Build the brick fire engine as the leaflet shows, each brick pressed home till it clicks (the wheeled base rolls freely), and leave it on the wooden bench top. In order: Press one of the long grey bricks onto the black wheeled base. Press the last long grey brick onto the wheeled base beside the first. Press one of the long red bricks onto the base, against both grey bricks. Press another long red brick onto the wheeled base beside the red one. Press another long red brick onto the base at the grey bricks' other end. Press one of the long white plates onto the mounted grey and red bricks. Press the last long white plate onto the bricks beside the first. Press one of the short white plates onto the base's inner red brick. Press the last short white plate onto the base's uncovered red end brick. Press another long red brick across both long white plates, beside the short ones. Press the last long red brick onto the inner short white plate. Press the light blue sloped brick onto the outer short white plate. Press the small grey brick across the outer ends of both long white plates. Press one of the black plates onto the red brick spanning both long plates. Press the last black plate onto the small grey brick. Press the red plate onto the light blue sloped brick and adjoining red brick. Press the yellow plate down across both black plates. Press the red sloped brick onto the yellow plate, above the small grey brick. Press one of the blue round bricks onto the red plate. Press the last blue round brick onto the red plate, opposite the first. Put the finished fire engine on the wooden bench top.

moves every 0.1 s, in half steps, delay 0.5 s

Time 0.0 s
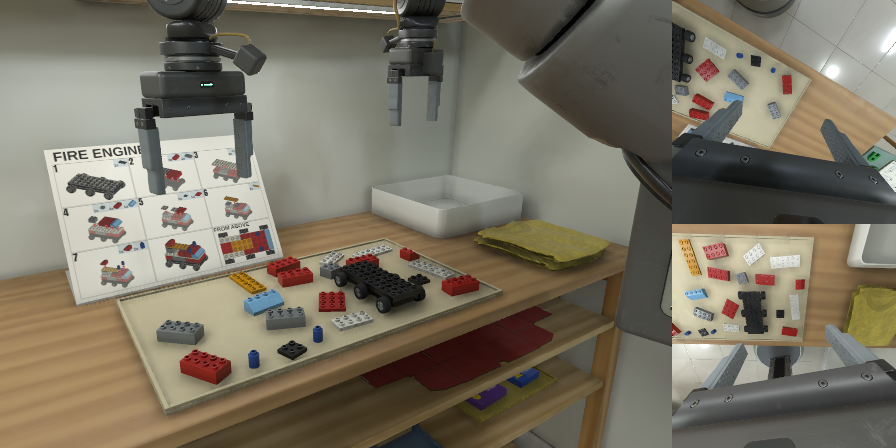C517 R538520482500600500569500573110e600443467 L460529396500600500431500427110e479448336

hold
B505500500
B518500500
B533500500
B542500500
B540500500
B528500500
B511500498
B502500490
B499500478
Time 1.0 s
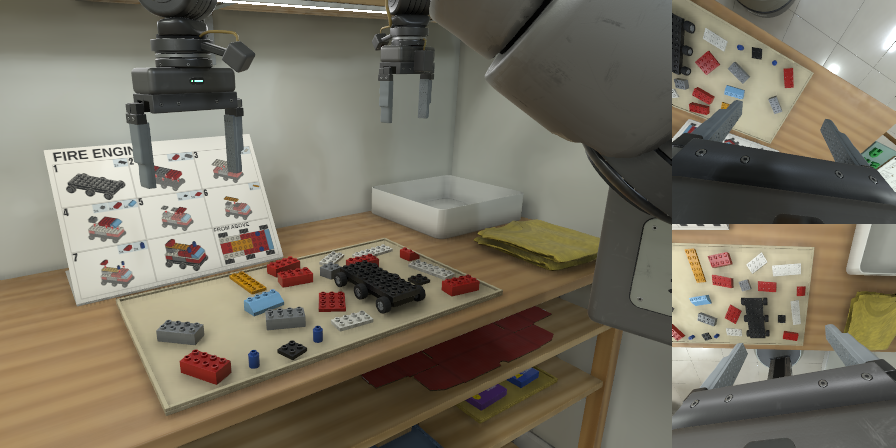C517 R533519487499600501569500573110e595442472 L455528401499600500431500427110e474448341

R519492490 L516492490 B499500464
B499500451
L493512518 B500500440
R490514515 B501500431
L499500504 B501500425
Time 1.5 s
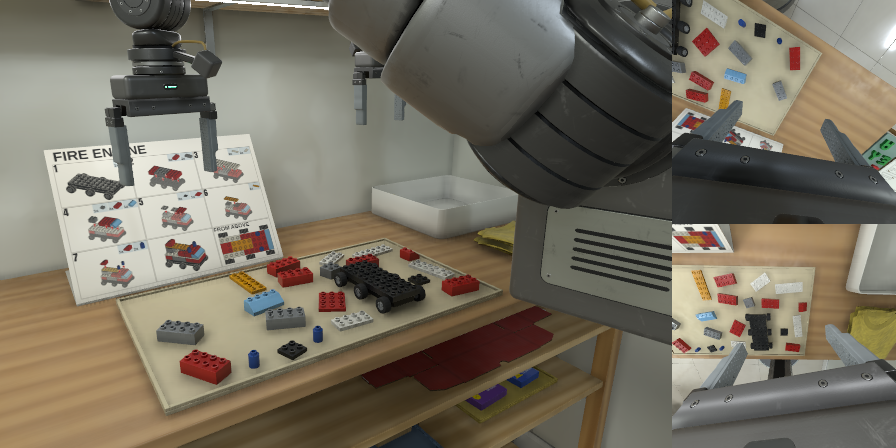C517 R526520497501600500570500572110e589442480 L447530412500600500430500428110e465447349

B500500423
R509492492 B499500421
B499500420
L497504503 B500500424
B500500431
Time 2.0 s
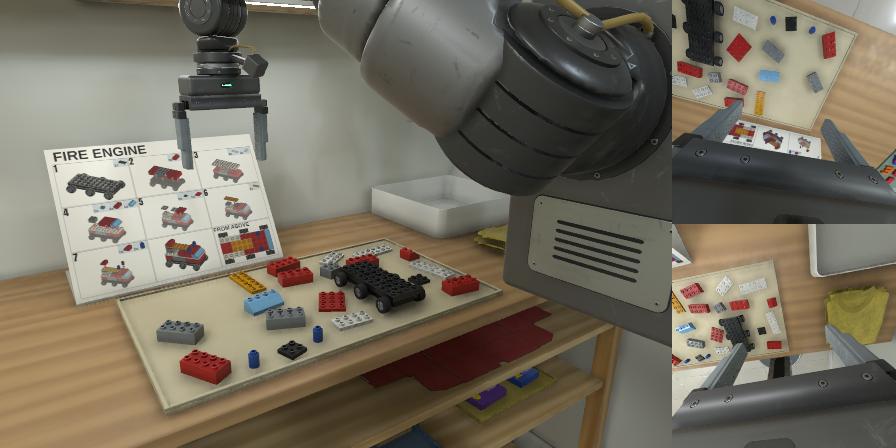C517 R555521508501600500583500556110e610443480 L460530441500600499417500444110e466448375

B500500438
B500500448
L498498496 B500500460
R494498500 B500500472
L493502499 B500500486
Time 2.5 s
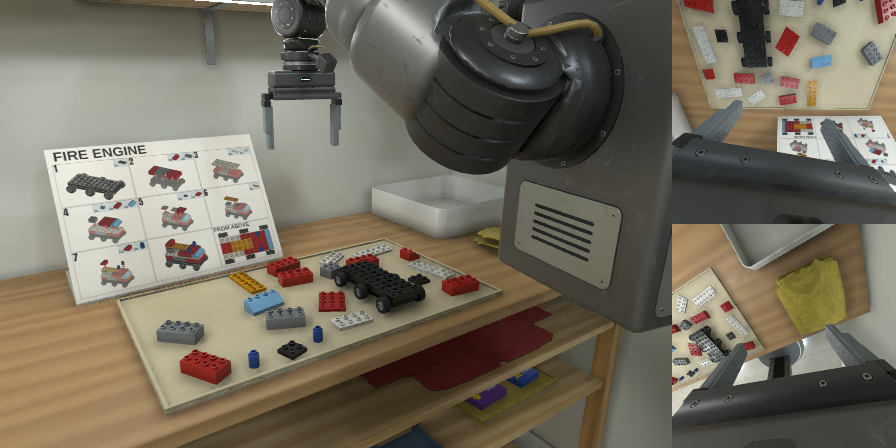C517 R599520513500600500595500531110e643442472 L489529475500600500405500469110e476448410

R493500499 L494500498
hold
hold
hold
hold
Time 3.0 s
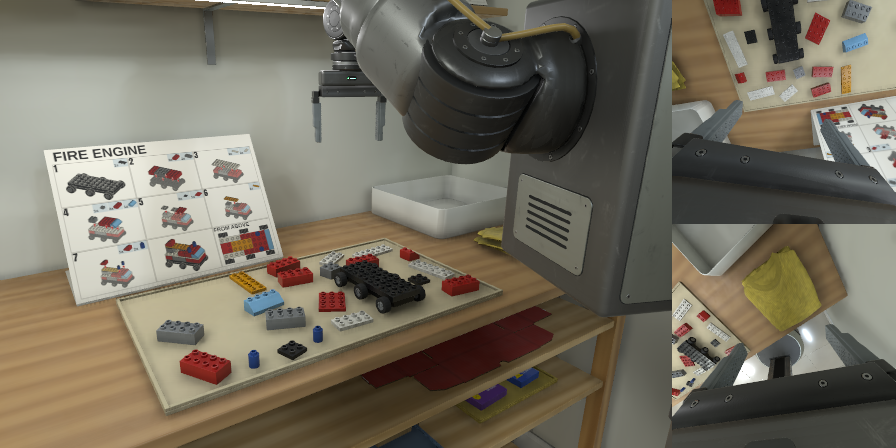C517 R622520511500600500599500516110e662442462 L508529490499600500401499484110e486448431

R502500501
hold
hold
hold
hold
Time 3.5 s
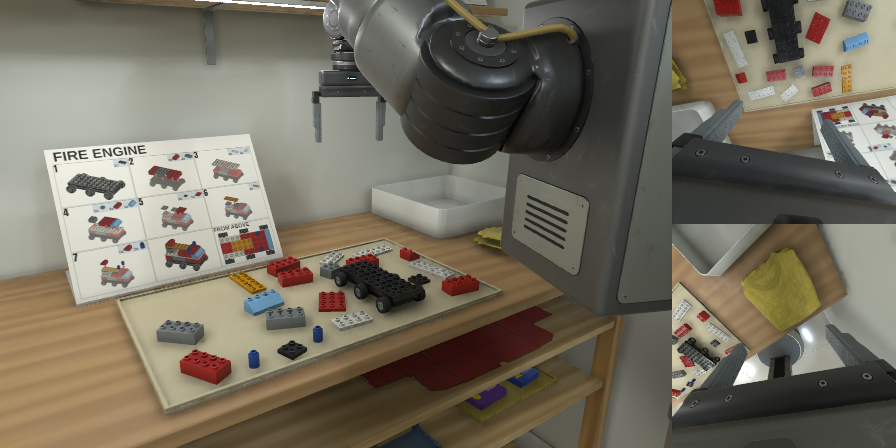C517 R622520511500600500599500516110e662443461 L508529489500600500401500484110e486448431

R500498500 L500498500
R500488500e500488500 L500488500e500488500
R500472500e500472500 L500472500e500472500
R501454498e498458499 L501454498e501456498
R500444497e497452497 L501444498e503452497
R500448497e497452497 L501446498e501452498
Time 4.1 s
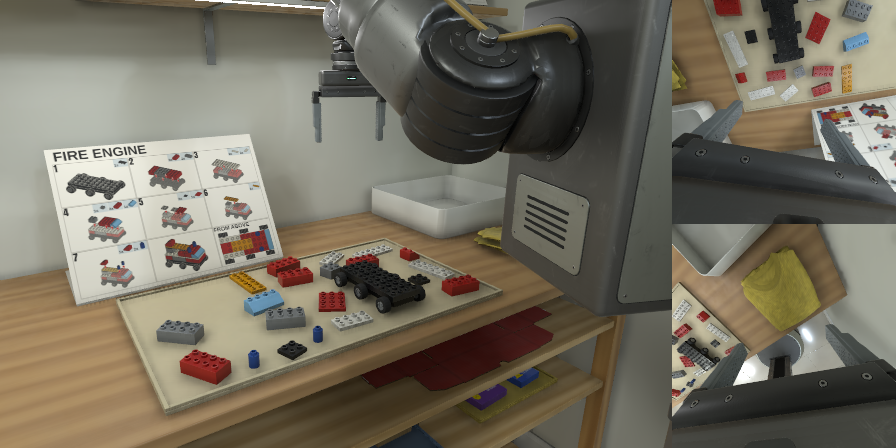C517 R622520511500600500599500516110e662443462 L508529489500600500401500484110e486448431

R500454500e498454499 L500454500e500454500
R500458500e500456500 L500460500e500456500
R499458502e502458501 L500460500e499458502
R500468500e503462505 L500466500e496462502
R500482500e503476505 Le496476502
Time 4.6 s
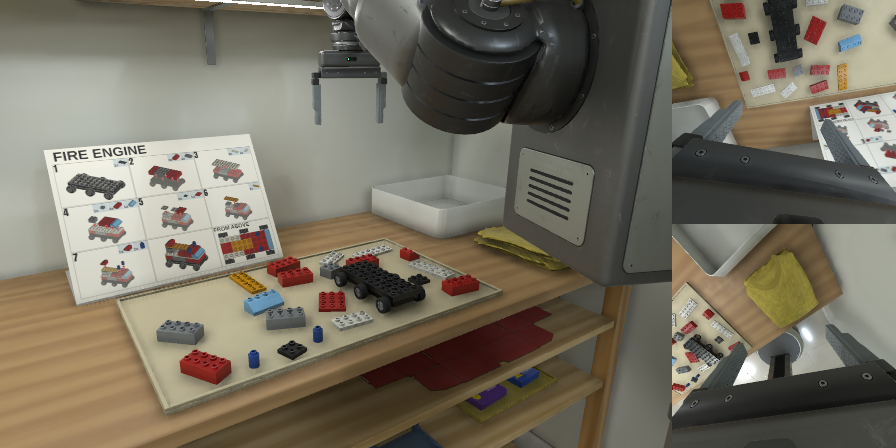C517 R622510511500600500599500516110e662435461 L508519489500600500401500484110e487440431

hold
hold
R502500501
hold
L500498497500500500462
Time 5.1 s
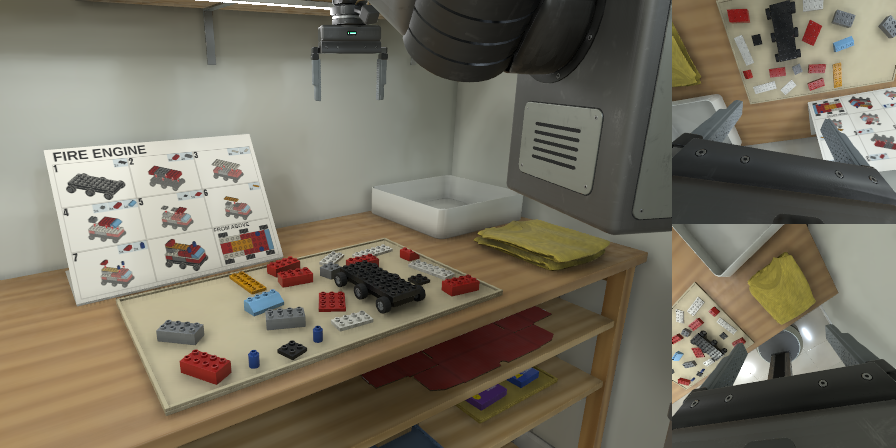C517 R622500511500600500599500516110e662424461 L508509489500600500401500484110e487429431

L498514493
L493532486
L481556466
L470570443500498500500
L462580421
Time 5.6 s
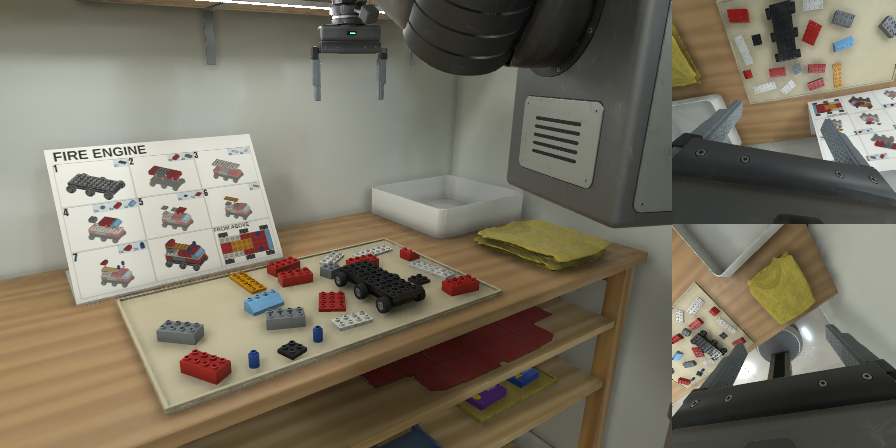C517 R622500511500600500599500516110e662423462 L508509490500600500401500484110e486428431

L457580409501498498500
L455578405501498498500e414558446
L455576407500498500500e420562446
L455578407e429562445
L457580411500498500500e440556444
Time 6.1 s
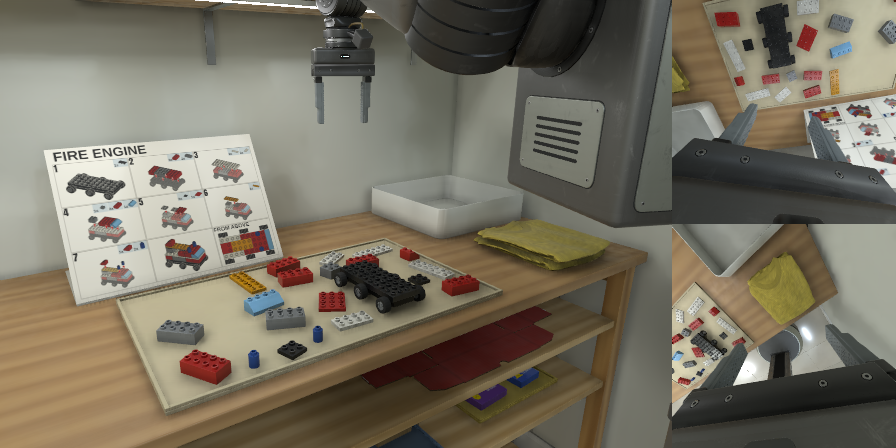C517 R622500511500600500599500516110e662423462 L503522481499600500401499483072e478433429

L458586413498496499500e440570441
L459590416e444582442
L462598421e451586446
L466602432e463584453
L474604447502498501500e474588462
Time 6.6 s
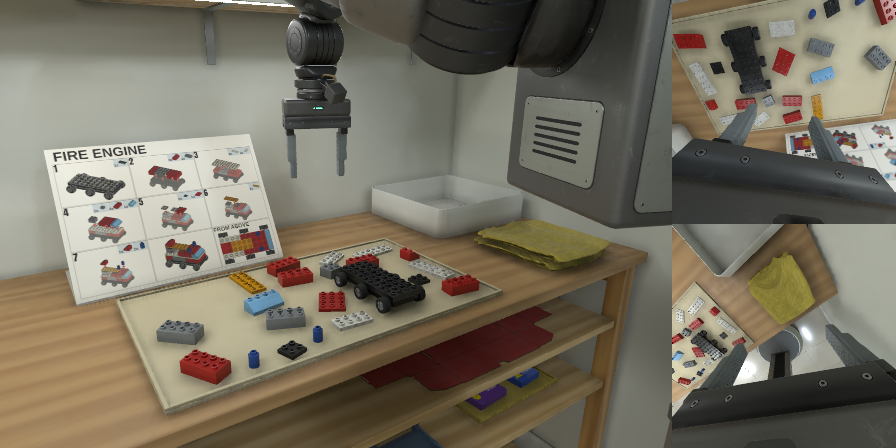C517 R622500511500600500599500516110e662423462 L493540460500600501402500482072e457448415

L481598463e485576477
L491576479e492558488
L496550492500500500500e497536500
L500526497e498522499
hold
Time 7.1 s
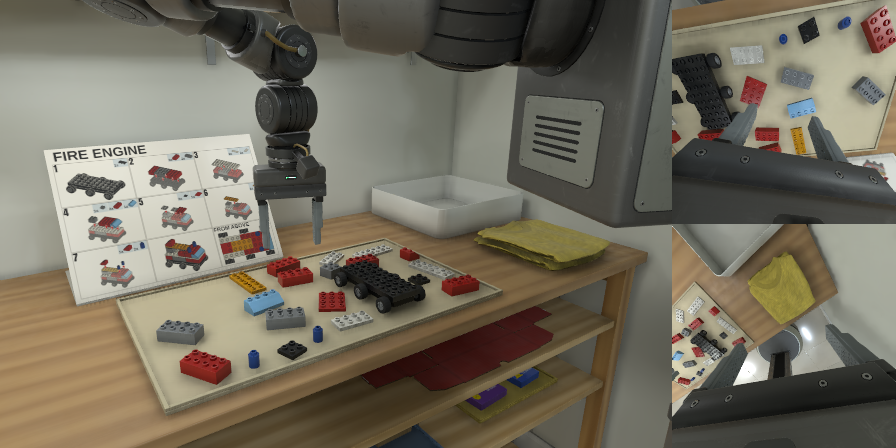C517 R622500511500600500599500516110e663423462 L482567437500600500402500480072e443468401

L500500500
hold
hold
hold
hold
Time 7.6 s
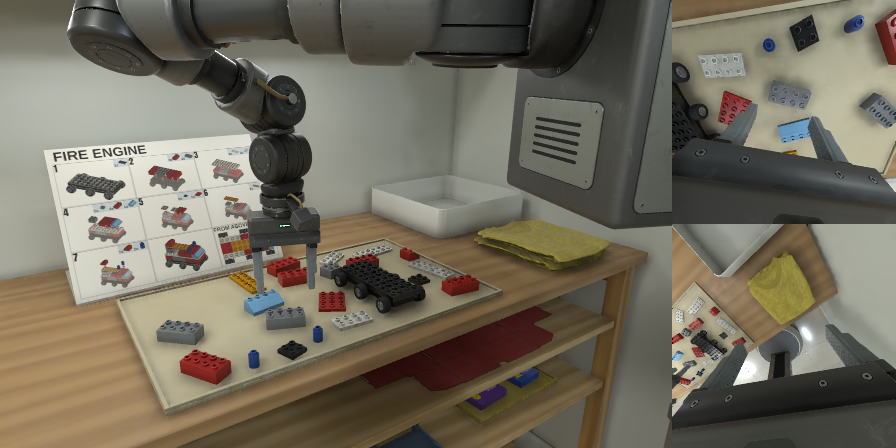C517 R622500511500600500599500516110e662423462 L480582434500600500402500479072e441482398

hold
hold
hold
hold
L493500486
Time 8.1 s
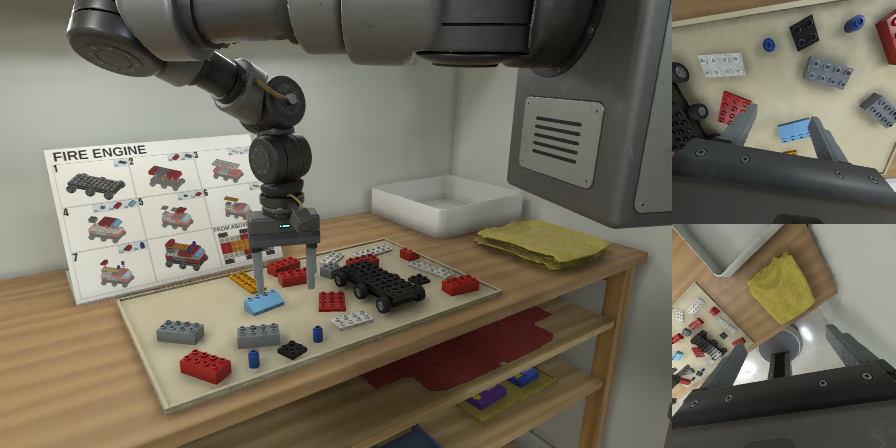C517 R622500511500600500599500516110e662423462 L480582434500600500402500479072e441482398

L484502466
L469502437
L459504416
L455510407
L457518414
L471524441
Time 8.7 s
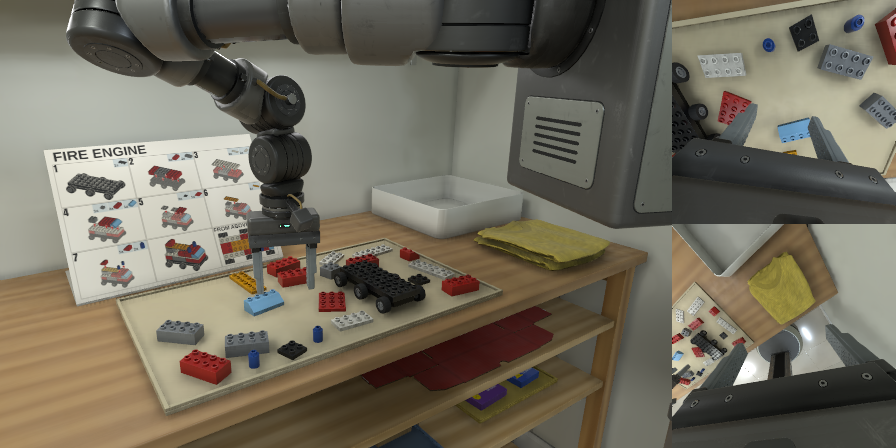C517 R622500511500600500599500516110e662423462 L480582433500600500402500479072e441482397

L483526470
L493518489
hold
hold
L501498498
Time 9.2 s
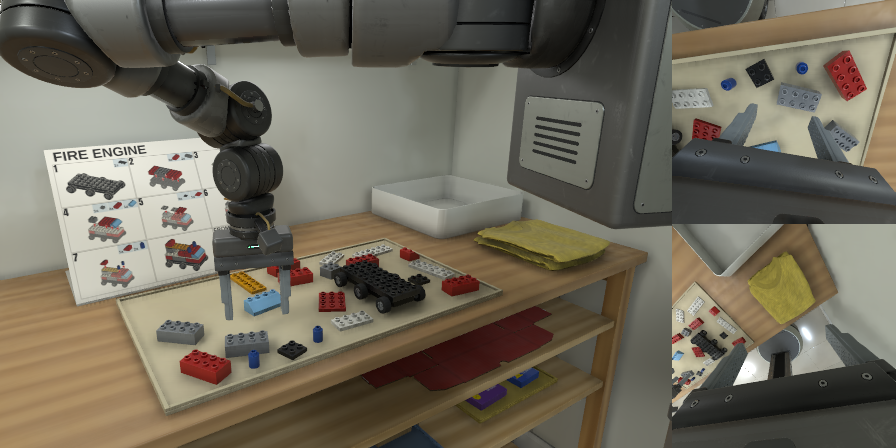C517 R622500511500600500599500516110e662423462 L470584413500600500402500479072e436484373

L501500498
R500500500 L499508502
L497518503
L497524503
L500526503
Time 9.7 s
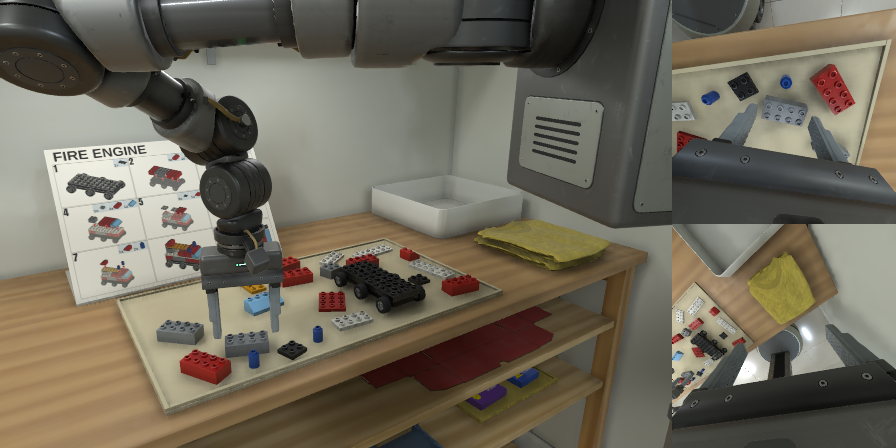C517 R622500511500600500599500516110e662423462 L468588409500600500402500479072e436485368

L501518498
L500508500
L500502500
hold
hold
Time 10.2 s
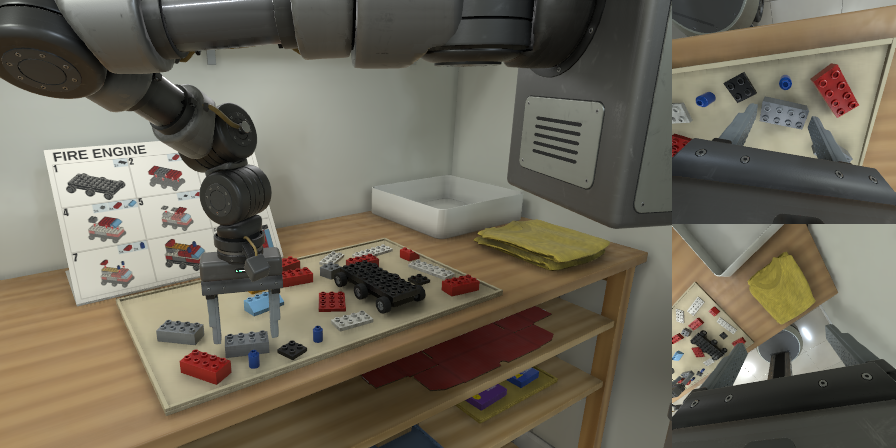C517 R622500511500600500599500516110e662423462 L467591410500600500402500480072e436486370

hold
L500500500500500500481
hold
hold
hold
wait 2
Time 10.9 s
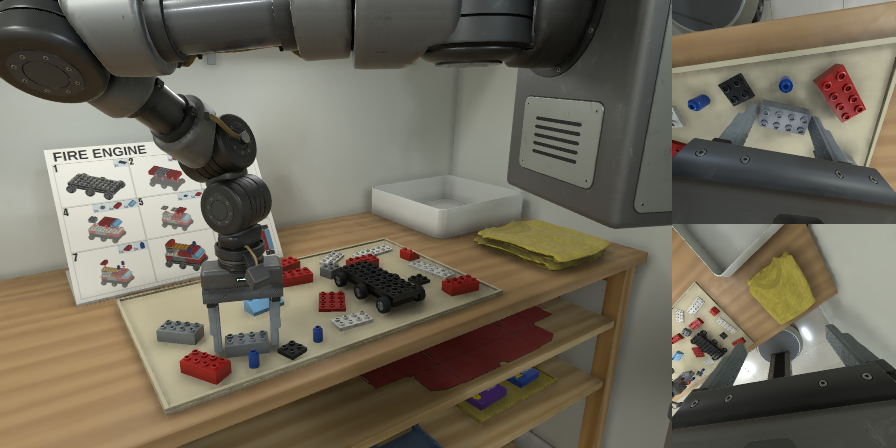C517 R622500511500600500599500516110e662423462 L467594410500600500402500479072e436487371

L503490500500502500500
L503472500
L514460514500508500500
L534460534500520500500
L554464554499532502500
L567470569499542502500
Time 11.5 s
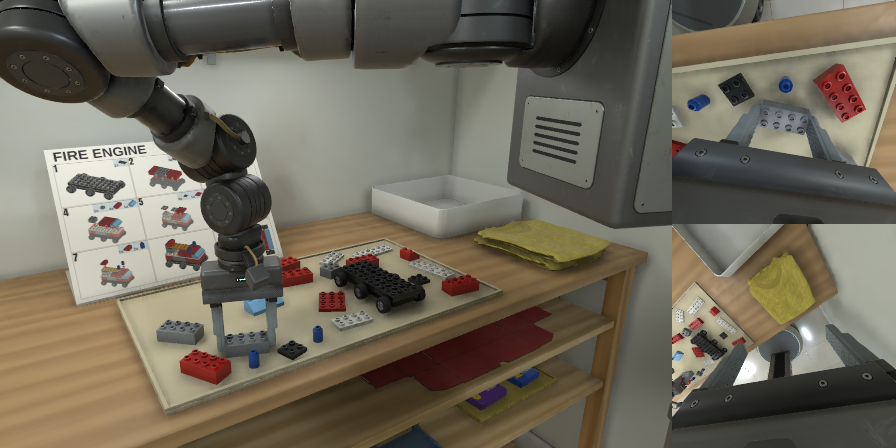C517 R622500511500600500599500516110e662423462 L467594410500600500402500480063e436487371

L575478576500546500500
L578484578498548499500
L577488576498548499500
L576490577500546500500
L577492576501546498500e558488609
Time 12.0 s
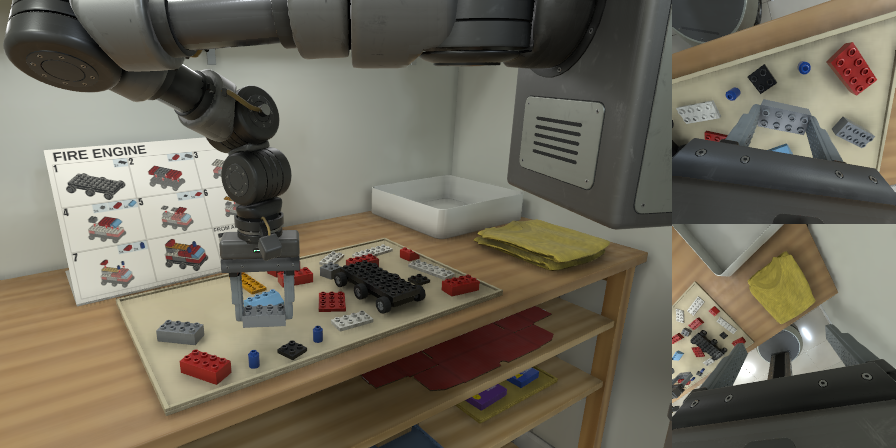C517 R622500511500600500599500516110e662423462 L475584417500600500400500496063e437485378

L579494580501548498500e564488604
L578496578500548500500
L579498577500548500500
L574502573502546501500
L569504571503542500500
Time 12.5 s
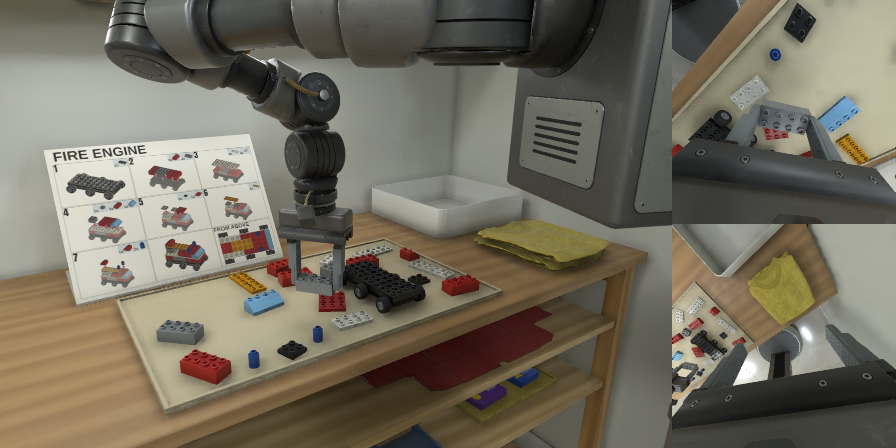C517 R622500511500600500599500516110e662423462 L495581437500600500407500538063e446484409

L555510556501534498500
L539514538501524498500
L520512520500514500500
hold
hold
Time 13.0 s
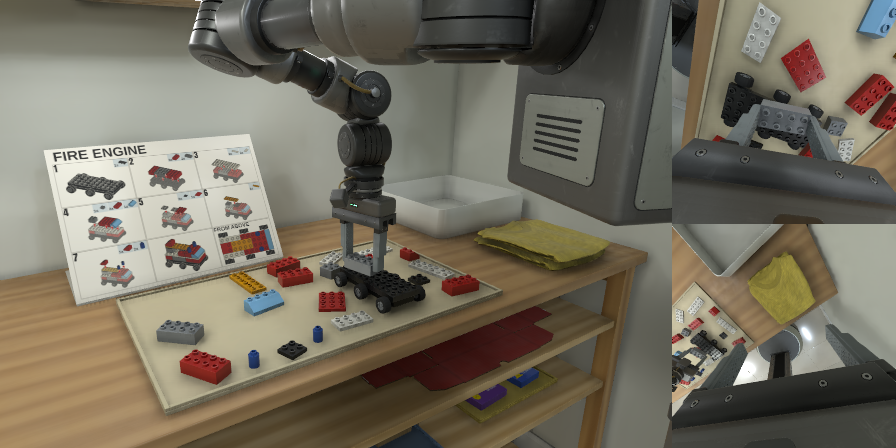C517 R622500511500600500599500516110e663423462 L515581457500600500431500573063e464483434

hold
hold
L500500497500502500500
L500502494
L500504494
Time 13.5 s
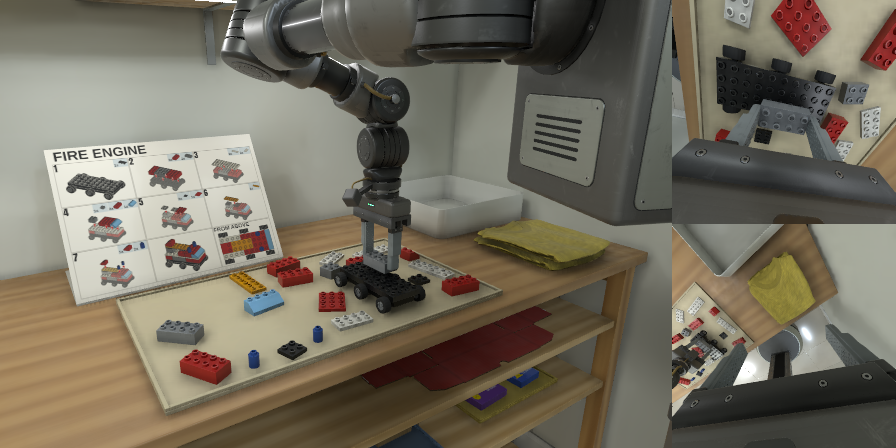C517 R622500511500600500599500516110e663423462 L522583464500600500443500582063e474485442

L500506497
L498506499
L500504500
L500502500
L500502500
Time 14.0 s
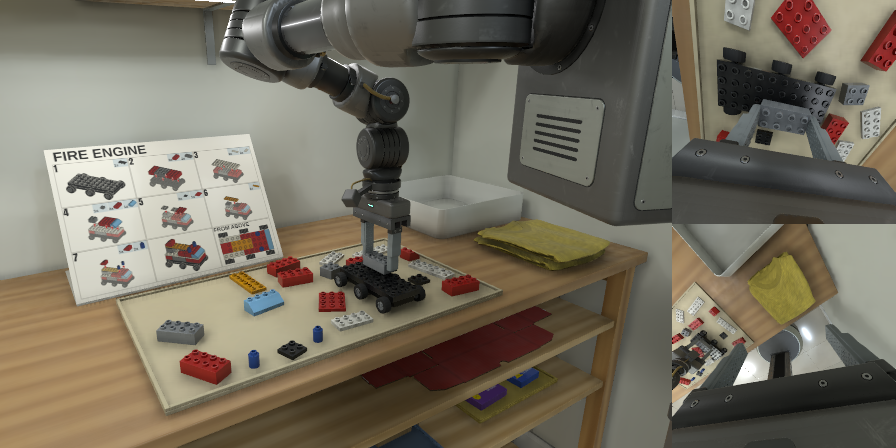C517 R622500511500600500599500516110e663423462 L522583463500600500444500583063e473485441

L498502499
L497502497
L501502498
L504504501
L504512501500502500500
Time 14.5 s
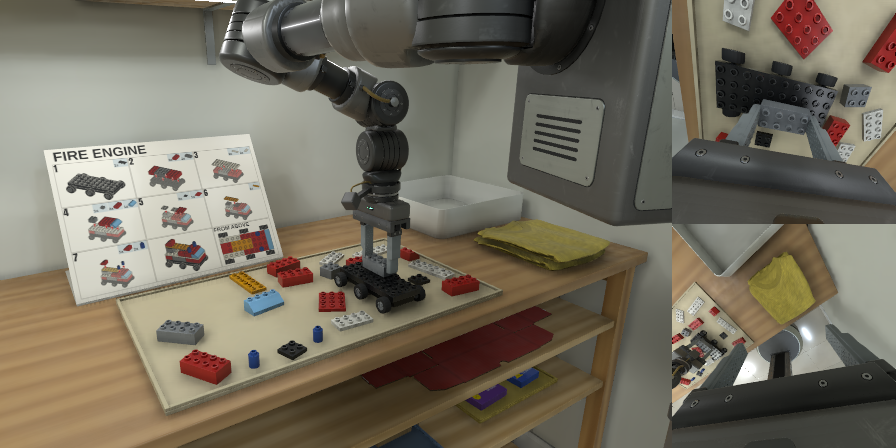C517 R622500511500600500599500516110e663423462 L522584463500600500444500583063e473486441

L500520500
L500526500e500512500
L500530500e502512501
L499526502
L500524500
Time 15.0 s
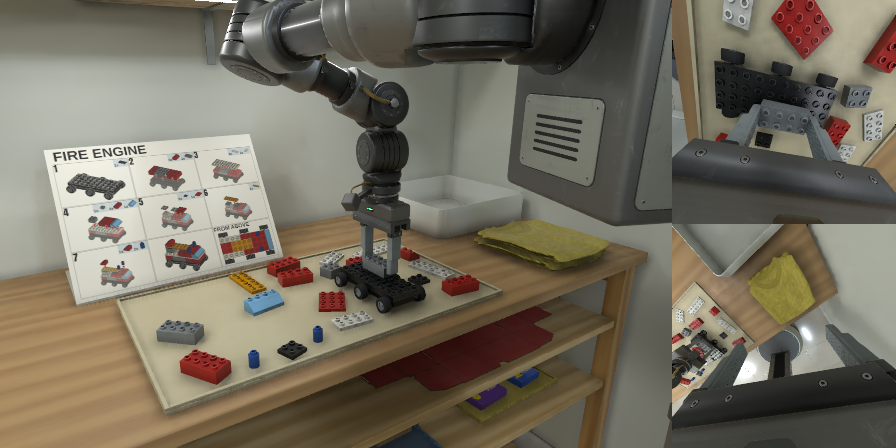C517 R622500511500600500599500516110e663423462 L522585463500600500444500583063e473486441

L500516500
L498506499
hold
L500504500
hold
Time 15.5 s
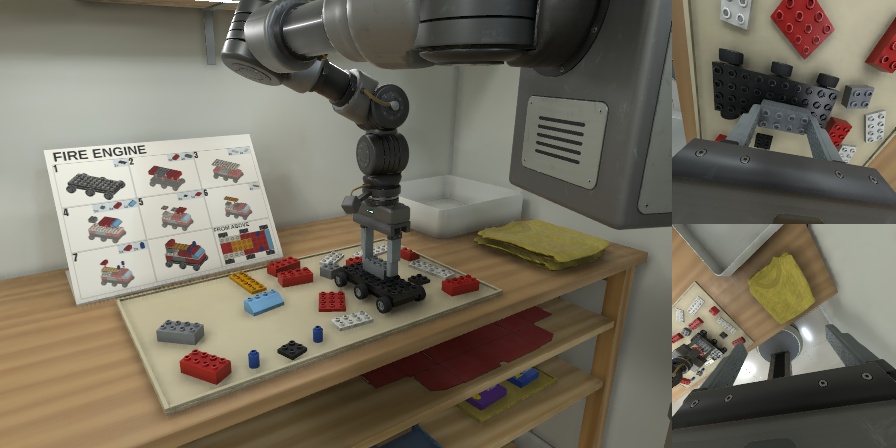C517 R622499510500600500599500516110e662423462 L522586463500600500444500583063e474486442

hold
hold
hold
hold
hold
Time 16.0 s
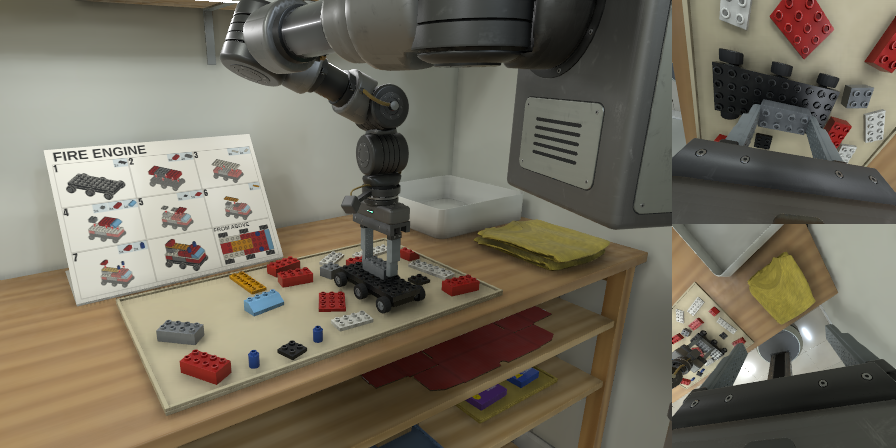C517 R622500511500600500599500516110e662423462 L522586463500600500444500583063e473486441

L500502500500500500510
L500500500
hold
L500496500
L500480500
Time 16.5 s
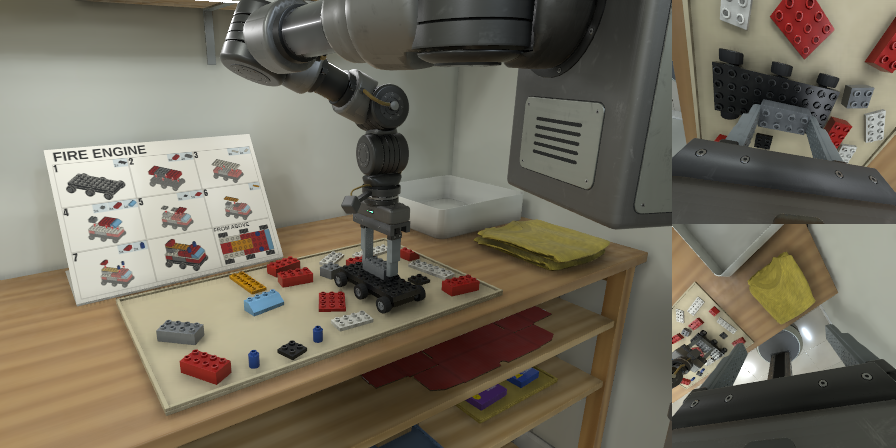C517 R622500511500600500599500516110e662423462 L522586463500600500444500583063e473486442

L497466497
L482464490500496500500
L464474480500490500500
L436484464500482500500
L411492451500476500500
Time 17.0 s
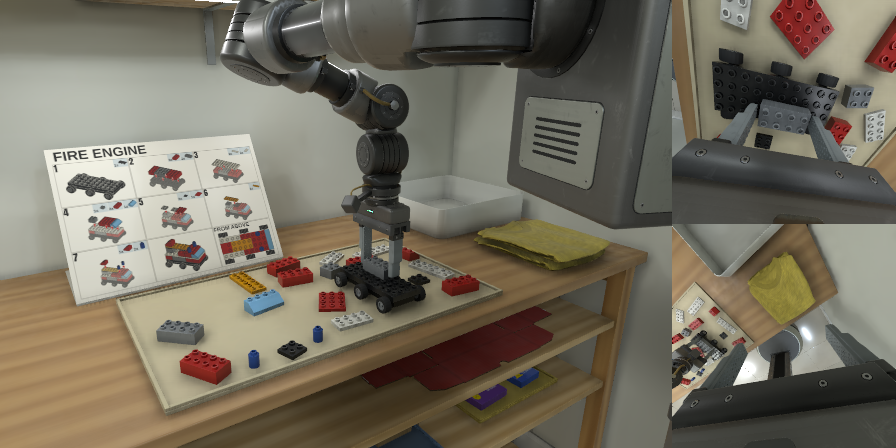C517 R622500511500600500599500516110e662423462 L522585463500600500444500583073e473486441

L397498442500472500500e419490410
L393502438500470500500
L394502440500470500500
L393504441500470500500
L394506442500470500500
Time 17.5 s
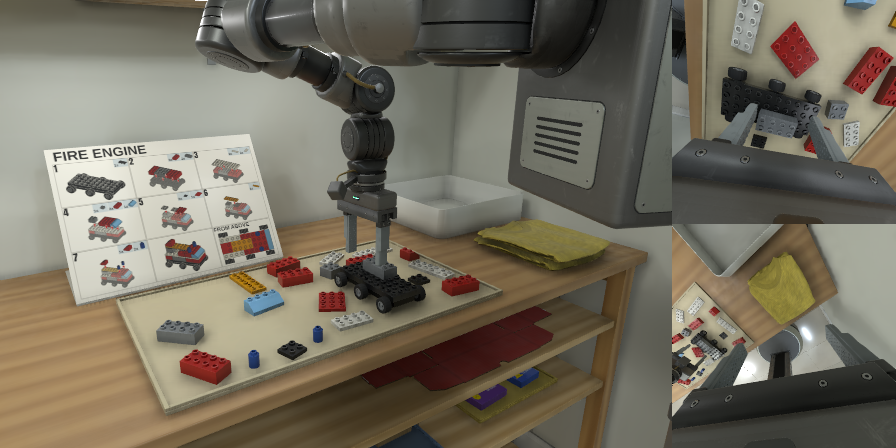C517 R622500511500600500599500516110e662423462 L512578458500600500437500578073e466481435

L393508441499470502500
L393510441499472502500
L393510441500472500500
L396512441500470500500
L396516441500470500500
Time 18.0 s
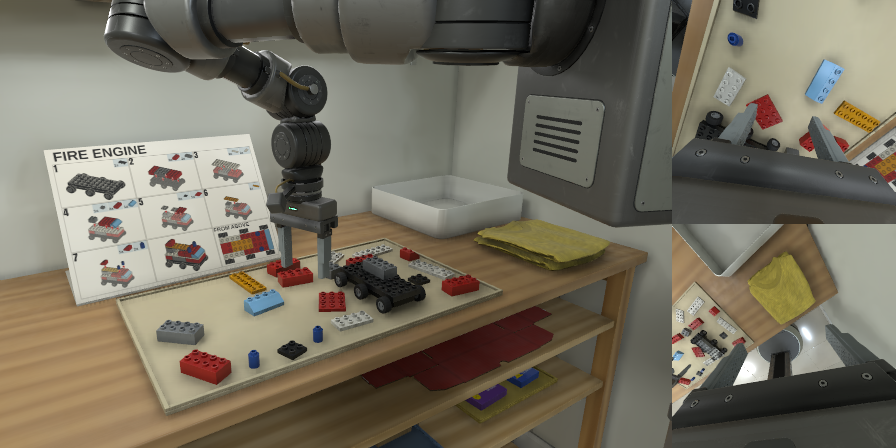C517 R622500511500600500599500516110e662423462 L485579443500600501419500559073e446481409

L402520446500474500500
L412524452499476502500
L439524467499482502500
L464522480499490502500
L485514493502496501500
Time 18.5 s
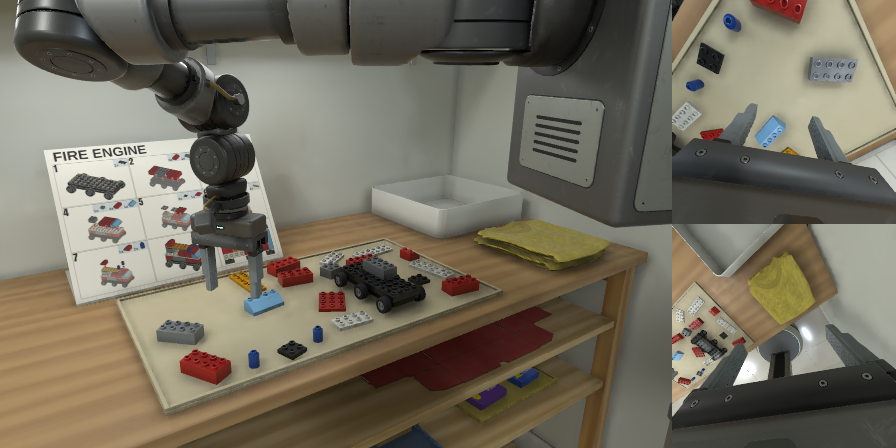C517 R622500511500600500599500516110e663423462 L457582428500600500406500535073e437483381

L497504497
hold
hold
L500512500
L500524500
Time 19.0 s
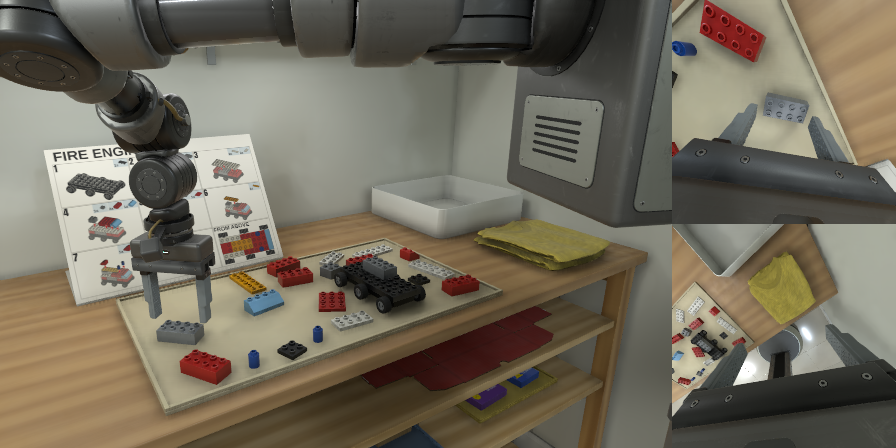C517 R622500511500600500599500516110e663423462 L440588419500600500402500520073e436485368

L500528500
L500524500
L500514500
L500506500
hold
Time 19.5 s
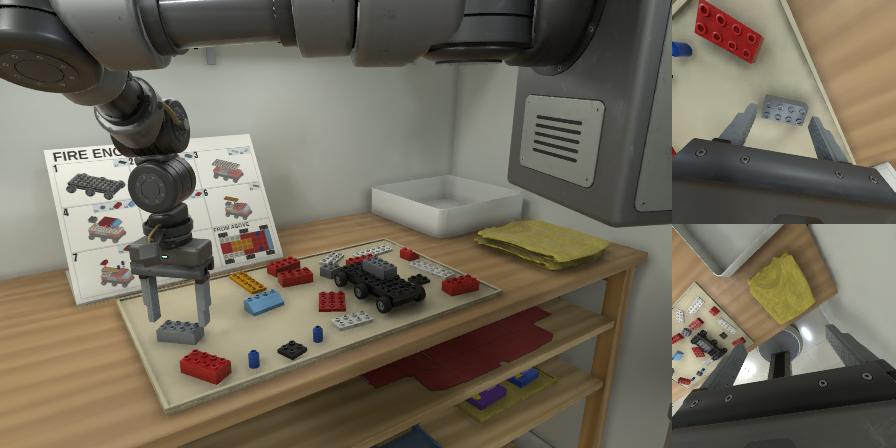C517 R622500511500600500599500516110e662423462 L440589418500600500402500520073e436485368

hold
L500500500500500500481
hold
hold
L501500498
L503498500
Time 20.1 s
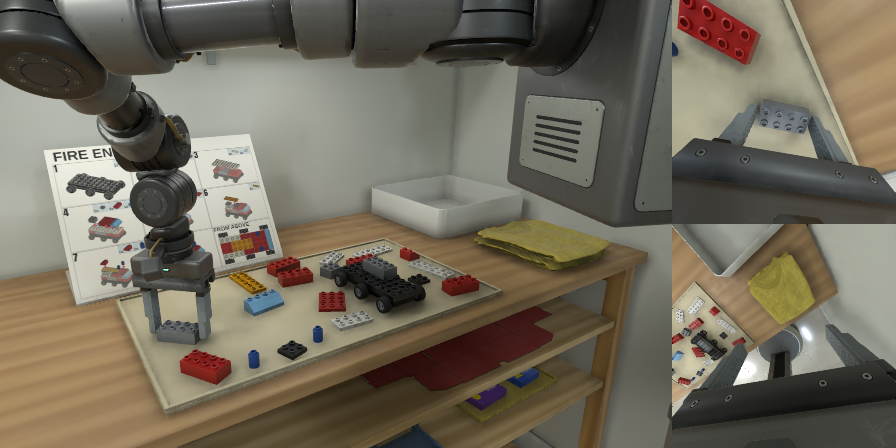C517 R622500511500600500599500516110e662423462 L440594419500600500402500520073e436486370

L507484504500502500500
L518468510500504500500
L545458525500512500500
L573454538500520500500
L594458550497528500500
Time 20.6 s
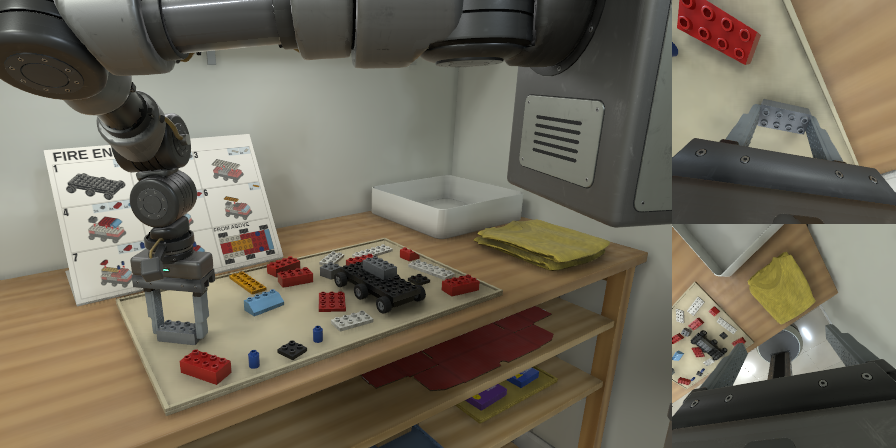C517 R622500511500600500599500516110e662423462 L440594419500600500402500520063e436486370

L601466557497530500500e507488582
L604472559498530499500e515488597
L606476558500530500500e521490599
L607480556500532500500e529492605
L609484557500532500500e536492609
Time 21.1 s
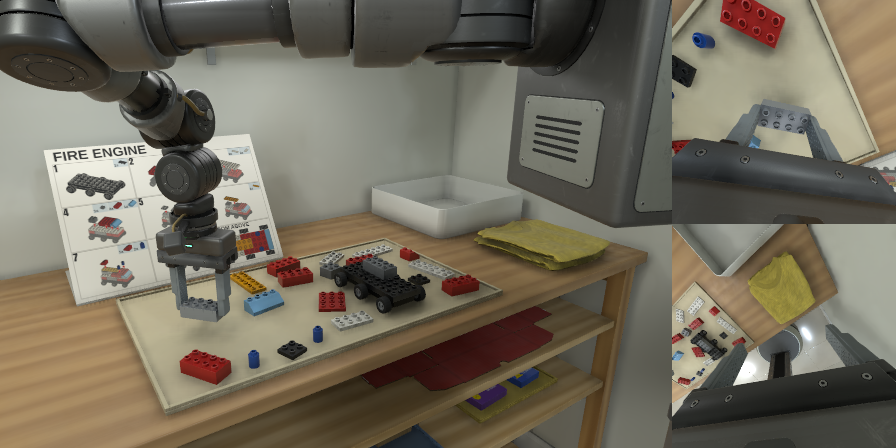C517 R622500511500600500599500516110e662423462 L451585424500600501405499530063e436485372

L607486559498530499500e548494614
L609488560498530499500e557494616
L607492559501530498500e562494607
L604494556501530498500
L601498554500530500500
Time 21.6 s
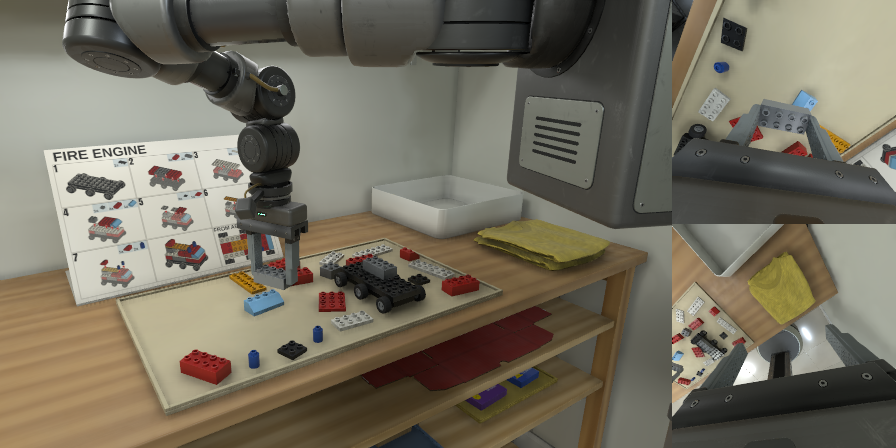C517 R622500511500600500599500516110e662423462 L478578439499600500416499555063e441483396

L591504548500526500500
L567510535500520500500
L539512522501512498500
L516508509
hold
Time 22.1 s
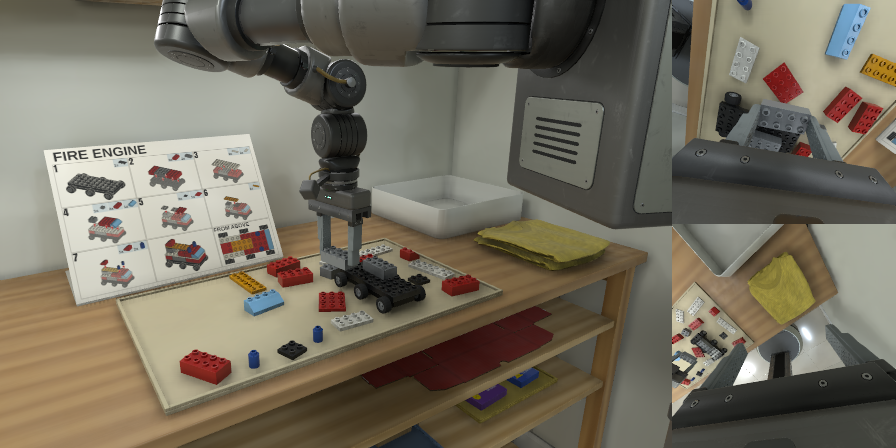C517 R622500511500600500599500516110e662423462 L505576454500600500434500575063e456481424

hold
hold
L491502492
L482506487
L483516489
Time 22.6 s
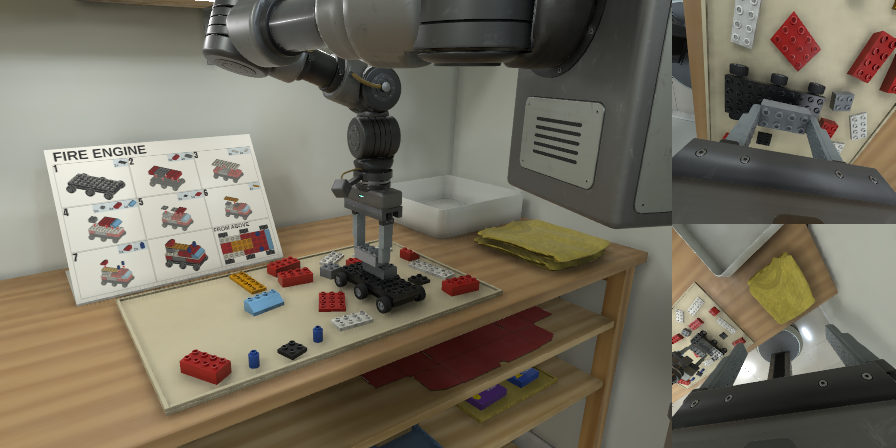C517 R622500511500600500599500516110e662423462 L517578460500600500444500583063e468483437

L494524495
L500526500
L505522504
L503514503
L502508501
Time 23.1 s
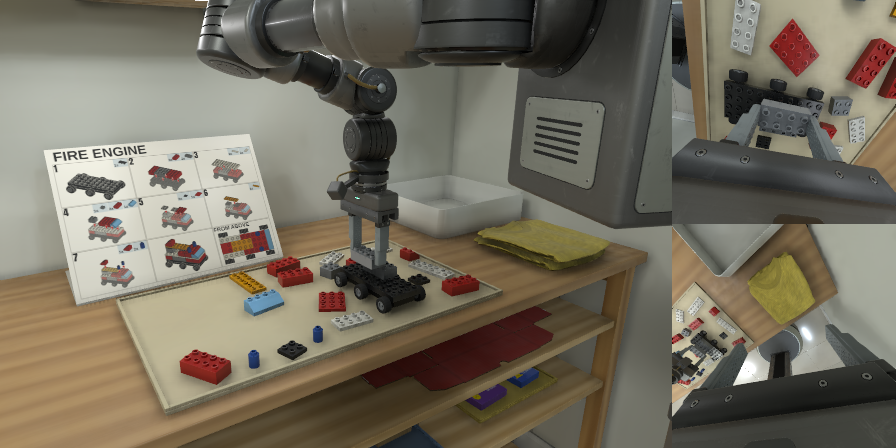C517 R622500511500600500599500516110e662423462 L515579459500600500444500583063e466484435

hold
L503502500
L501502498
hold
L498510499e500500500
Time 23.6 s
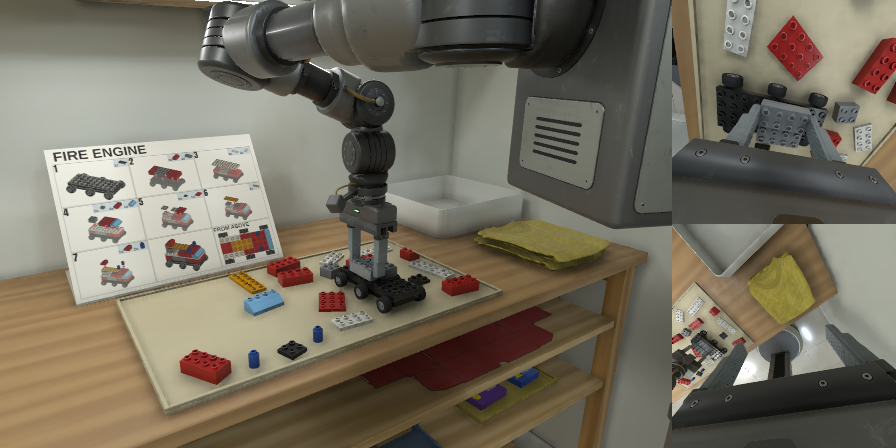C517 R622500511500600500599500516110e662423462 L515584459500600500444500583063e466488435

L500520500
L500526500
L500530500
hold
hold
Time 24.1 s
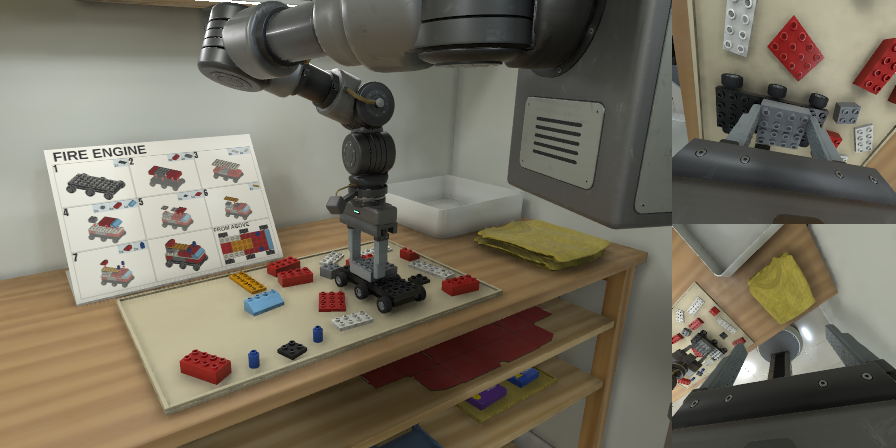C517 R622500511500600500599500516110e662423462 L515585459500600500444500583063e466488435

L498516499
L498508499
L497506500
hold
hold
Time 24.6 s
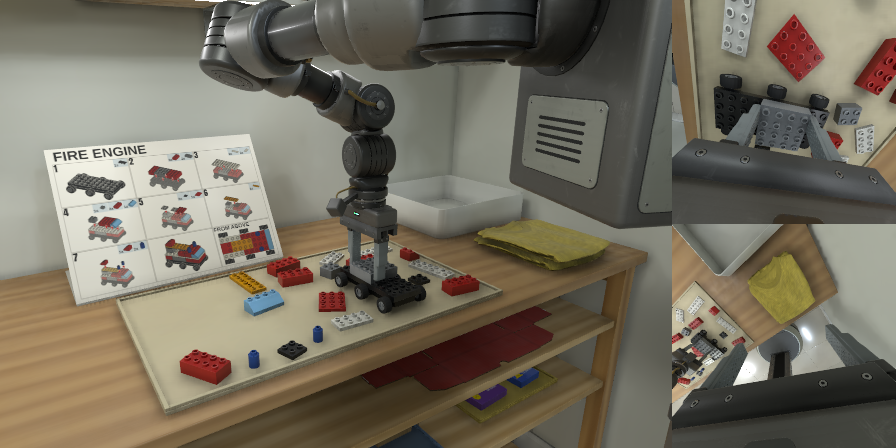C517 R622500510500600500599500516110e662423462 L515586459500600501444499583063e467488436

hold
hold
hold
hold
hold
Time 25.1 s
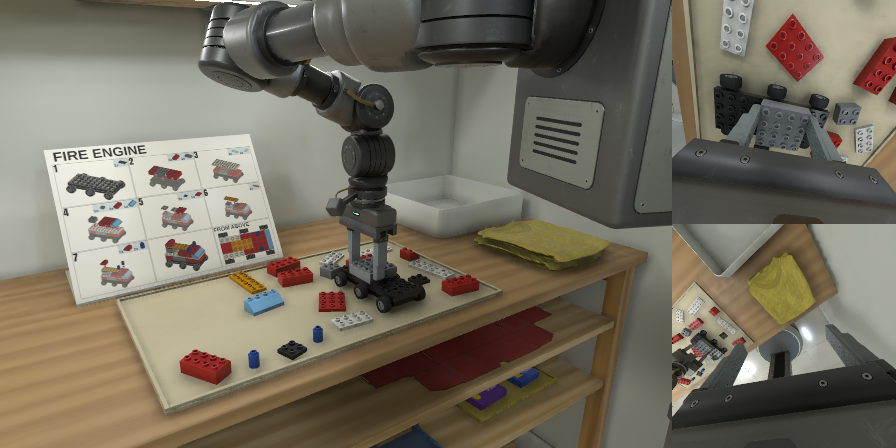C517 R622500511500600500599500516110e662423462 L515586459500600501444499583063e467488436

hold
hold
hold
L500502500498500499510
L500500500
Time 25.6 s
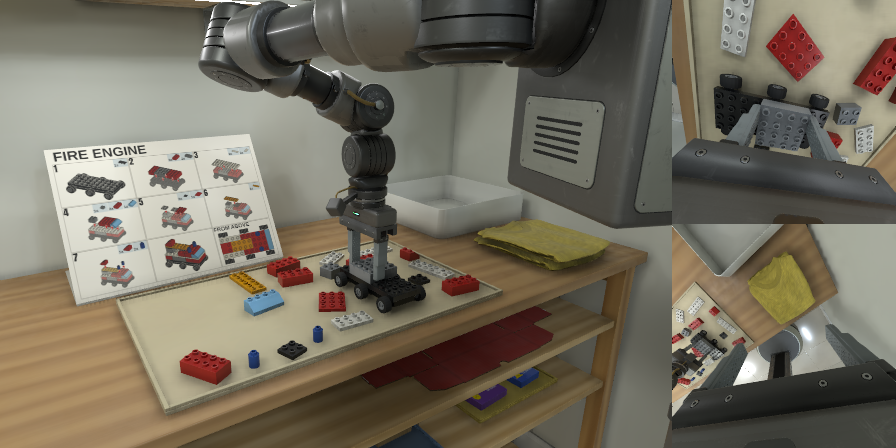C517 R622500511500600500599500516110e662423462 L515586459500600501444499583063e467488436

hold
L500498497
L500482497
L500466500500502500500
L501462508500514500500
L500470518500528500500
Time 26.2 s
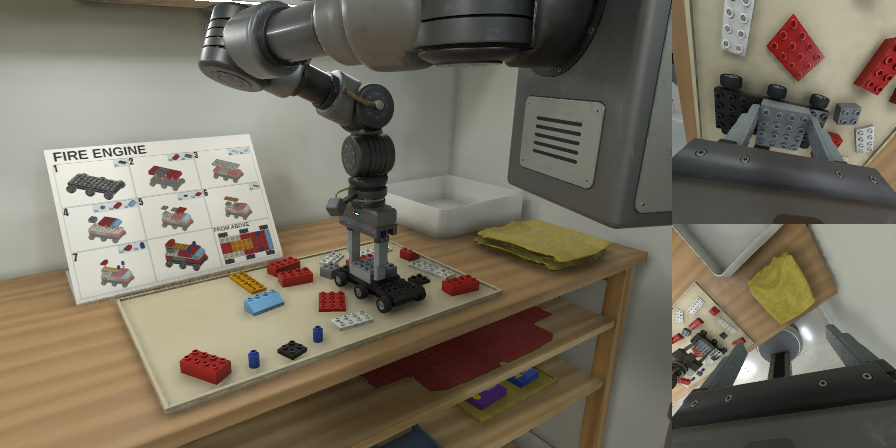C517 R622500511500600500599500516110e662423462 L515586459500600500444500583072e467488436

L500480531500546500500
L499488541500560500500e518480515
L500496547500570500500e522482521
L498498548502574501500
L500502547502572501500
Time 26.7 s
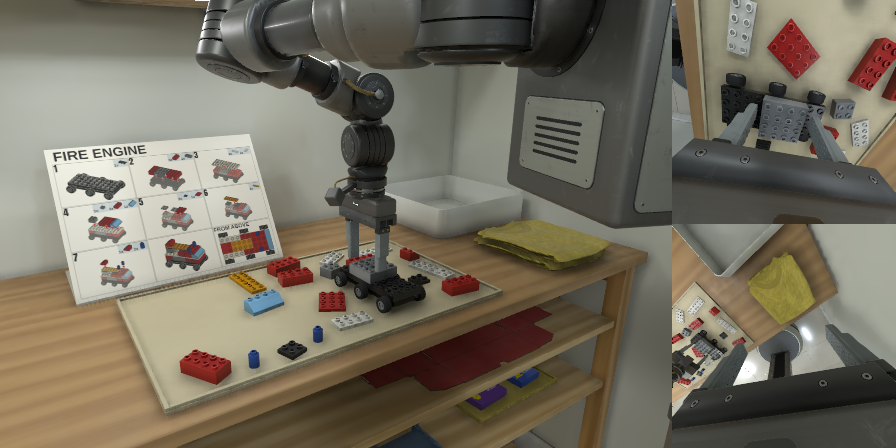C517 R622500511500600500599500516110e662423462 L515581459500600500445500584073e466485435

L500504547500572500500
L500506547500572500500
L500508547500572500500
L498512548502572501500e530492523
L500516547503570500500e532494521
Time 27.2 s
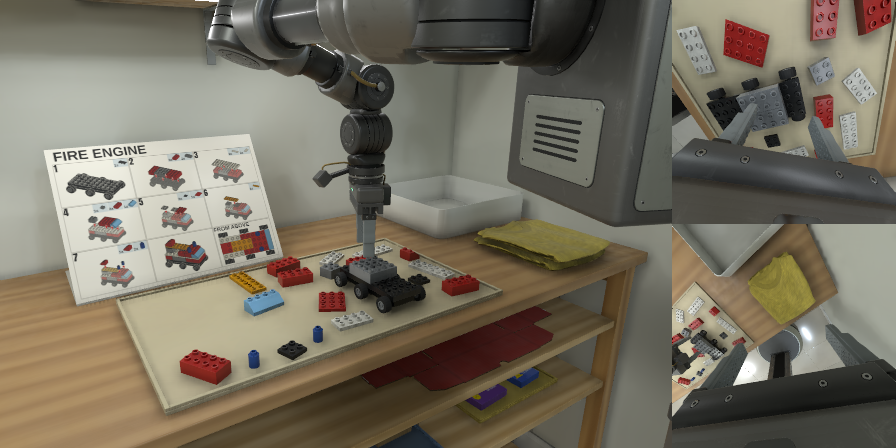C517 R622500511500600500599500516110e662423462 L515578470500600500497500600073e470480439

L499522541501564498500e530502520
L499528536500554500500
L500534521500534500500
L501534508502516501500
L499520502
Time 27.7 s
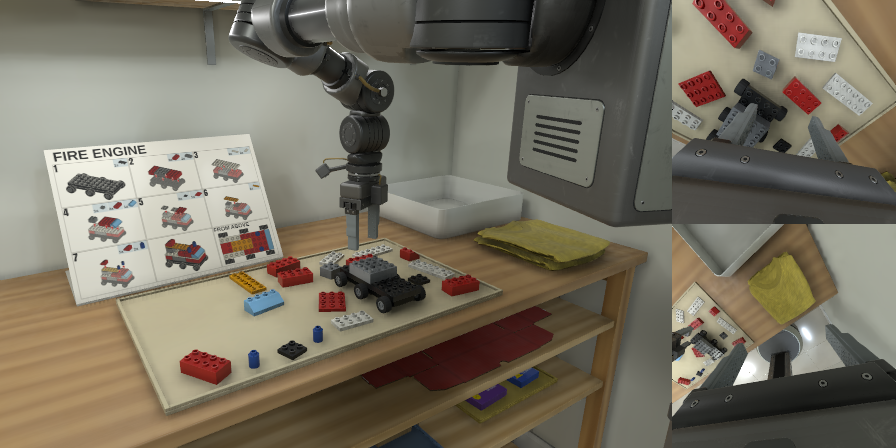C517 R622500511500600500599500516110e662423462 L515580482500600499558501582073e478479445

hold
L500500500
L501500498
L501502498
L501508498500506500500
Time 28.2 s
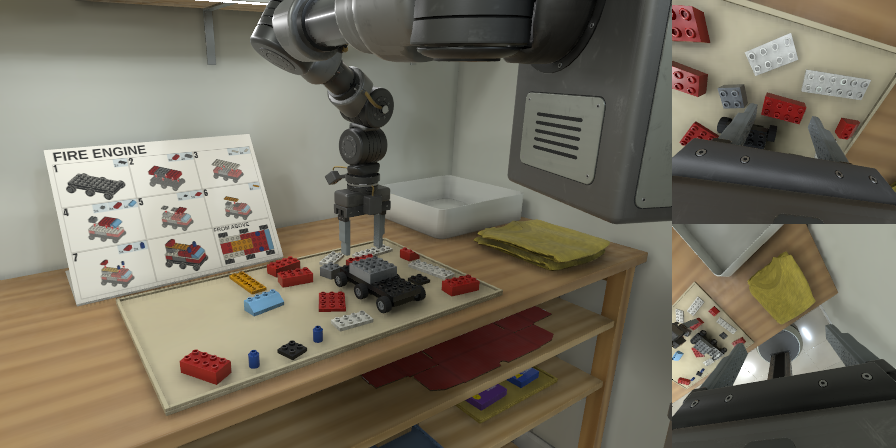C517 R622500511500600500599500516110e663422462 L515587489500600499584500554073e484482449

L501518496500510500500
L501526496500508500500
L500528497
L500520500
hold
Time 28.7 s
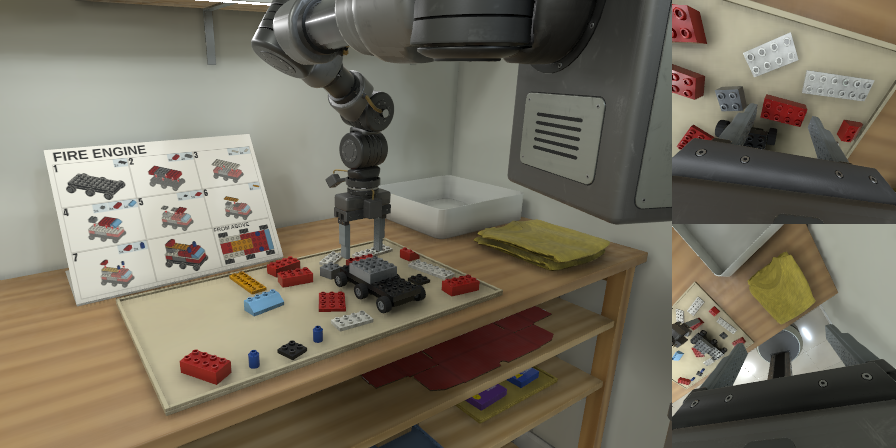C517 R622500511500600500599500516110e663422462 L515588489500600500585500553073e485483449

L500502500
hold
hold
hold
L500500500500500500481
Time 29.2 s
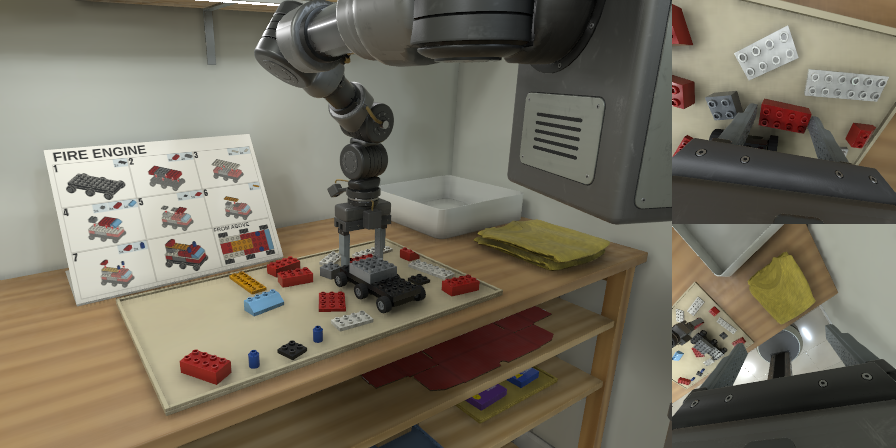C517 R622500511500600500599500516110e663422462 L515593489500600500587500549073e486487449

hold
hold
hold
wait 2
L500490500
L501476498
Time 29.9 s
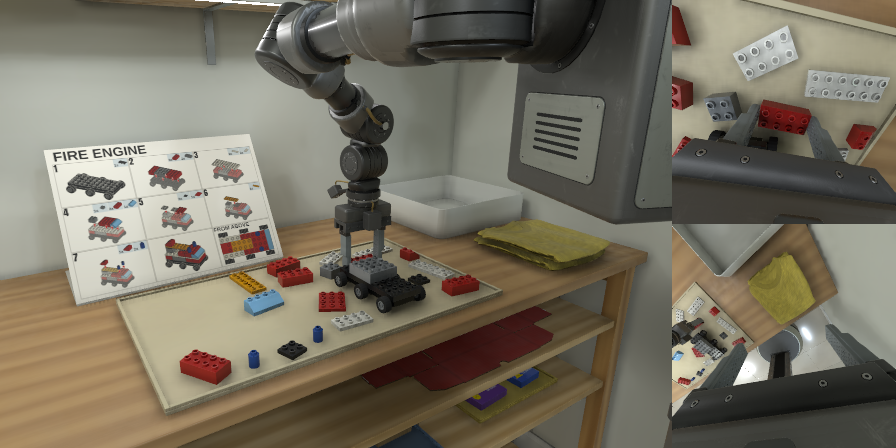C517 R622500511500600500599500516110e663422462 L515594489500600500587500549063e486487449

L502456491
L507438477
L513432453498496499500
L520442423498494499500
L528458401498494499500e464466475
L532472388500494500500
L530486390499492502500
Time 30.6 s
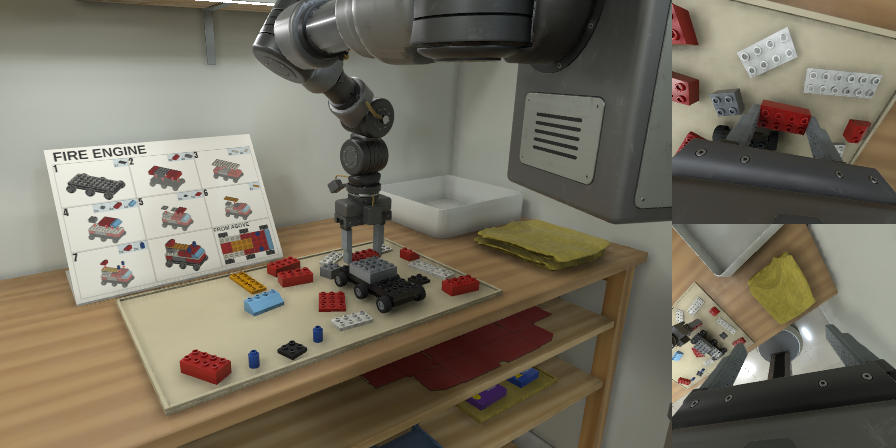C517 R622500511500600500599500516110e663422462 L515591488500600500587500549063e484484449

L528500398497494500500
L523510423498496499500
L514516449498496499500
L506516474
L503508490
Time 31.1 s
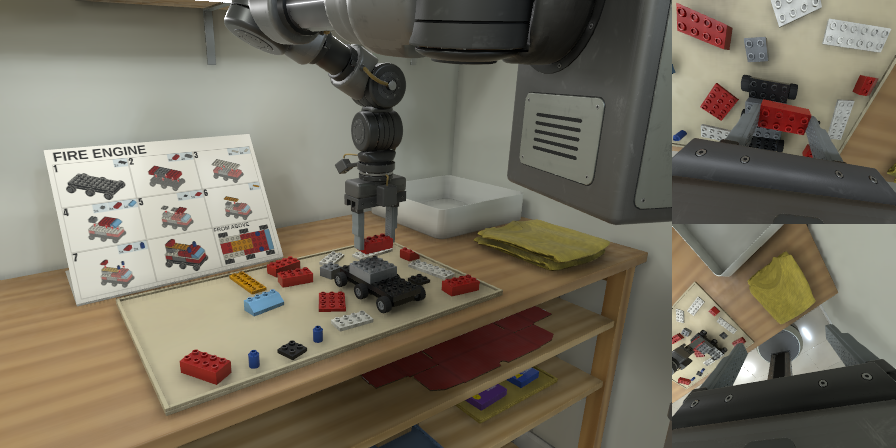C517 R622500511500600500599500516110e663422462 L521576468500600501585500553063e475474443

hold
hold
hold
L499516502
L499530502
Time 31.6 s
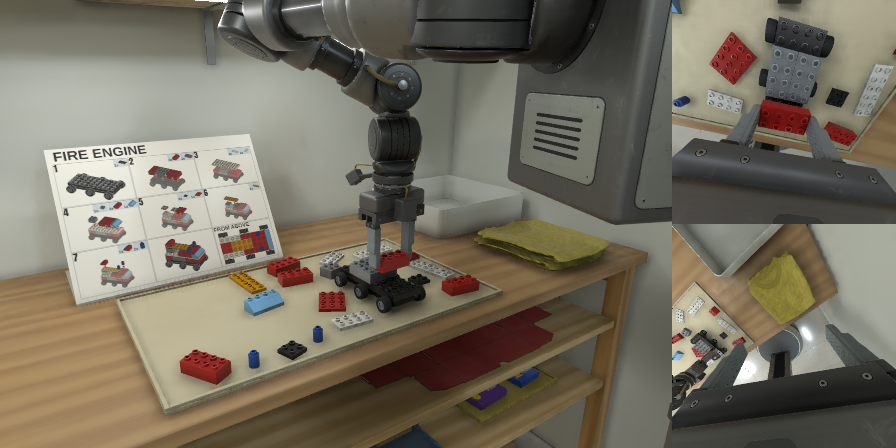C517 R622500511500600500599500516110e663422462 L525578451500600500583500556063e474478442

L497532503
L496524505502500501500e503514503
L499514502e505504504
L500506500
L498504499
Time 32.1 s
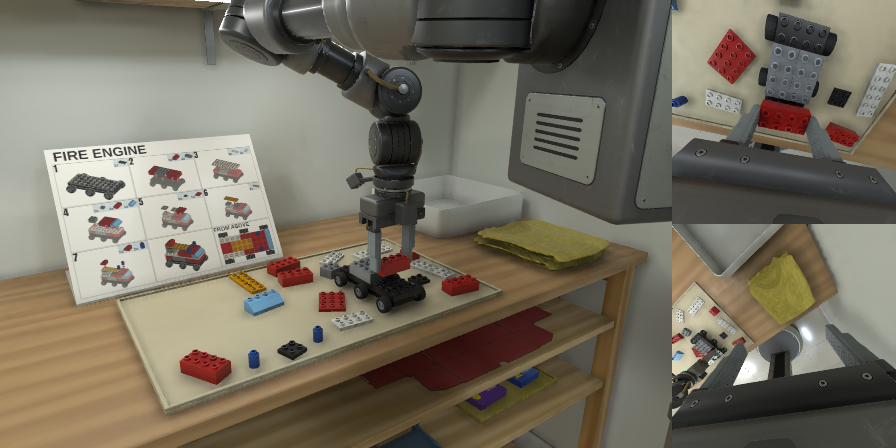C517 R622500511500600500599500516110e663422462 L526579451500600500583500556063e474479442

hold
L500502500
L504504501
L502512501
L500520500
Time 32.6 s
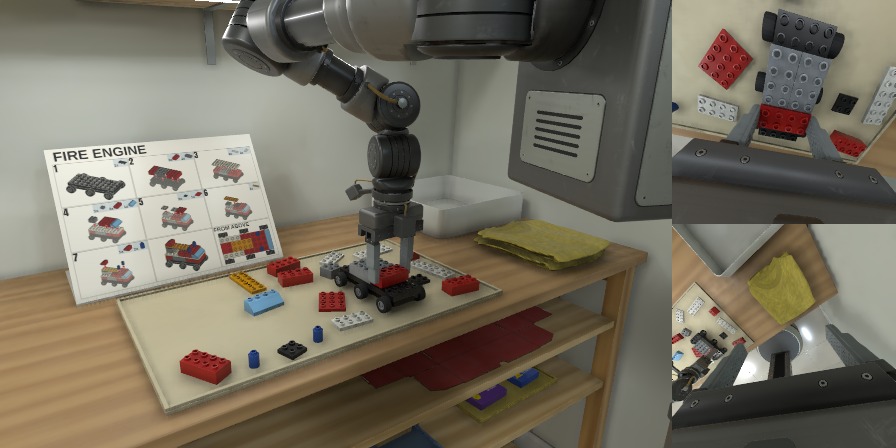C517 R622500511500600500599500516110e663422462 L525585451500600500583500556063e475482443

L500528500
L501532498
hold
hold
L500518500
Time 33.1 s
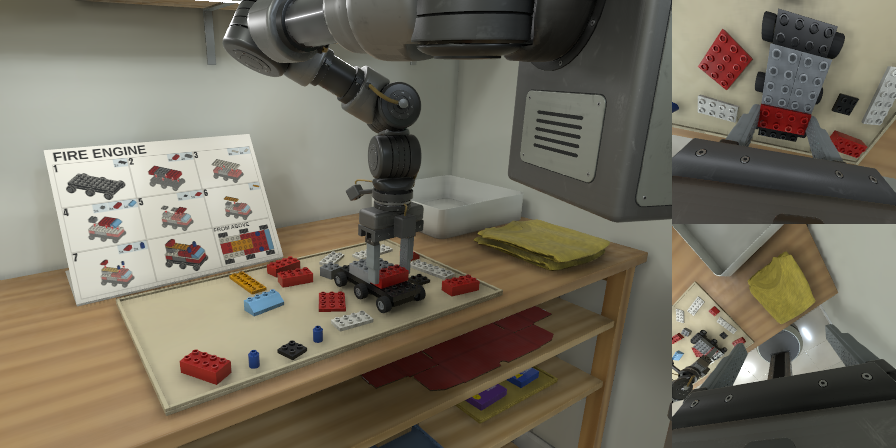C517 R622500511500600500599500516110e663422462 L525585451499600500583501556063e475482443

L500508500
L499506502
hold
hold
hold
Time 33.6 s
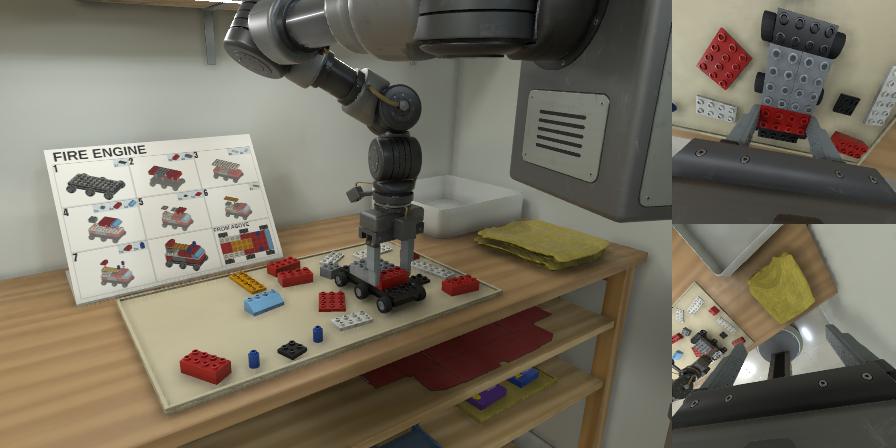C517 R622500510500600500599500516110e663422462 L525586451499600501583500556063e475483443

L501506498
hold
L501506498498500499510
L501504498
L500500500
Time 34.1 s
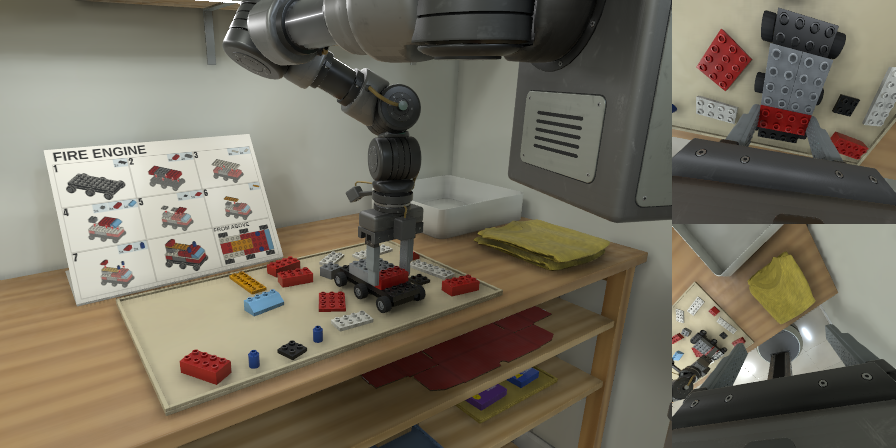C517 R622500511500600500599500516110e663422462 L525586451499600501583500556063e475483443

L500496500
L501494498
L501484498
L503470500
L515464504500502500500
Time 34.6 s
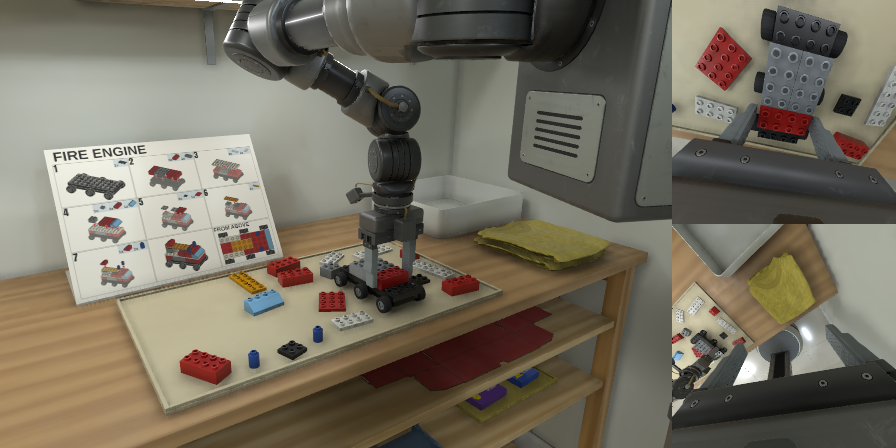C517 R622500511500600500599500516110e663422462 L525586451499600500583500556073e475484443

L531468510500506500500
L561482515500510500500
L586496522500514500500e579496549
L605510528500518500500e603508555
L606518529500518500500e604514551
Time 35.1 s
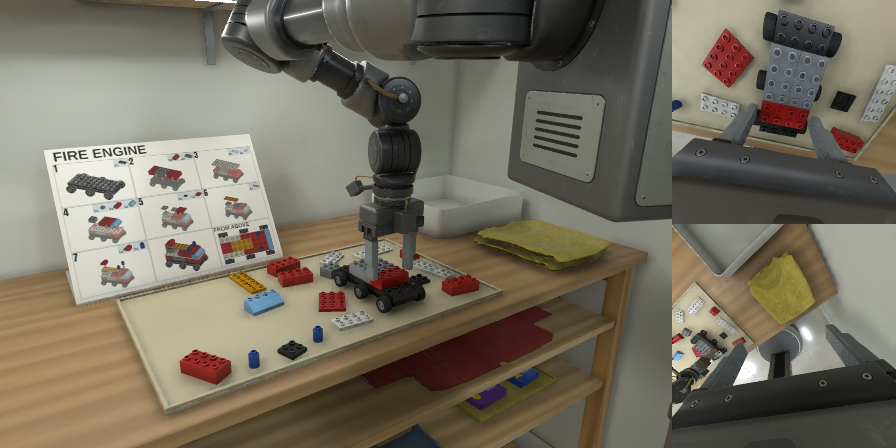C517 R622500511500600500599500516110e663422462 L525582451500600500583500556073e474481442

L599528526500516500500
L580532520500514500500
L555534512500510500500
L528528508
L510518503501502498500
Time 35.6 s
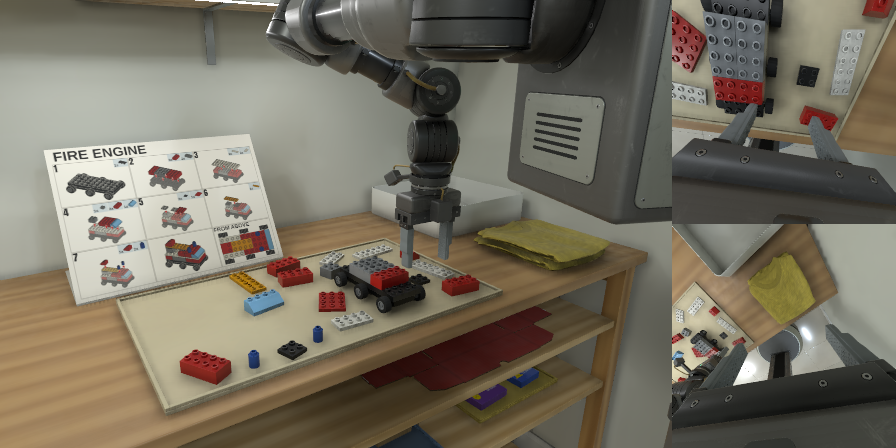C517 R622500511500600500599500516110e663422462 L545580457500600500589500546073e490479452

hold
hold
hold
L500510497500496500500
L498520496500492500500
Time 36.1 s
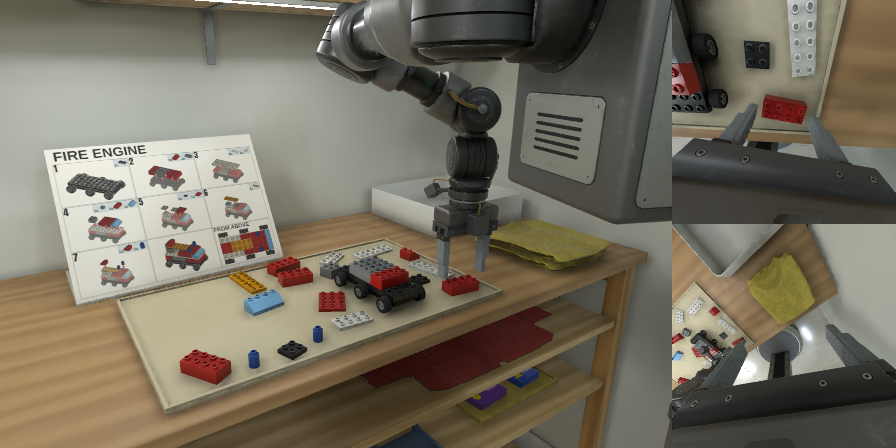C517 R622500511500600500599500516110e663422462 L560588460499600500592501538073e508486458

L498526496
L498526499
L498520499
hold
L500502500
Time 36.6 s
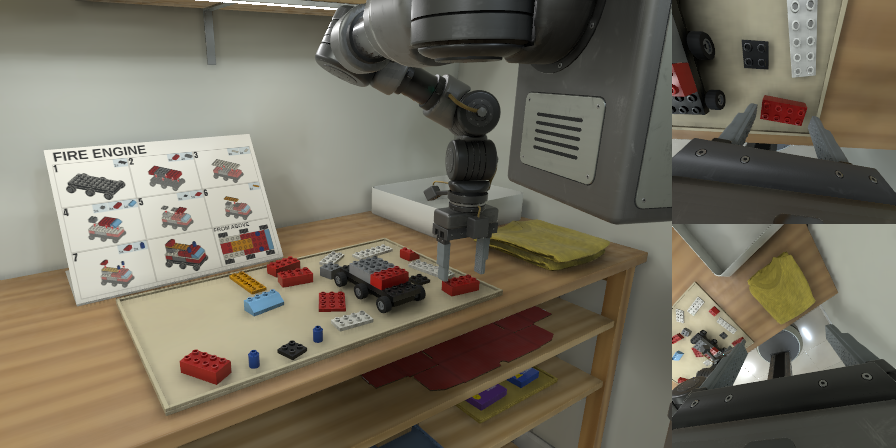C517 R622500511500600500599500516110e663422462 L560589460500600500592500539073e508487458

hold
L500500500
hold
L500500500500500500481
hold
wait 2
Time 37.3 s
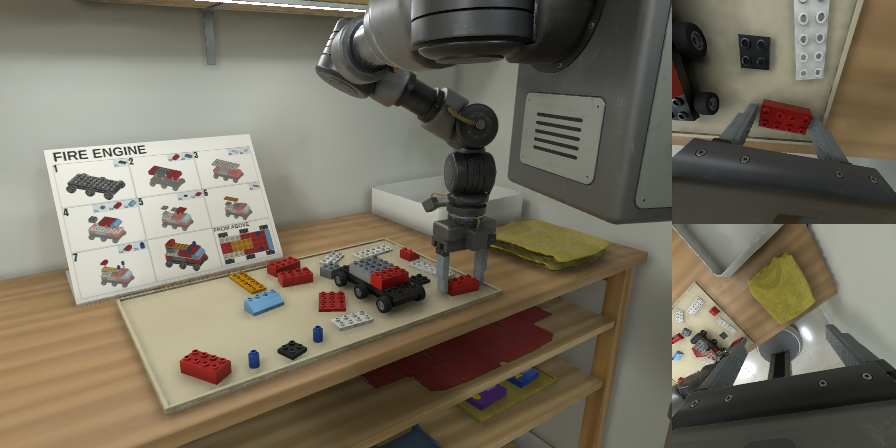C517 R622500511500600500599500516110e663422462 L560594460500600500591500541073e508491457

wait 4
L500496500
L497482497
L490464494500498500500
L467446483500494500500
L445436469500490500500e439444485
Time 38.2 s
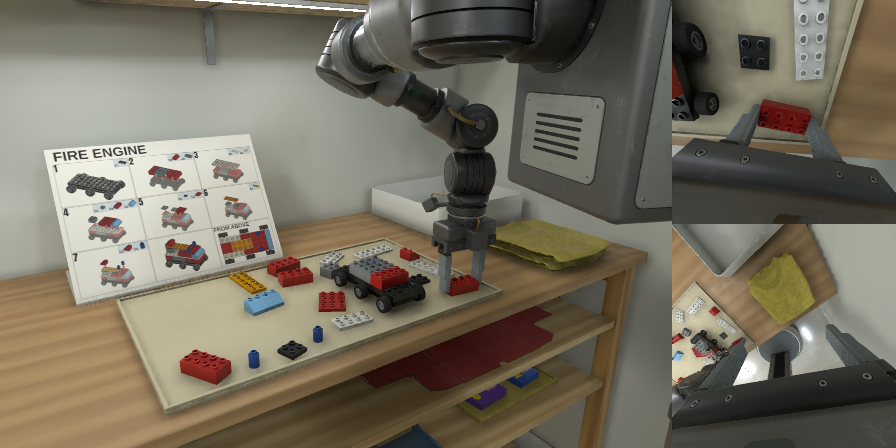C517 R622500511500600500599500516110e663422462 L560594460500600500591500541063e508491457

L420440459500486500500e417446474
Re500498500 L406452450497484500500e406458463
L405470449497484500500e407474455
L414486453500486500500e414484453
L437502466500490500500e437500463
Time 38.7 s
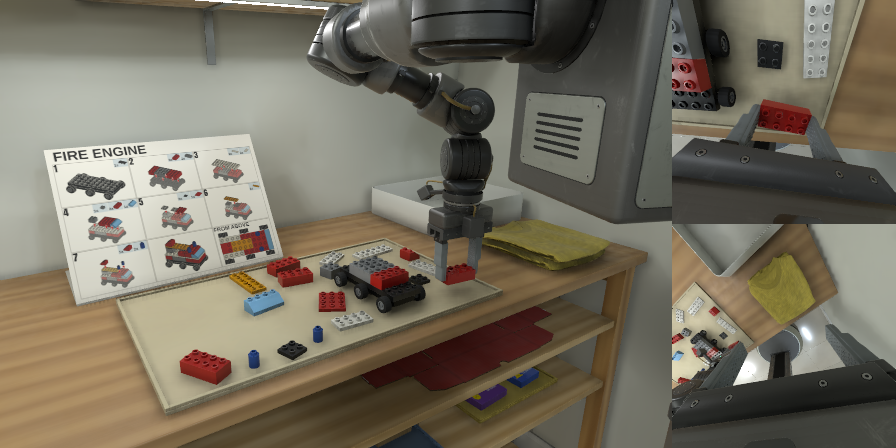C517 R622500511500600500599500516110e663422462 L556586458500600501590500544063e505487457

L466512479499494502500
L485512490
hold
hold
hold
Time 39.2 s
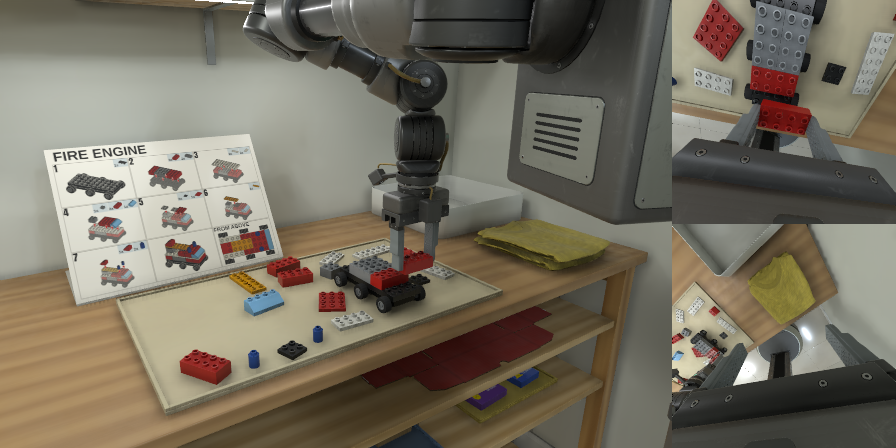C517 R622500511500600500599500516110e663422462 L535577447500600500584500554063e482477447

L498516499
L497530500
L497532503
L498522506
L499514502
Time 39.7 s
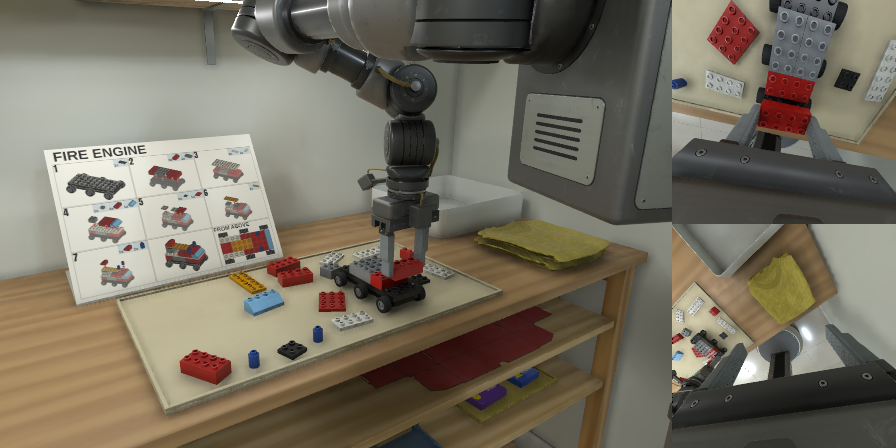C517 R622500511500600500599500516110e663422462 L530579444499600500583501556063e478478445

L500508500
L498504499
hold
L500502500
L503504500
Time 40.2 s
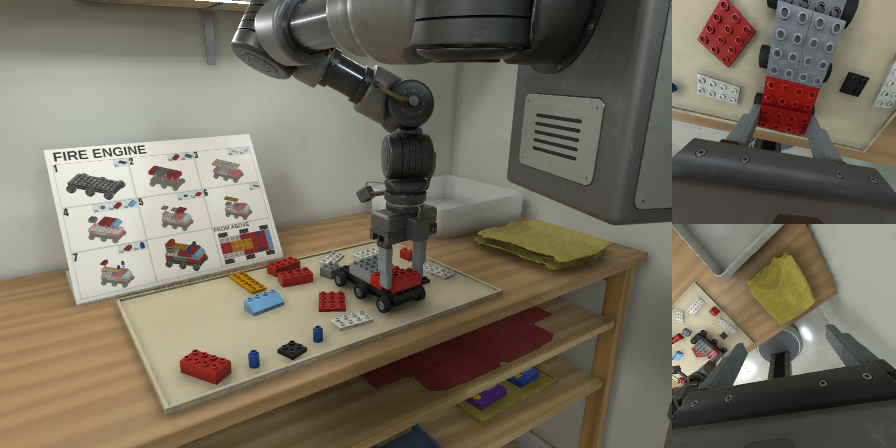C517 R622500511500600500599500516110e663422462 L530584445500600500583501556063e478483445

L502512501
L500522500
L500528500
L500530500
L500528500
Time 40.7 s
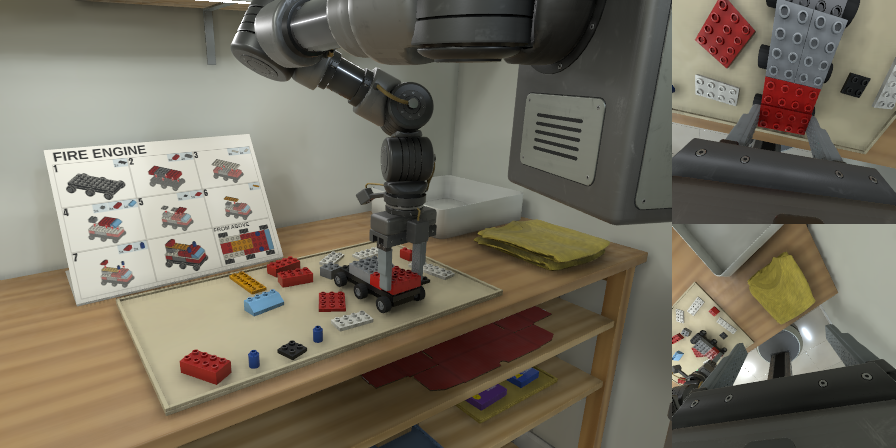C517 R622500511500600500599500516110e663422462 L530585445500600500583500556063e477484444

L500526500
L500516500
L499508502
L499506502
hold
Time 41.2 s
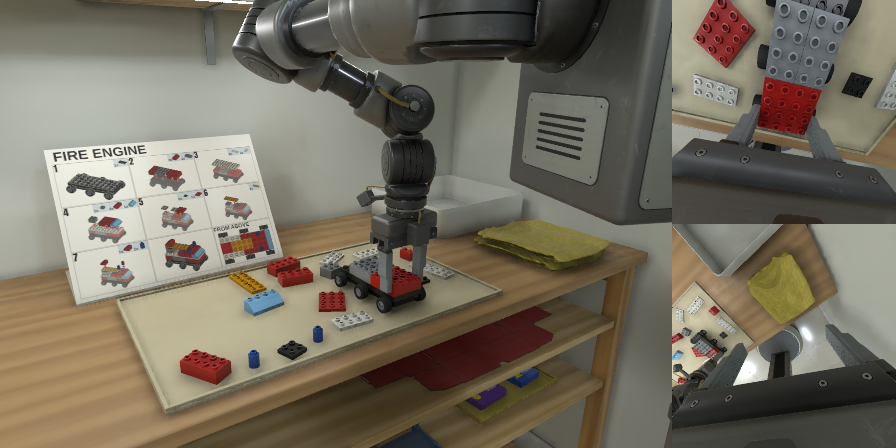C517 R622500510500600500599500516110e663422462 L530586444499600500583501556063e478485444

hold
hold
hold
hold
L500502500498500499510
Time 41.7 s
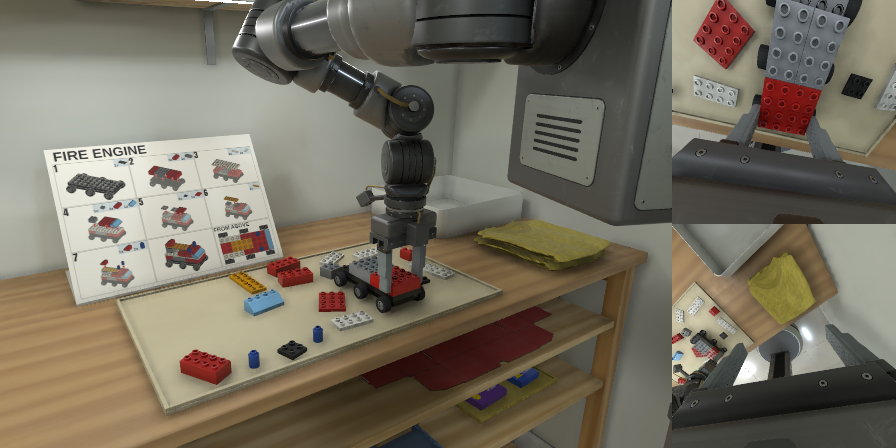C517 R622500511500600500599500516110e663422462 L529586445499600500583501556063e478485445

L501500498
hold
L500496500
L500480500
L497464500
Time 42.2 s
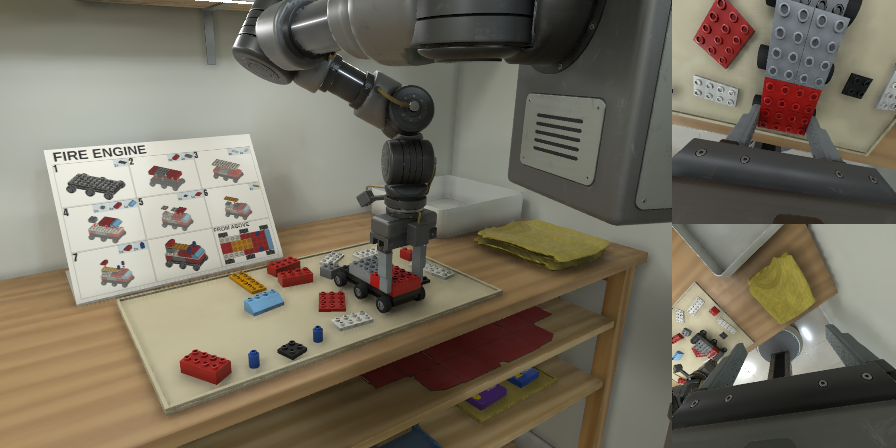C517 R622500511500600500599500516110e663422462 L530586445499600500583501556063e478485445

L482460509501502498500
L462468520500504500500
L429478537500508500500e447466458
L404490552500510500500
L390500559500512500500
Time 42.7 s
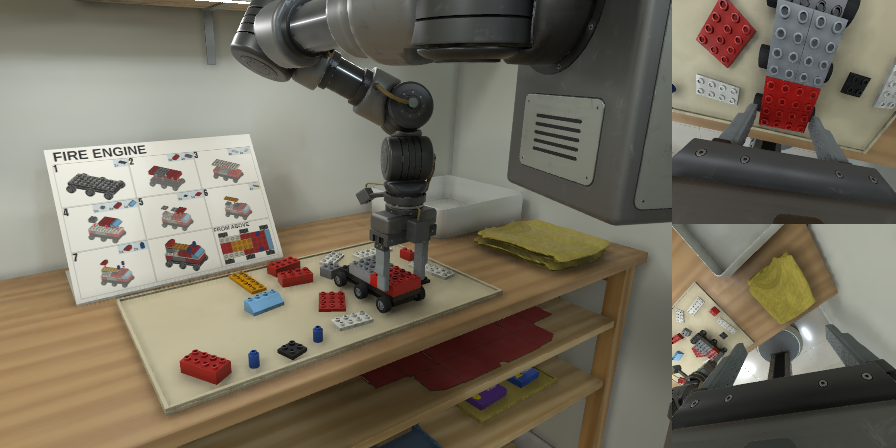C517 R622500511500600500599500516110e663422462 L530585445500600500583500556073e477484444

L386506561500512500500
L383510561500512500500
L387516559500512500500
L397524554502512501500e481520479
L413532547502510501500e489530491
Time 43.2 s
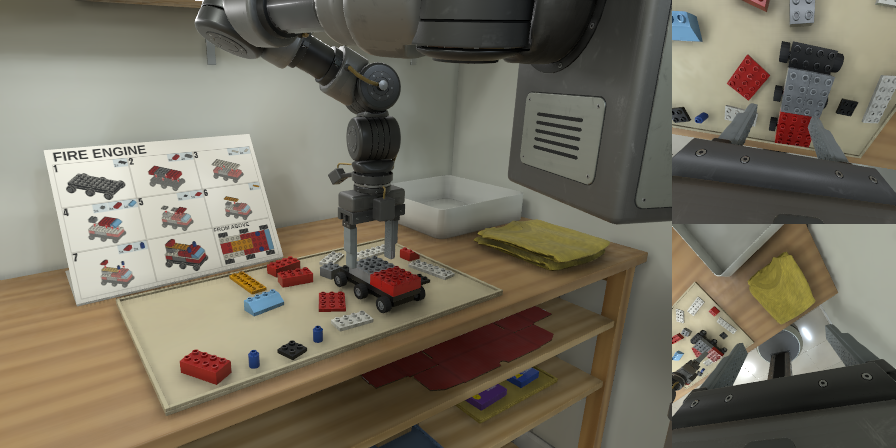C517 R622500511500600500599500516110e663422462 L514578453500600500586500551073e467476436

L448538527e500528503
L480536512e505524504
L497522503502502501500e503514500
Le502506504
hold
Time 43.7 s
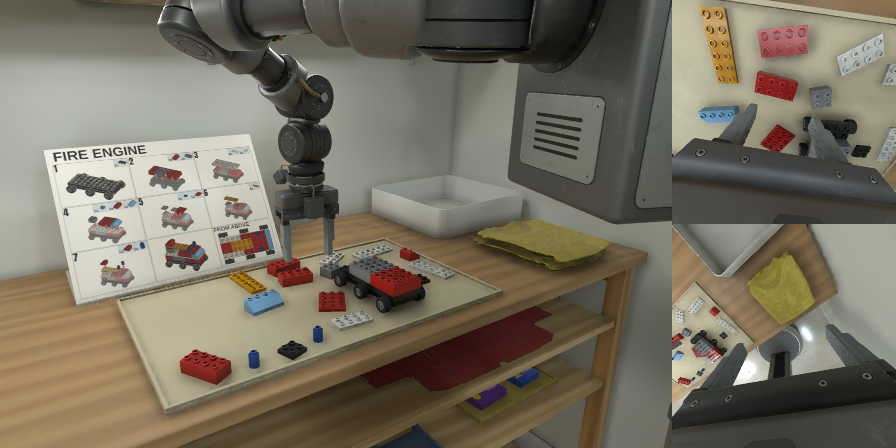C517 R622500511500600500599500516110e663422462 L486582468500600500591500542073e457478426

hold
L501514498
L500526500
L500528500
L500524500
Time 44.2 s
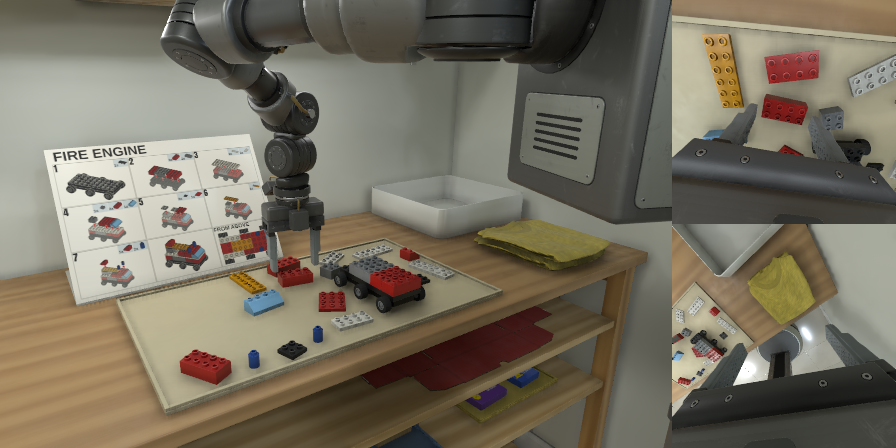C517 R622500511500600500599500516110e663422462 L481588471500600500592500540073e458483426

L501514498
L501508498
hold
hold
hold
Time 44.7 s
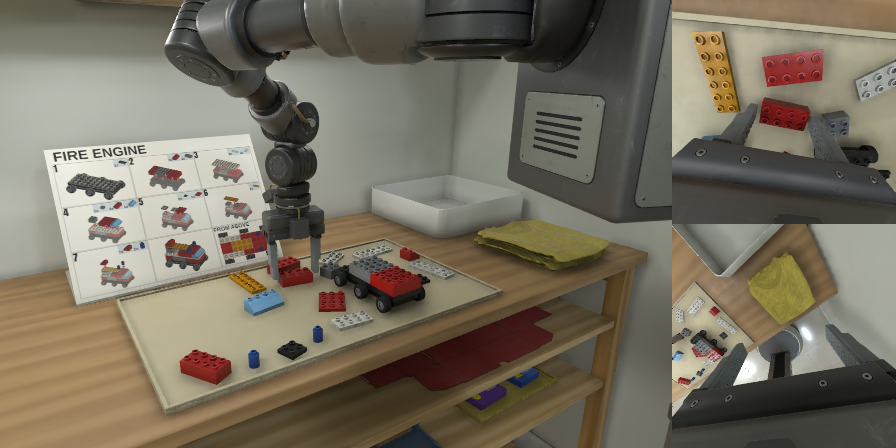C517 R622500511500600500599500516110e663422462 L481592471500600500592500540073e458485427

L500498500500500500481
hold
hold
hold
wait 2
L503492500
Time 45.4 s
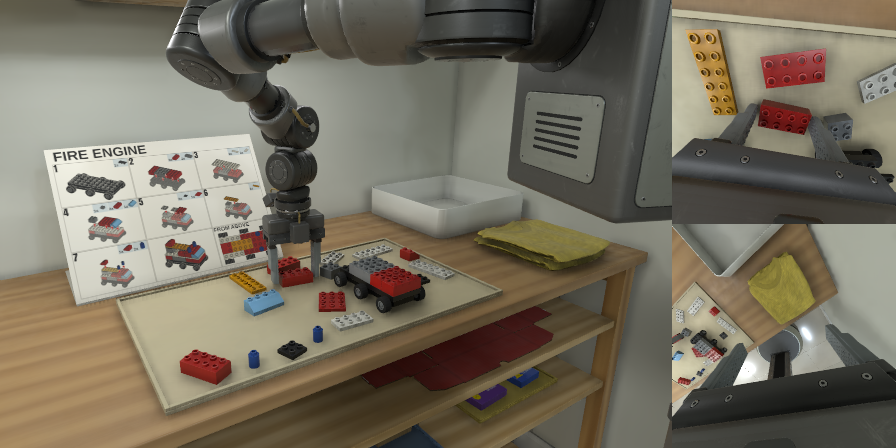C517 R622500511500600500599500516110e663422462 L481594471500600500592500540072e459487428

L506474500500498500500
L520454498500496500500
L545438496500492500500
L574436497500488500500
L598442496500484500500
L607460494497484500500e539480543
L605478494497484500500e545488549
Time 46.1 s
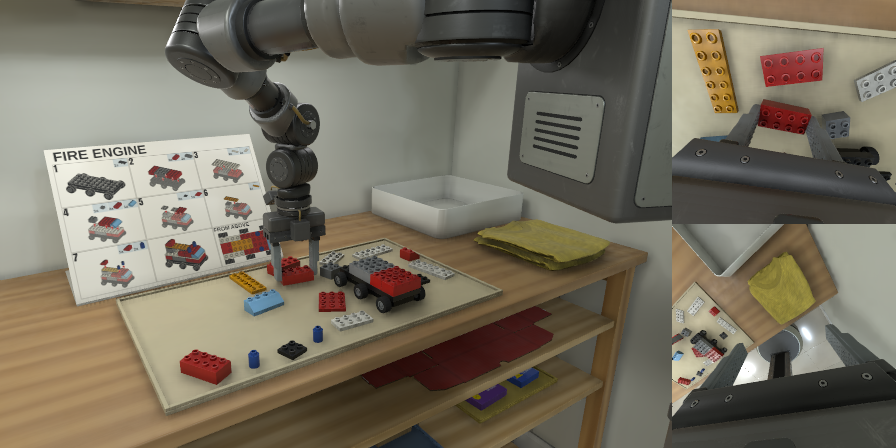C517 R622500511500600500599500516110e663422462 L481592471500600500592500540063e458485427

L582496496498486499500e540500539
L554510495
L528514498500496500500
hold
hold
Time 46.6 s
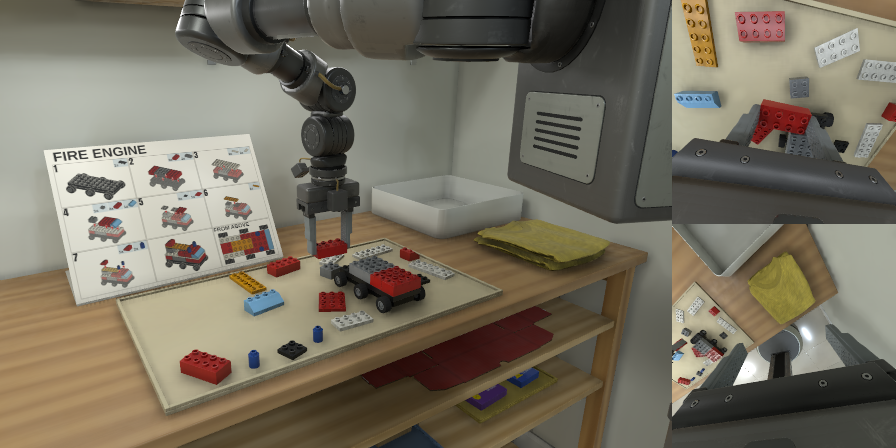C517 R622500511500600500599500516110e663422462 L500578470500600500587500550063e463478432

hold
hold
L494502510
L486506520
L488516514
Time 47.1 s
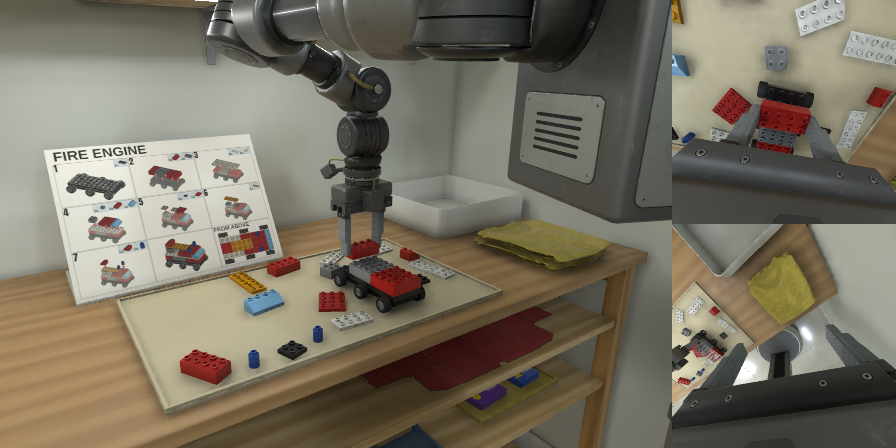C517 R622500511500600500599500516110e663422462 L513579469500600500583500556063e470480439

L496526505
L501526498
L503520497
L503514497
L501508498
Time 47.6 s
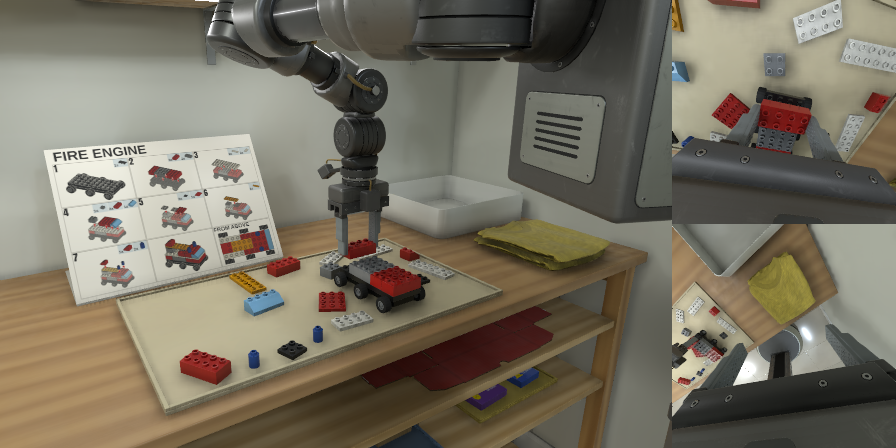C517 R622500511500600500599500516110e663422462 L511579471500600500583500556063e470480439

L498504499
L497502497
L501502498
L503504500
L502512501
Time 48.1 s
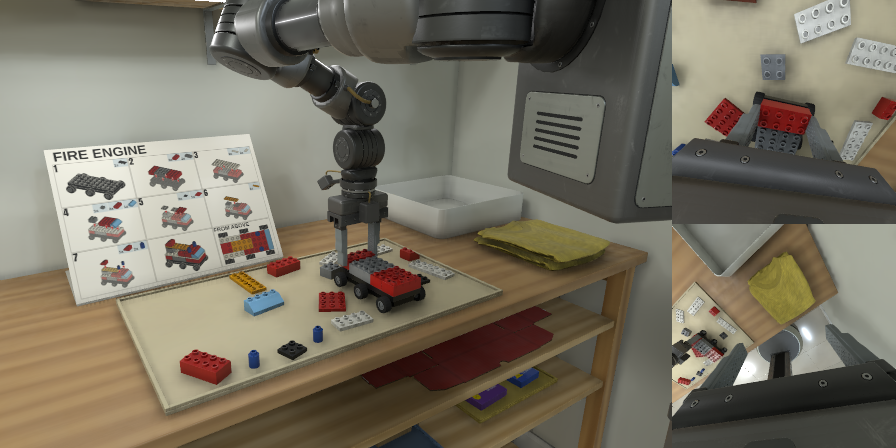C517 R622500511500600500599500516110e663422462 L512585471500600500583500556063e471484439

L500522500
L500528500
L500532500
hold
hold
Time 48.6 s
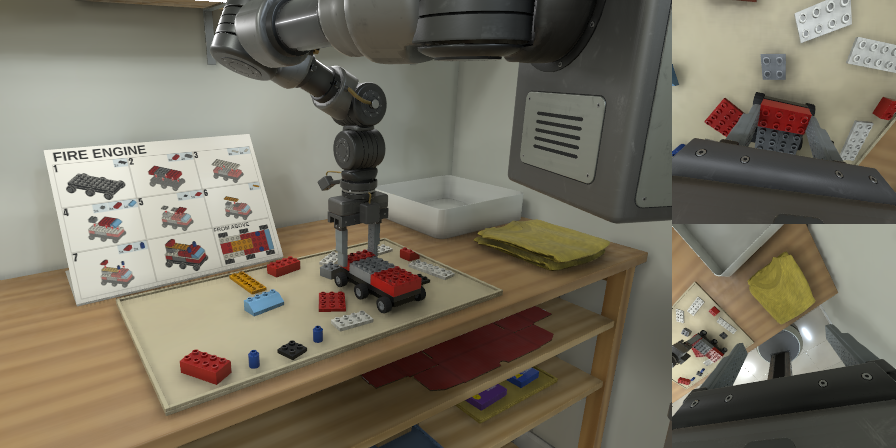C517 R622500511500600500599500516110e663422462 L512585471499600500583501556063e471484439

L500518500
L500510500
L500508500
hold
hold
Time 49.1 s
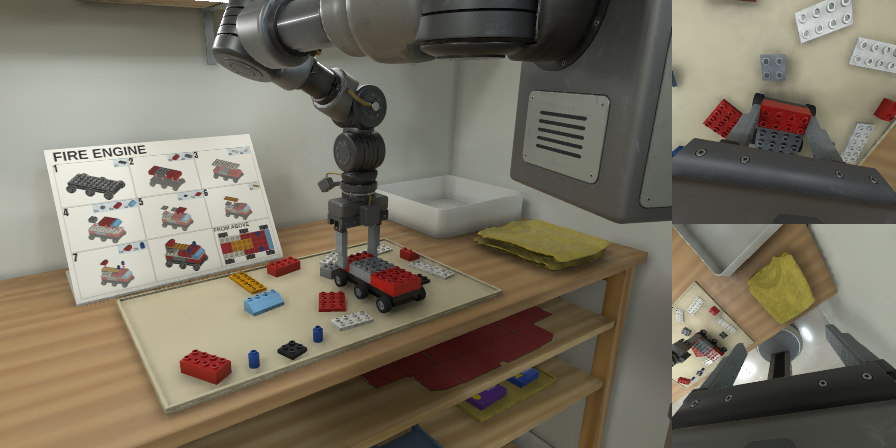C517 R622499510500600500599500516110e663422462 L512586471499600500583500556063e471485439

L501504498498500499534
L500500500
hold
L500496500
L501482498
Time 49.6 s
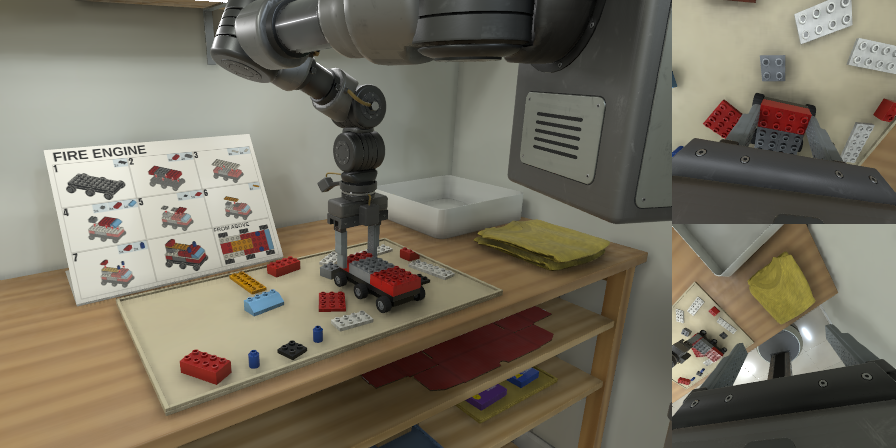C517 R622500511500600500599500516110e663422462 L512586471499600500583500556063e471485439

L503466500501496498500
L515466504501482498500
L529476509500466500500e518484515
L544490513499448502500
L551494517499436502500
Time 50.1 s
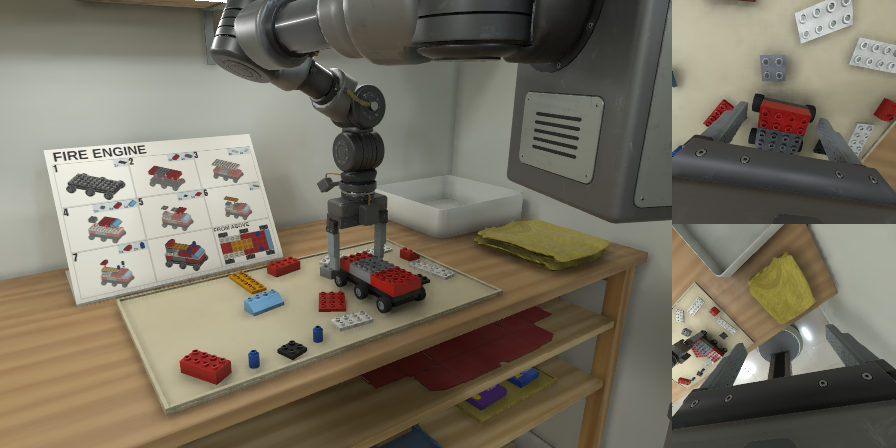C517 R622500511500600500599500516110e663422462 L512585471500600499583500556097e471485439

L557500516500430500500
L557502516500428500500
L557504516500428500500
L557506519500428500500
L557508516500428500500
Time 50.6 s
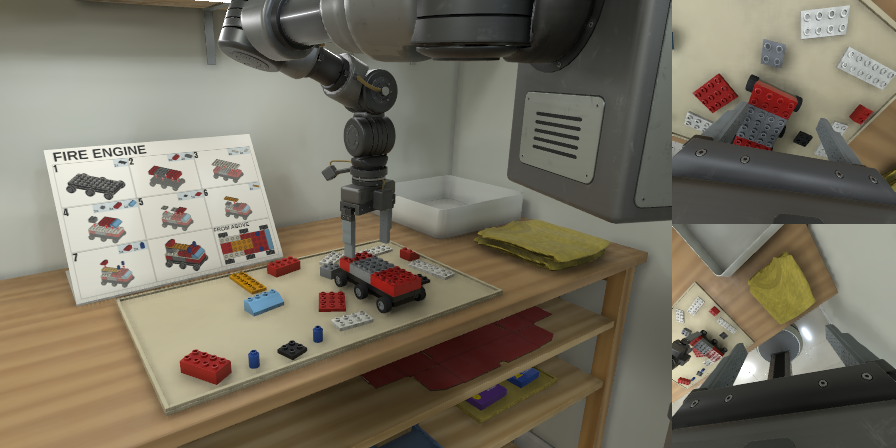C517 R622500511500600500599500516110e663422462 L518579473500600500564500577097e473481441

L557510516500428500500e553506527
L558512518500428500500e558500528
L555514518500430500500e552508523
L551520514500434500500e544522516
L545522515500442500500
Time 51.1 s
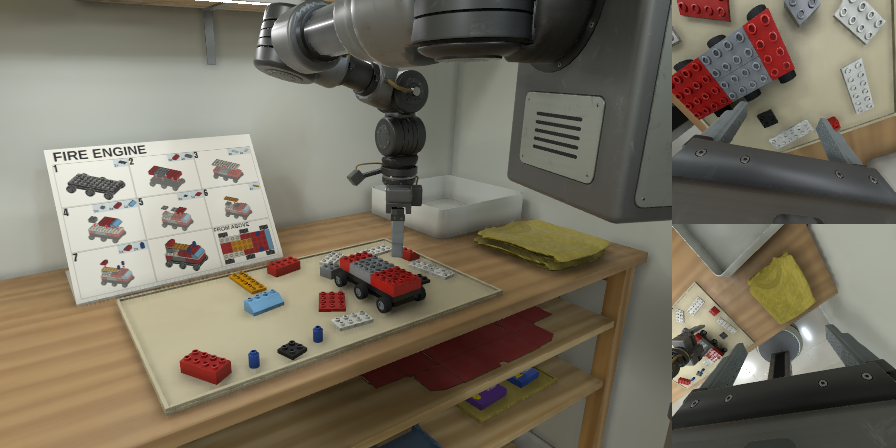C517 R622500511500600500599500516110e663422462 L533580478500600500505500600097e484486448

L531524510500460500500
L517524504500476500500
L507514501
hold
L500500500
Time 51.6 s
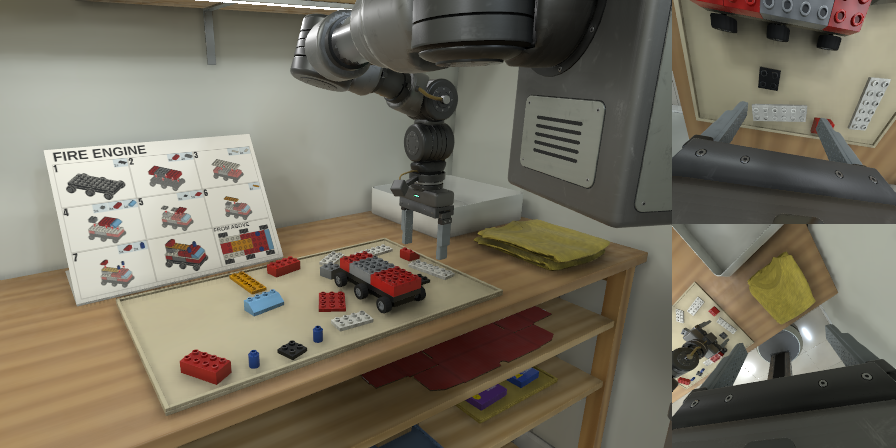C517 R622500511500600500599500516110e663423462 L547584482500600500446500584097e497490454

hold
L500502500
L502512501
L502524501
L500528500
L500524500
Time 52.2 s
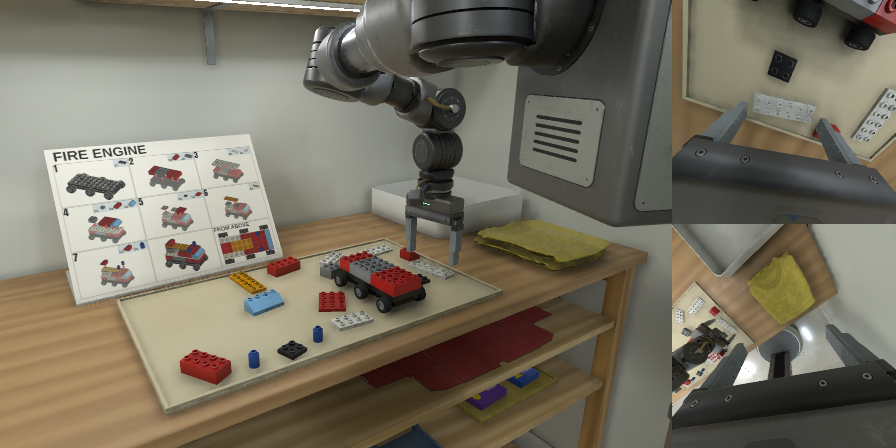C517 R622500511500600500599500516110e662423462 L550588483500600500434500575097e502494456

L500516500
hold
hold
hold
L500500500502498501482
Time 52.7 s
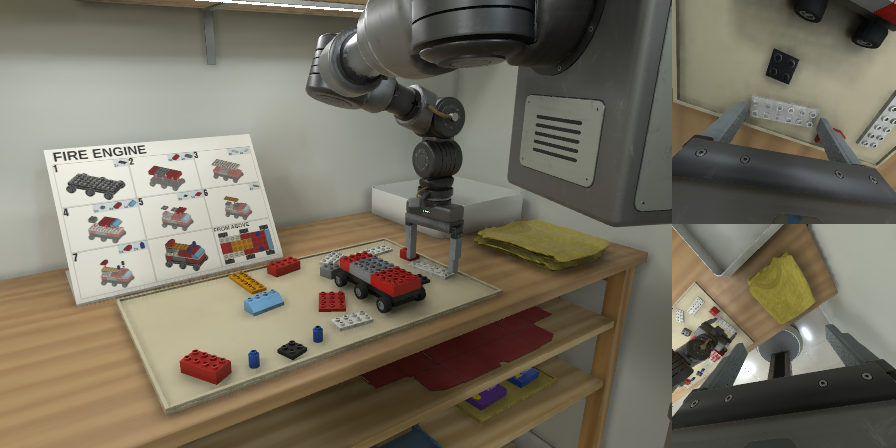C517 R622500511500600500599500516110e662423462 L550592483500600499434500575097e503497455

hold
L500500500500500500500
hold
hold
hold
L498490499
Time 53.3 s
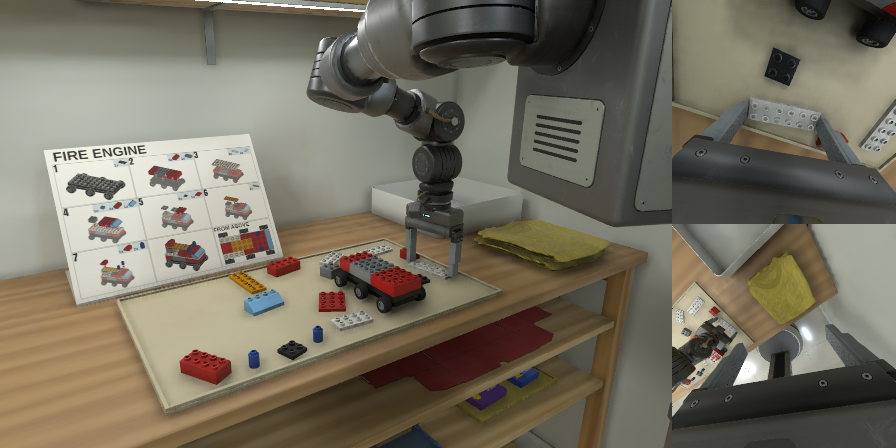C517 R622500511500600500599500516110e662423462 L550594483500600500434500575097e504498455

L495474496
L481452489500502500500
L457438477500506500500e442448485
L429434464500508500500e421430476
L408446451498510499500e407436464
L399462446498512499500e399454449
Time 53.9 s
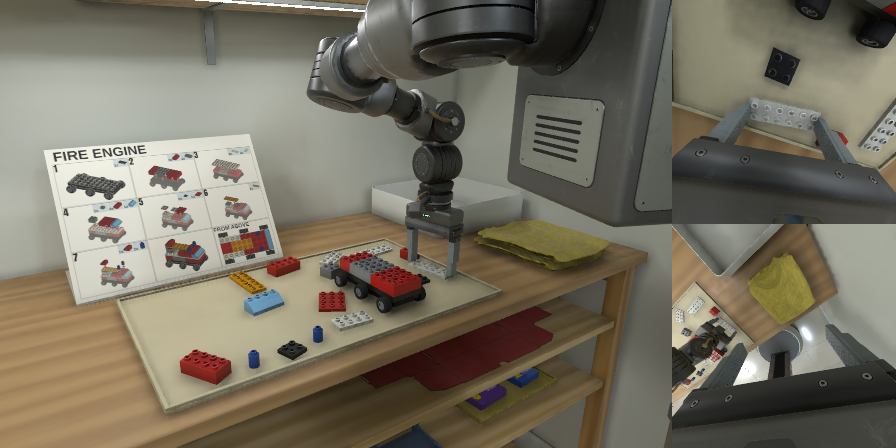C517 R622500511500600500599500516110e662423462 L550593483500600500434500575089e504498455

L400478448498512499500
L418494457499510502500
L448510472499506502500
L475514487500504500500
L491508495
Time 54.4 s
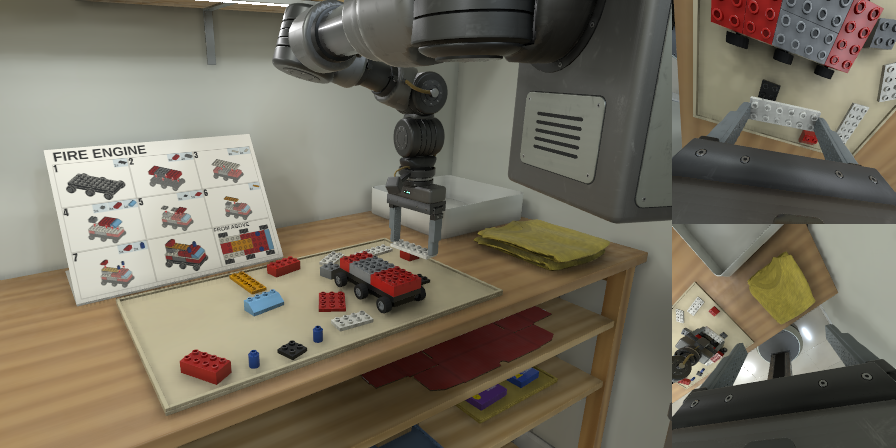C517 R622500511500600500599500516110e663422462 L540581478500600501437499577089e488485451

hold
hold
hold
L501504498499500502500
L503508497
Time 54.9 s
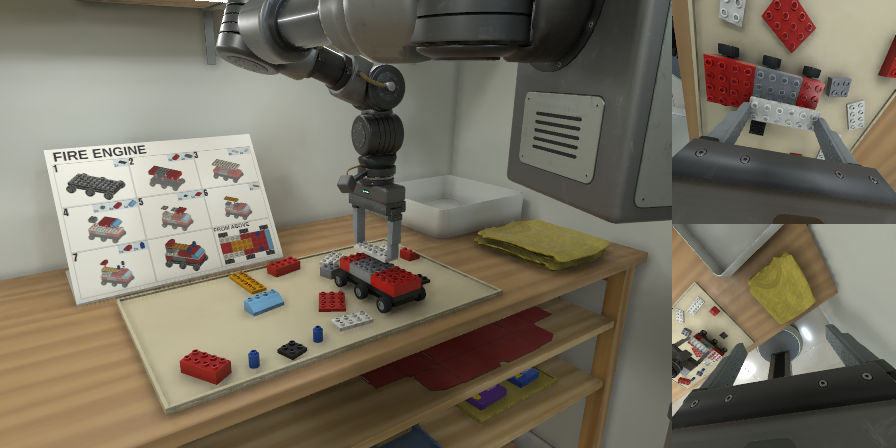C517 R622500511500600500599500516110e663422462 L520578467500600500444500583089e472483440

L501508498
L500506500
hold
L500502497
L498502499
L498502499
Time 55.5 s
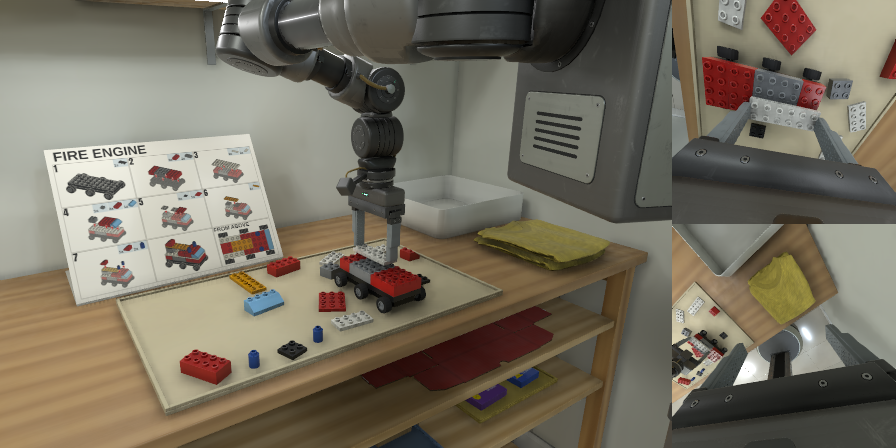C517 R622500511500600500599500516110e663422462 L520579467500600500444500583089e472483441

L500502500
L504504501
L502514501
L500524500
L501532498
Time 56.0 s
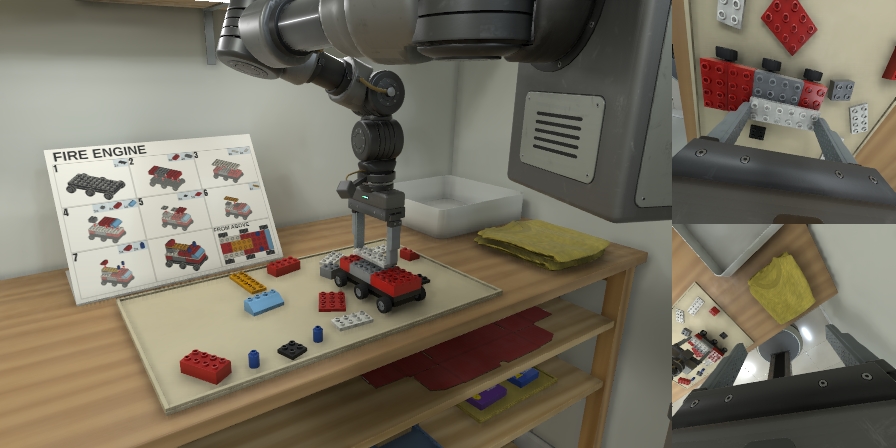C517 R622500511500600500599500516110e663422462 L520580467500600500444500583089e472484440

L501538498
L500534500
L499530502
L500518500
L500504500
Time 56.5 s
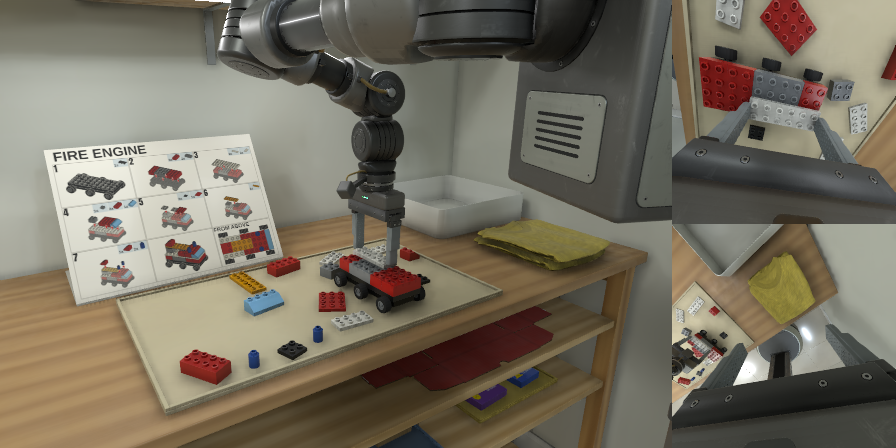C517 R622499510500600500599500516110e663422462 L519581467499600500444499583089e472484441

L500502500
hold
hold
hold
hold
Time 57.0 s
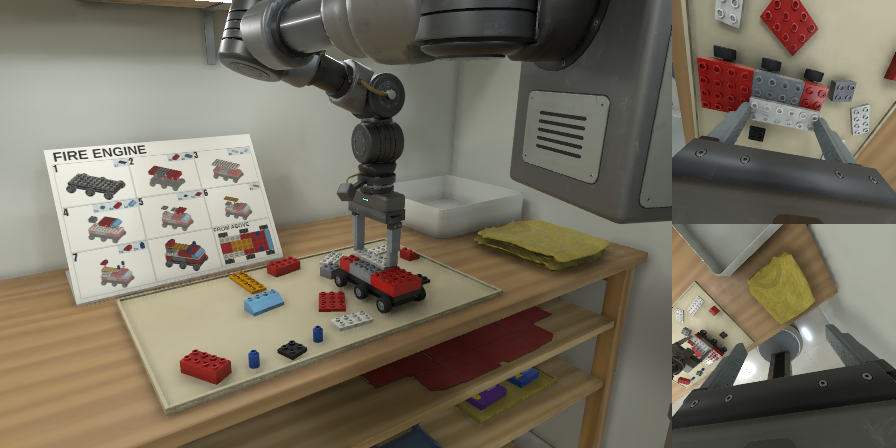C517 R622500510500600500599500516110e663422462 L520581467500600500444500583089e472485441

hold
hold
hold
L500500500500500500510
L500500500500500500509
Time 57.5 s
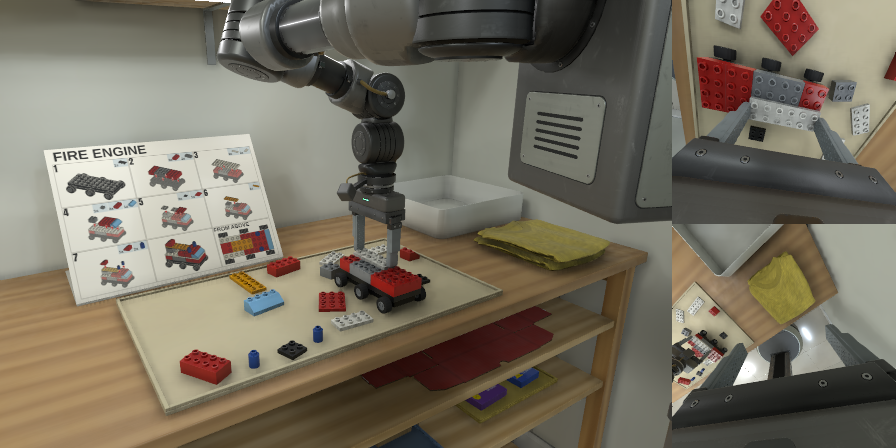C517 R622500511500600500599500516110e663422462 L520581466500600500444500583089e472485441

hold
L500498500
L500486503500504500500
L501474508500510500500
L502474528500528500500e512474510
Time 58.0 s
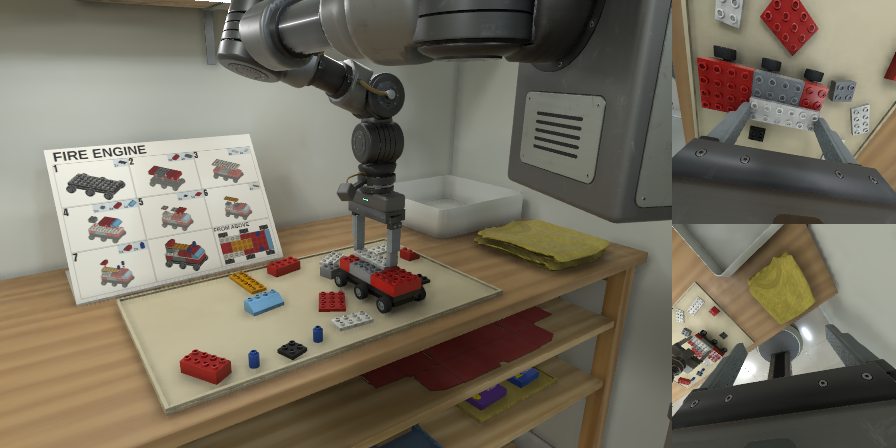C517 R622500511500600500599500516110e663422462 L520581467500600500444500583089e472485441

L504484548501548498500e523474517
L505492562500562500500
L505496569500570500500
L505502569500572500500
L505504569500574500500
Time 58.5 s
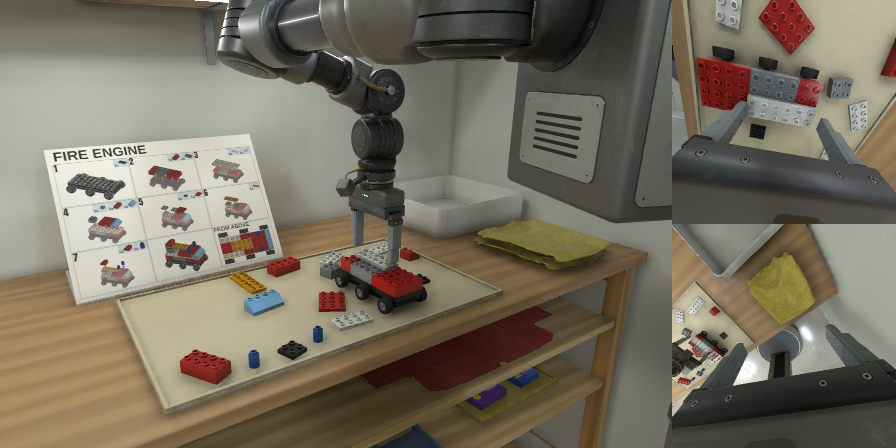C517 R622500511500600500599500516110e663422462 L520579467500600500446500584098e472483441

L503506571502574501500
L503508571503574500500
L505514569501572498500e559496529
L505518569500572500500
L504524566502566501500
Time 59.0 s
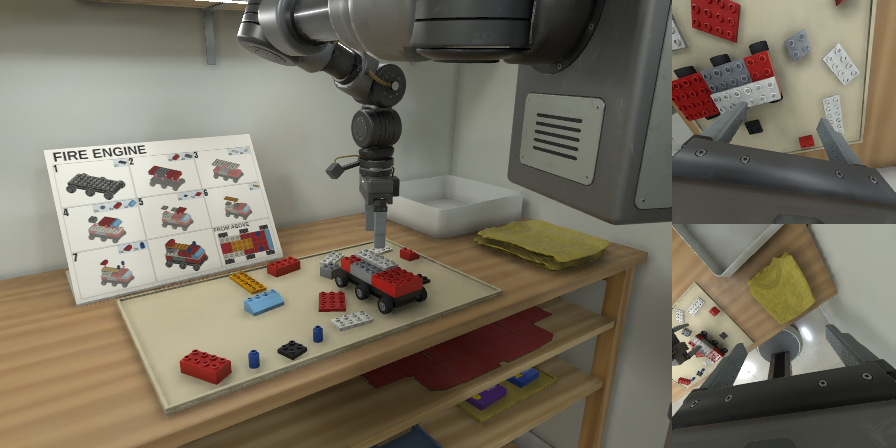C517 R622500511500600500599500516110e663422462 L521577482500600499497501600098e480479446

L503534555503558500500e556536521
L503538534503538500500e535544511
L501538514502518501500
L500524503
hold
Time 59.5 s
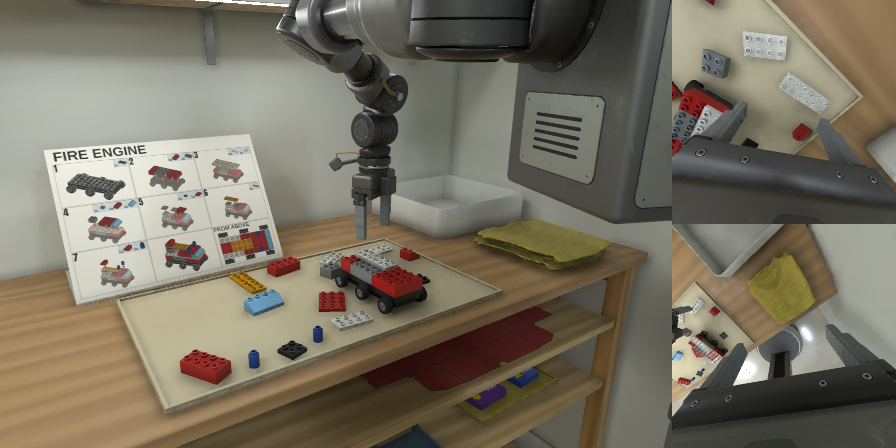C517 R622500511500600500599500516110e663422462 L522580501500600499558500581098e496478454

hold
hold
L498514499
L498526499
L498530499
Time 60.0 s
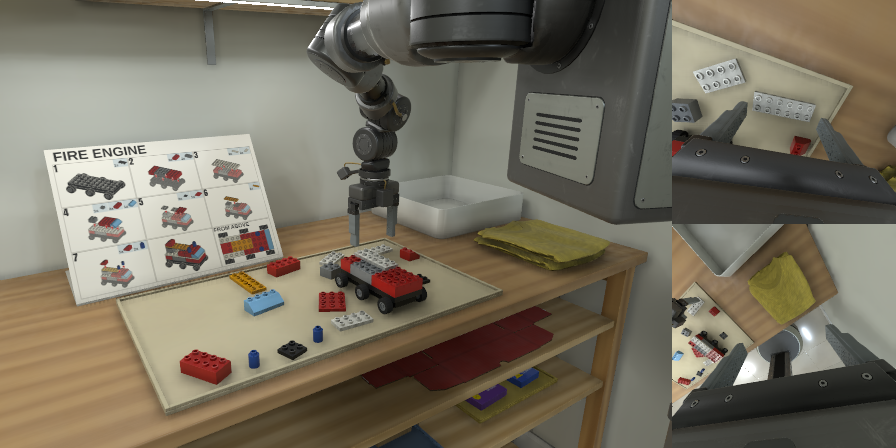C517 R622500511500600500599500516110e663422462 L522588509500600500580500561098e506487457

L500522500e504528498
L500514500
L501508498
hold
hold
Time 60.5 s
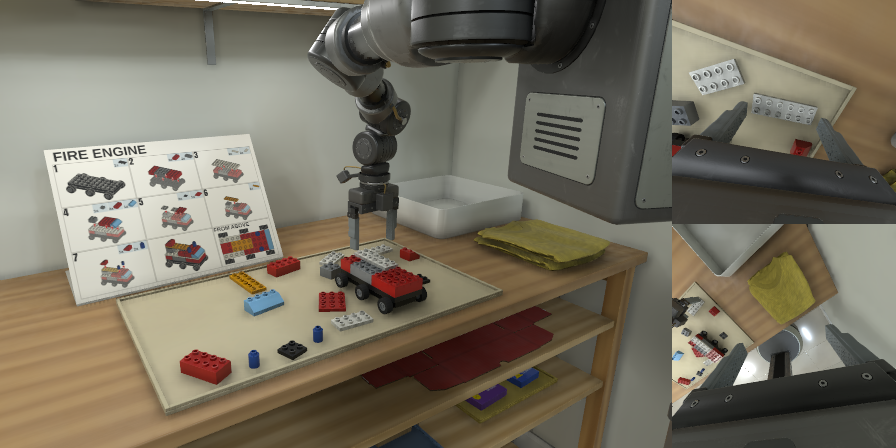C517 R622500511500600500599500516110e663422462 L522590508500600500579500561098e506489457

hold
L500500500500500500481
hold
hold
hold
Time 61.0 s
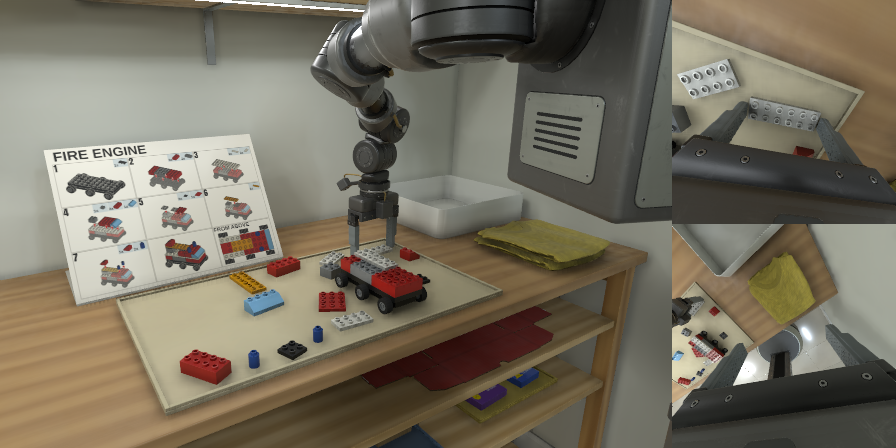C517 R622500511500600500599500516110e663422462 L522594508500600500579500561098e507493457

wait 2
L498490499
L498474499500502500500
L498456487500512500500
L493446471498530499500
L490446453498546499500
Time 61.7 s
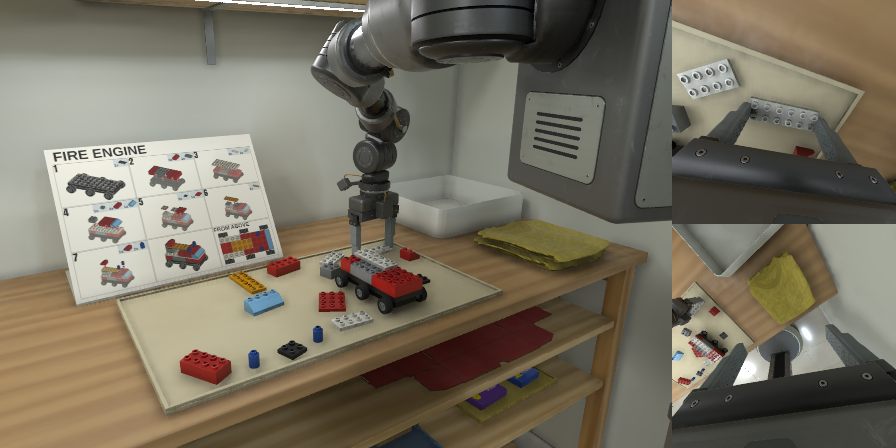C517 R622500511500600500599500516110e663422462 L522594508500600500579500561089e507493457

L486454442498556499500
L486466436500562500500
L487474434500566500500
L487478432498568499500
L487482432498566499500e449474470
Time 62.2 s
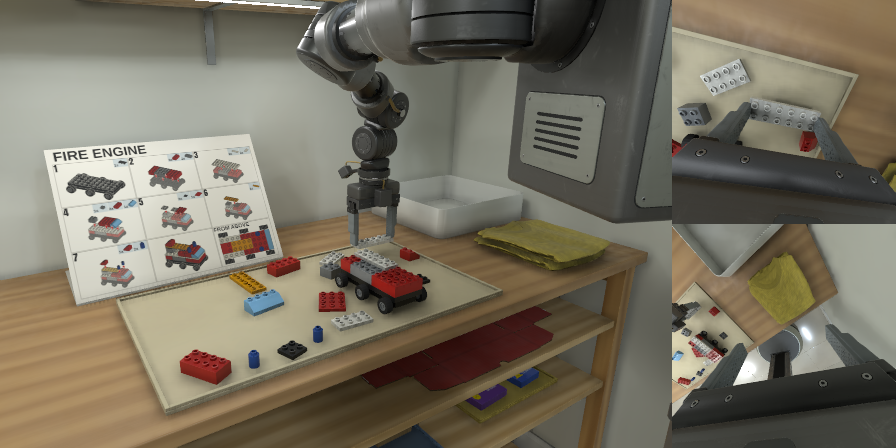C517 R622500511500600500599500516110e663422462 L521585505500600500587500549089e501486456

L486484433500566500500e452482470
L486488433500566500500e462482473
L486492433498566499500e461492472
L487496432497568500500e453502469
L488498437500564500500e458508470
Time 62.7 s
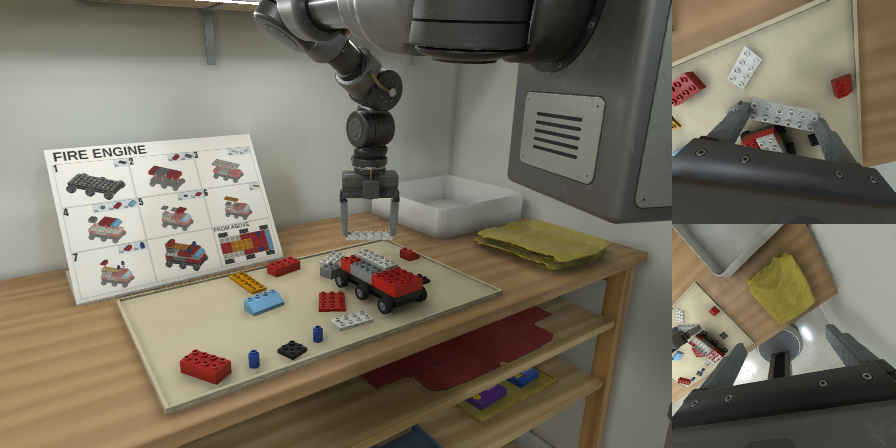C517 R622500511500600500599500516110e663422462 L518577488500600500600500494089e486473450

L488502440500560500500e462518471
L490508453500548500500
L491512467499532502500
L496510483500516500500
L500506494498506499500
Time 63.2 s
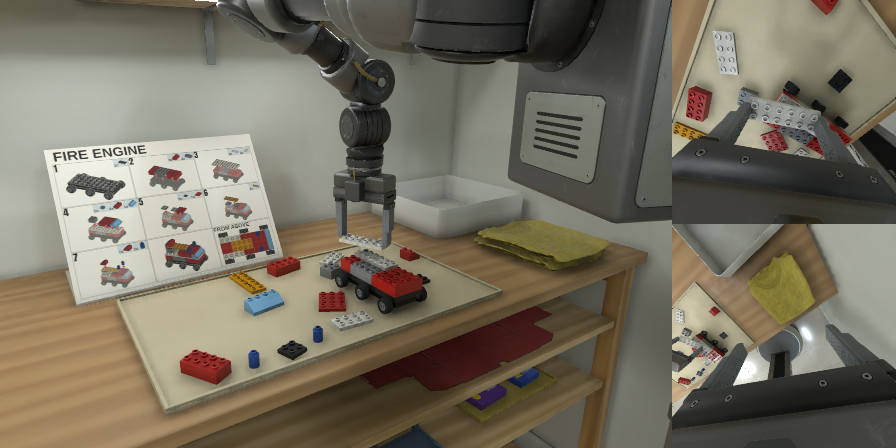C517 R622500511500600500599500516110e663422462 L514575471500600500579500439089e474470442

hold
hold
hold
L503508497
L505518497502498501500
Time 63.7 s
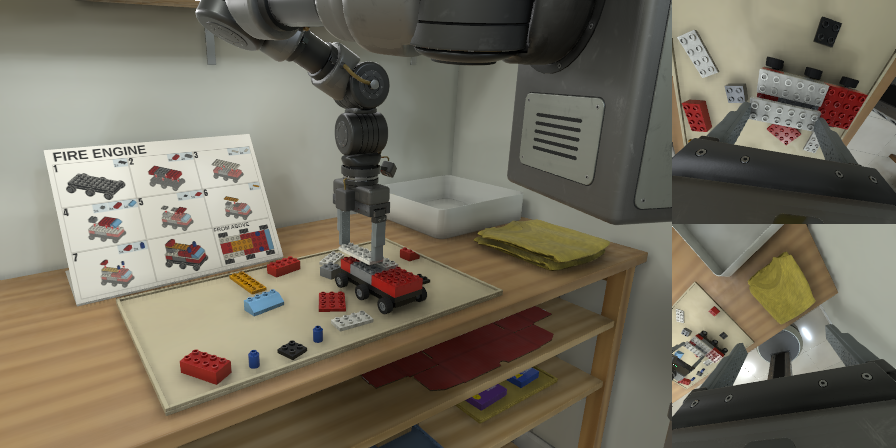C517 R622500511500600500599500516110e663422462 L512577462500600501556500417089e468473437

L504518498
L503510500
L502504501
L502502501
L502502501
hold
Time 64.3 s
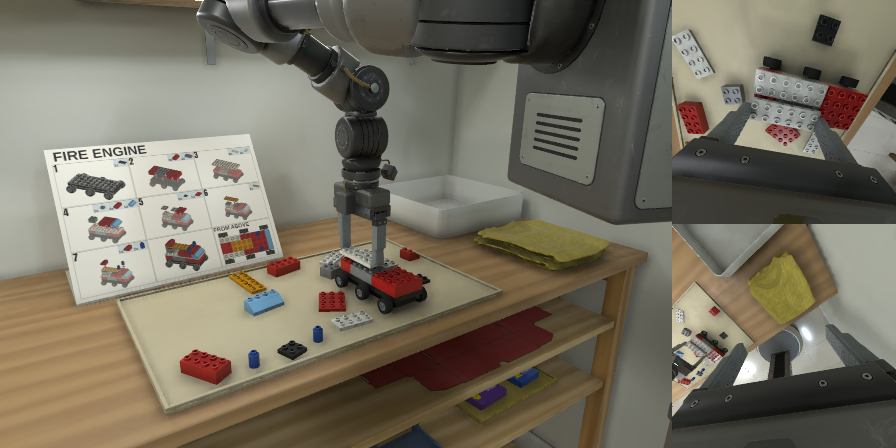C517 R622500511500600500599500516110e663422462 L513579461500600500556500417089e468475437

L501502498
L500504500
L500514500
L500524500
L501532498
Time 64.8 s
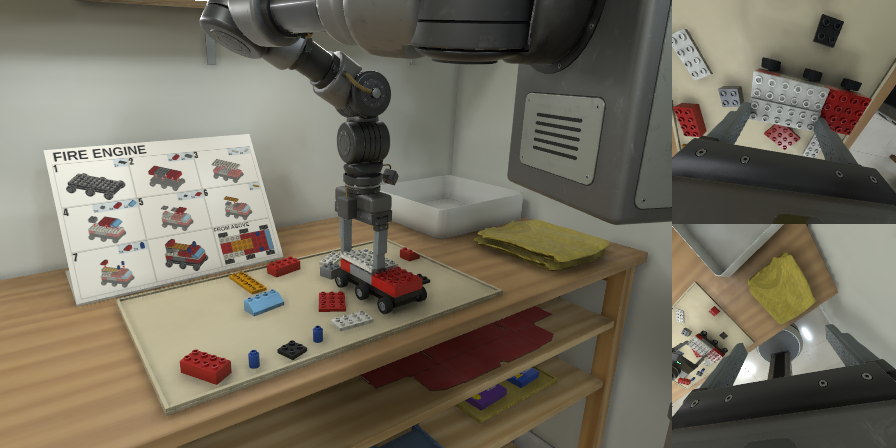C517 R622500511500600500599500516110e663422462 L513580462500600500557500418089e469476438

L500538500
L499534502
L499532502
L499518502
L499506502
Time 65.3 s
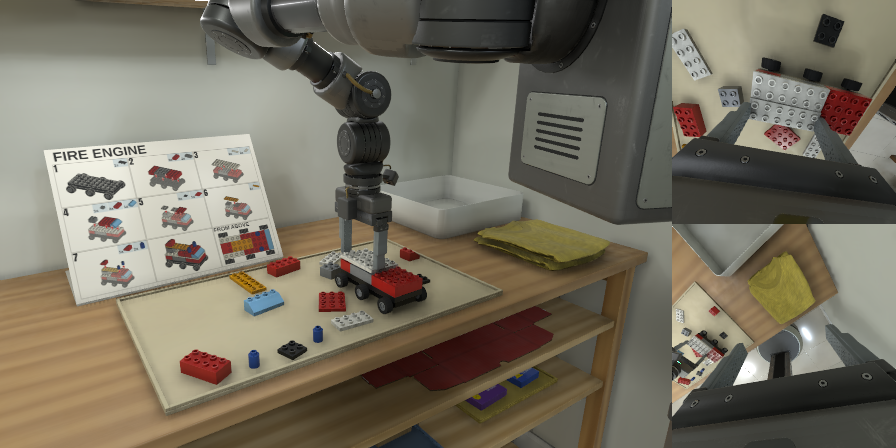C517 R622500510500600500599500516110e663422462 L513581461500600501557501418089e469476438

L499502502
hold
hold
hold
hold
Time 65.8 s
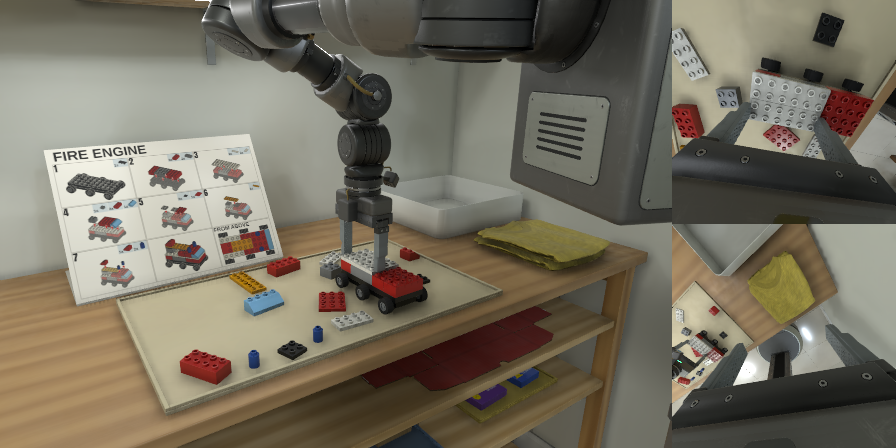C517 R622500510500600500599500516110e663422462 L513581461500600500556500417089e469477438

hold
hold
hold
L500502500500500500510
L500500500500500500509
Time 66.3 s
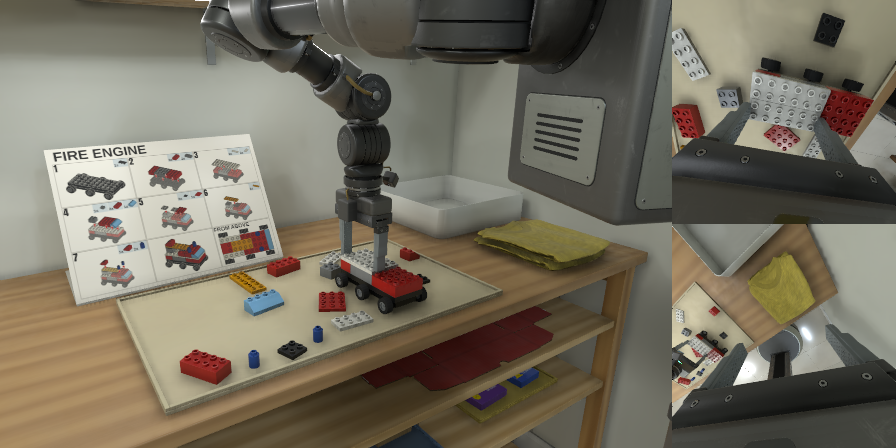C517 R622500511500600500599500516110e663422462 L513581461500600500556500417089e469477438

hold
L498498499
L500486497500498500500
L500474494500492500500
L497474482500476500500
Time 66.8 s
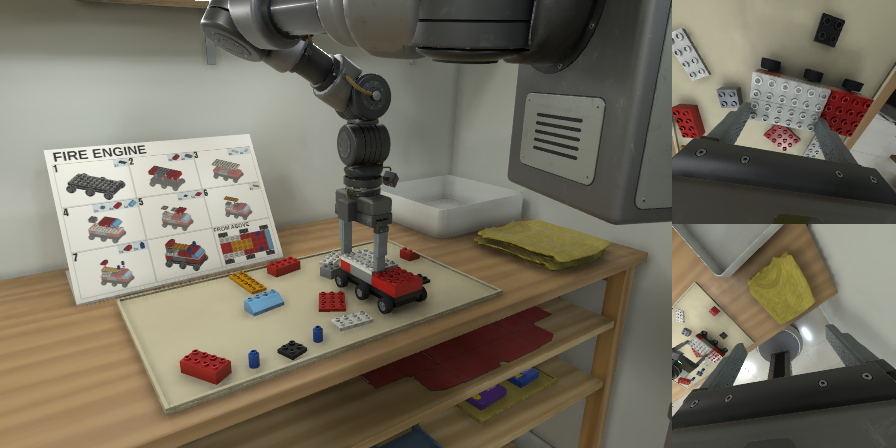C517 R622500511500600500599500516110e663422462 L513581461500600500556500417089e469477438

L494482466500458500500
L492492454500442500500e478496479
L491498448500432500500
L490502447500430500500
L491502445498428499500
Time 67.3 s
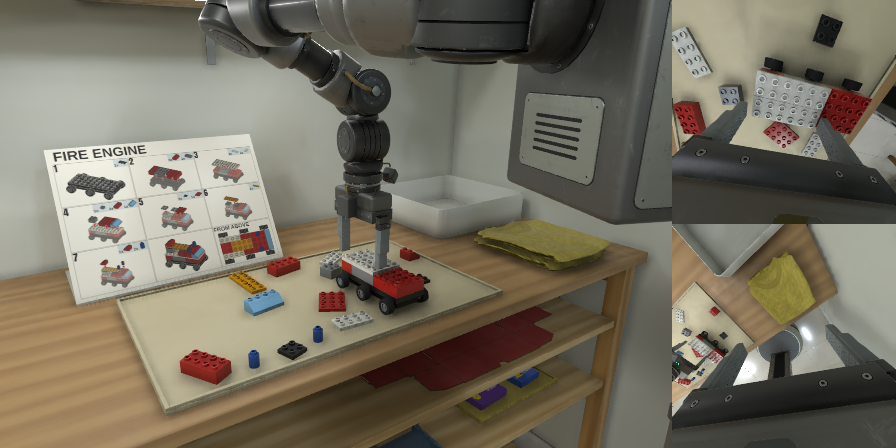C517 R622500511500600500599500516110e663422462 L513579461500600500558500419098e468475437

L491506445498428499500
L490508447500430500500
L490512447499430502500e484512481
Re502496501 L491514448499430502500e486510483
L493520450500434500500e484518484
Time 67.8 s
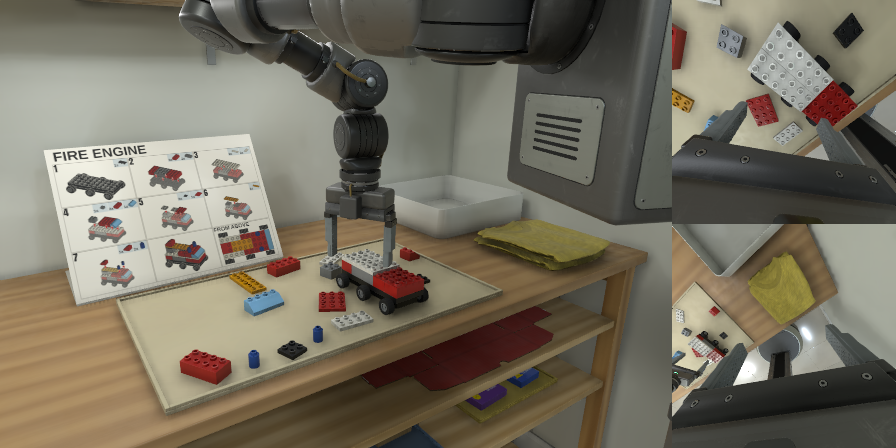C517 R622500511500600500599500516110e663422462 L511576450500600501590500457098e462475432

L492526457500444500500e487522484
L495528472500464500500e489528488
L499526486500482500500e492532491
L500518494
L500506500500498500500
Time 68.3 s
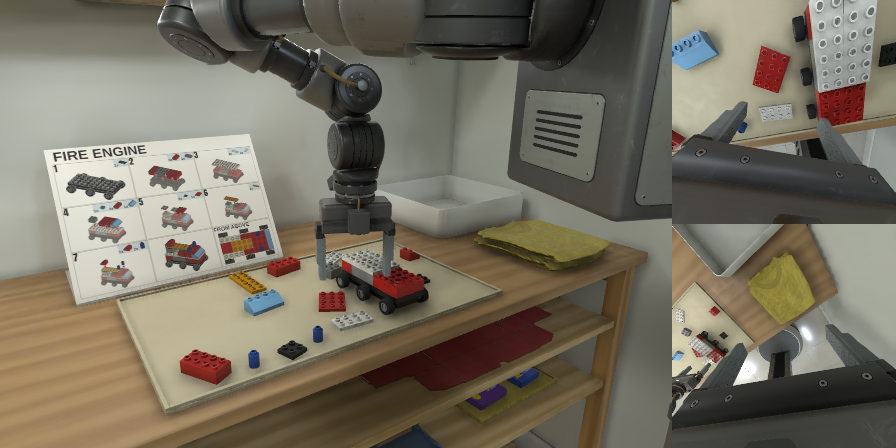C517 R622500511500600500599500516110e663422462 L508579436500600500598500519098e457478426

L500500500
hold
L500498500500500500475
hold
L500500500
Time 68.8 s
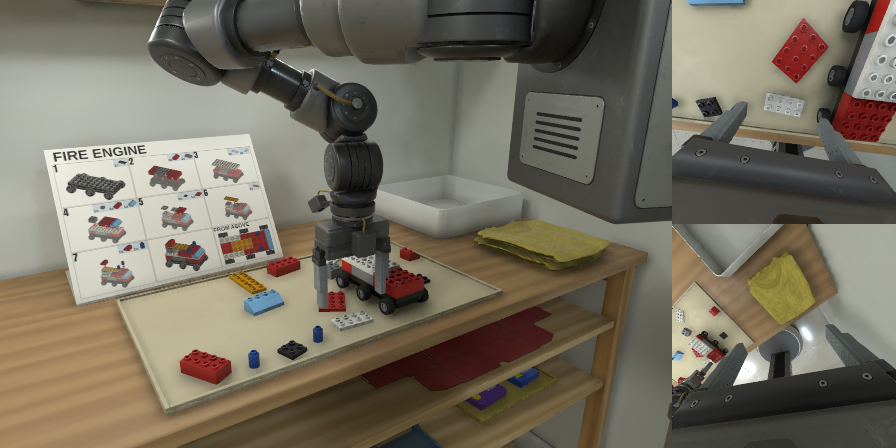C517 R622500511500600500599500516110e663422462 L507585430500600500588500547098e455485423

hold
hold
hold
L500504500
L500528500
L501552498
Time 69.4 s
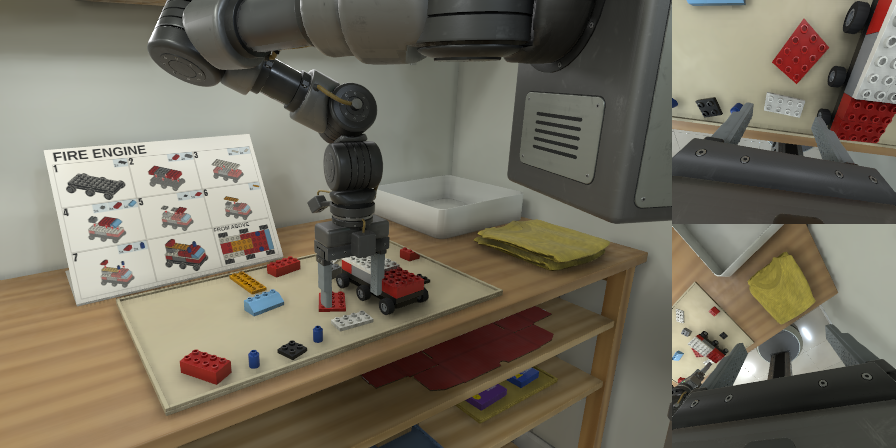C517 R622500511500600500599500516110e663422462 L507585430500600500588500547075e455485423

L501552498
L500536500
L500516500
L501506498
hold
hold
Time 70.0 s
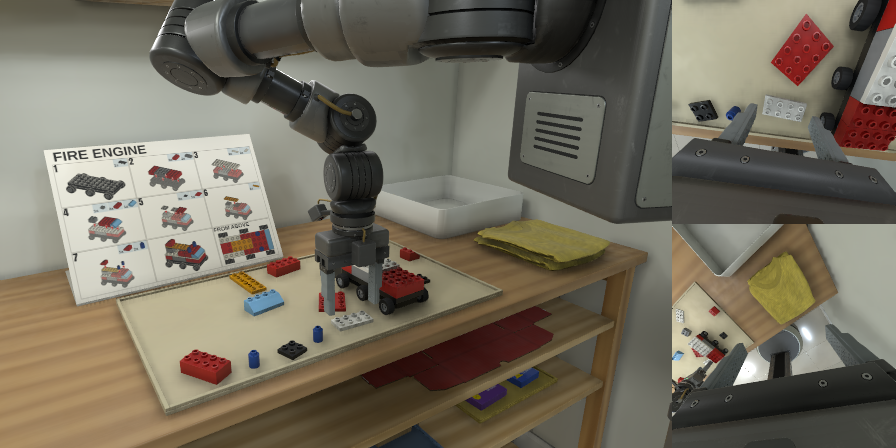C517 R622500511500600500599500516110e663422462 L507590430500600500588500547073e455489423

hold
L500500500500500500480
hold
hold
hold
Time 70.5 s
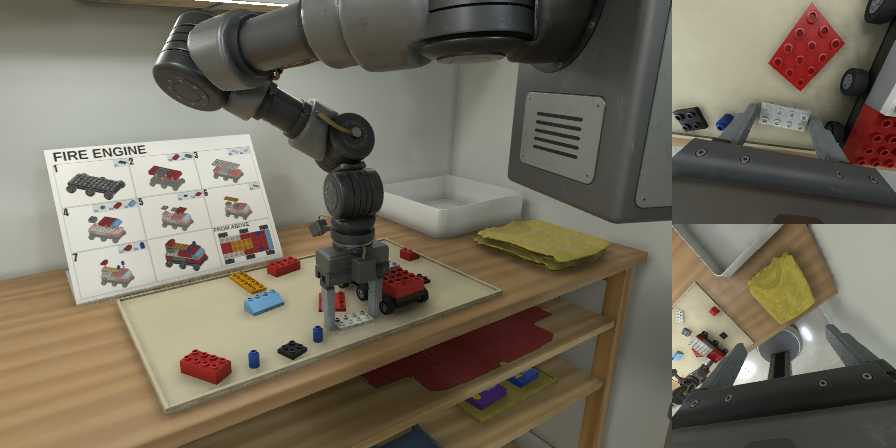C517 R622500511500600500599500516110e663422462 L507595430500600500588500547073e456493422

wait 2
L500490500
L500474500
L506450505
L516428516500498500500e510442522
L536422535500494500500e529434546
L556432558497490500500e555442568
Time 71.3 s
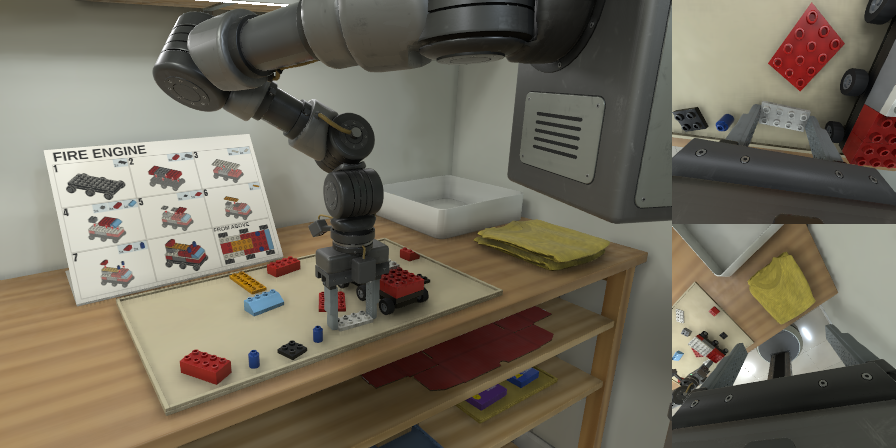C517 R622500511500600500599500516110e663422462 L507595430500600500588500547063e456493422

L570456572497488500500e572462576
L570478575500488500500e571476568
L558498559500492500500
L537512537500494500500
L519514518
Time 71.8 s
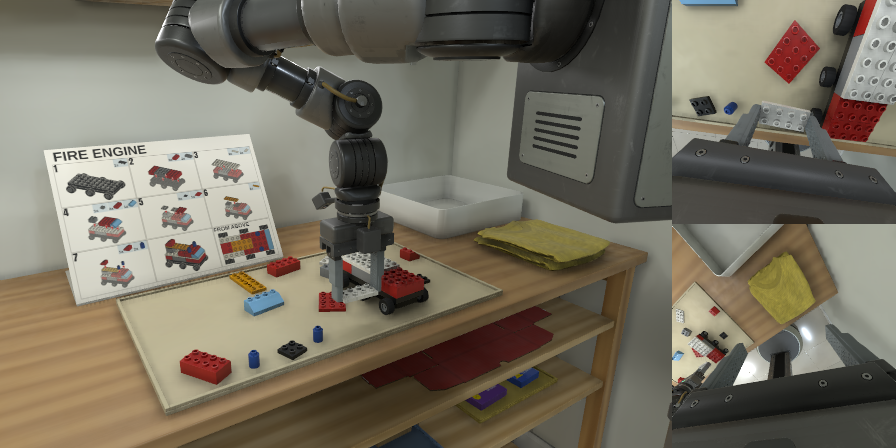C517 R622500511500600500599500516110e663422462 L511582433500600501587499549063e458483427

hold
hold
hold
L500500500
L500506500
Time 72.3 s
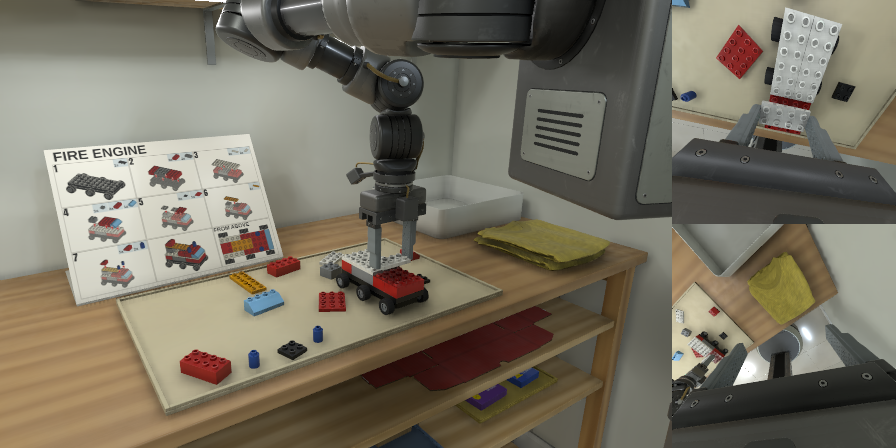C517 R622500511500600500599500516110e663422462 L526577448500600499583501556063e474478442

L497516500
L497518500
L499512502
L500506503
L500504503
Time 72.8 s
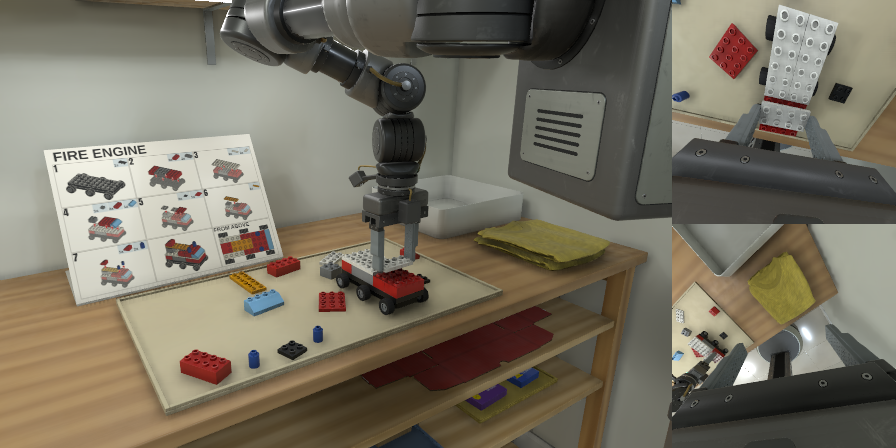C517 R622500511500600500599500516110e663422462 L527578449500600500583500556063e474479442

L500502500
L497502497
L498502499
L502502501
L502508501
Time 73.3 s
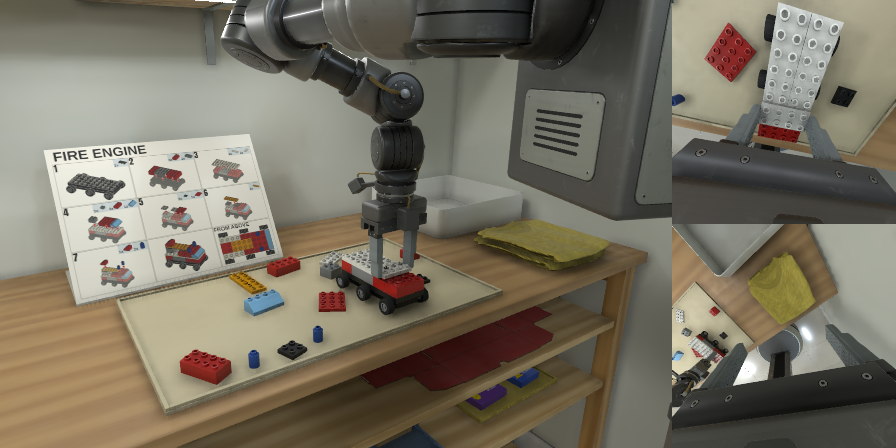C517 R622500511500600500599500516110e663422462 L526581450500600500583500556063e474481442

L500516500
L500524500
L500530500
L500530500
hold
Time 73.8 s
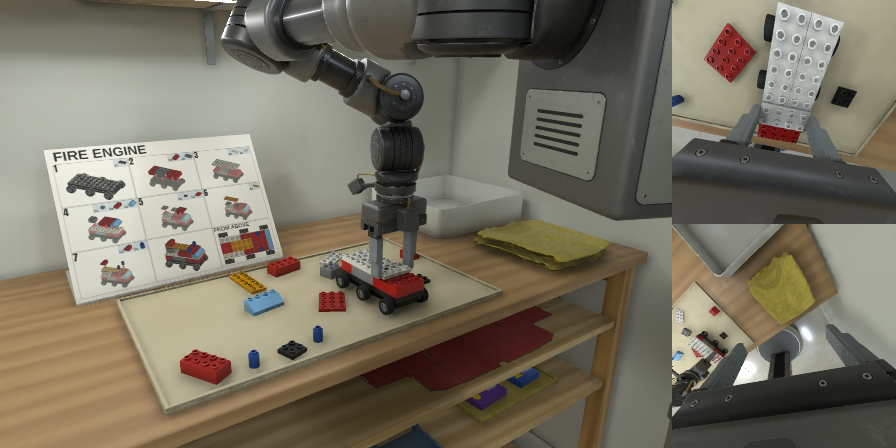C517 R622500511500600500599500516110e663422462 L526582450500600500583500556063e474482442

L501522498
L500512500
L500506500
hold
hold
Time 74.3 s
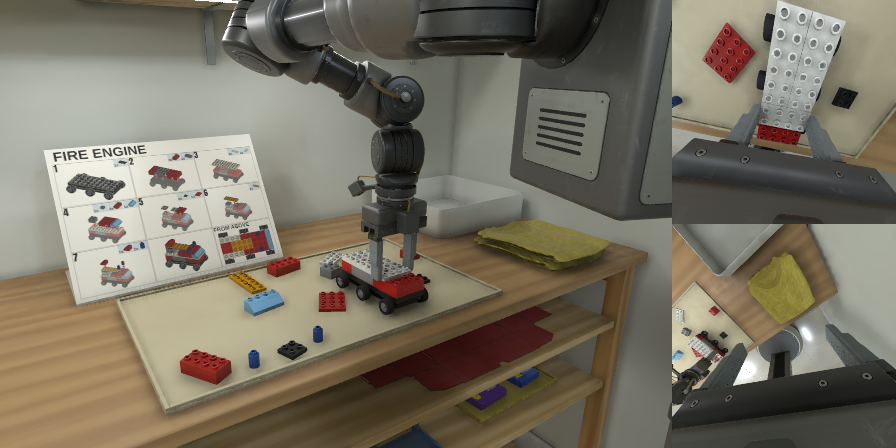C517 R622500510500600500599500516110e663422462 L526583450499600500583500556063e474483442

hold
hold
hold
hold
hold
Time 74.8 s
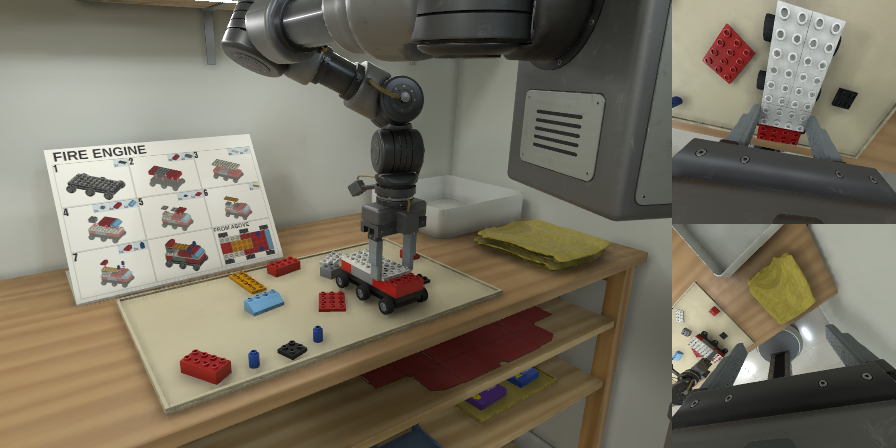C517 R622500511500600500599500516110e663422462 L526583450499600500583500556063e474483442

hold
L501502498500500500510
L501500498
hold
L500496500500498497500
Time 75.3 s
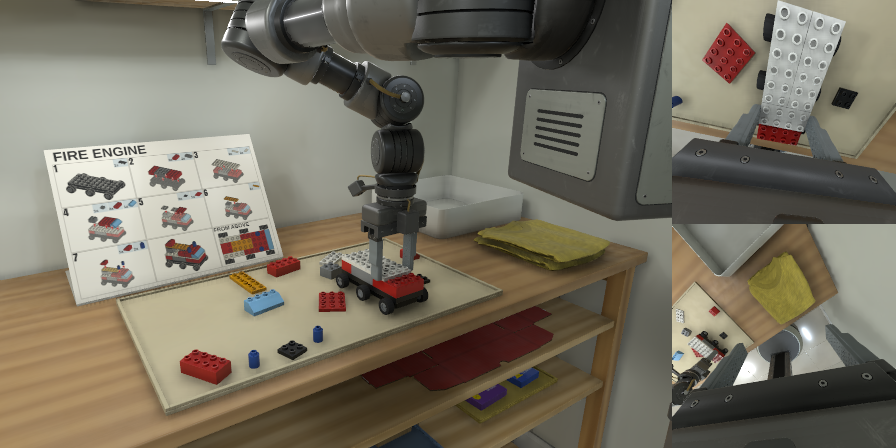C517 R622500511500600500599500516110e663422462 L526583450499600500583500556063e474483442

L500482500
L496468505500498500500
L485468527500492500500
L469478555500484500500
L453490583500474500500e488480490
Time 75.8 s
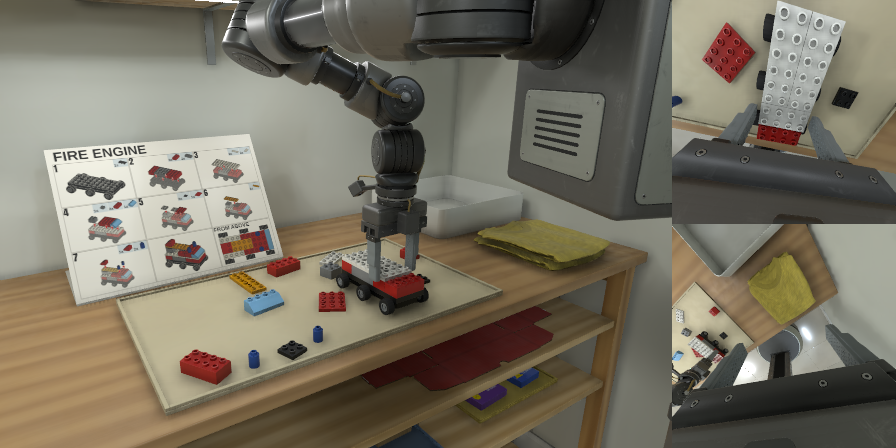C517 R622500511500600500599500516110e663422462 L526583450499600500583500556073e475483442

L445498600500470500500
L440504609500466500500
L440506609500466500500
L440514606500468500500
L441520604502468501500
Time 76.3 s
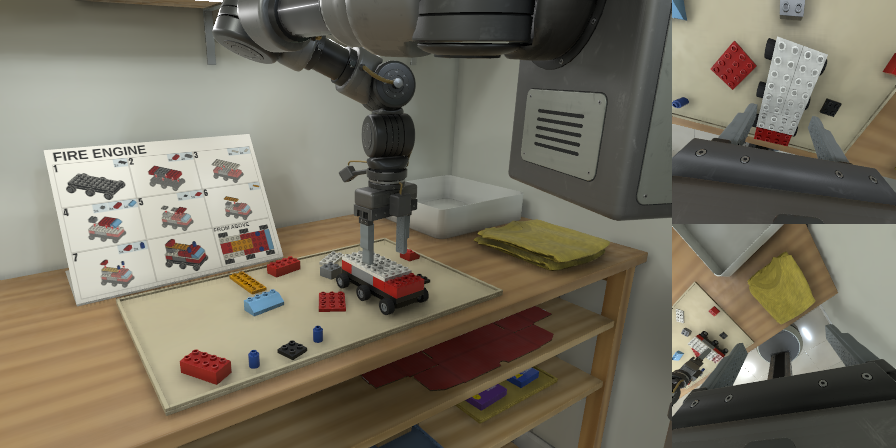C517 R622500511500600500599500516110e663422462 L522577457500600500577500563073e472478440

L446530598502470501500
L455536582502474501500
L473540551502484501500
L489538522
L499526504
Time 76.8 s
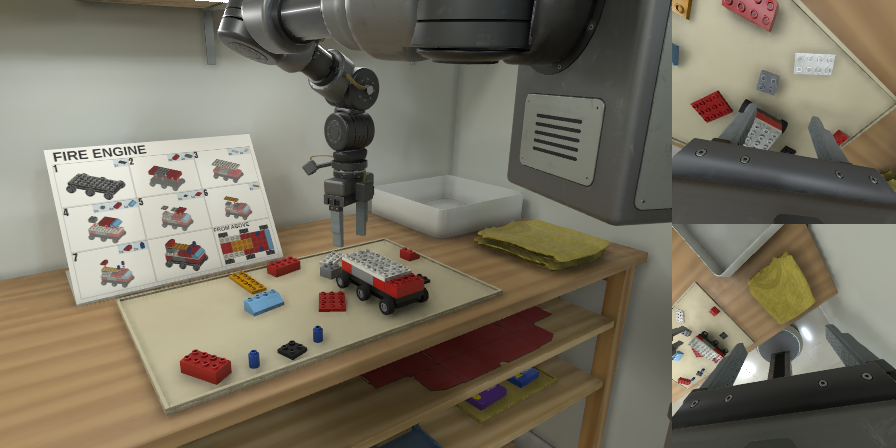C517 R622500511500600500599500516110e663422462 L507578485501600499556500583073e473478442

hold
hold
L500500500
L500504500
L501520498500498500500
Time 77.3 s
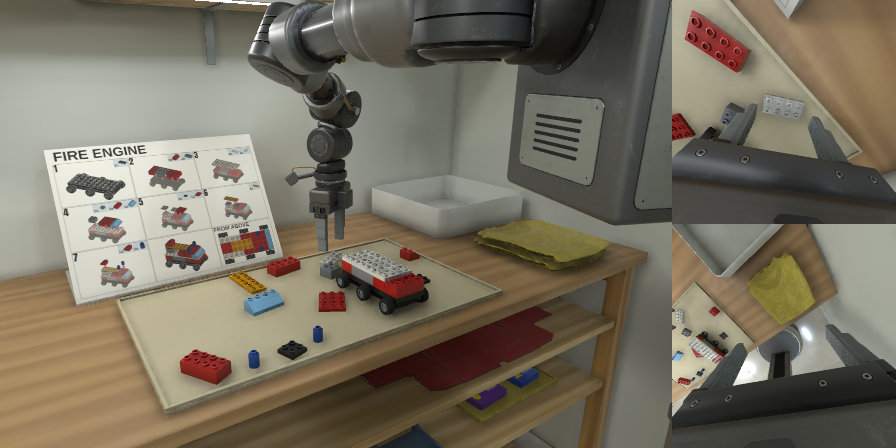C517 R622500511500600500599500516110e663422462 L499587499500600500542500591073e483487448

L503538497e512520505
L500538497
L498524499
L500510500
L503504500
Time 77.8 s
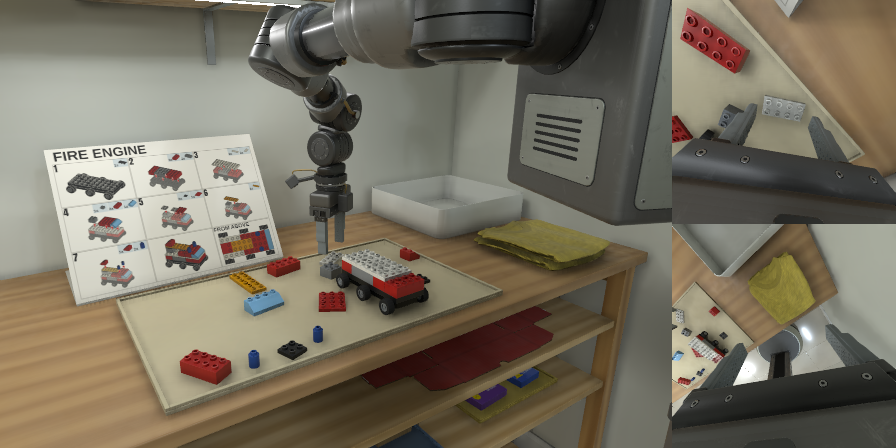C517 R622500511500600500599500516110e663422462 L499588499500600500542500591073e483488448

L501502498
hold
L500500500
hold
L500500500500500500480
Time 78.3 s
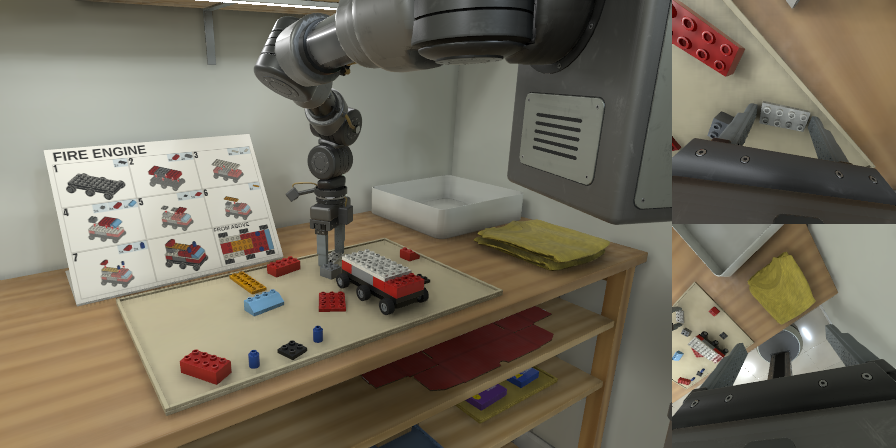C517 R622500511500600500599500516110e663422462 L499595499500600500542500591073e485492448

hold
hold
hold
L500496500
L500480500
L501462498
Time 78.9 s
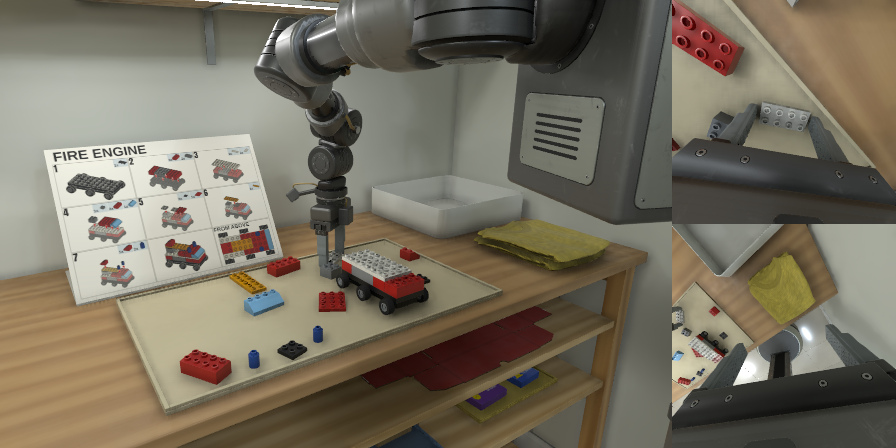C517 R622500511500600500599500516110e663422462 L499595499500600500542500591069e485492448

L505444491500502500500
L512434479500506500500
L528440451500514500500
L544454422498522499500
L556468403497526500500
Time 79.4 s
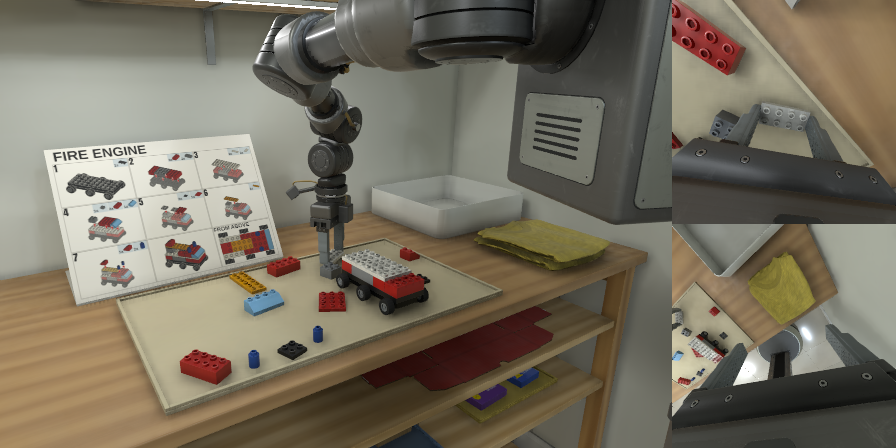C517 R622500511500600500599500516110e663422462 L499593499500600500542500591063e485491448

L559476396497528500500e471476478
L560484394498530499500e480482483
L560488394498530499500e488488490
L563492391498530499500e498492499
L562498393497530500500
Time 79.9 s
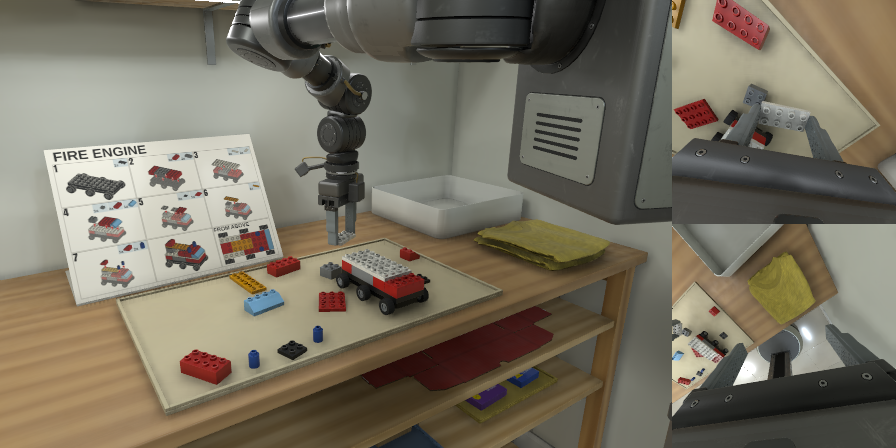C517 R622500511500600500599500516110e663422462 L506579487500600501552499586063e476481443

L557504401497528500500
L551510412500524500500
L537514434500518500500
L522516461498510499500
L510510482498504499500
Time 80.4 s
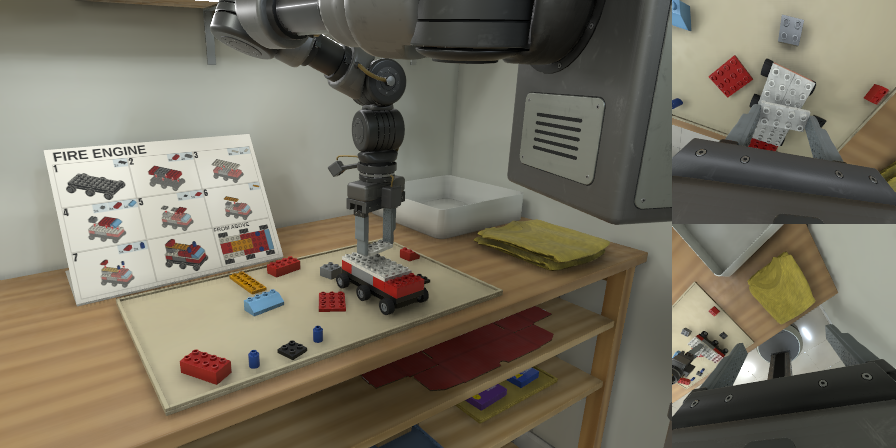C517 R622500511500600500599500516110e663422462 L521575460500600501572499569063e471476440

hold
hold
hold
L502510501500502500500
L500518503
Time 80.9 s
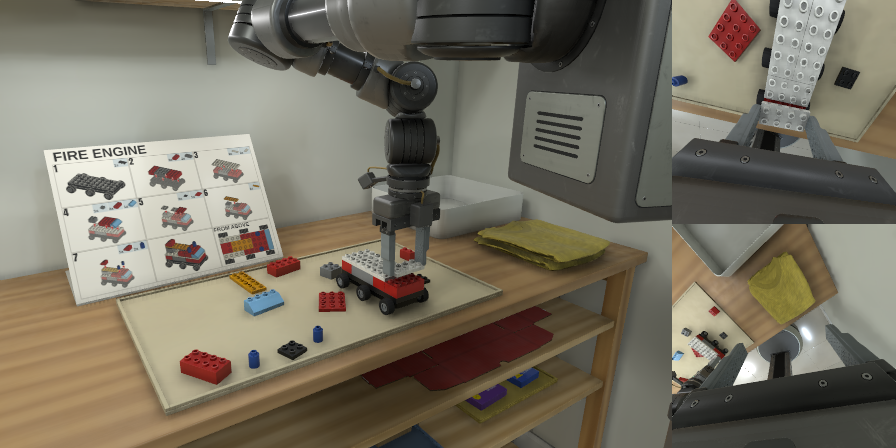C517 R622500511500600500599500516110e663422462 L531578443500600500582500557063e476480444

L499518502
L499510502
L499506502
hold
L498502499
hold
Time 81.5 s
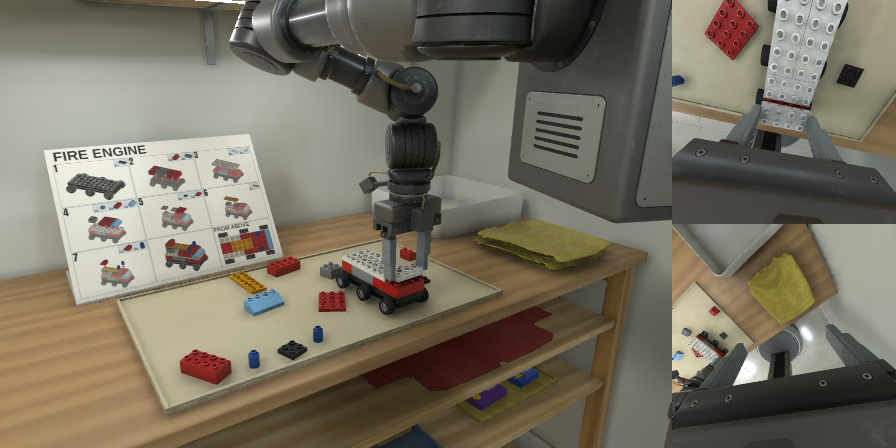C517 R622500511500600500599500516110e663422462 L531580443500600500583500556063e477483444

L500504500
L503506503
L502512501
L500522500
L500528500500500500500
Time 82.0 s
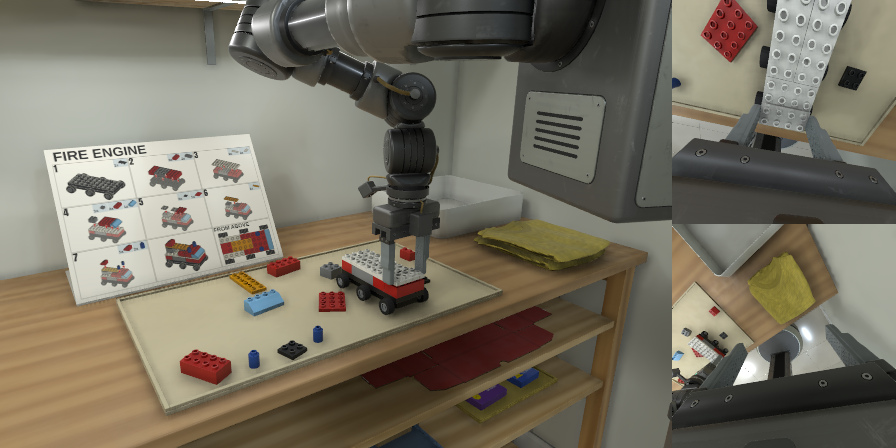C517 R622500511500600500599500516110e663422462 L531582443500600500583500556063e476484444

L500530500
L500528500
L500526500
L500516500
L499508502
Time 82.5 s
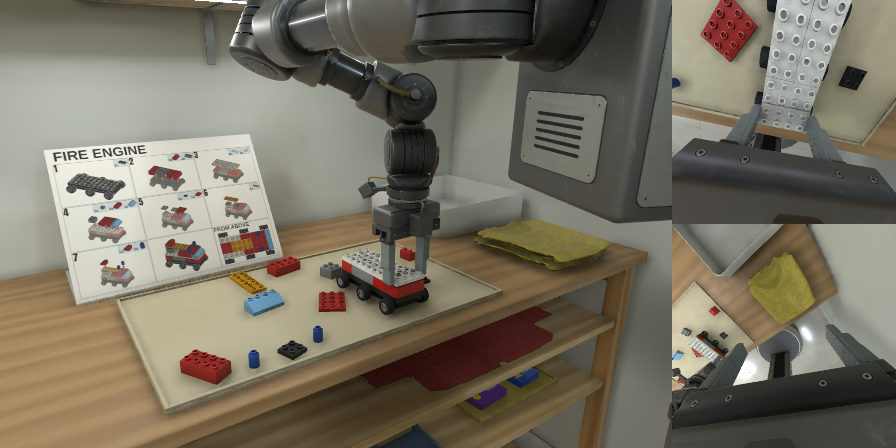C517 R622500510500600500599500516110e663422462 L531582443500600500583500556063e477485444

L499506502
hold
hold
hold
L501506498
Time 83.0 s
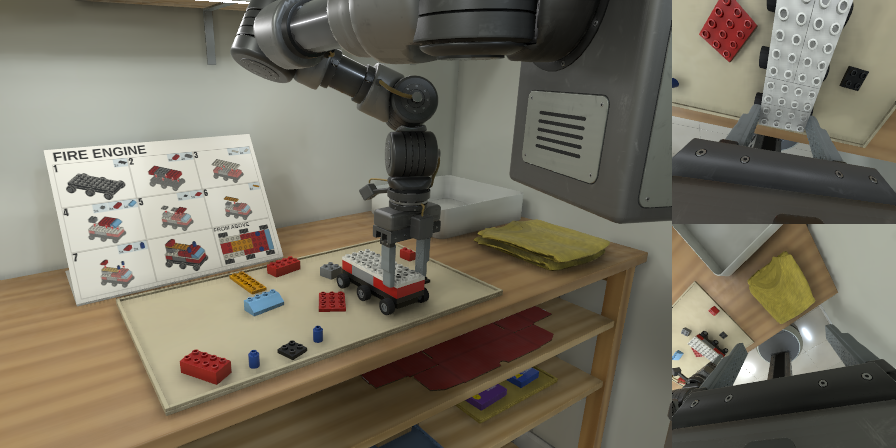C517 R622500510500600500599500516110e663422462 L531583443500600501583500556063e477485444

hold
L500506500498500499510
L500502500e503498500
L501500498e502494501
hold
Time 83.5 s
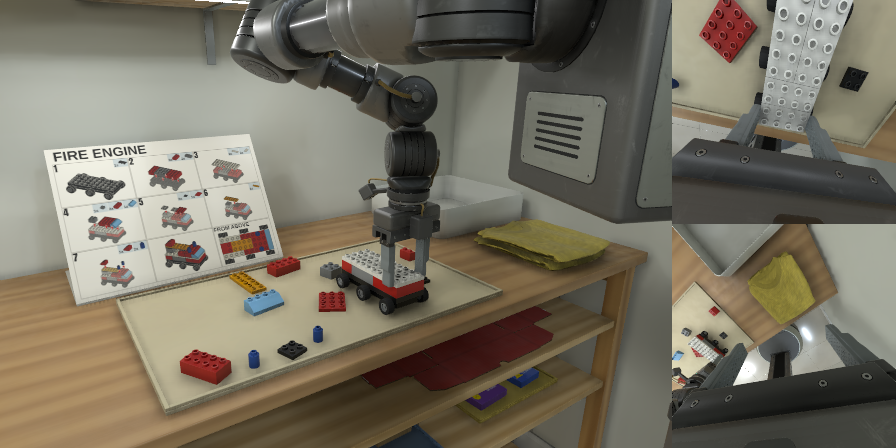C517 R622500511500600500599500516110e663422462 L531583443500600500583500556063e477485444

L500496500
L500482500
L496470502
L476470516500498500500
L452478535500496500500
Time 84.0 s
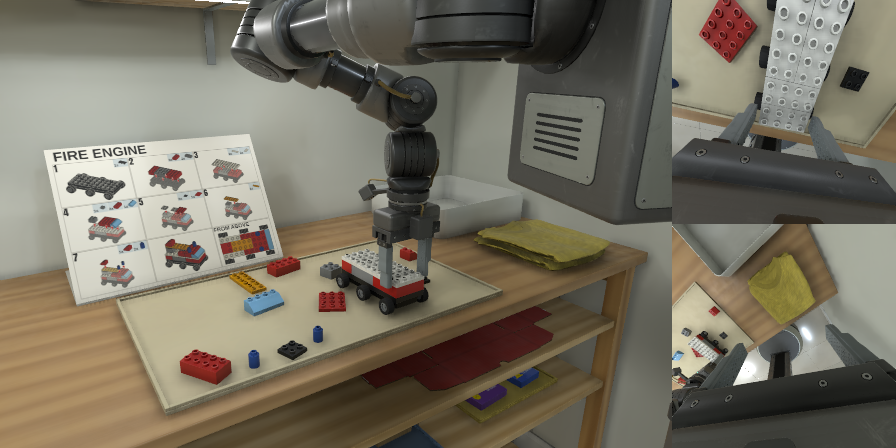C517 R622500511500600500599500516110e663422462 L531583443500600500583500556073e477485444

L425488555500494500500
L406496568500492500500
L396502574500492500500e452490454
L394504576500492500500e461490462
L396506577502490501500e477496475
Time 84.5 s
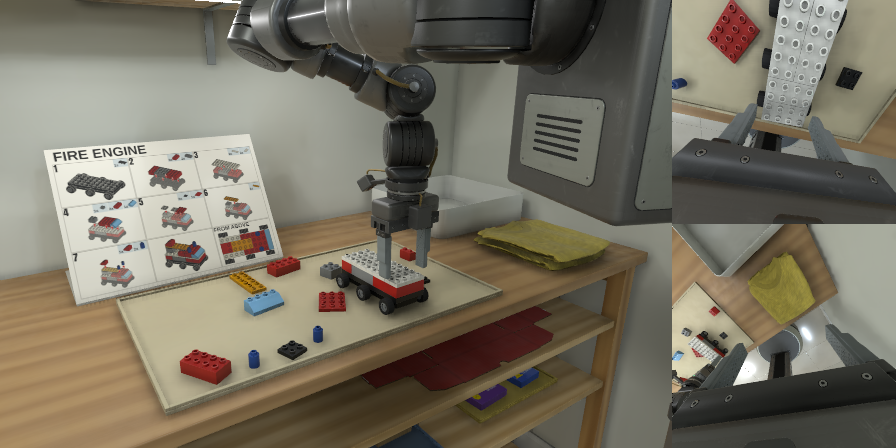C517 R622500511500600500599500516110e662422462 L529578444500600500583500556073e475480443

L396510577502490501500e484500484
L397514576502492501500
L397520573502492501500
L409528565502492501500
L426534553502494501500
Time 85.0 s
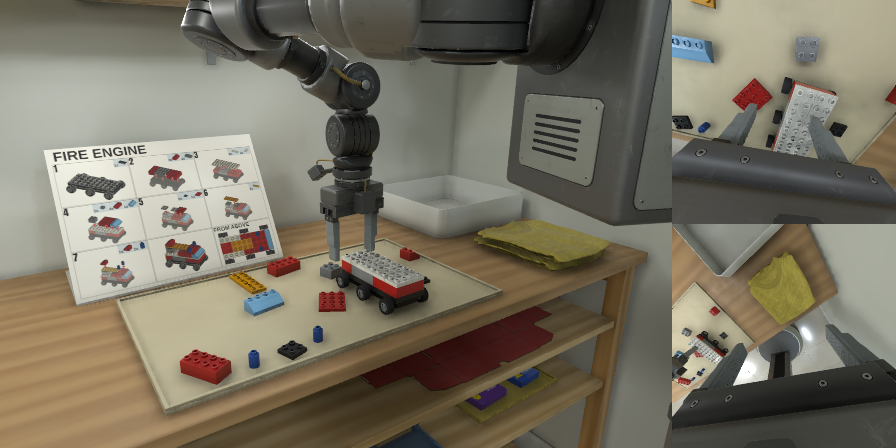C517 R622500511500600500599500516110e663422462 L506577461500600499579500561073e462477432

L457536532
L483534514
L500524503500498500500
hold
hold
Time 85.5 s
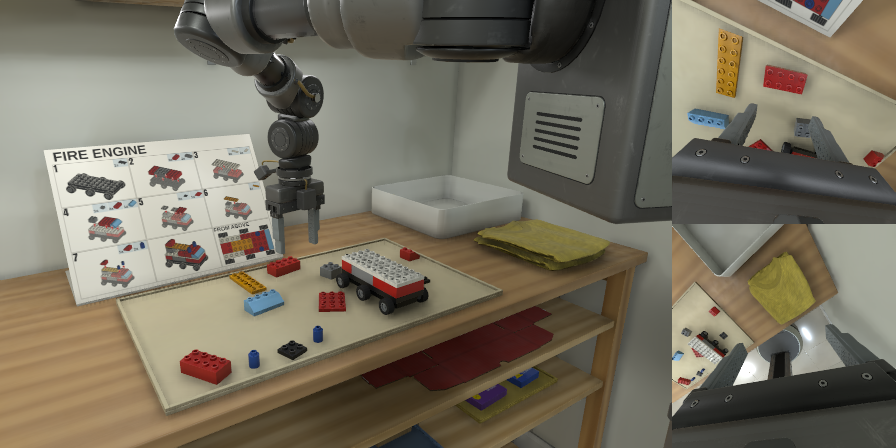C517 R622500511500600500599500516110e663422462 L480581480500600500574500567073e462480431

hold
hold
L500512500
L498524499
L498528499
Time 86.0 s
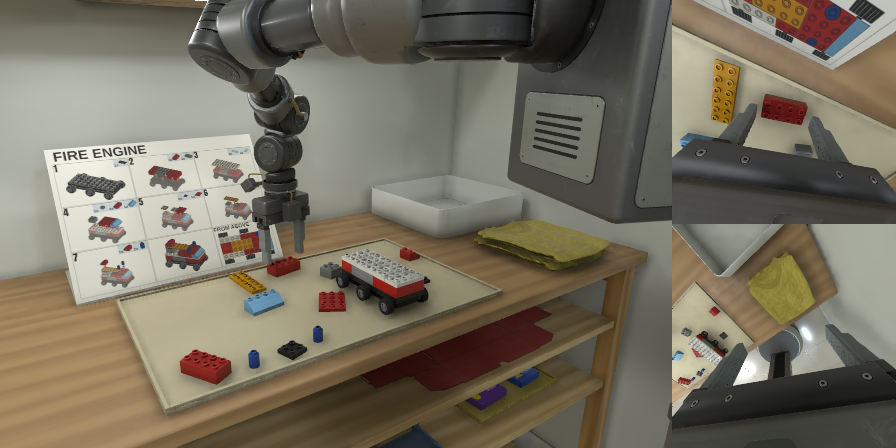C517 R622500511500600500599500516110e663422462 L474588485500600500573500569073e465485434

L500524500
L500514500
L501506498
hold
hold
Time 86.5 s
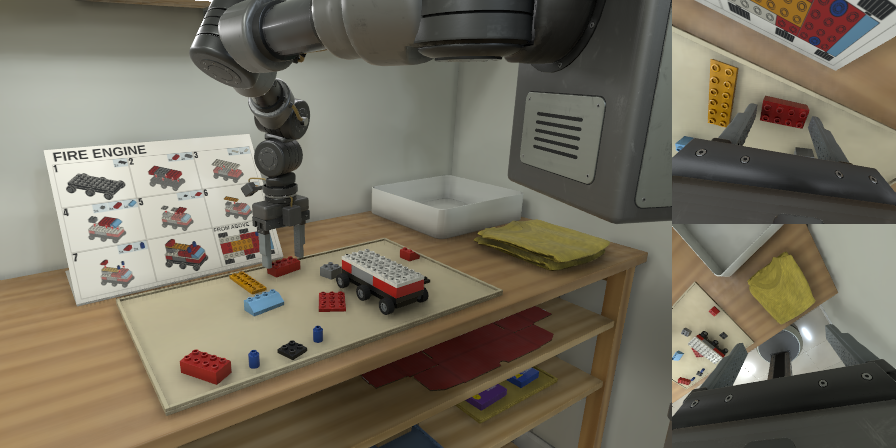C517 R622500511500600500599500516110e663422462 L474591485500600500573500569073e465486434

hold
L500500500500500500480
hold
hold
hold
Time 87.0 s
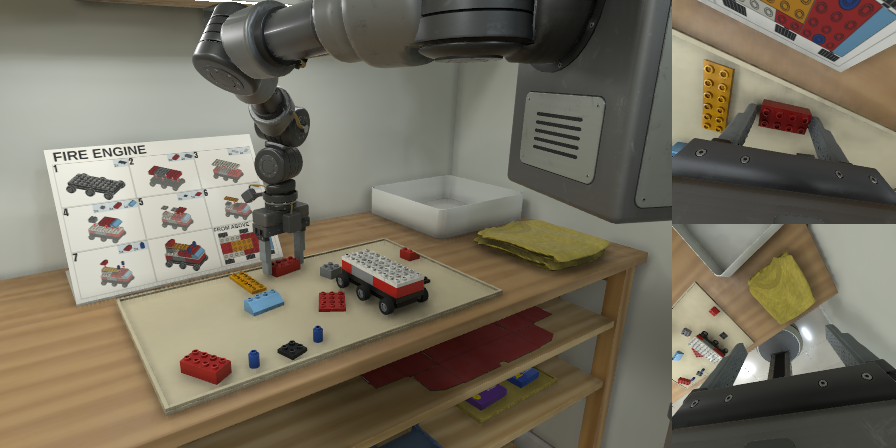C517 R622500511500600500599500516110e663422462 L474594484500600500573500569073e466489434

L502496501
L502484501
L505466497500502500500
L524448484
L549438470500504500500
Re501500498 L573442457500508500500e486454486
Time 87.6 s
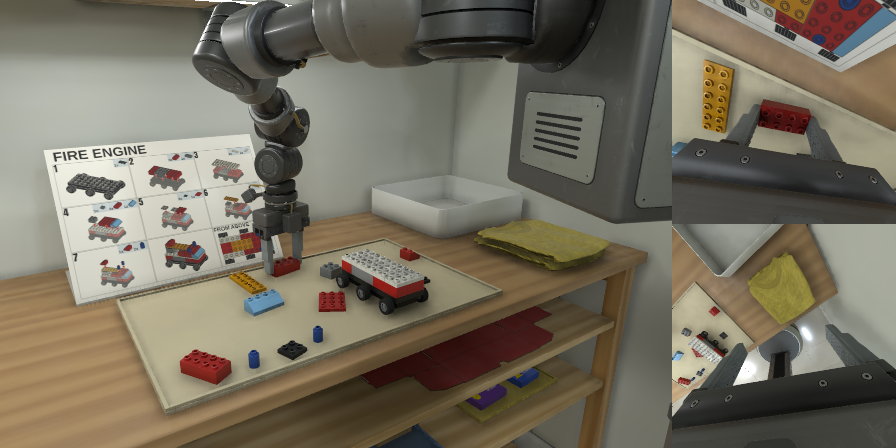C517 R622500511500600500599500516110e663422462 L474594484500600500573500569063e466489434

L589452447500510500500
L599464442500510500500
L601472442498510499500
L604482441497510500500
L603488440497510500500
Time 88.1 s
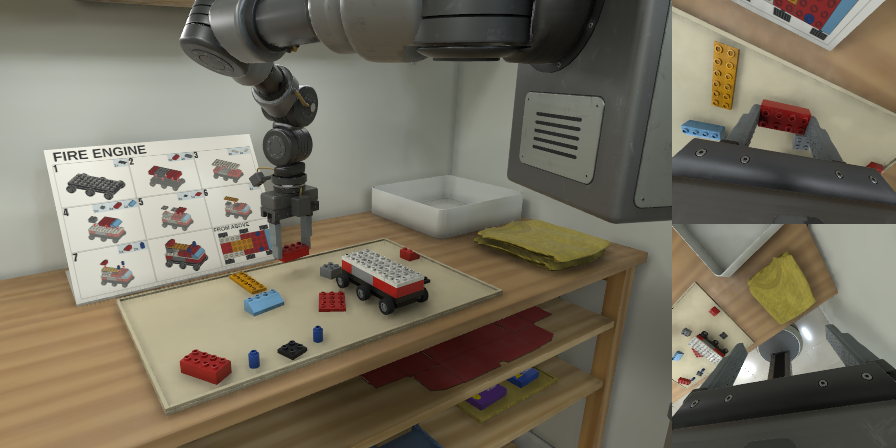C517 R622500511500600500599500516110e663422462 L480583481500600500574500567063e462482432

L596496445498508499500
L581502453498508499500e535504532
L561510465e532502530
L535512480500504500500e523510519
L516510490e511506509
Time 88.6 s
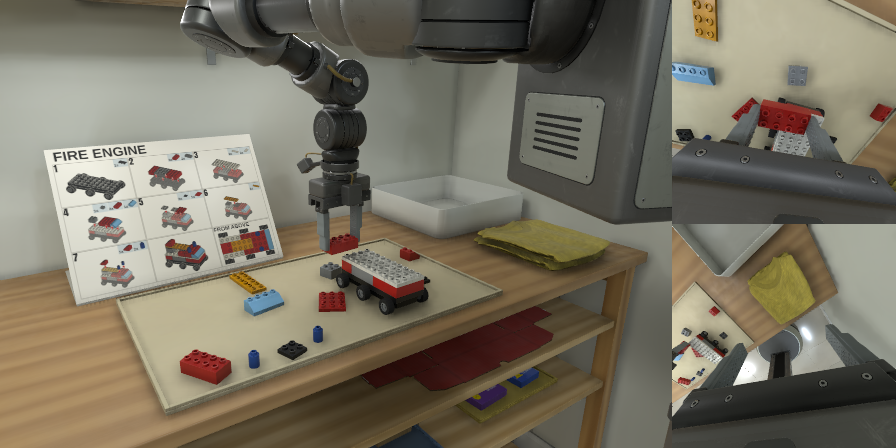C517 R622500511500600500599500516110e663422462 L506575466499600501580500560063e463476432

Le503502503
hold
hold
L498506499
L498510499498498499500
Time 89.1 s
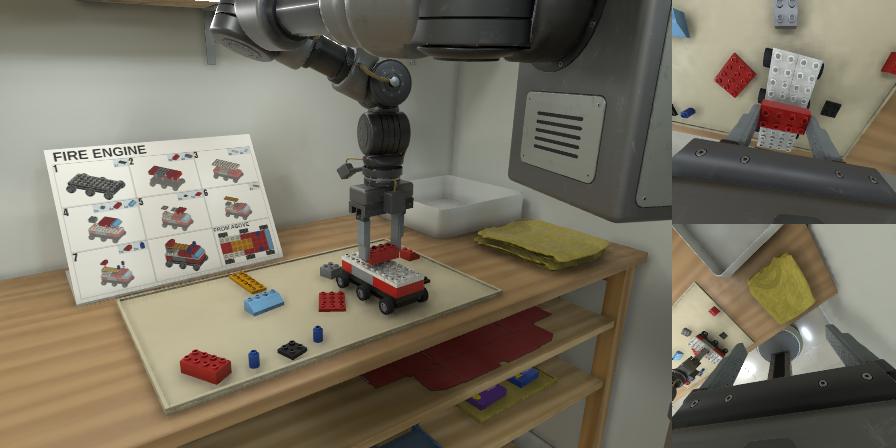C517 R622500511500600500599500516110e663422462 L522576457500600500583500556063e471477440

L500510500
L499506502500500500500
L498502499
L497502497
L500502500
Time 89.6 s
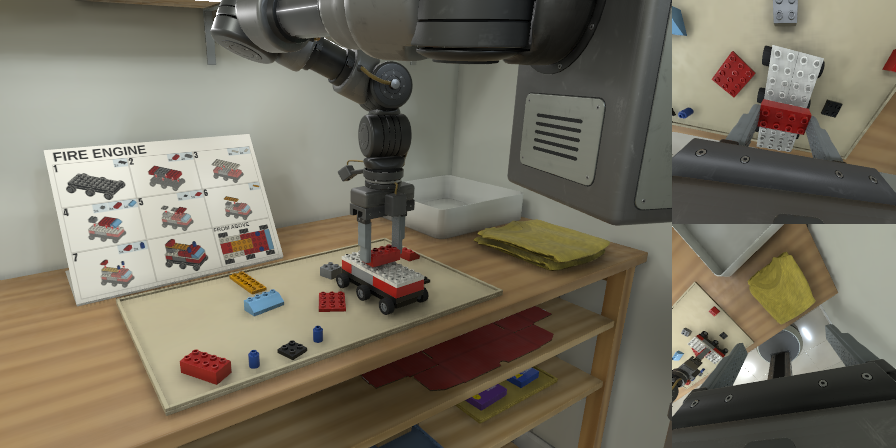C517 R622500511500600500599500516110e662422462 L522577456500600500583500556063e471478440

L503504503
L502512501
L500520500
L500526500
L500530500
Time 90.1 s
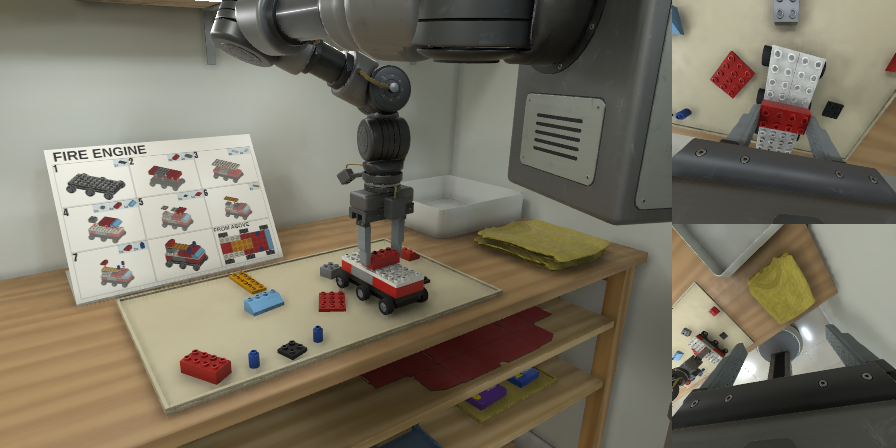C517 R622500511500600500599500516110e663422462 L521578456500600500583500556063e471479440

hold
L500526500
L499516502
L499508502
L500506500
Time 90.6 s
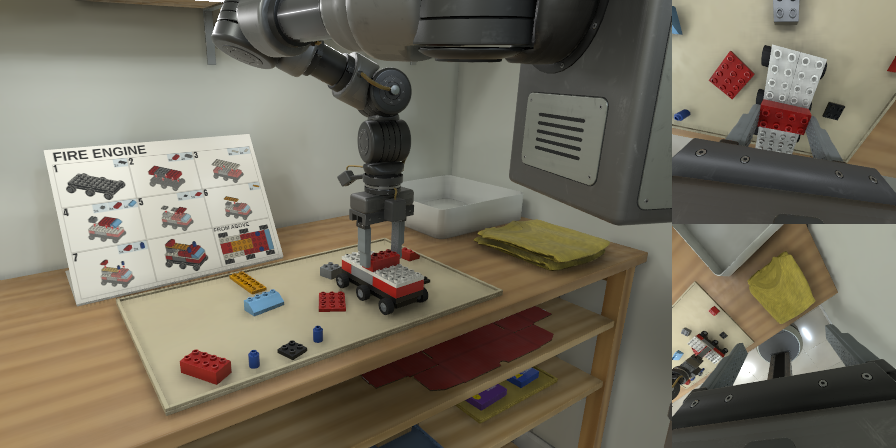C517 R622500510500600500599500516110e662422462 L522579456500600500583500556063e471480440

hold
L501506498
hold
hold
L500504500500500500510
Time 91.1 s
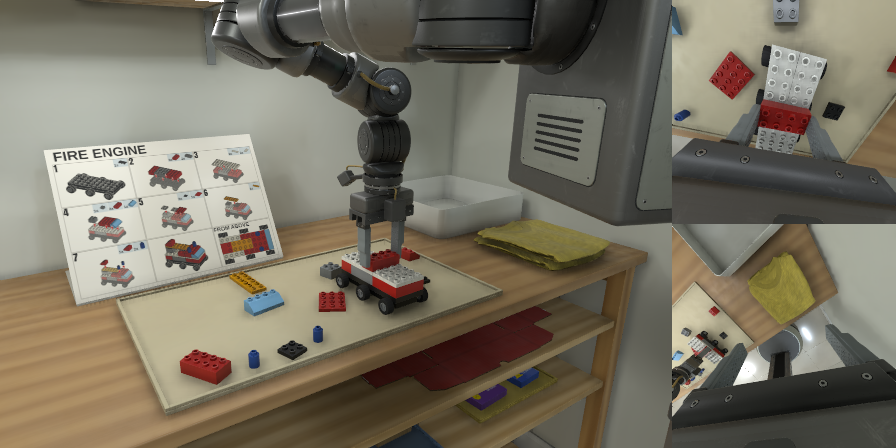C517 R622500511500600500599500516110e663422462 L521579457500600500583500556063e471480440

L500500500
hold
L500494500
L500480500
L498466499
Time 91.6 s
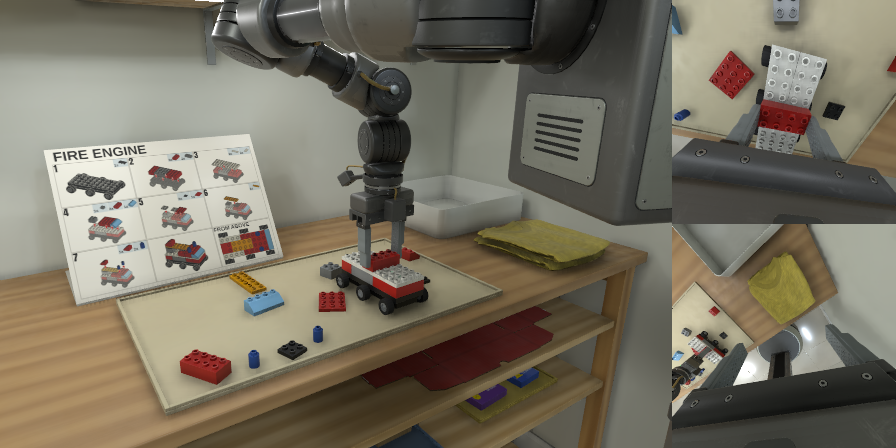C517 R622500511500600500599500516110e663422462 L522579456500600500583500556063e471480440

L486468486500506500500
L469478469500514500500
L446490449500526500500
L426500433500534500500e433496431
L417506422500538500500e426502414
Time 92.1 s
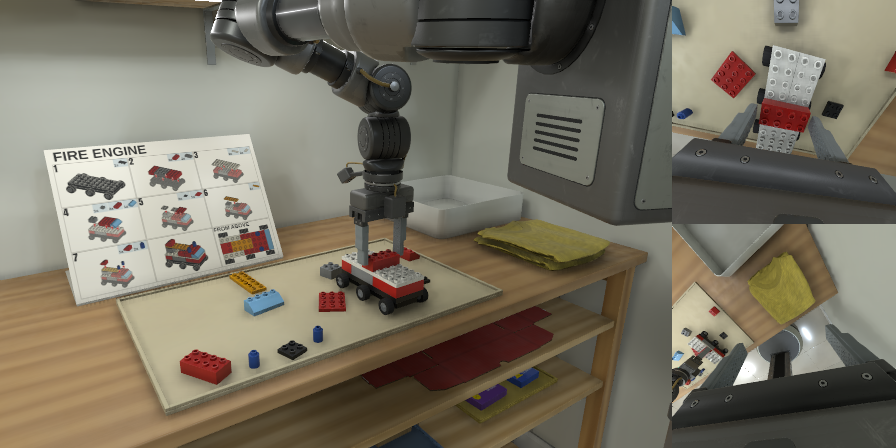C517 R622500511500600500599500516110e662422462 L521577457500600500583500556073e471479440

L414506419500540500500e423506399
L414508419500540500500e428510390
L415510418500540500500
L416512419500540500500
L413516417499540502500
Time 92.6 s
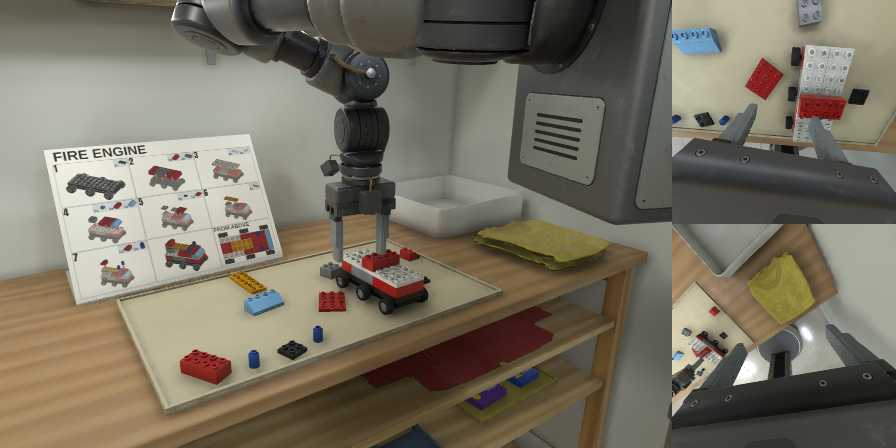C517 R622500511500600500599500516110e663422462 L509573445500600500592500539073e461475430

L414516419499540502500
L415518421500540500500
L414520419500540500500
L415524421500540500500
L421528426499538502500
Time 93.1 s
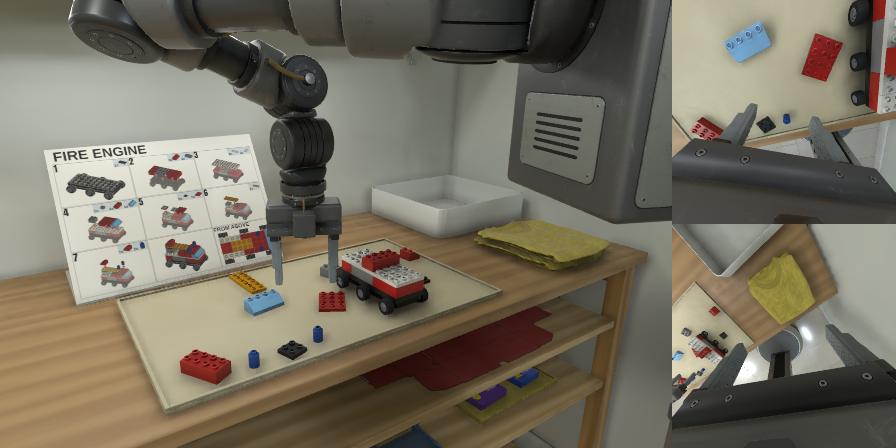C517 R622500511500600500599500516110e663422462 L487576424500600501600500504073e442478399

L431532436499532502500
L451534456500524500500
L471530473502514501500
L488516490502506501500
L497506497
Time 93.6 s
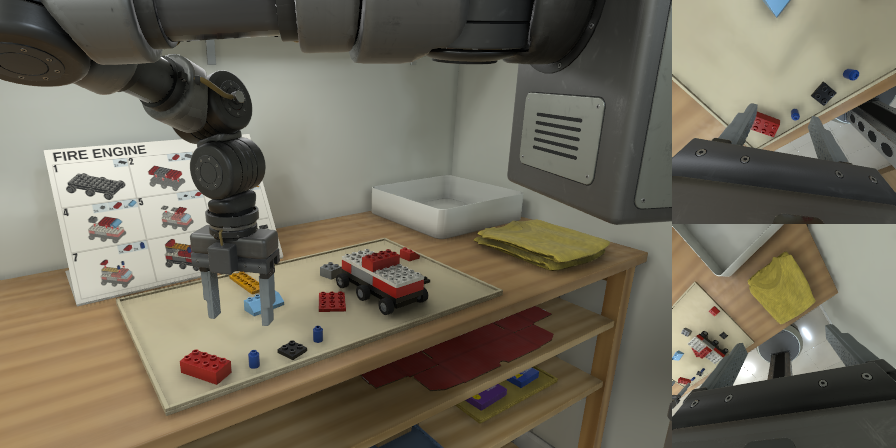C517 R622500511500600500599500516110e663422462 L465581404501600500595499469073e436484361

hold
hold
L500512500
L500524500
L500528500
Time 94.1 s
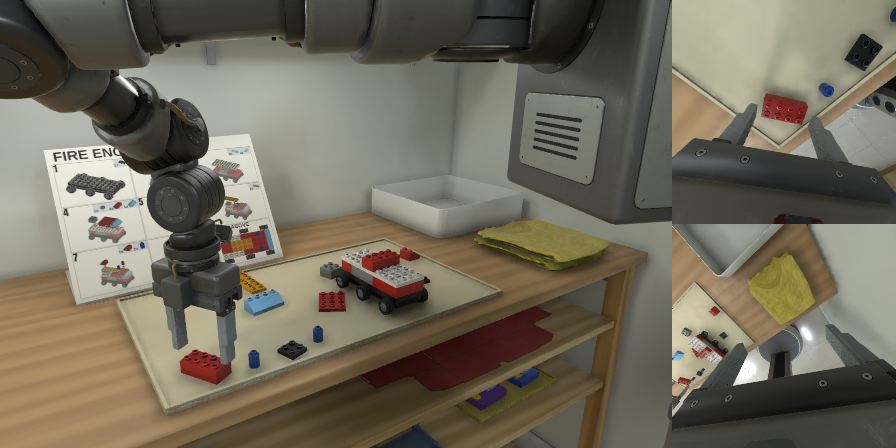C517 R622500511500600500599500516110e663422462 L455588395500600500589500455073e438485347

L502522501
L500514500
hold
L502500501500500500500
hold
hold
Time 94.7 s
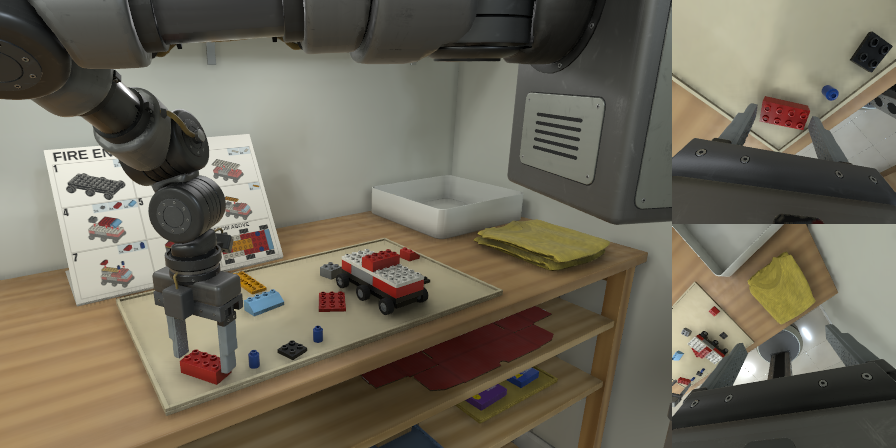C517 R622500511500600500599500516110e663422462 L455592395500600500589500455073e437485350

hold
L501500498500500500481
hold
hold
hold
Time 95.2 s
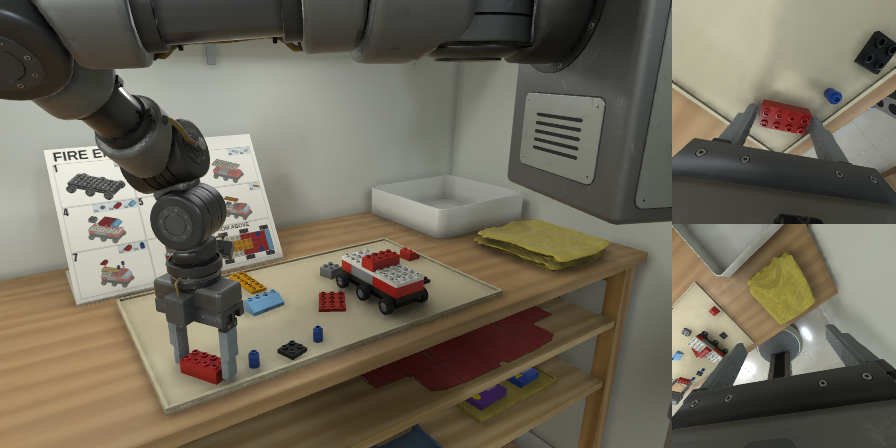C517 R622500511500600500599500516110e663422462 L455594396500600500589500455073e437485351

hold
hold
L500490500
L500470500
L508452506500496500500
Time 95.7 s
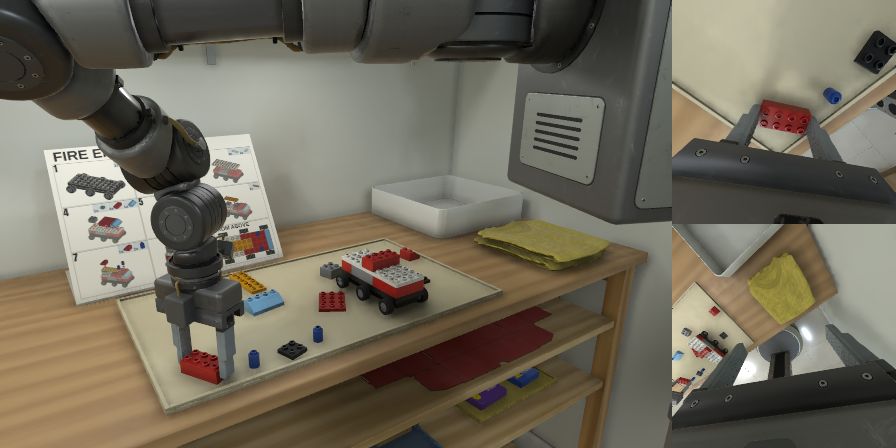C517 R622500511500600500599500516110e663422462 L455594395500600500589500455063e437485351

L521438515500490500500
L543438533499482502500
L567448551497472500500
L584458565497466500500
L591468572498462499500
L593474570500460500500
L591478569500460500500
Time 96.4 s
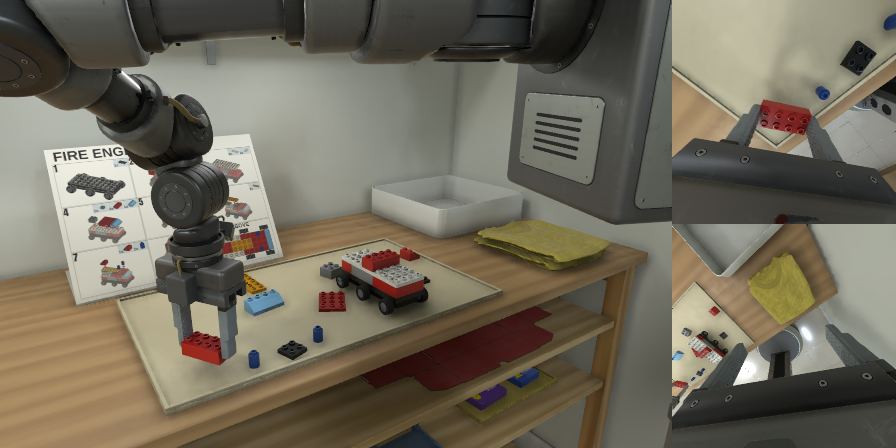C517 R622500511500600500599500516110e663422462 L457585397500600501591500458063e438485348

L591480569500460500500e532484655
L593484570501460498500e544480652
L593486570500460500500
L593488570500460500500
L593492570500460500500
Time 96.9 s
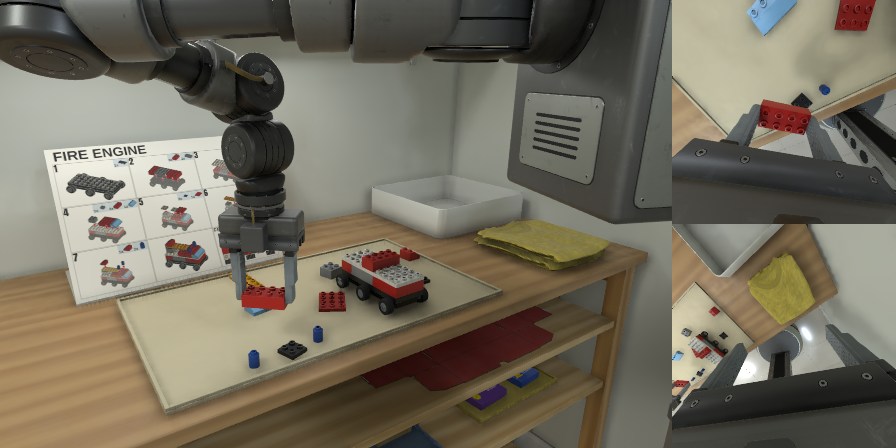C517 R622500511500600500599500516110e663422462 L477575412500600500599500486063e436482375

L593494570501460498500e581480612
L591498569501460498500e587484602
L584500565500464500500e578490584
L568506552500470500500e565504563
L544510535501480498500e544506537
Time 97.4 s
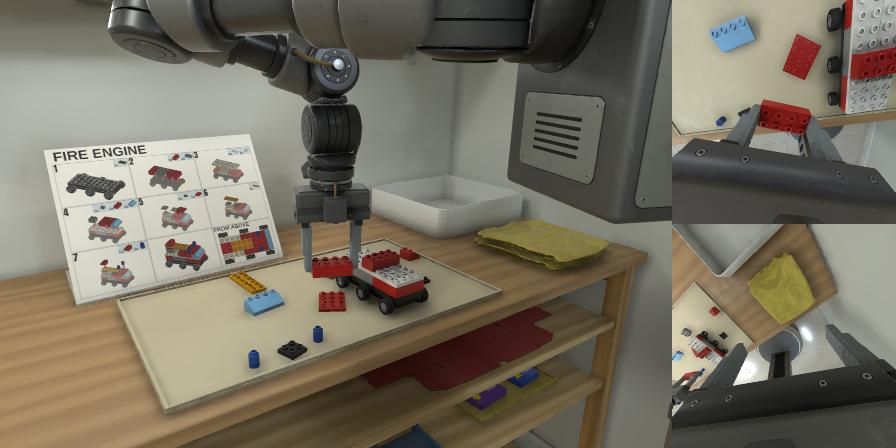C517 R622500511500600500599500516110e663422462 L501571430499600500598501522063e449478414

L523512517501490498500e521508518
L508506506e508504506
Le500504500
hold
hold
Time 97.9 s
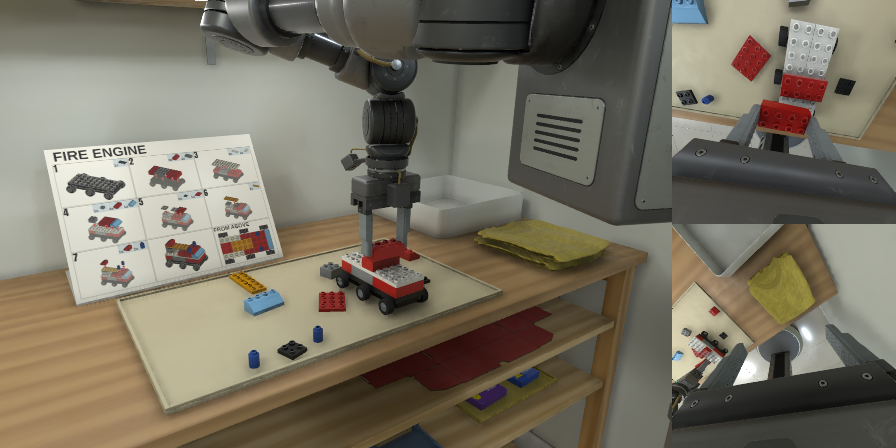C517 R622500511500600500599500516110e662422462 L523570447499600500585501552063e469476438

L500514500500498500500
L500528500
L499532502
L497524503
L499514502
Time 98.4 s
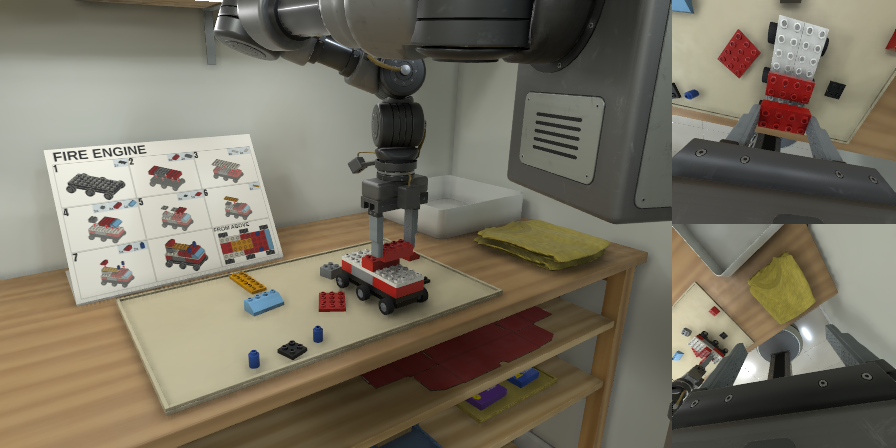C517 R622500511500600500599500516110e663422462 L526572449500600500583500556063e472477441

L499506502
L498504499
hold
L500502500
L503504503
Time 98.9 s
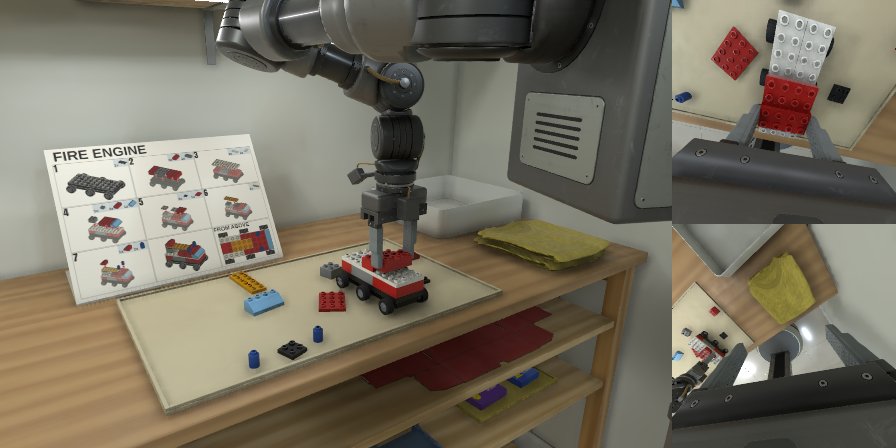C517 R622500511500600500599500516110e663422462 L526578450500600500583500556063e472482441

L502512501
L501520498
L500526497
L500530500
L499526502
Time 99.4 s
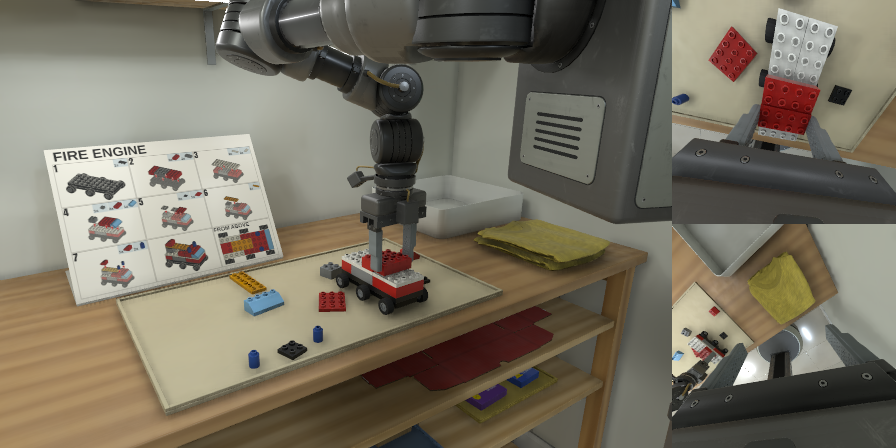C517 R622500511500600500599500516110e663422462 L526579450500600500583500556063e472483441

hold
L500516500
L500508500
L500506500
L500506500
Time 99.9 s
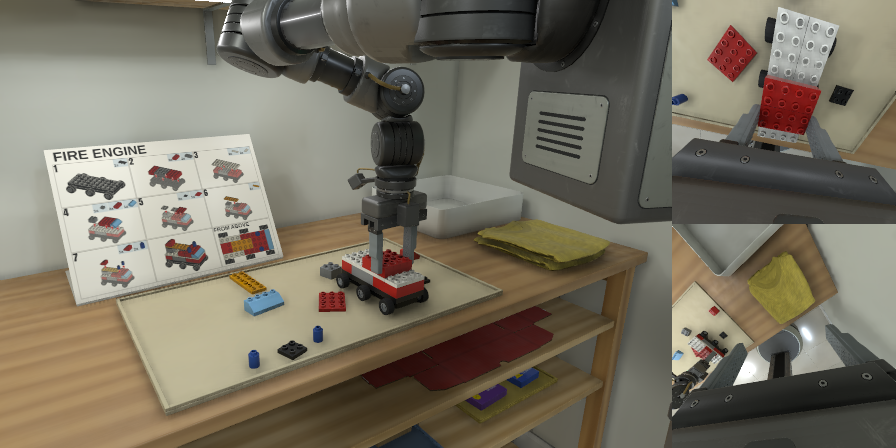C517 R622500510500600500599500516110e663422462 L526579450500600500583500556063e472484441

hold
hold
hold
hold
hold
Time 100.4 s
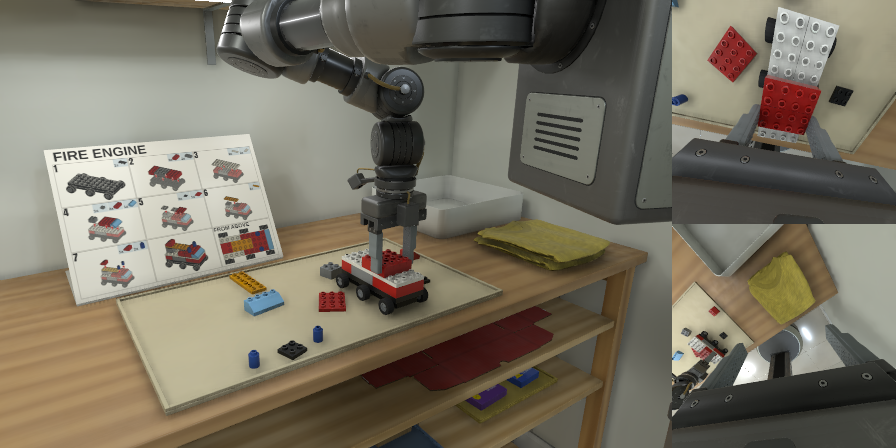C517 R622500511500600500599500516110e663422462 L526579450500600500583500556063e472484441

hold
hold
L500502500500500500510
L500500500
hold
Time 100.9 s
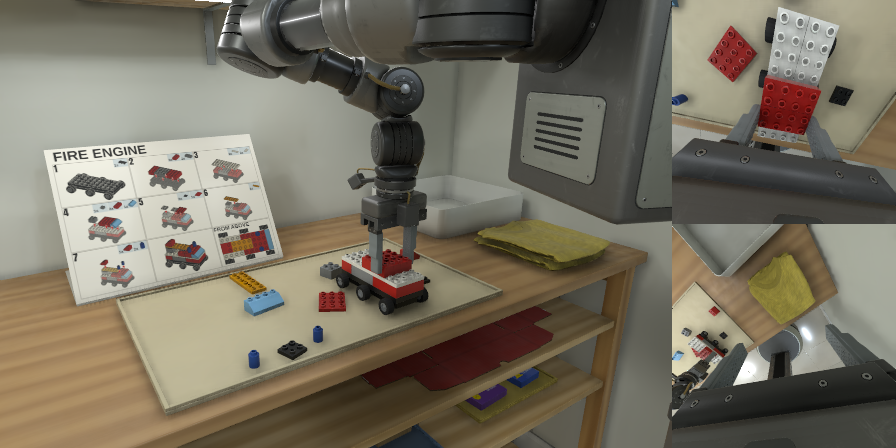C517 R622500511500600500599500516110e663422462 L526579450500600500583500556063e472484441

L500496500
L501480498
L496464499
L477464496498498499500
L450476494498496499500e458474462
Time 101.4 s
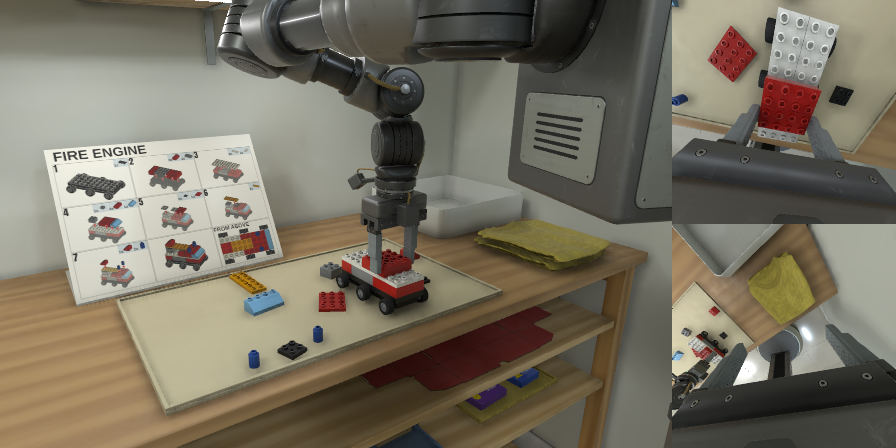C517 R622500511500600500599500516110e663422462 L526579450500600500583500556066e473484441

L414492490500494500500e435486437
L385502487500492500500e419496413
L368510486500492500500e410500396
L367516484500492500500
L367522484500492500500
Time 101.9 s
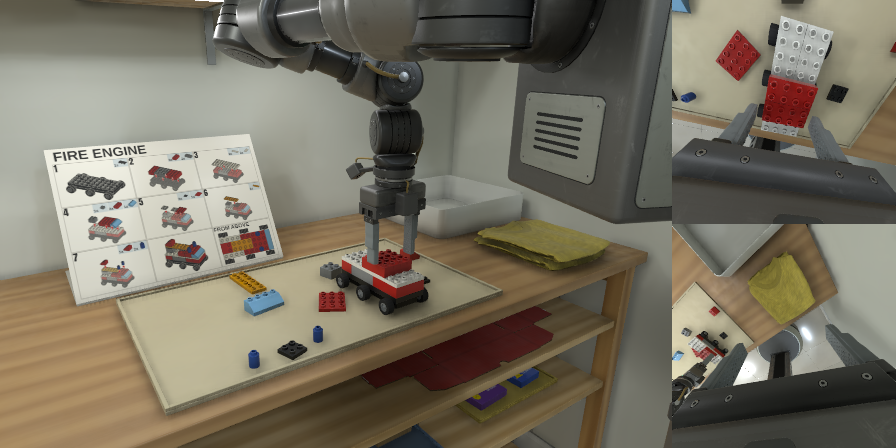C517 R622500511500600500599500516110e663422462 L524574450500600500582500557073e470479439

L371530486500490500500
L387538488502492501500
L402546488502494501500
L441548492
L474540499
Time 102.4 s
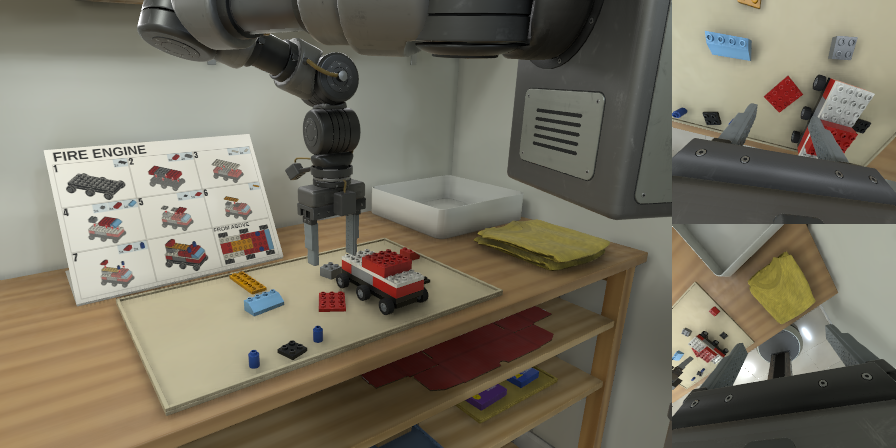C517 R622499511500600500599500516110e663421462 L496574447500600500579500562073e451478417

L496524502
L502508501
hold
L503500500500498500500
hold
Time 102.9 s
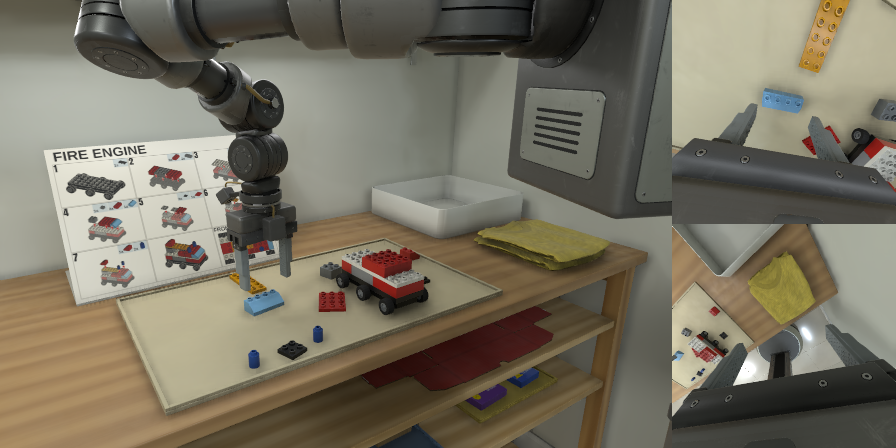C517 R622500511500600500599500516110e663421462 L470585444501600500575500566073e442483400

hold
hold
L500498500
hold
L500498500
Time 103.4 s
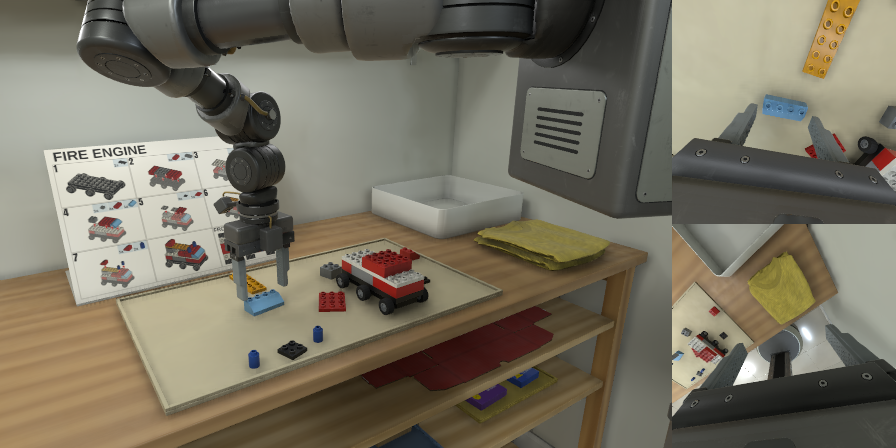C517 R622500511500600500599500516110e663421462 L469588444500600500575500566073e442485400

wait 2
L500512500
L500524500
L501530498
L501524498
L500516500
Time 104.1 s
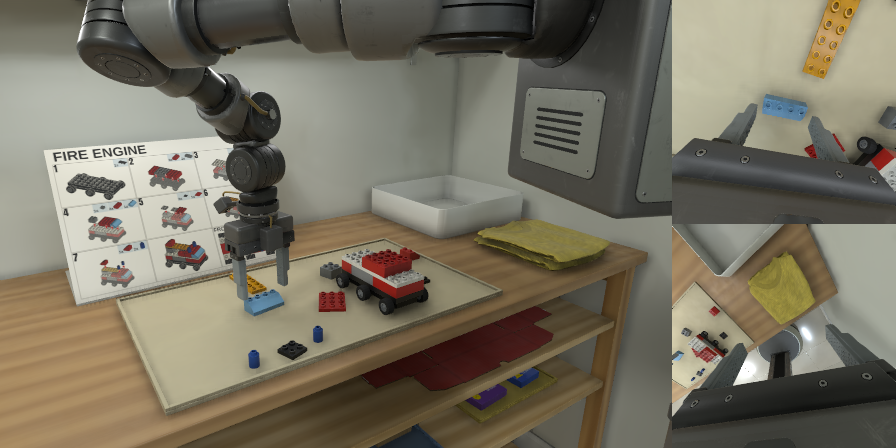C517 R622500511500600500599500516110e663421462 L469588444500600500574500567073e442485400

hold
hold
hold
L500500500500500500481
hold
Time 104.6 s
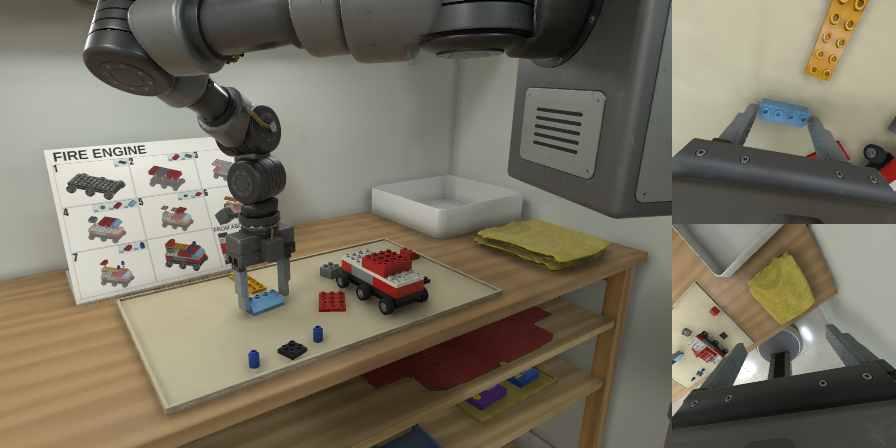C517 R622500511500600500599500516110e663421462 L469593444500600500574500567073e443487402

hold
hold
hold
hold
L503490500
L508472499
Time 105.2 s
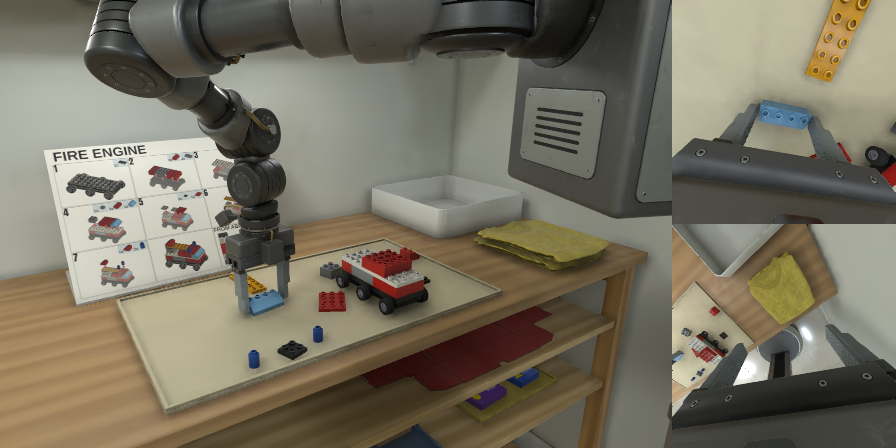C517 R622500511500600500599500516110e663421462 L469594444500600500574500567064e443488402

L526452501
L554438498500504500500
L582434499499506502500
L603440498499508502500e525472557
L619450498497508500500e536474578
L622460498498508499500e549480588
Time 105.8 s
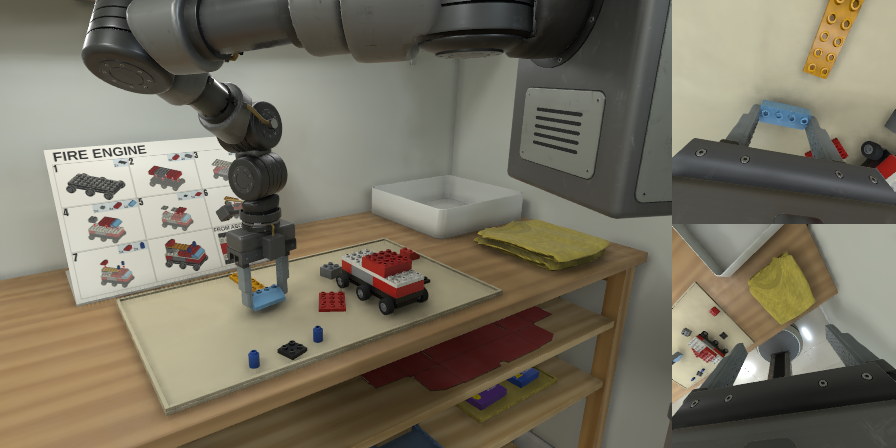C517 R622500511500600500599500516110e663422462 L470590444500600500574500567063e443487401

L625468498498508499500e562486597
Re500496500 L625474498498508499500e577484604
L623482497500508500500e593474607
L615490497500508500500e596478597
L591498498498506499500e581492571
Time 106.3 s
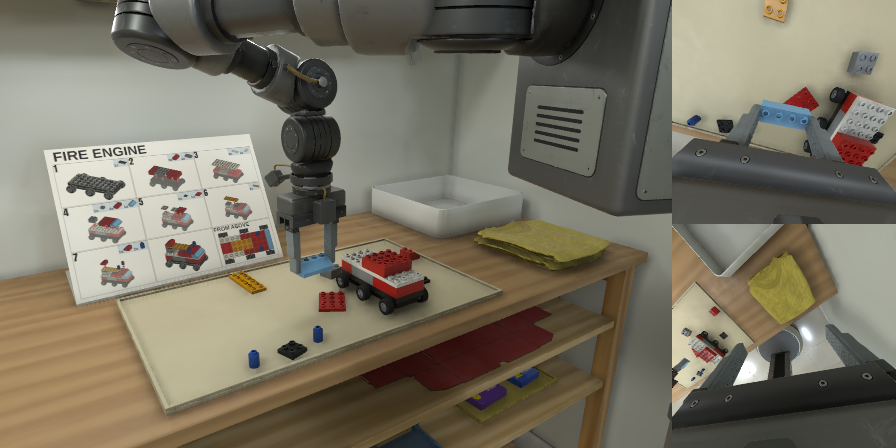C517 R622500511500600500599500516110e663421462 L494575444500600500578500563063e447480411

L562506498498504499500
L533510499
hold
hold
hold
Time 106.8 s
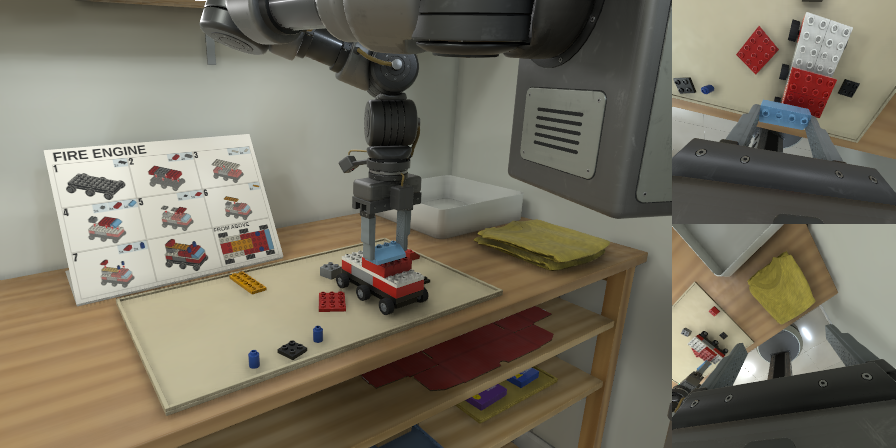C517 R622500511500600500599500516110e663421462 L525570443499600500582500557063e468475437

hold
hold
hold
L500502500
hold
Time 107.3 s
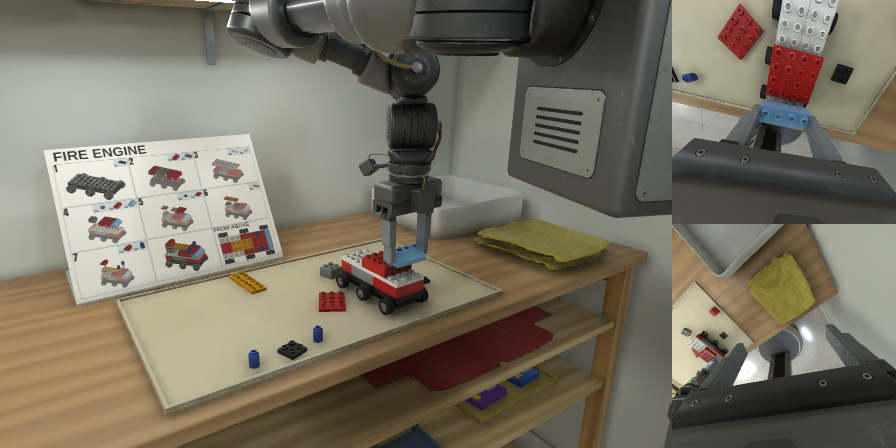C517 R622500511500600500599500516110e663421462 L531572443500600500583500556063e476476444

hold
hold
L498516499
L498530499
L499532502
L497524503
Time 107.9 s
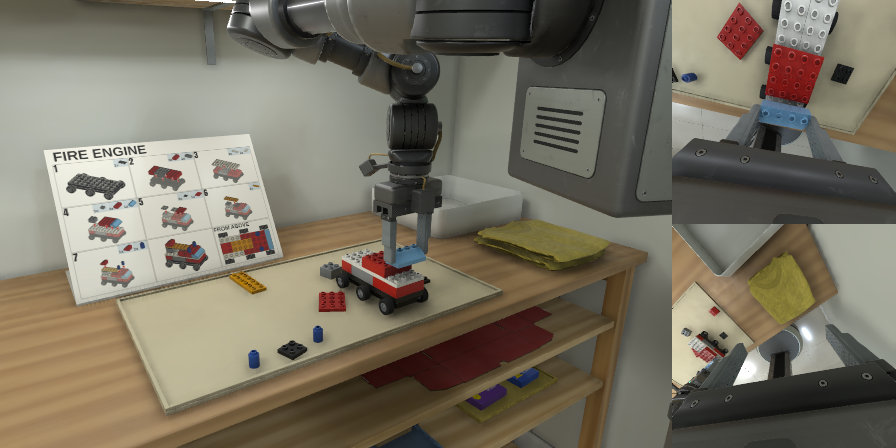C517 R622500511500600500599500516110e663421462 L531572443500600500583500556063e476477444

L497514503
L499506502
L498504499
hold
L500504500
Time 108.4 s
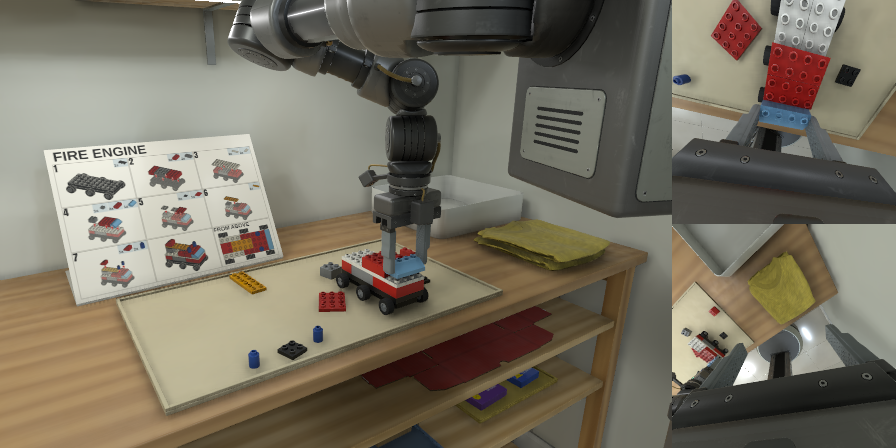C517 R622500511500600500599500516110e663421462 L531577443500600500583500556063e476481444

L503504503
L502512501
L501522498
L500528497
L500530500
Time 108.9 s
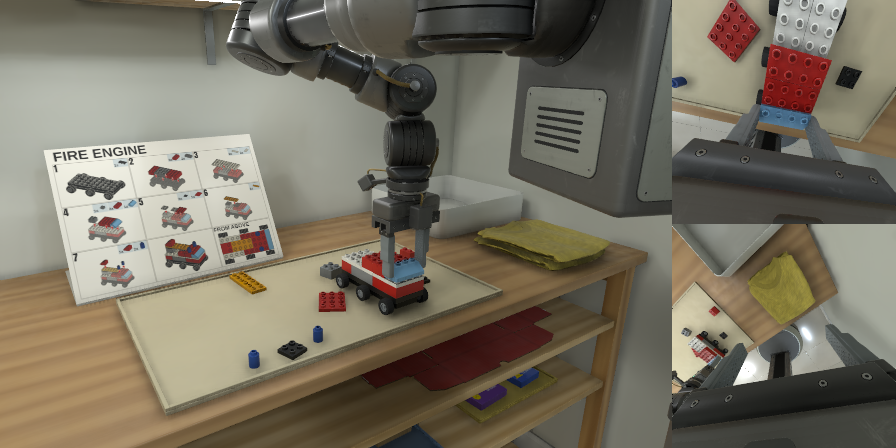C517 R622500511500600500599500516110e663421462 L530579443500600500583500556063e476482443

L499528502
L499526502
L499516502
L500508500
L500506500
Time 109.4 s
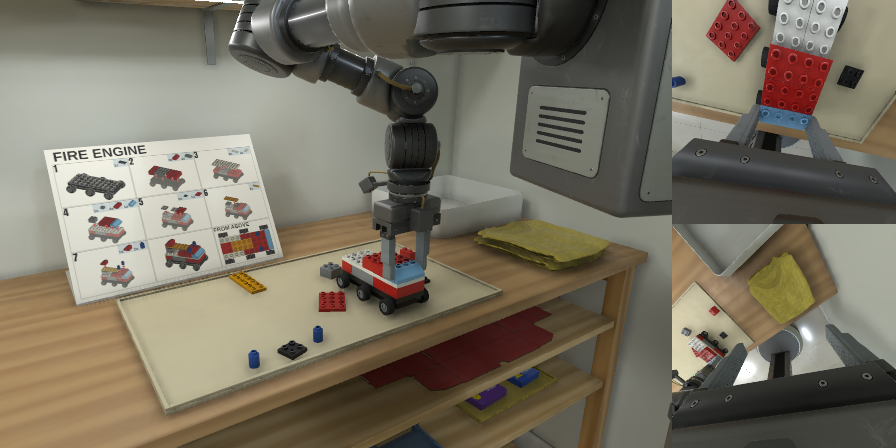C517 R622500510500600500599500516110e663421462 L531579443500600500583500556063e476483443

hold
hold
hold
hold
hold
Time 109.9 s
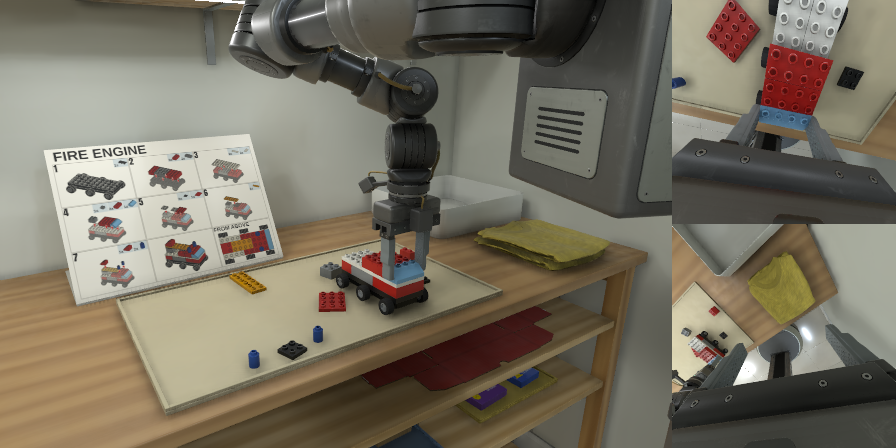C517 R622500511500600500599500516110e663421462 L530580443499600500583500556063e476483444

hold
hold
hold
L500502500498500499510
L500500500
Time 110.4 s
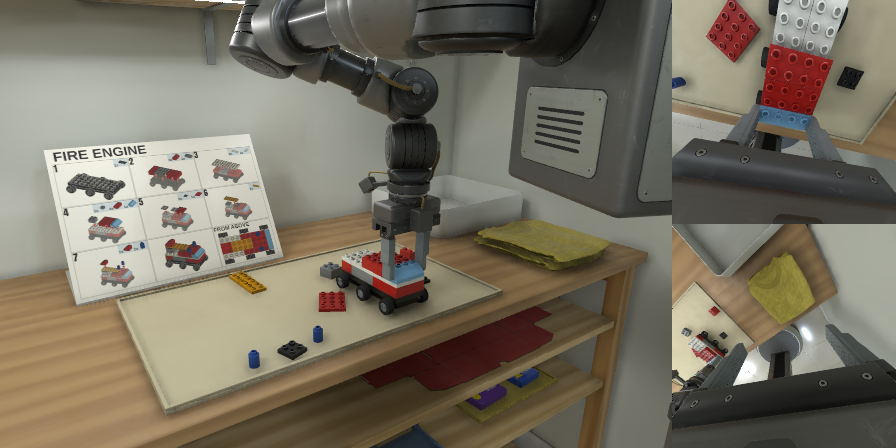C517 R622500511500600500599500516110e663421462 L530580443499600500583500556063e476484444

hold
L501496498
L501480498
L499464502
L487462515500498500500
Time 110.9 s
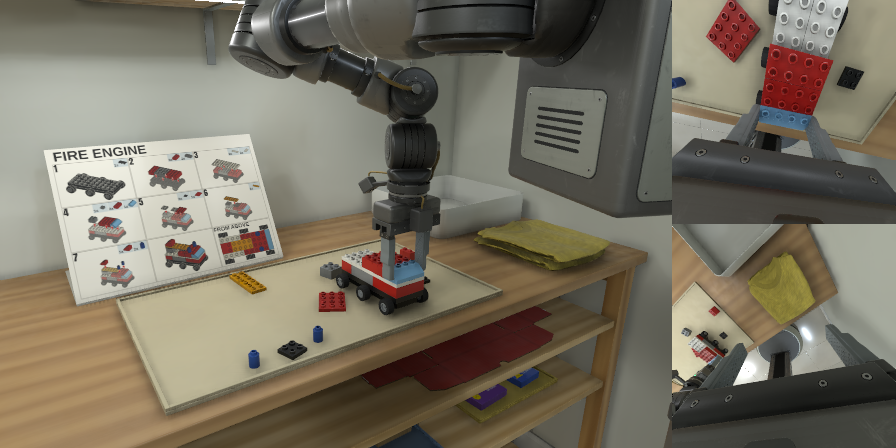C517 R622500511500600500599500516110e663421462 L530580443499600500583500556063e476483444

L471470531500494500500e476464482
L448484556500490500500
L428496576500486500500
L417506589500484500500
L414512593500482500500
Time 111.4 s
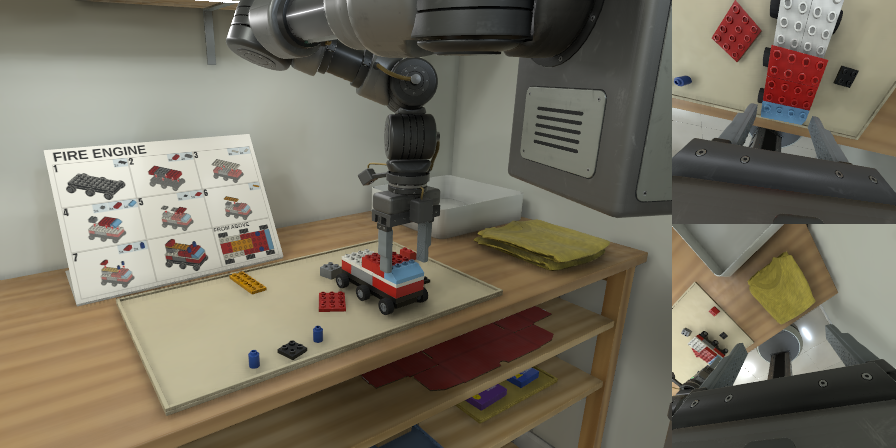C517 R622500511500600500599500516110e663421462 L530575444500600500583500556073e476481443

L417522592500482500500
L421532588502484501500e499512502
L439546566502488501500
L459556546502492501500
L480556520
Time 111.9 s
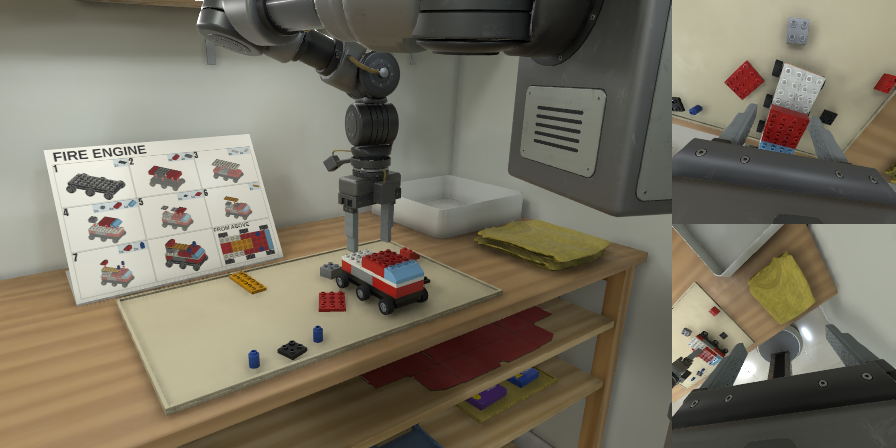C517 R622500511500600500599500516110e663421462 L514573461500600499576500565073e467476436

L494544508
L503524500
hold
L501502498
hold
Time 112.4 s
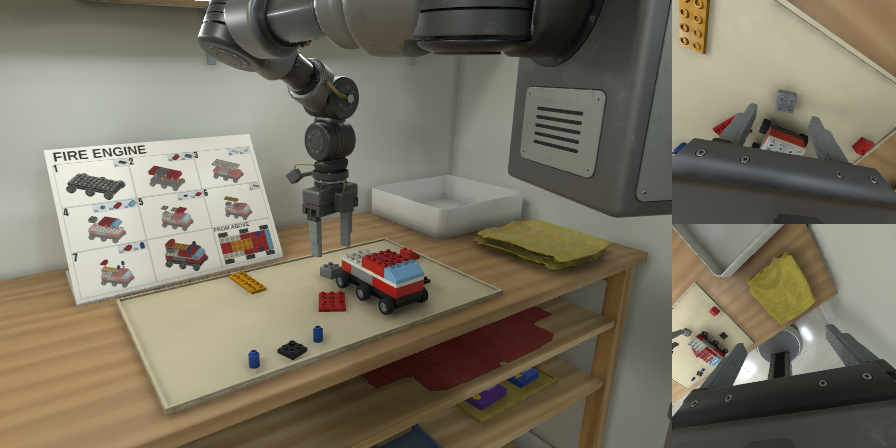C517 R622500511500600500599500516110e663421462 L498583478500600499568501573073e467481436

L500502500500500500468
L503512500
L503522500500498500500
L501526498
L500522500
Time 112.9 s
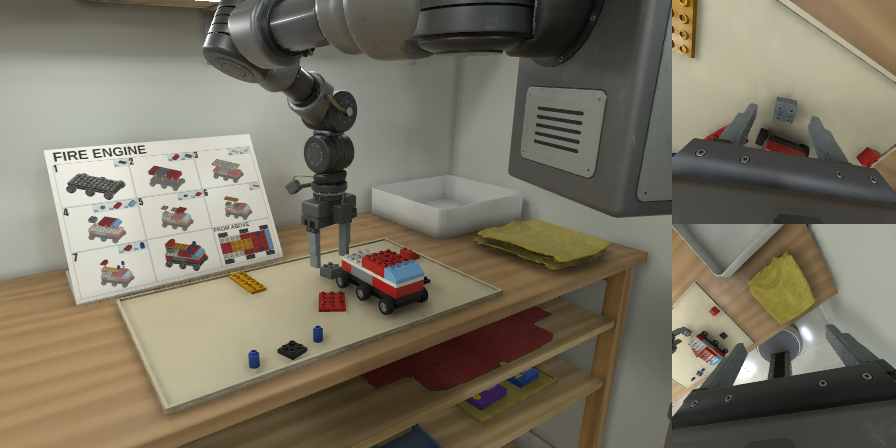C517 R622500511500600500599500516110e663421462 L498588479500600500568501573073e468485437

L500516500
hold
L500502500
hold
hold
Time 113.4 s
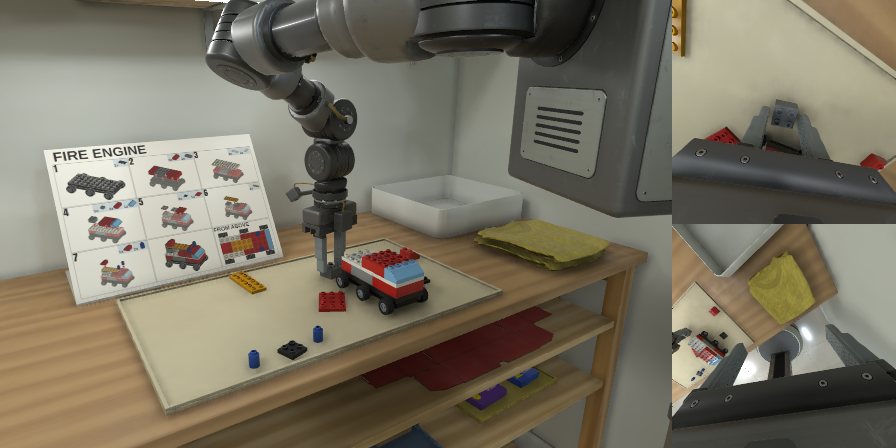C517 R622500511500600500599500516110e663421462 L498592479500600499568501574041e469487438

L500500500501500498480
hold
L500500500500500500500
hold
hold
hold
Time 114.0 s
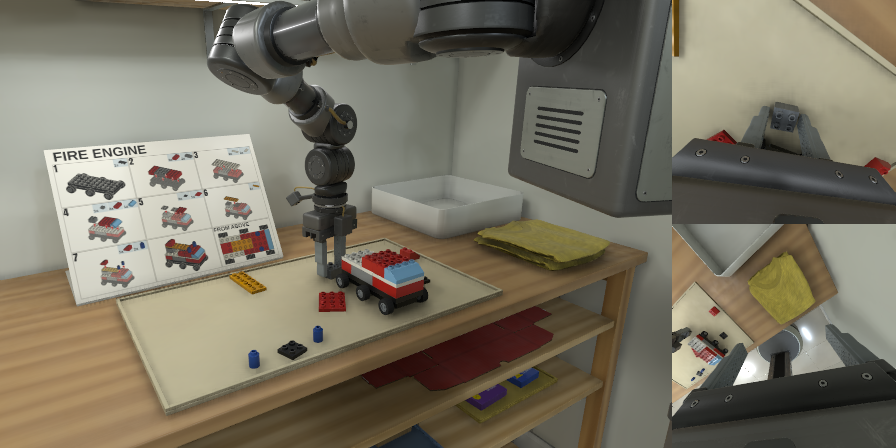C517 R622500511500600500599500516110e663421462 L498594479500600500568500574041e470489438

L500490500
L500476500
L503452497
L509428492500504500500
L524414481500510500500
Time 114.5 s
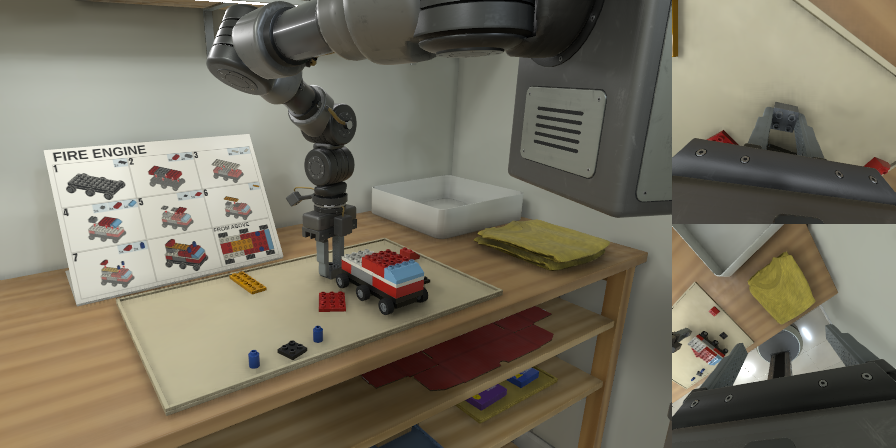C517 R622500511500600500599500516110e663421462 L498594479500600500568500574031e469489438

Re500502500 L544414466500518500500e495440496
L557432457499524502500
L563458453497526500500
L555484460498522499500
L538504474498516499500
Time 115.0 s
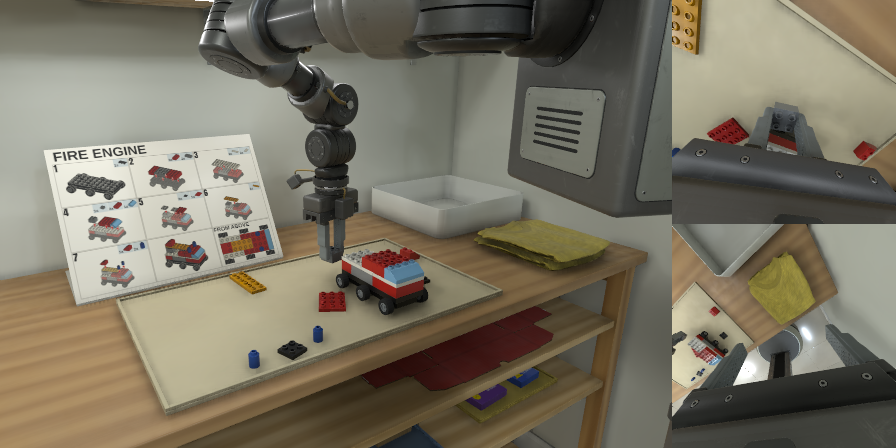C517 R622500511500600500599500516110e663421462 L499582478500600500569500572031e467483436

L520512486
hold
hold
hold
L493502512
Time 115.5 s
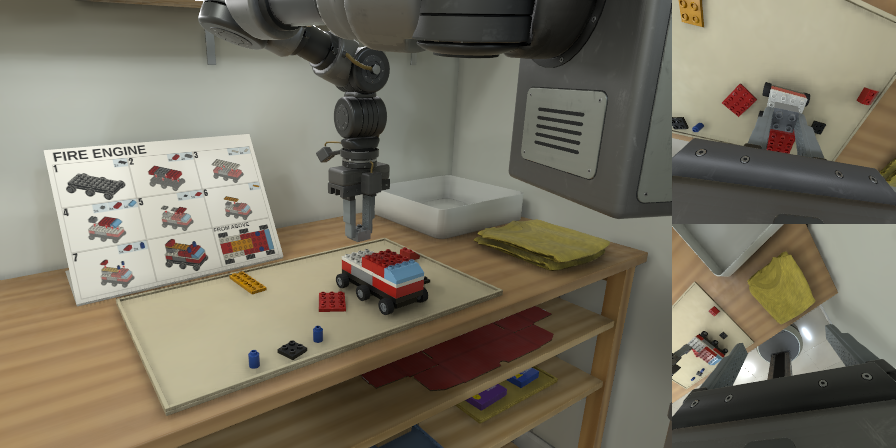C517 R622500511500600500599500516110e663421462 L513570468500600500581500558031e468473437

L485506521
L487516518
L495526506
L500526500
L501520498
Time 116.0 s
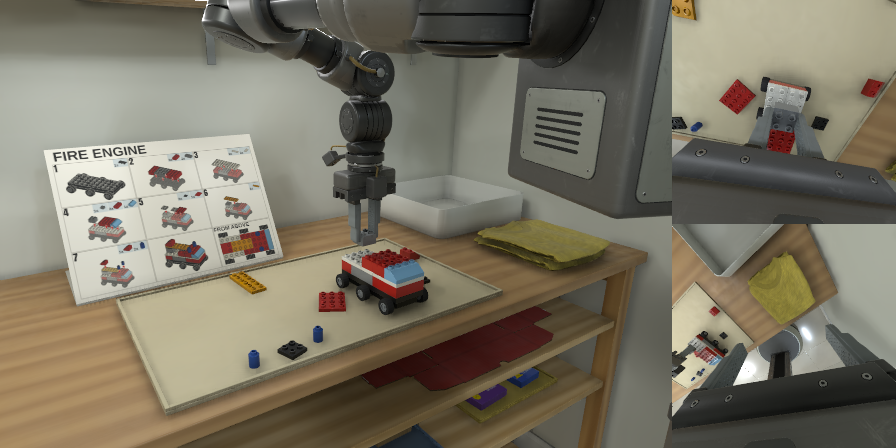C517 R622500511500600500599500516110e663421462 L514572467500600500583500556031e469475438

L501512498
L500506500
L500504500
hold
L498502499
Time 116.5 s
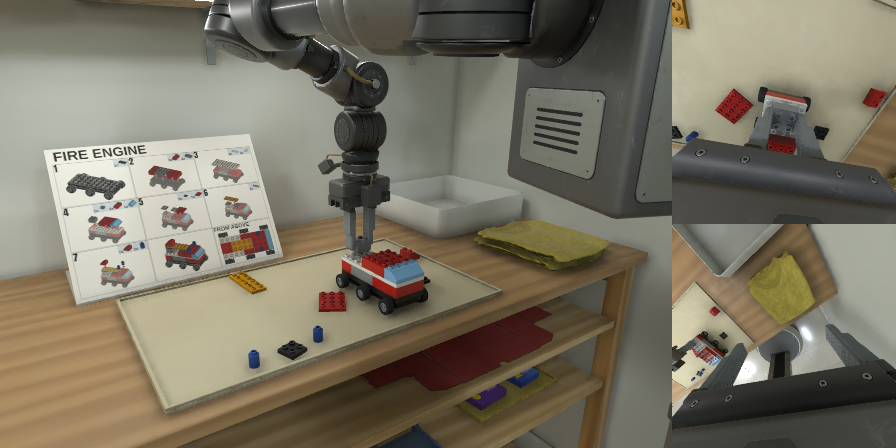C517 R622500511500600500599500516110e663421462 L512577470500600500583500556031e469478438

L498502499
L500502500
L503504503
L502508501
L500514500
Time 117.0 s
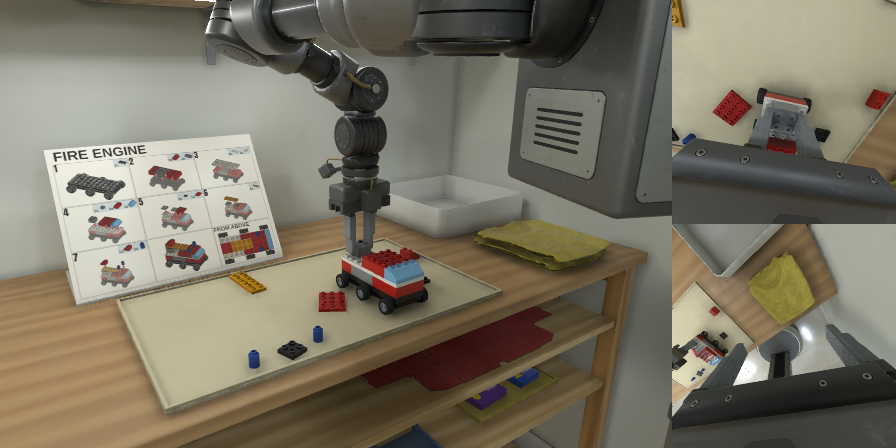C517 R622500511500600500599500516110e663421462 L512578470500600500583500556031e469479438

L501518498
L500520500
hold
hold
L500510500
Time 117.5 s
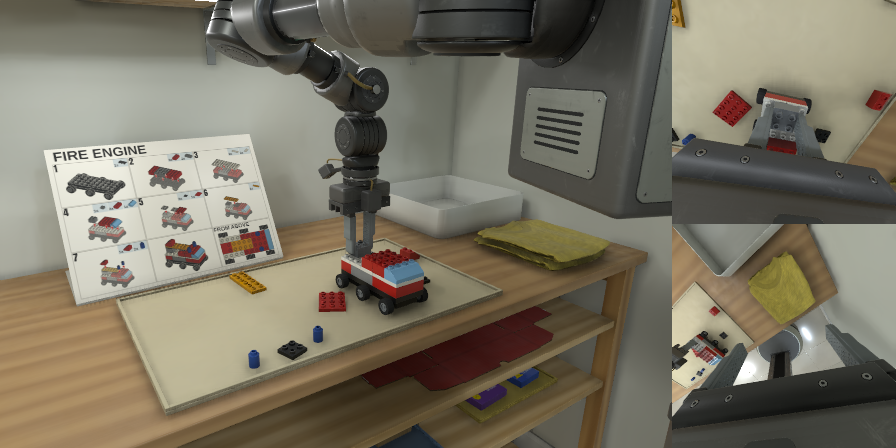C517 R622500511500600500599500516110e663421462 L512579470500600500583500556031e470479439

L500504500
L499502502
hold
hold
L501502498
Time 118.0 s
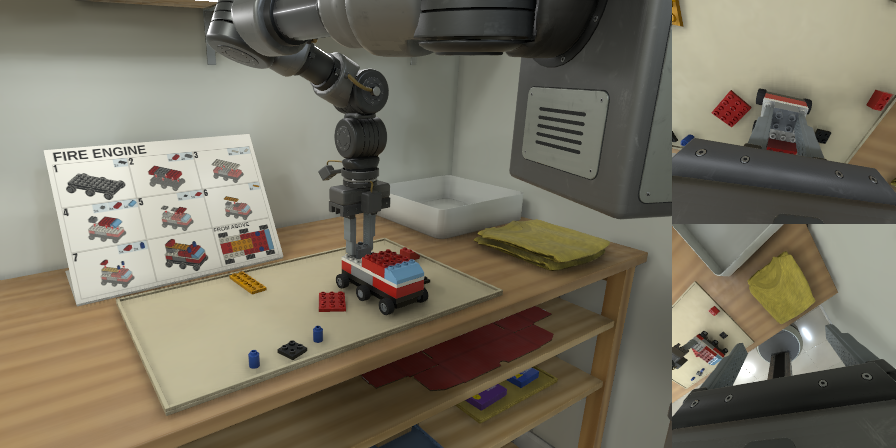C517 R622500510500600500599500516110e663421462 L512579469500600500583500556031e470480439

hold
hold
hold
hold
L500500500500500500510
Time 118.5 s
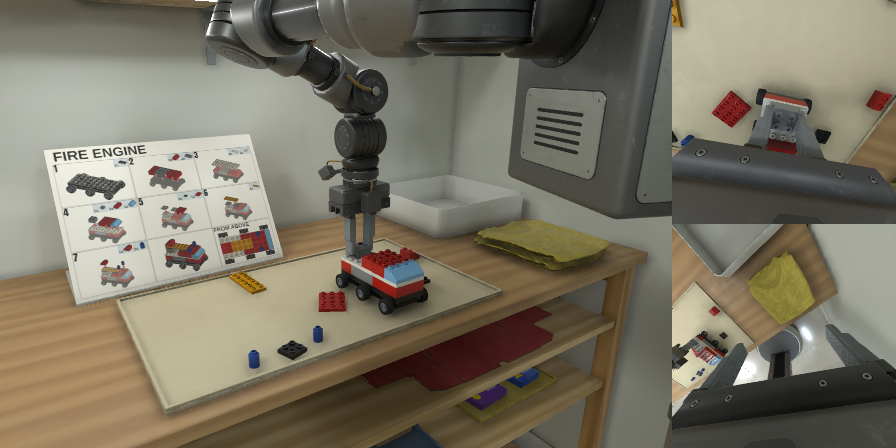C517 R622500511500600500599500516110e663422462 L512579470500600500583500556031e469480438

hold
hold
L500496500
L500480500
L502464501e498470499
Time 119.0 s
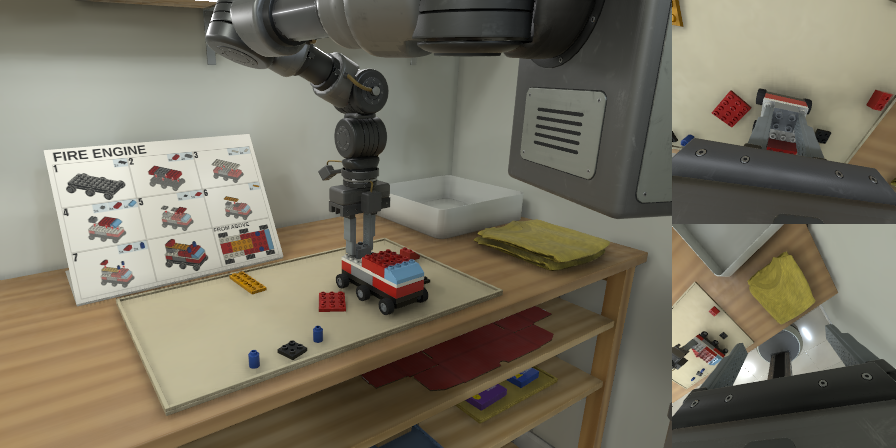C517 R622500511500600500599500516110e663421462 L512579470500600500583500556031e469480438

L510454501
L526456501500502500500
L557474501
L587498502500502500500
L608524502499504502500
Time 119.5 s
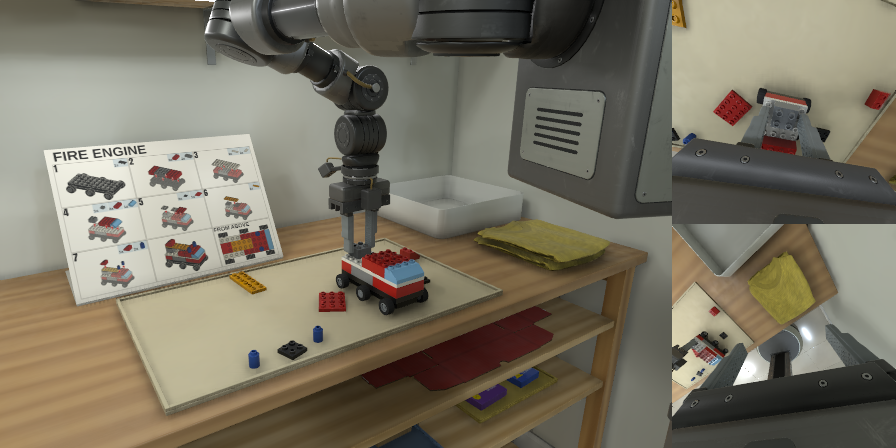C517 R622500511500600500599500516110e663421462 L512577470500600500583500556041e469479438

L612542503
L590562502500502500500e579546546
L555572500e555550525
L521562500
L506542500
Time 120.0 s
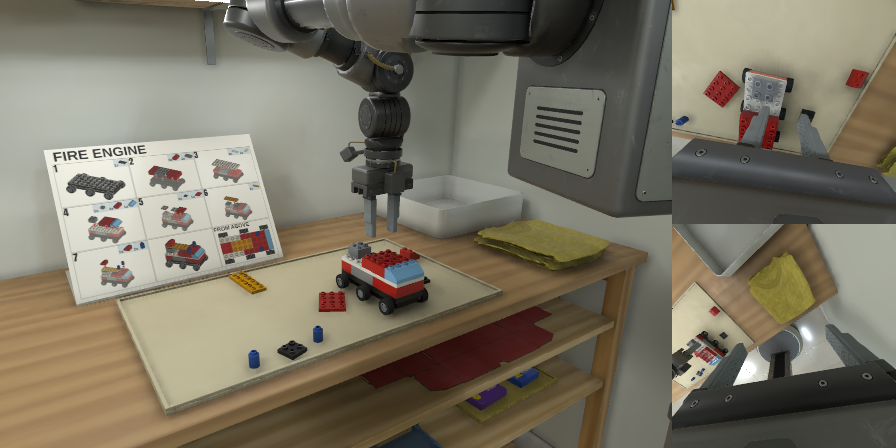C517 R622500511500600500599500516110e663421462 L526571470500600500583500555041e476474443

L498528499
hold
hold
hold
L500512500500502500492
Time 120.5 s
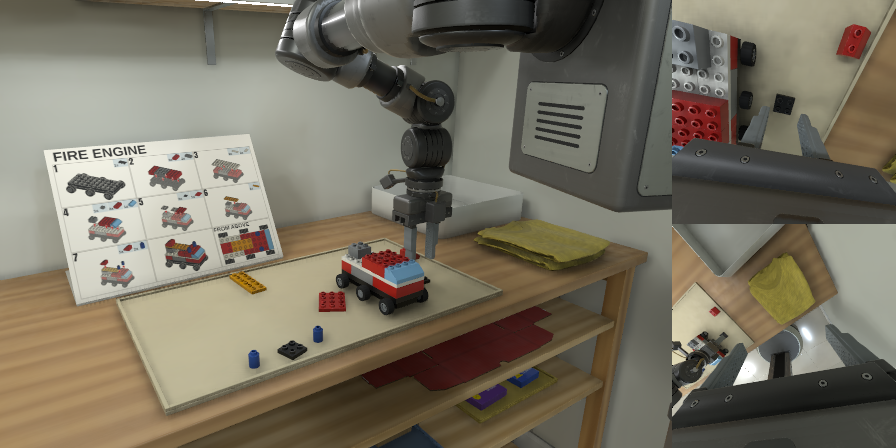C517 R622499511500600500599500516110e663421462 L542584470500600500584500554041e492485452

L500524500
L500528497
L501522498
L500514500
L500508500
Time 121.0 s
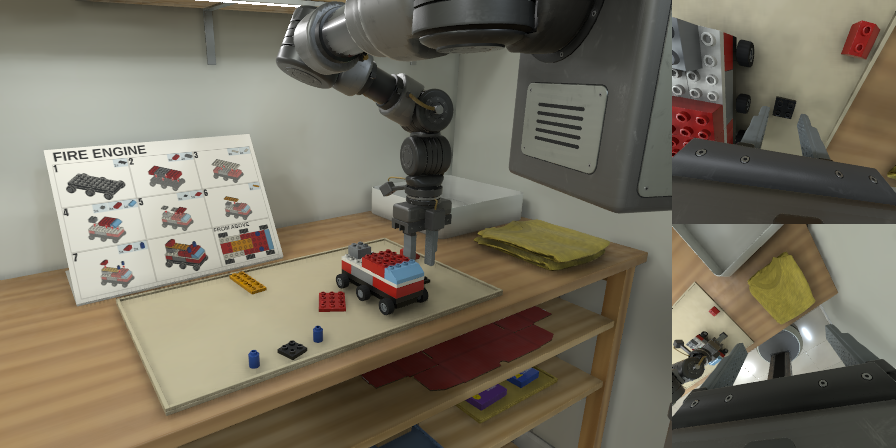C517 R622500511500600500599500516110e663421463 L542588470500600500584500554041e493488452

hold
hold
hold
L500498500500500500482
hold
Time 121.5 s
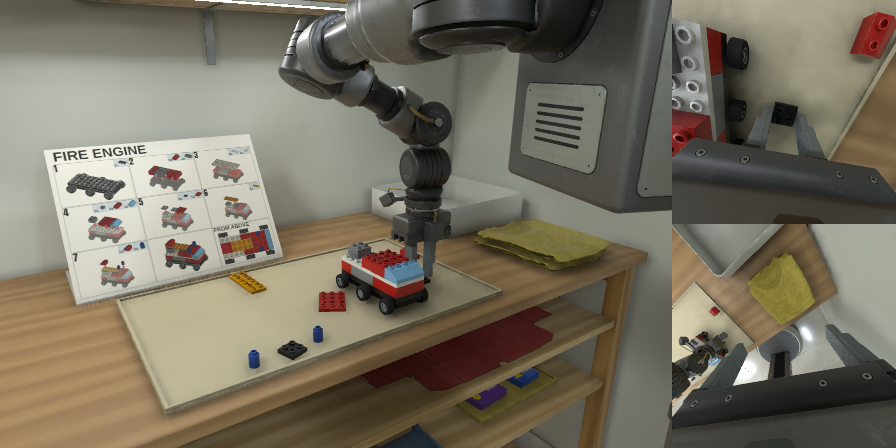C517 R622500511500600500599500516110e663421463 L542594470500600500585500553033e494492452

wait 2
L500490500
L500474500
L498446499
L495418496
L476406482
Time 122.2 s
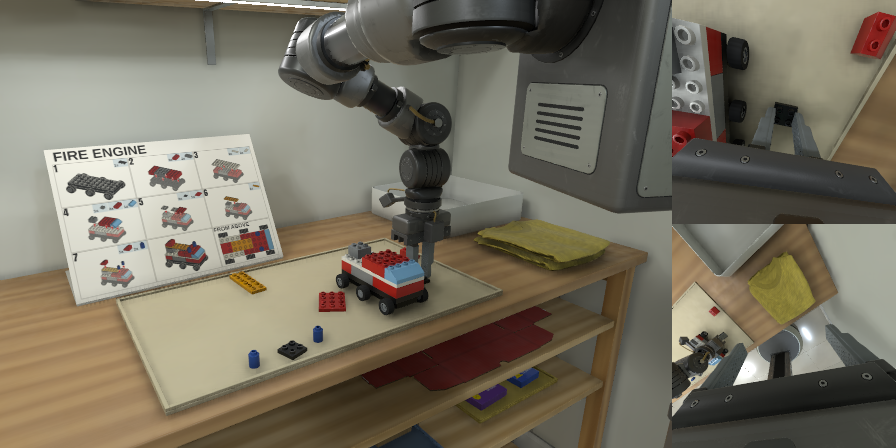C517 R622500511500600500599500516110e663421463 L542594470500600500585500553025e494492452

Re500500500 L447410463500498500500e436430470
L424436447500496500500e417448453
L414466441498496499500e414472443
L424494447e430494449
L449512465497498500500
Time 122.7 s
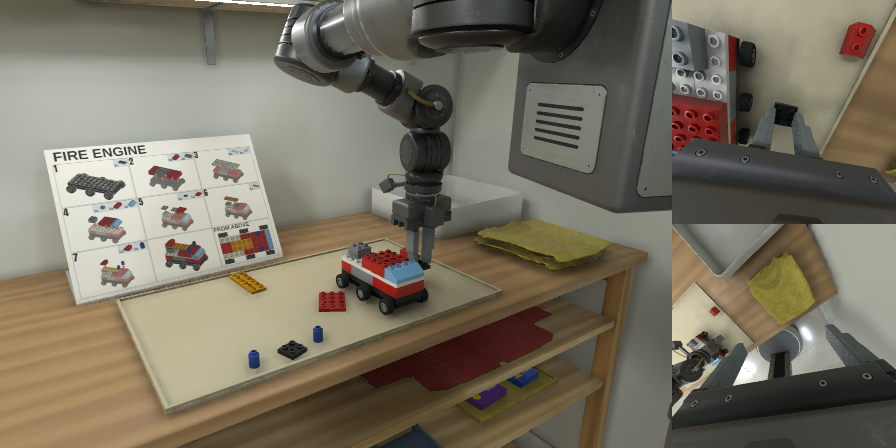C517 R622500511500600500599500516110e663421463 L542584470500600500585500553025e491485452

L477516483
L494510495
hold
hold
hold
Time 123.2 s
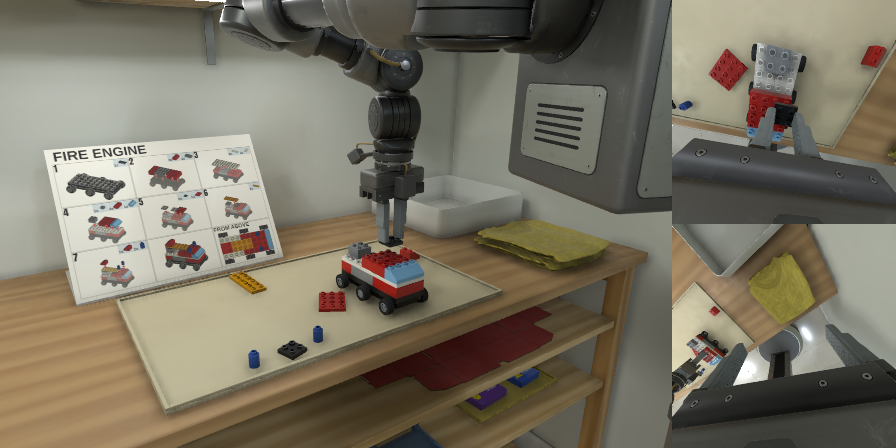C517 R622500511500600500599500516110e663421463 L524570458501600501583499555025e473474441

L498506499
L500510500502500501500
L500510500
hold
L498502499
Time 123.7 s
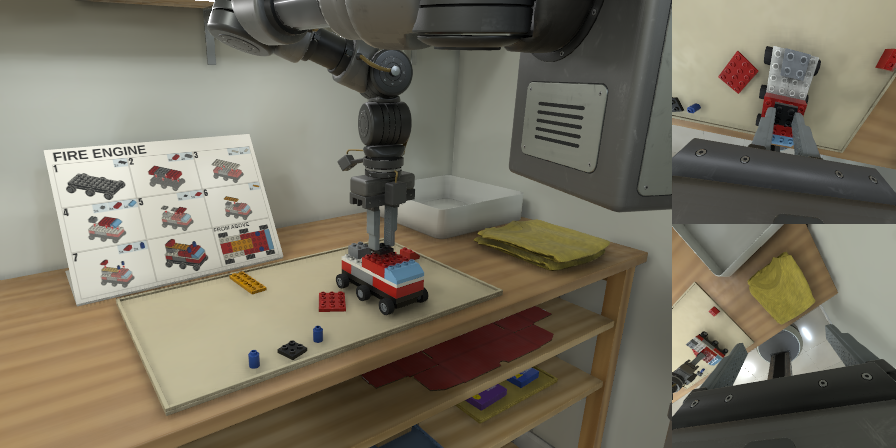C517 R622500511500600500599500516110e663421463 L522572456500600500583500556025e470476439

L497502497
L500504500
L503506503
L502510501
L500516500
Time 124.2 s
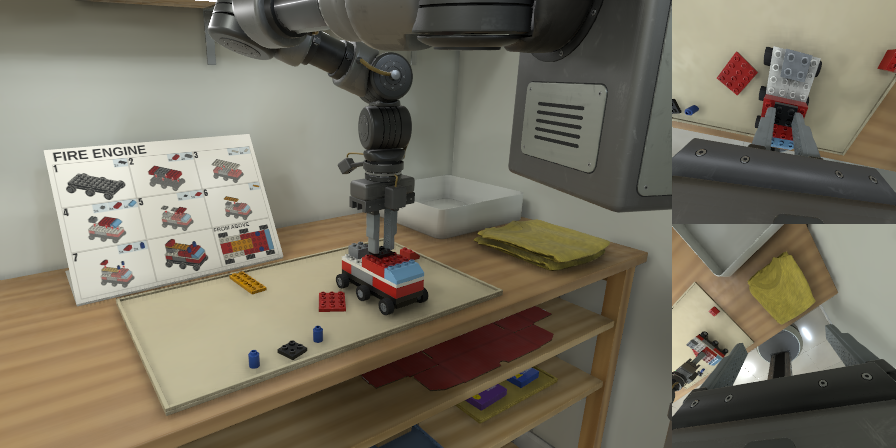C517 R622500511500600500599500516110e663421463 L521574456500600500583500556025e470477439

L498520499
L498518499
hold
hold
L499512502
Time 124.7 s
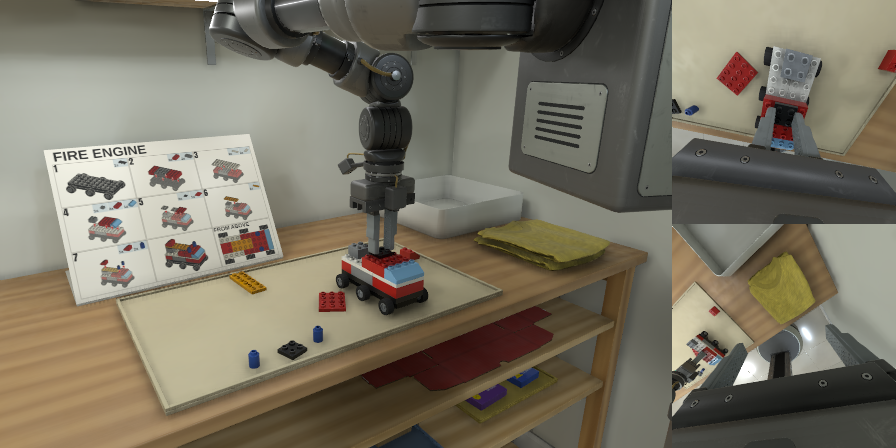C517 R622500511500600500599500516110e663421463 L521574456499600500583501556025e471477440

L500506500
L500504500
hold
hold
hold
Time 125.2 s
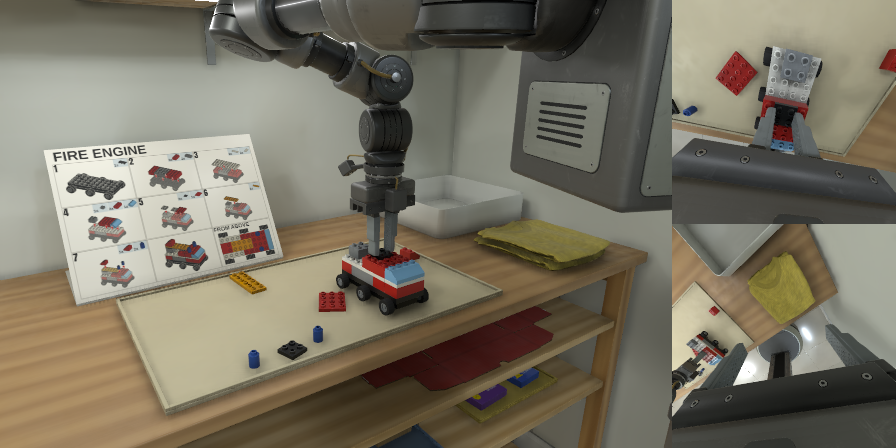C517 R622500510500600500599500516110e663421463 L522575456499600501583500556025e470478439

hold
hold
L500502500498500499515
L500500500
hold
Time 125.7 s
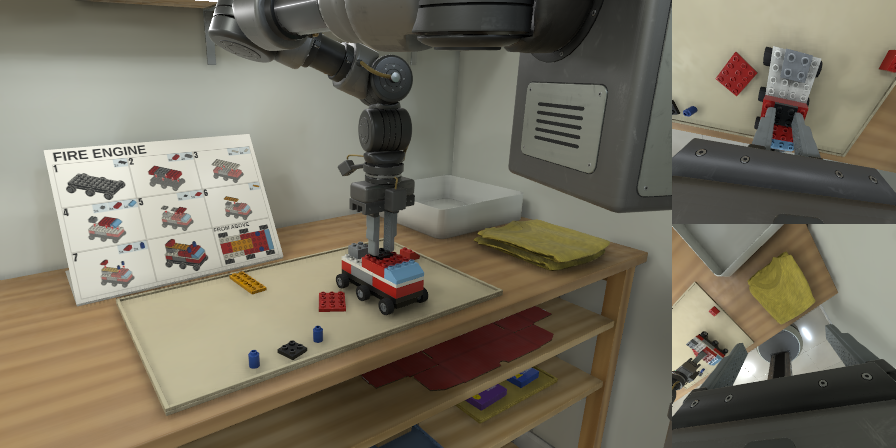C517 R622500511500600500599500516110e663421463 L521575456499600501583500556025e470478439

L498496499
L497486495500498500500
L492478485500496500500
L473482461500494500500
L449492436500490500500
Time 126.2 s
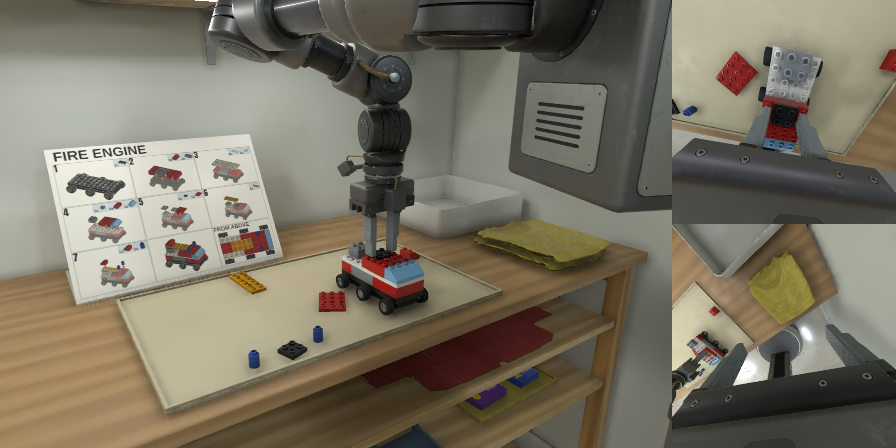C517 R622500511500600500599500516110e663421463 L521575456500600500583500556040e470478439

L432504414500484500500e431504429
L423510402500482500500e424508413
L421516395500482500500e423514396
L423520396500482500500e425522382
L423524399500482500500e429520370
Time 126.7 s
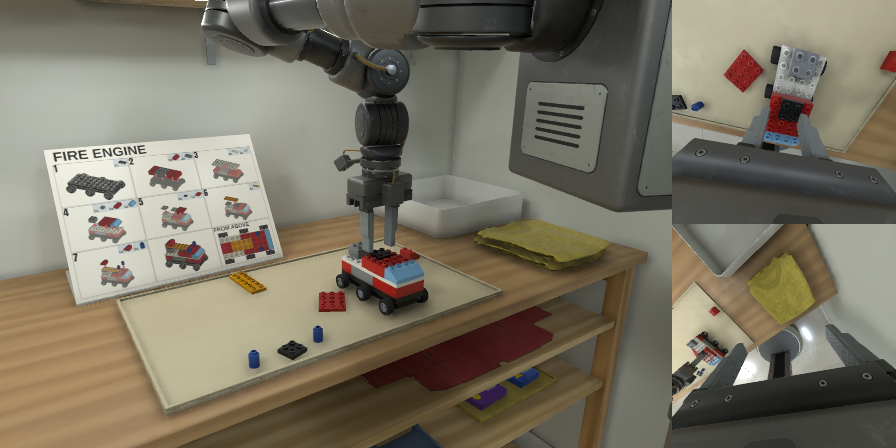C517 R622500511500600500599500516110e663421463 L519571453500600500582500558040e467476436

L426530404500484500500
L433542409497486500500
L444550424499488502500
L465550455500492500500
L486540483500496500500e496524471
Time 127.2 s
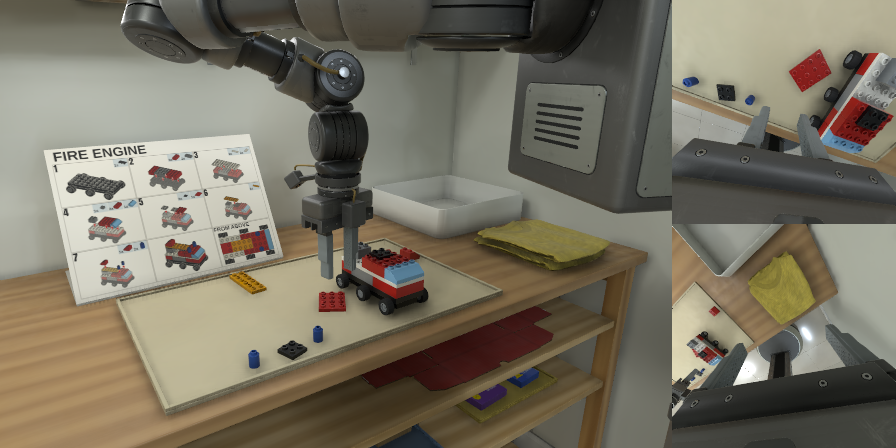C517 R622500511500600500599500516110e663421463 L500574428500600501572499569040e448479412

L497524497e502520494
hold
hold
L500498500
L500502500
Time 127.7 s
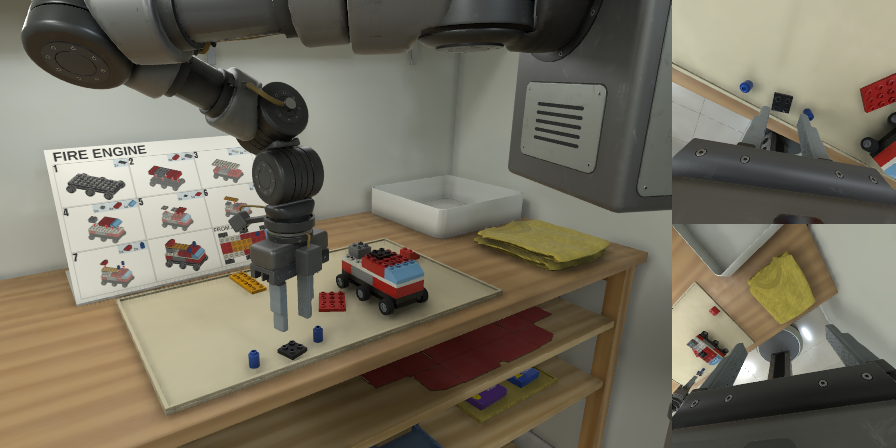C517 R622500511500600500599500516110e663421463 L485585408500600500563500577040e438485383

L500516500
L502532501
L501534498
L500526500
L500516500
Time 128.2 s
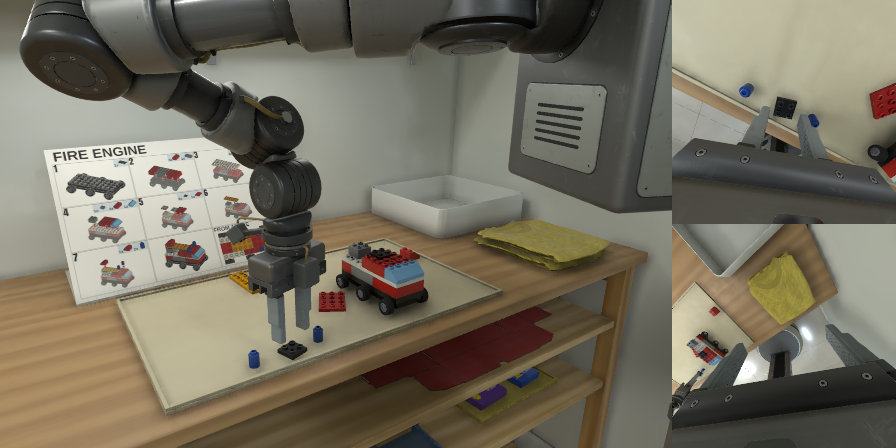C517 R622500511500600500599500516110e663421463 L484588408500600500563500578040e438487382

hold
hold
L500500500
hold
hold
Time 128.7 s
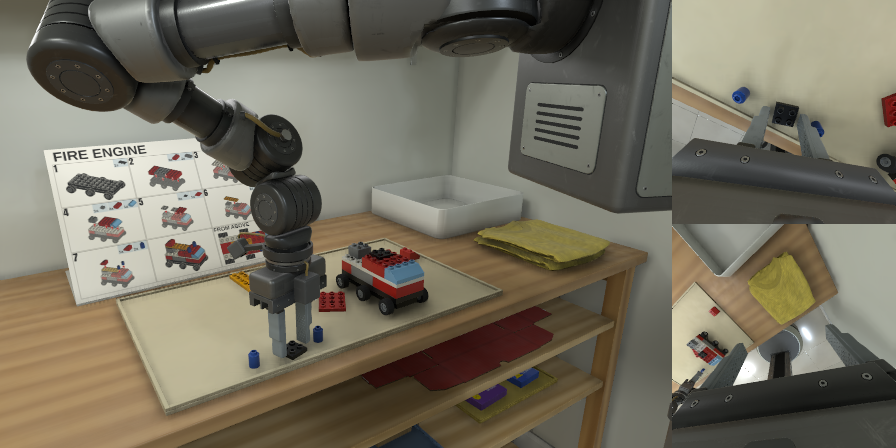C517 R622500511500600500599500516110e663421463 L484594408500600500563500578040e438490384

L500500500500500500481
hold
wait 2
L501496498
L501480498
L502460501
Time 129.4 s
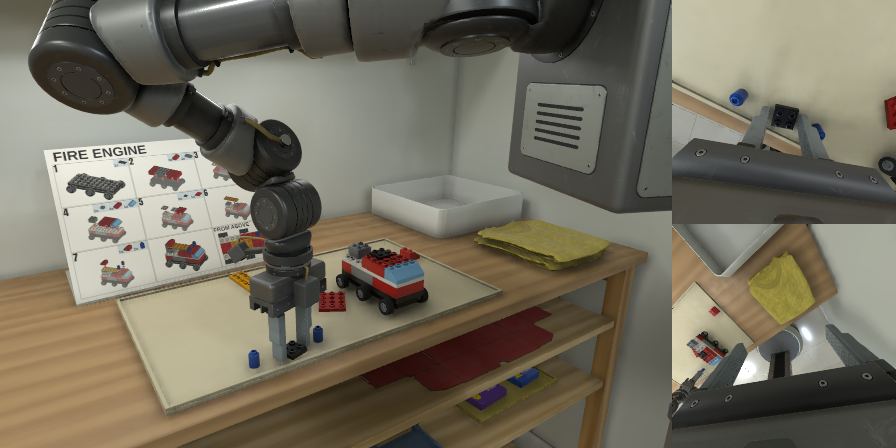C517 R622500511500600500599500516110e663421463 L484595408500600500563500578040e438491384

L509440518500490500500
L517430535500480500500
L526436559500466500500
L535448576499454502500e522470595
L540460589497448500500e534468609
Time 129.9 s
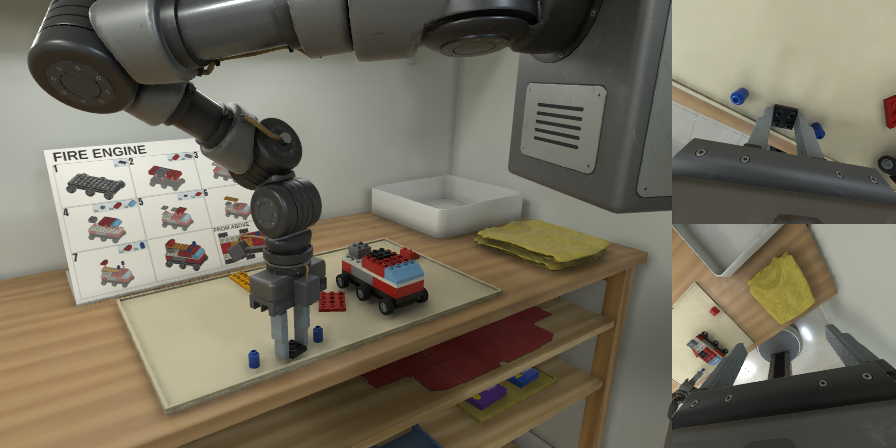C517 R622500511500600500599500516110e663421463 L484594408500600500563500578031e438490384

L541468592497446500500
L541474592500446500500
L542478590502446501500
L542482590501446498500
L542484593501444498500
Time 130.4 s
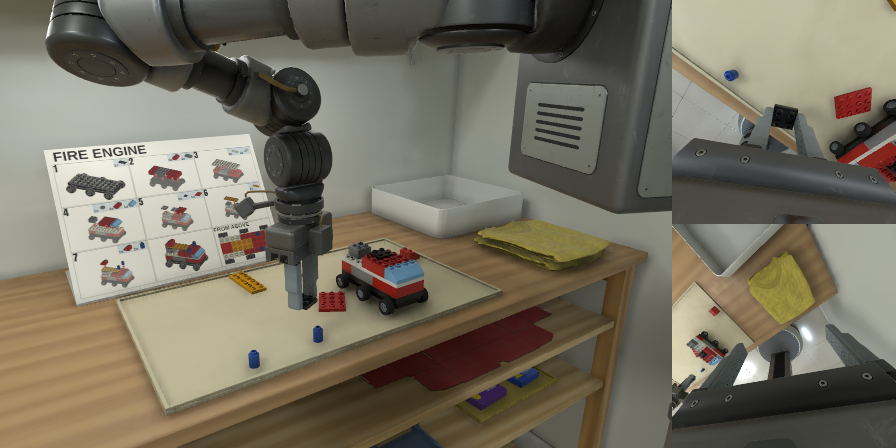C517 R622500511500600500599500516110e663421463 L489578419500600501544499590031e440483394

L542488593500444500500
L543492591500446500500
L540496586502450501500e557492563
L535500579503454500500e550496552
L525506557503466500500e533506536
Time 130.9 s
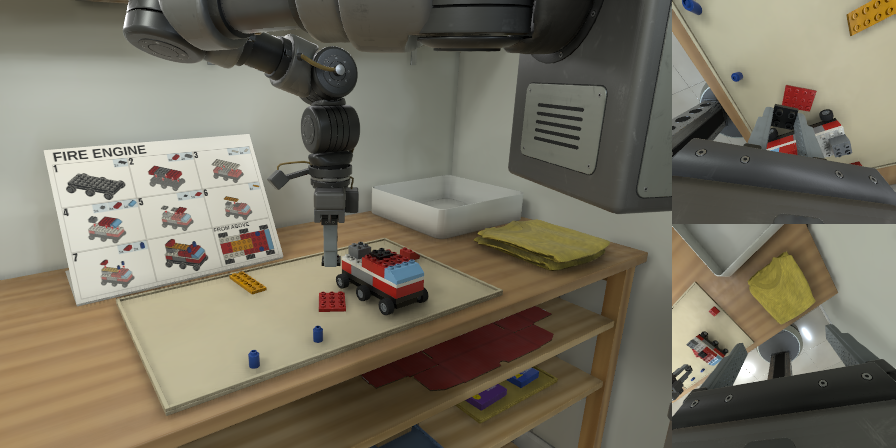C517 R622500511500600500599500516110e663421463 L499572440500600500503500600031e451478417

L516512534500478500500
L507510514
hold
hold
hold
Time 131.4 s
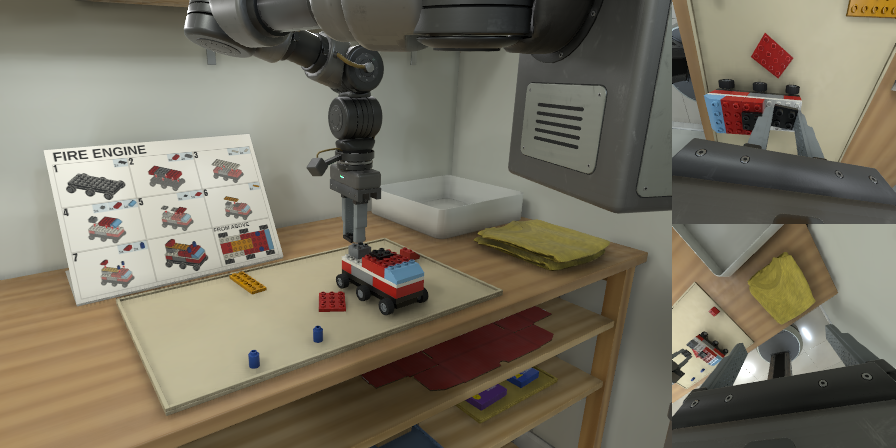C517 R622500511500600500599500516110e663421463 L510570465500600500453500588031e464477434

hold
L500512500
L498522499500498500500
L498520499
L500510500
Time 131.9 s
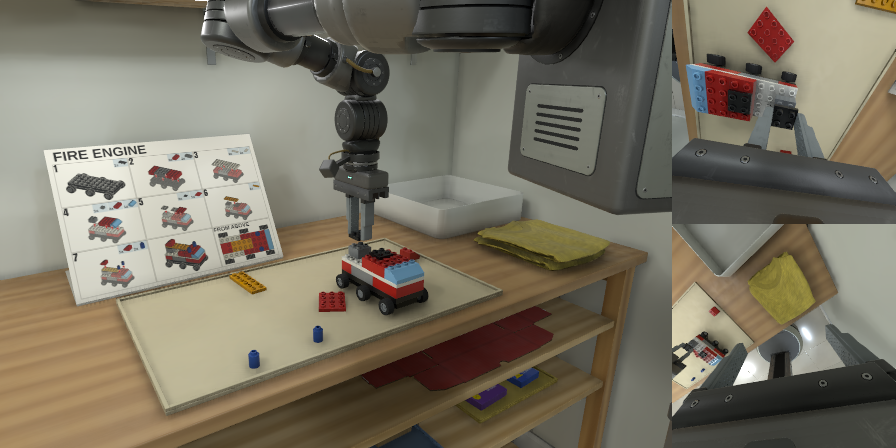C517 R622500511500600500599500516110e663421462 L512572469500600500444500583031e468478437

L498504499
hold
L500504500
L503506503
L502510501
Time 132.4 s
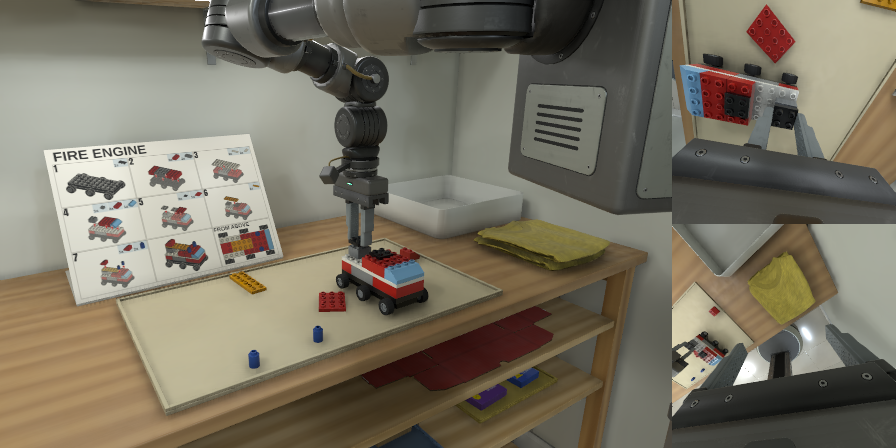C517 R622500511500600500599500516110e663421463 L512575469500600500444500583031e468480437

L501518498
L501522498
L500524500
hold
hold
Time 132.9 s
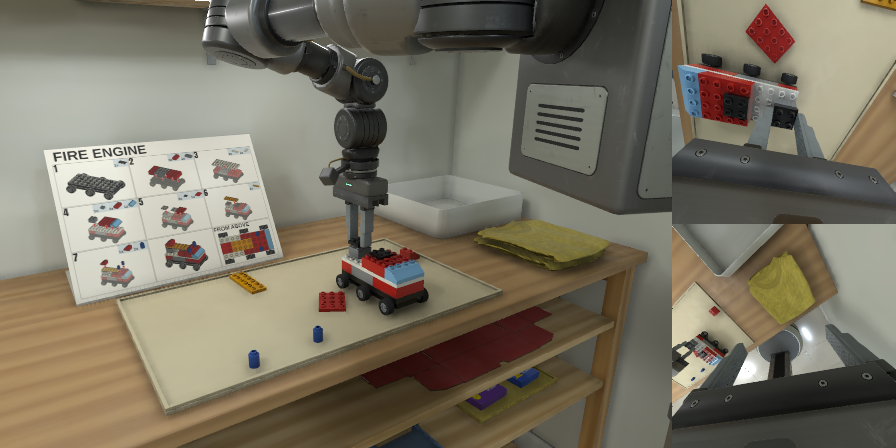C517 R622500511500600500599500516110e663421463 L512575469500600500444500583031e468481437

L500510500
L500504500
L500502500
hold
hold
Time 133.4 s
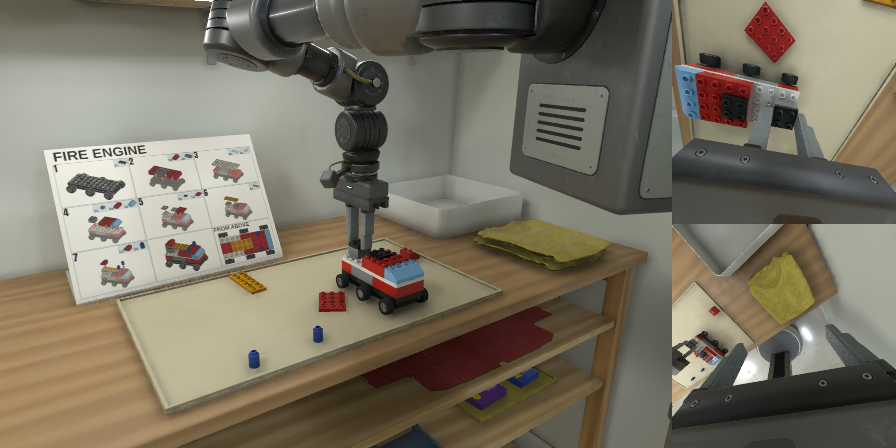C517 R622500510500600500599500516110e663421463 L512576469500600500444499583031e468482437

hold
hold
hold
L500500500500500500510
L500500500500500500509
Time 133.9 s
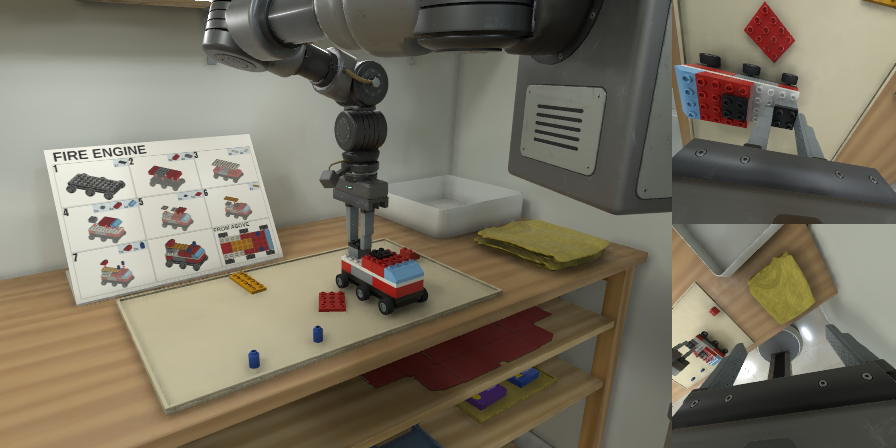C517 R622500511500600500599500516110e663421462 L512576469500600500444499583031e468482437

hold
L501496498
L501482498
L498470496500504500500
L489472483500514500500
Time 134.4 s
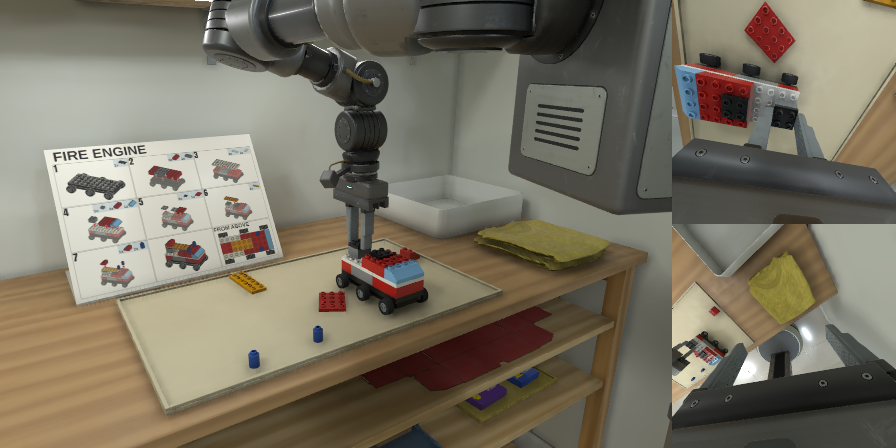C517 R622500511500600500599500516110e663421462 L512576469500600500444499583031e468482437

L478482464500526500500
L465496445500540500500
L457510433498550499500e453496450
L454526427498554499500
L457538433500552500500
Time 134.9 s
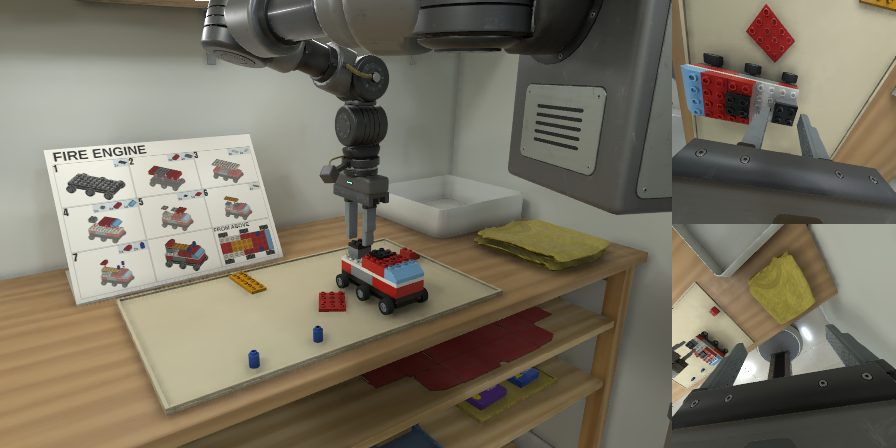C517 R622500511500600500599500516110e663421462 L512573469500600500444499583040e467480437

L467554446500540500500
L477566465500526500500
L489558485500512500500
L497542495
L501522498
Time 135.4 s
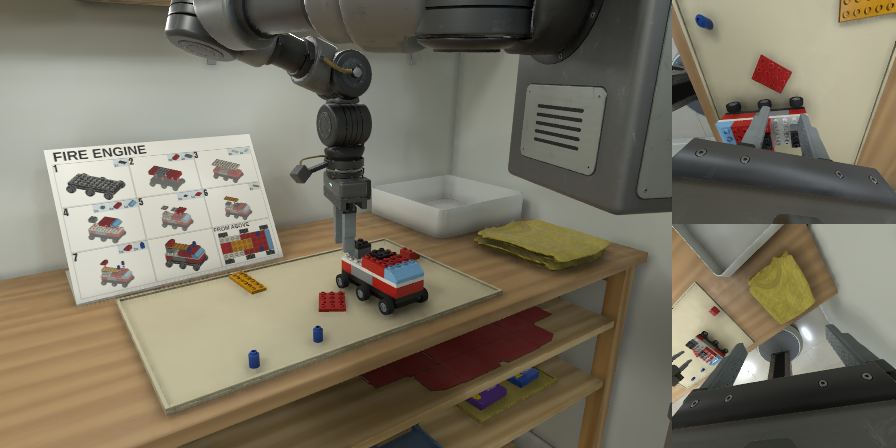C517 R622500511500600500599500516110e663421463 L505572457500600500472500596040e457478426

hold
L500500500
hold
L500500500500500500533
hold
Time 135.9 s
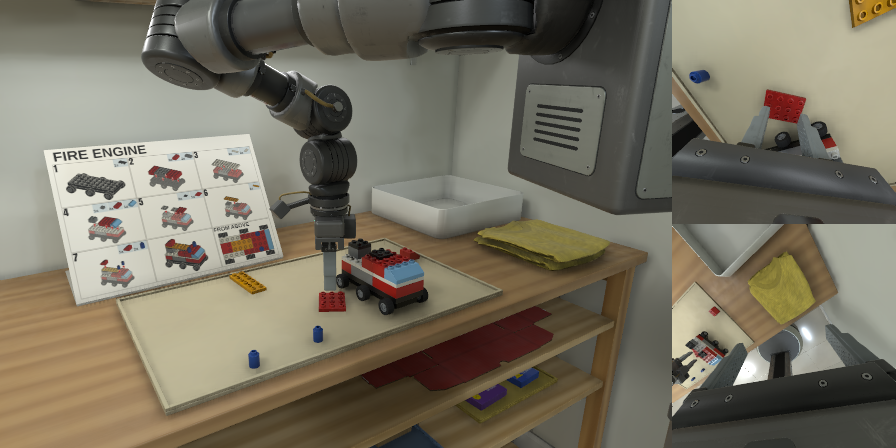C517 R622500511500600500599500516110e663421462 L498586447500600500499500600040e453487420

hold
hold
hold
hold
L500502500
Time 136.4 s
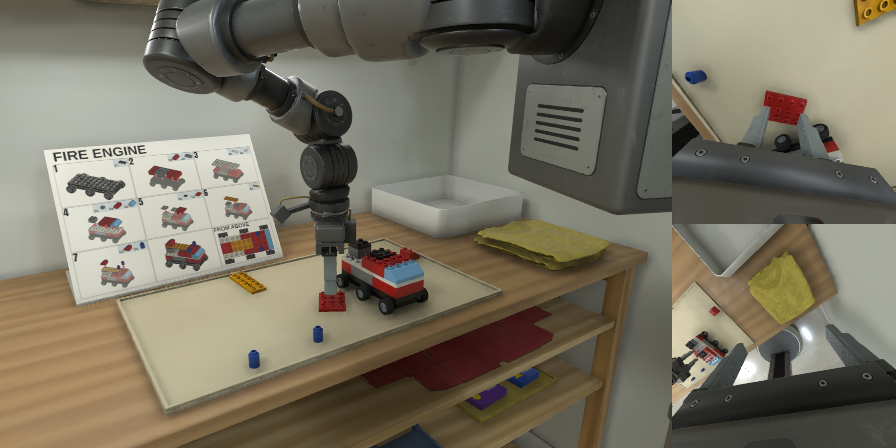C517 R622500511500600500599500516110e663421462 L498588447500600500498500600040e453488420

L500516500
L500532500
L500534500
L501528498
L500516500e506506505
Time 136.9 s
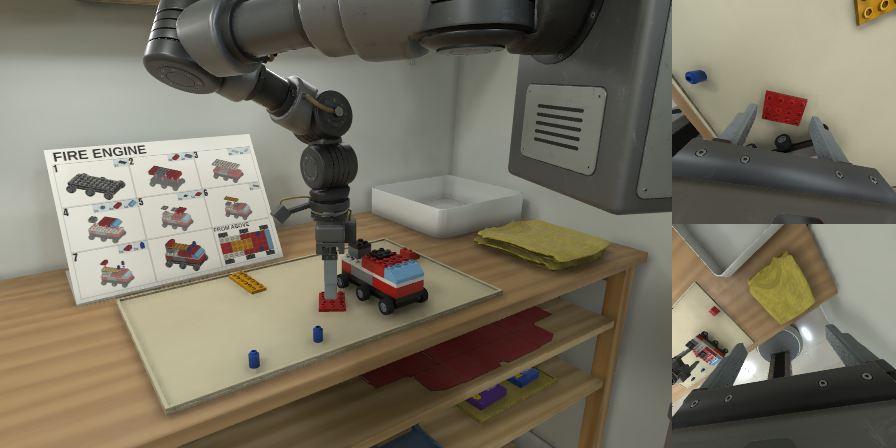C517 R622500511500600500599500516110e663421462 L498588447500600500498500600073e453488420

hold
hold
hold
hold
L500500500500500500480
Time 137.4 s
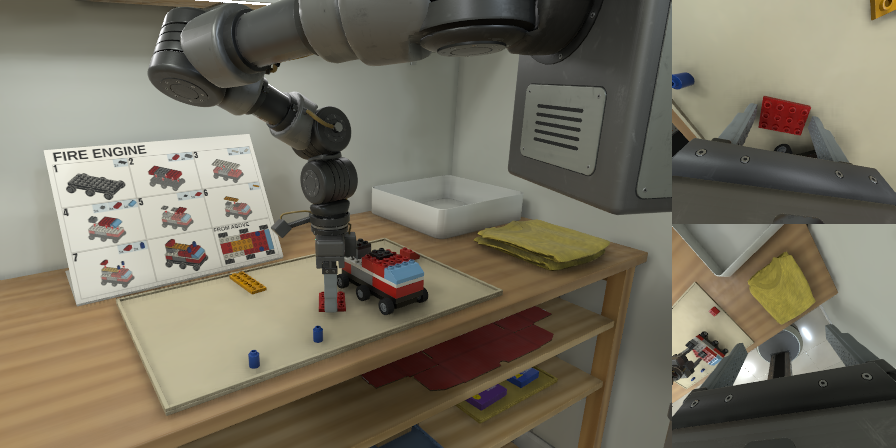C517 R622500511500600500599500516110e663421462 L498595447500600500498500600073e454492420

hold
hold
hold
L501496498
L500480497
L500458500
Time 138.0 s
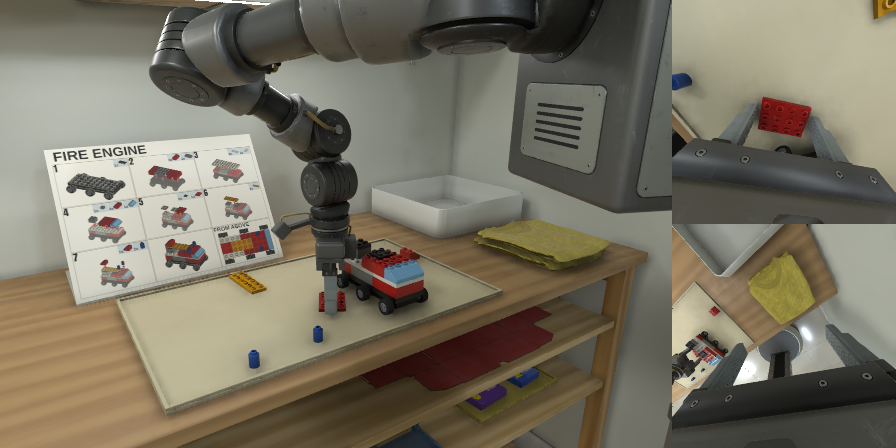C517 R622500511500600500599500516110e663421463 L498595447500600500498500600068e455492421

L504424501500504500500
L513400500500512500500
Re500500500 L531402500499530502500e509436518
L551420501499550502500e526444538
L566442503499564502500e538458551
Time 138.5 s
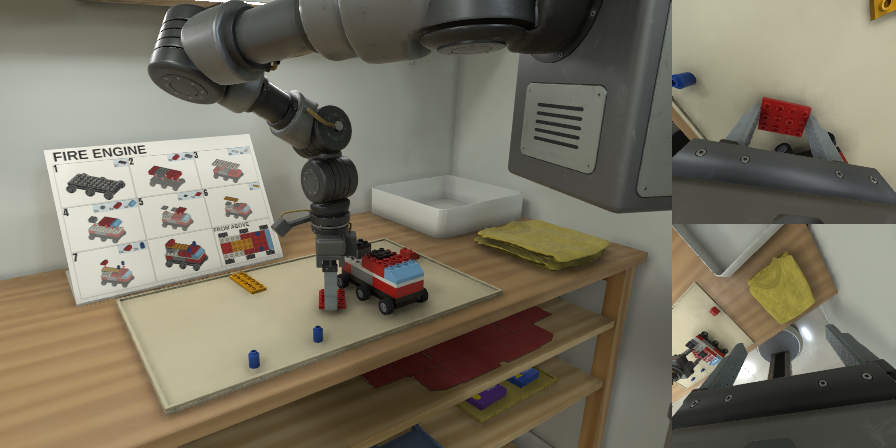C517 R622500511500600500599500516110e663421463 L498593447500600500498500600063e454491421

L571460502498570499500e547472553
L571476502498572499500
L571484502500572500500
L567500501500566500500
L560510501500556500500
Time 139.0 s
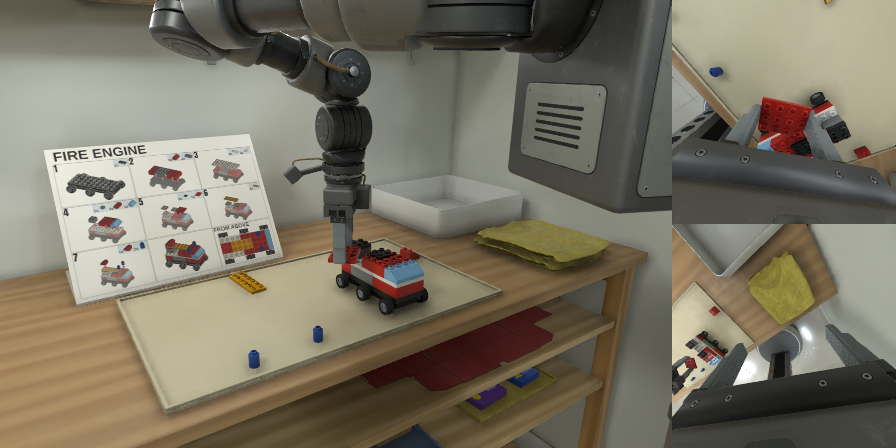C517 R622500511500600500599500516110e663421463 L506571447500600501524499597063e455478423

L536524501500534500500
L516530500500516500500
L503524500
hold
L500500500501500498500
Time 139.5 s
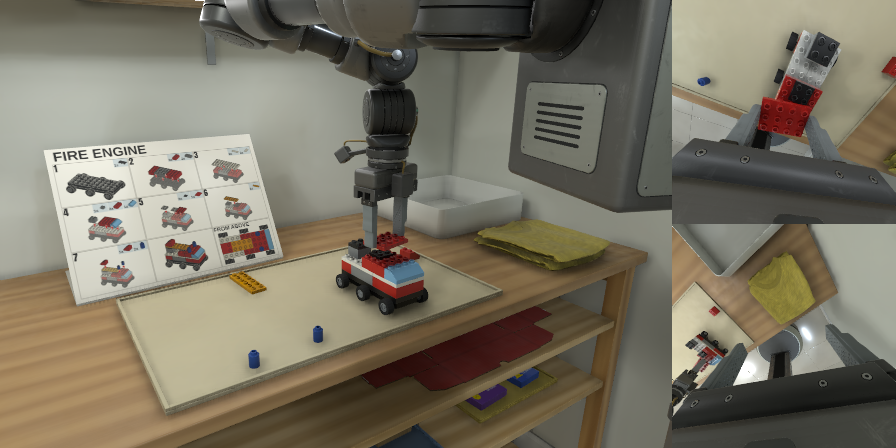C517 R622500511500600500599500516110e663421463 L524567448500600500576500565063e468474437

hold
hold
L500510500
L499518502
L499516502
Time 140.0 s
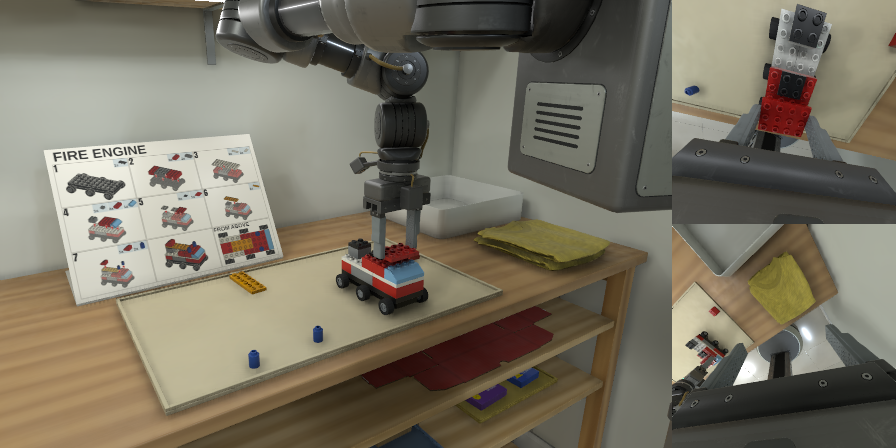C517 R622500511500600500599500516110e663421463 L527572448500600500583500556063e473478441

L499508502
L499504502
L499504502
L498504499
L497502497
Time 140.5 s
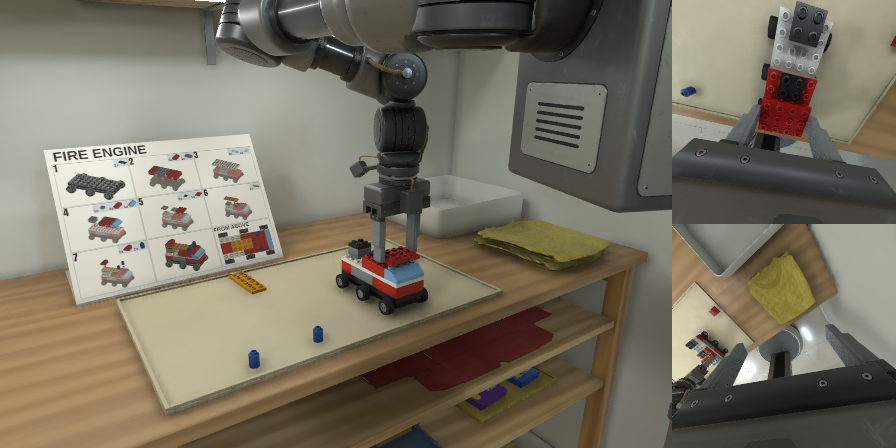C517 R622500511500600500599500516110e663421463 L527574448500600500583500556063e472480441

L500502500
L503504503
L502514501
L500524500500500500500
L500532500e502518501
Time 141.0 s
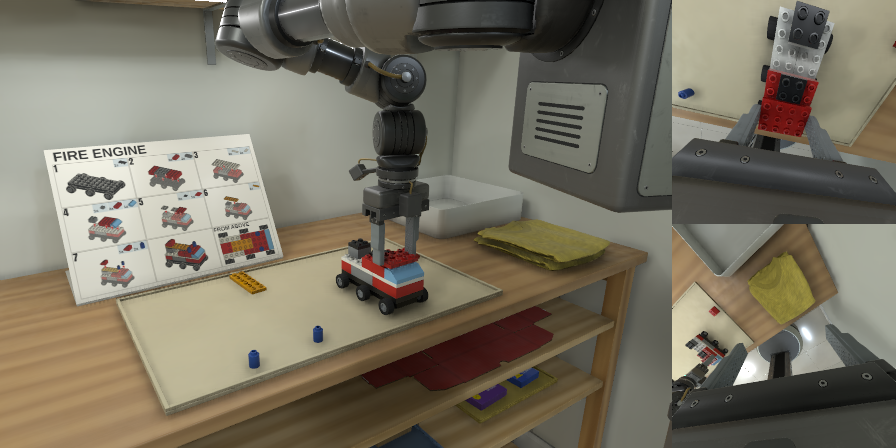C517 R622500511500600500599500516110e663421463 L527575448500600500583500556063e472481441

L500540500
hold
hold
L500520500
L500512500
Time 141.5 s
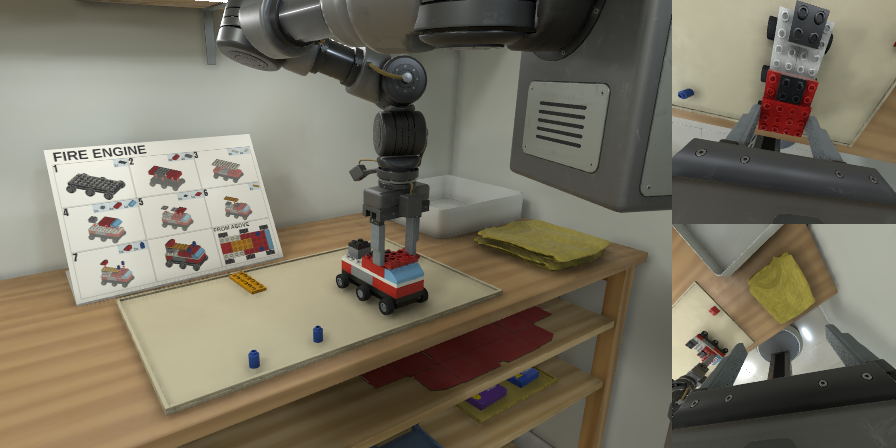C517 R622499510500600500599500516110e663421463 L527575448500600500583500556063e472481441

L500510500
L500510500
hold
hold
hold
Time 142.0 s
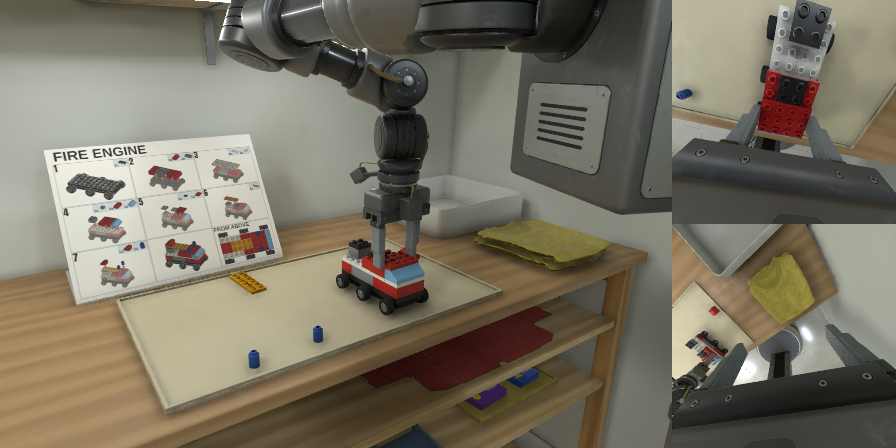C517 R622500510500600500599500516110e663421463 L527576448499600501583500556063e473481441

hold
hold
hold
L501504498498500499510
L501500498498500499509
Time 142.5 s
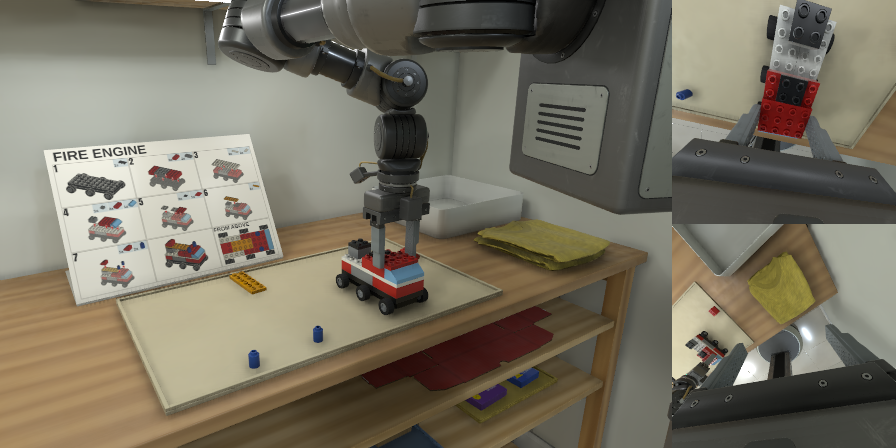C517 R622500511500600500599500516110e663421463 L527576448499600501583500556063e473481441

L500500500
L500496500
L501478498
L498462499
L483462504
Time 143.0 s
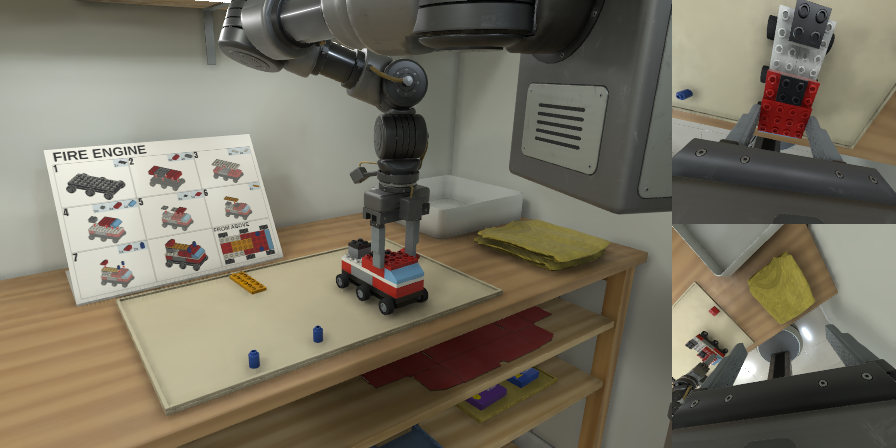C517 R622500511500600500599500516110e663421463 L527577448499600500583500556066e473481441

L461474512
L427492522500498500500
L396504530e432492435
L374514535500496500500e433498428
L370518537e439502430
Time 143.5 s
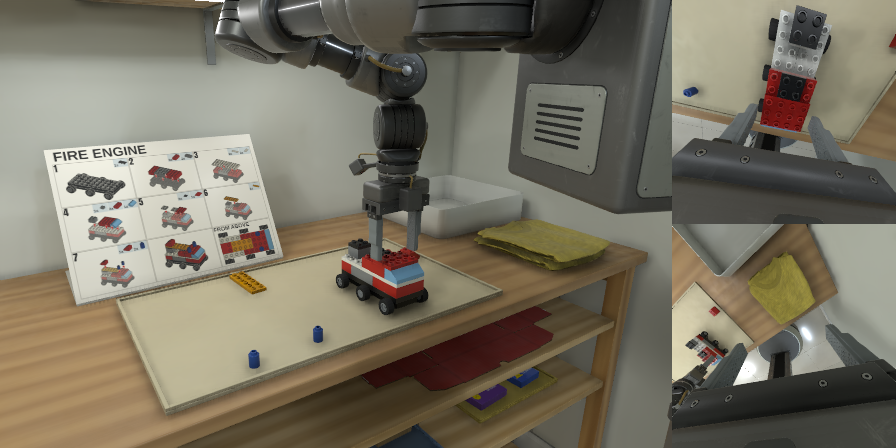C517 R622500511500600500599500516110e663421463 L526572449500600500583500556072e472478441

L370522537500496500500e451510438
L370526537e462510449
Re498500499 L371532538e474512462
L375534536502498501500e487512478
L382544534502496501500
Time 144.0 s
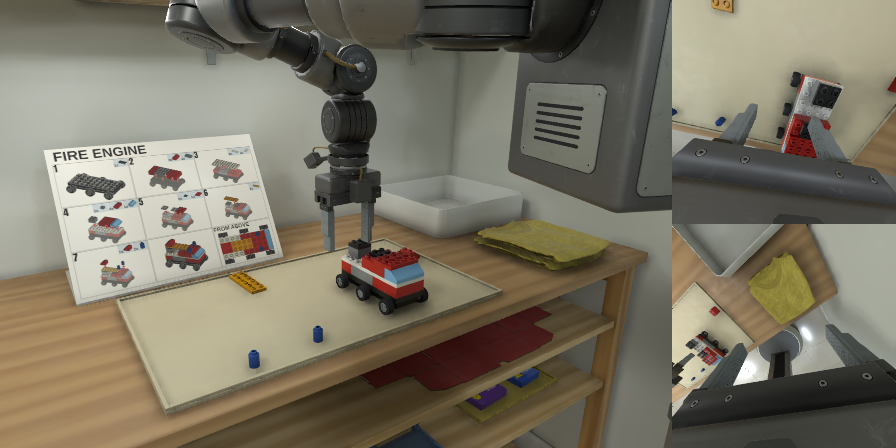C517 R622500511500600500599500516110e663421463 L503571455500600500582500558072e459475428

L399548530
L434546520
L464538512
L489522507
hold
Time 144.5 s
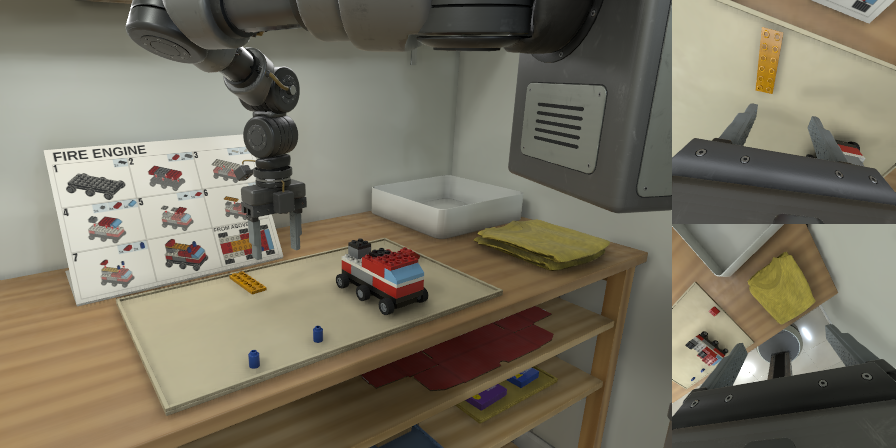C517 R622500511500600500599500516110e663421462 L470579465500600500580500560072e450478417

hold
L501498498
L500502500500500500469
L500518500
L500534500
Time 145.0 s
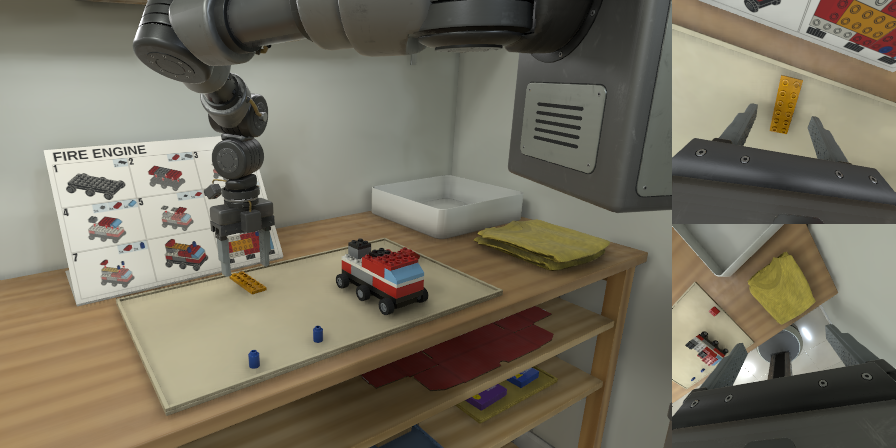C517 R622500511500600500599500516110e663421463 L457588469500600500580500560072e452484418

L501536498
L500526500
L500514500
L501506498
hold
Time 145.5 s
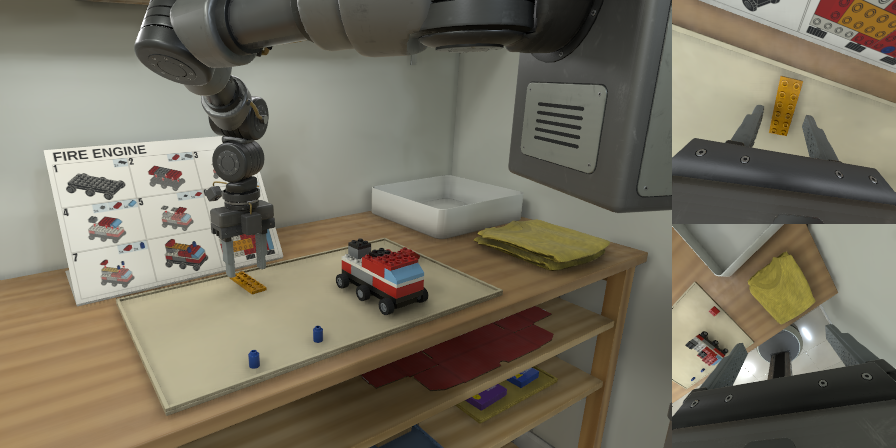C517 R622500511500600500599500516110e663421463 L457589469500600500580500560055e452485418

L500500500
hold
hold
L500500500500500500480
hold
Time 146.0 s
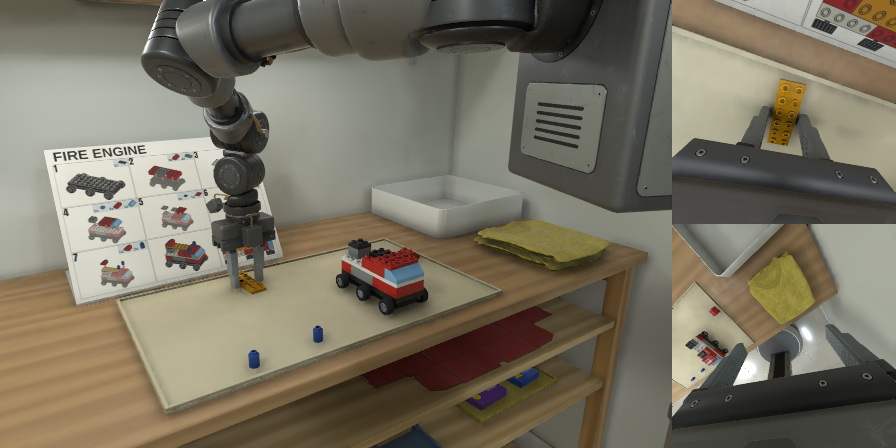C517 R622500511500600500599500516110e663421463 L458595469500600500580500560041e453488420

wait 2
L500496500
L501480498
L507460498
L532438496
L562426492
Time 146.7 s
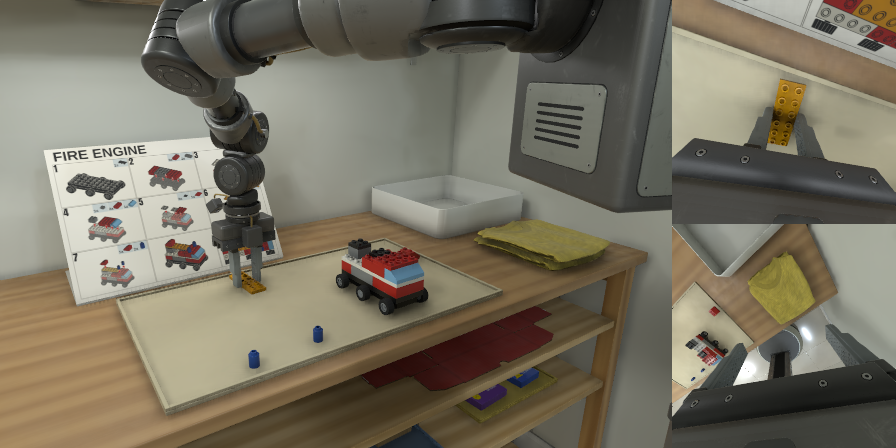C517 R622500511500600500599500516110e663421463 L457595469500600500580500560031e453489420

L593428486500502500500
Re501500498 L614440483e508464515
L625454482498504499500
L626464483
L630472482497504500500
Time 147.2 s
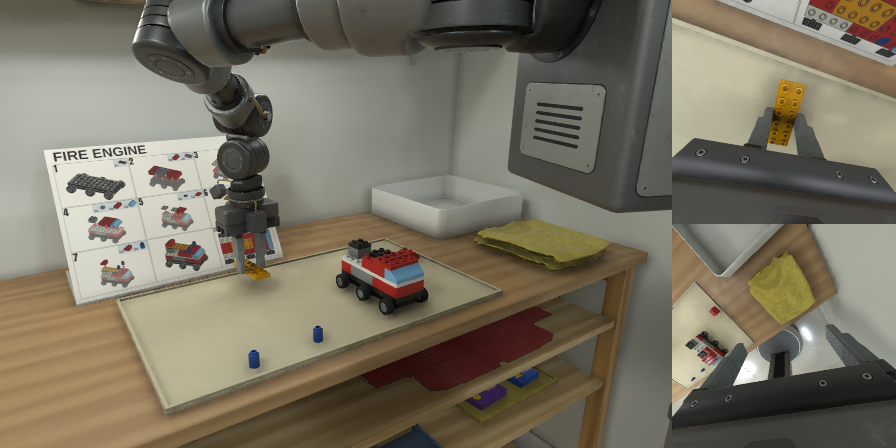C517 R622500511500600500599500516110e663421463 L461586468500600501580500560031e451484418

L629478480
L623486481498504499500e555494562
L612494485e555498559
L580504489e548504546
L550512493
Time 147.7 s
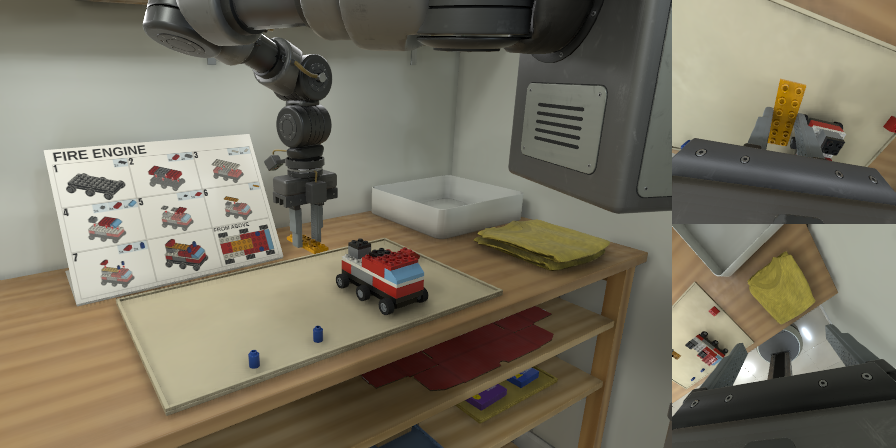C517 R622500511500600500599500516110e663421462 L491573464500600501581500559031e454477421

L522512495
hold
hold
hold
L493500512
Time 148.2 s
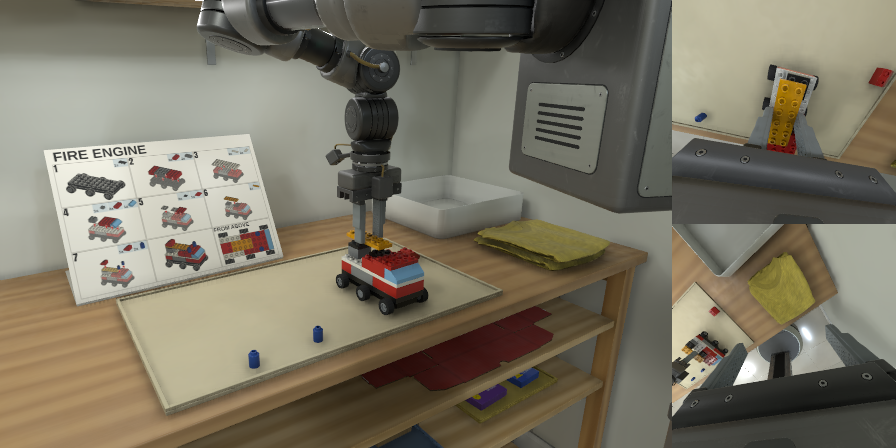C517 R622500511500600500599500516110e663421462 L517571460500600500582500557031e467476436

L485502521
L489504517
L495506506
L500506500
hold
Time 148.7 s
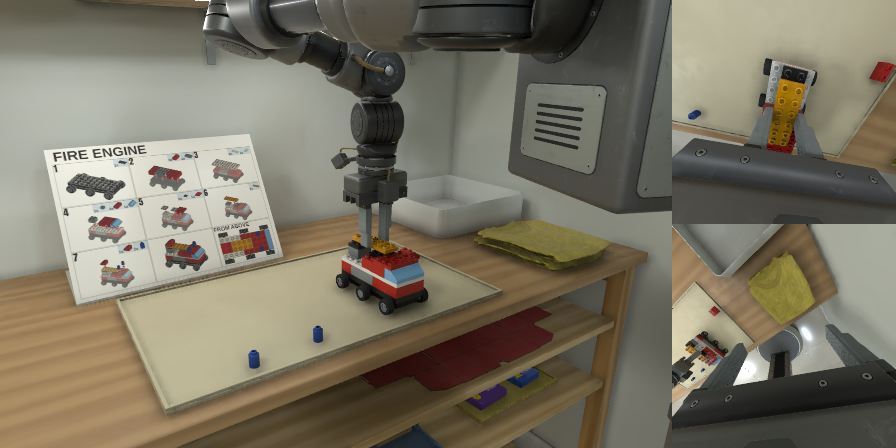C517 R622500511500600500599500516110e663421462 L519572460500600500582500557031e469477438

L500502500
L500502500
L498504499
L497502497
L500502500
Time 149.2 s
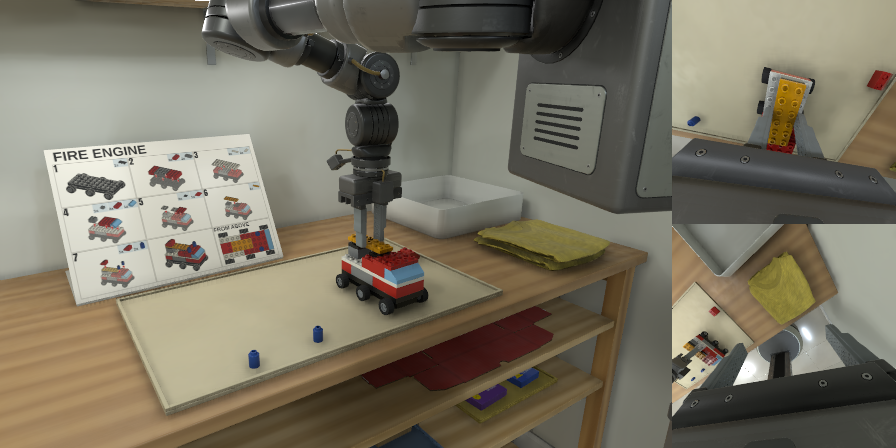C517 R622500511500600500599500516110e663421462 L517573463500600500582500557031e468478437

L503504503
L502512501
L500520500
L501526498
L500530500
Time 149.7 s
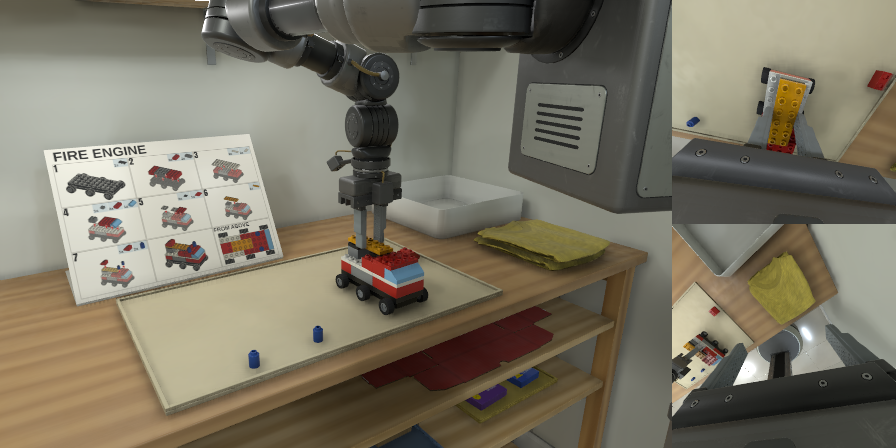C517 R622500511500600500599500516110e663421462 L517573463500600500582500557031e468478437

L500526500
hold
L500516500
L500508500
L499506502
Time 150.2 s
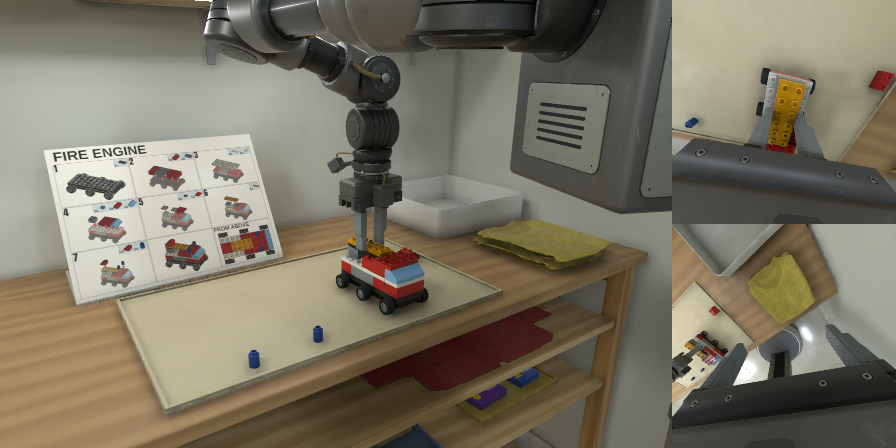C517 R622500510500600500599500516110e663421462 L517574463500600501582500557031e469479438

L500506500
hold
hold
hold
hold
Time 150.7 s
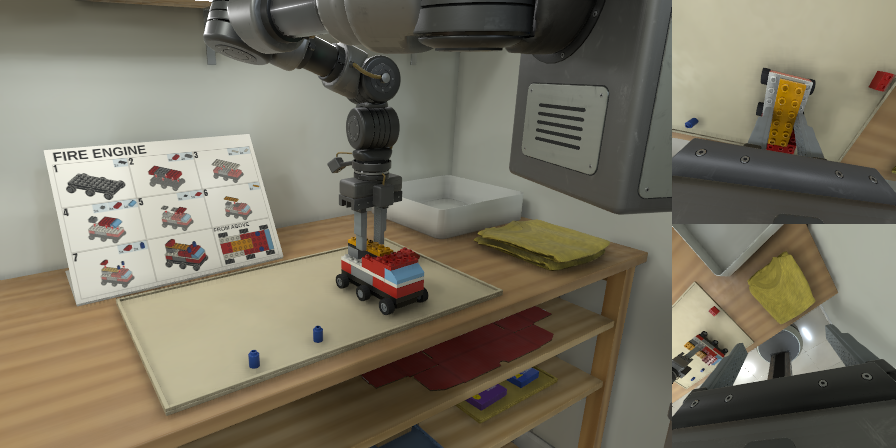C517 R622500511500600500599500516110e663421462 L517574463500600501582500557031e469479438

hold
hold
hold
hold
hold
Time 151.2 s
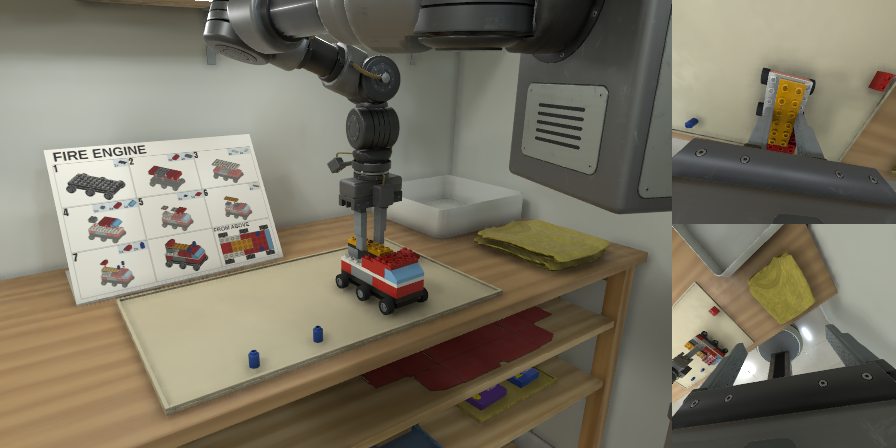C517 R622500511500600500599500516110e663421462 L517574463500600501582500557031e469479438

L500502500498500499510
L500500500
hold
L501496498
L501480498
L502464501500502500500
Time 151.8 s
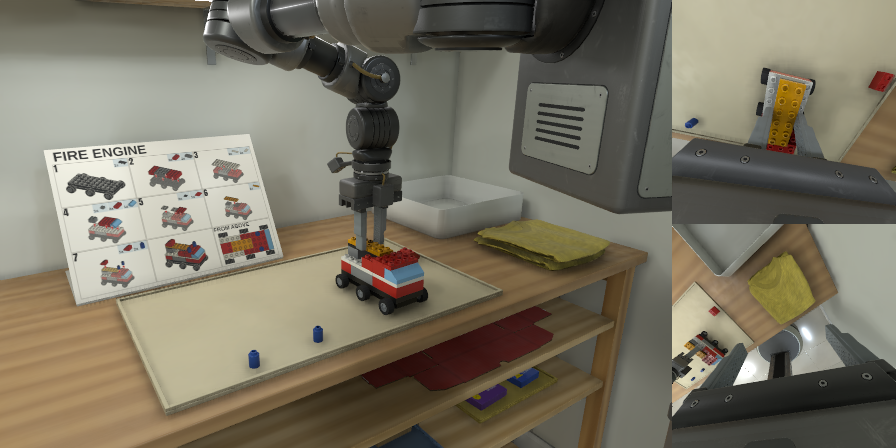C517 R622500511500600500599500516110e663421462 L517574463500600501582500557031e469479438

L507464511500512500500
L514476520500526500500
L526492538500544500500
L534506552500558500500e546494536
L538514561500568500500e559496542
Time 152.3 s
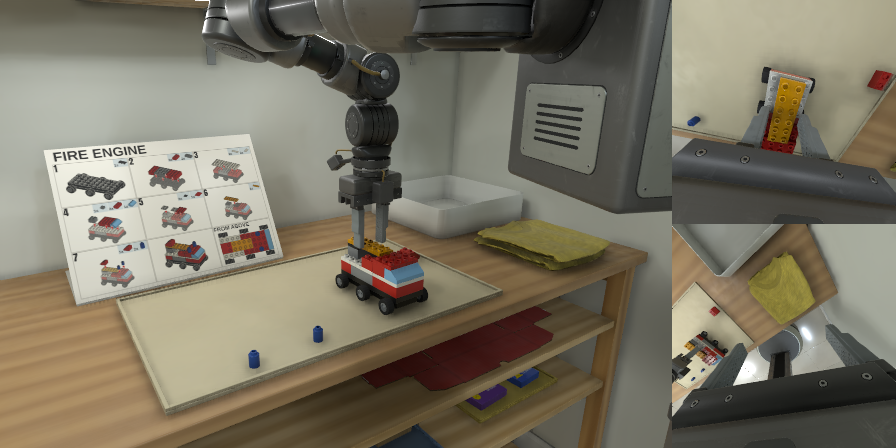C517 R622500511500600500599500516110e663421462 L517572463500600500582500557041e468478437

L539516562500570500500
L539516562502570501500
L539520559502570501500
L539522559500570500500
L539526559501568498500
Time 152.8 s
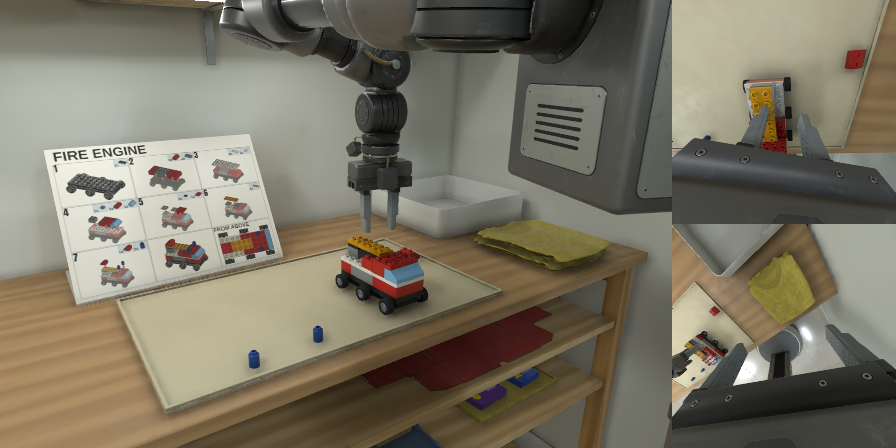C517 R622500511500600500599500516110e663421462 L523569471500600500597500525041e474474442

L538530561501568498500
L536534559503568500500
L535540555502562501500
L529544546502554501500
L521544531500538500500
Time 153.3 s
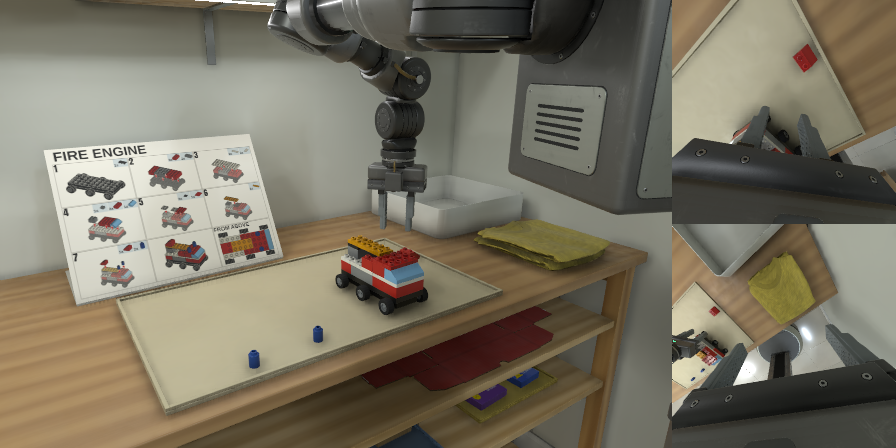C517 R622500511500600500599500516110e663421462 L533574487500600499593500464041e490475452

L510536516501520498500
L502522504
hold
hold
hold
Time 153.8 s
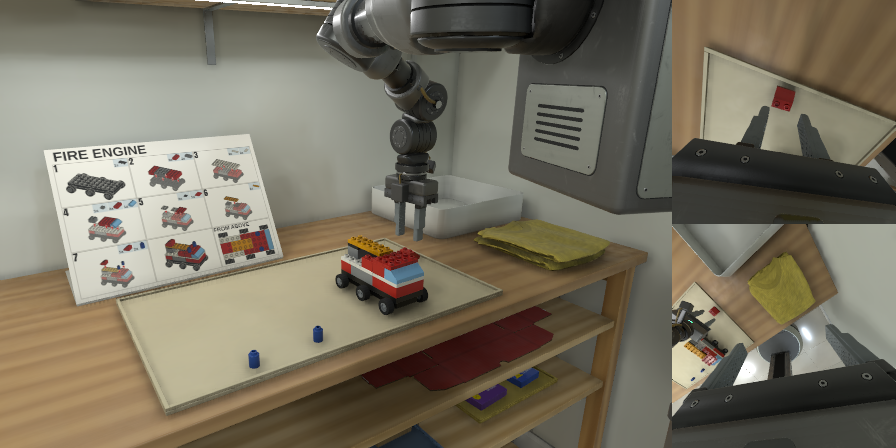C517 R622500511500600500599500516110e663421462 L542584501500600500561500421041e509481458

L502514501
L500526500
L500530500500498500500
L499524502
L500516500
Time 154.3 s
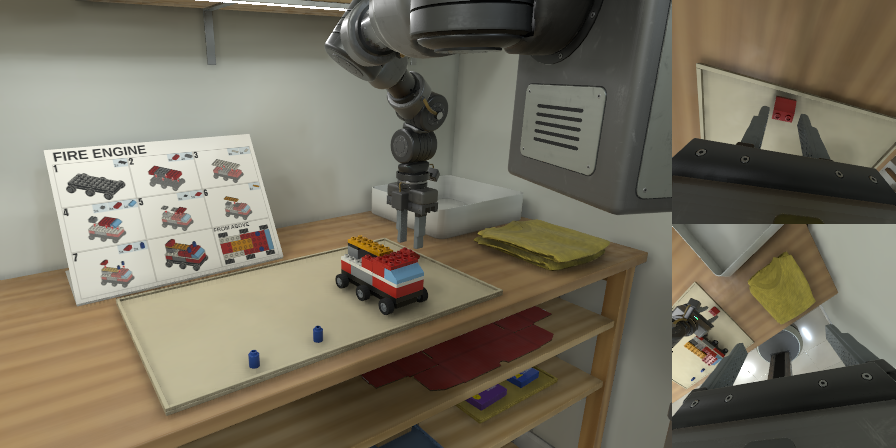C517 R622500511500600500599500516110e663421462 L542588502500600500557500418041e513484459

hold
Le497506497
hold
hold
hold
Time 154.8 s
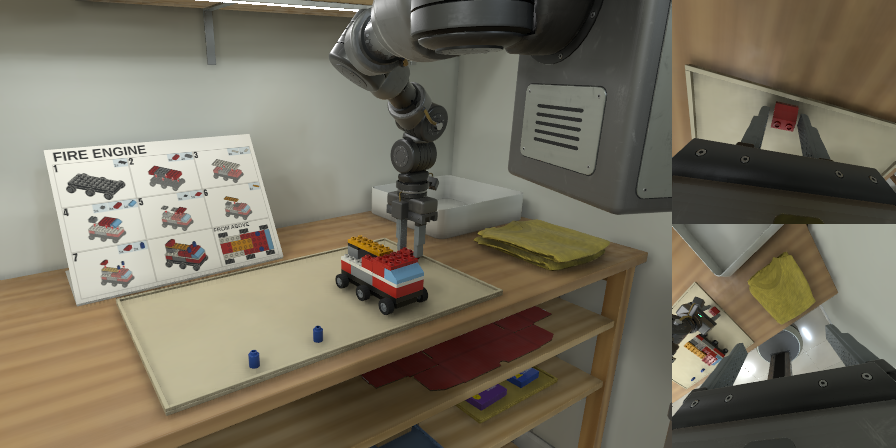C517 R622500511500600500599500516110e663421462 L542594502500600500558500418041e514488459

L500500500500500500480
hold
hold
hold
L498498499
L500484497
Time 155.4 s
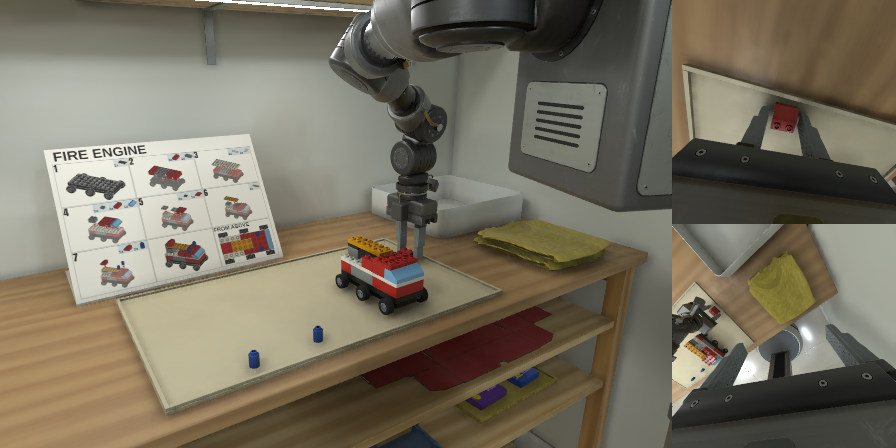C517 R622500511500600500599500516110e663421463 L542594502500600500558500418041e514490459

L498464496500498500500
L491442489500486500500
L481430476500470500500
L471434463500454500500
L463444453497444500500
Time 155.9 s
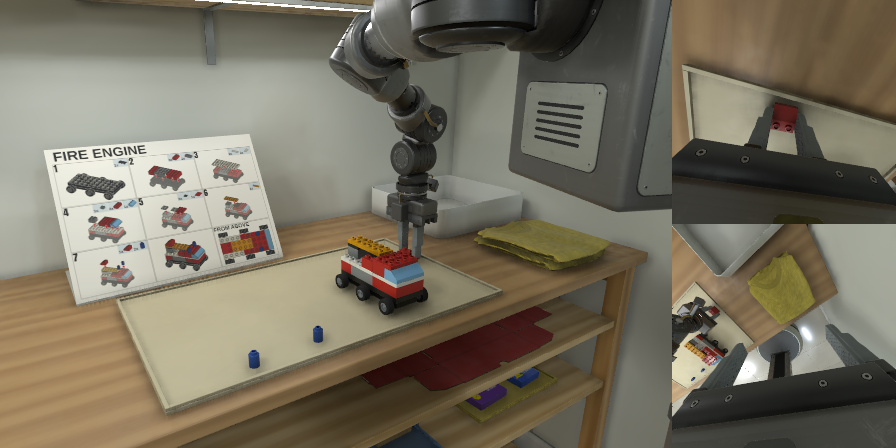C517 R622500511500600500599500516110e663421463 L542594502500600500558500418031e514490459

L462456449497438500500
L462462449500436500500
L459468447500434500500
L459474447498436499500
L459478447497434500500e445484469
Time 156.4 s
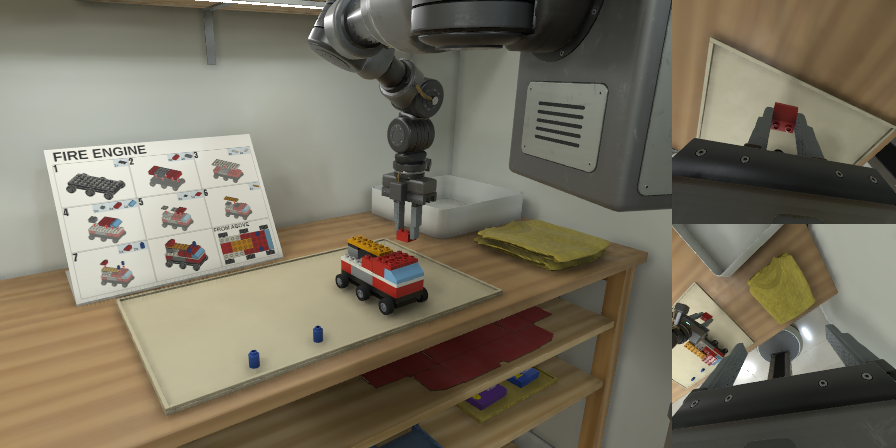C517 R622500511500600500599500516110e663421463 L539580498500600501572501431031e503480457

L459482447497432500500e452474470
L460486448498434499500e450484466
L460488448500434500500e447492463
L460494448500438500500
L465498458500446500500
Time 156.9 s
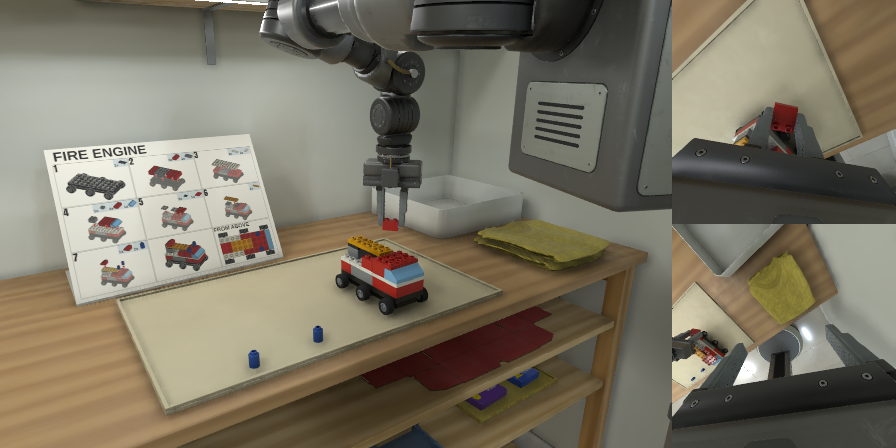C517 R622500511500600500599500516110e663421463 L528571485500600501598500480031e485477449

L475508468497460500500
L486510480497476500500
L495508490500490500500
hold
hold
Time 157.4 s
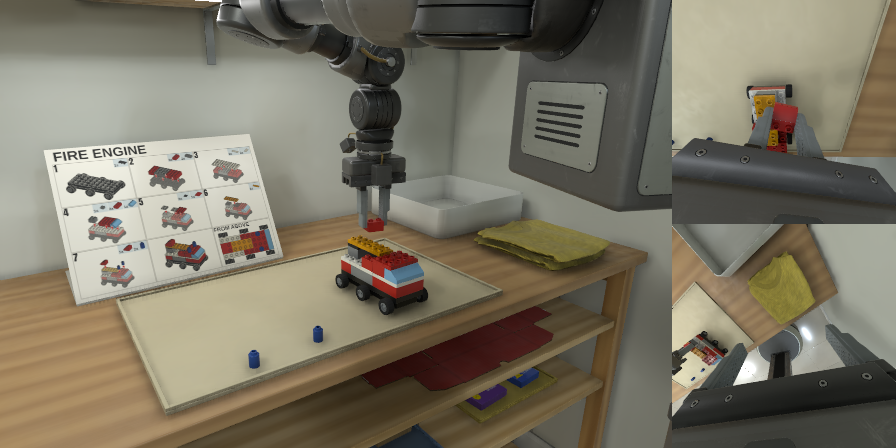C517 R622500511500600500599500516110e663420463 L518567471500600501592500538031e472473440

L500500500
L499500502
L493502512500498500500
L488504521
L489506517
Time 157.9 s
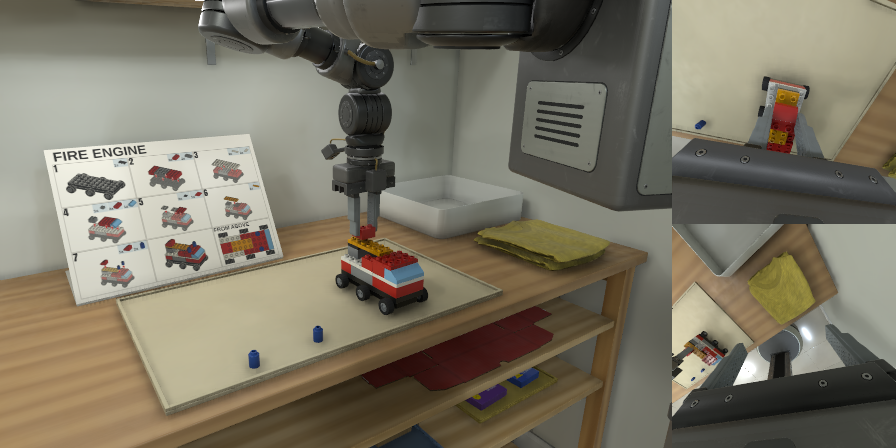C517 R622500511500600500599500516110e663421463 L514569467500600500583500556031e467475436

L495506506
L499504502
L500502500
L501502498
L501504498
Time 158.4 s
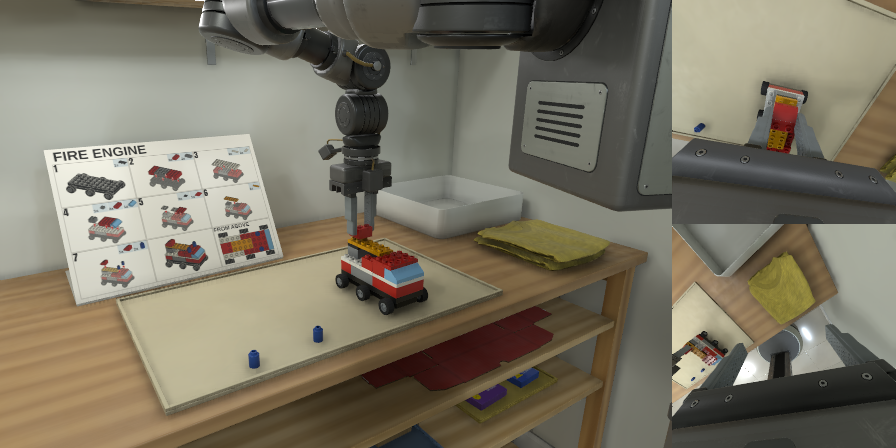C517 R622500511500600500599500516110e663421463 L513569469500600500582500557031e467476437

L498504499
hold
L500502500
L504504501499500502500
L502510501
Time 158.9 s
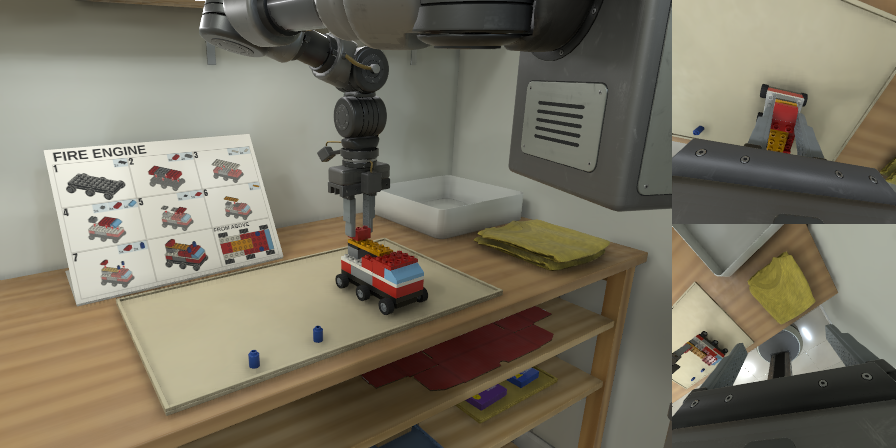C517 R622500511500600500599500516110e663421463 L512570470500600500582500557031e467476437

L500514500
L500518500
L500518500
hold
hold
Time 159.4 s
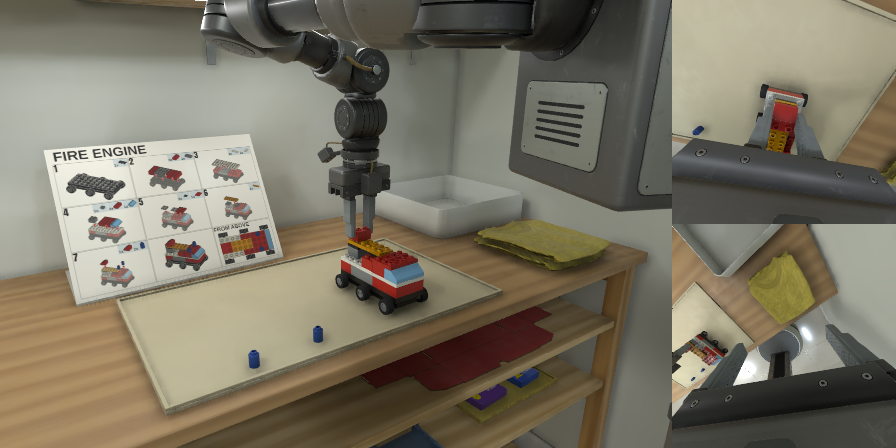C517 R622500511500600500599500516110e663421463 L512571470499600500582501557031e468477437

L500510500
L500504500
hold
L500502500
hold
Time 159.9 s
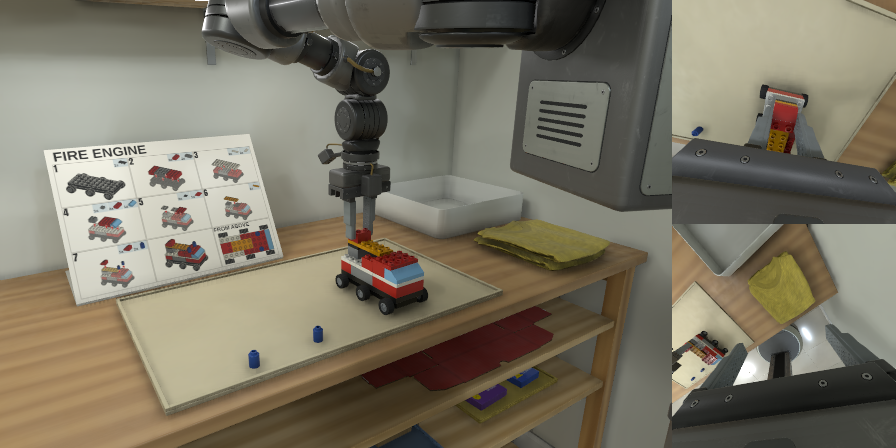C517 R622500510500600500599500516110e663421463 L512572470499600500582500557031e468477437

hold
hold
hold
L500502500500500500510
L500500500
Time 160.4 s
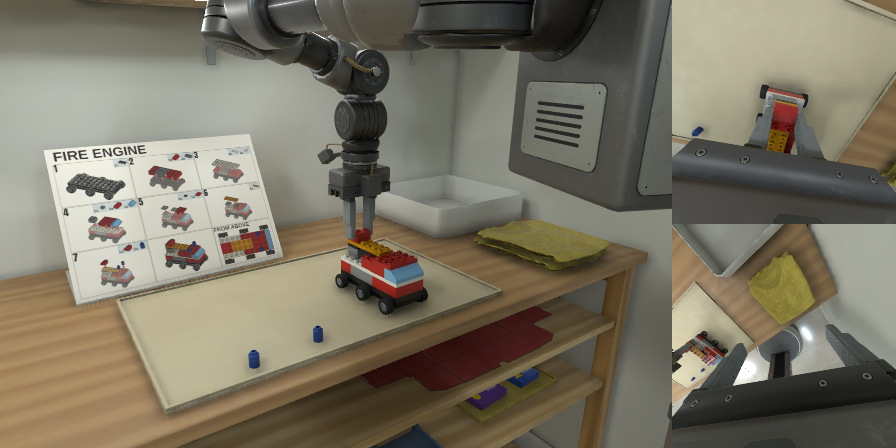C517 R622500511500600500599500516110e663421463 L512571470499600500582500557031e468477437

hold
L500496500
L500482500
L501466498
L499458492e497458495
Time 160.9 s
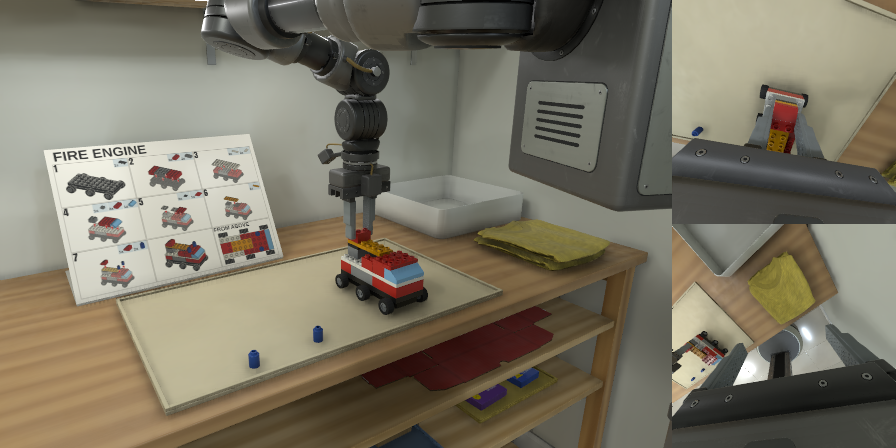C517 R622500511500600500599500516110e663421463 L512572470499600500582500557037e468477437

L494464482e493452489
L483484455e475472474
L474504426e455496457
L466520401
L462530390
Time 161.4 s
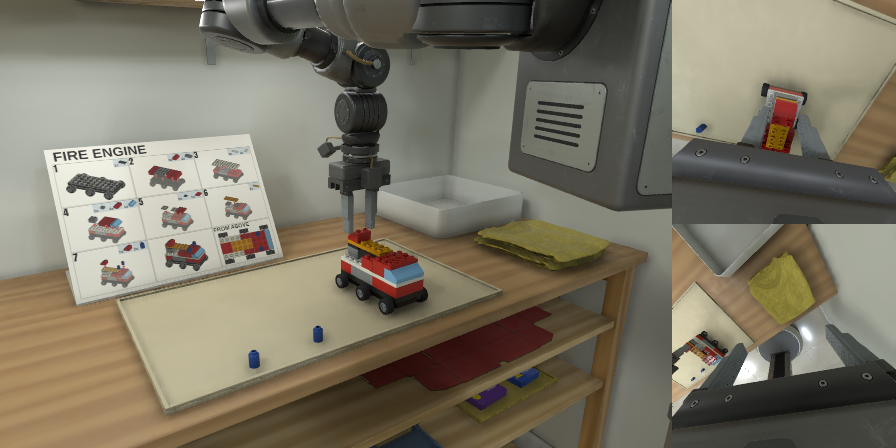C517 R622500511500600500599500516110e663421463 L512567470500600500582500557041e468475437

L460536386
L463538385498500499500
L463544388
L464550394
L468558408
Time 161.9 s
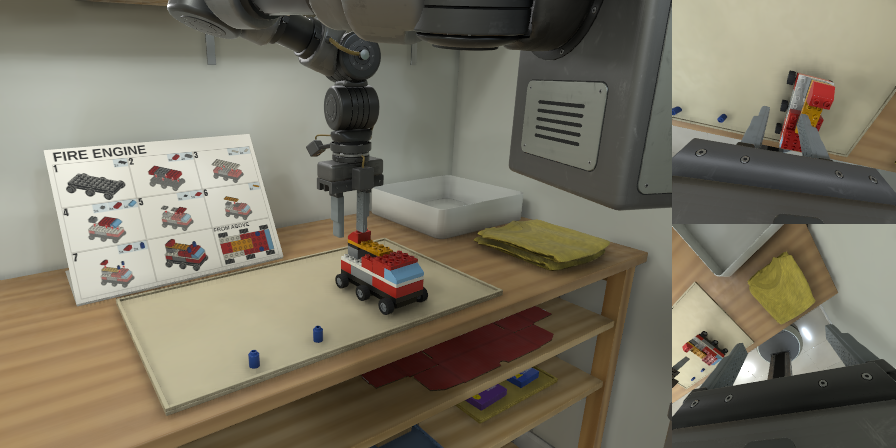C517 R622500511500600500599500516110e663420463 L506566453499600501582500557041e460470429

L475560427
L485552453
L491540477
L498520493
hold
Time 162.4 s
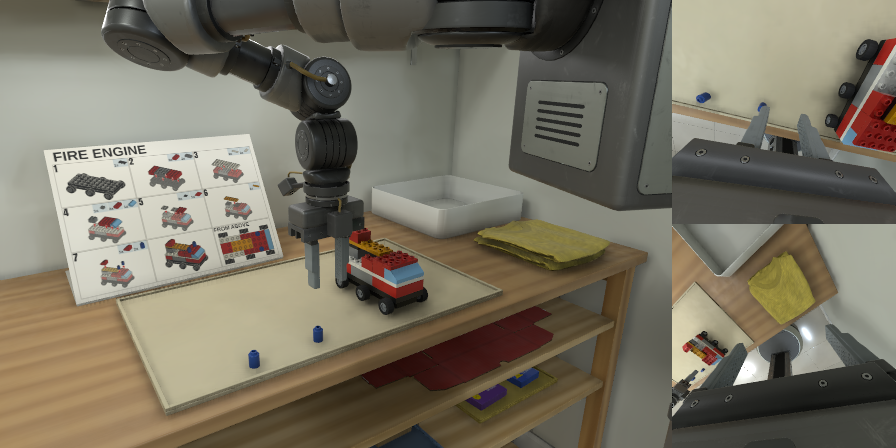C517 R622500511500600500599500516110e663420463 L497578425500600500582500557041e446480409

L502500501
hold
L500502500500500500484
L500514500
L500526500
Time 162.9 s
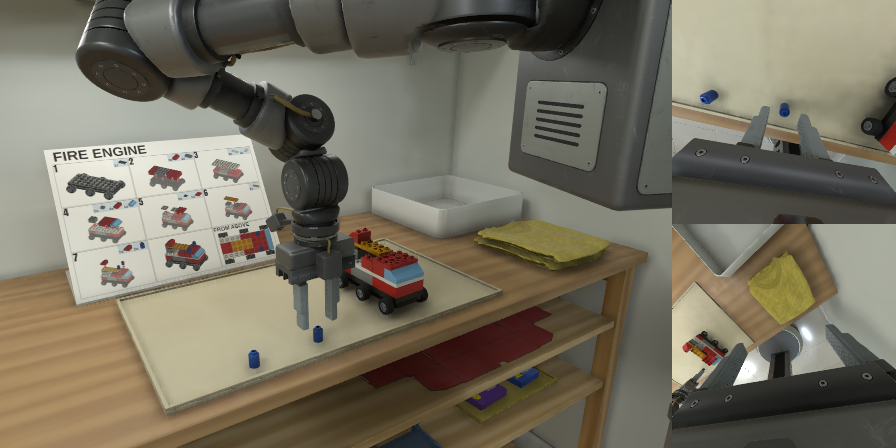C517 R622500511500600500599500516110e663420463 L494588416500600500582500557041e442488399

L501528498
L500524500
L500514500
L500508500
hold
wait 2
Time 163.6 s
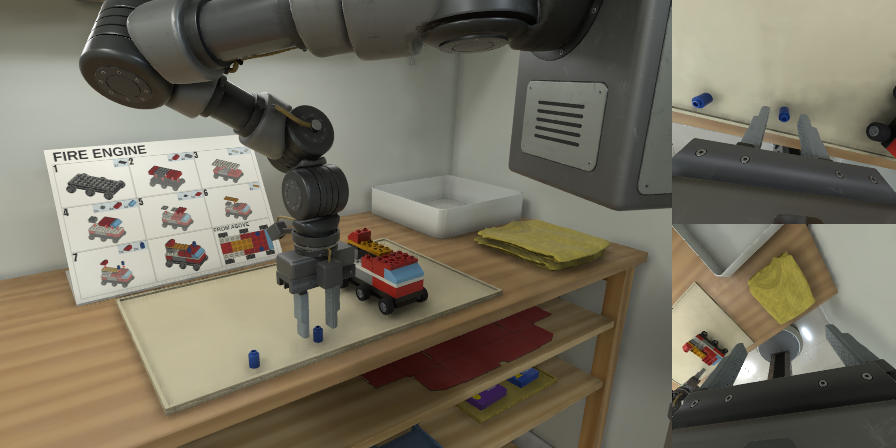C517 R622500511500600500599500516110e663420463 L494592416500600500582500557041e443491400

L500498500500500500483
hold
hold
hold
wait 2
L502492501
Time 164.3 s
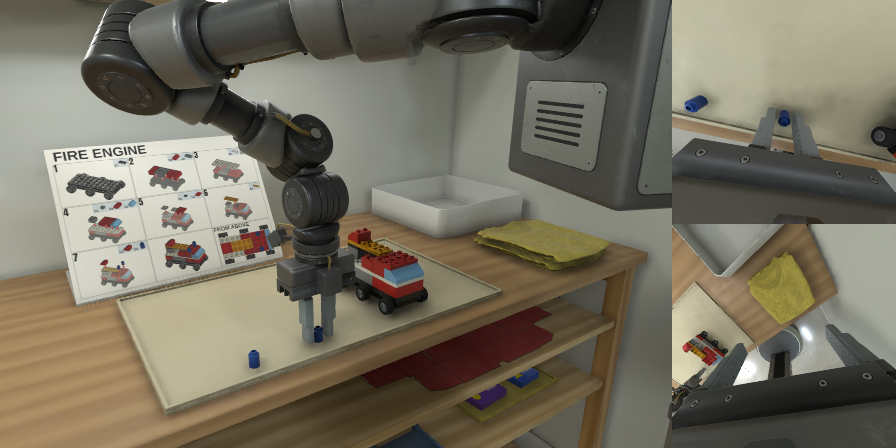C517 R622500511500600500599500516110e663420463 L494594416500600500582500557025e443492400

L503476503
L512454510
L526432522
L543422539e526452572
L557420556e542444596
L570430566e559444610
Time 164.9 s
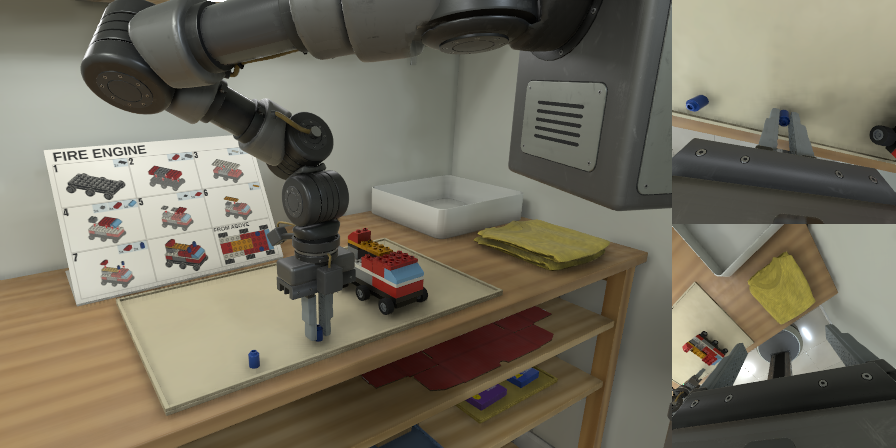C517 R622500511500600500599500516110e663420463 L494593416500600500582500557015e443492400

L577438573
L582450574
L583458578
L583468578
L577478570
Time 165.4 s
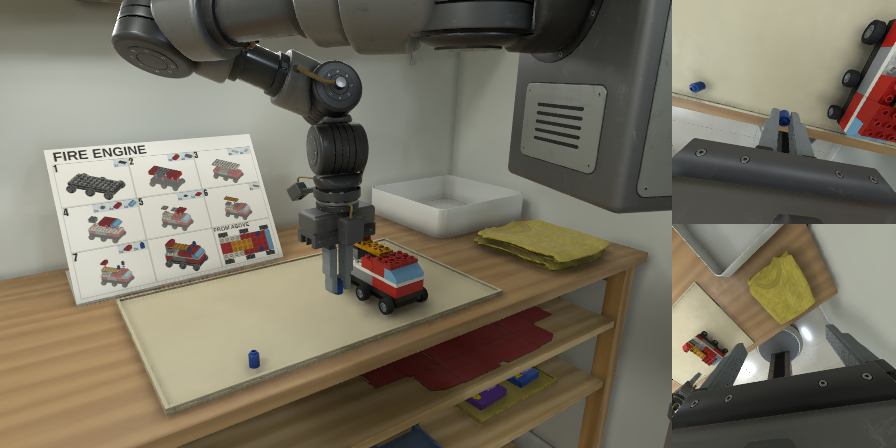C517 R622500511500600500599500516110e663421463 L503575425500600500582500557015e448482412

L562490557e561484549
L542502538
L520508520
L508506506
hold
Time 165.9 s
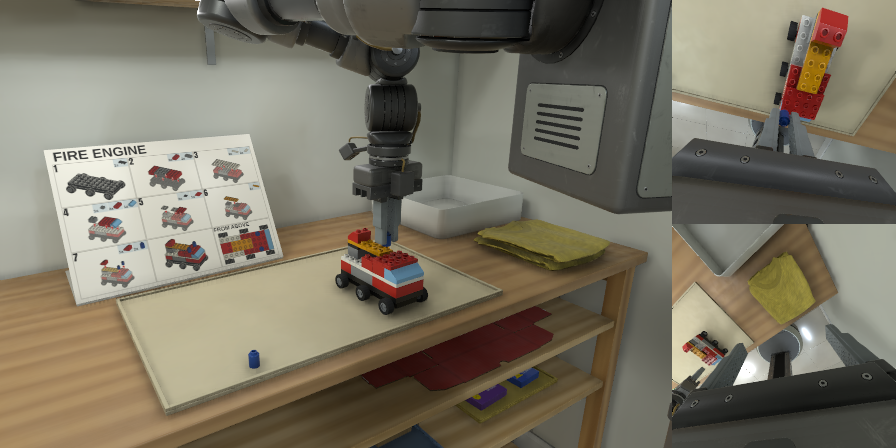C517 R622500511500600500599500516110e663421462 L524564445500600500582501557015e468472436

hold
hold
L500522500
L498540499500502500500
L498540499
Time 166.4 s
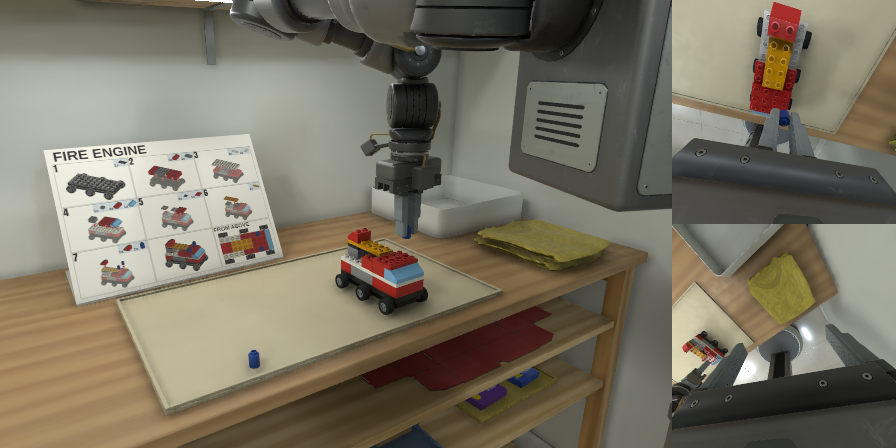C517 R622500511500600500599500516110e663421463 L532565452500600500582500557015e477470444

L498526499
L501514498
L500506500
hold
L500504500
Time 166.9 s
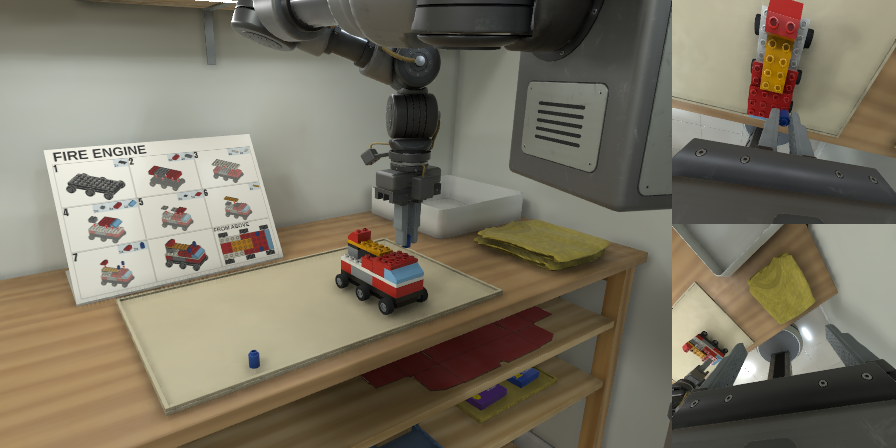C517 R622500511500600500599500516110e663421463 L532569452500600500582500557015e478474444

L498504499
L497506497
L500506500
L503508500
L502512501
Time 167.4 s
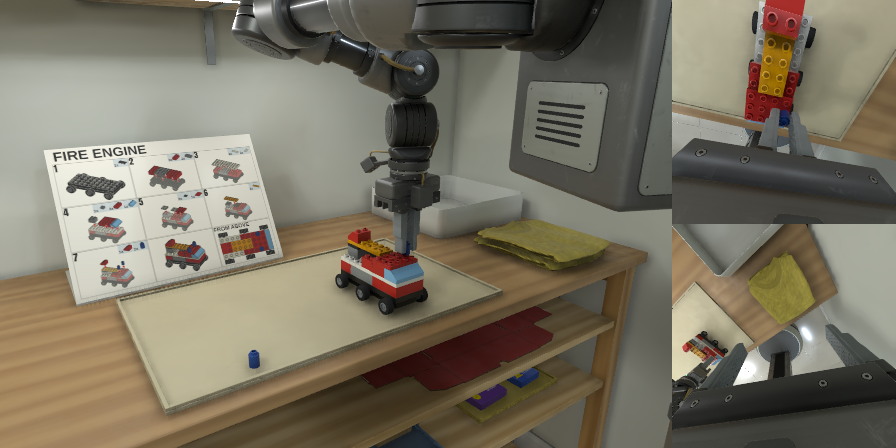C517 R622500511500600500599500516110e663421463 L532572452500600500583500556015e478477445

L500514500
L500516500
L500518500
hold
hold
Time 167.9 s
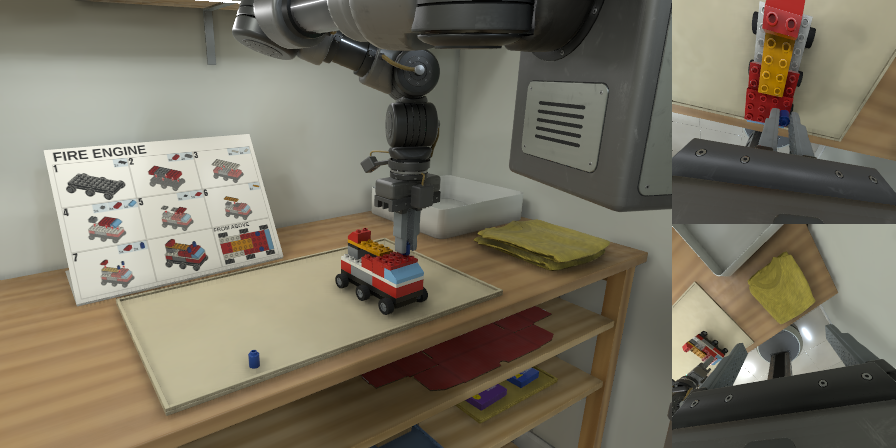C517 R622500511500600500599500516110e663421463 L532572452500600500583500556015e478477445

L501516498
L501514498
hold
L500512500
hold
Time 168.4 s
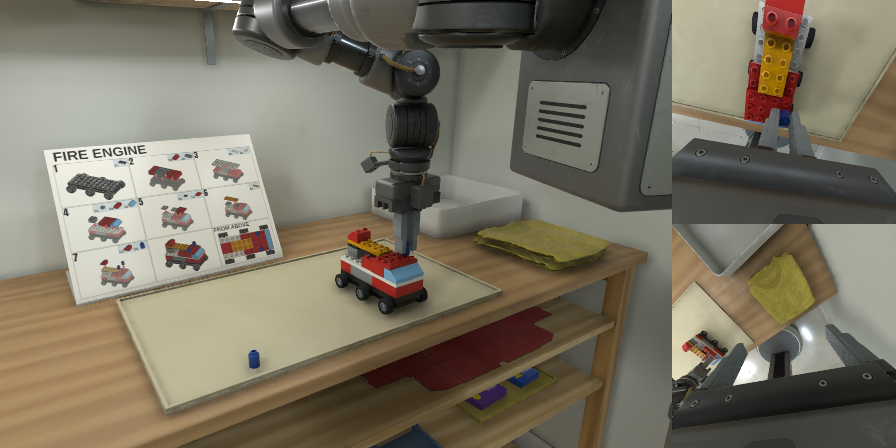C517 R622500510500600500599500516110e663421463 L532572452500600501583500556015e478477445

hold
hold
L500504500500500500500
L500496500
L500490500
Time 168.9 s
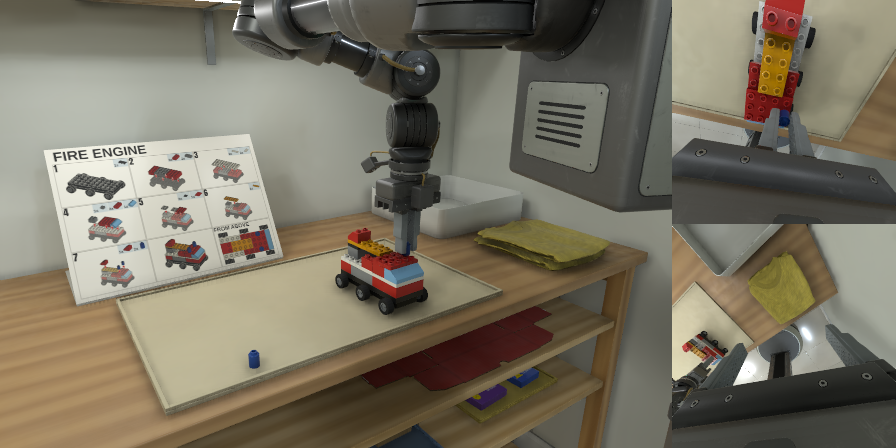C517 R622500511500600500599500516110e663421463 L532572452500600500583500556015e478477445

L501488498
hold
hold
hold
hold
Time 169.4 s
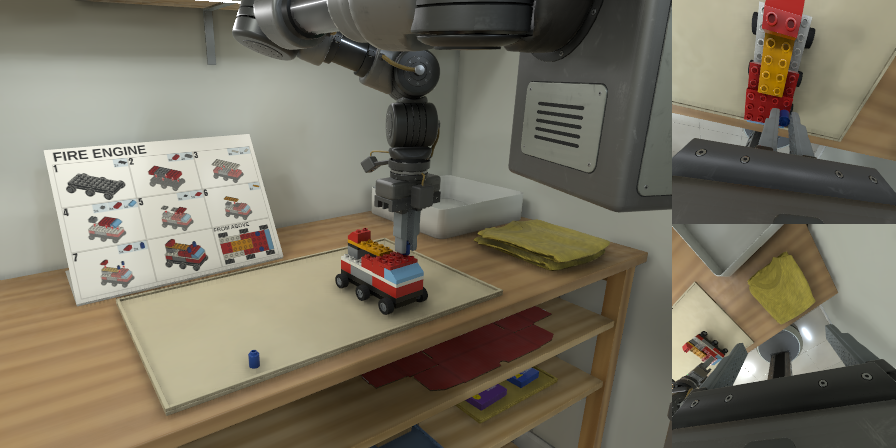C517 R622500511500600500599500516110e663421463 L532572452500600500583500556015e478477445

L499506502
L499510502
L500510500
L500506500
L503504500
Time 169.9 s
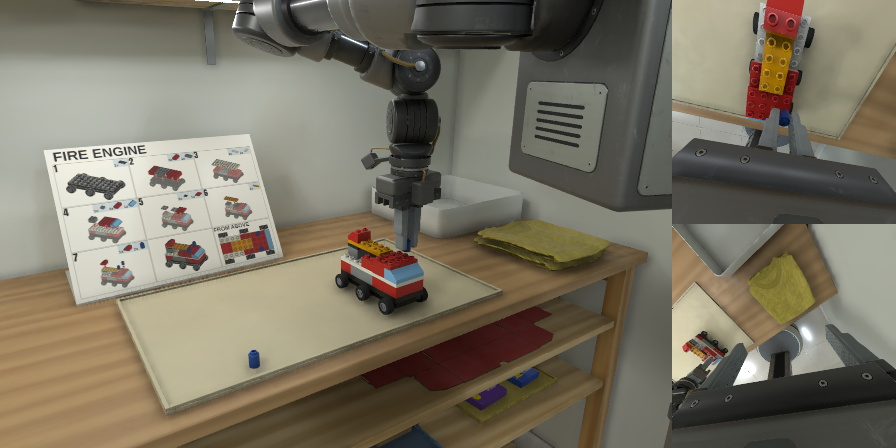C517 R622500511500600500599500516110e663421463 L532571451500600500583500556015e478476445

L503504500
L500502500
L497504497
L498508499
L500510500
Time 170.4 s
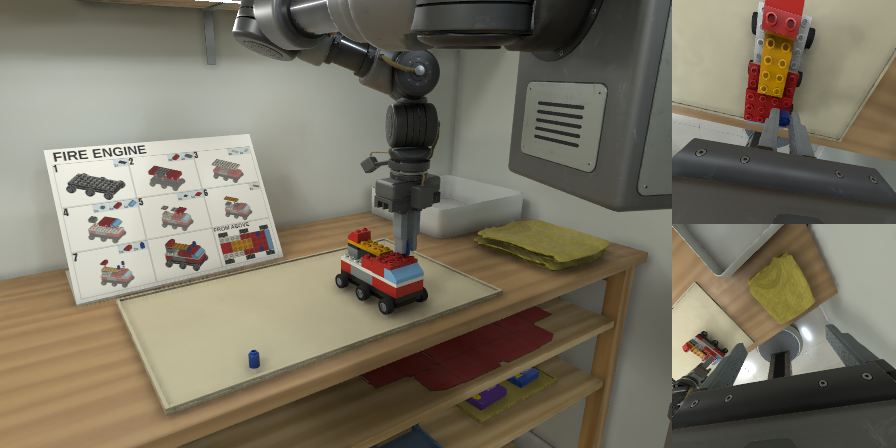C517 R622500511500600500599500516110e663421463 L532572452500600500583500556015e478477445

L500510500
L500510500
hold
hold
L499508502
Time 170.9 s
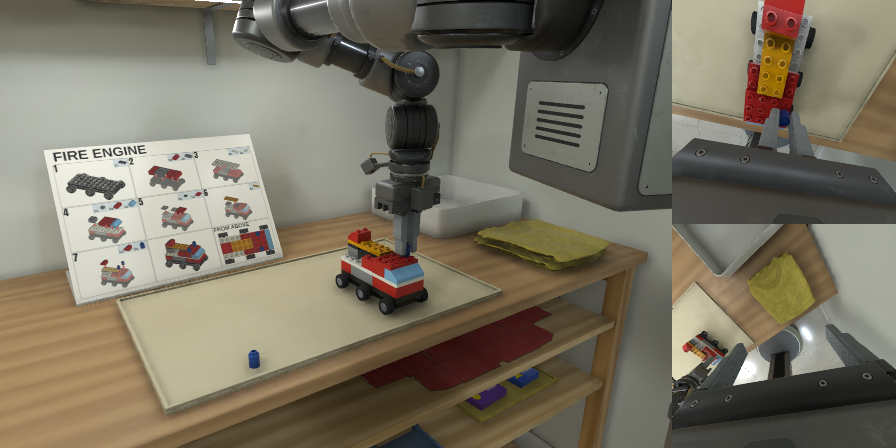C517 R622500511500600500599500516110e663421463 L532573452500600501583500556015e478478445

L500506500
L500504500
hold
hold
hold
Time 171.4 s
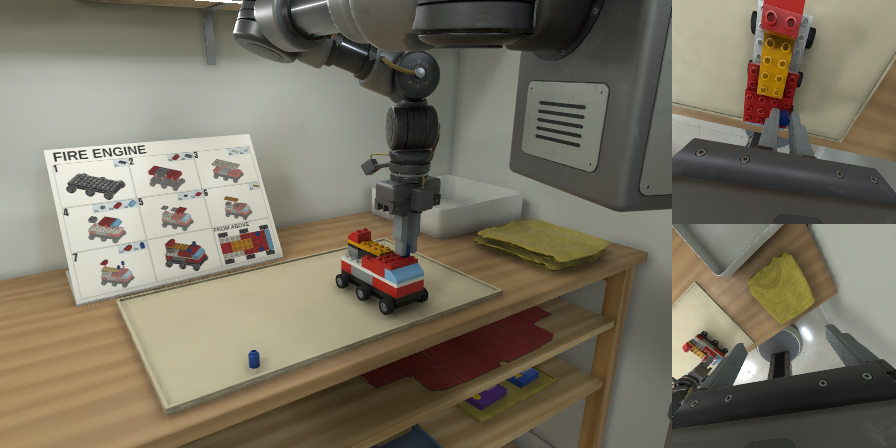C517 R622500511500600500599500516110e663421463 L532573452500600500583500556015e478478445

hold
L500502500500500500510
L500500500
hold
L500498500
L500494500
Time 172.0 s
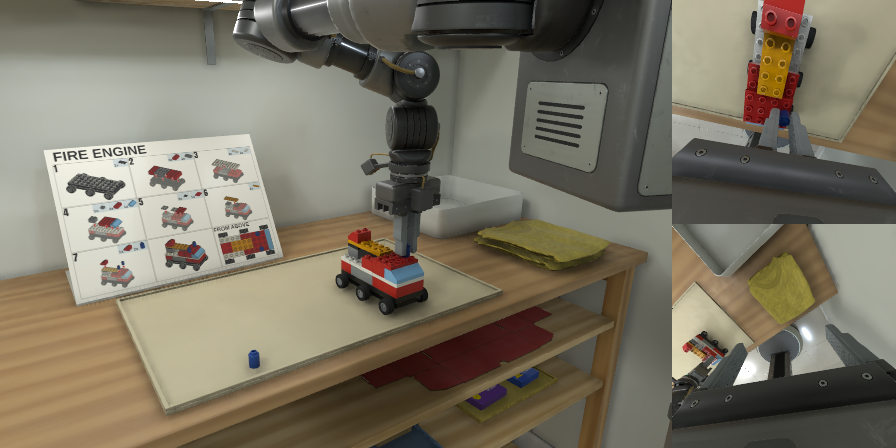C517 R622500511500600500599500516110e663421463 L532573452500600500583500556015e478478445

L500488500
L500474500
L500466500
L500474500
L500490497
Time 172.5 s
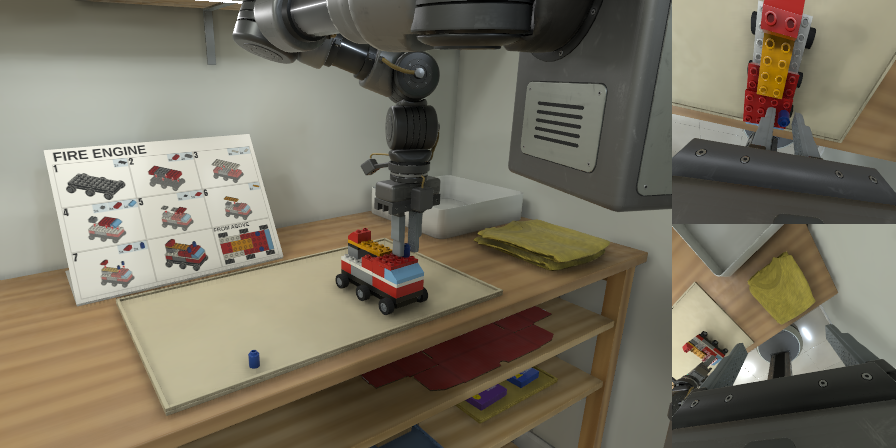C517 R622500511500600500599500516110e663421463 L532573452500600500583500556025e478478445

hold
hold
L500500500500500500476
hold
hold
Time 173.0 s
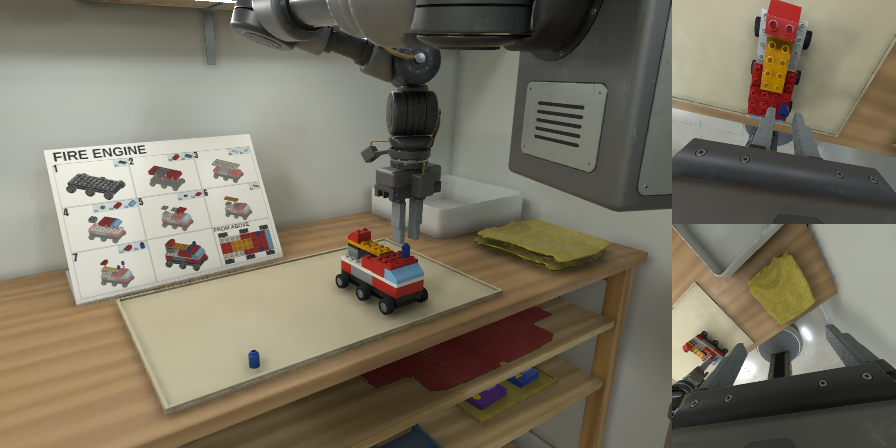C517 R622500511500600500599500516110e663421463 L532567452500600500583500556025e477474444

hold
hold
hold
hold
L500504500
L500506500
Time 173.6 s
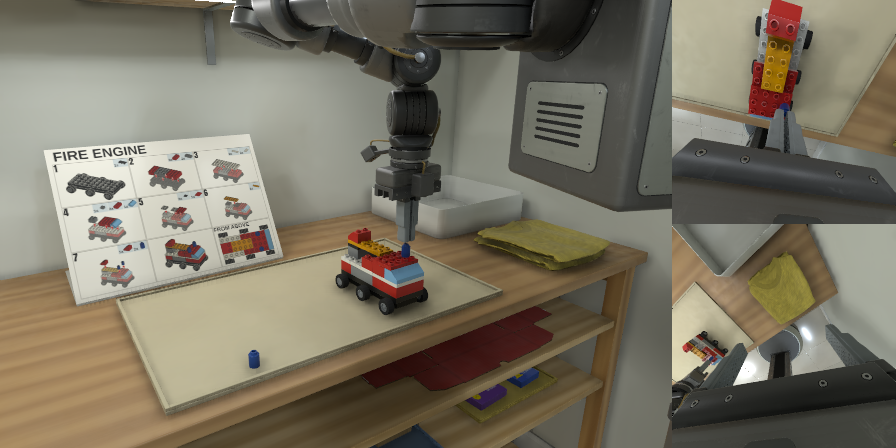C517 R622500511500600500599500516110e663421463 L532567451500600500583500556000e477474444

L500510500
L500514500
L501514498e503506503
L501512498e503502503
L500514500
hold
L499510502
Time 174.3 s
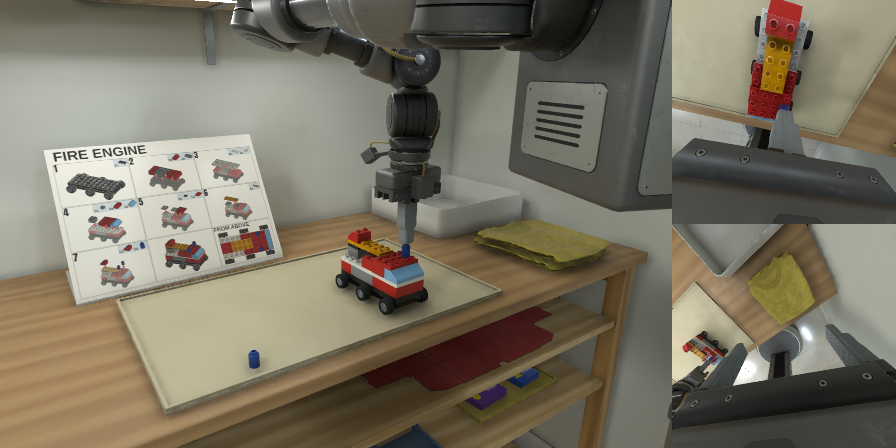C517 R622500511500600500599500516110e663421463 L532568452500600500583500556000e477475444

L500506500
L500498500
L500492500
L500490500
hold
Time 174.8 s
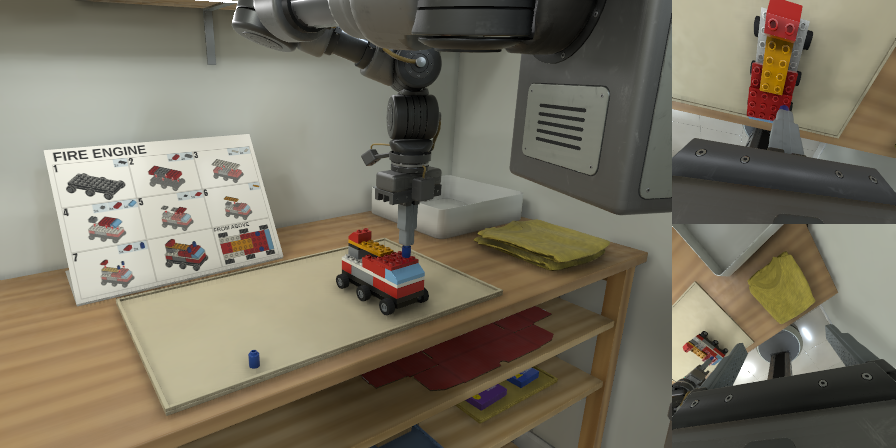C517 R622500511500600500599500516110e663421462 L532569451500600501583500556000e478474445

hold
hold
L486496488500500500524
L469494474
L445498451
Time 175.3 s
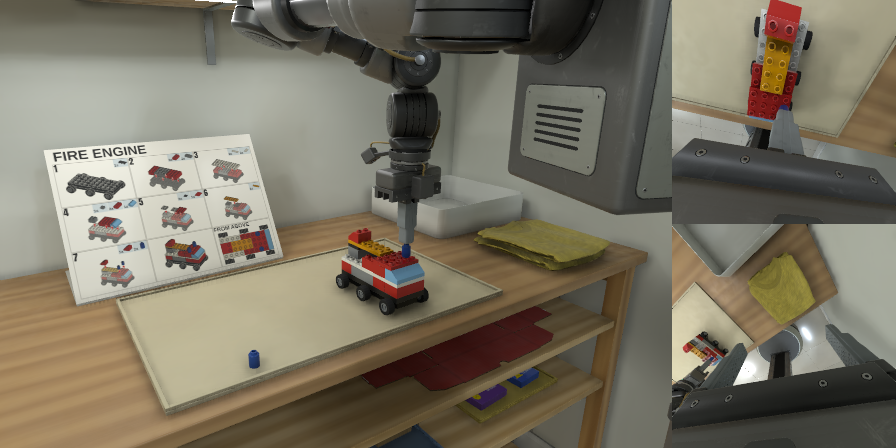C517 R622500511500600500599500516110e663421462 L532568452500600500583500556000e478473444

L423506433
L408510417
L402514415e408514399
Re500502500 L402516412e407514380
L403518413e412516366
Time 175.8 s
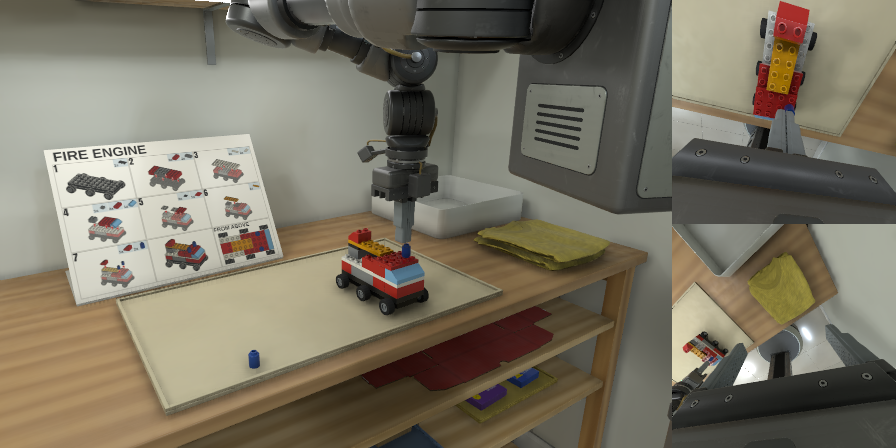C517 R622500511500600500599500516110e663421462 L530567450500600500583500556000e475473442

L405520414
L403526413
L400530413
L405536417
L416544426
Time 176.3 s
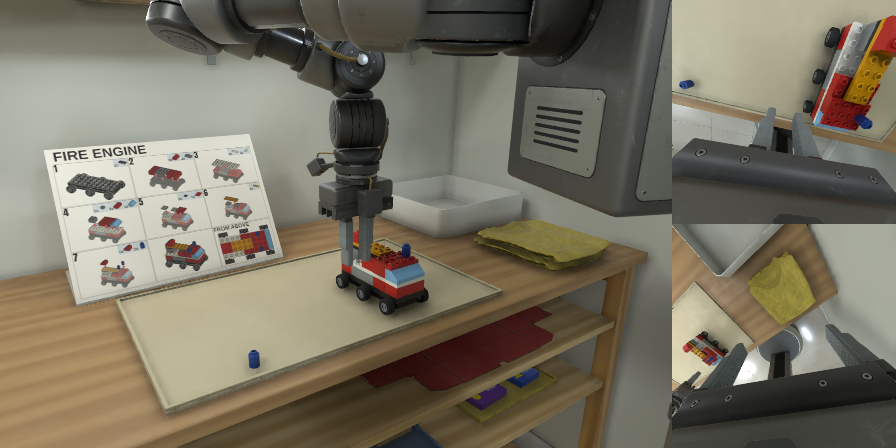C517 R622500511500600500599500516110e663421462 L506570430500600501583500556024e452476419

L431552439
L459550465
L483540486
L496524499
hold
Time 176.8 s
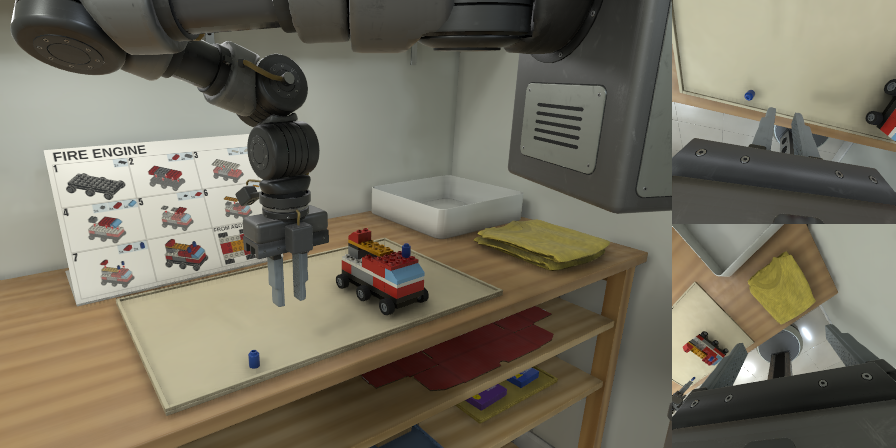C517 R622500511500600500599500516110e663421463 L481577408500600500583500556024e436481376

hold
hold
hold
L502514501
L502526501
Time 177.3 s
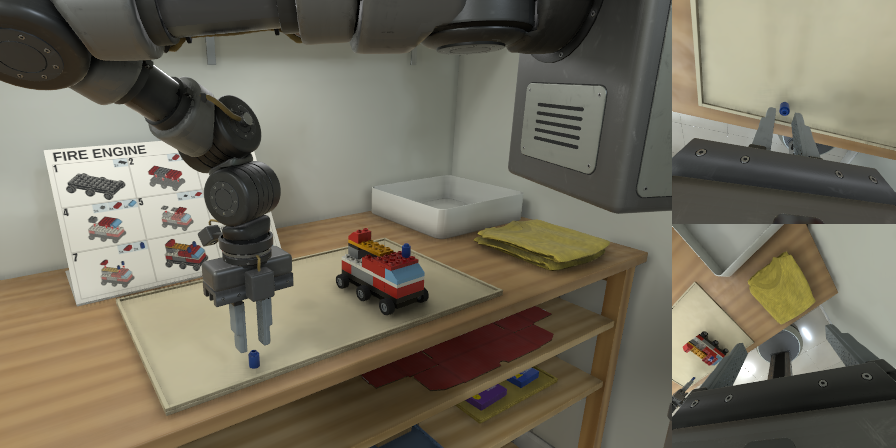C517 R622500511500600500599500516110e663421463 L471588399500600500583500556024e436484363

L500530500
L498524499
L500514500
L500506500
hold
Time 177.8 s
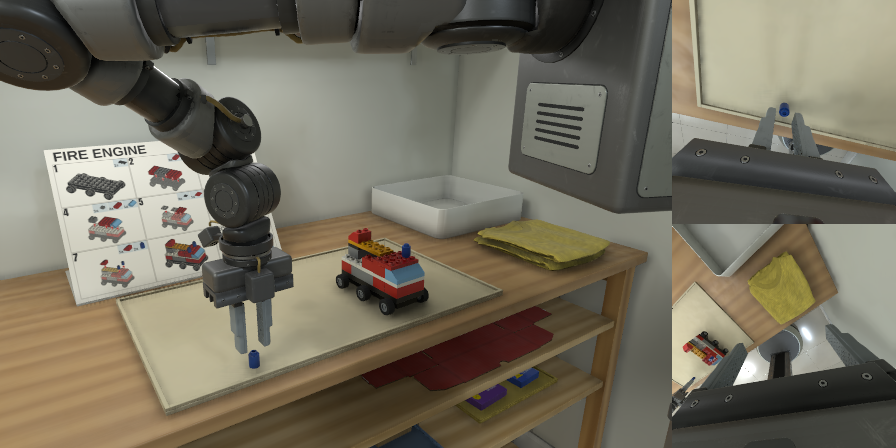C517 R622500511500600500599500516110e663421463 L472589399500600500583500556024e436484363

hold
hold
L500500500500498500483
hold
L500500500500500500500
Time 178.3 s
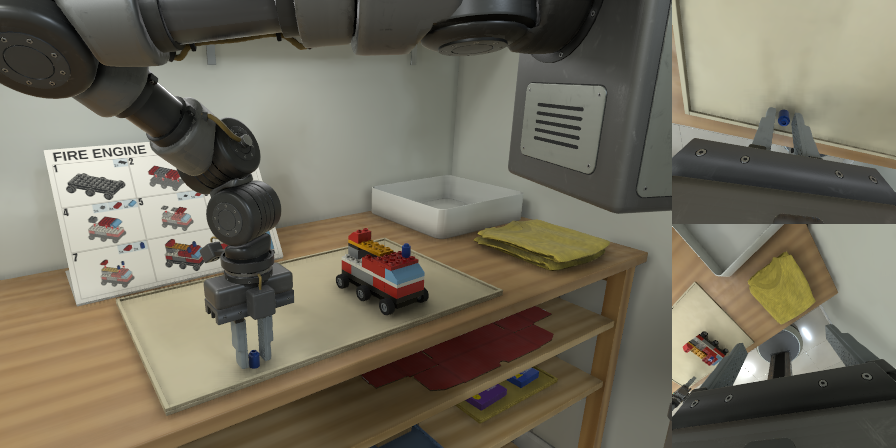C517 R622500511500600500599500516110e663421463 L471594399500600500583500556024e436485366

hold
hold
hold
L503490500
L504474501
L515454513
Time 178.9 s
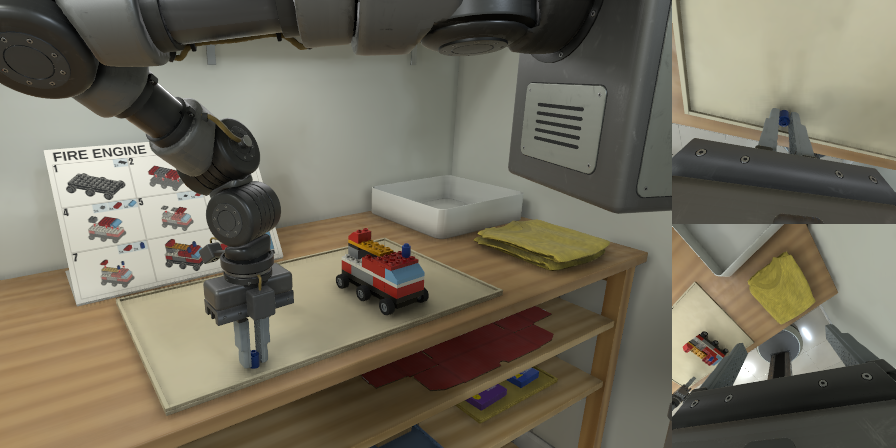C517 R622500511500600500599500516110e663421463 L471594399500600500582500557015e436486366

L532434527
L551426545
L565430560
L577436570
L585444576
L587454576498500499500e547460662
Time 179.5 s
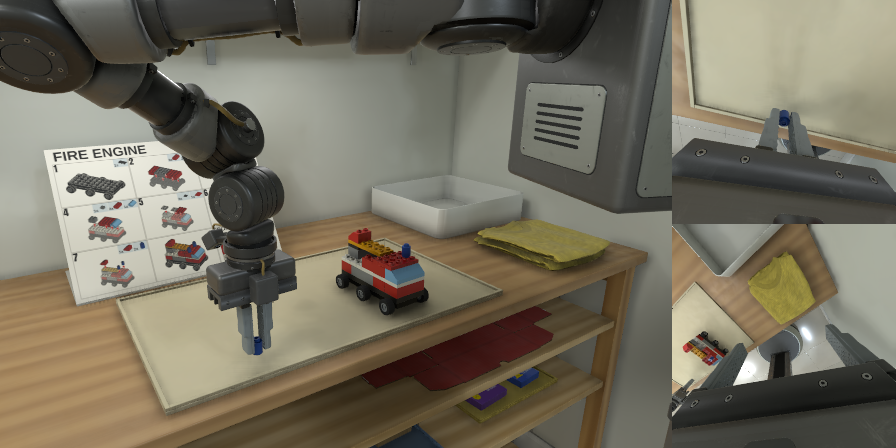C517 R622500511500600500599500516110e663421463 L474587401500600501582500557014e436484365

L591460579e563446661
L588466579
L591472579
L589480578500500500500
L580486573
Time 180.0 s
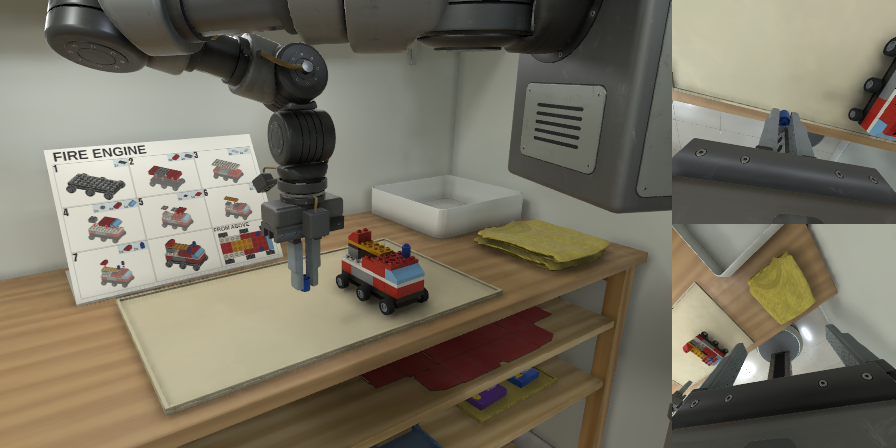C517 R622500511500600500599500516110e663421463 L492571417500600500582500557014e439481390

L563494558e561490564
L543504539e542498540
L521508518e520502520
L508504506
hold
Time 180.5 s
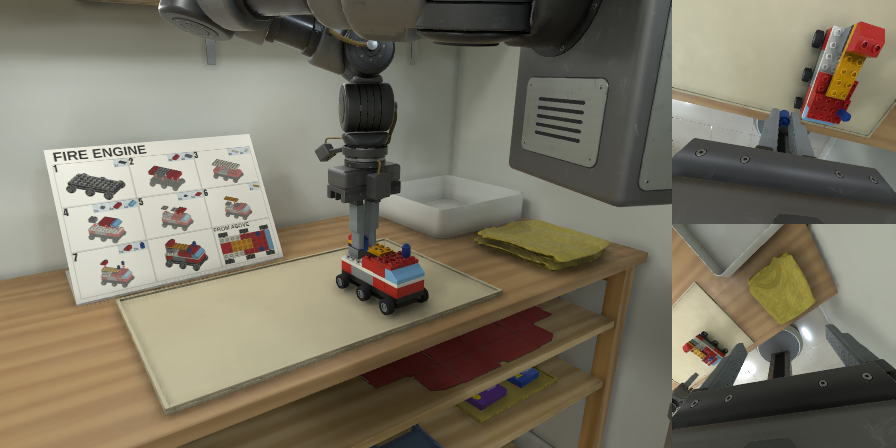C517 R622500511500600500599500516110e663420463 L514564437500600500582500557014e458471426

hold
hold
L500522500
L500540500
L501540498
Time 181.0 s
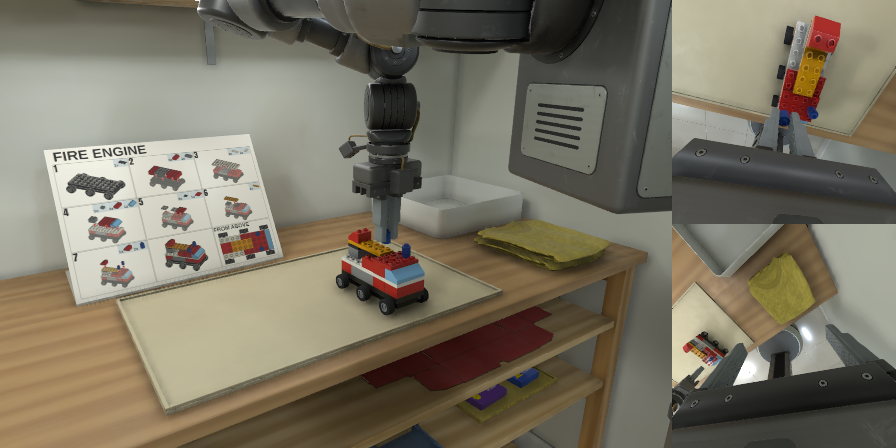C517 R622500511500600500599500516110e663421462 L522564444500600500582500557014e468470437

L500526500
L500514500
L501506498
L501502498
L500502500
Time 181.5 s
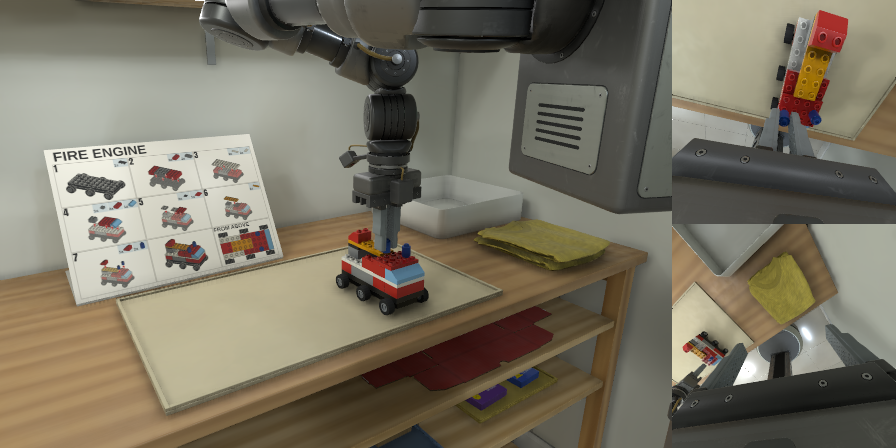C517 R622500511500600500599500516110e663421463 L522569445500600500582500557014e468474437

L498502499
L497504497
L500504500
L503506503
L502508501
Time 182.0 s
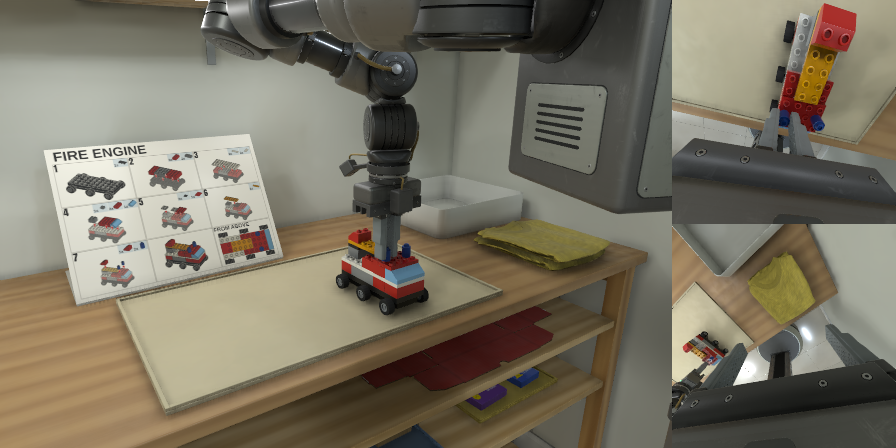C517 R622500511500600500599500516110e663421463 L522572444500600500582500557014e468477437

L500512500
L498514499
L498516499
hold
hold
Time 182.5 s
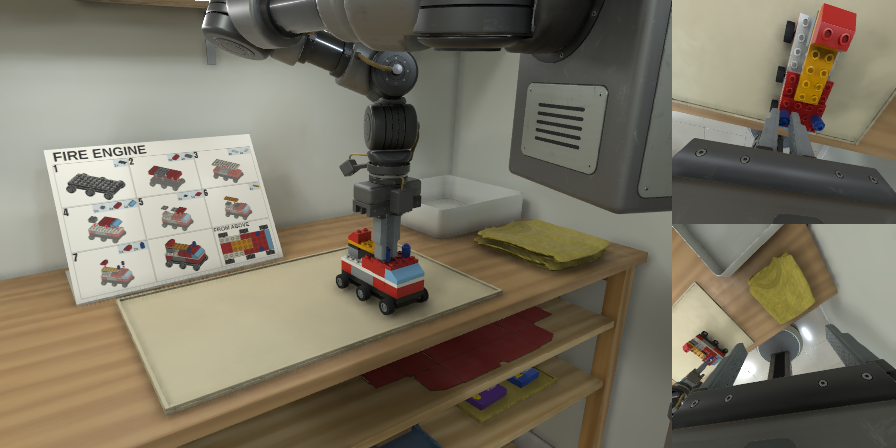C517 R622500511500600500599500516110e663421463 L522572444500600500582500557014e468477438

L499514502
L500512500
hold
hold
hold
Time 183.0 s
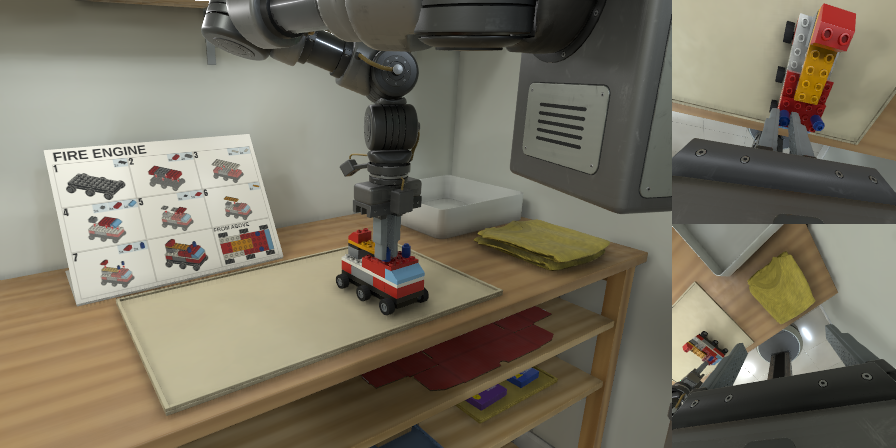C517 R622500511500600500599500516110e663421463 L522572444500600501582500557014e468477437

L500502500
L500496500500500500500
L499490502
L500488500
hold
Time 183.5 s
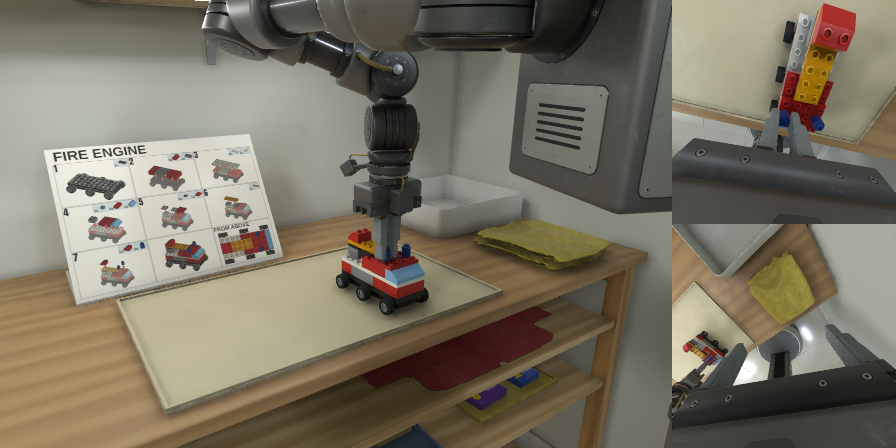C517 R622500511500600500599500516110e663421463 L522572444499600500582500557014e468477438

hold
hold
hold
L500506500
L501510498
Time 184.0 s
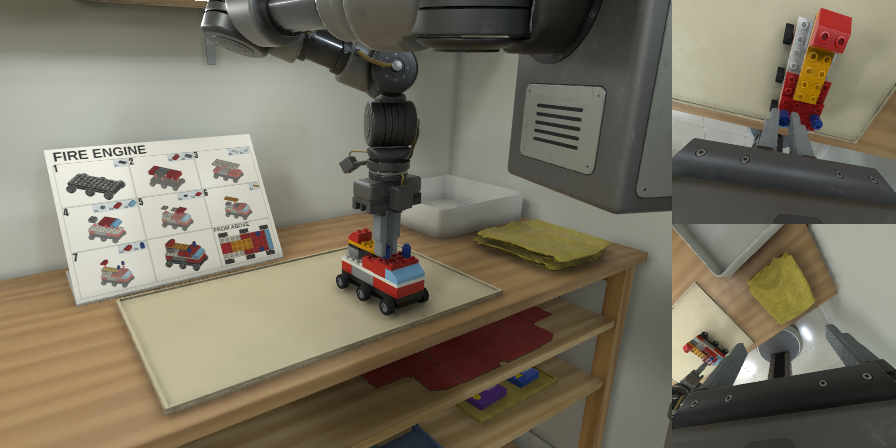C517 R622500511500600500599500516110e663421462 L522571445500600500582500557014e468476437

L500510497
L500506500
hold
L503504503
L500504500
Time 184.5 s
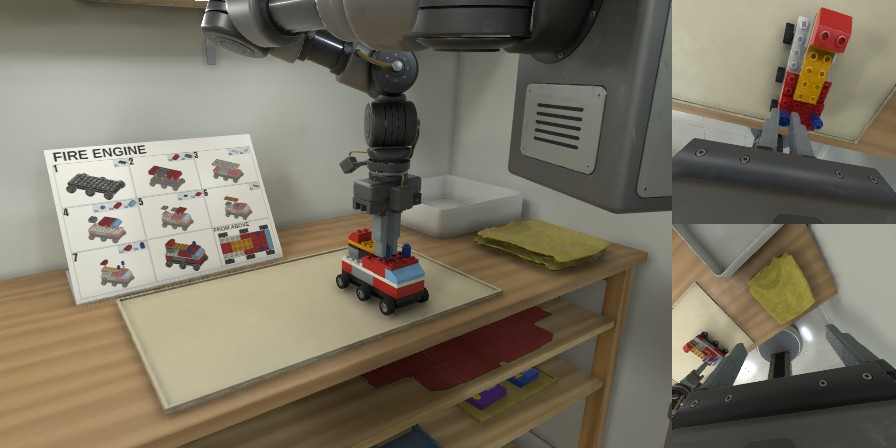C517 R622500511500600500599500516110e663421462 L522571445500600500582500557014e468476437

L497504497
L498508499
L500512500
L500514500
L500516500
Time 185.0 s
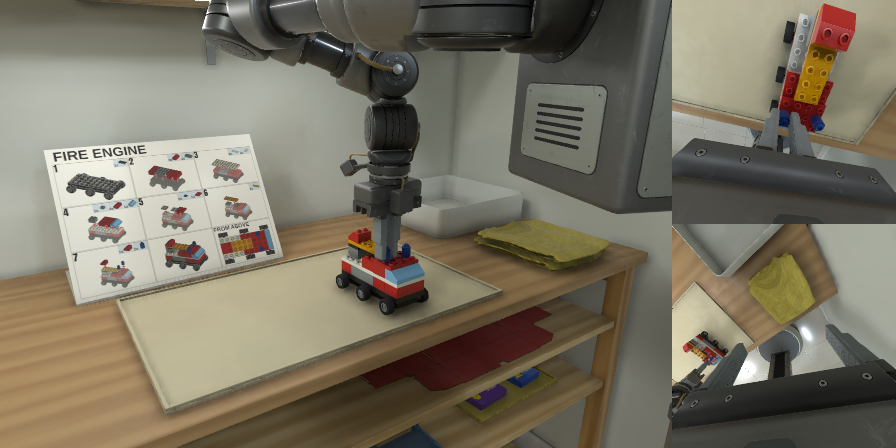C517 R622500511500600500599500516110e663421463 L522572444499600500582500557014e469477438

hold
hold
L500514500
L500512500
hold
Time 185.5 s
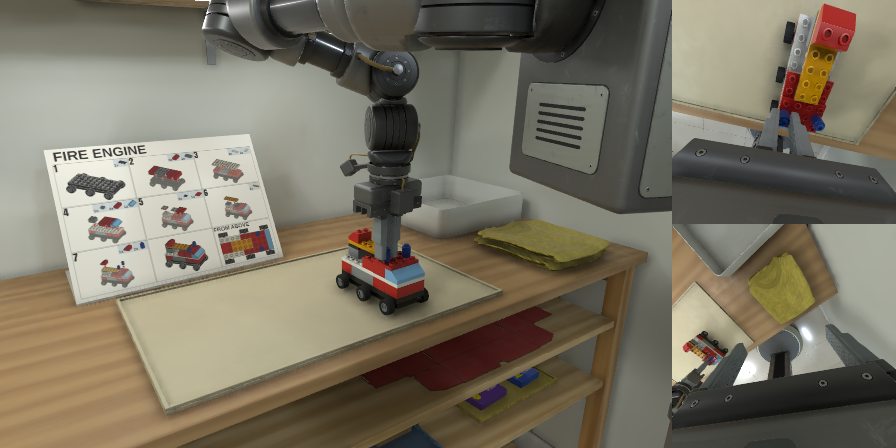C517 R622500510500600500599500516110e663421463 L522572444499600501582500557014e468478438

hold
L500502500
L500496500500500500500
L500490500e502486501
L500488500e502484501
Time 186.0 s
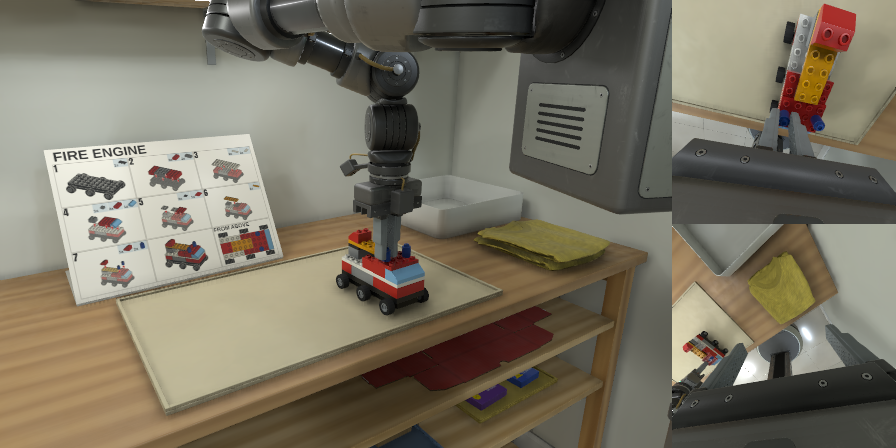C517 R622500511500600500599500516110e663421463 L522572444499600501582500557014e468478438

hold
hold
hold
hold
L501506498
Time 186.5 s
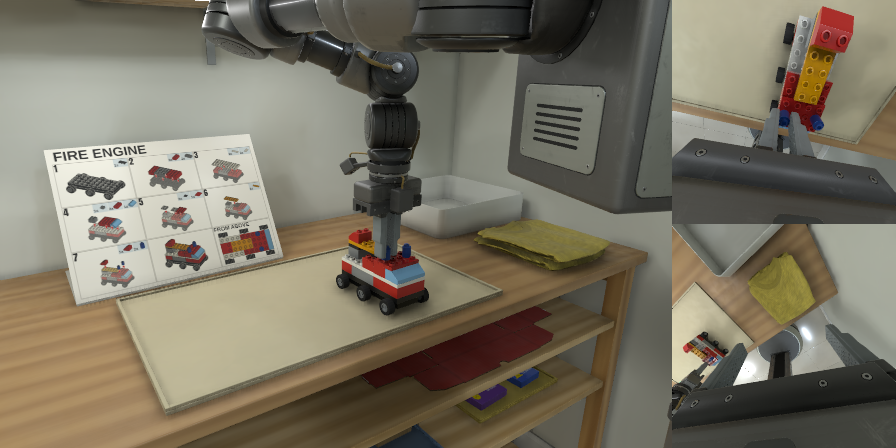C517 R622500511500600500599500516110e663421462 L522571445499600501582500557014e469477438

L501510498498500499500
L501510498
L500506500
L502504501
hold
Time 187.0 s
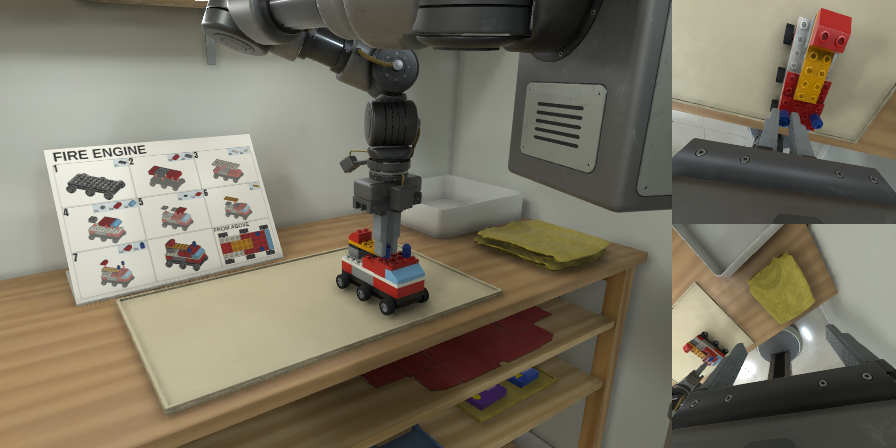C517 R622500511500600500599500516110e663421463 L522571445499600501582500557014e469475438

L500504500
L497506497
L498508499
L500512500
L500514500
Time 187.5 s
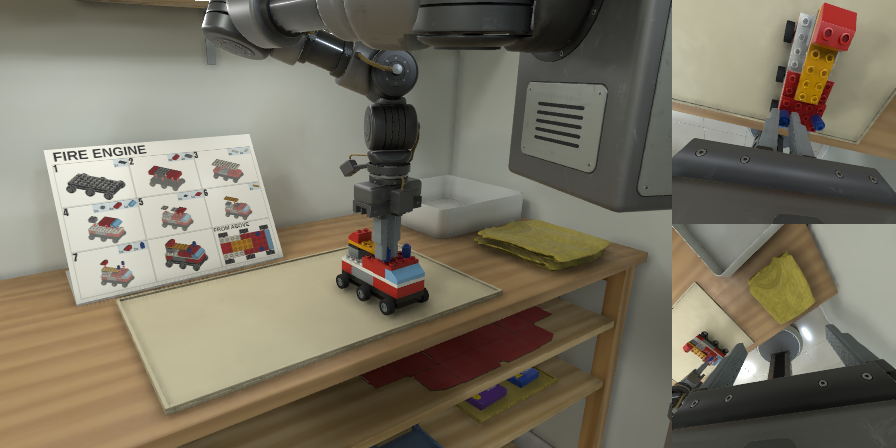C517 R622500511500600500599500516110e663421463 L523572444500600500582500557014e469477438

L500516500
hold
hold
L499514502
L500512500
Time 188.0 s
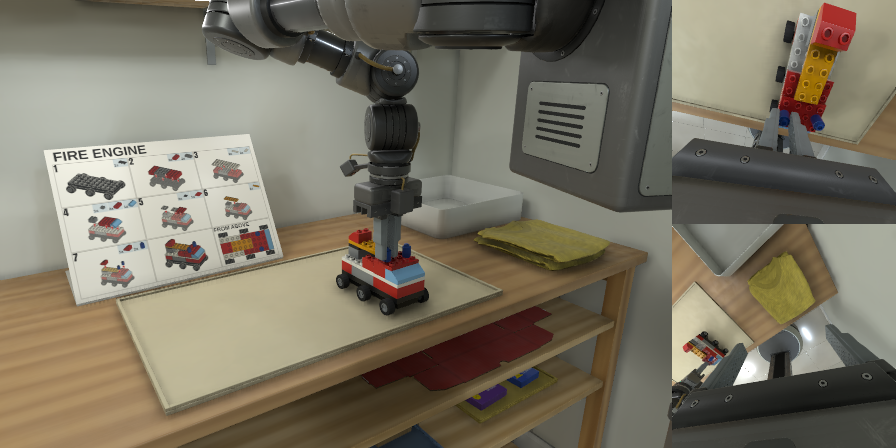C517 R622500511500600500599500516110e663421463 L523572444499600500582500557014e469477438

hold
hold
hold
L500504500
L500496500500500500500
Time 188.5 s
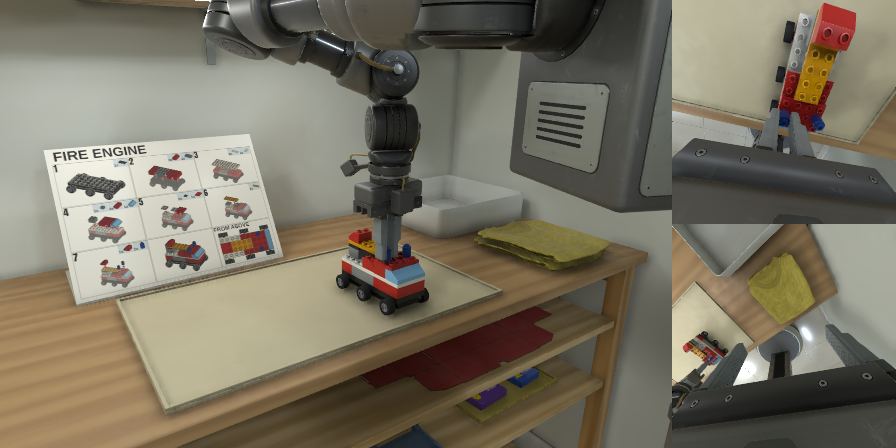C517 R622500511500600500599500516110e663421463 L523572444499600501582500557014e469477438

L499490502
L500488500
hold
hold
hold
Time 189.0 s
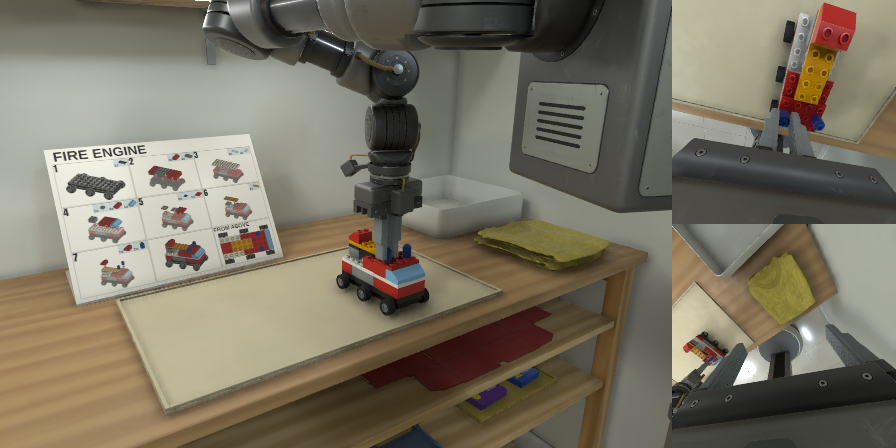C517 R622500511500600500599500516110e663421463 L523572444500600500582500557014e469477438

hold
L499506502
L499510502
L500510500
L500506500
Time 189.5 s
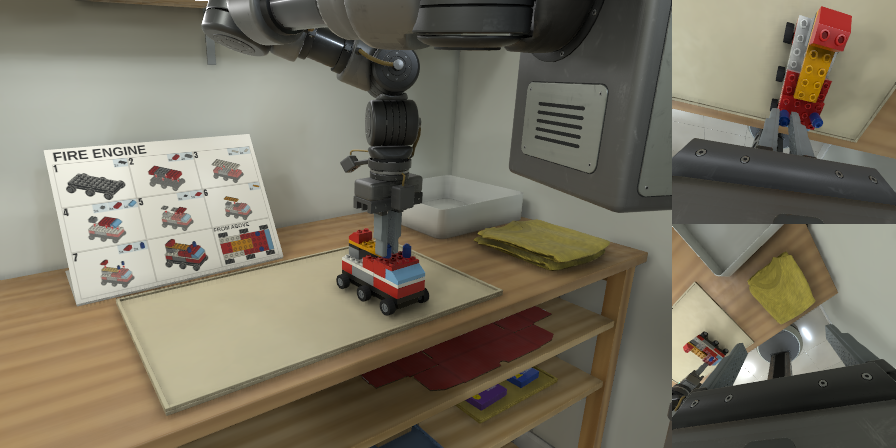C517 R622500511500600500599500516110e663421463 L523571444499600501582500557014e469476438

L502504501
hold
L500502500
L497502497
L498506499
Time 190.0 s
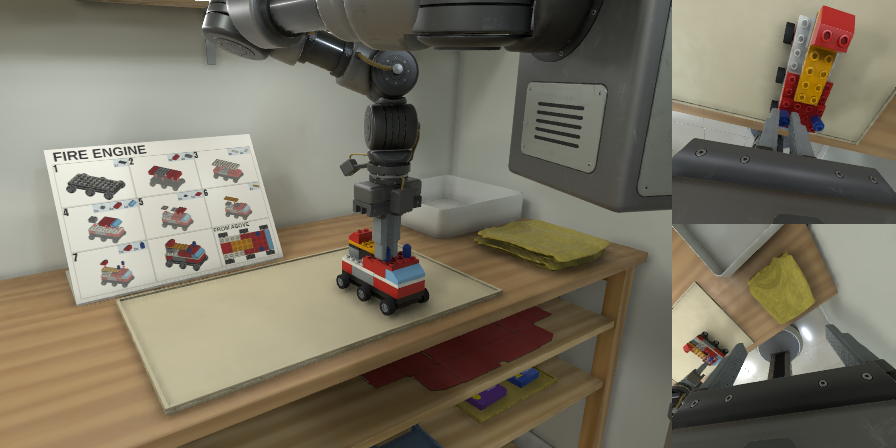C517 R622500511500600500599500516110e663421463 L522572444499600500582500557014e469477438

L500510500
L500512500
hold
hold
L500508500
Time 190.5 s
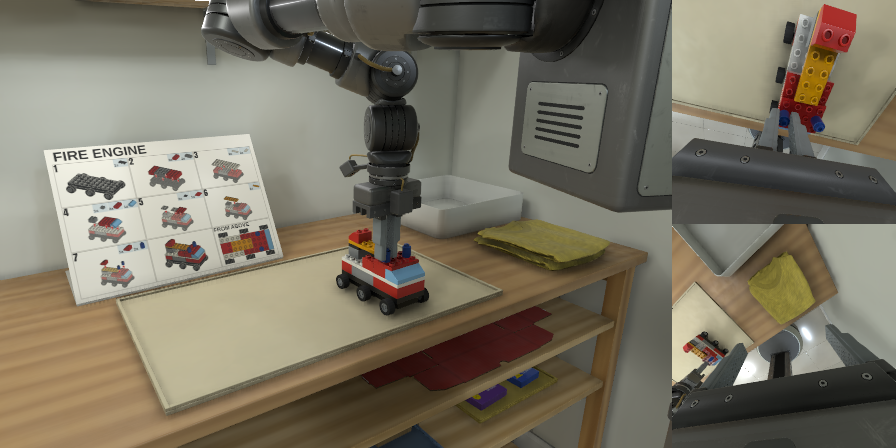C517 R622500511500600500599500516110e663421463 L522573444500600501582500557014e468477437

L500506500
L500504500
hold
hold
hold
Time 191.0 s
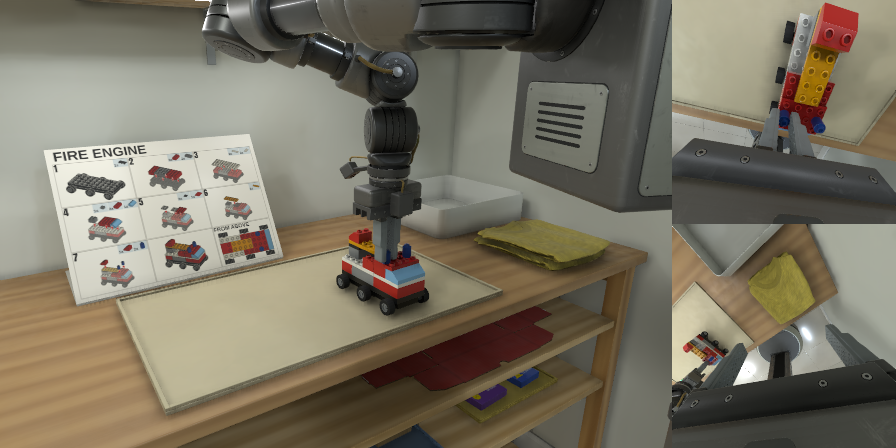C517 R622500511500600500599500516110e663421463 L522573444499600501582500557014e468478438

L500502500498500499510
L500500500
hold
L500498500
L500484500
L500470500
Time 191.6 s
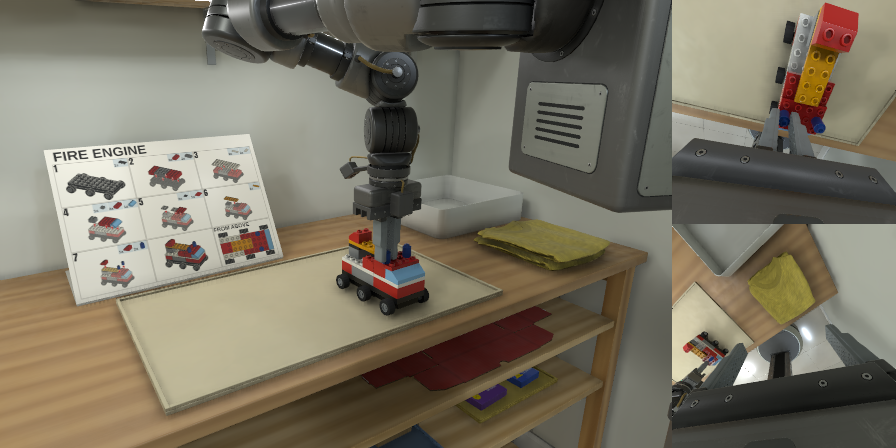C517 R622500511500600500599500516110e663421463 L522573444500600500582500557014e469478438

L501464508
L499470523
L497488544e505484504
L496506557e512494510
L497520547
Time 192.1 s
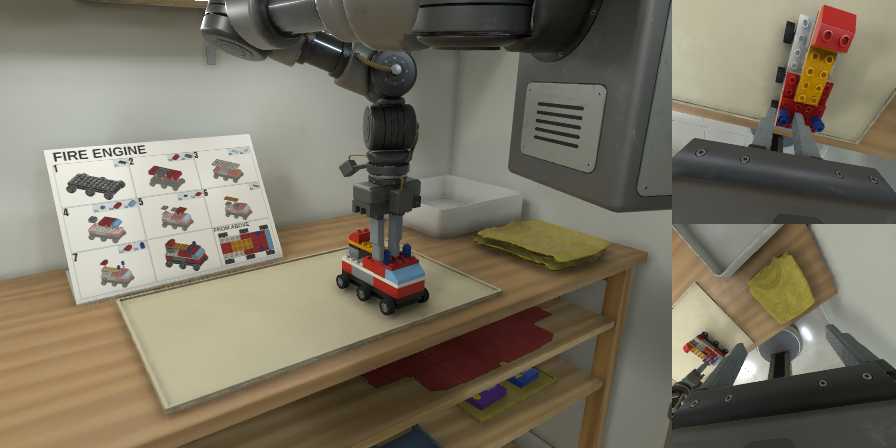C517 R622500511500600500599500516110e663421463 L522571445500600500582500557024e468477437

L497522529
L498514509
L499504502
hold
hold
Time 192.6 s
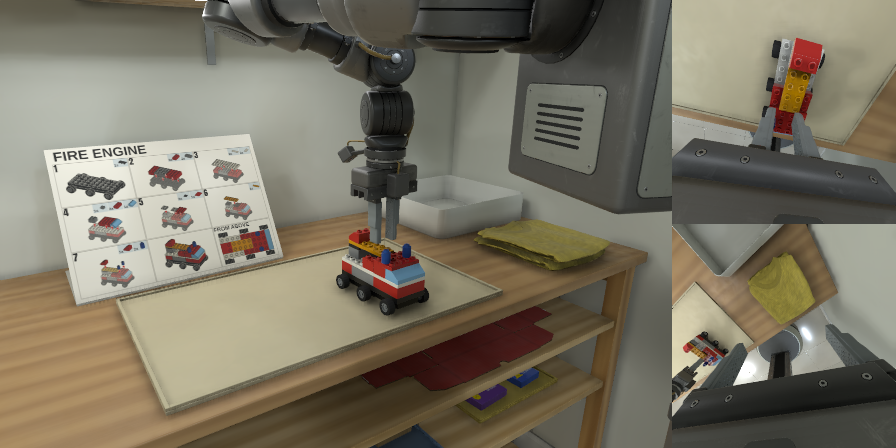C517 R622500511500600500599500516110e663421463 L522568454500600500582500557024e469472438

L502500501500498500540
L500500500500498500540
L500500500500500500540
L501500498500500500540
L501500498500500500528
hold
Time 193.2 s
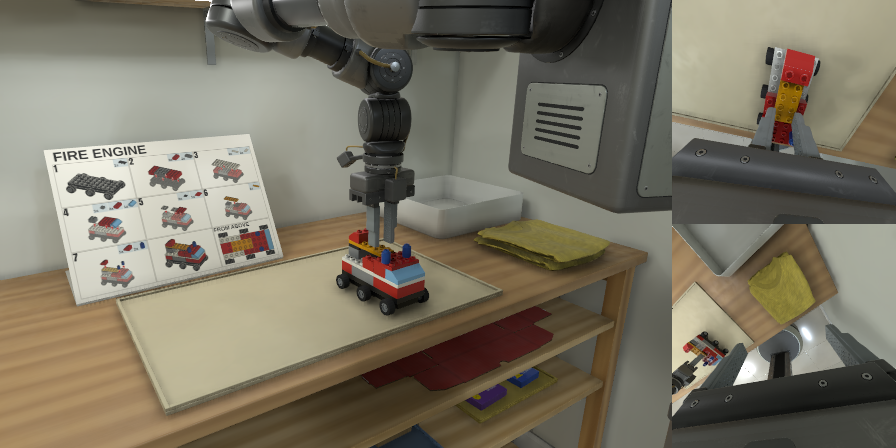C517 R622500511500600500599500516110e663421463 L521570456500600500582500557024e470474439

hold
hold
L500502500
L500514500
L500530500
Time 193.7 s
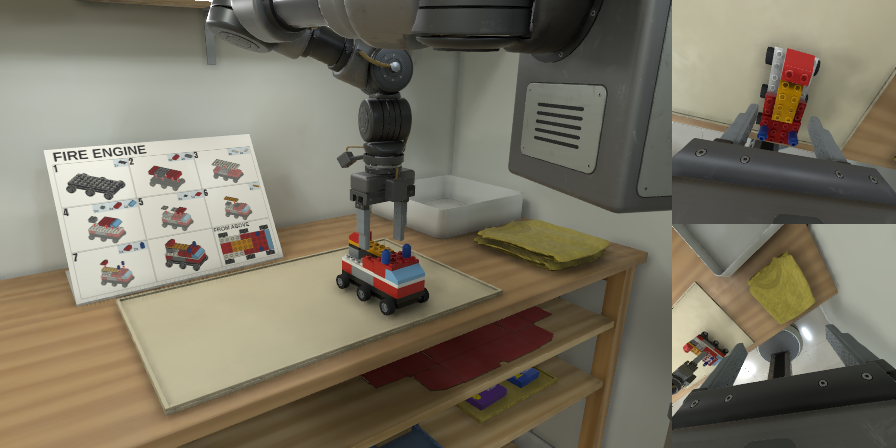C517 R622500511500600500599500516110e663421463 L522570456500600500582500557077e470474439

L500552500
L500564500
L498556499
L500536500
L500518500
L500506500
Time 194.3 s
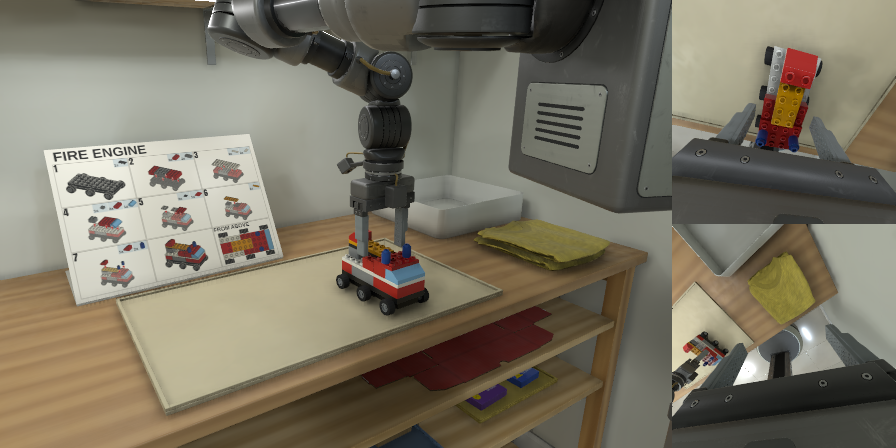C517 R622500511500600500599500516110e663421463 L522575456500600500582500557076e470477439

hold
hold
L500500500500500500477
hold
hold
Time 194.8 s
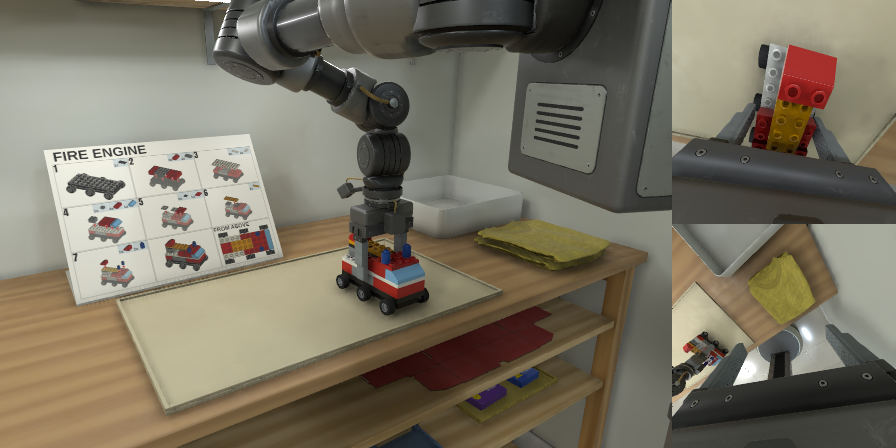C517 R622500511500600500599500516110e663421463 L522585456500600500582500557076e471486440

hold
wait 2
L497498497
L483496489
L464492480
L433490465500502500500
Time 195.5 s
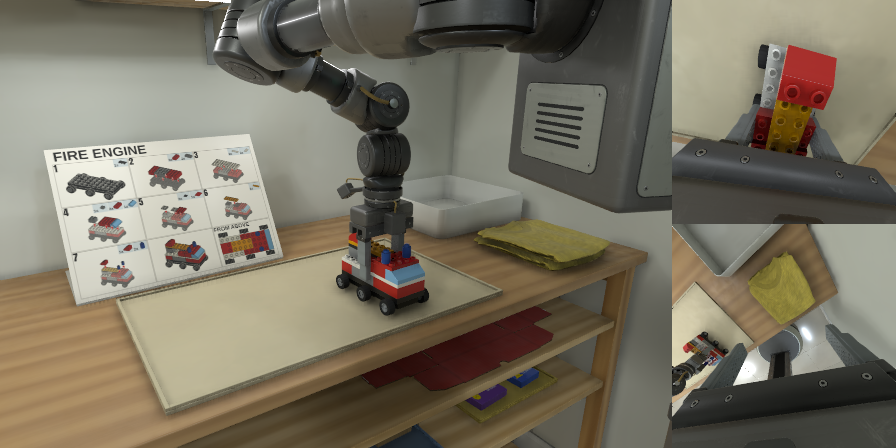C517 R622500511500600500599500516110e663421463 L522585456500600500582500557063e471486440

L409488450e423478424
L391488440
L385488437
L381490434500502500500
L384490436
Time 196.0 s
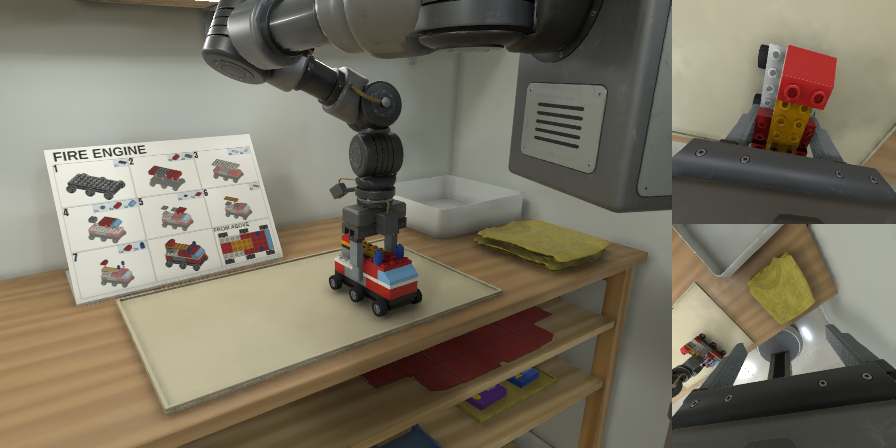C517 R622500511500600500599500516110e663421463 L517584453500600500582500557063e468485437

L384492436
L384492436
L382492435e468492371
L382494435502502501500e480494378
L384494436
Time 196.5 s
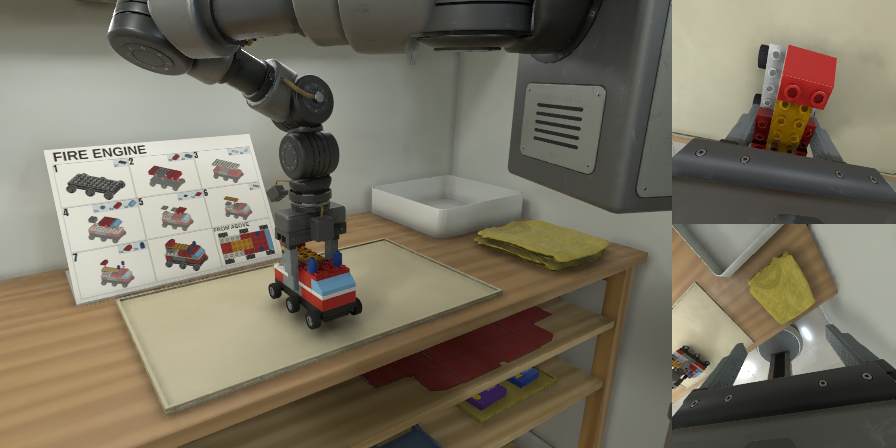C517 R622500511500600500599500516110e663421463 L488582438500600500583500556063e447481411

L384494436499502502500
L383496438
L381498436
L382500435500502500500
L385500437
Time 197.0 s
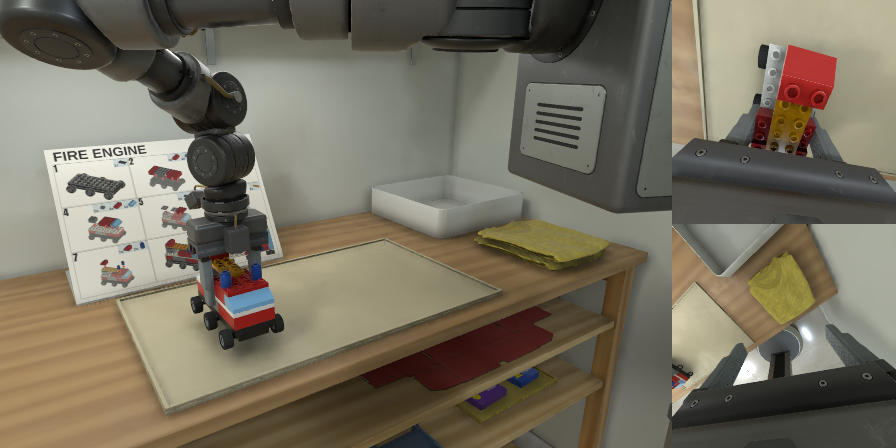C517 R622500511500600500599500516110e663421463 L457581422500600500584499555063e436480377

L402504449
L423512458500500503500
L456520478
L484528491
L499524502
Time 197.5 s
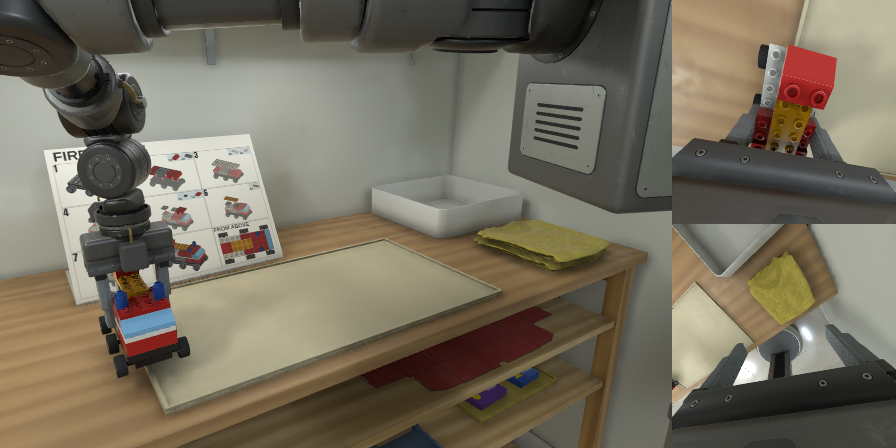C517 R622500511500600500599500516110e663421463 L427580405501600500584499553063e437482354

L502514501
L502504501
hold
hold
hold
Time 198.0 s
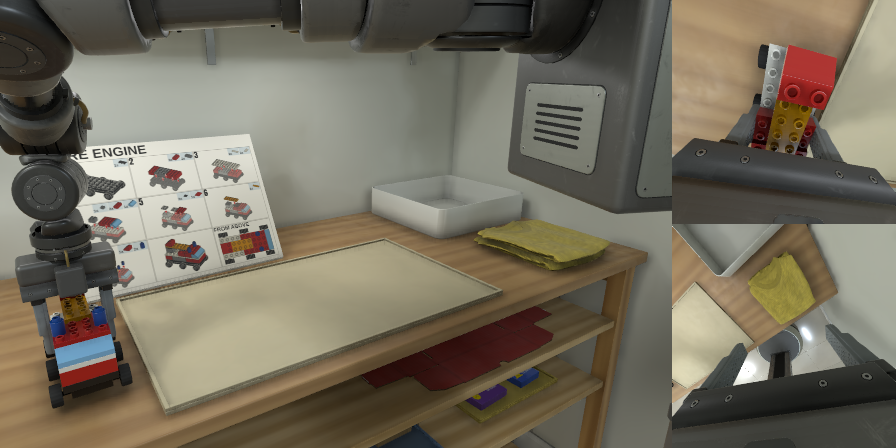C517 R622500511500600500599500516110e663421463 L413586398500600500585500553063e437482352

hold
hold
L500500500500500500515
hold
hold
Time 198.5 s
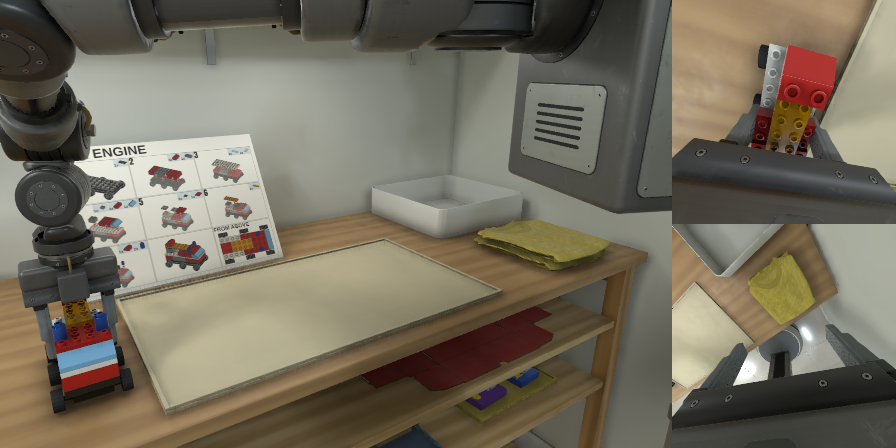C517 R622500511500600500599500516110e663421463 L413587398500600500585500553063e437482353

hold
hold
L500488500
L500468500
L502434501
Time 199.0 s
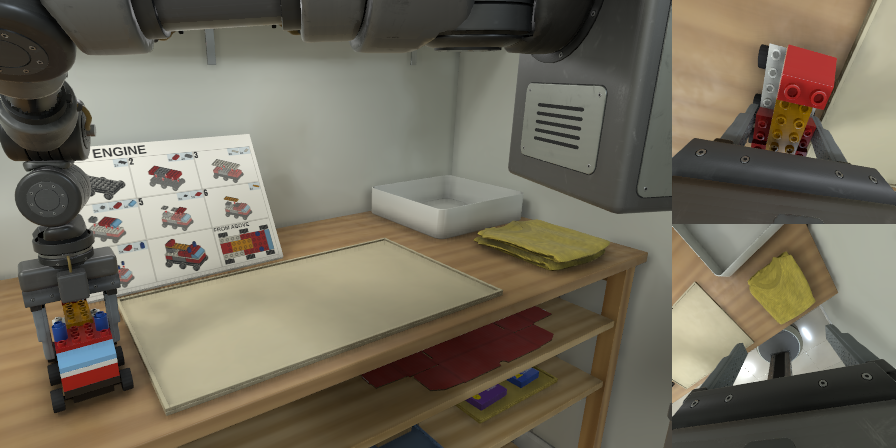C517 R622500511500600500599500516110e663421463 L413587398500600500585500553077e437482353

L503402500
L501402498
L501426498
L500450500
L499458502e501490496
L499460502e500480497
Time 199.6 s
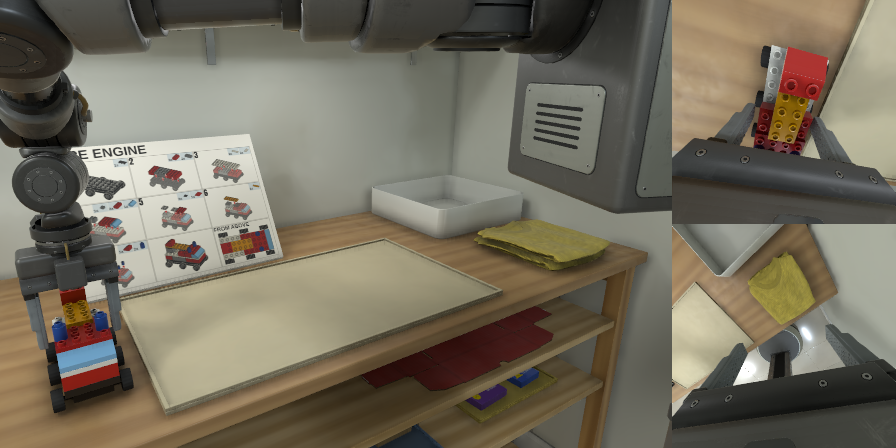C517 R622500511500600500599500516110e663421463 L413580398500600500585500553078e437482350

Re500498500 L501460498500500500500e501468498
Re500502500 L501456498e501460498
L501458498e503460500
L500470503e502472501
hold
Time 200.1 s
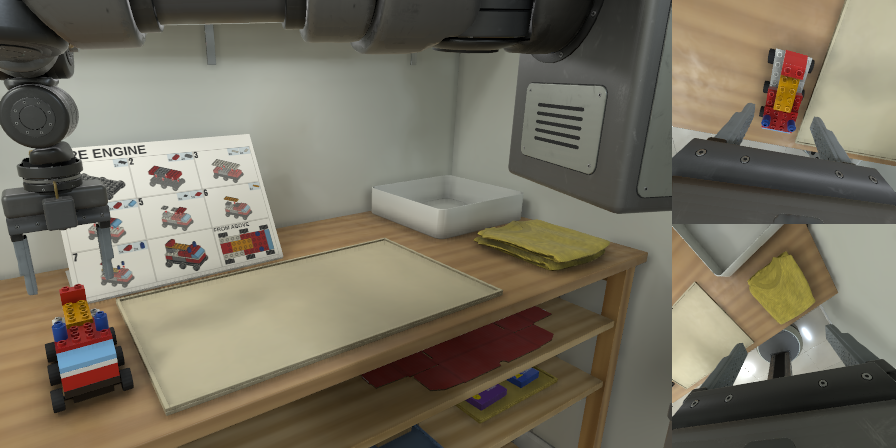C517 R622500511500600500599500516110e663421463 L413562398500600500585500553078e438480345

hold
hold
hold
hold
hold
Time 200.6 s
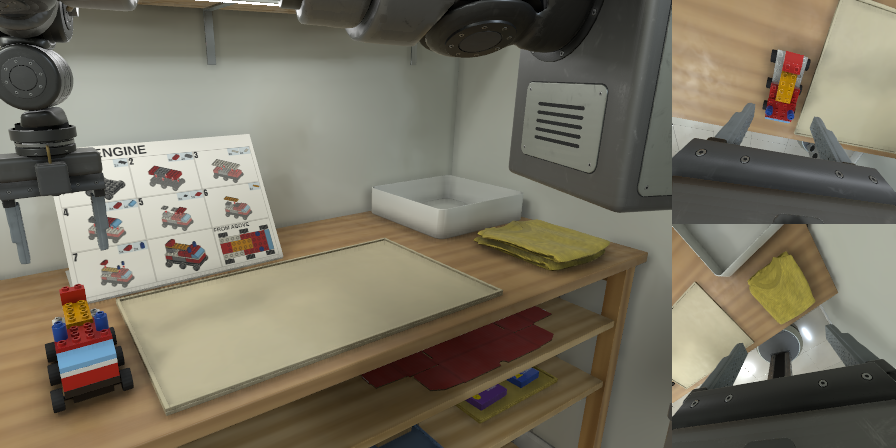C517 R622500511500600500599500516110e663421463 L413552398500600500585500553078e438471344

hold
hold
hold
hold
hold
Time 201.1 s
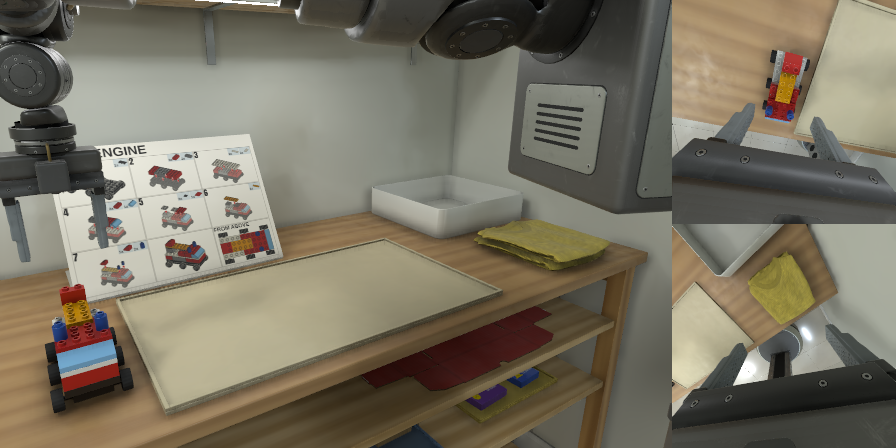C517 R622500511500600500599500516110e663421463 L413552398500600500585500553078e438471345

hold
hold
hold
hold
hold
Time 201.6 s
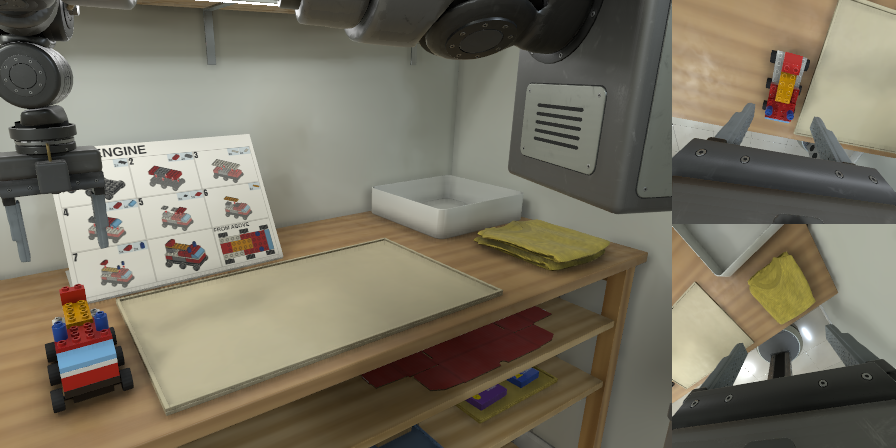C517 R622500511500600500599500516110e663421463 L413552398500600500585500553078e438471345

done
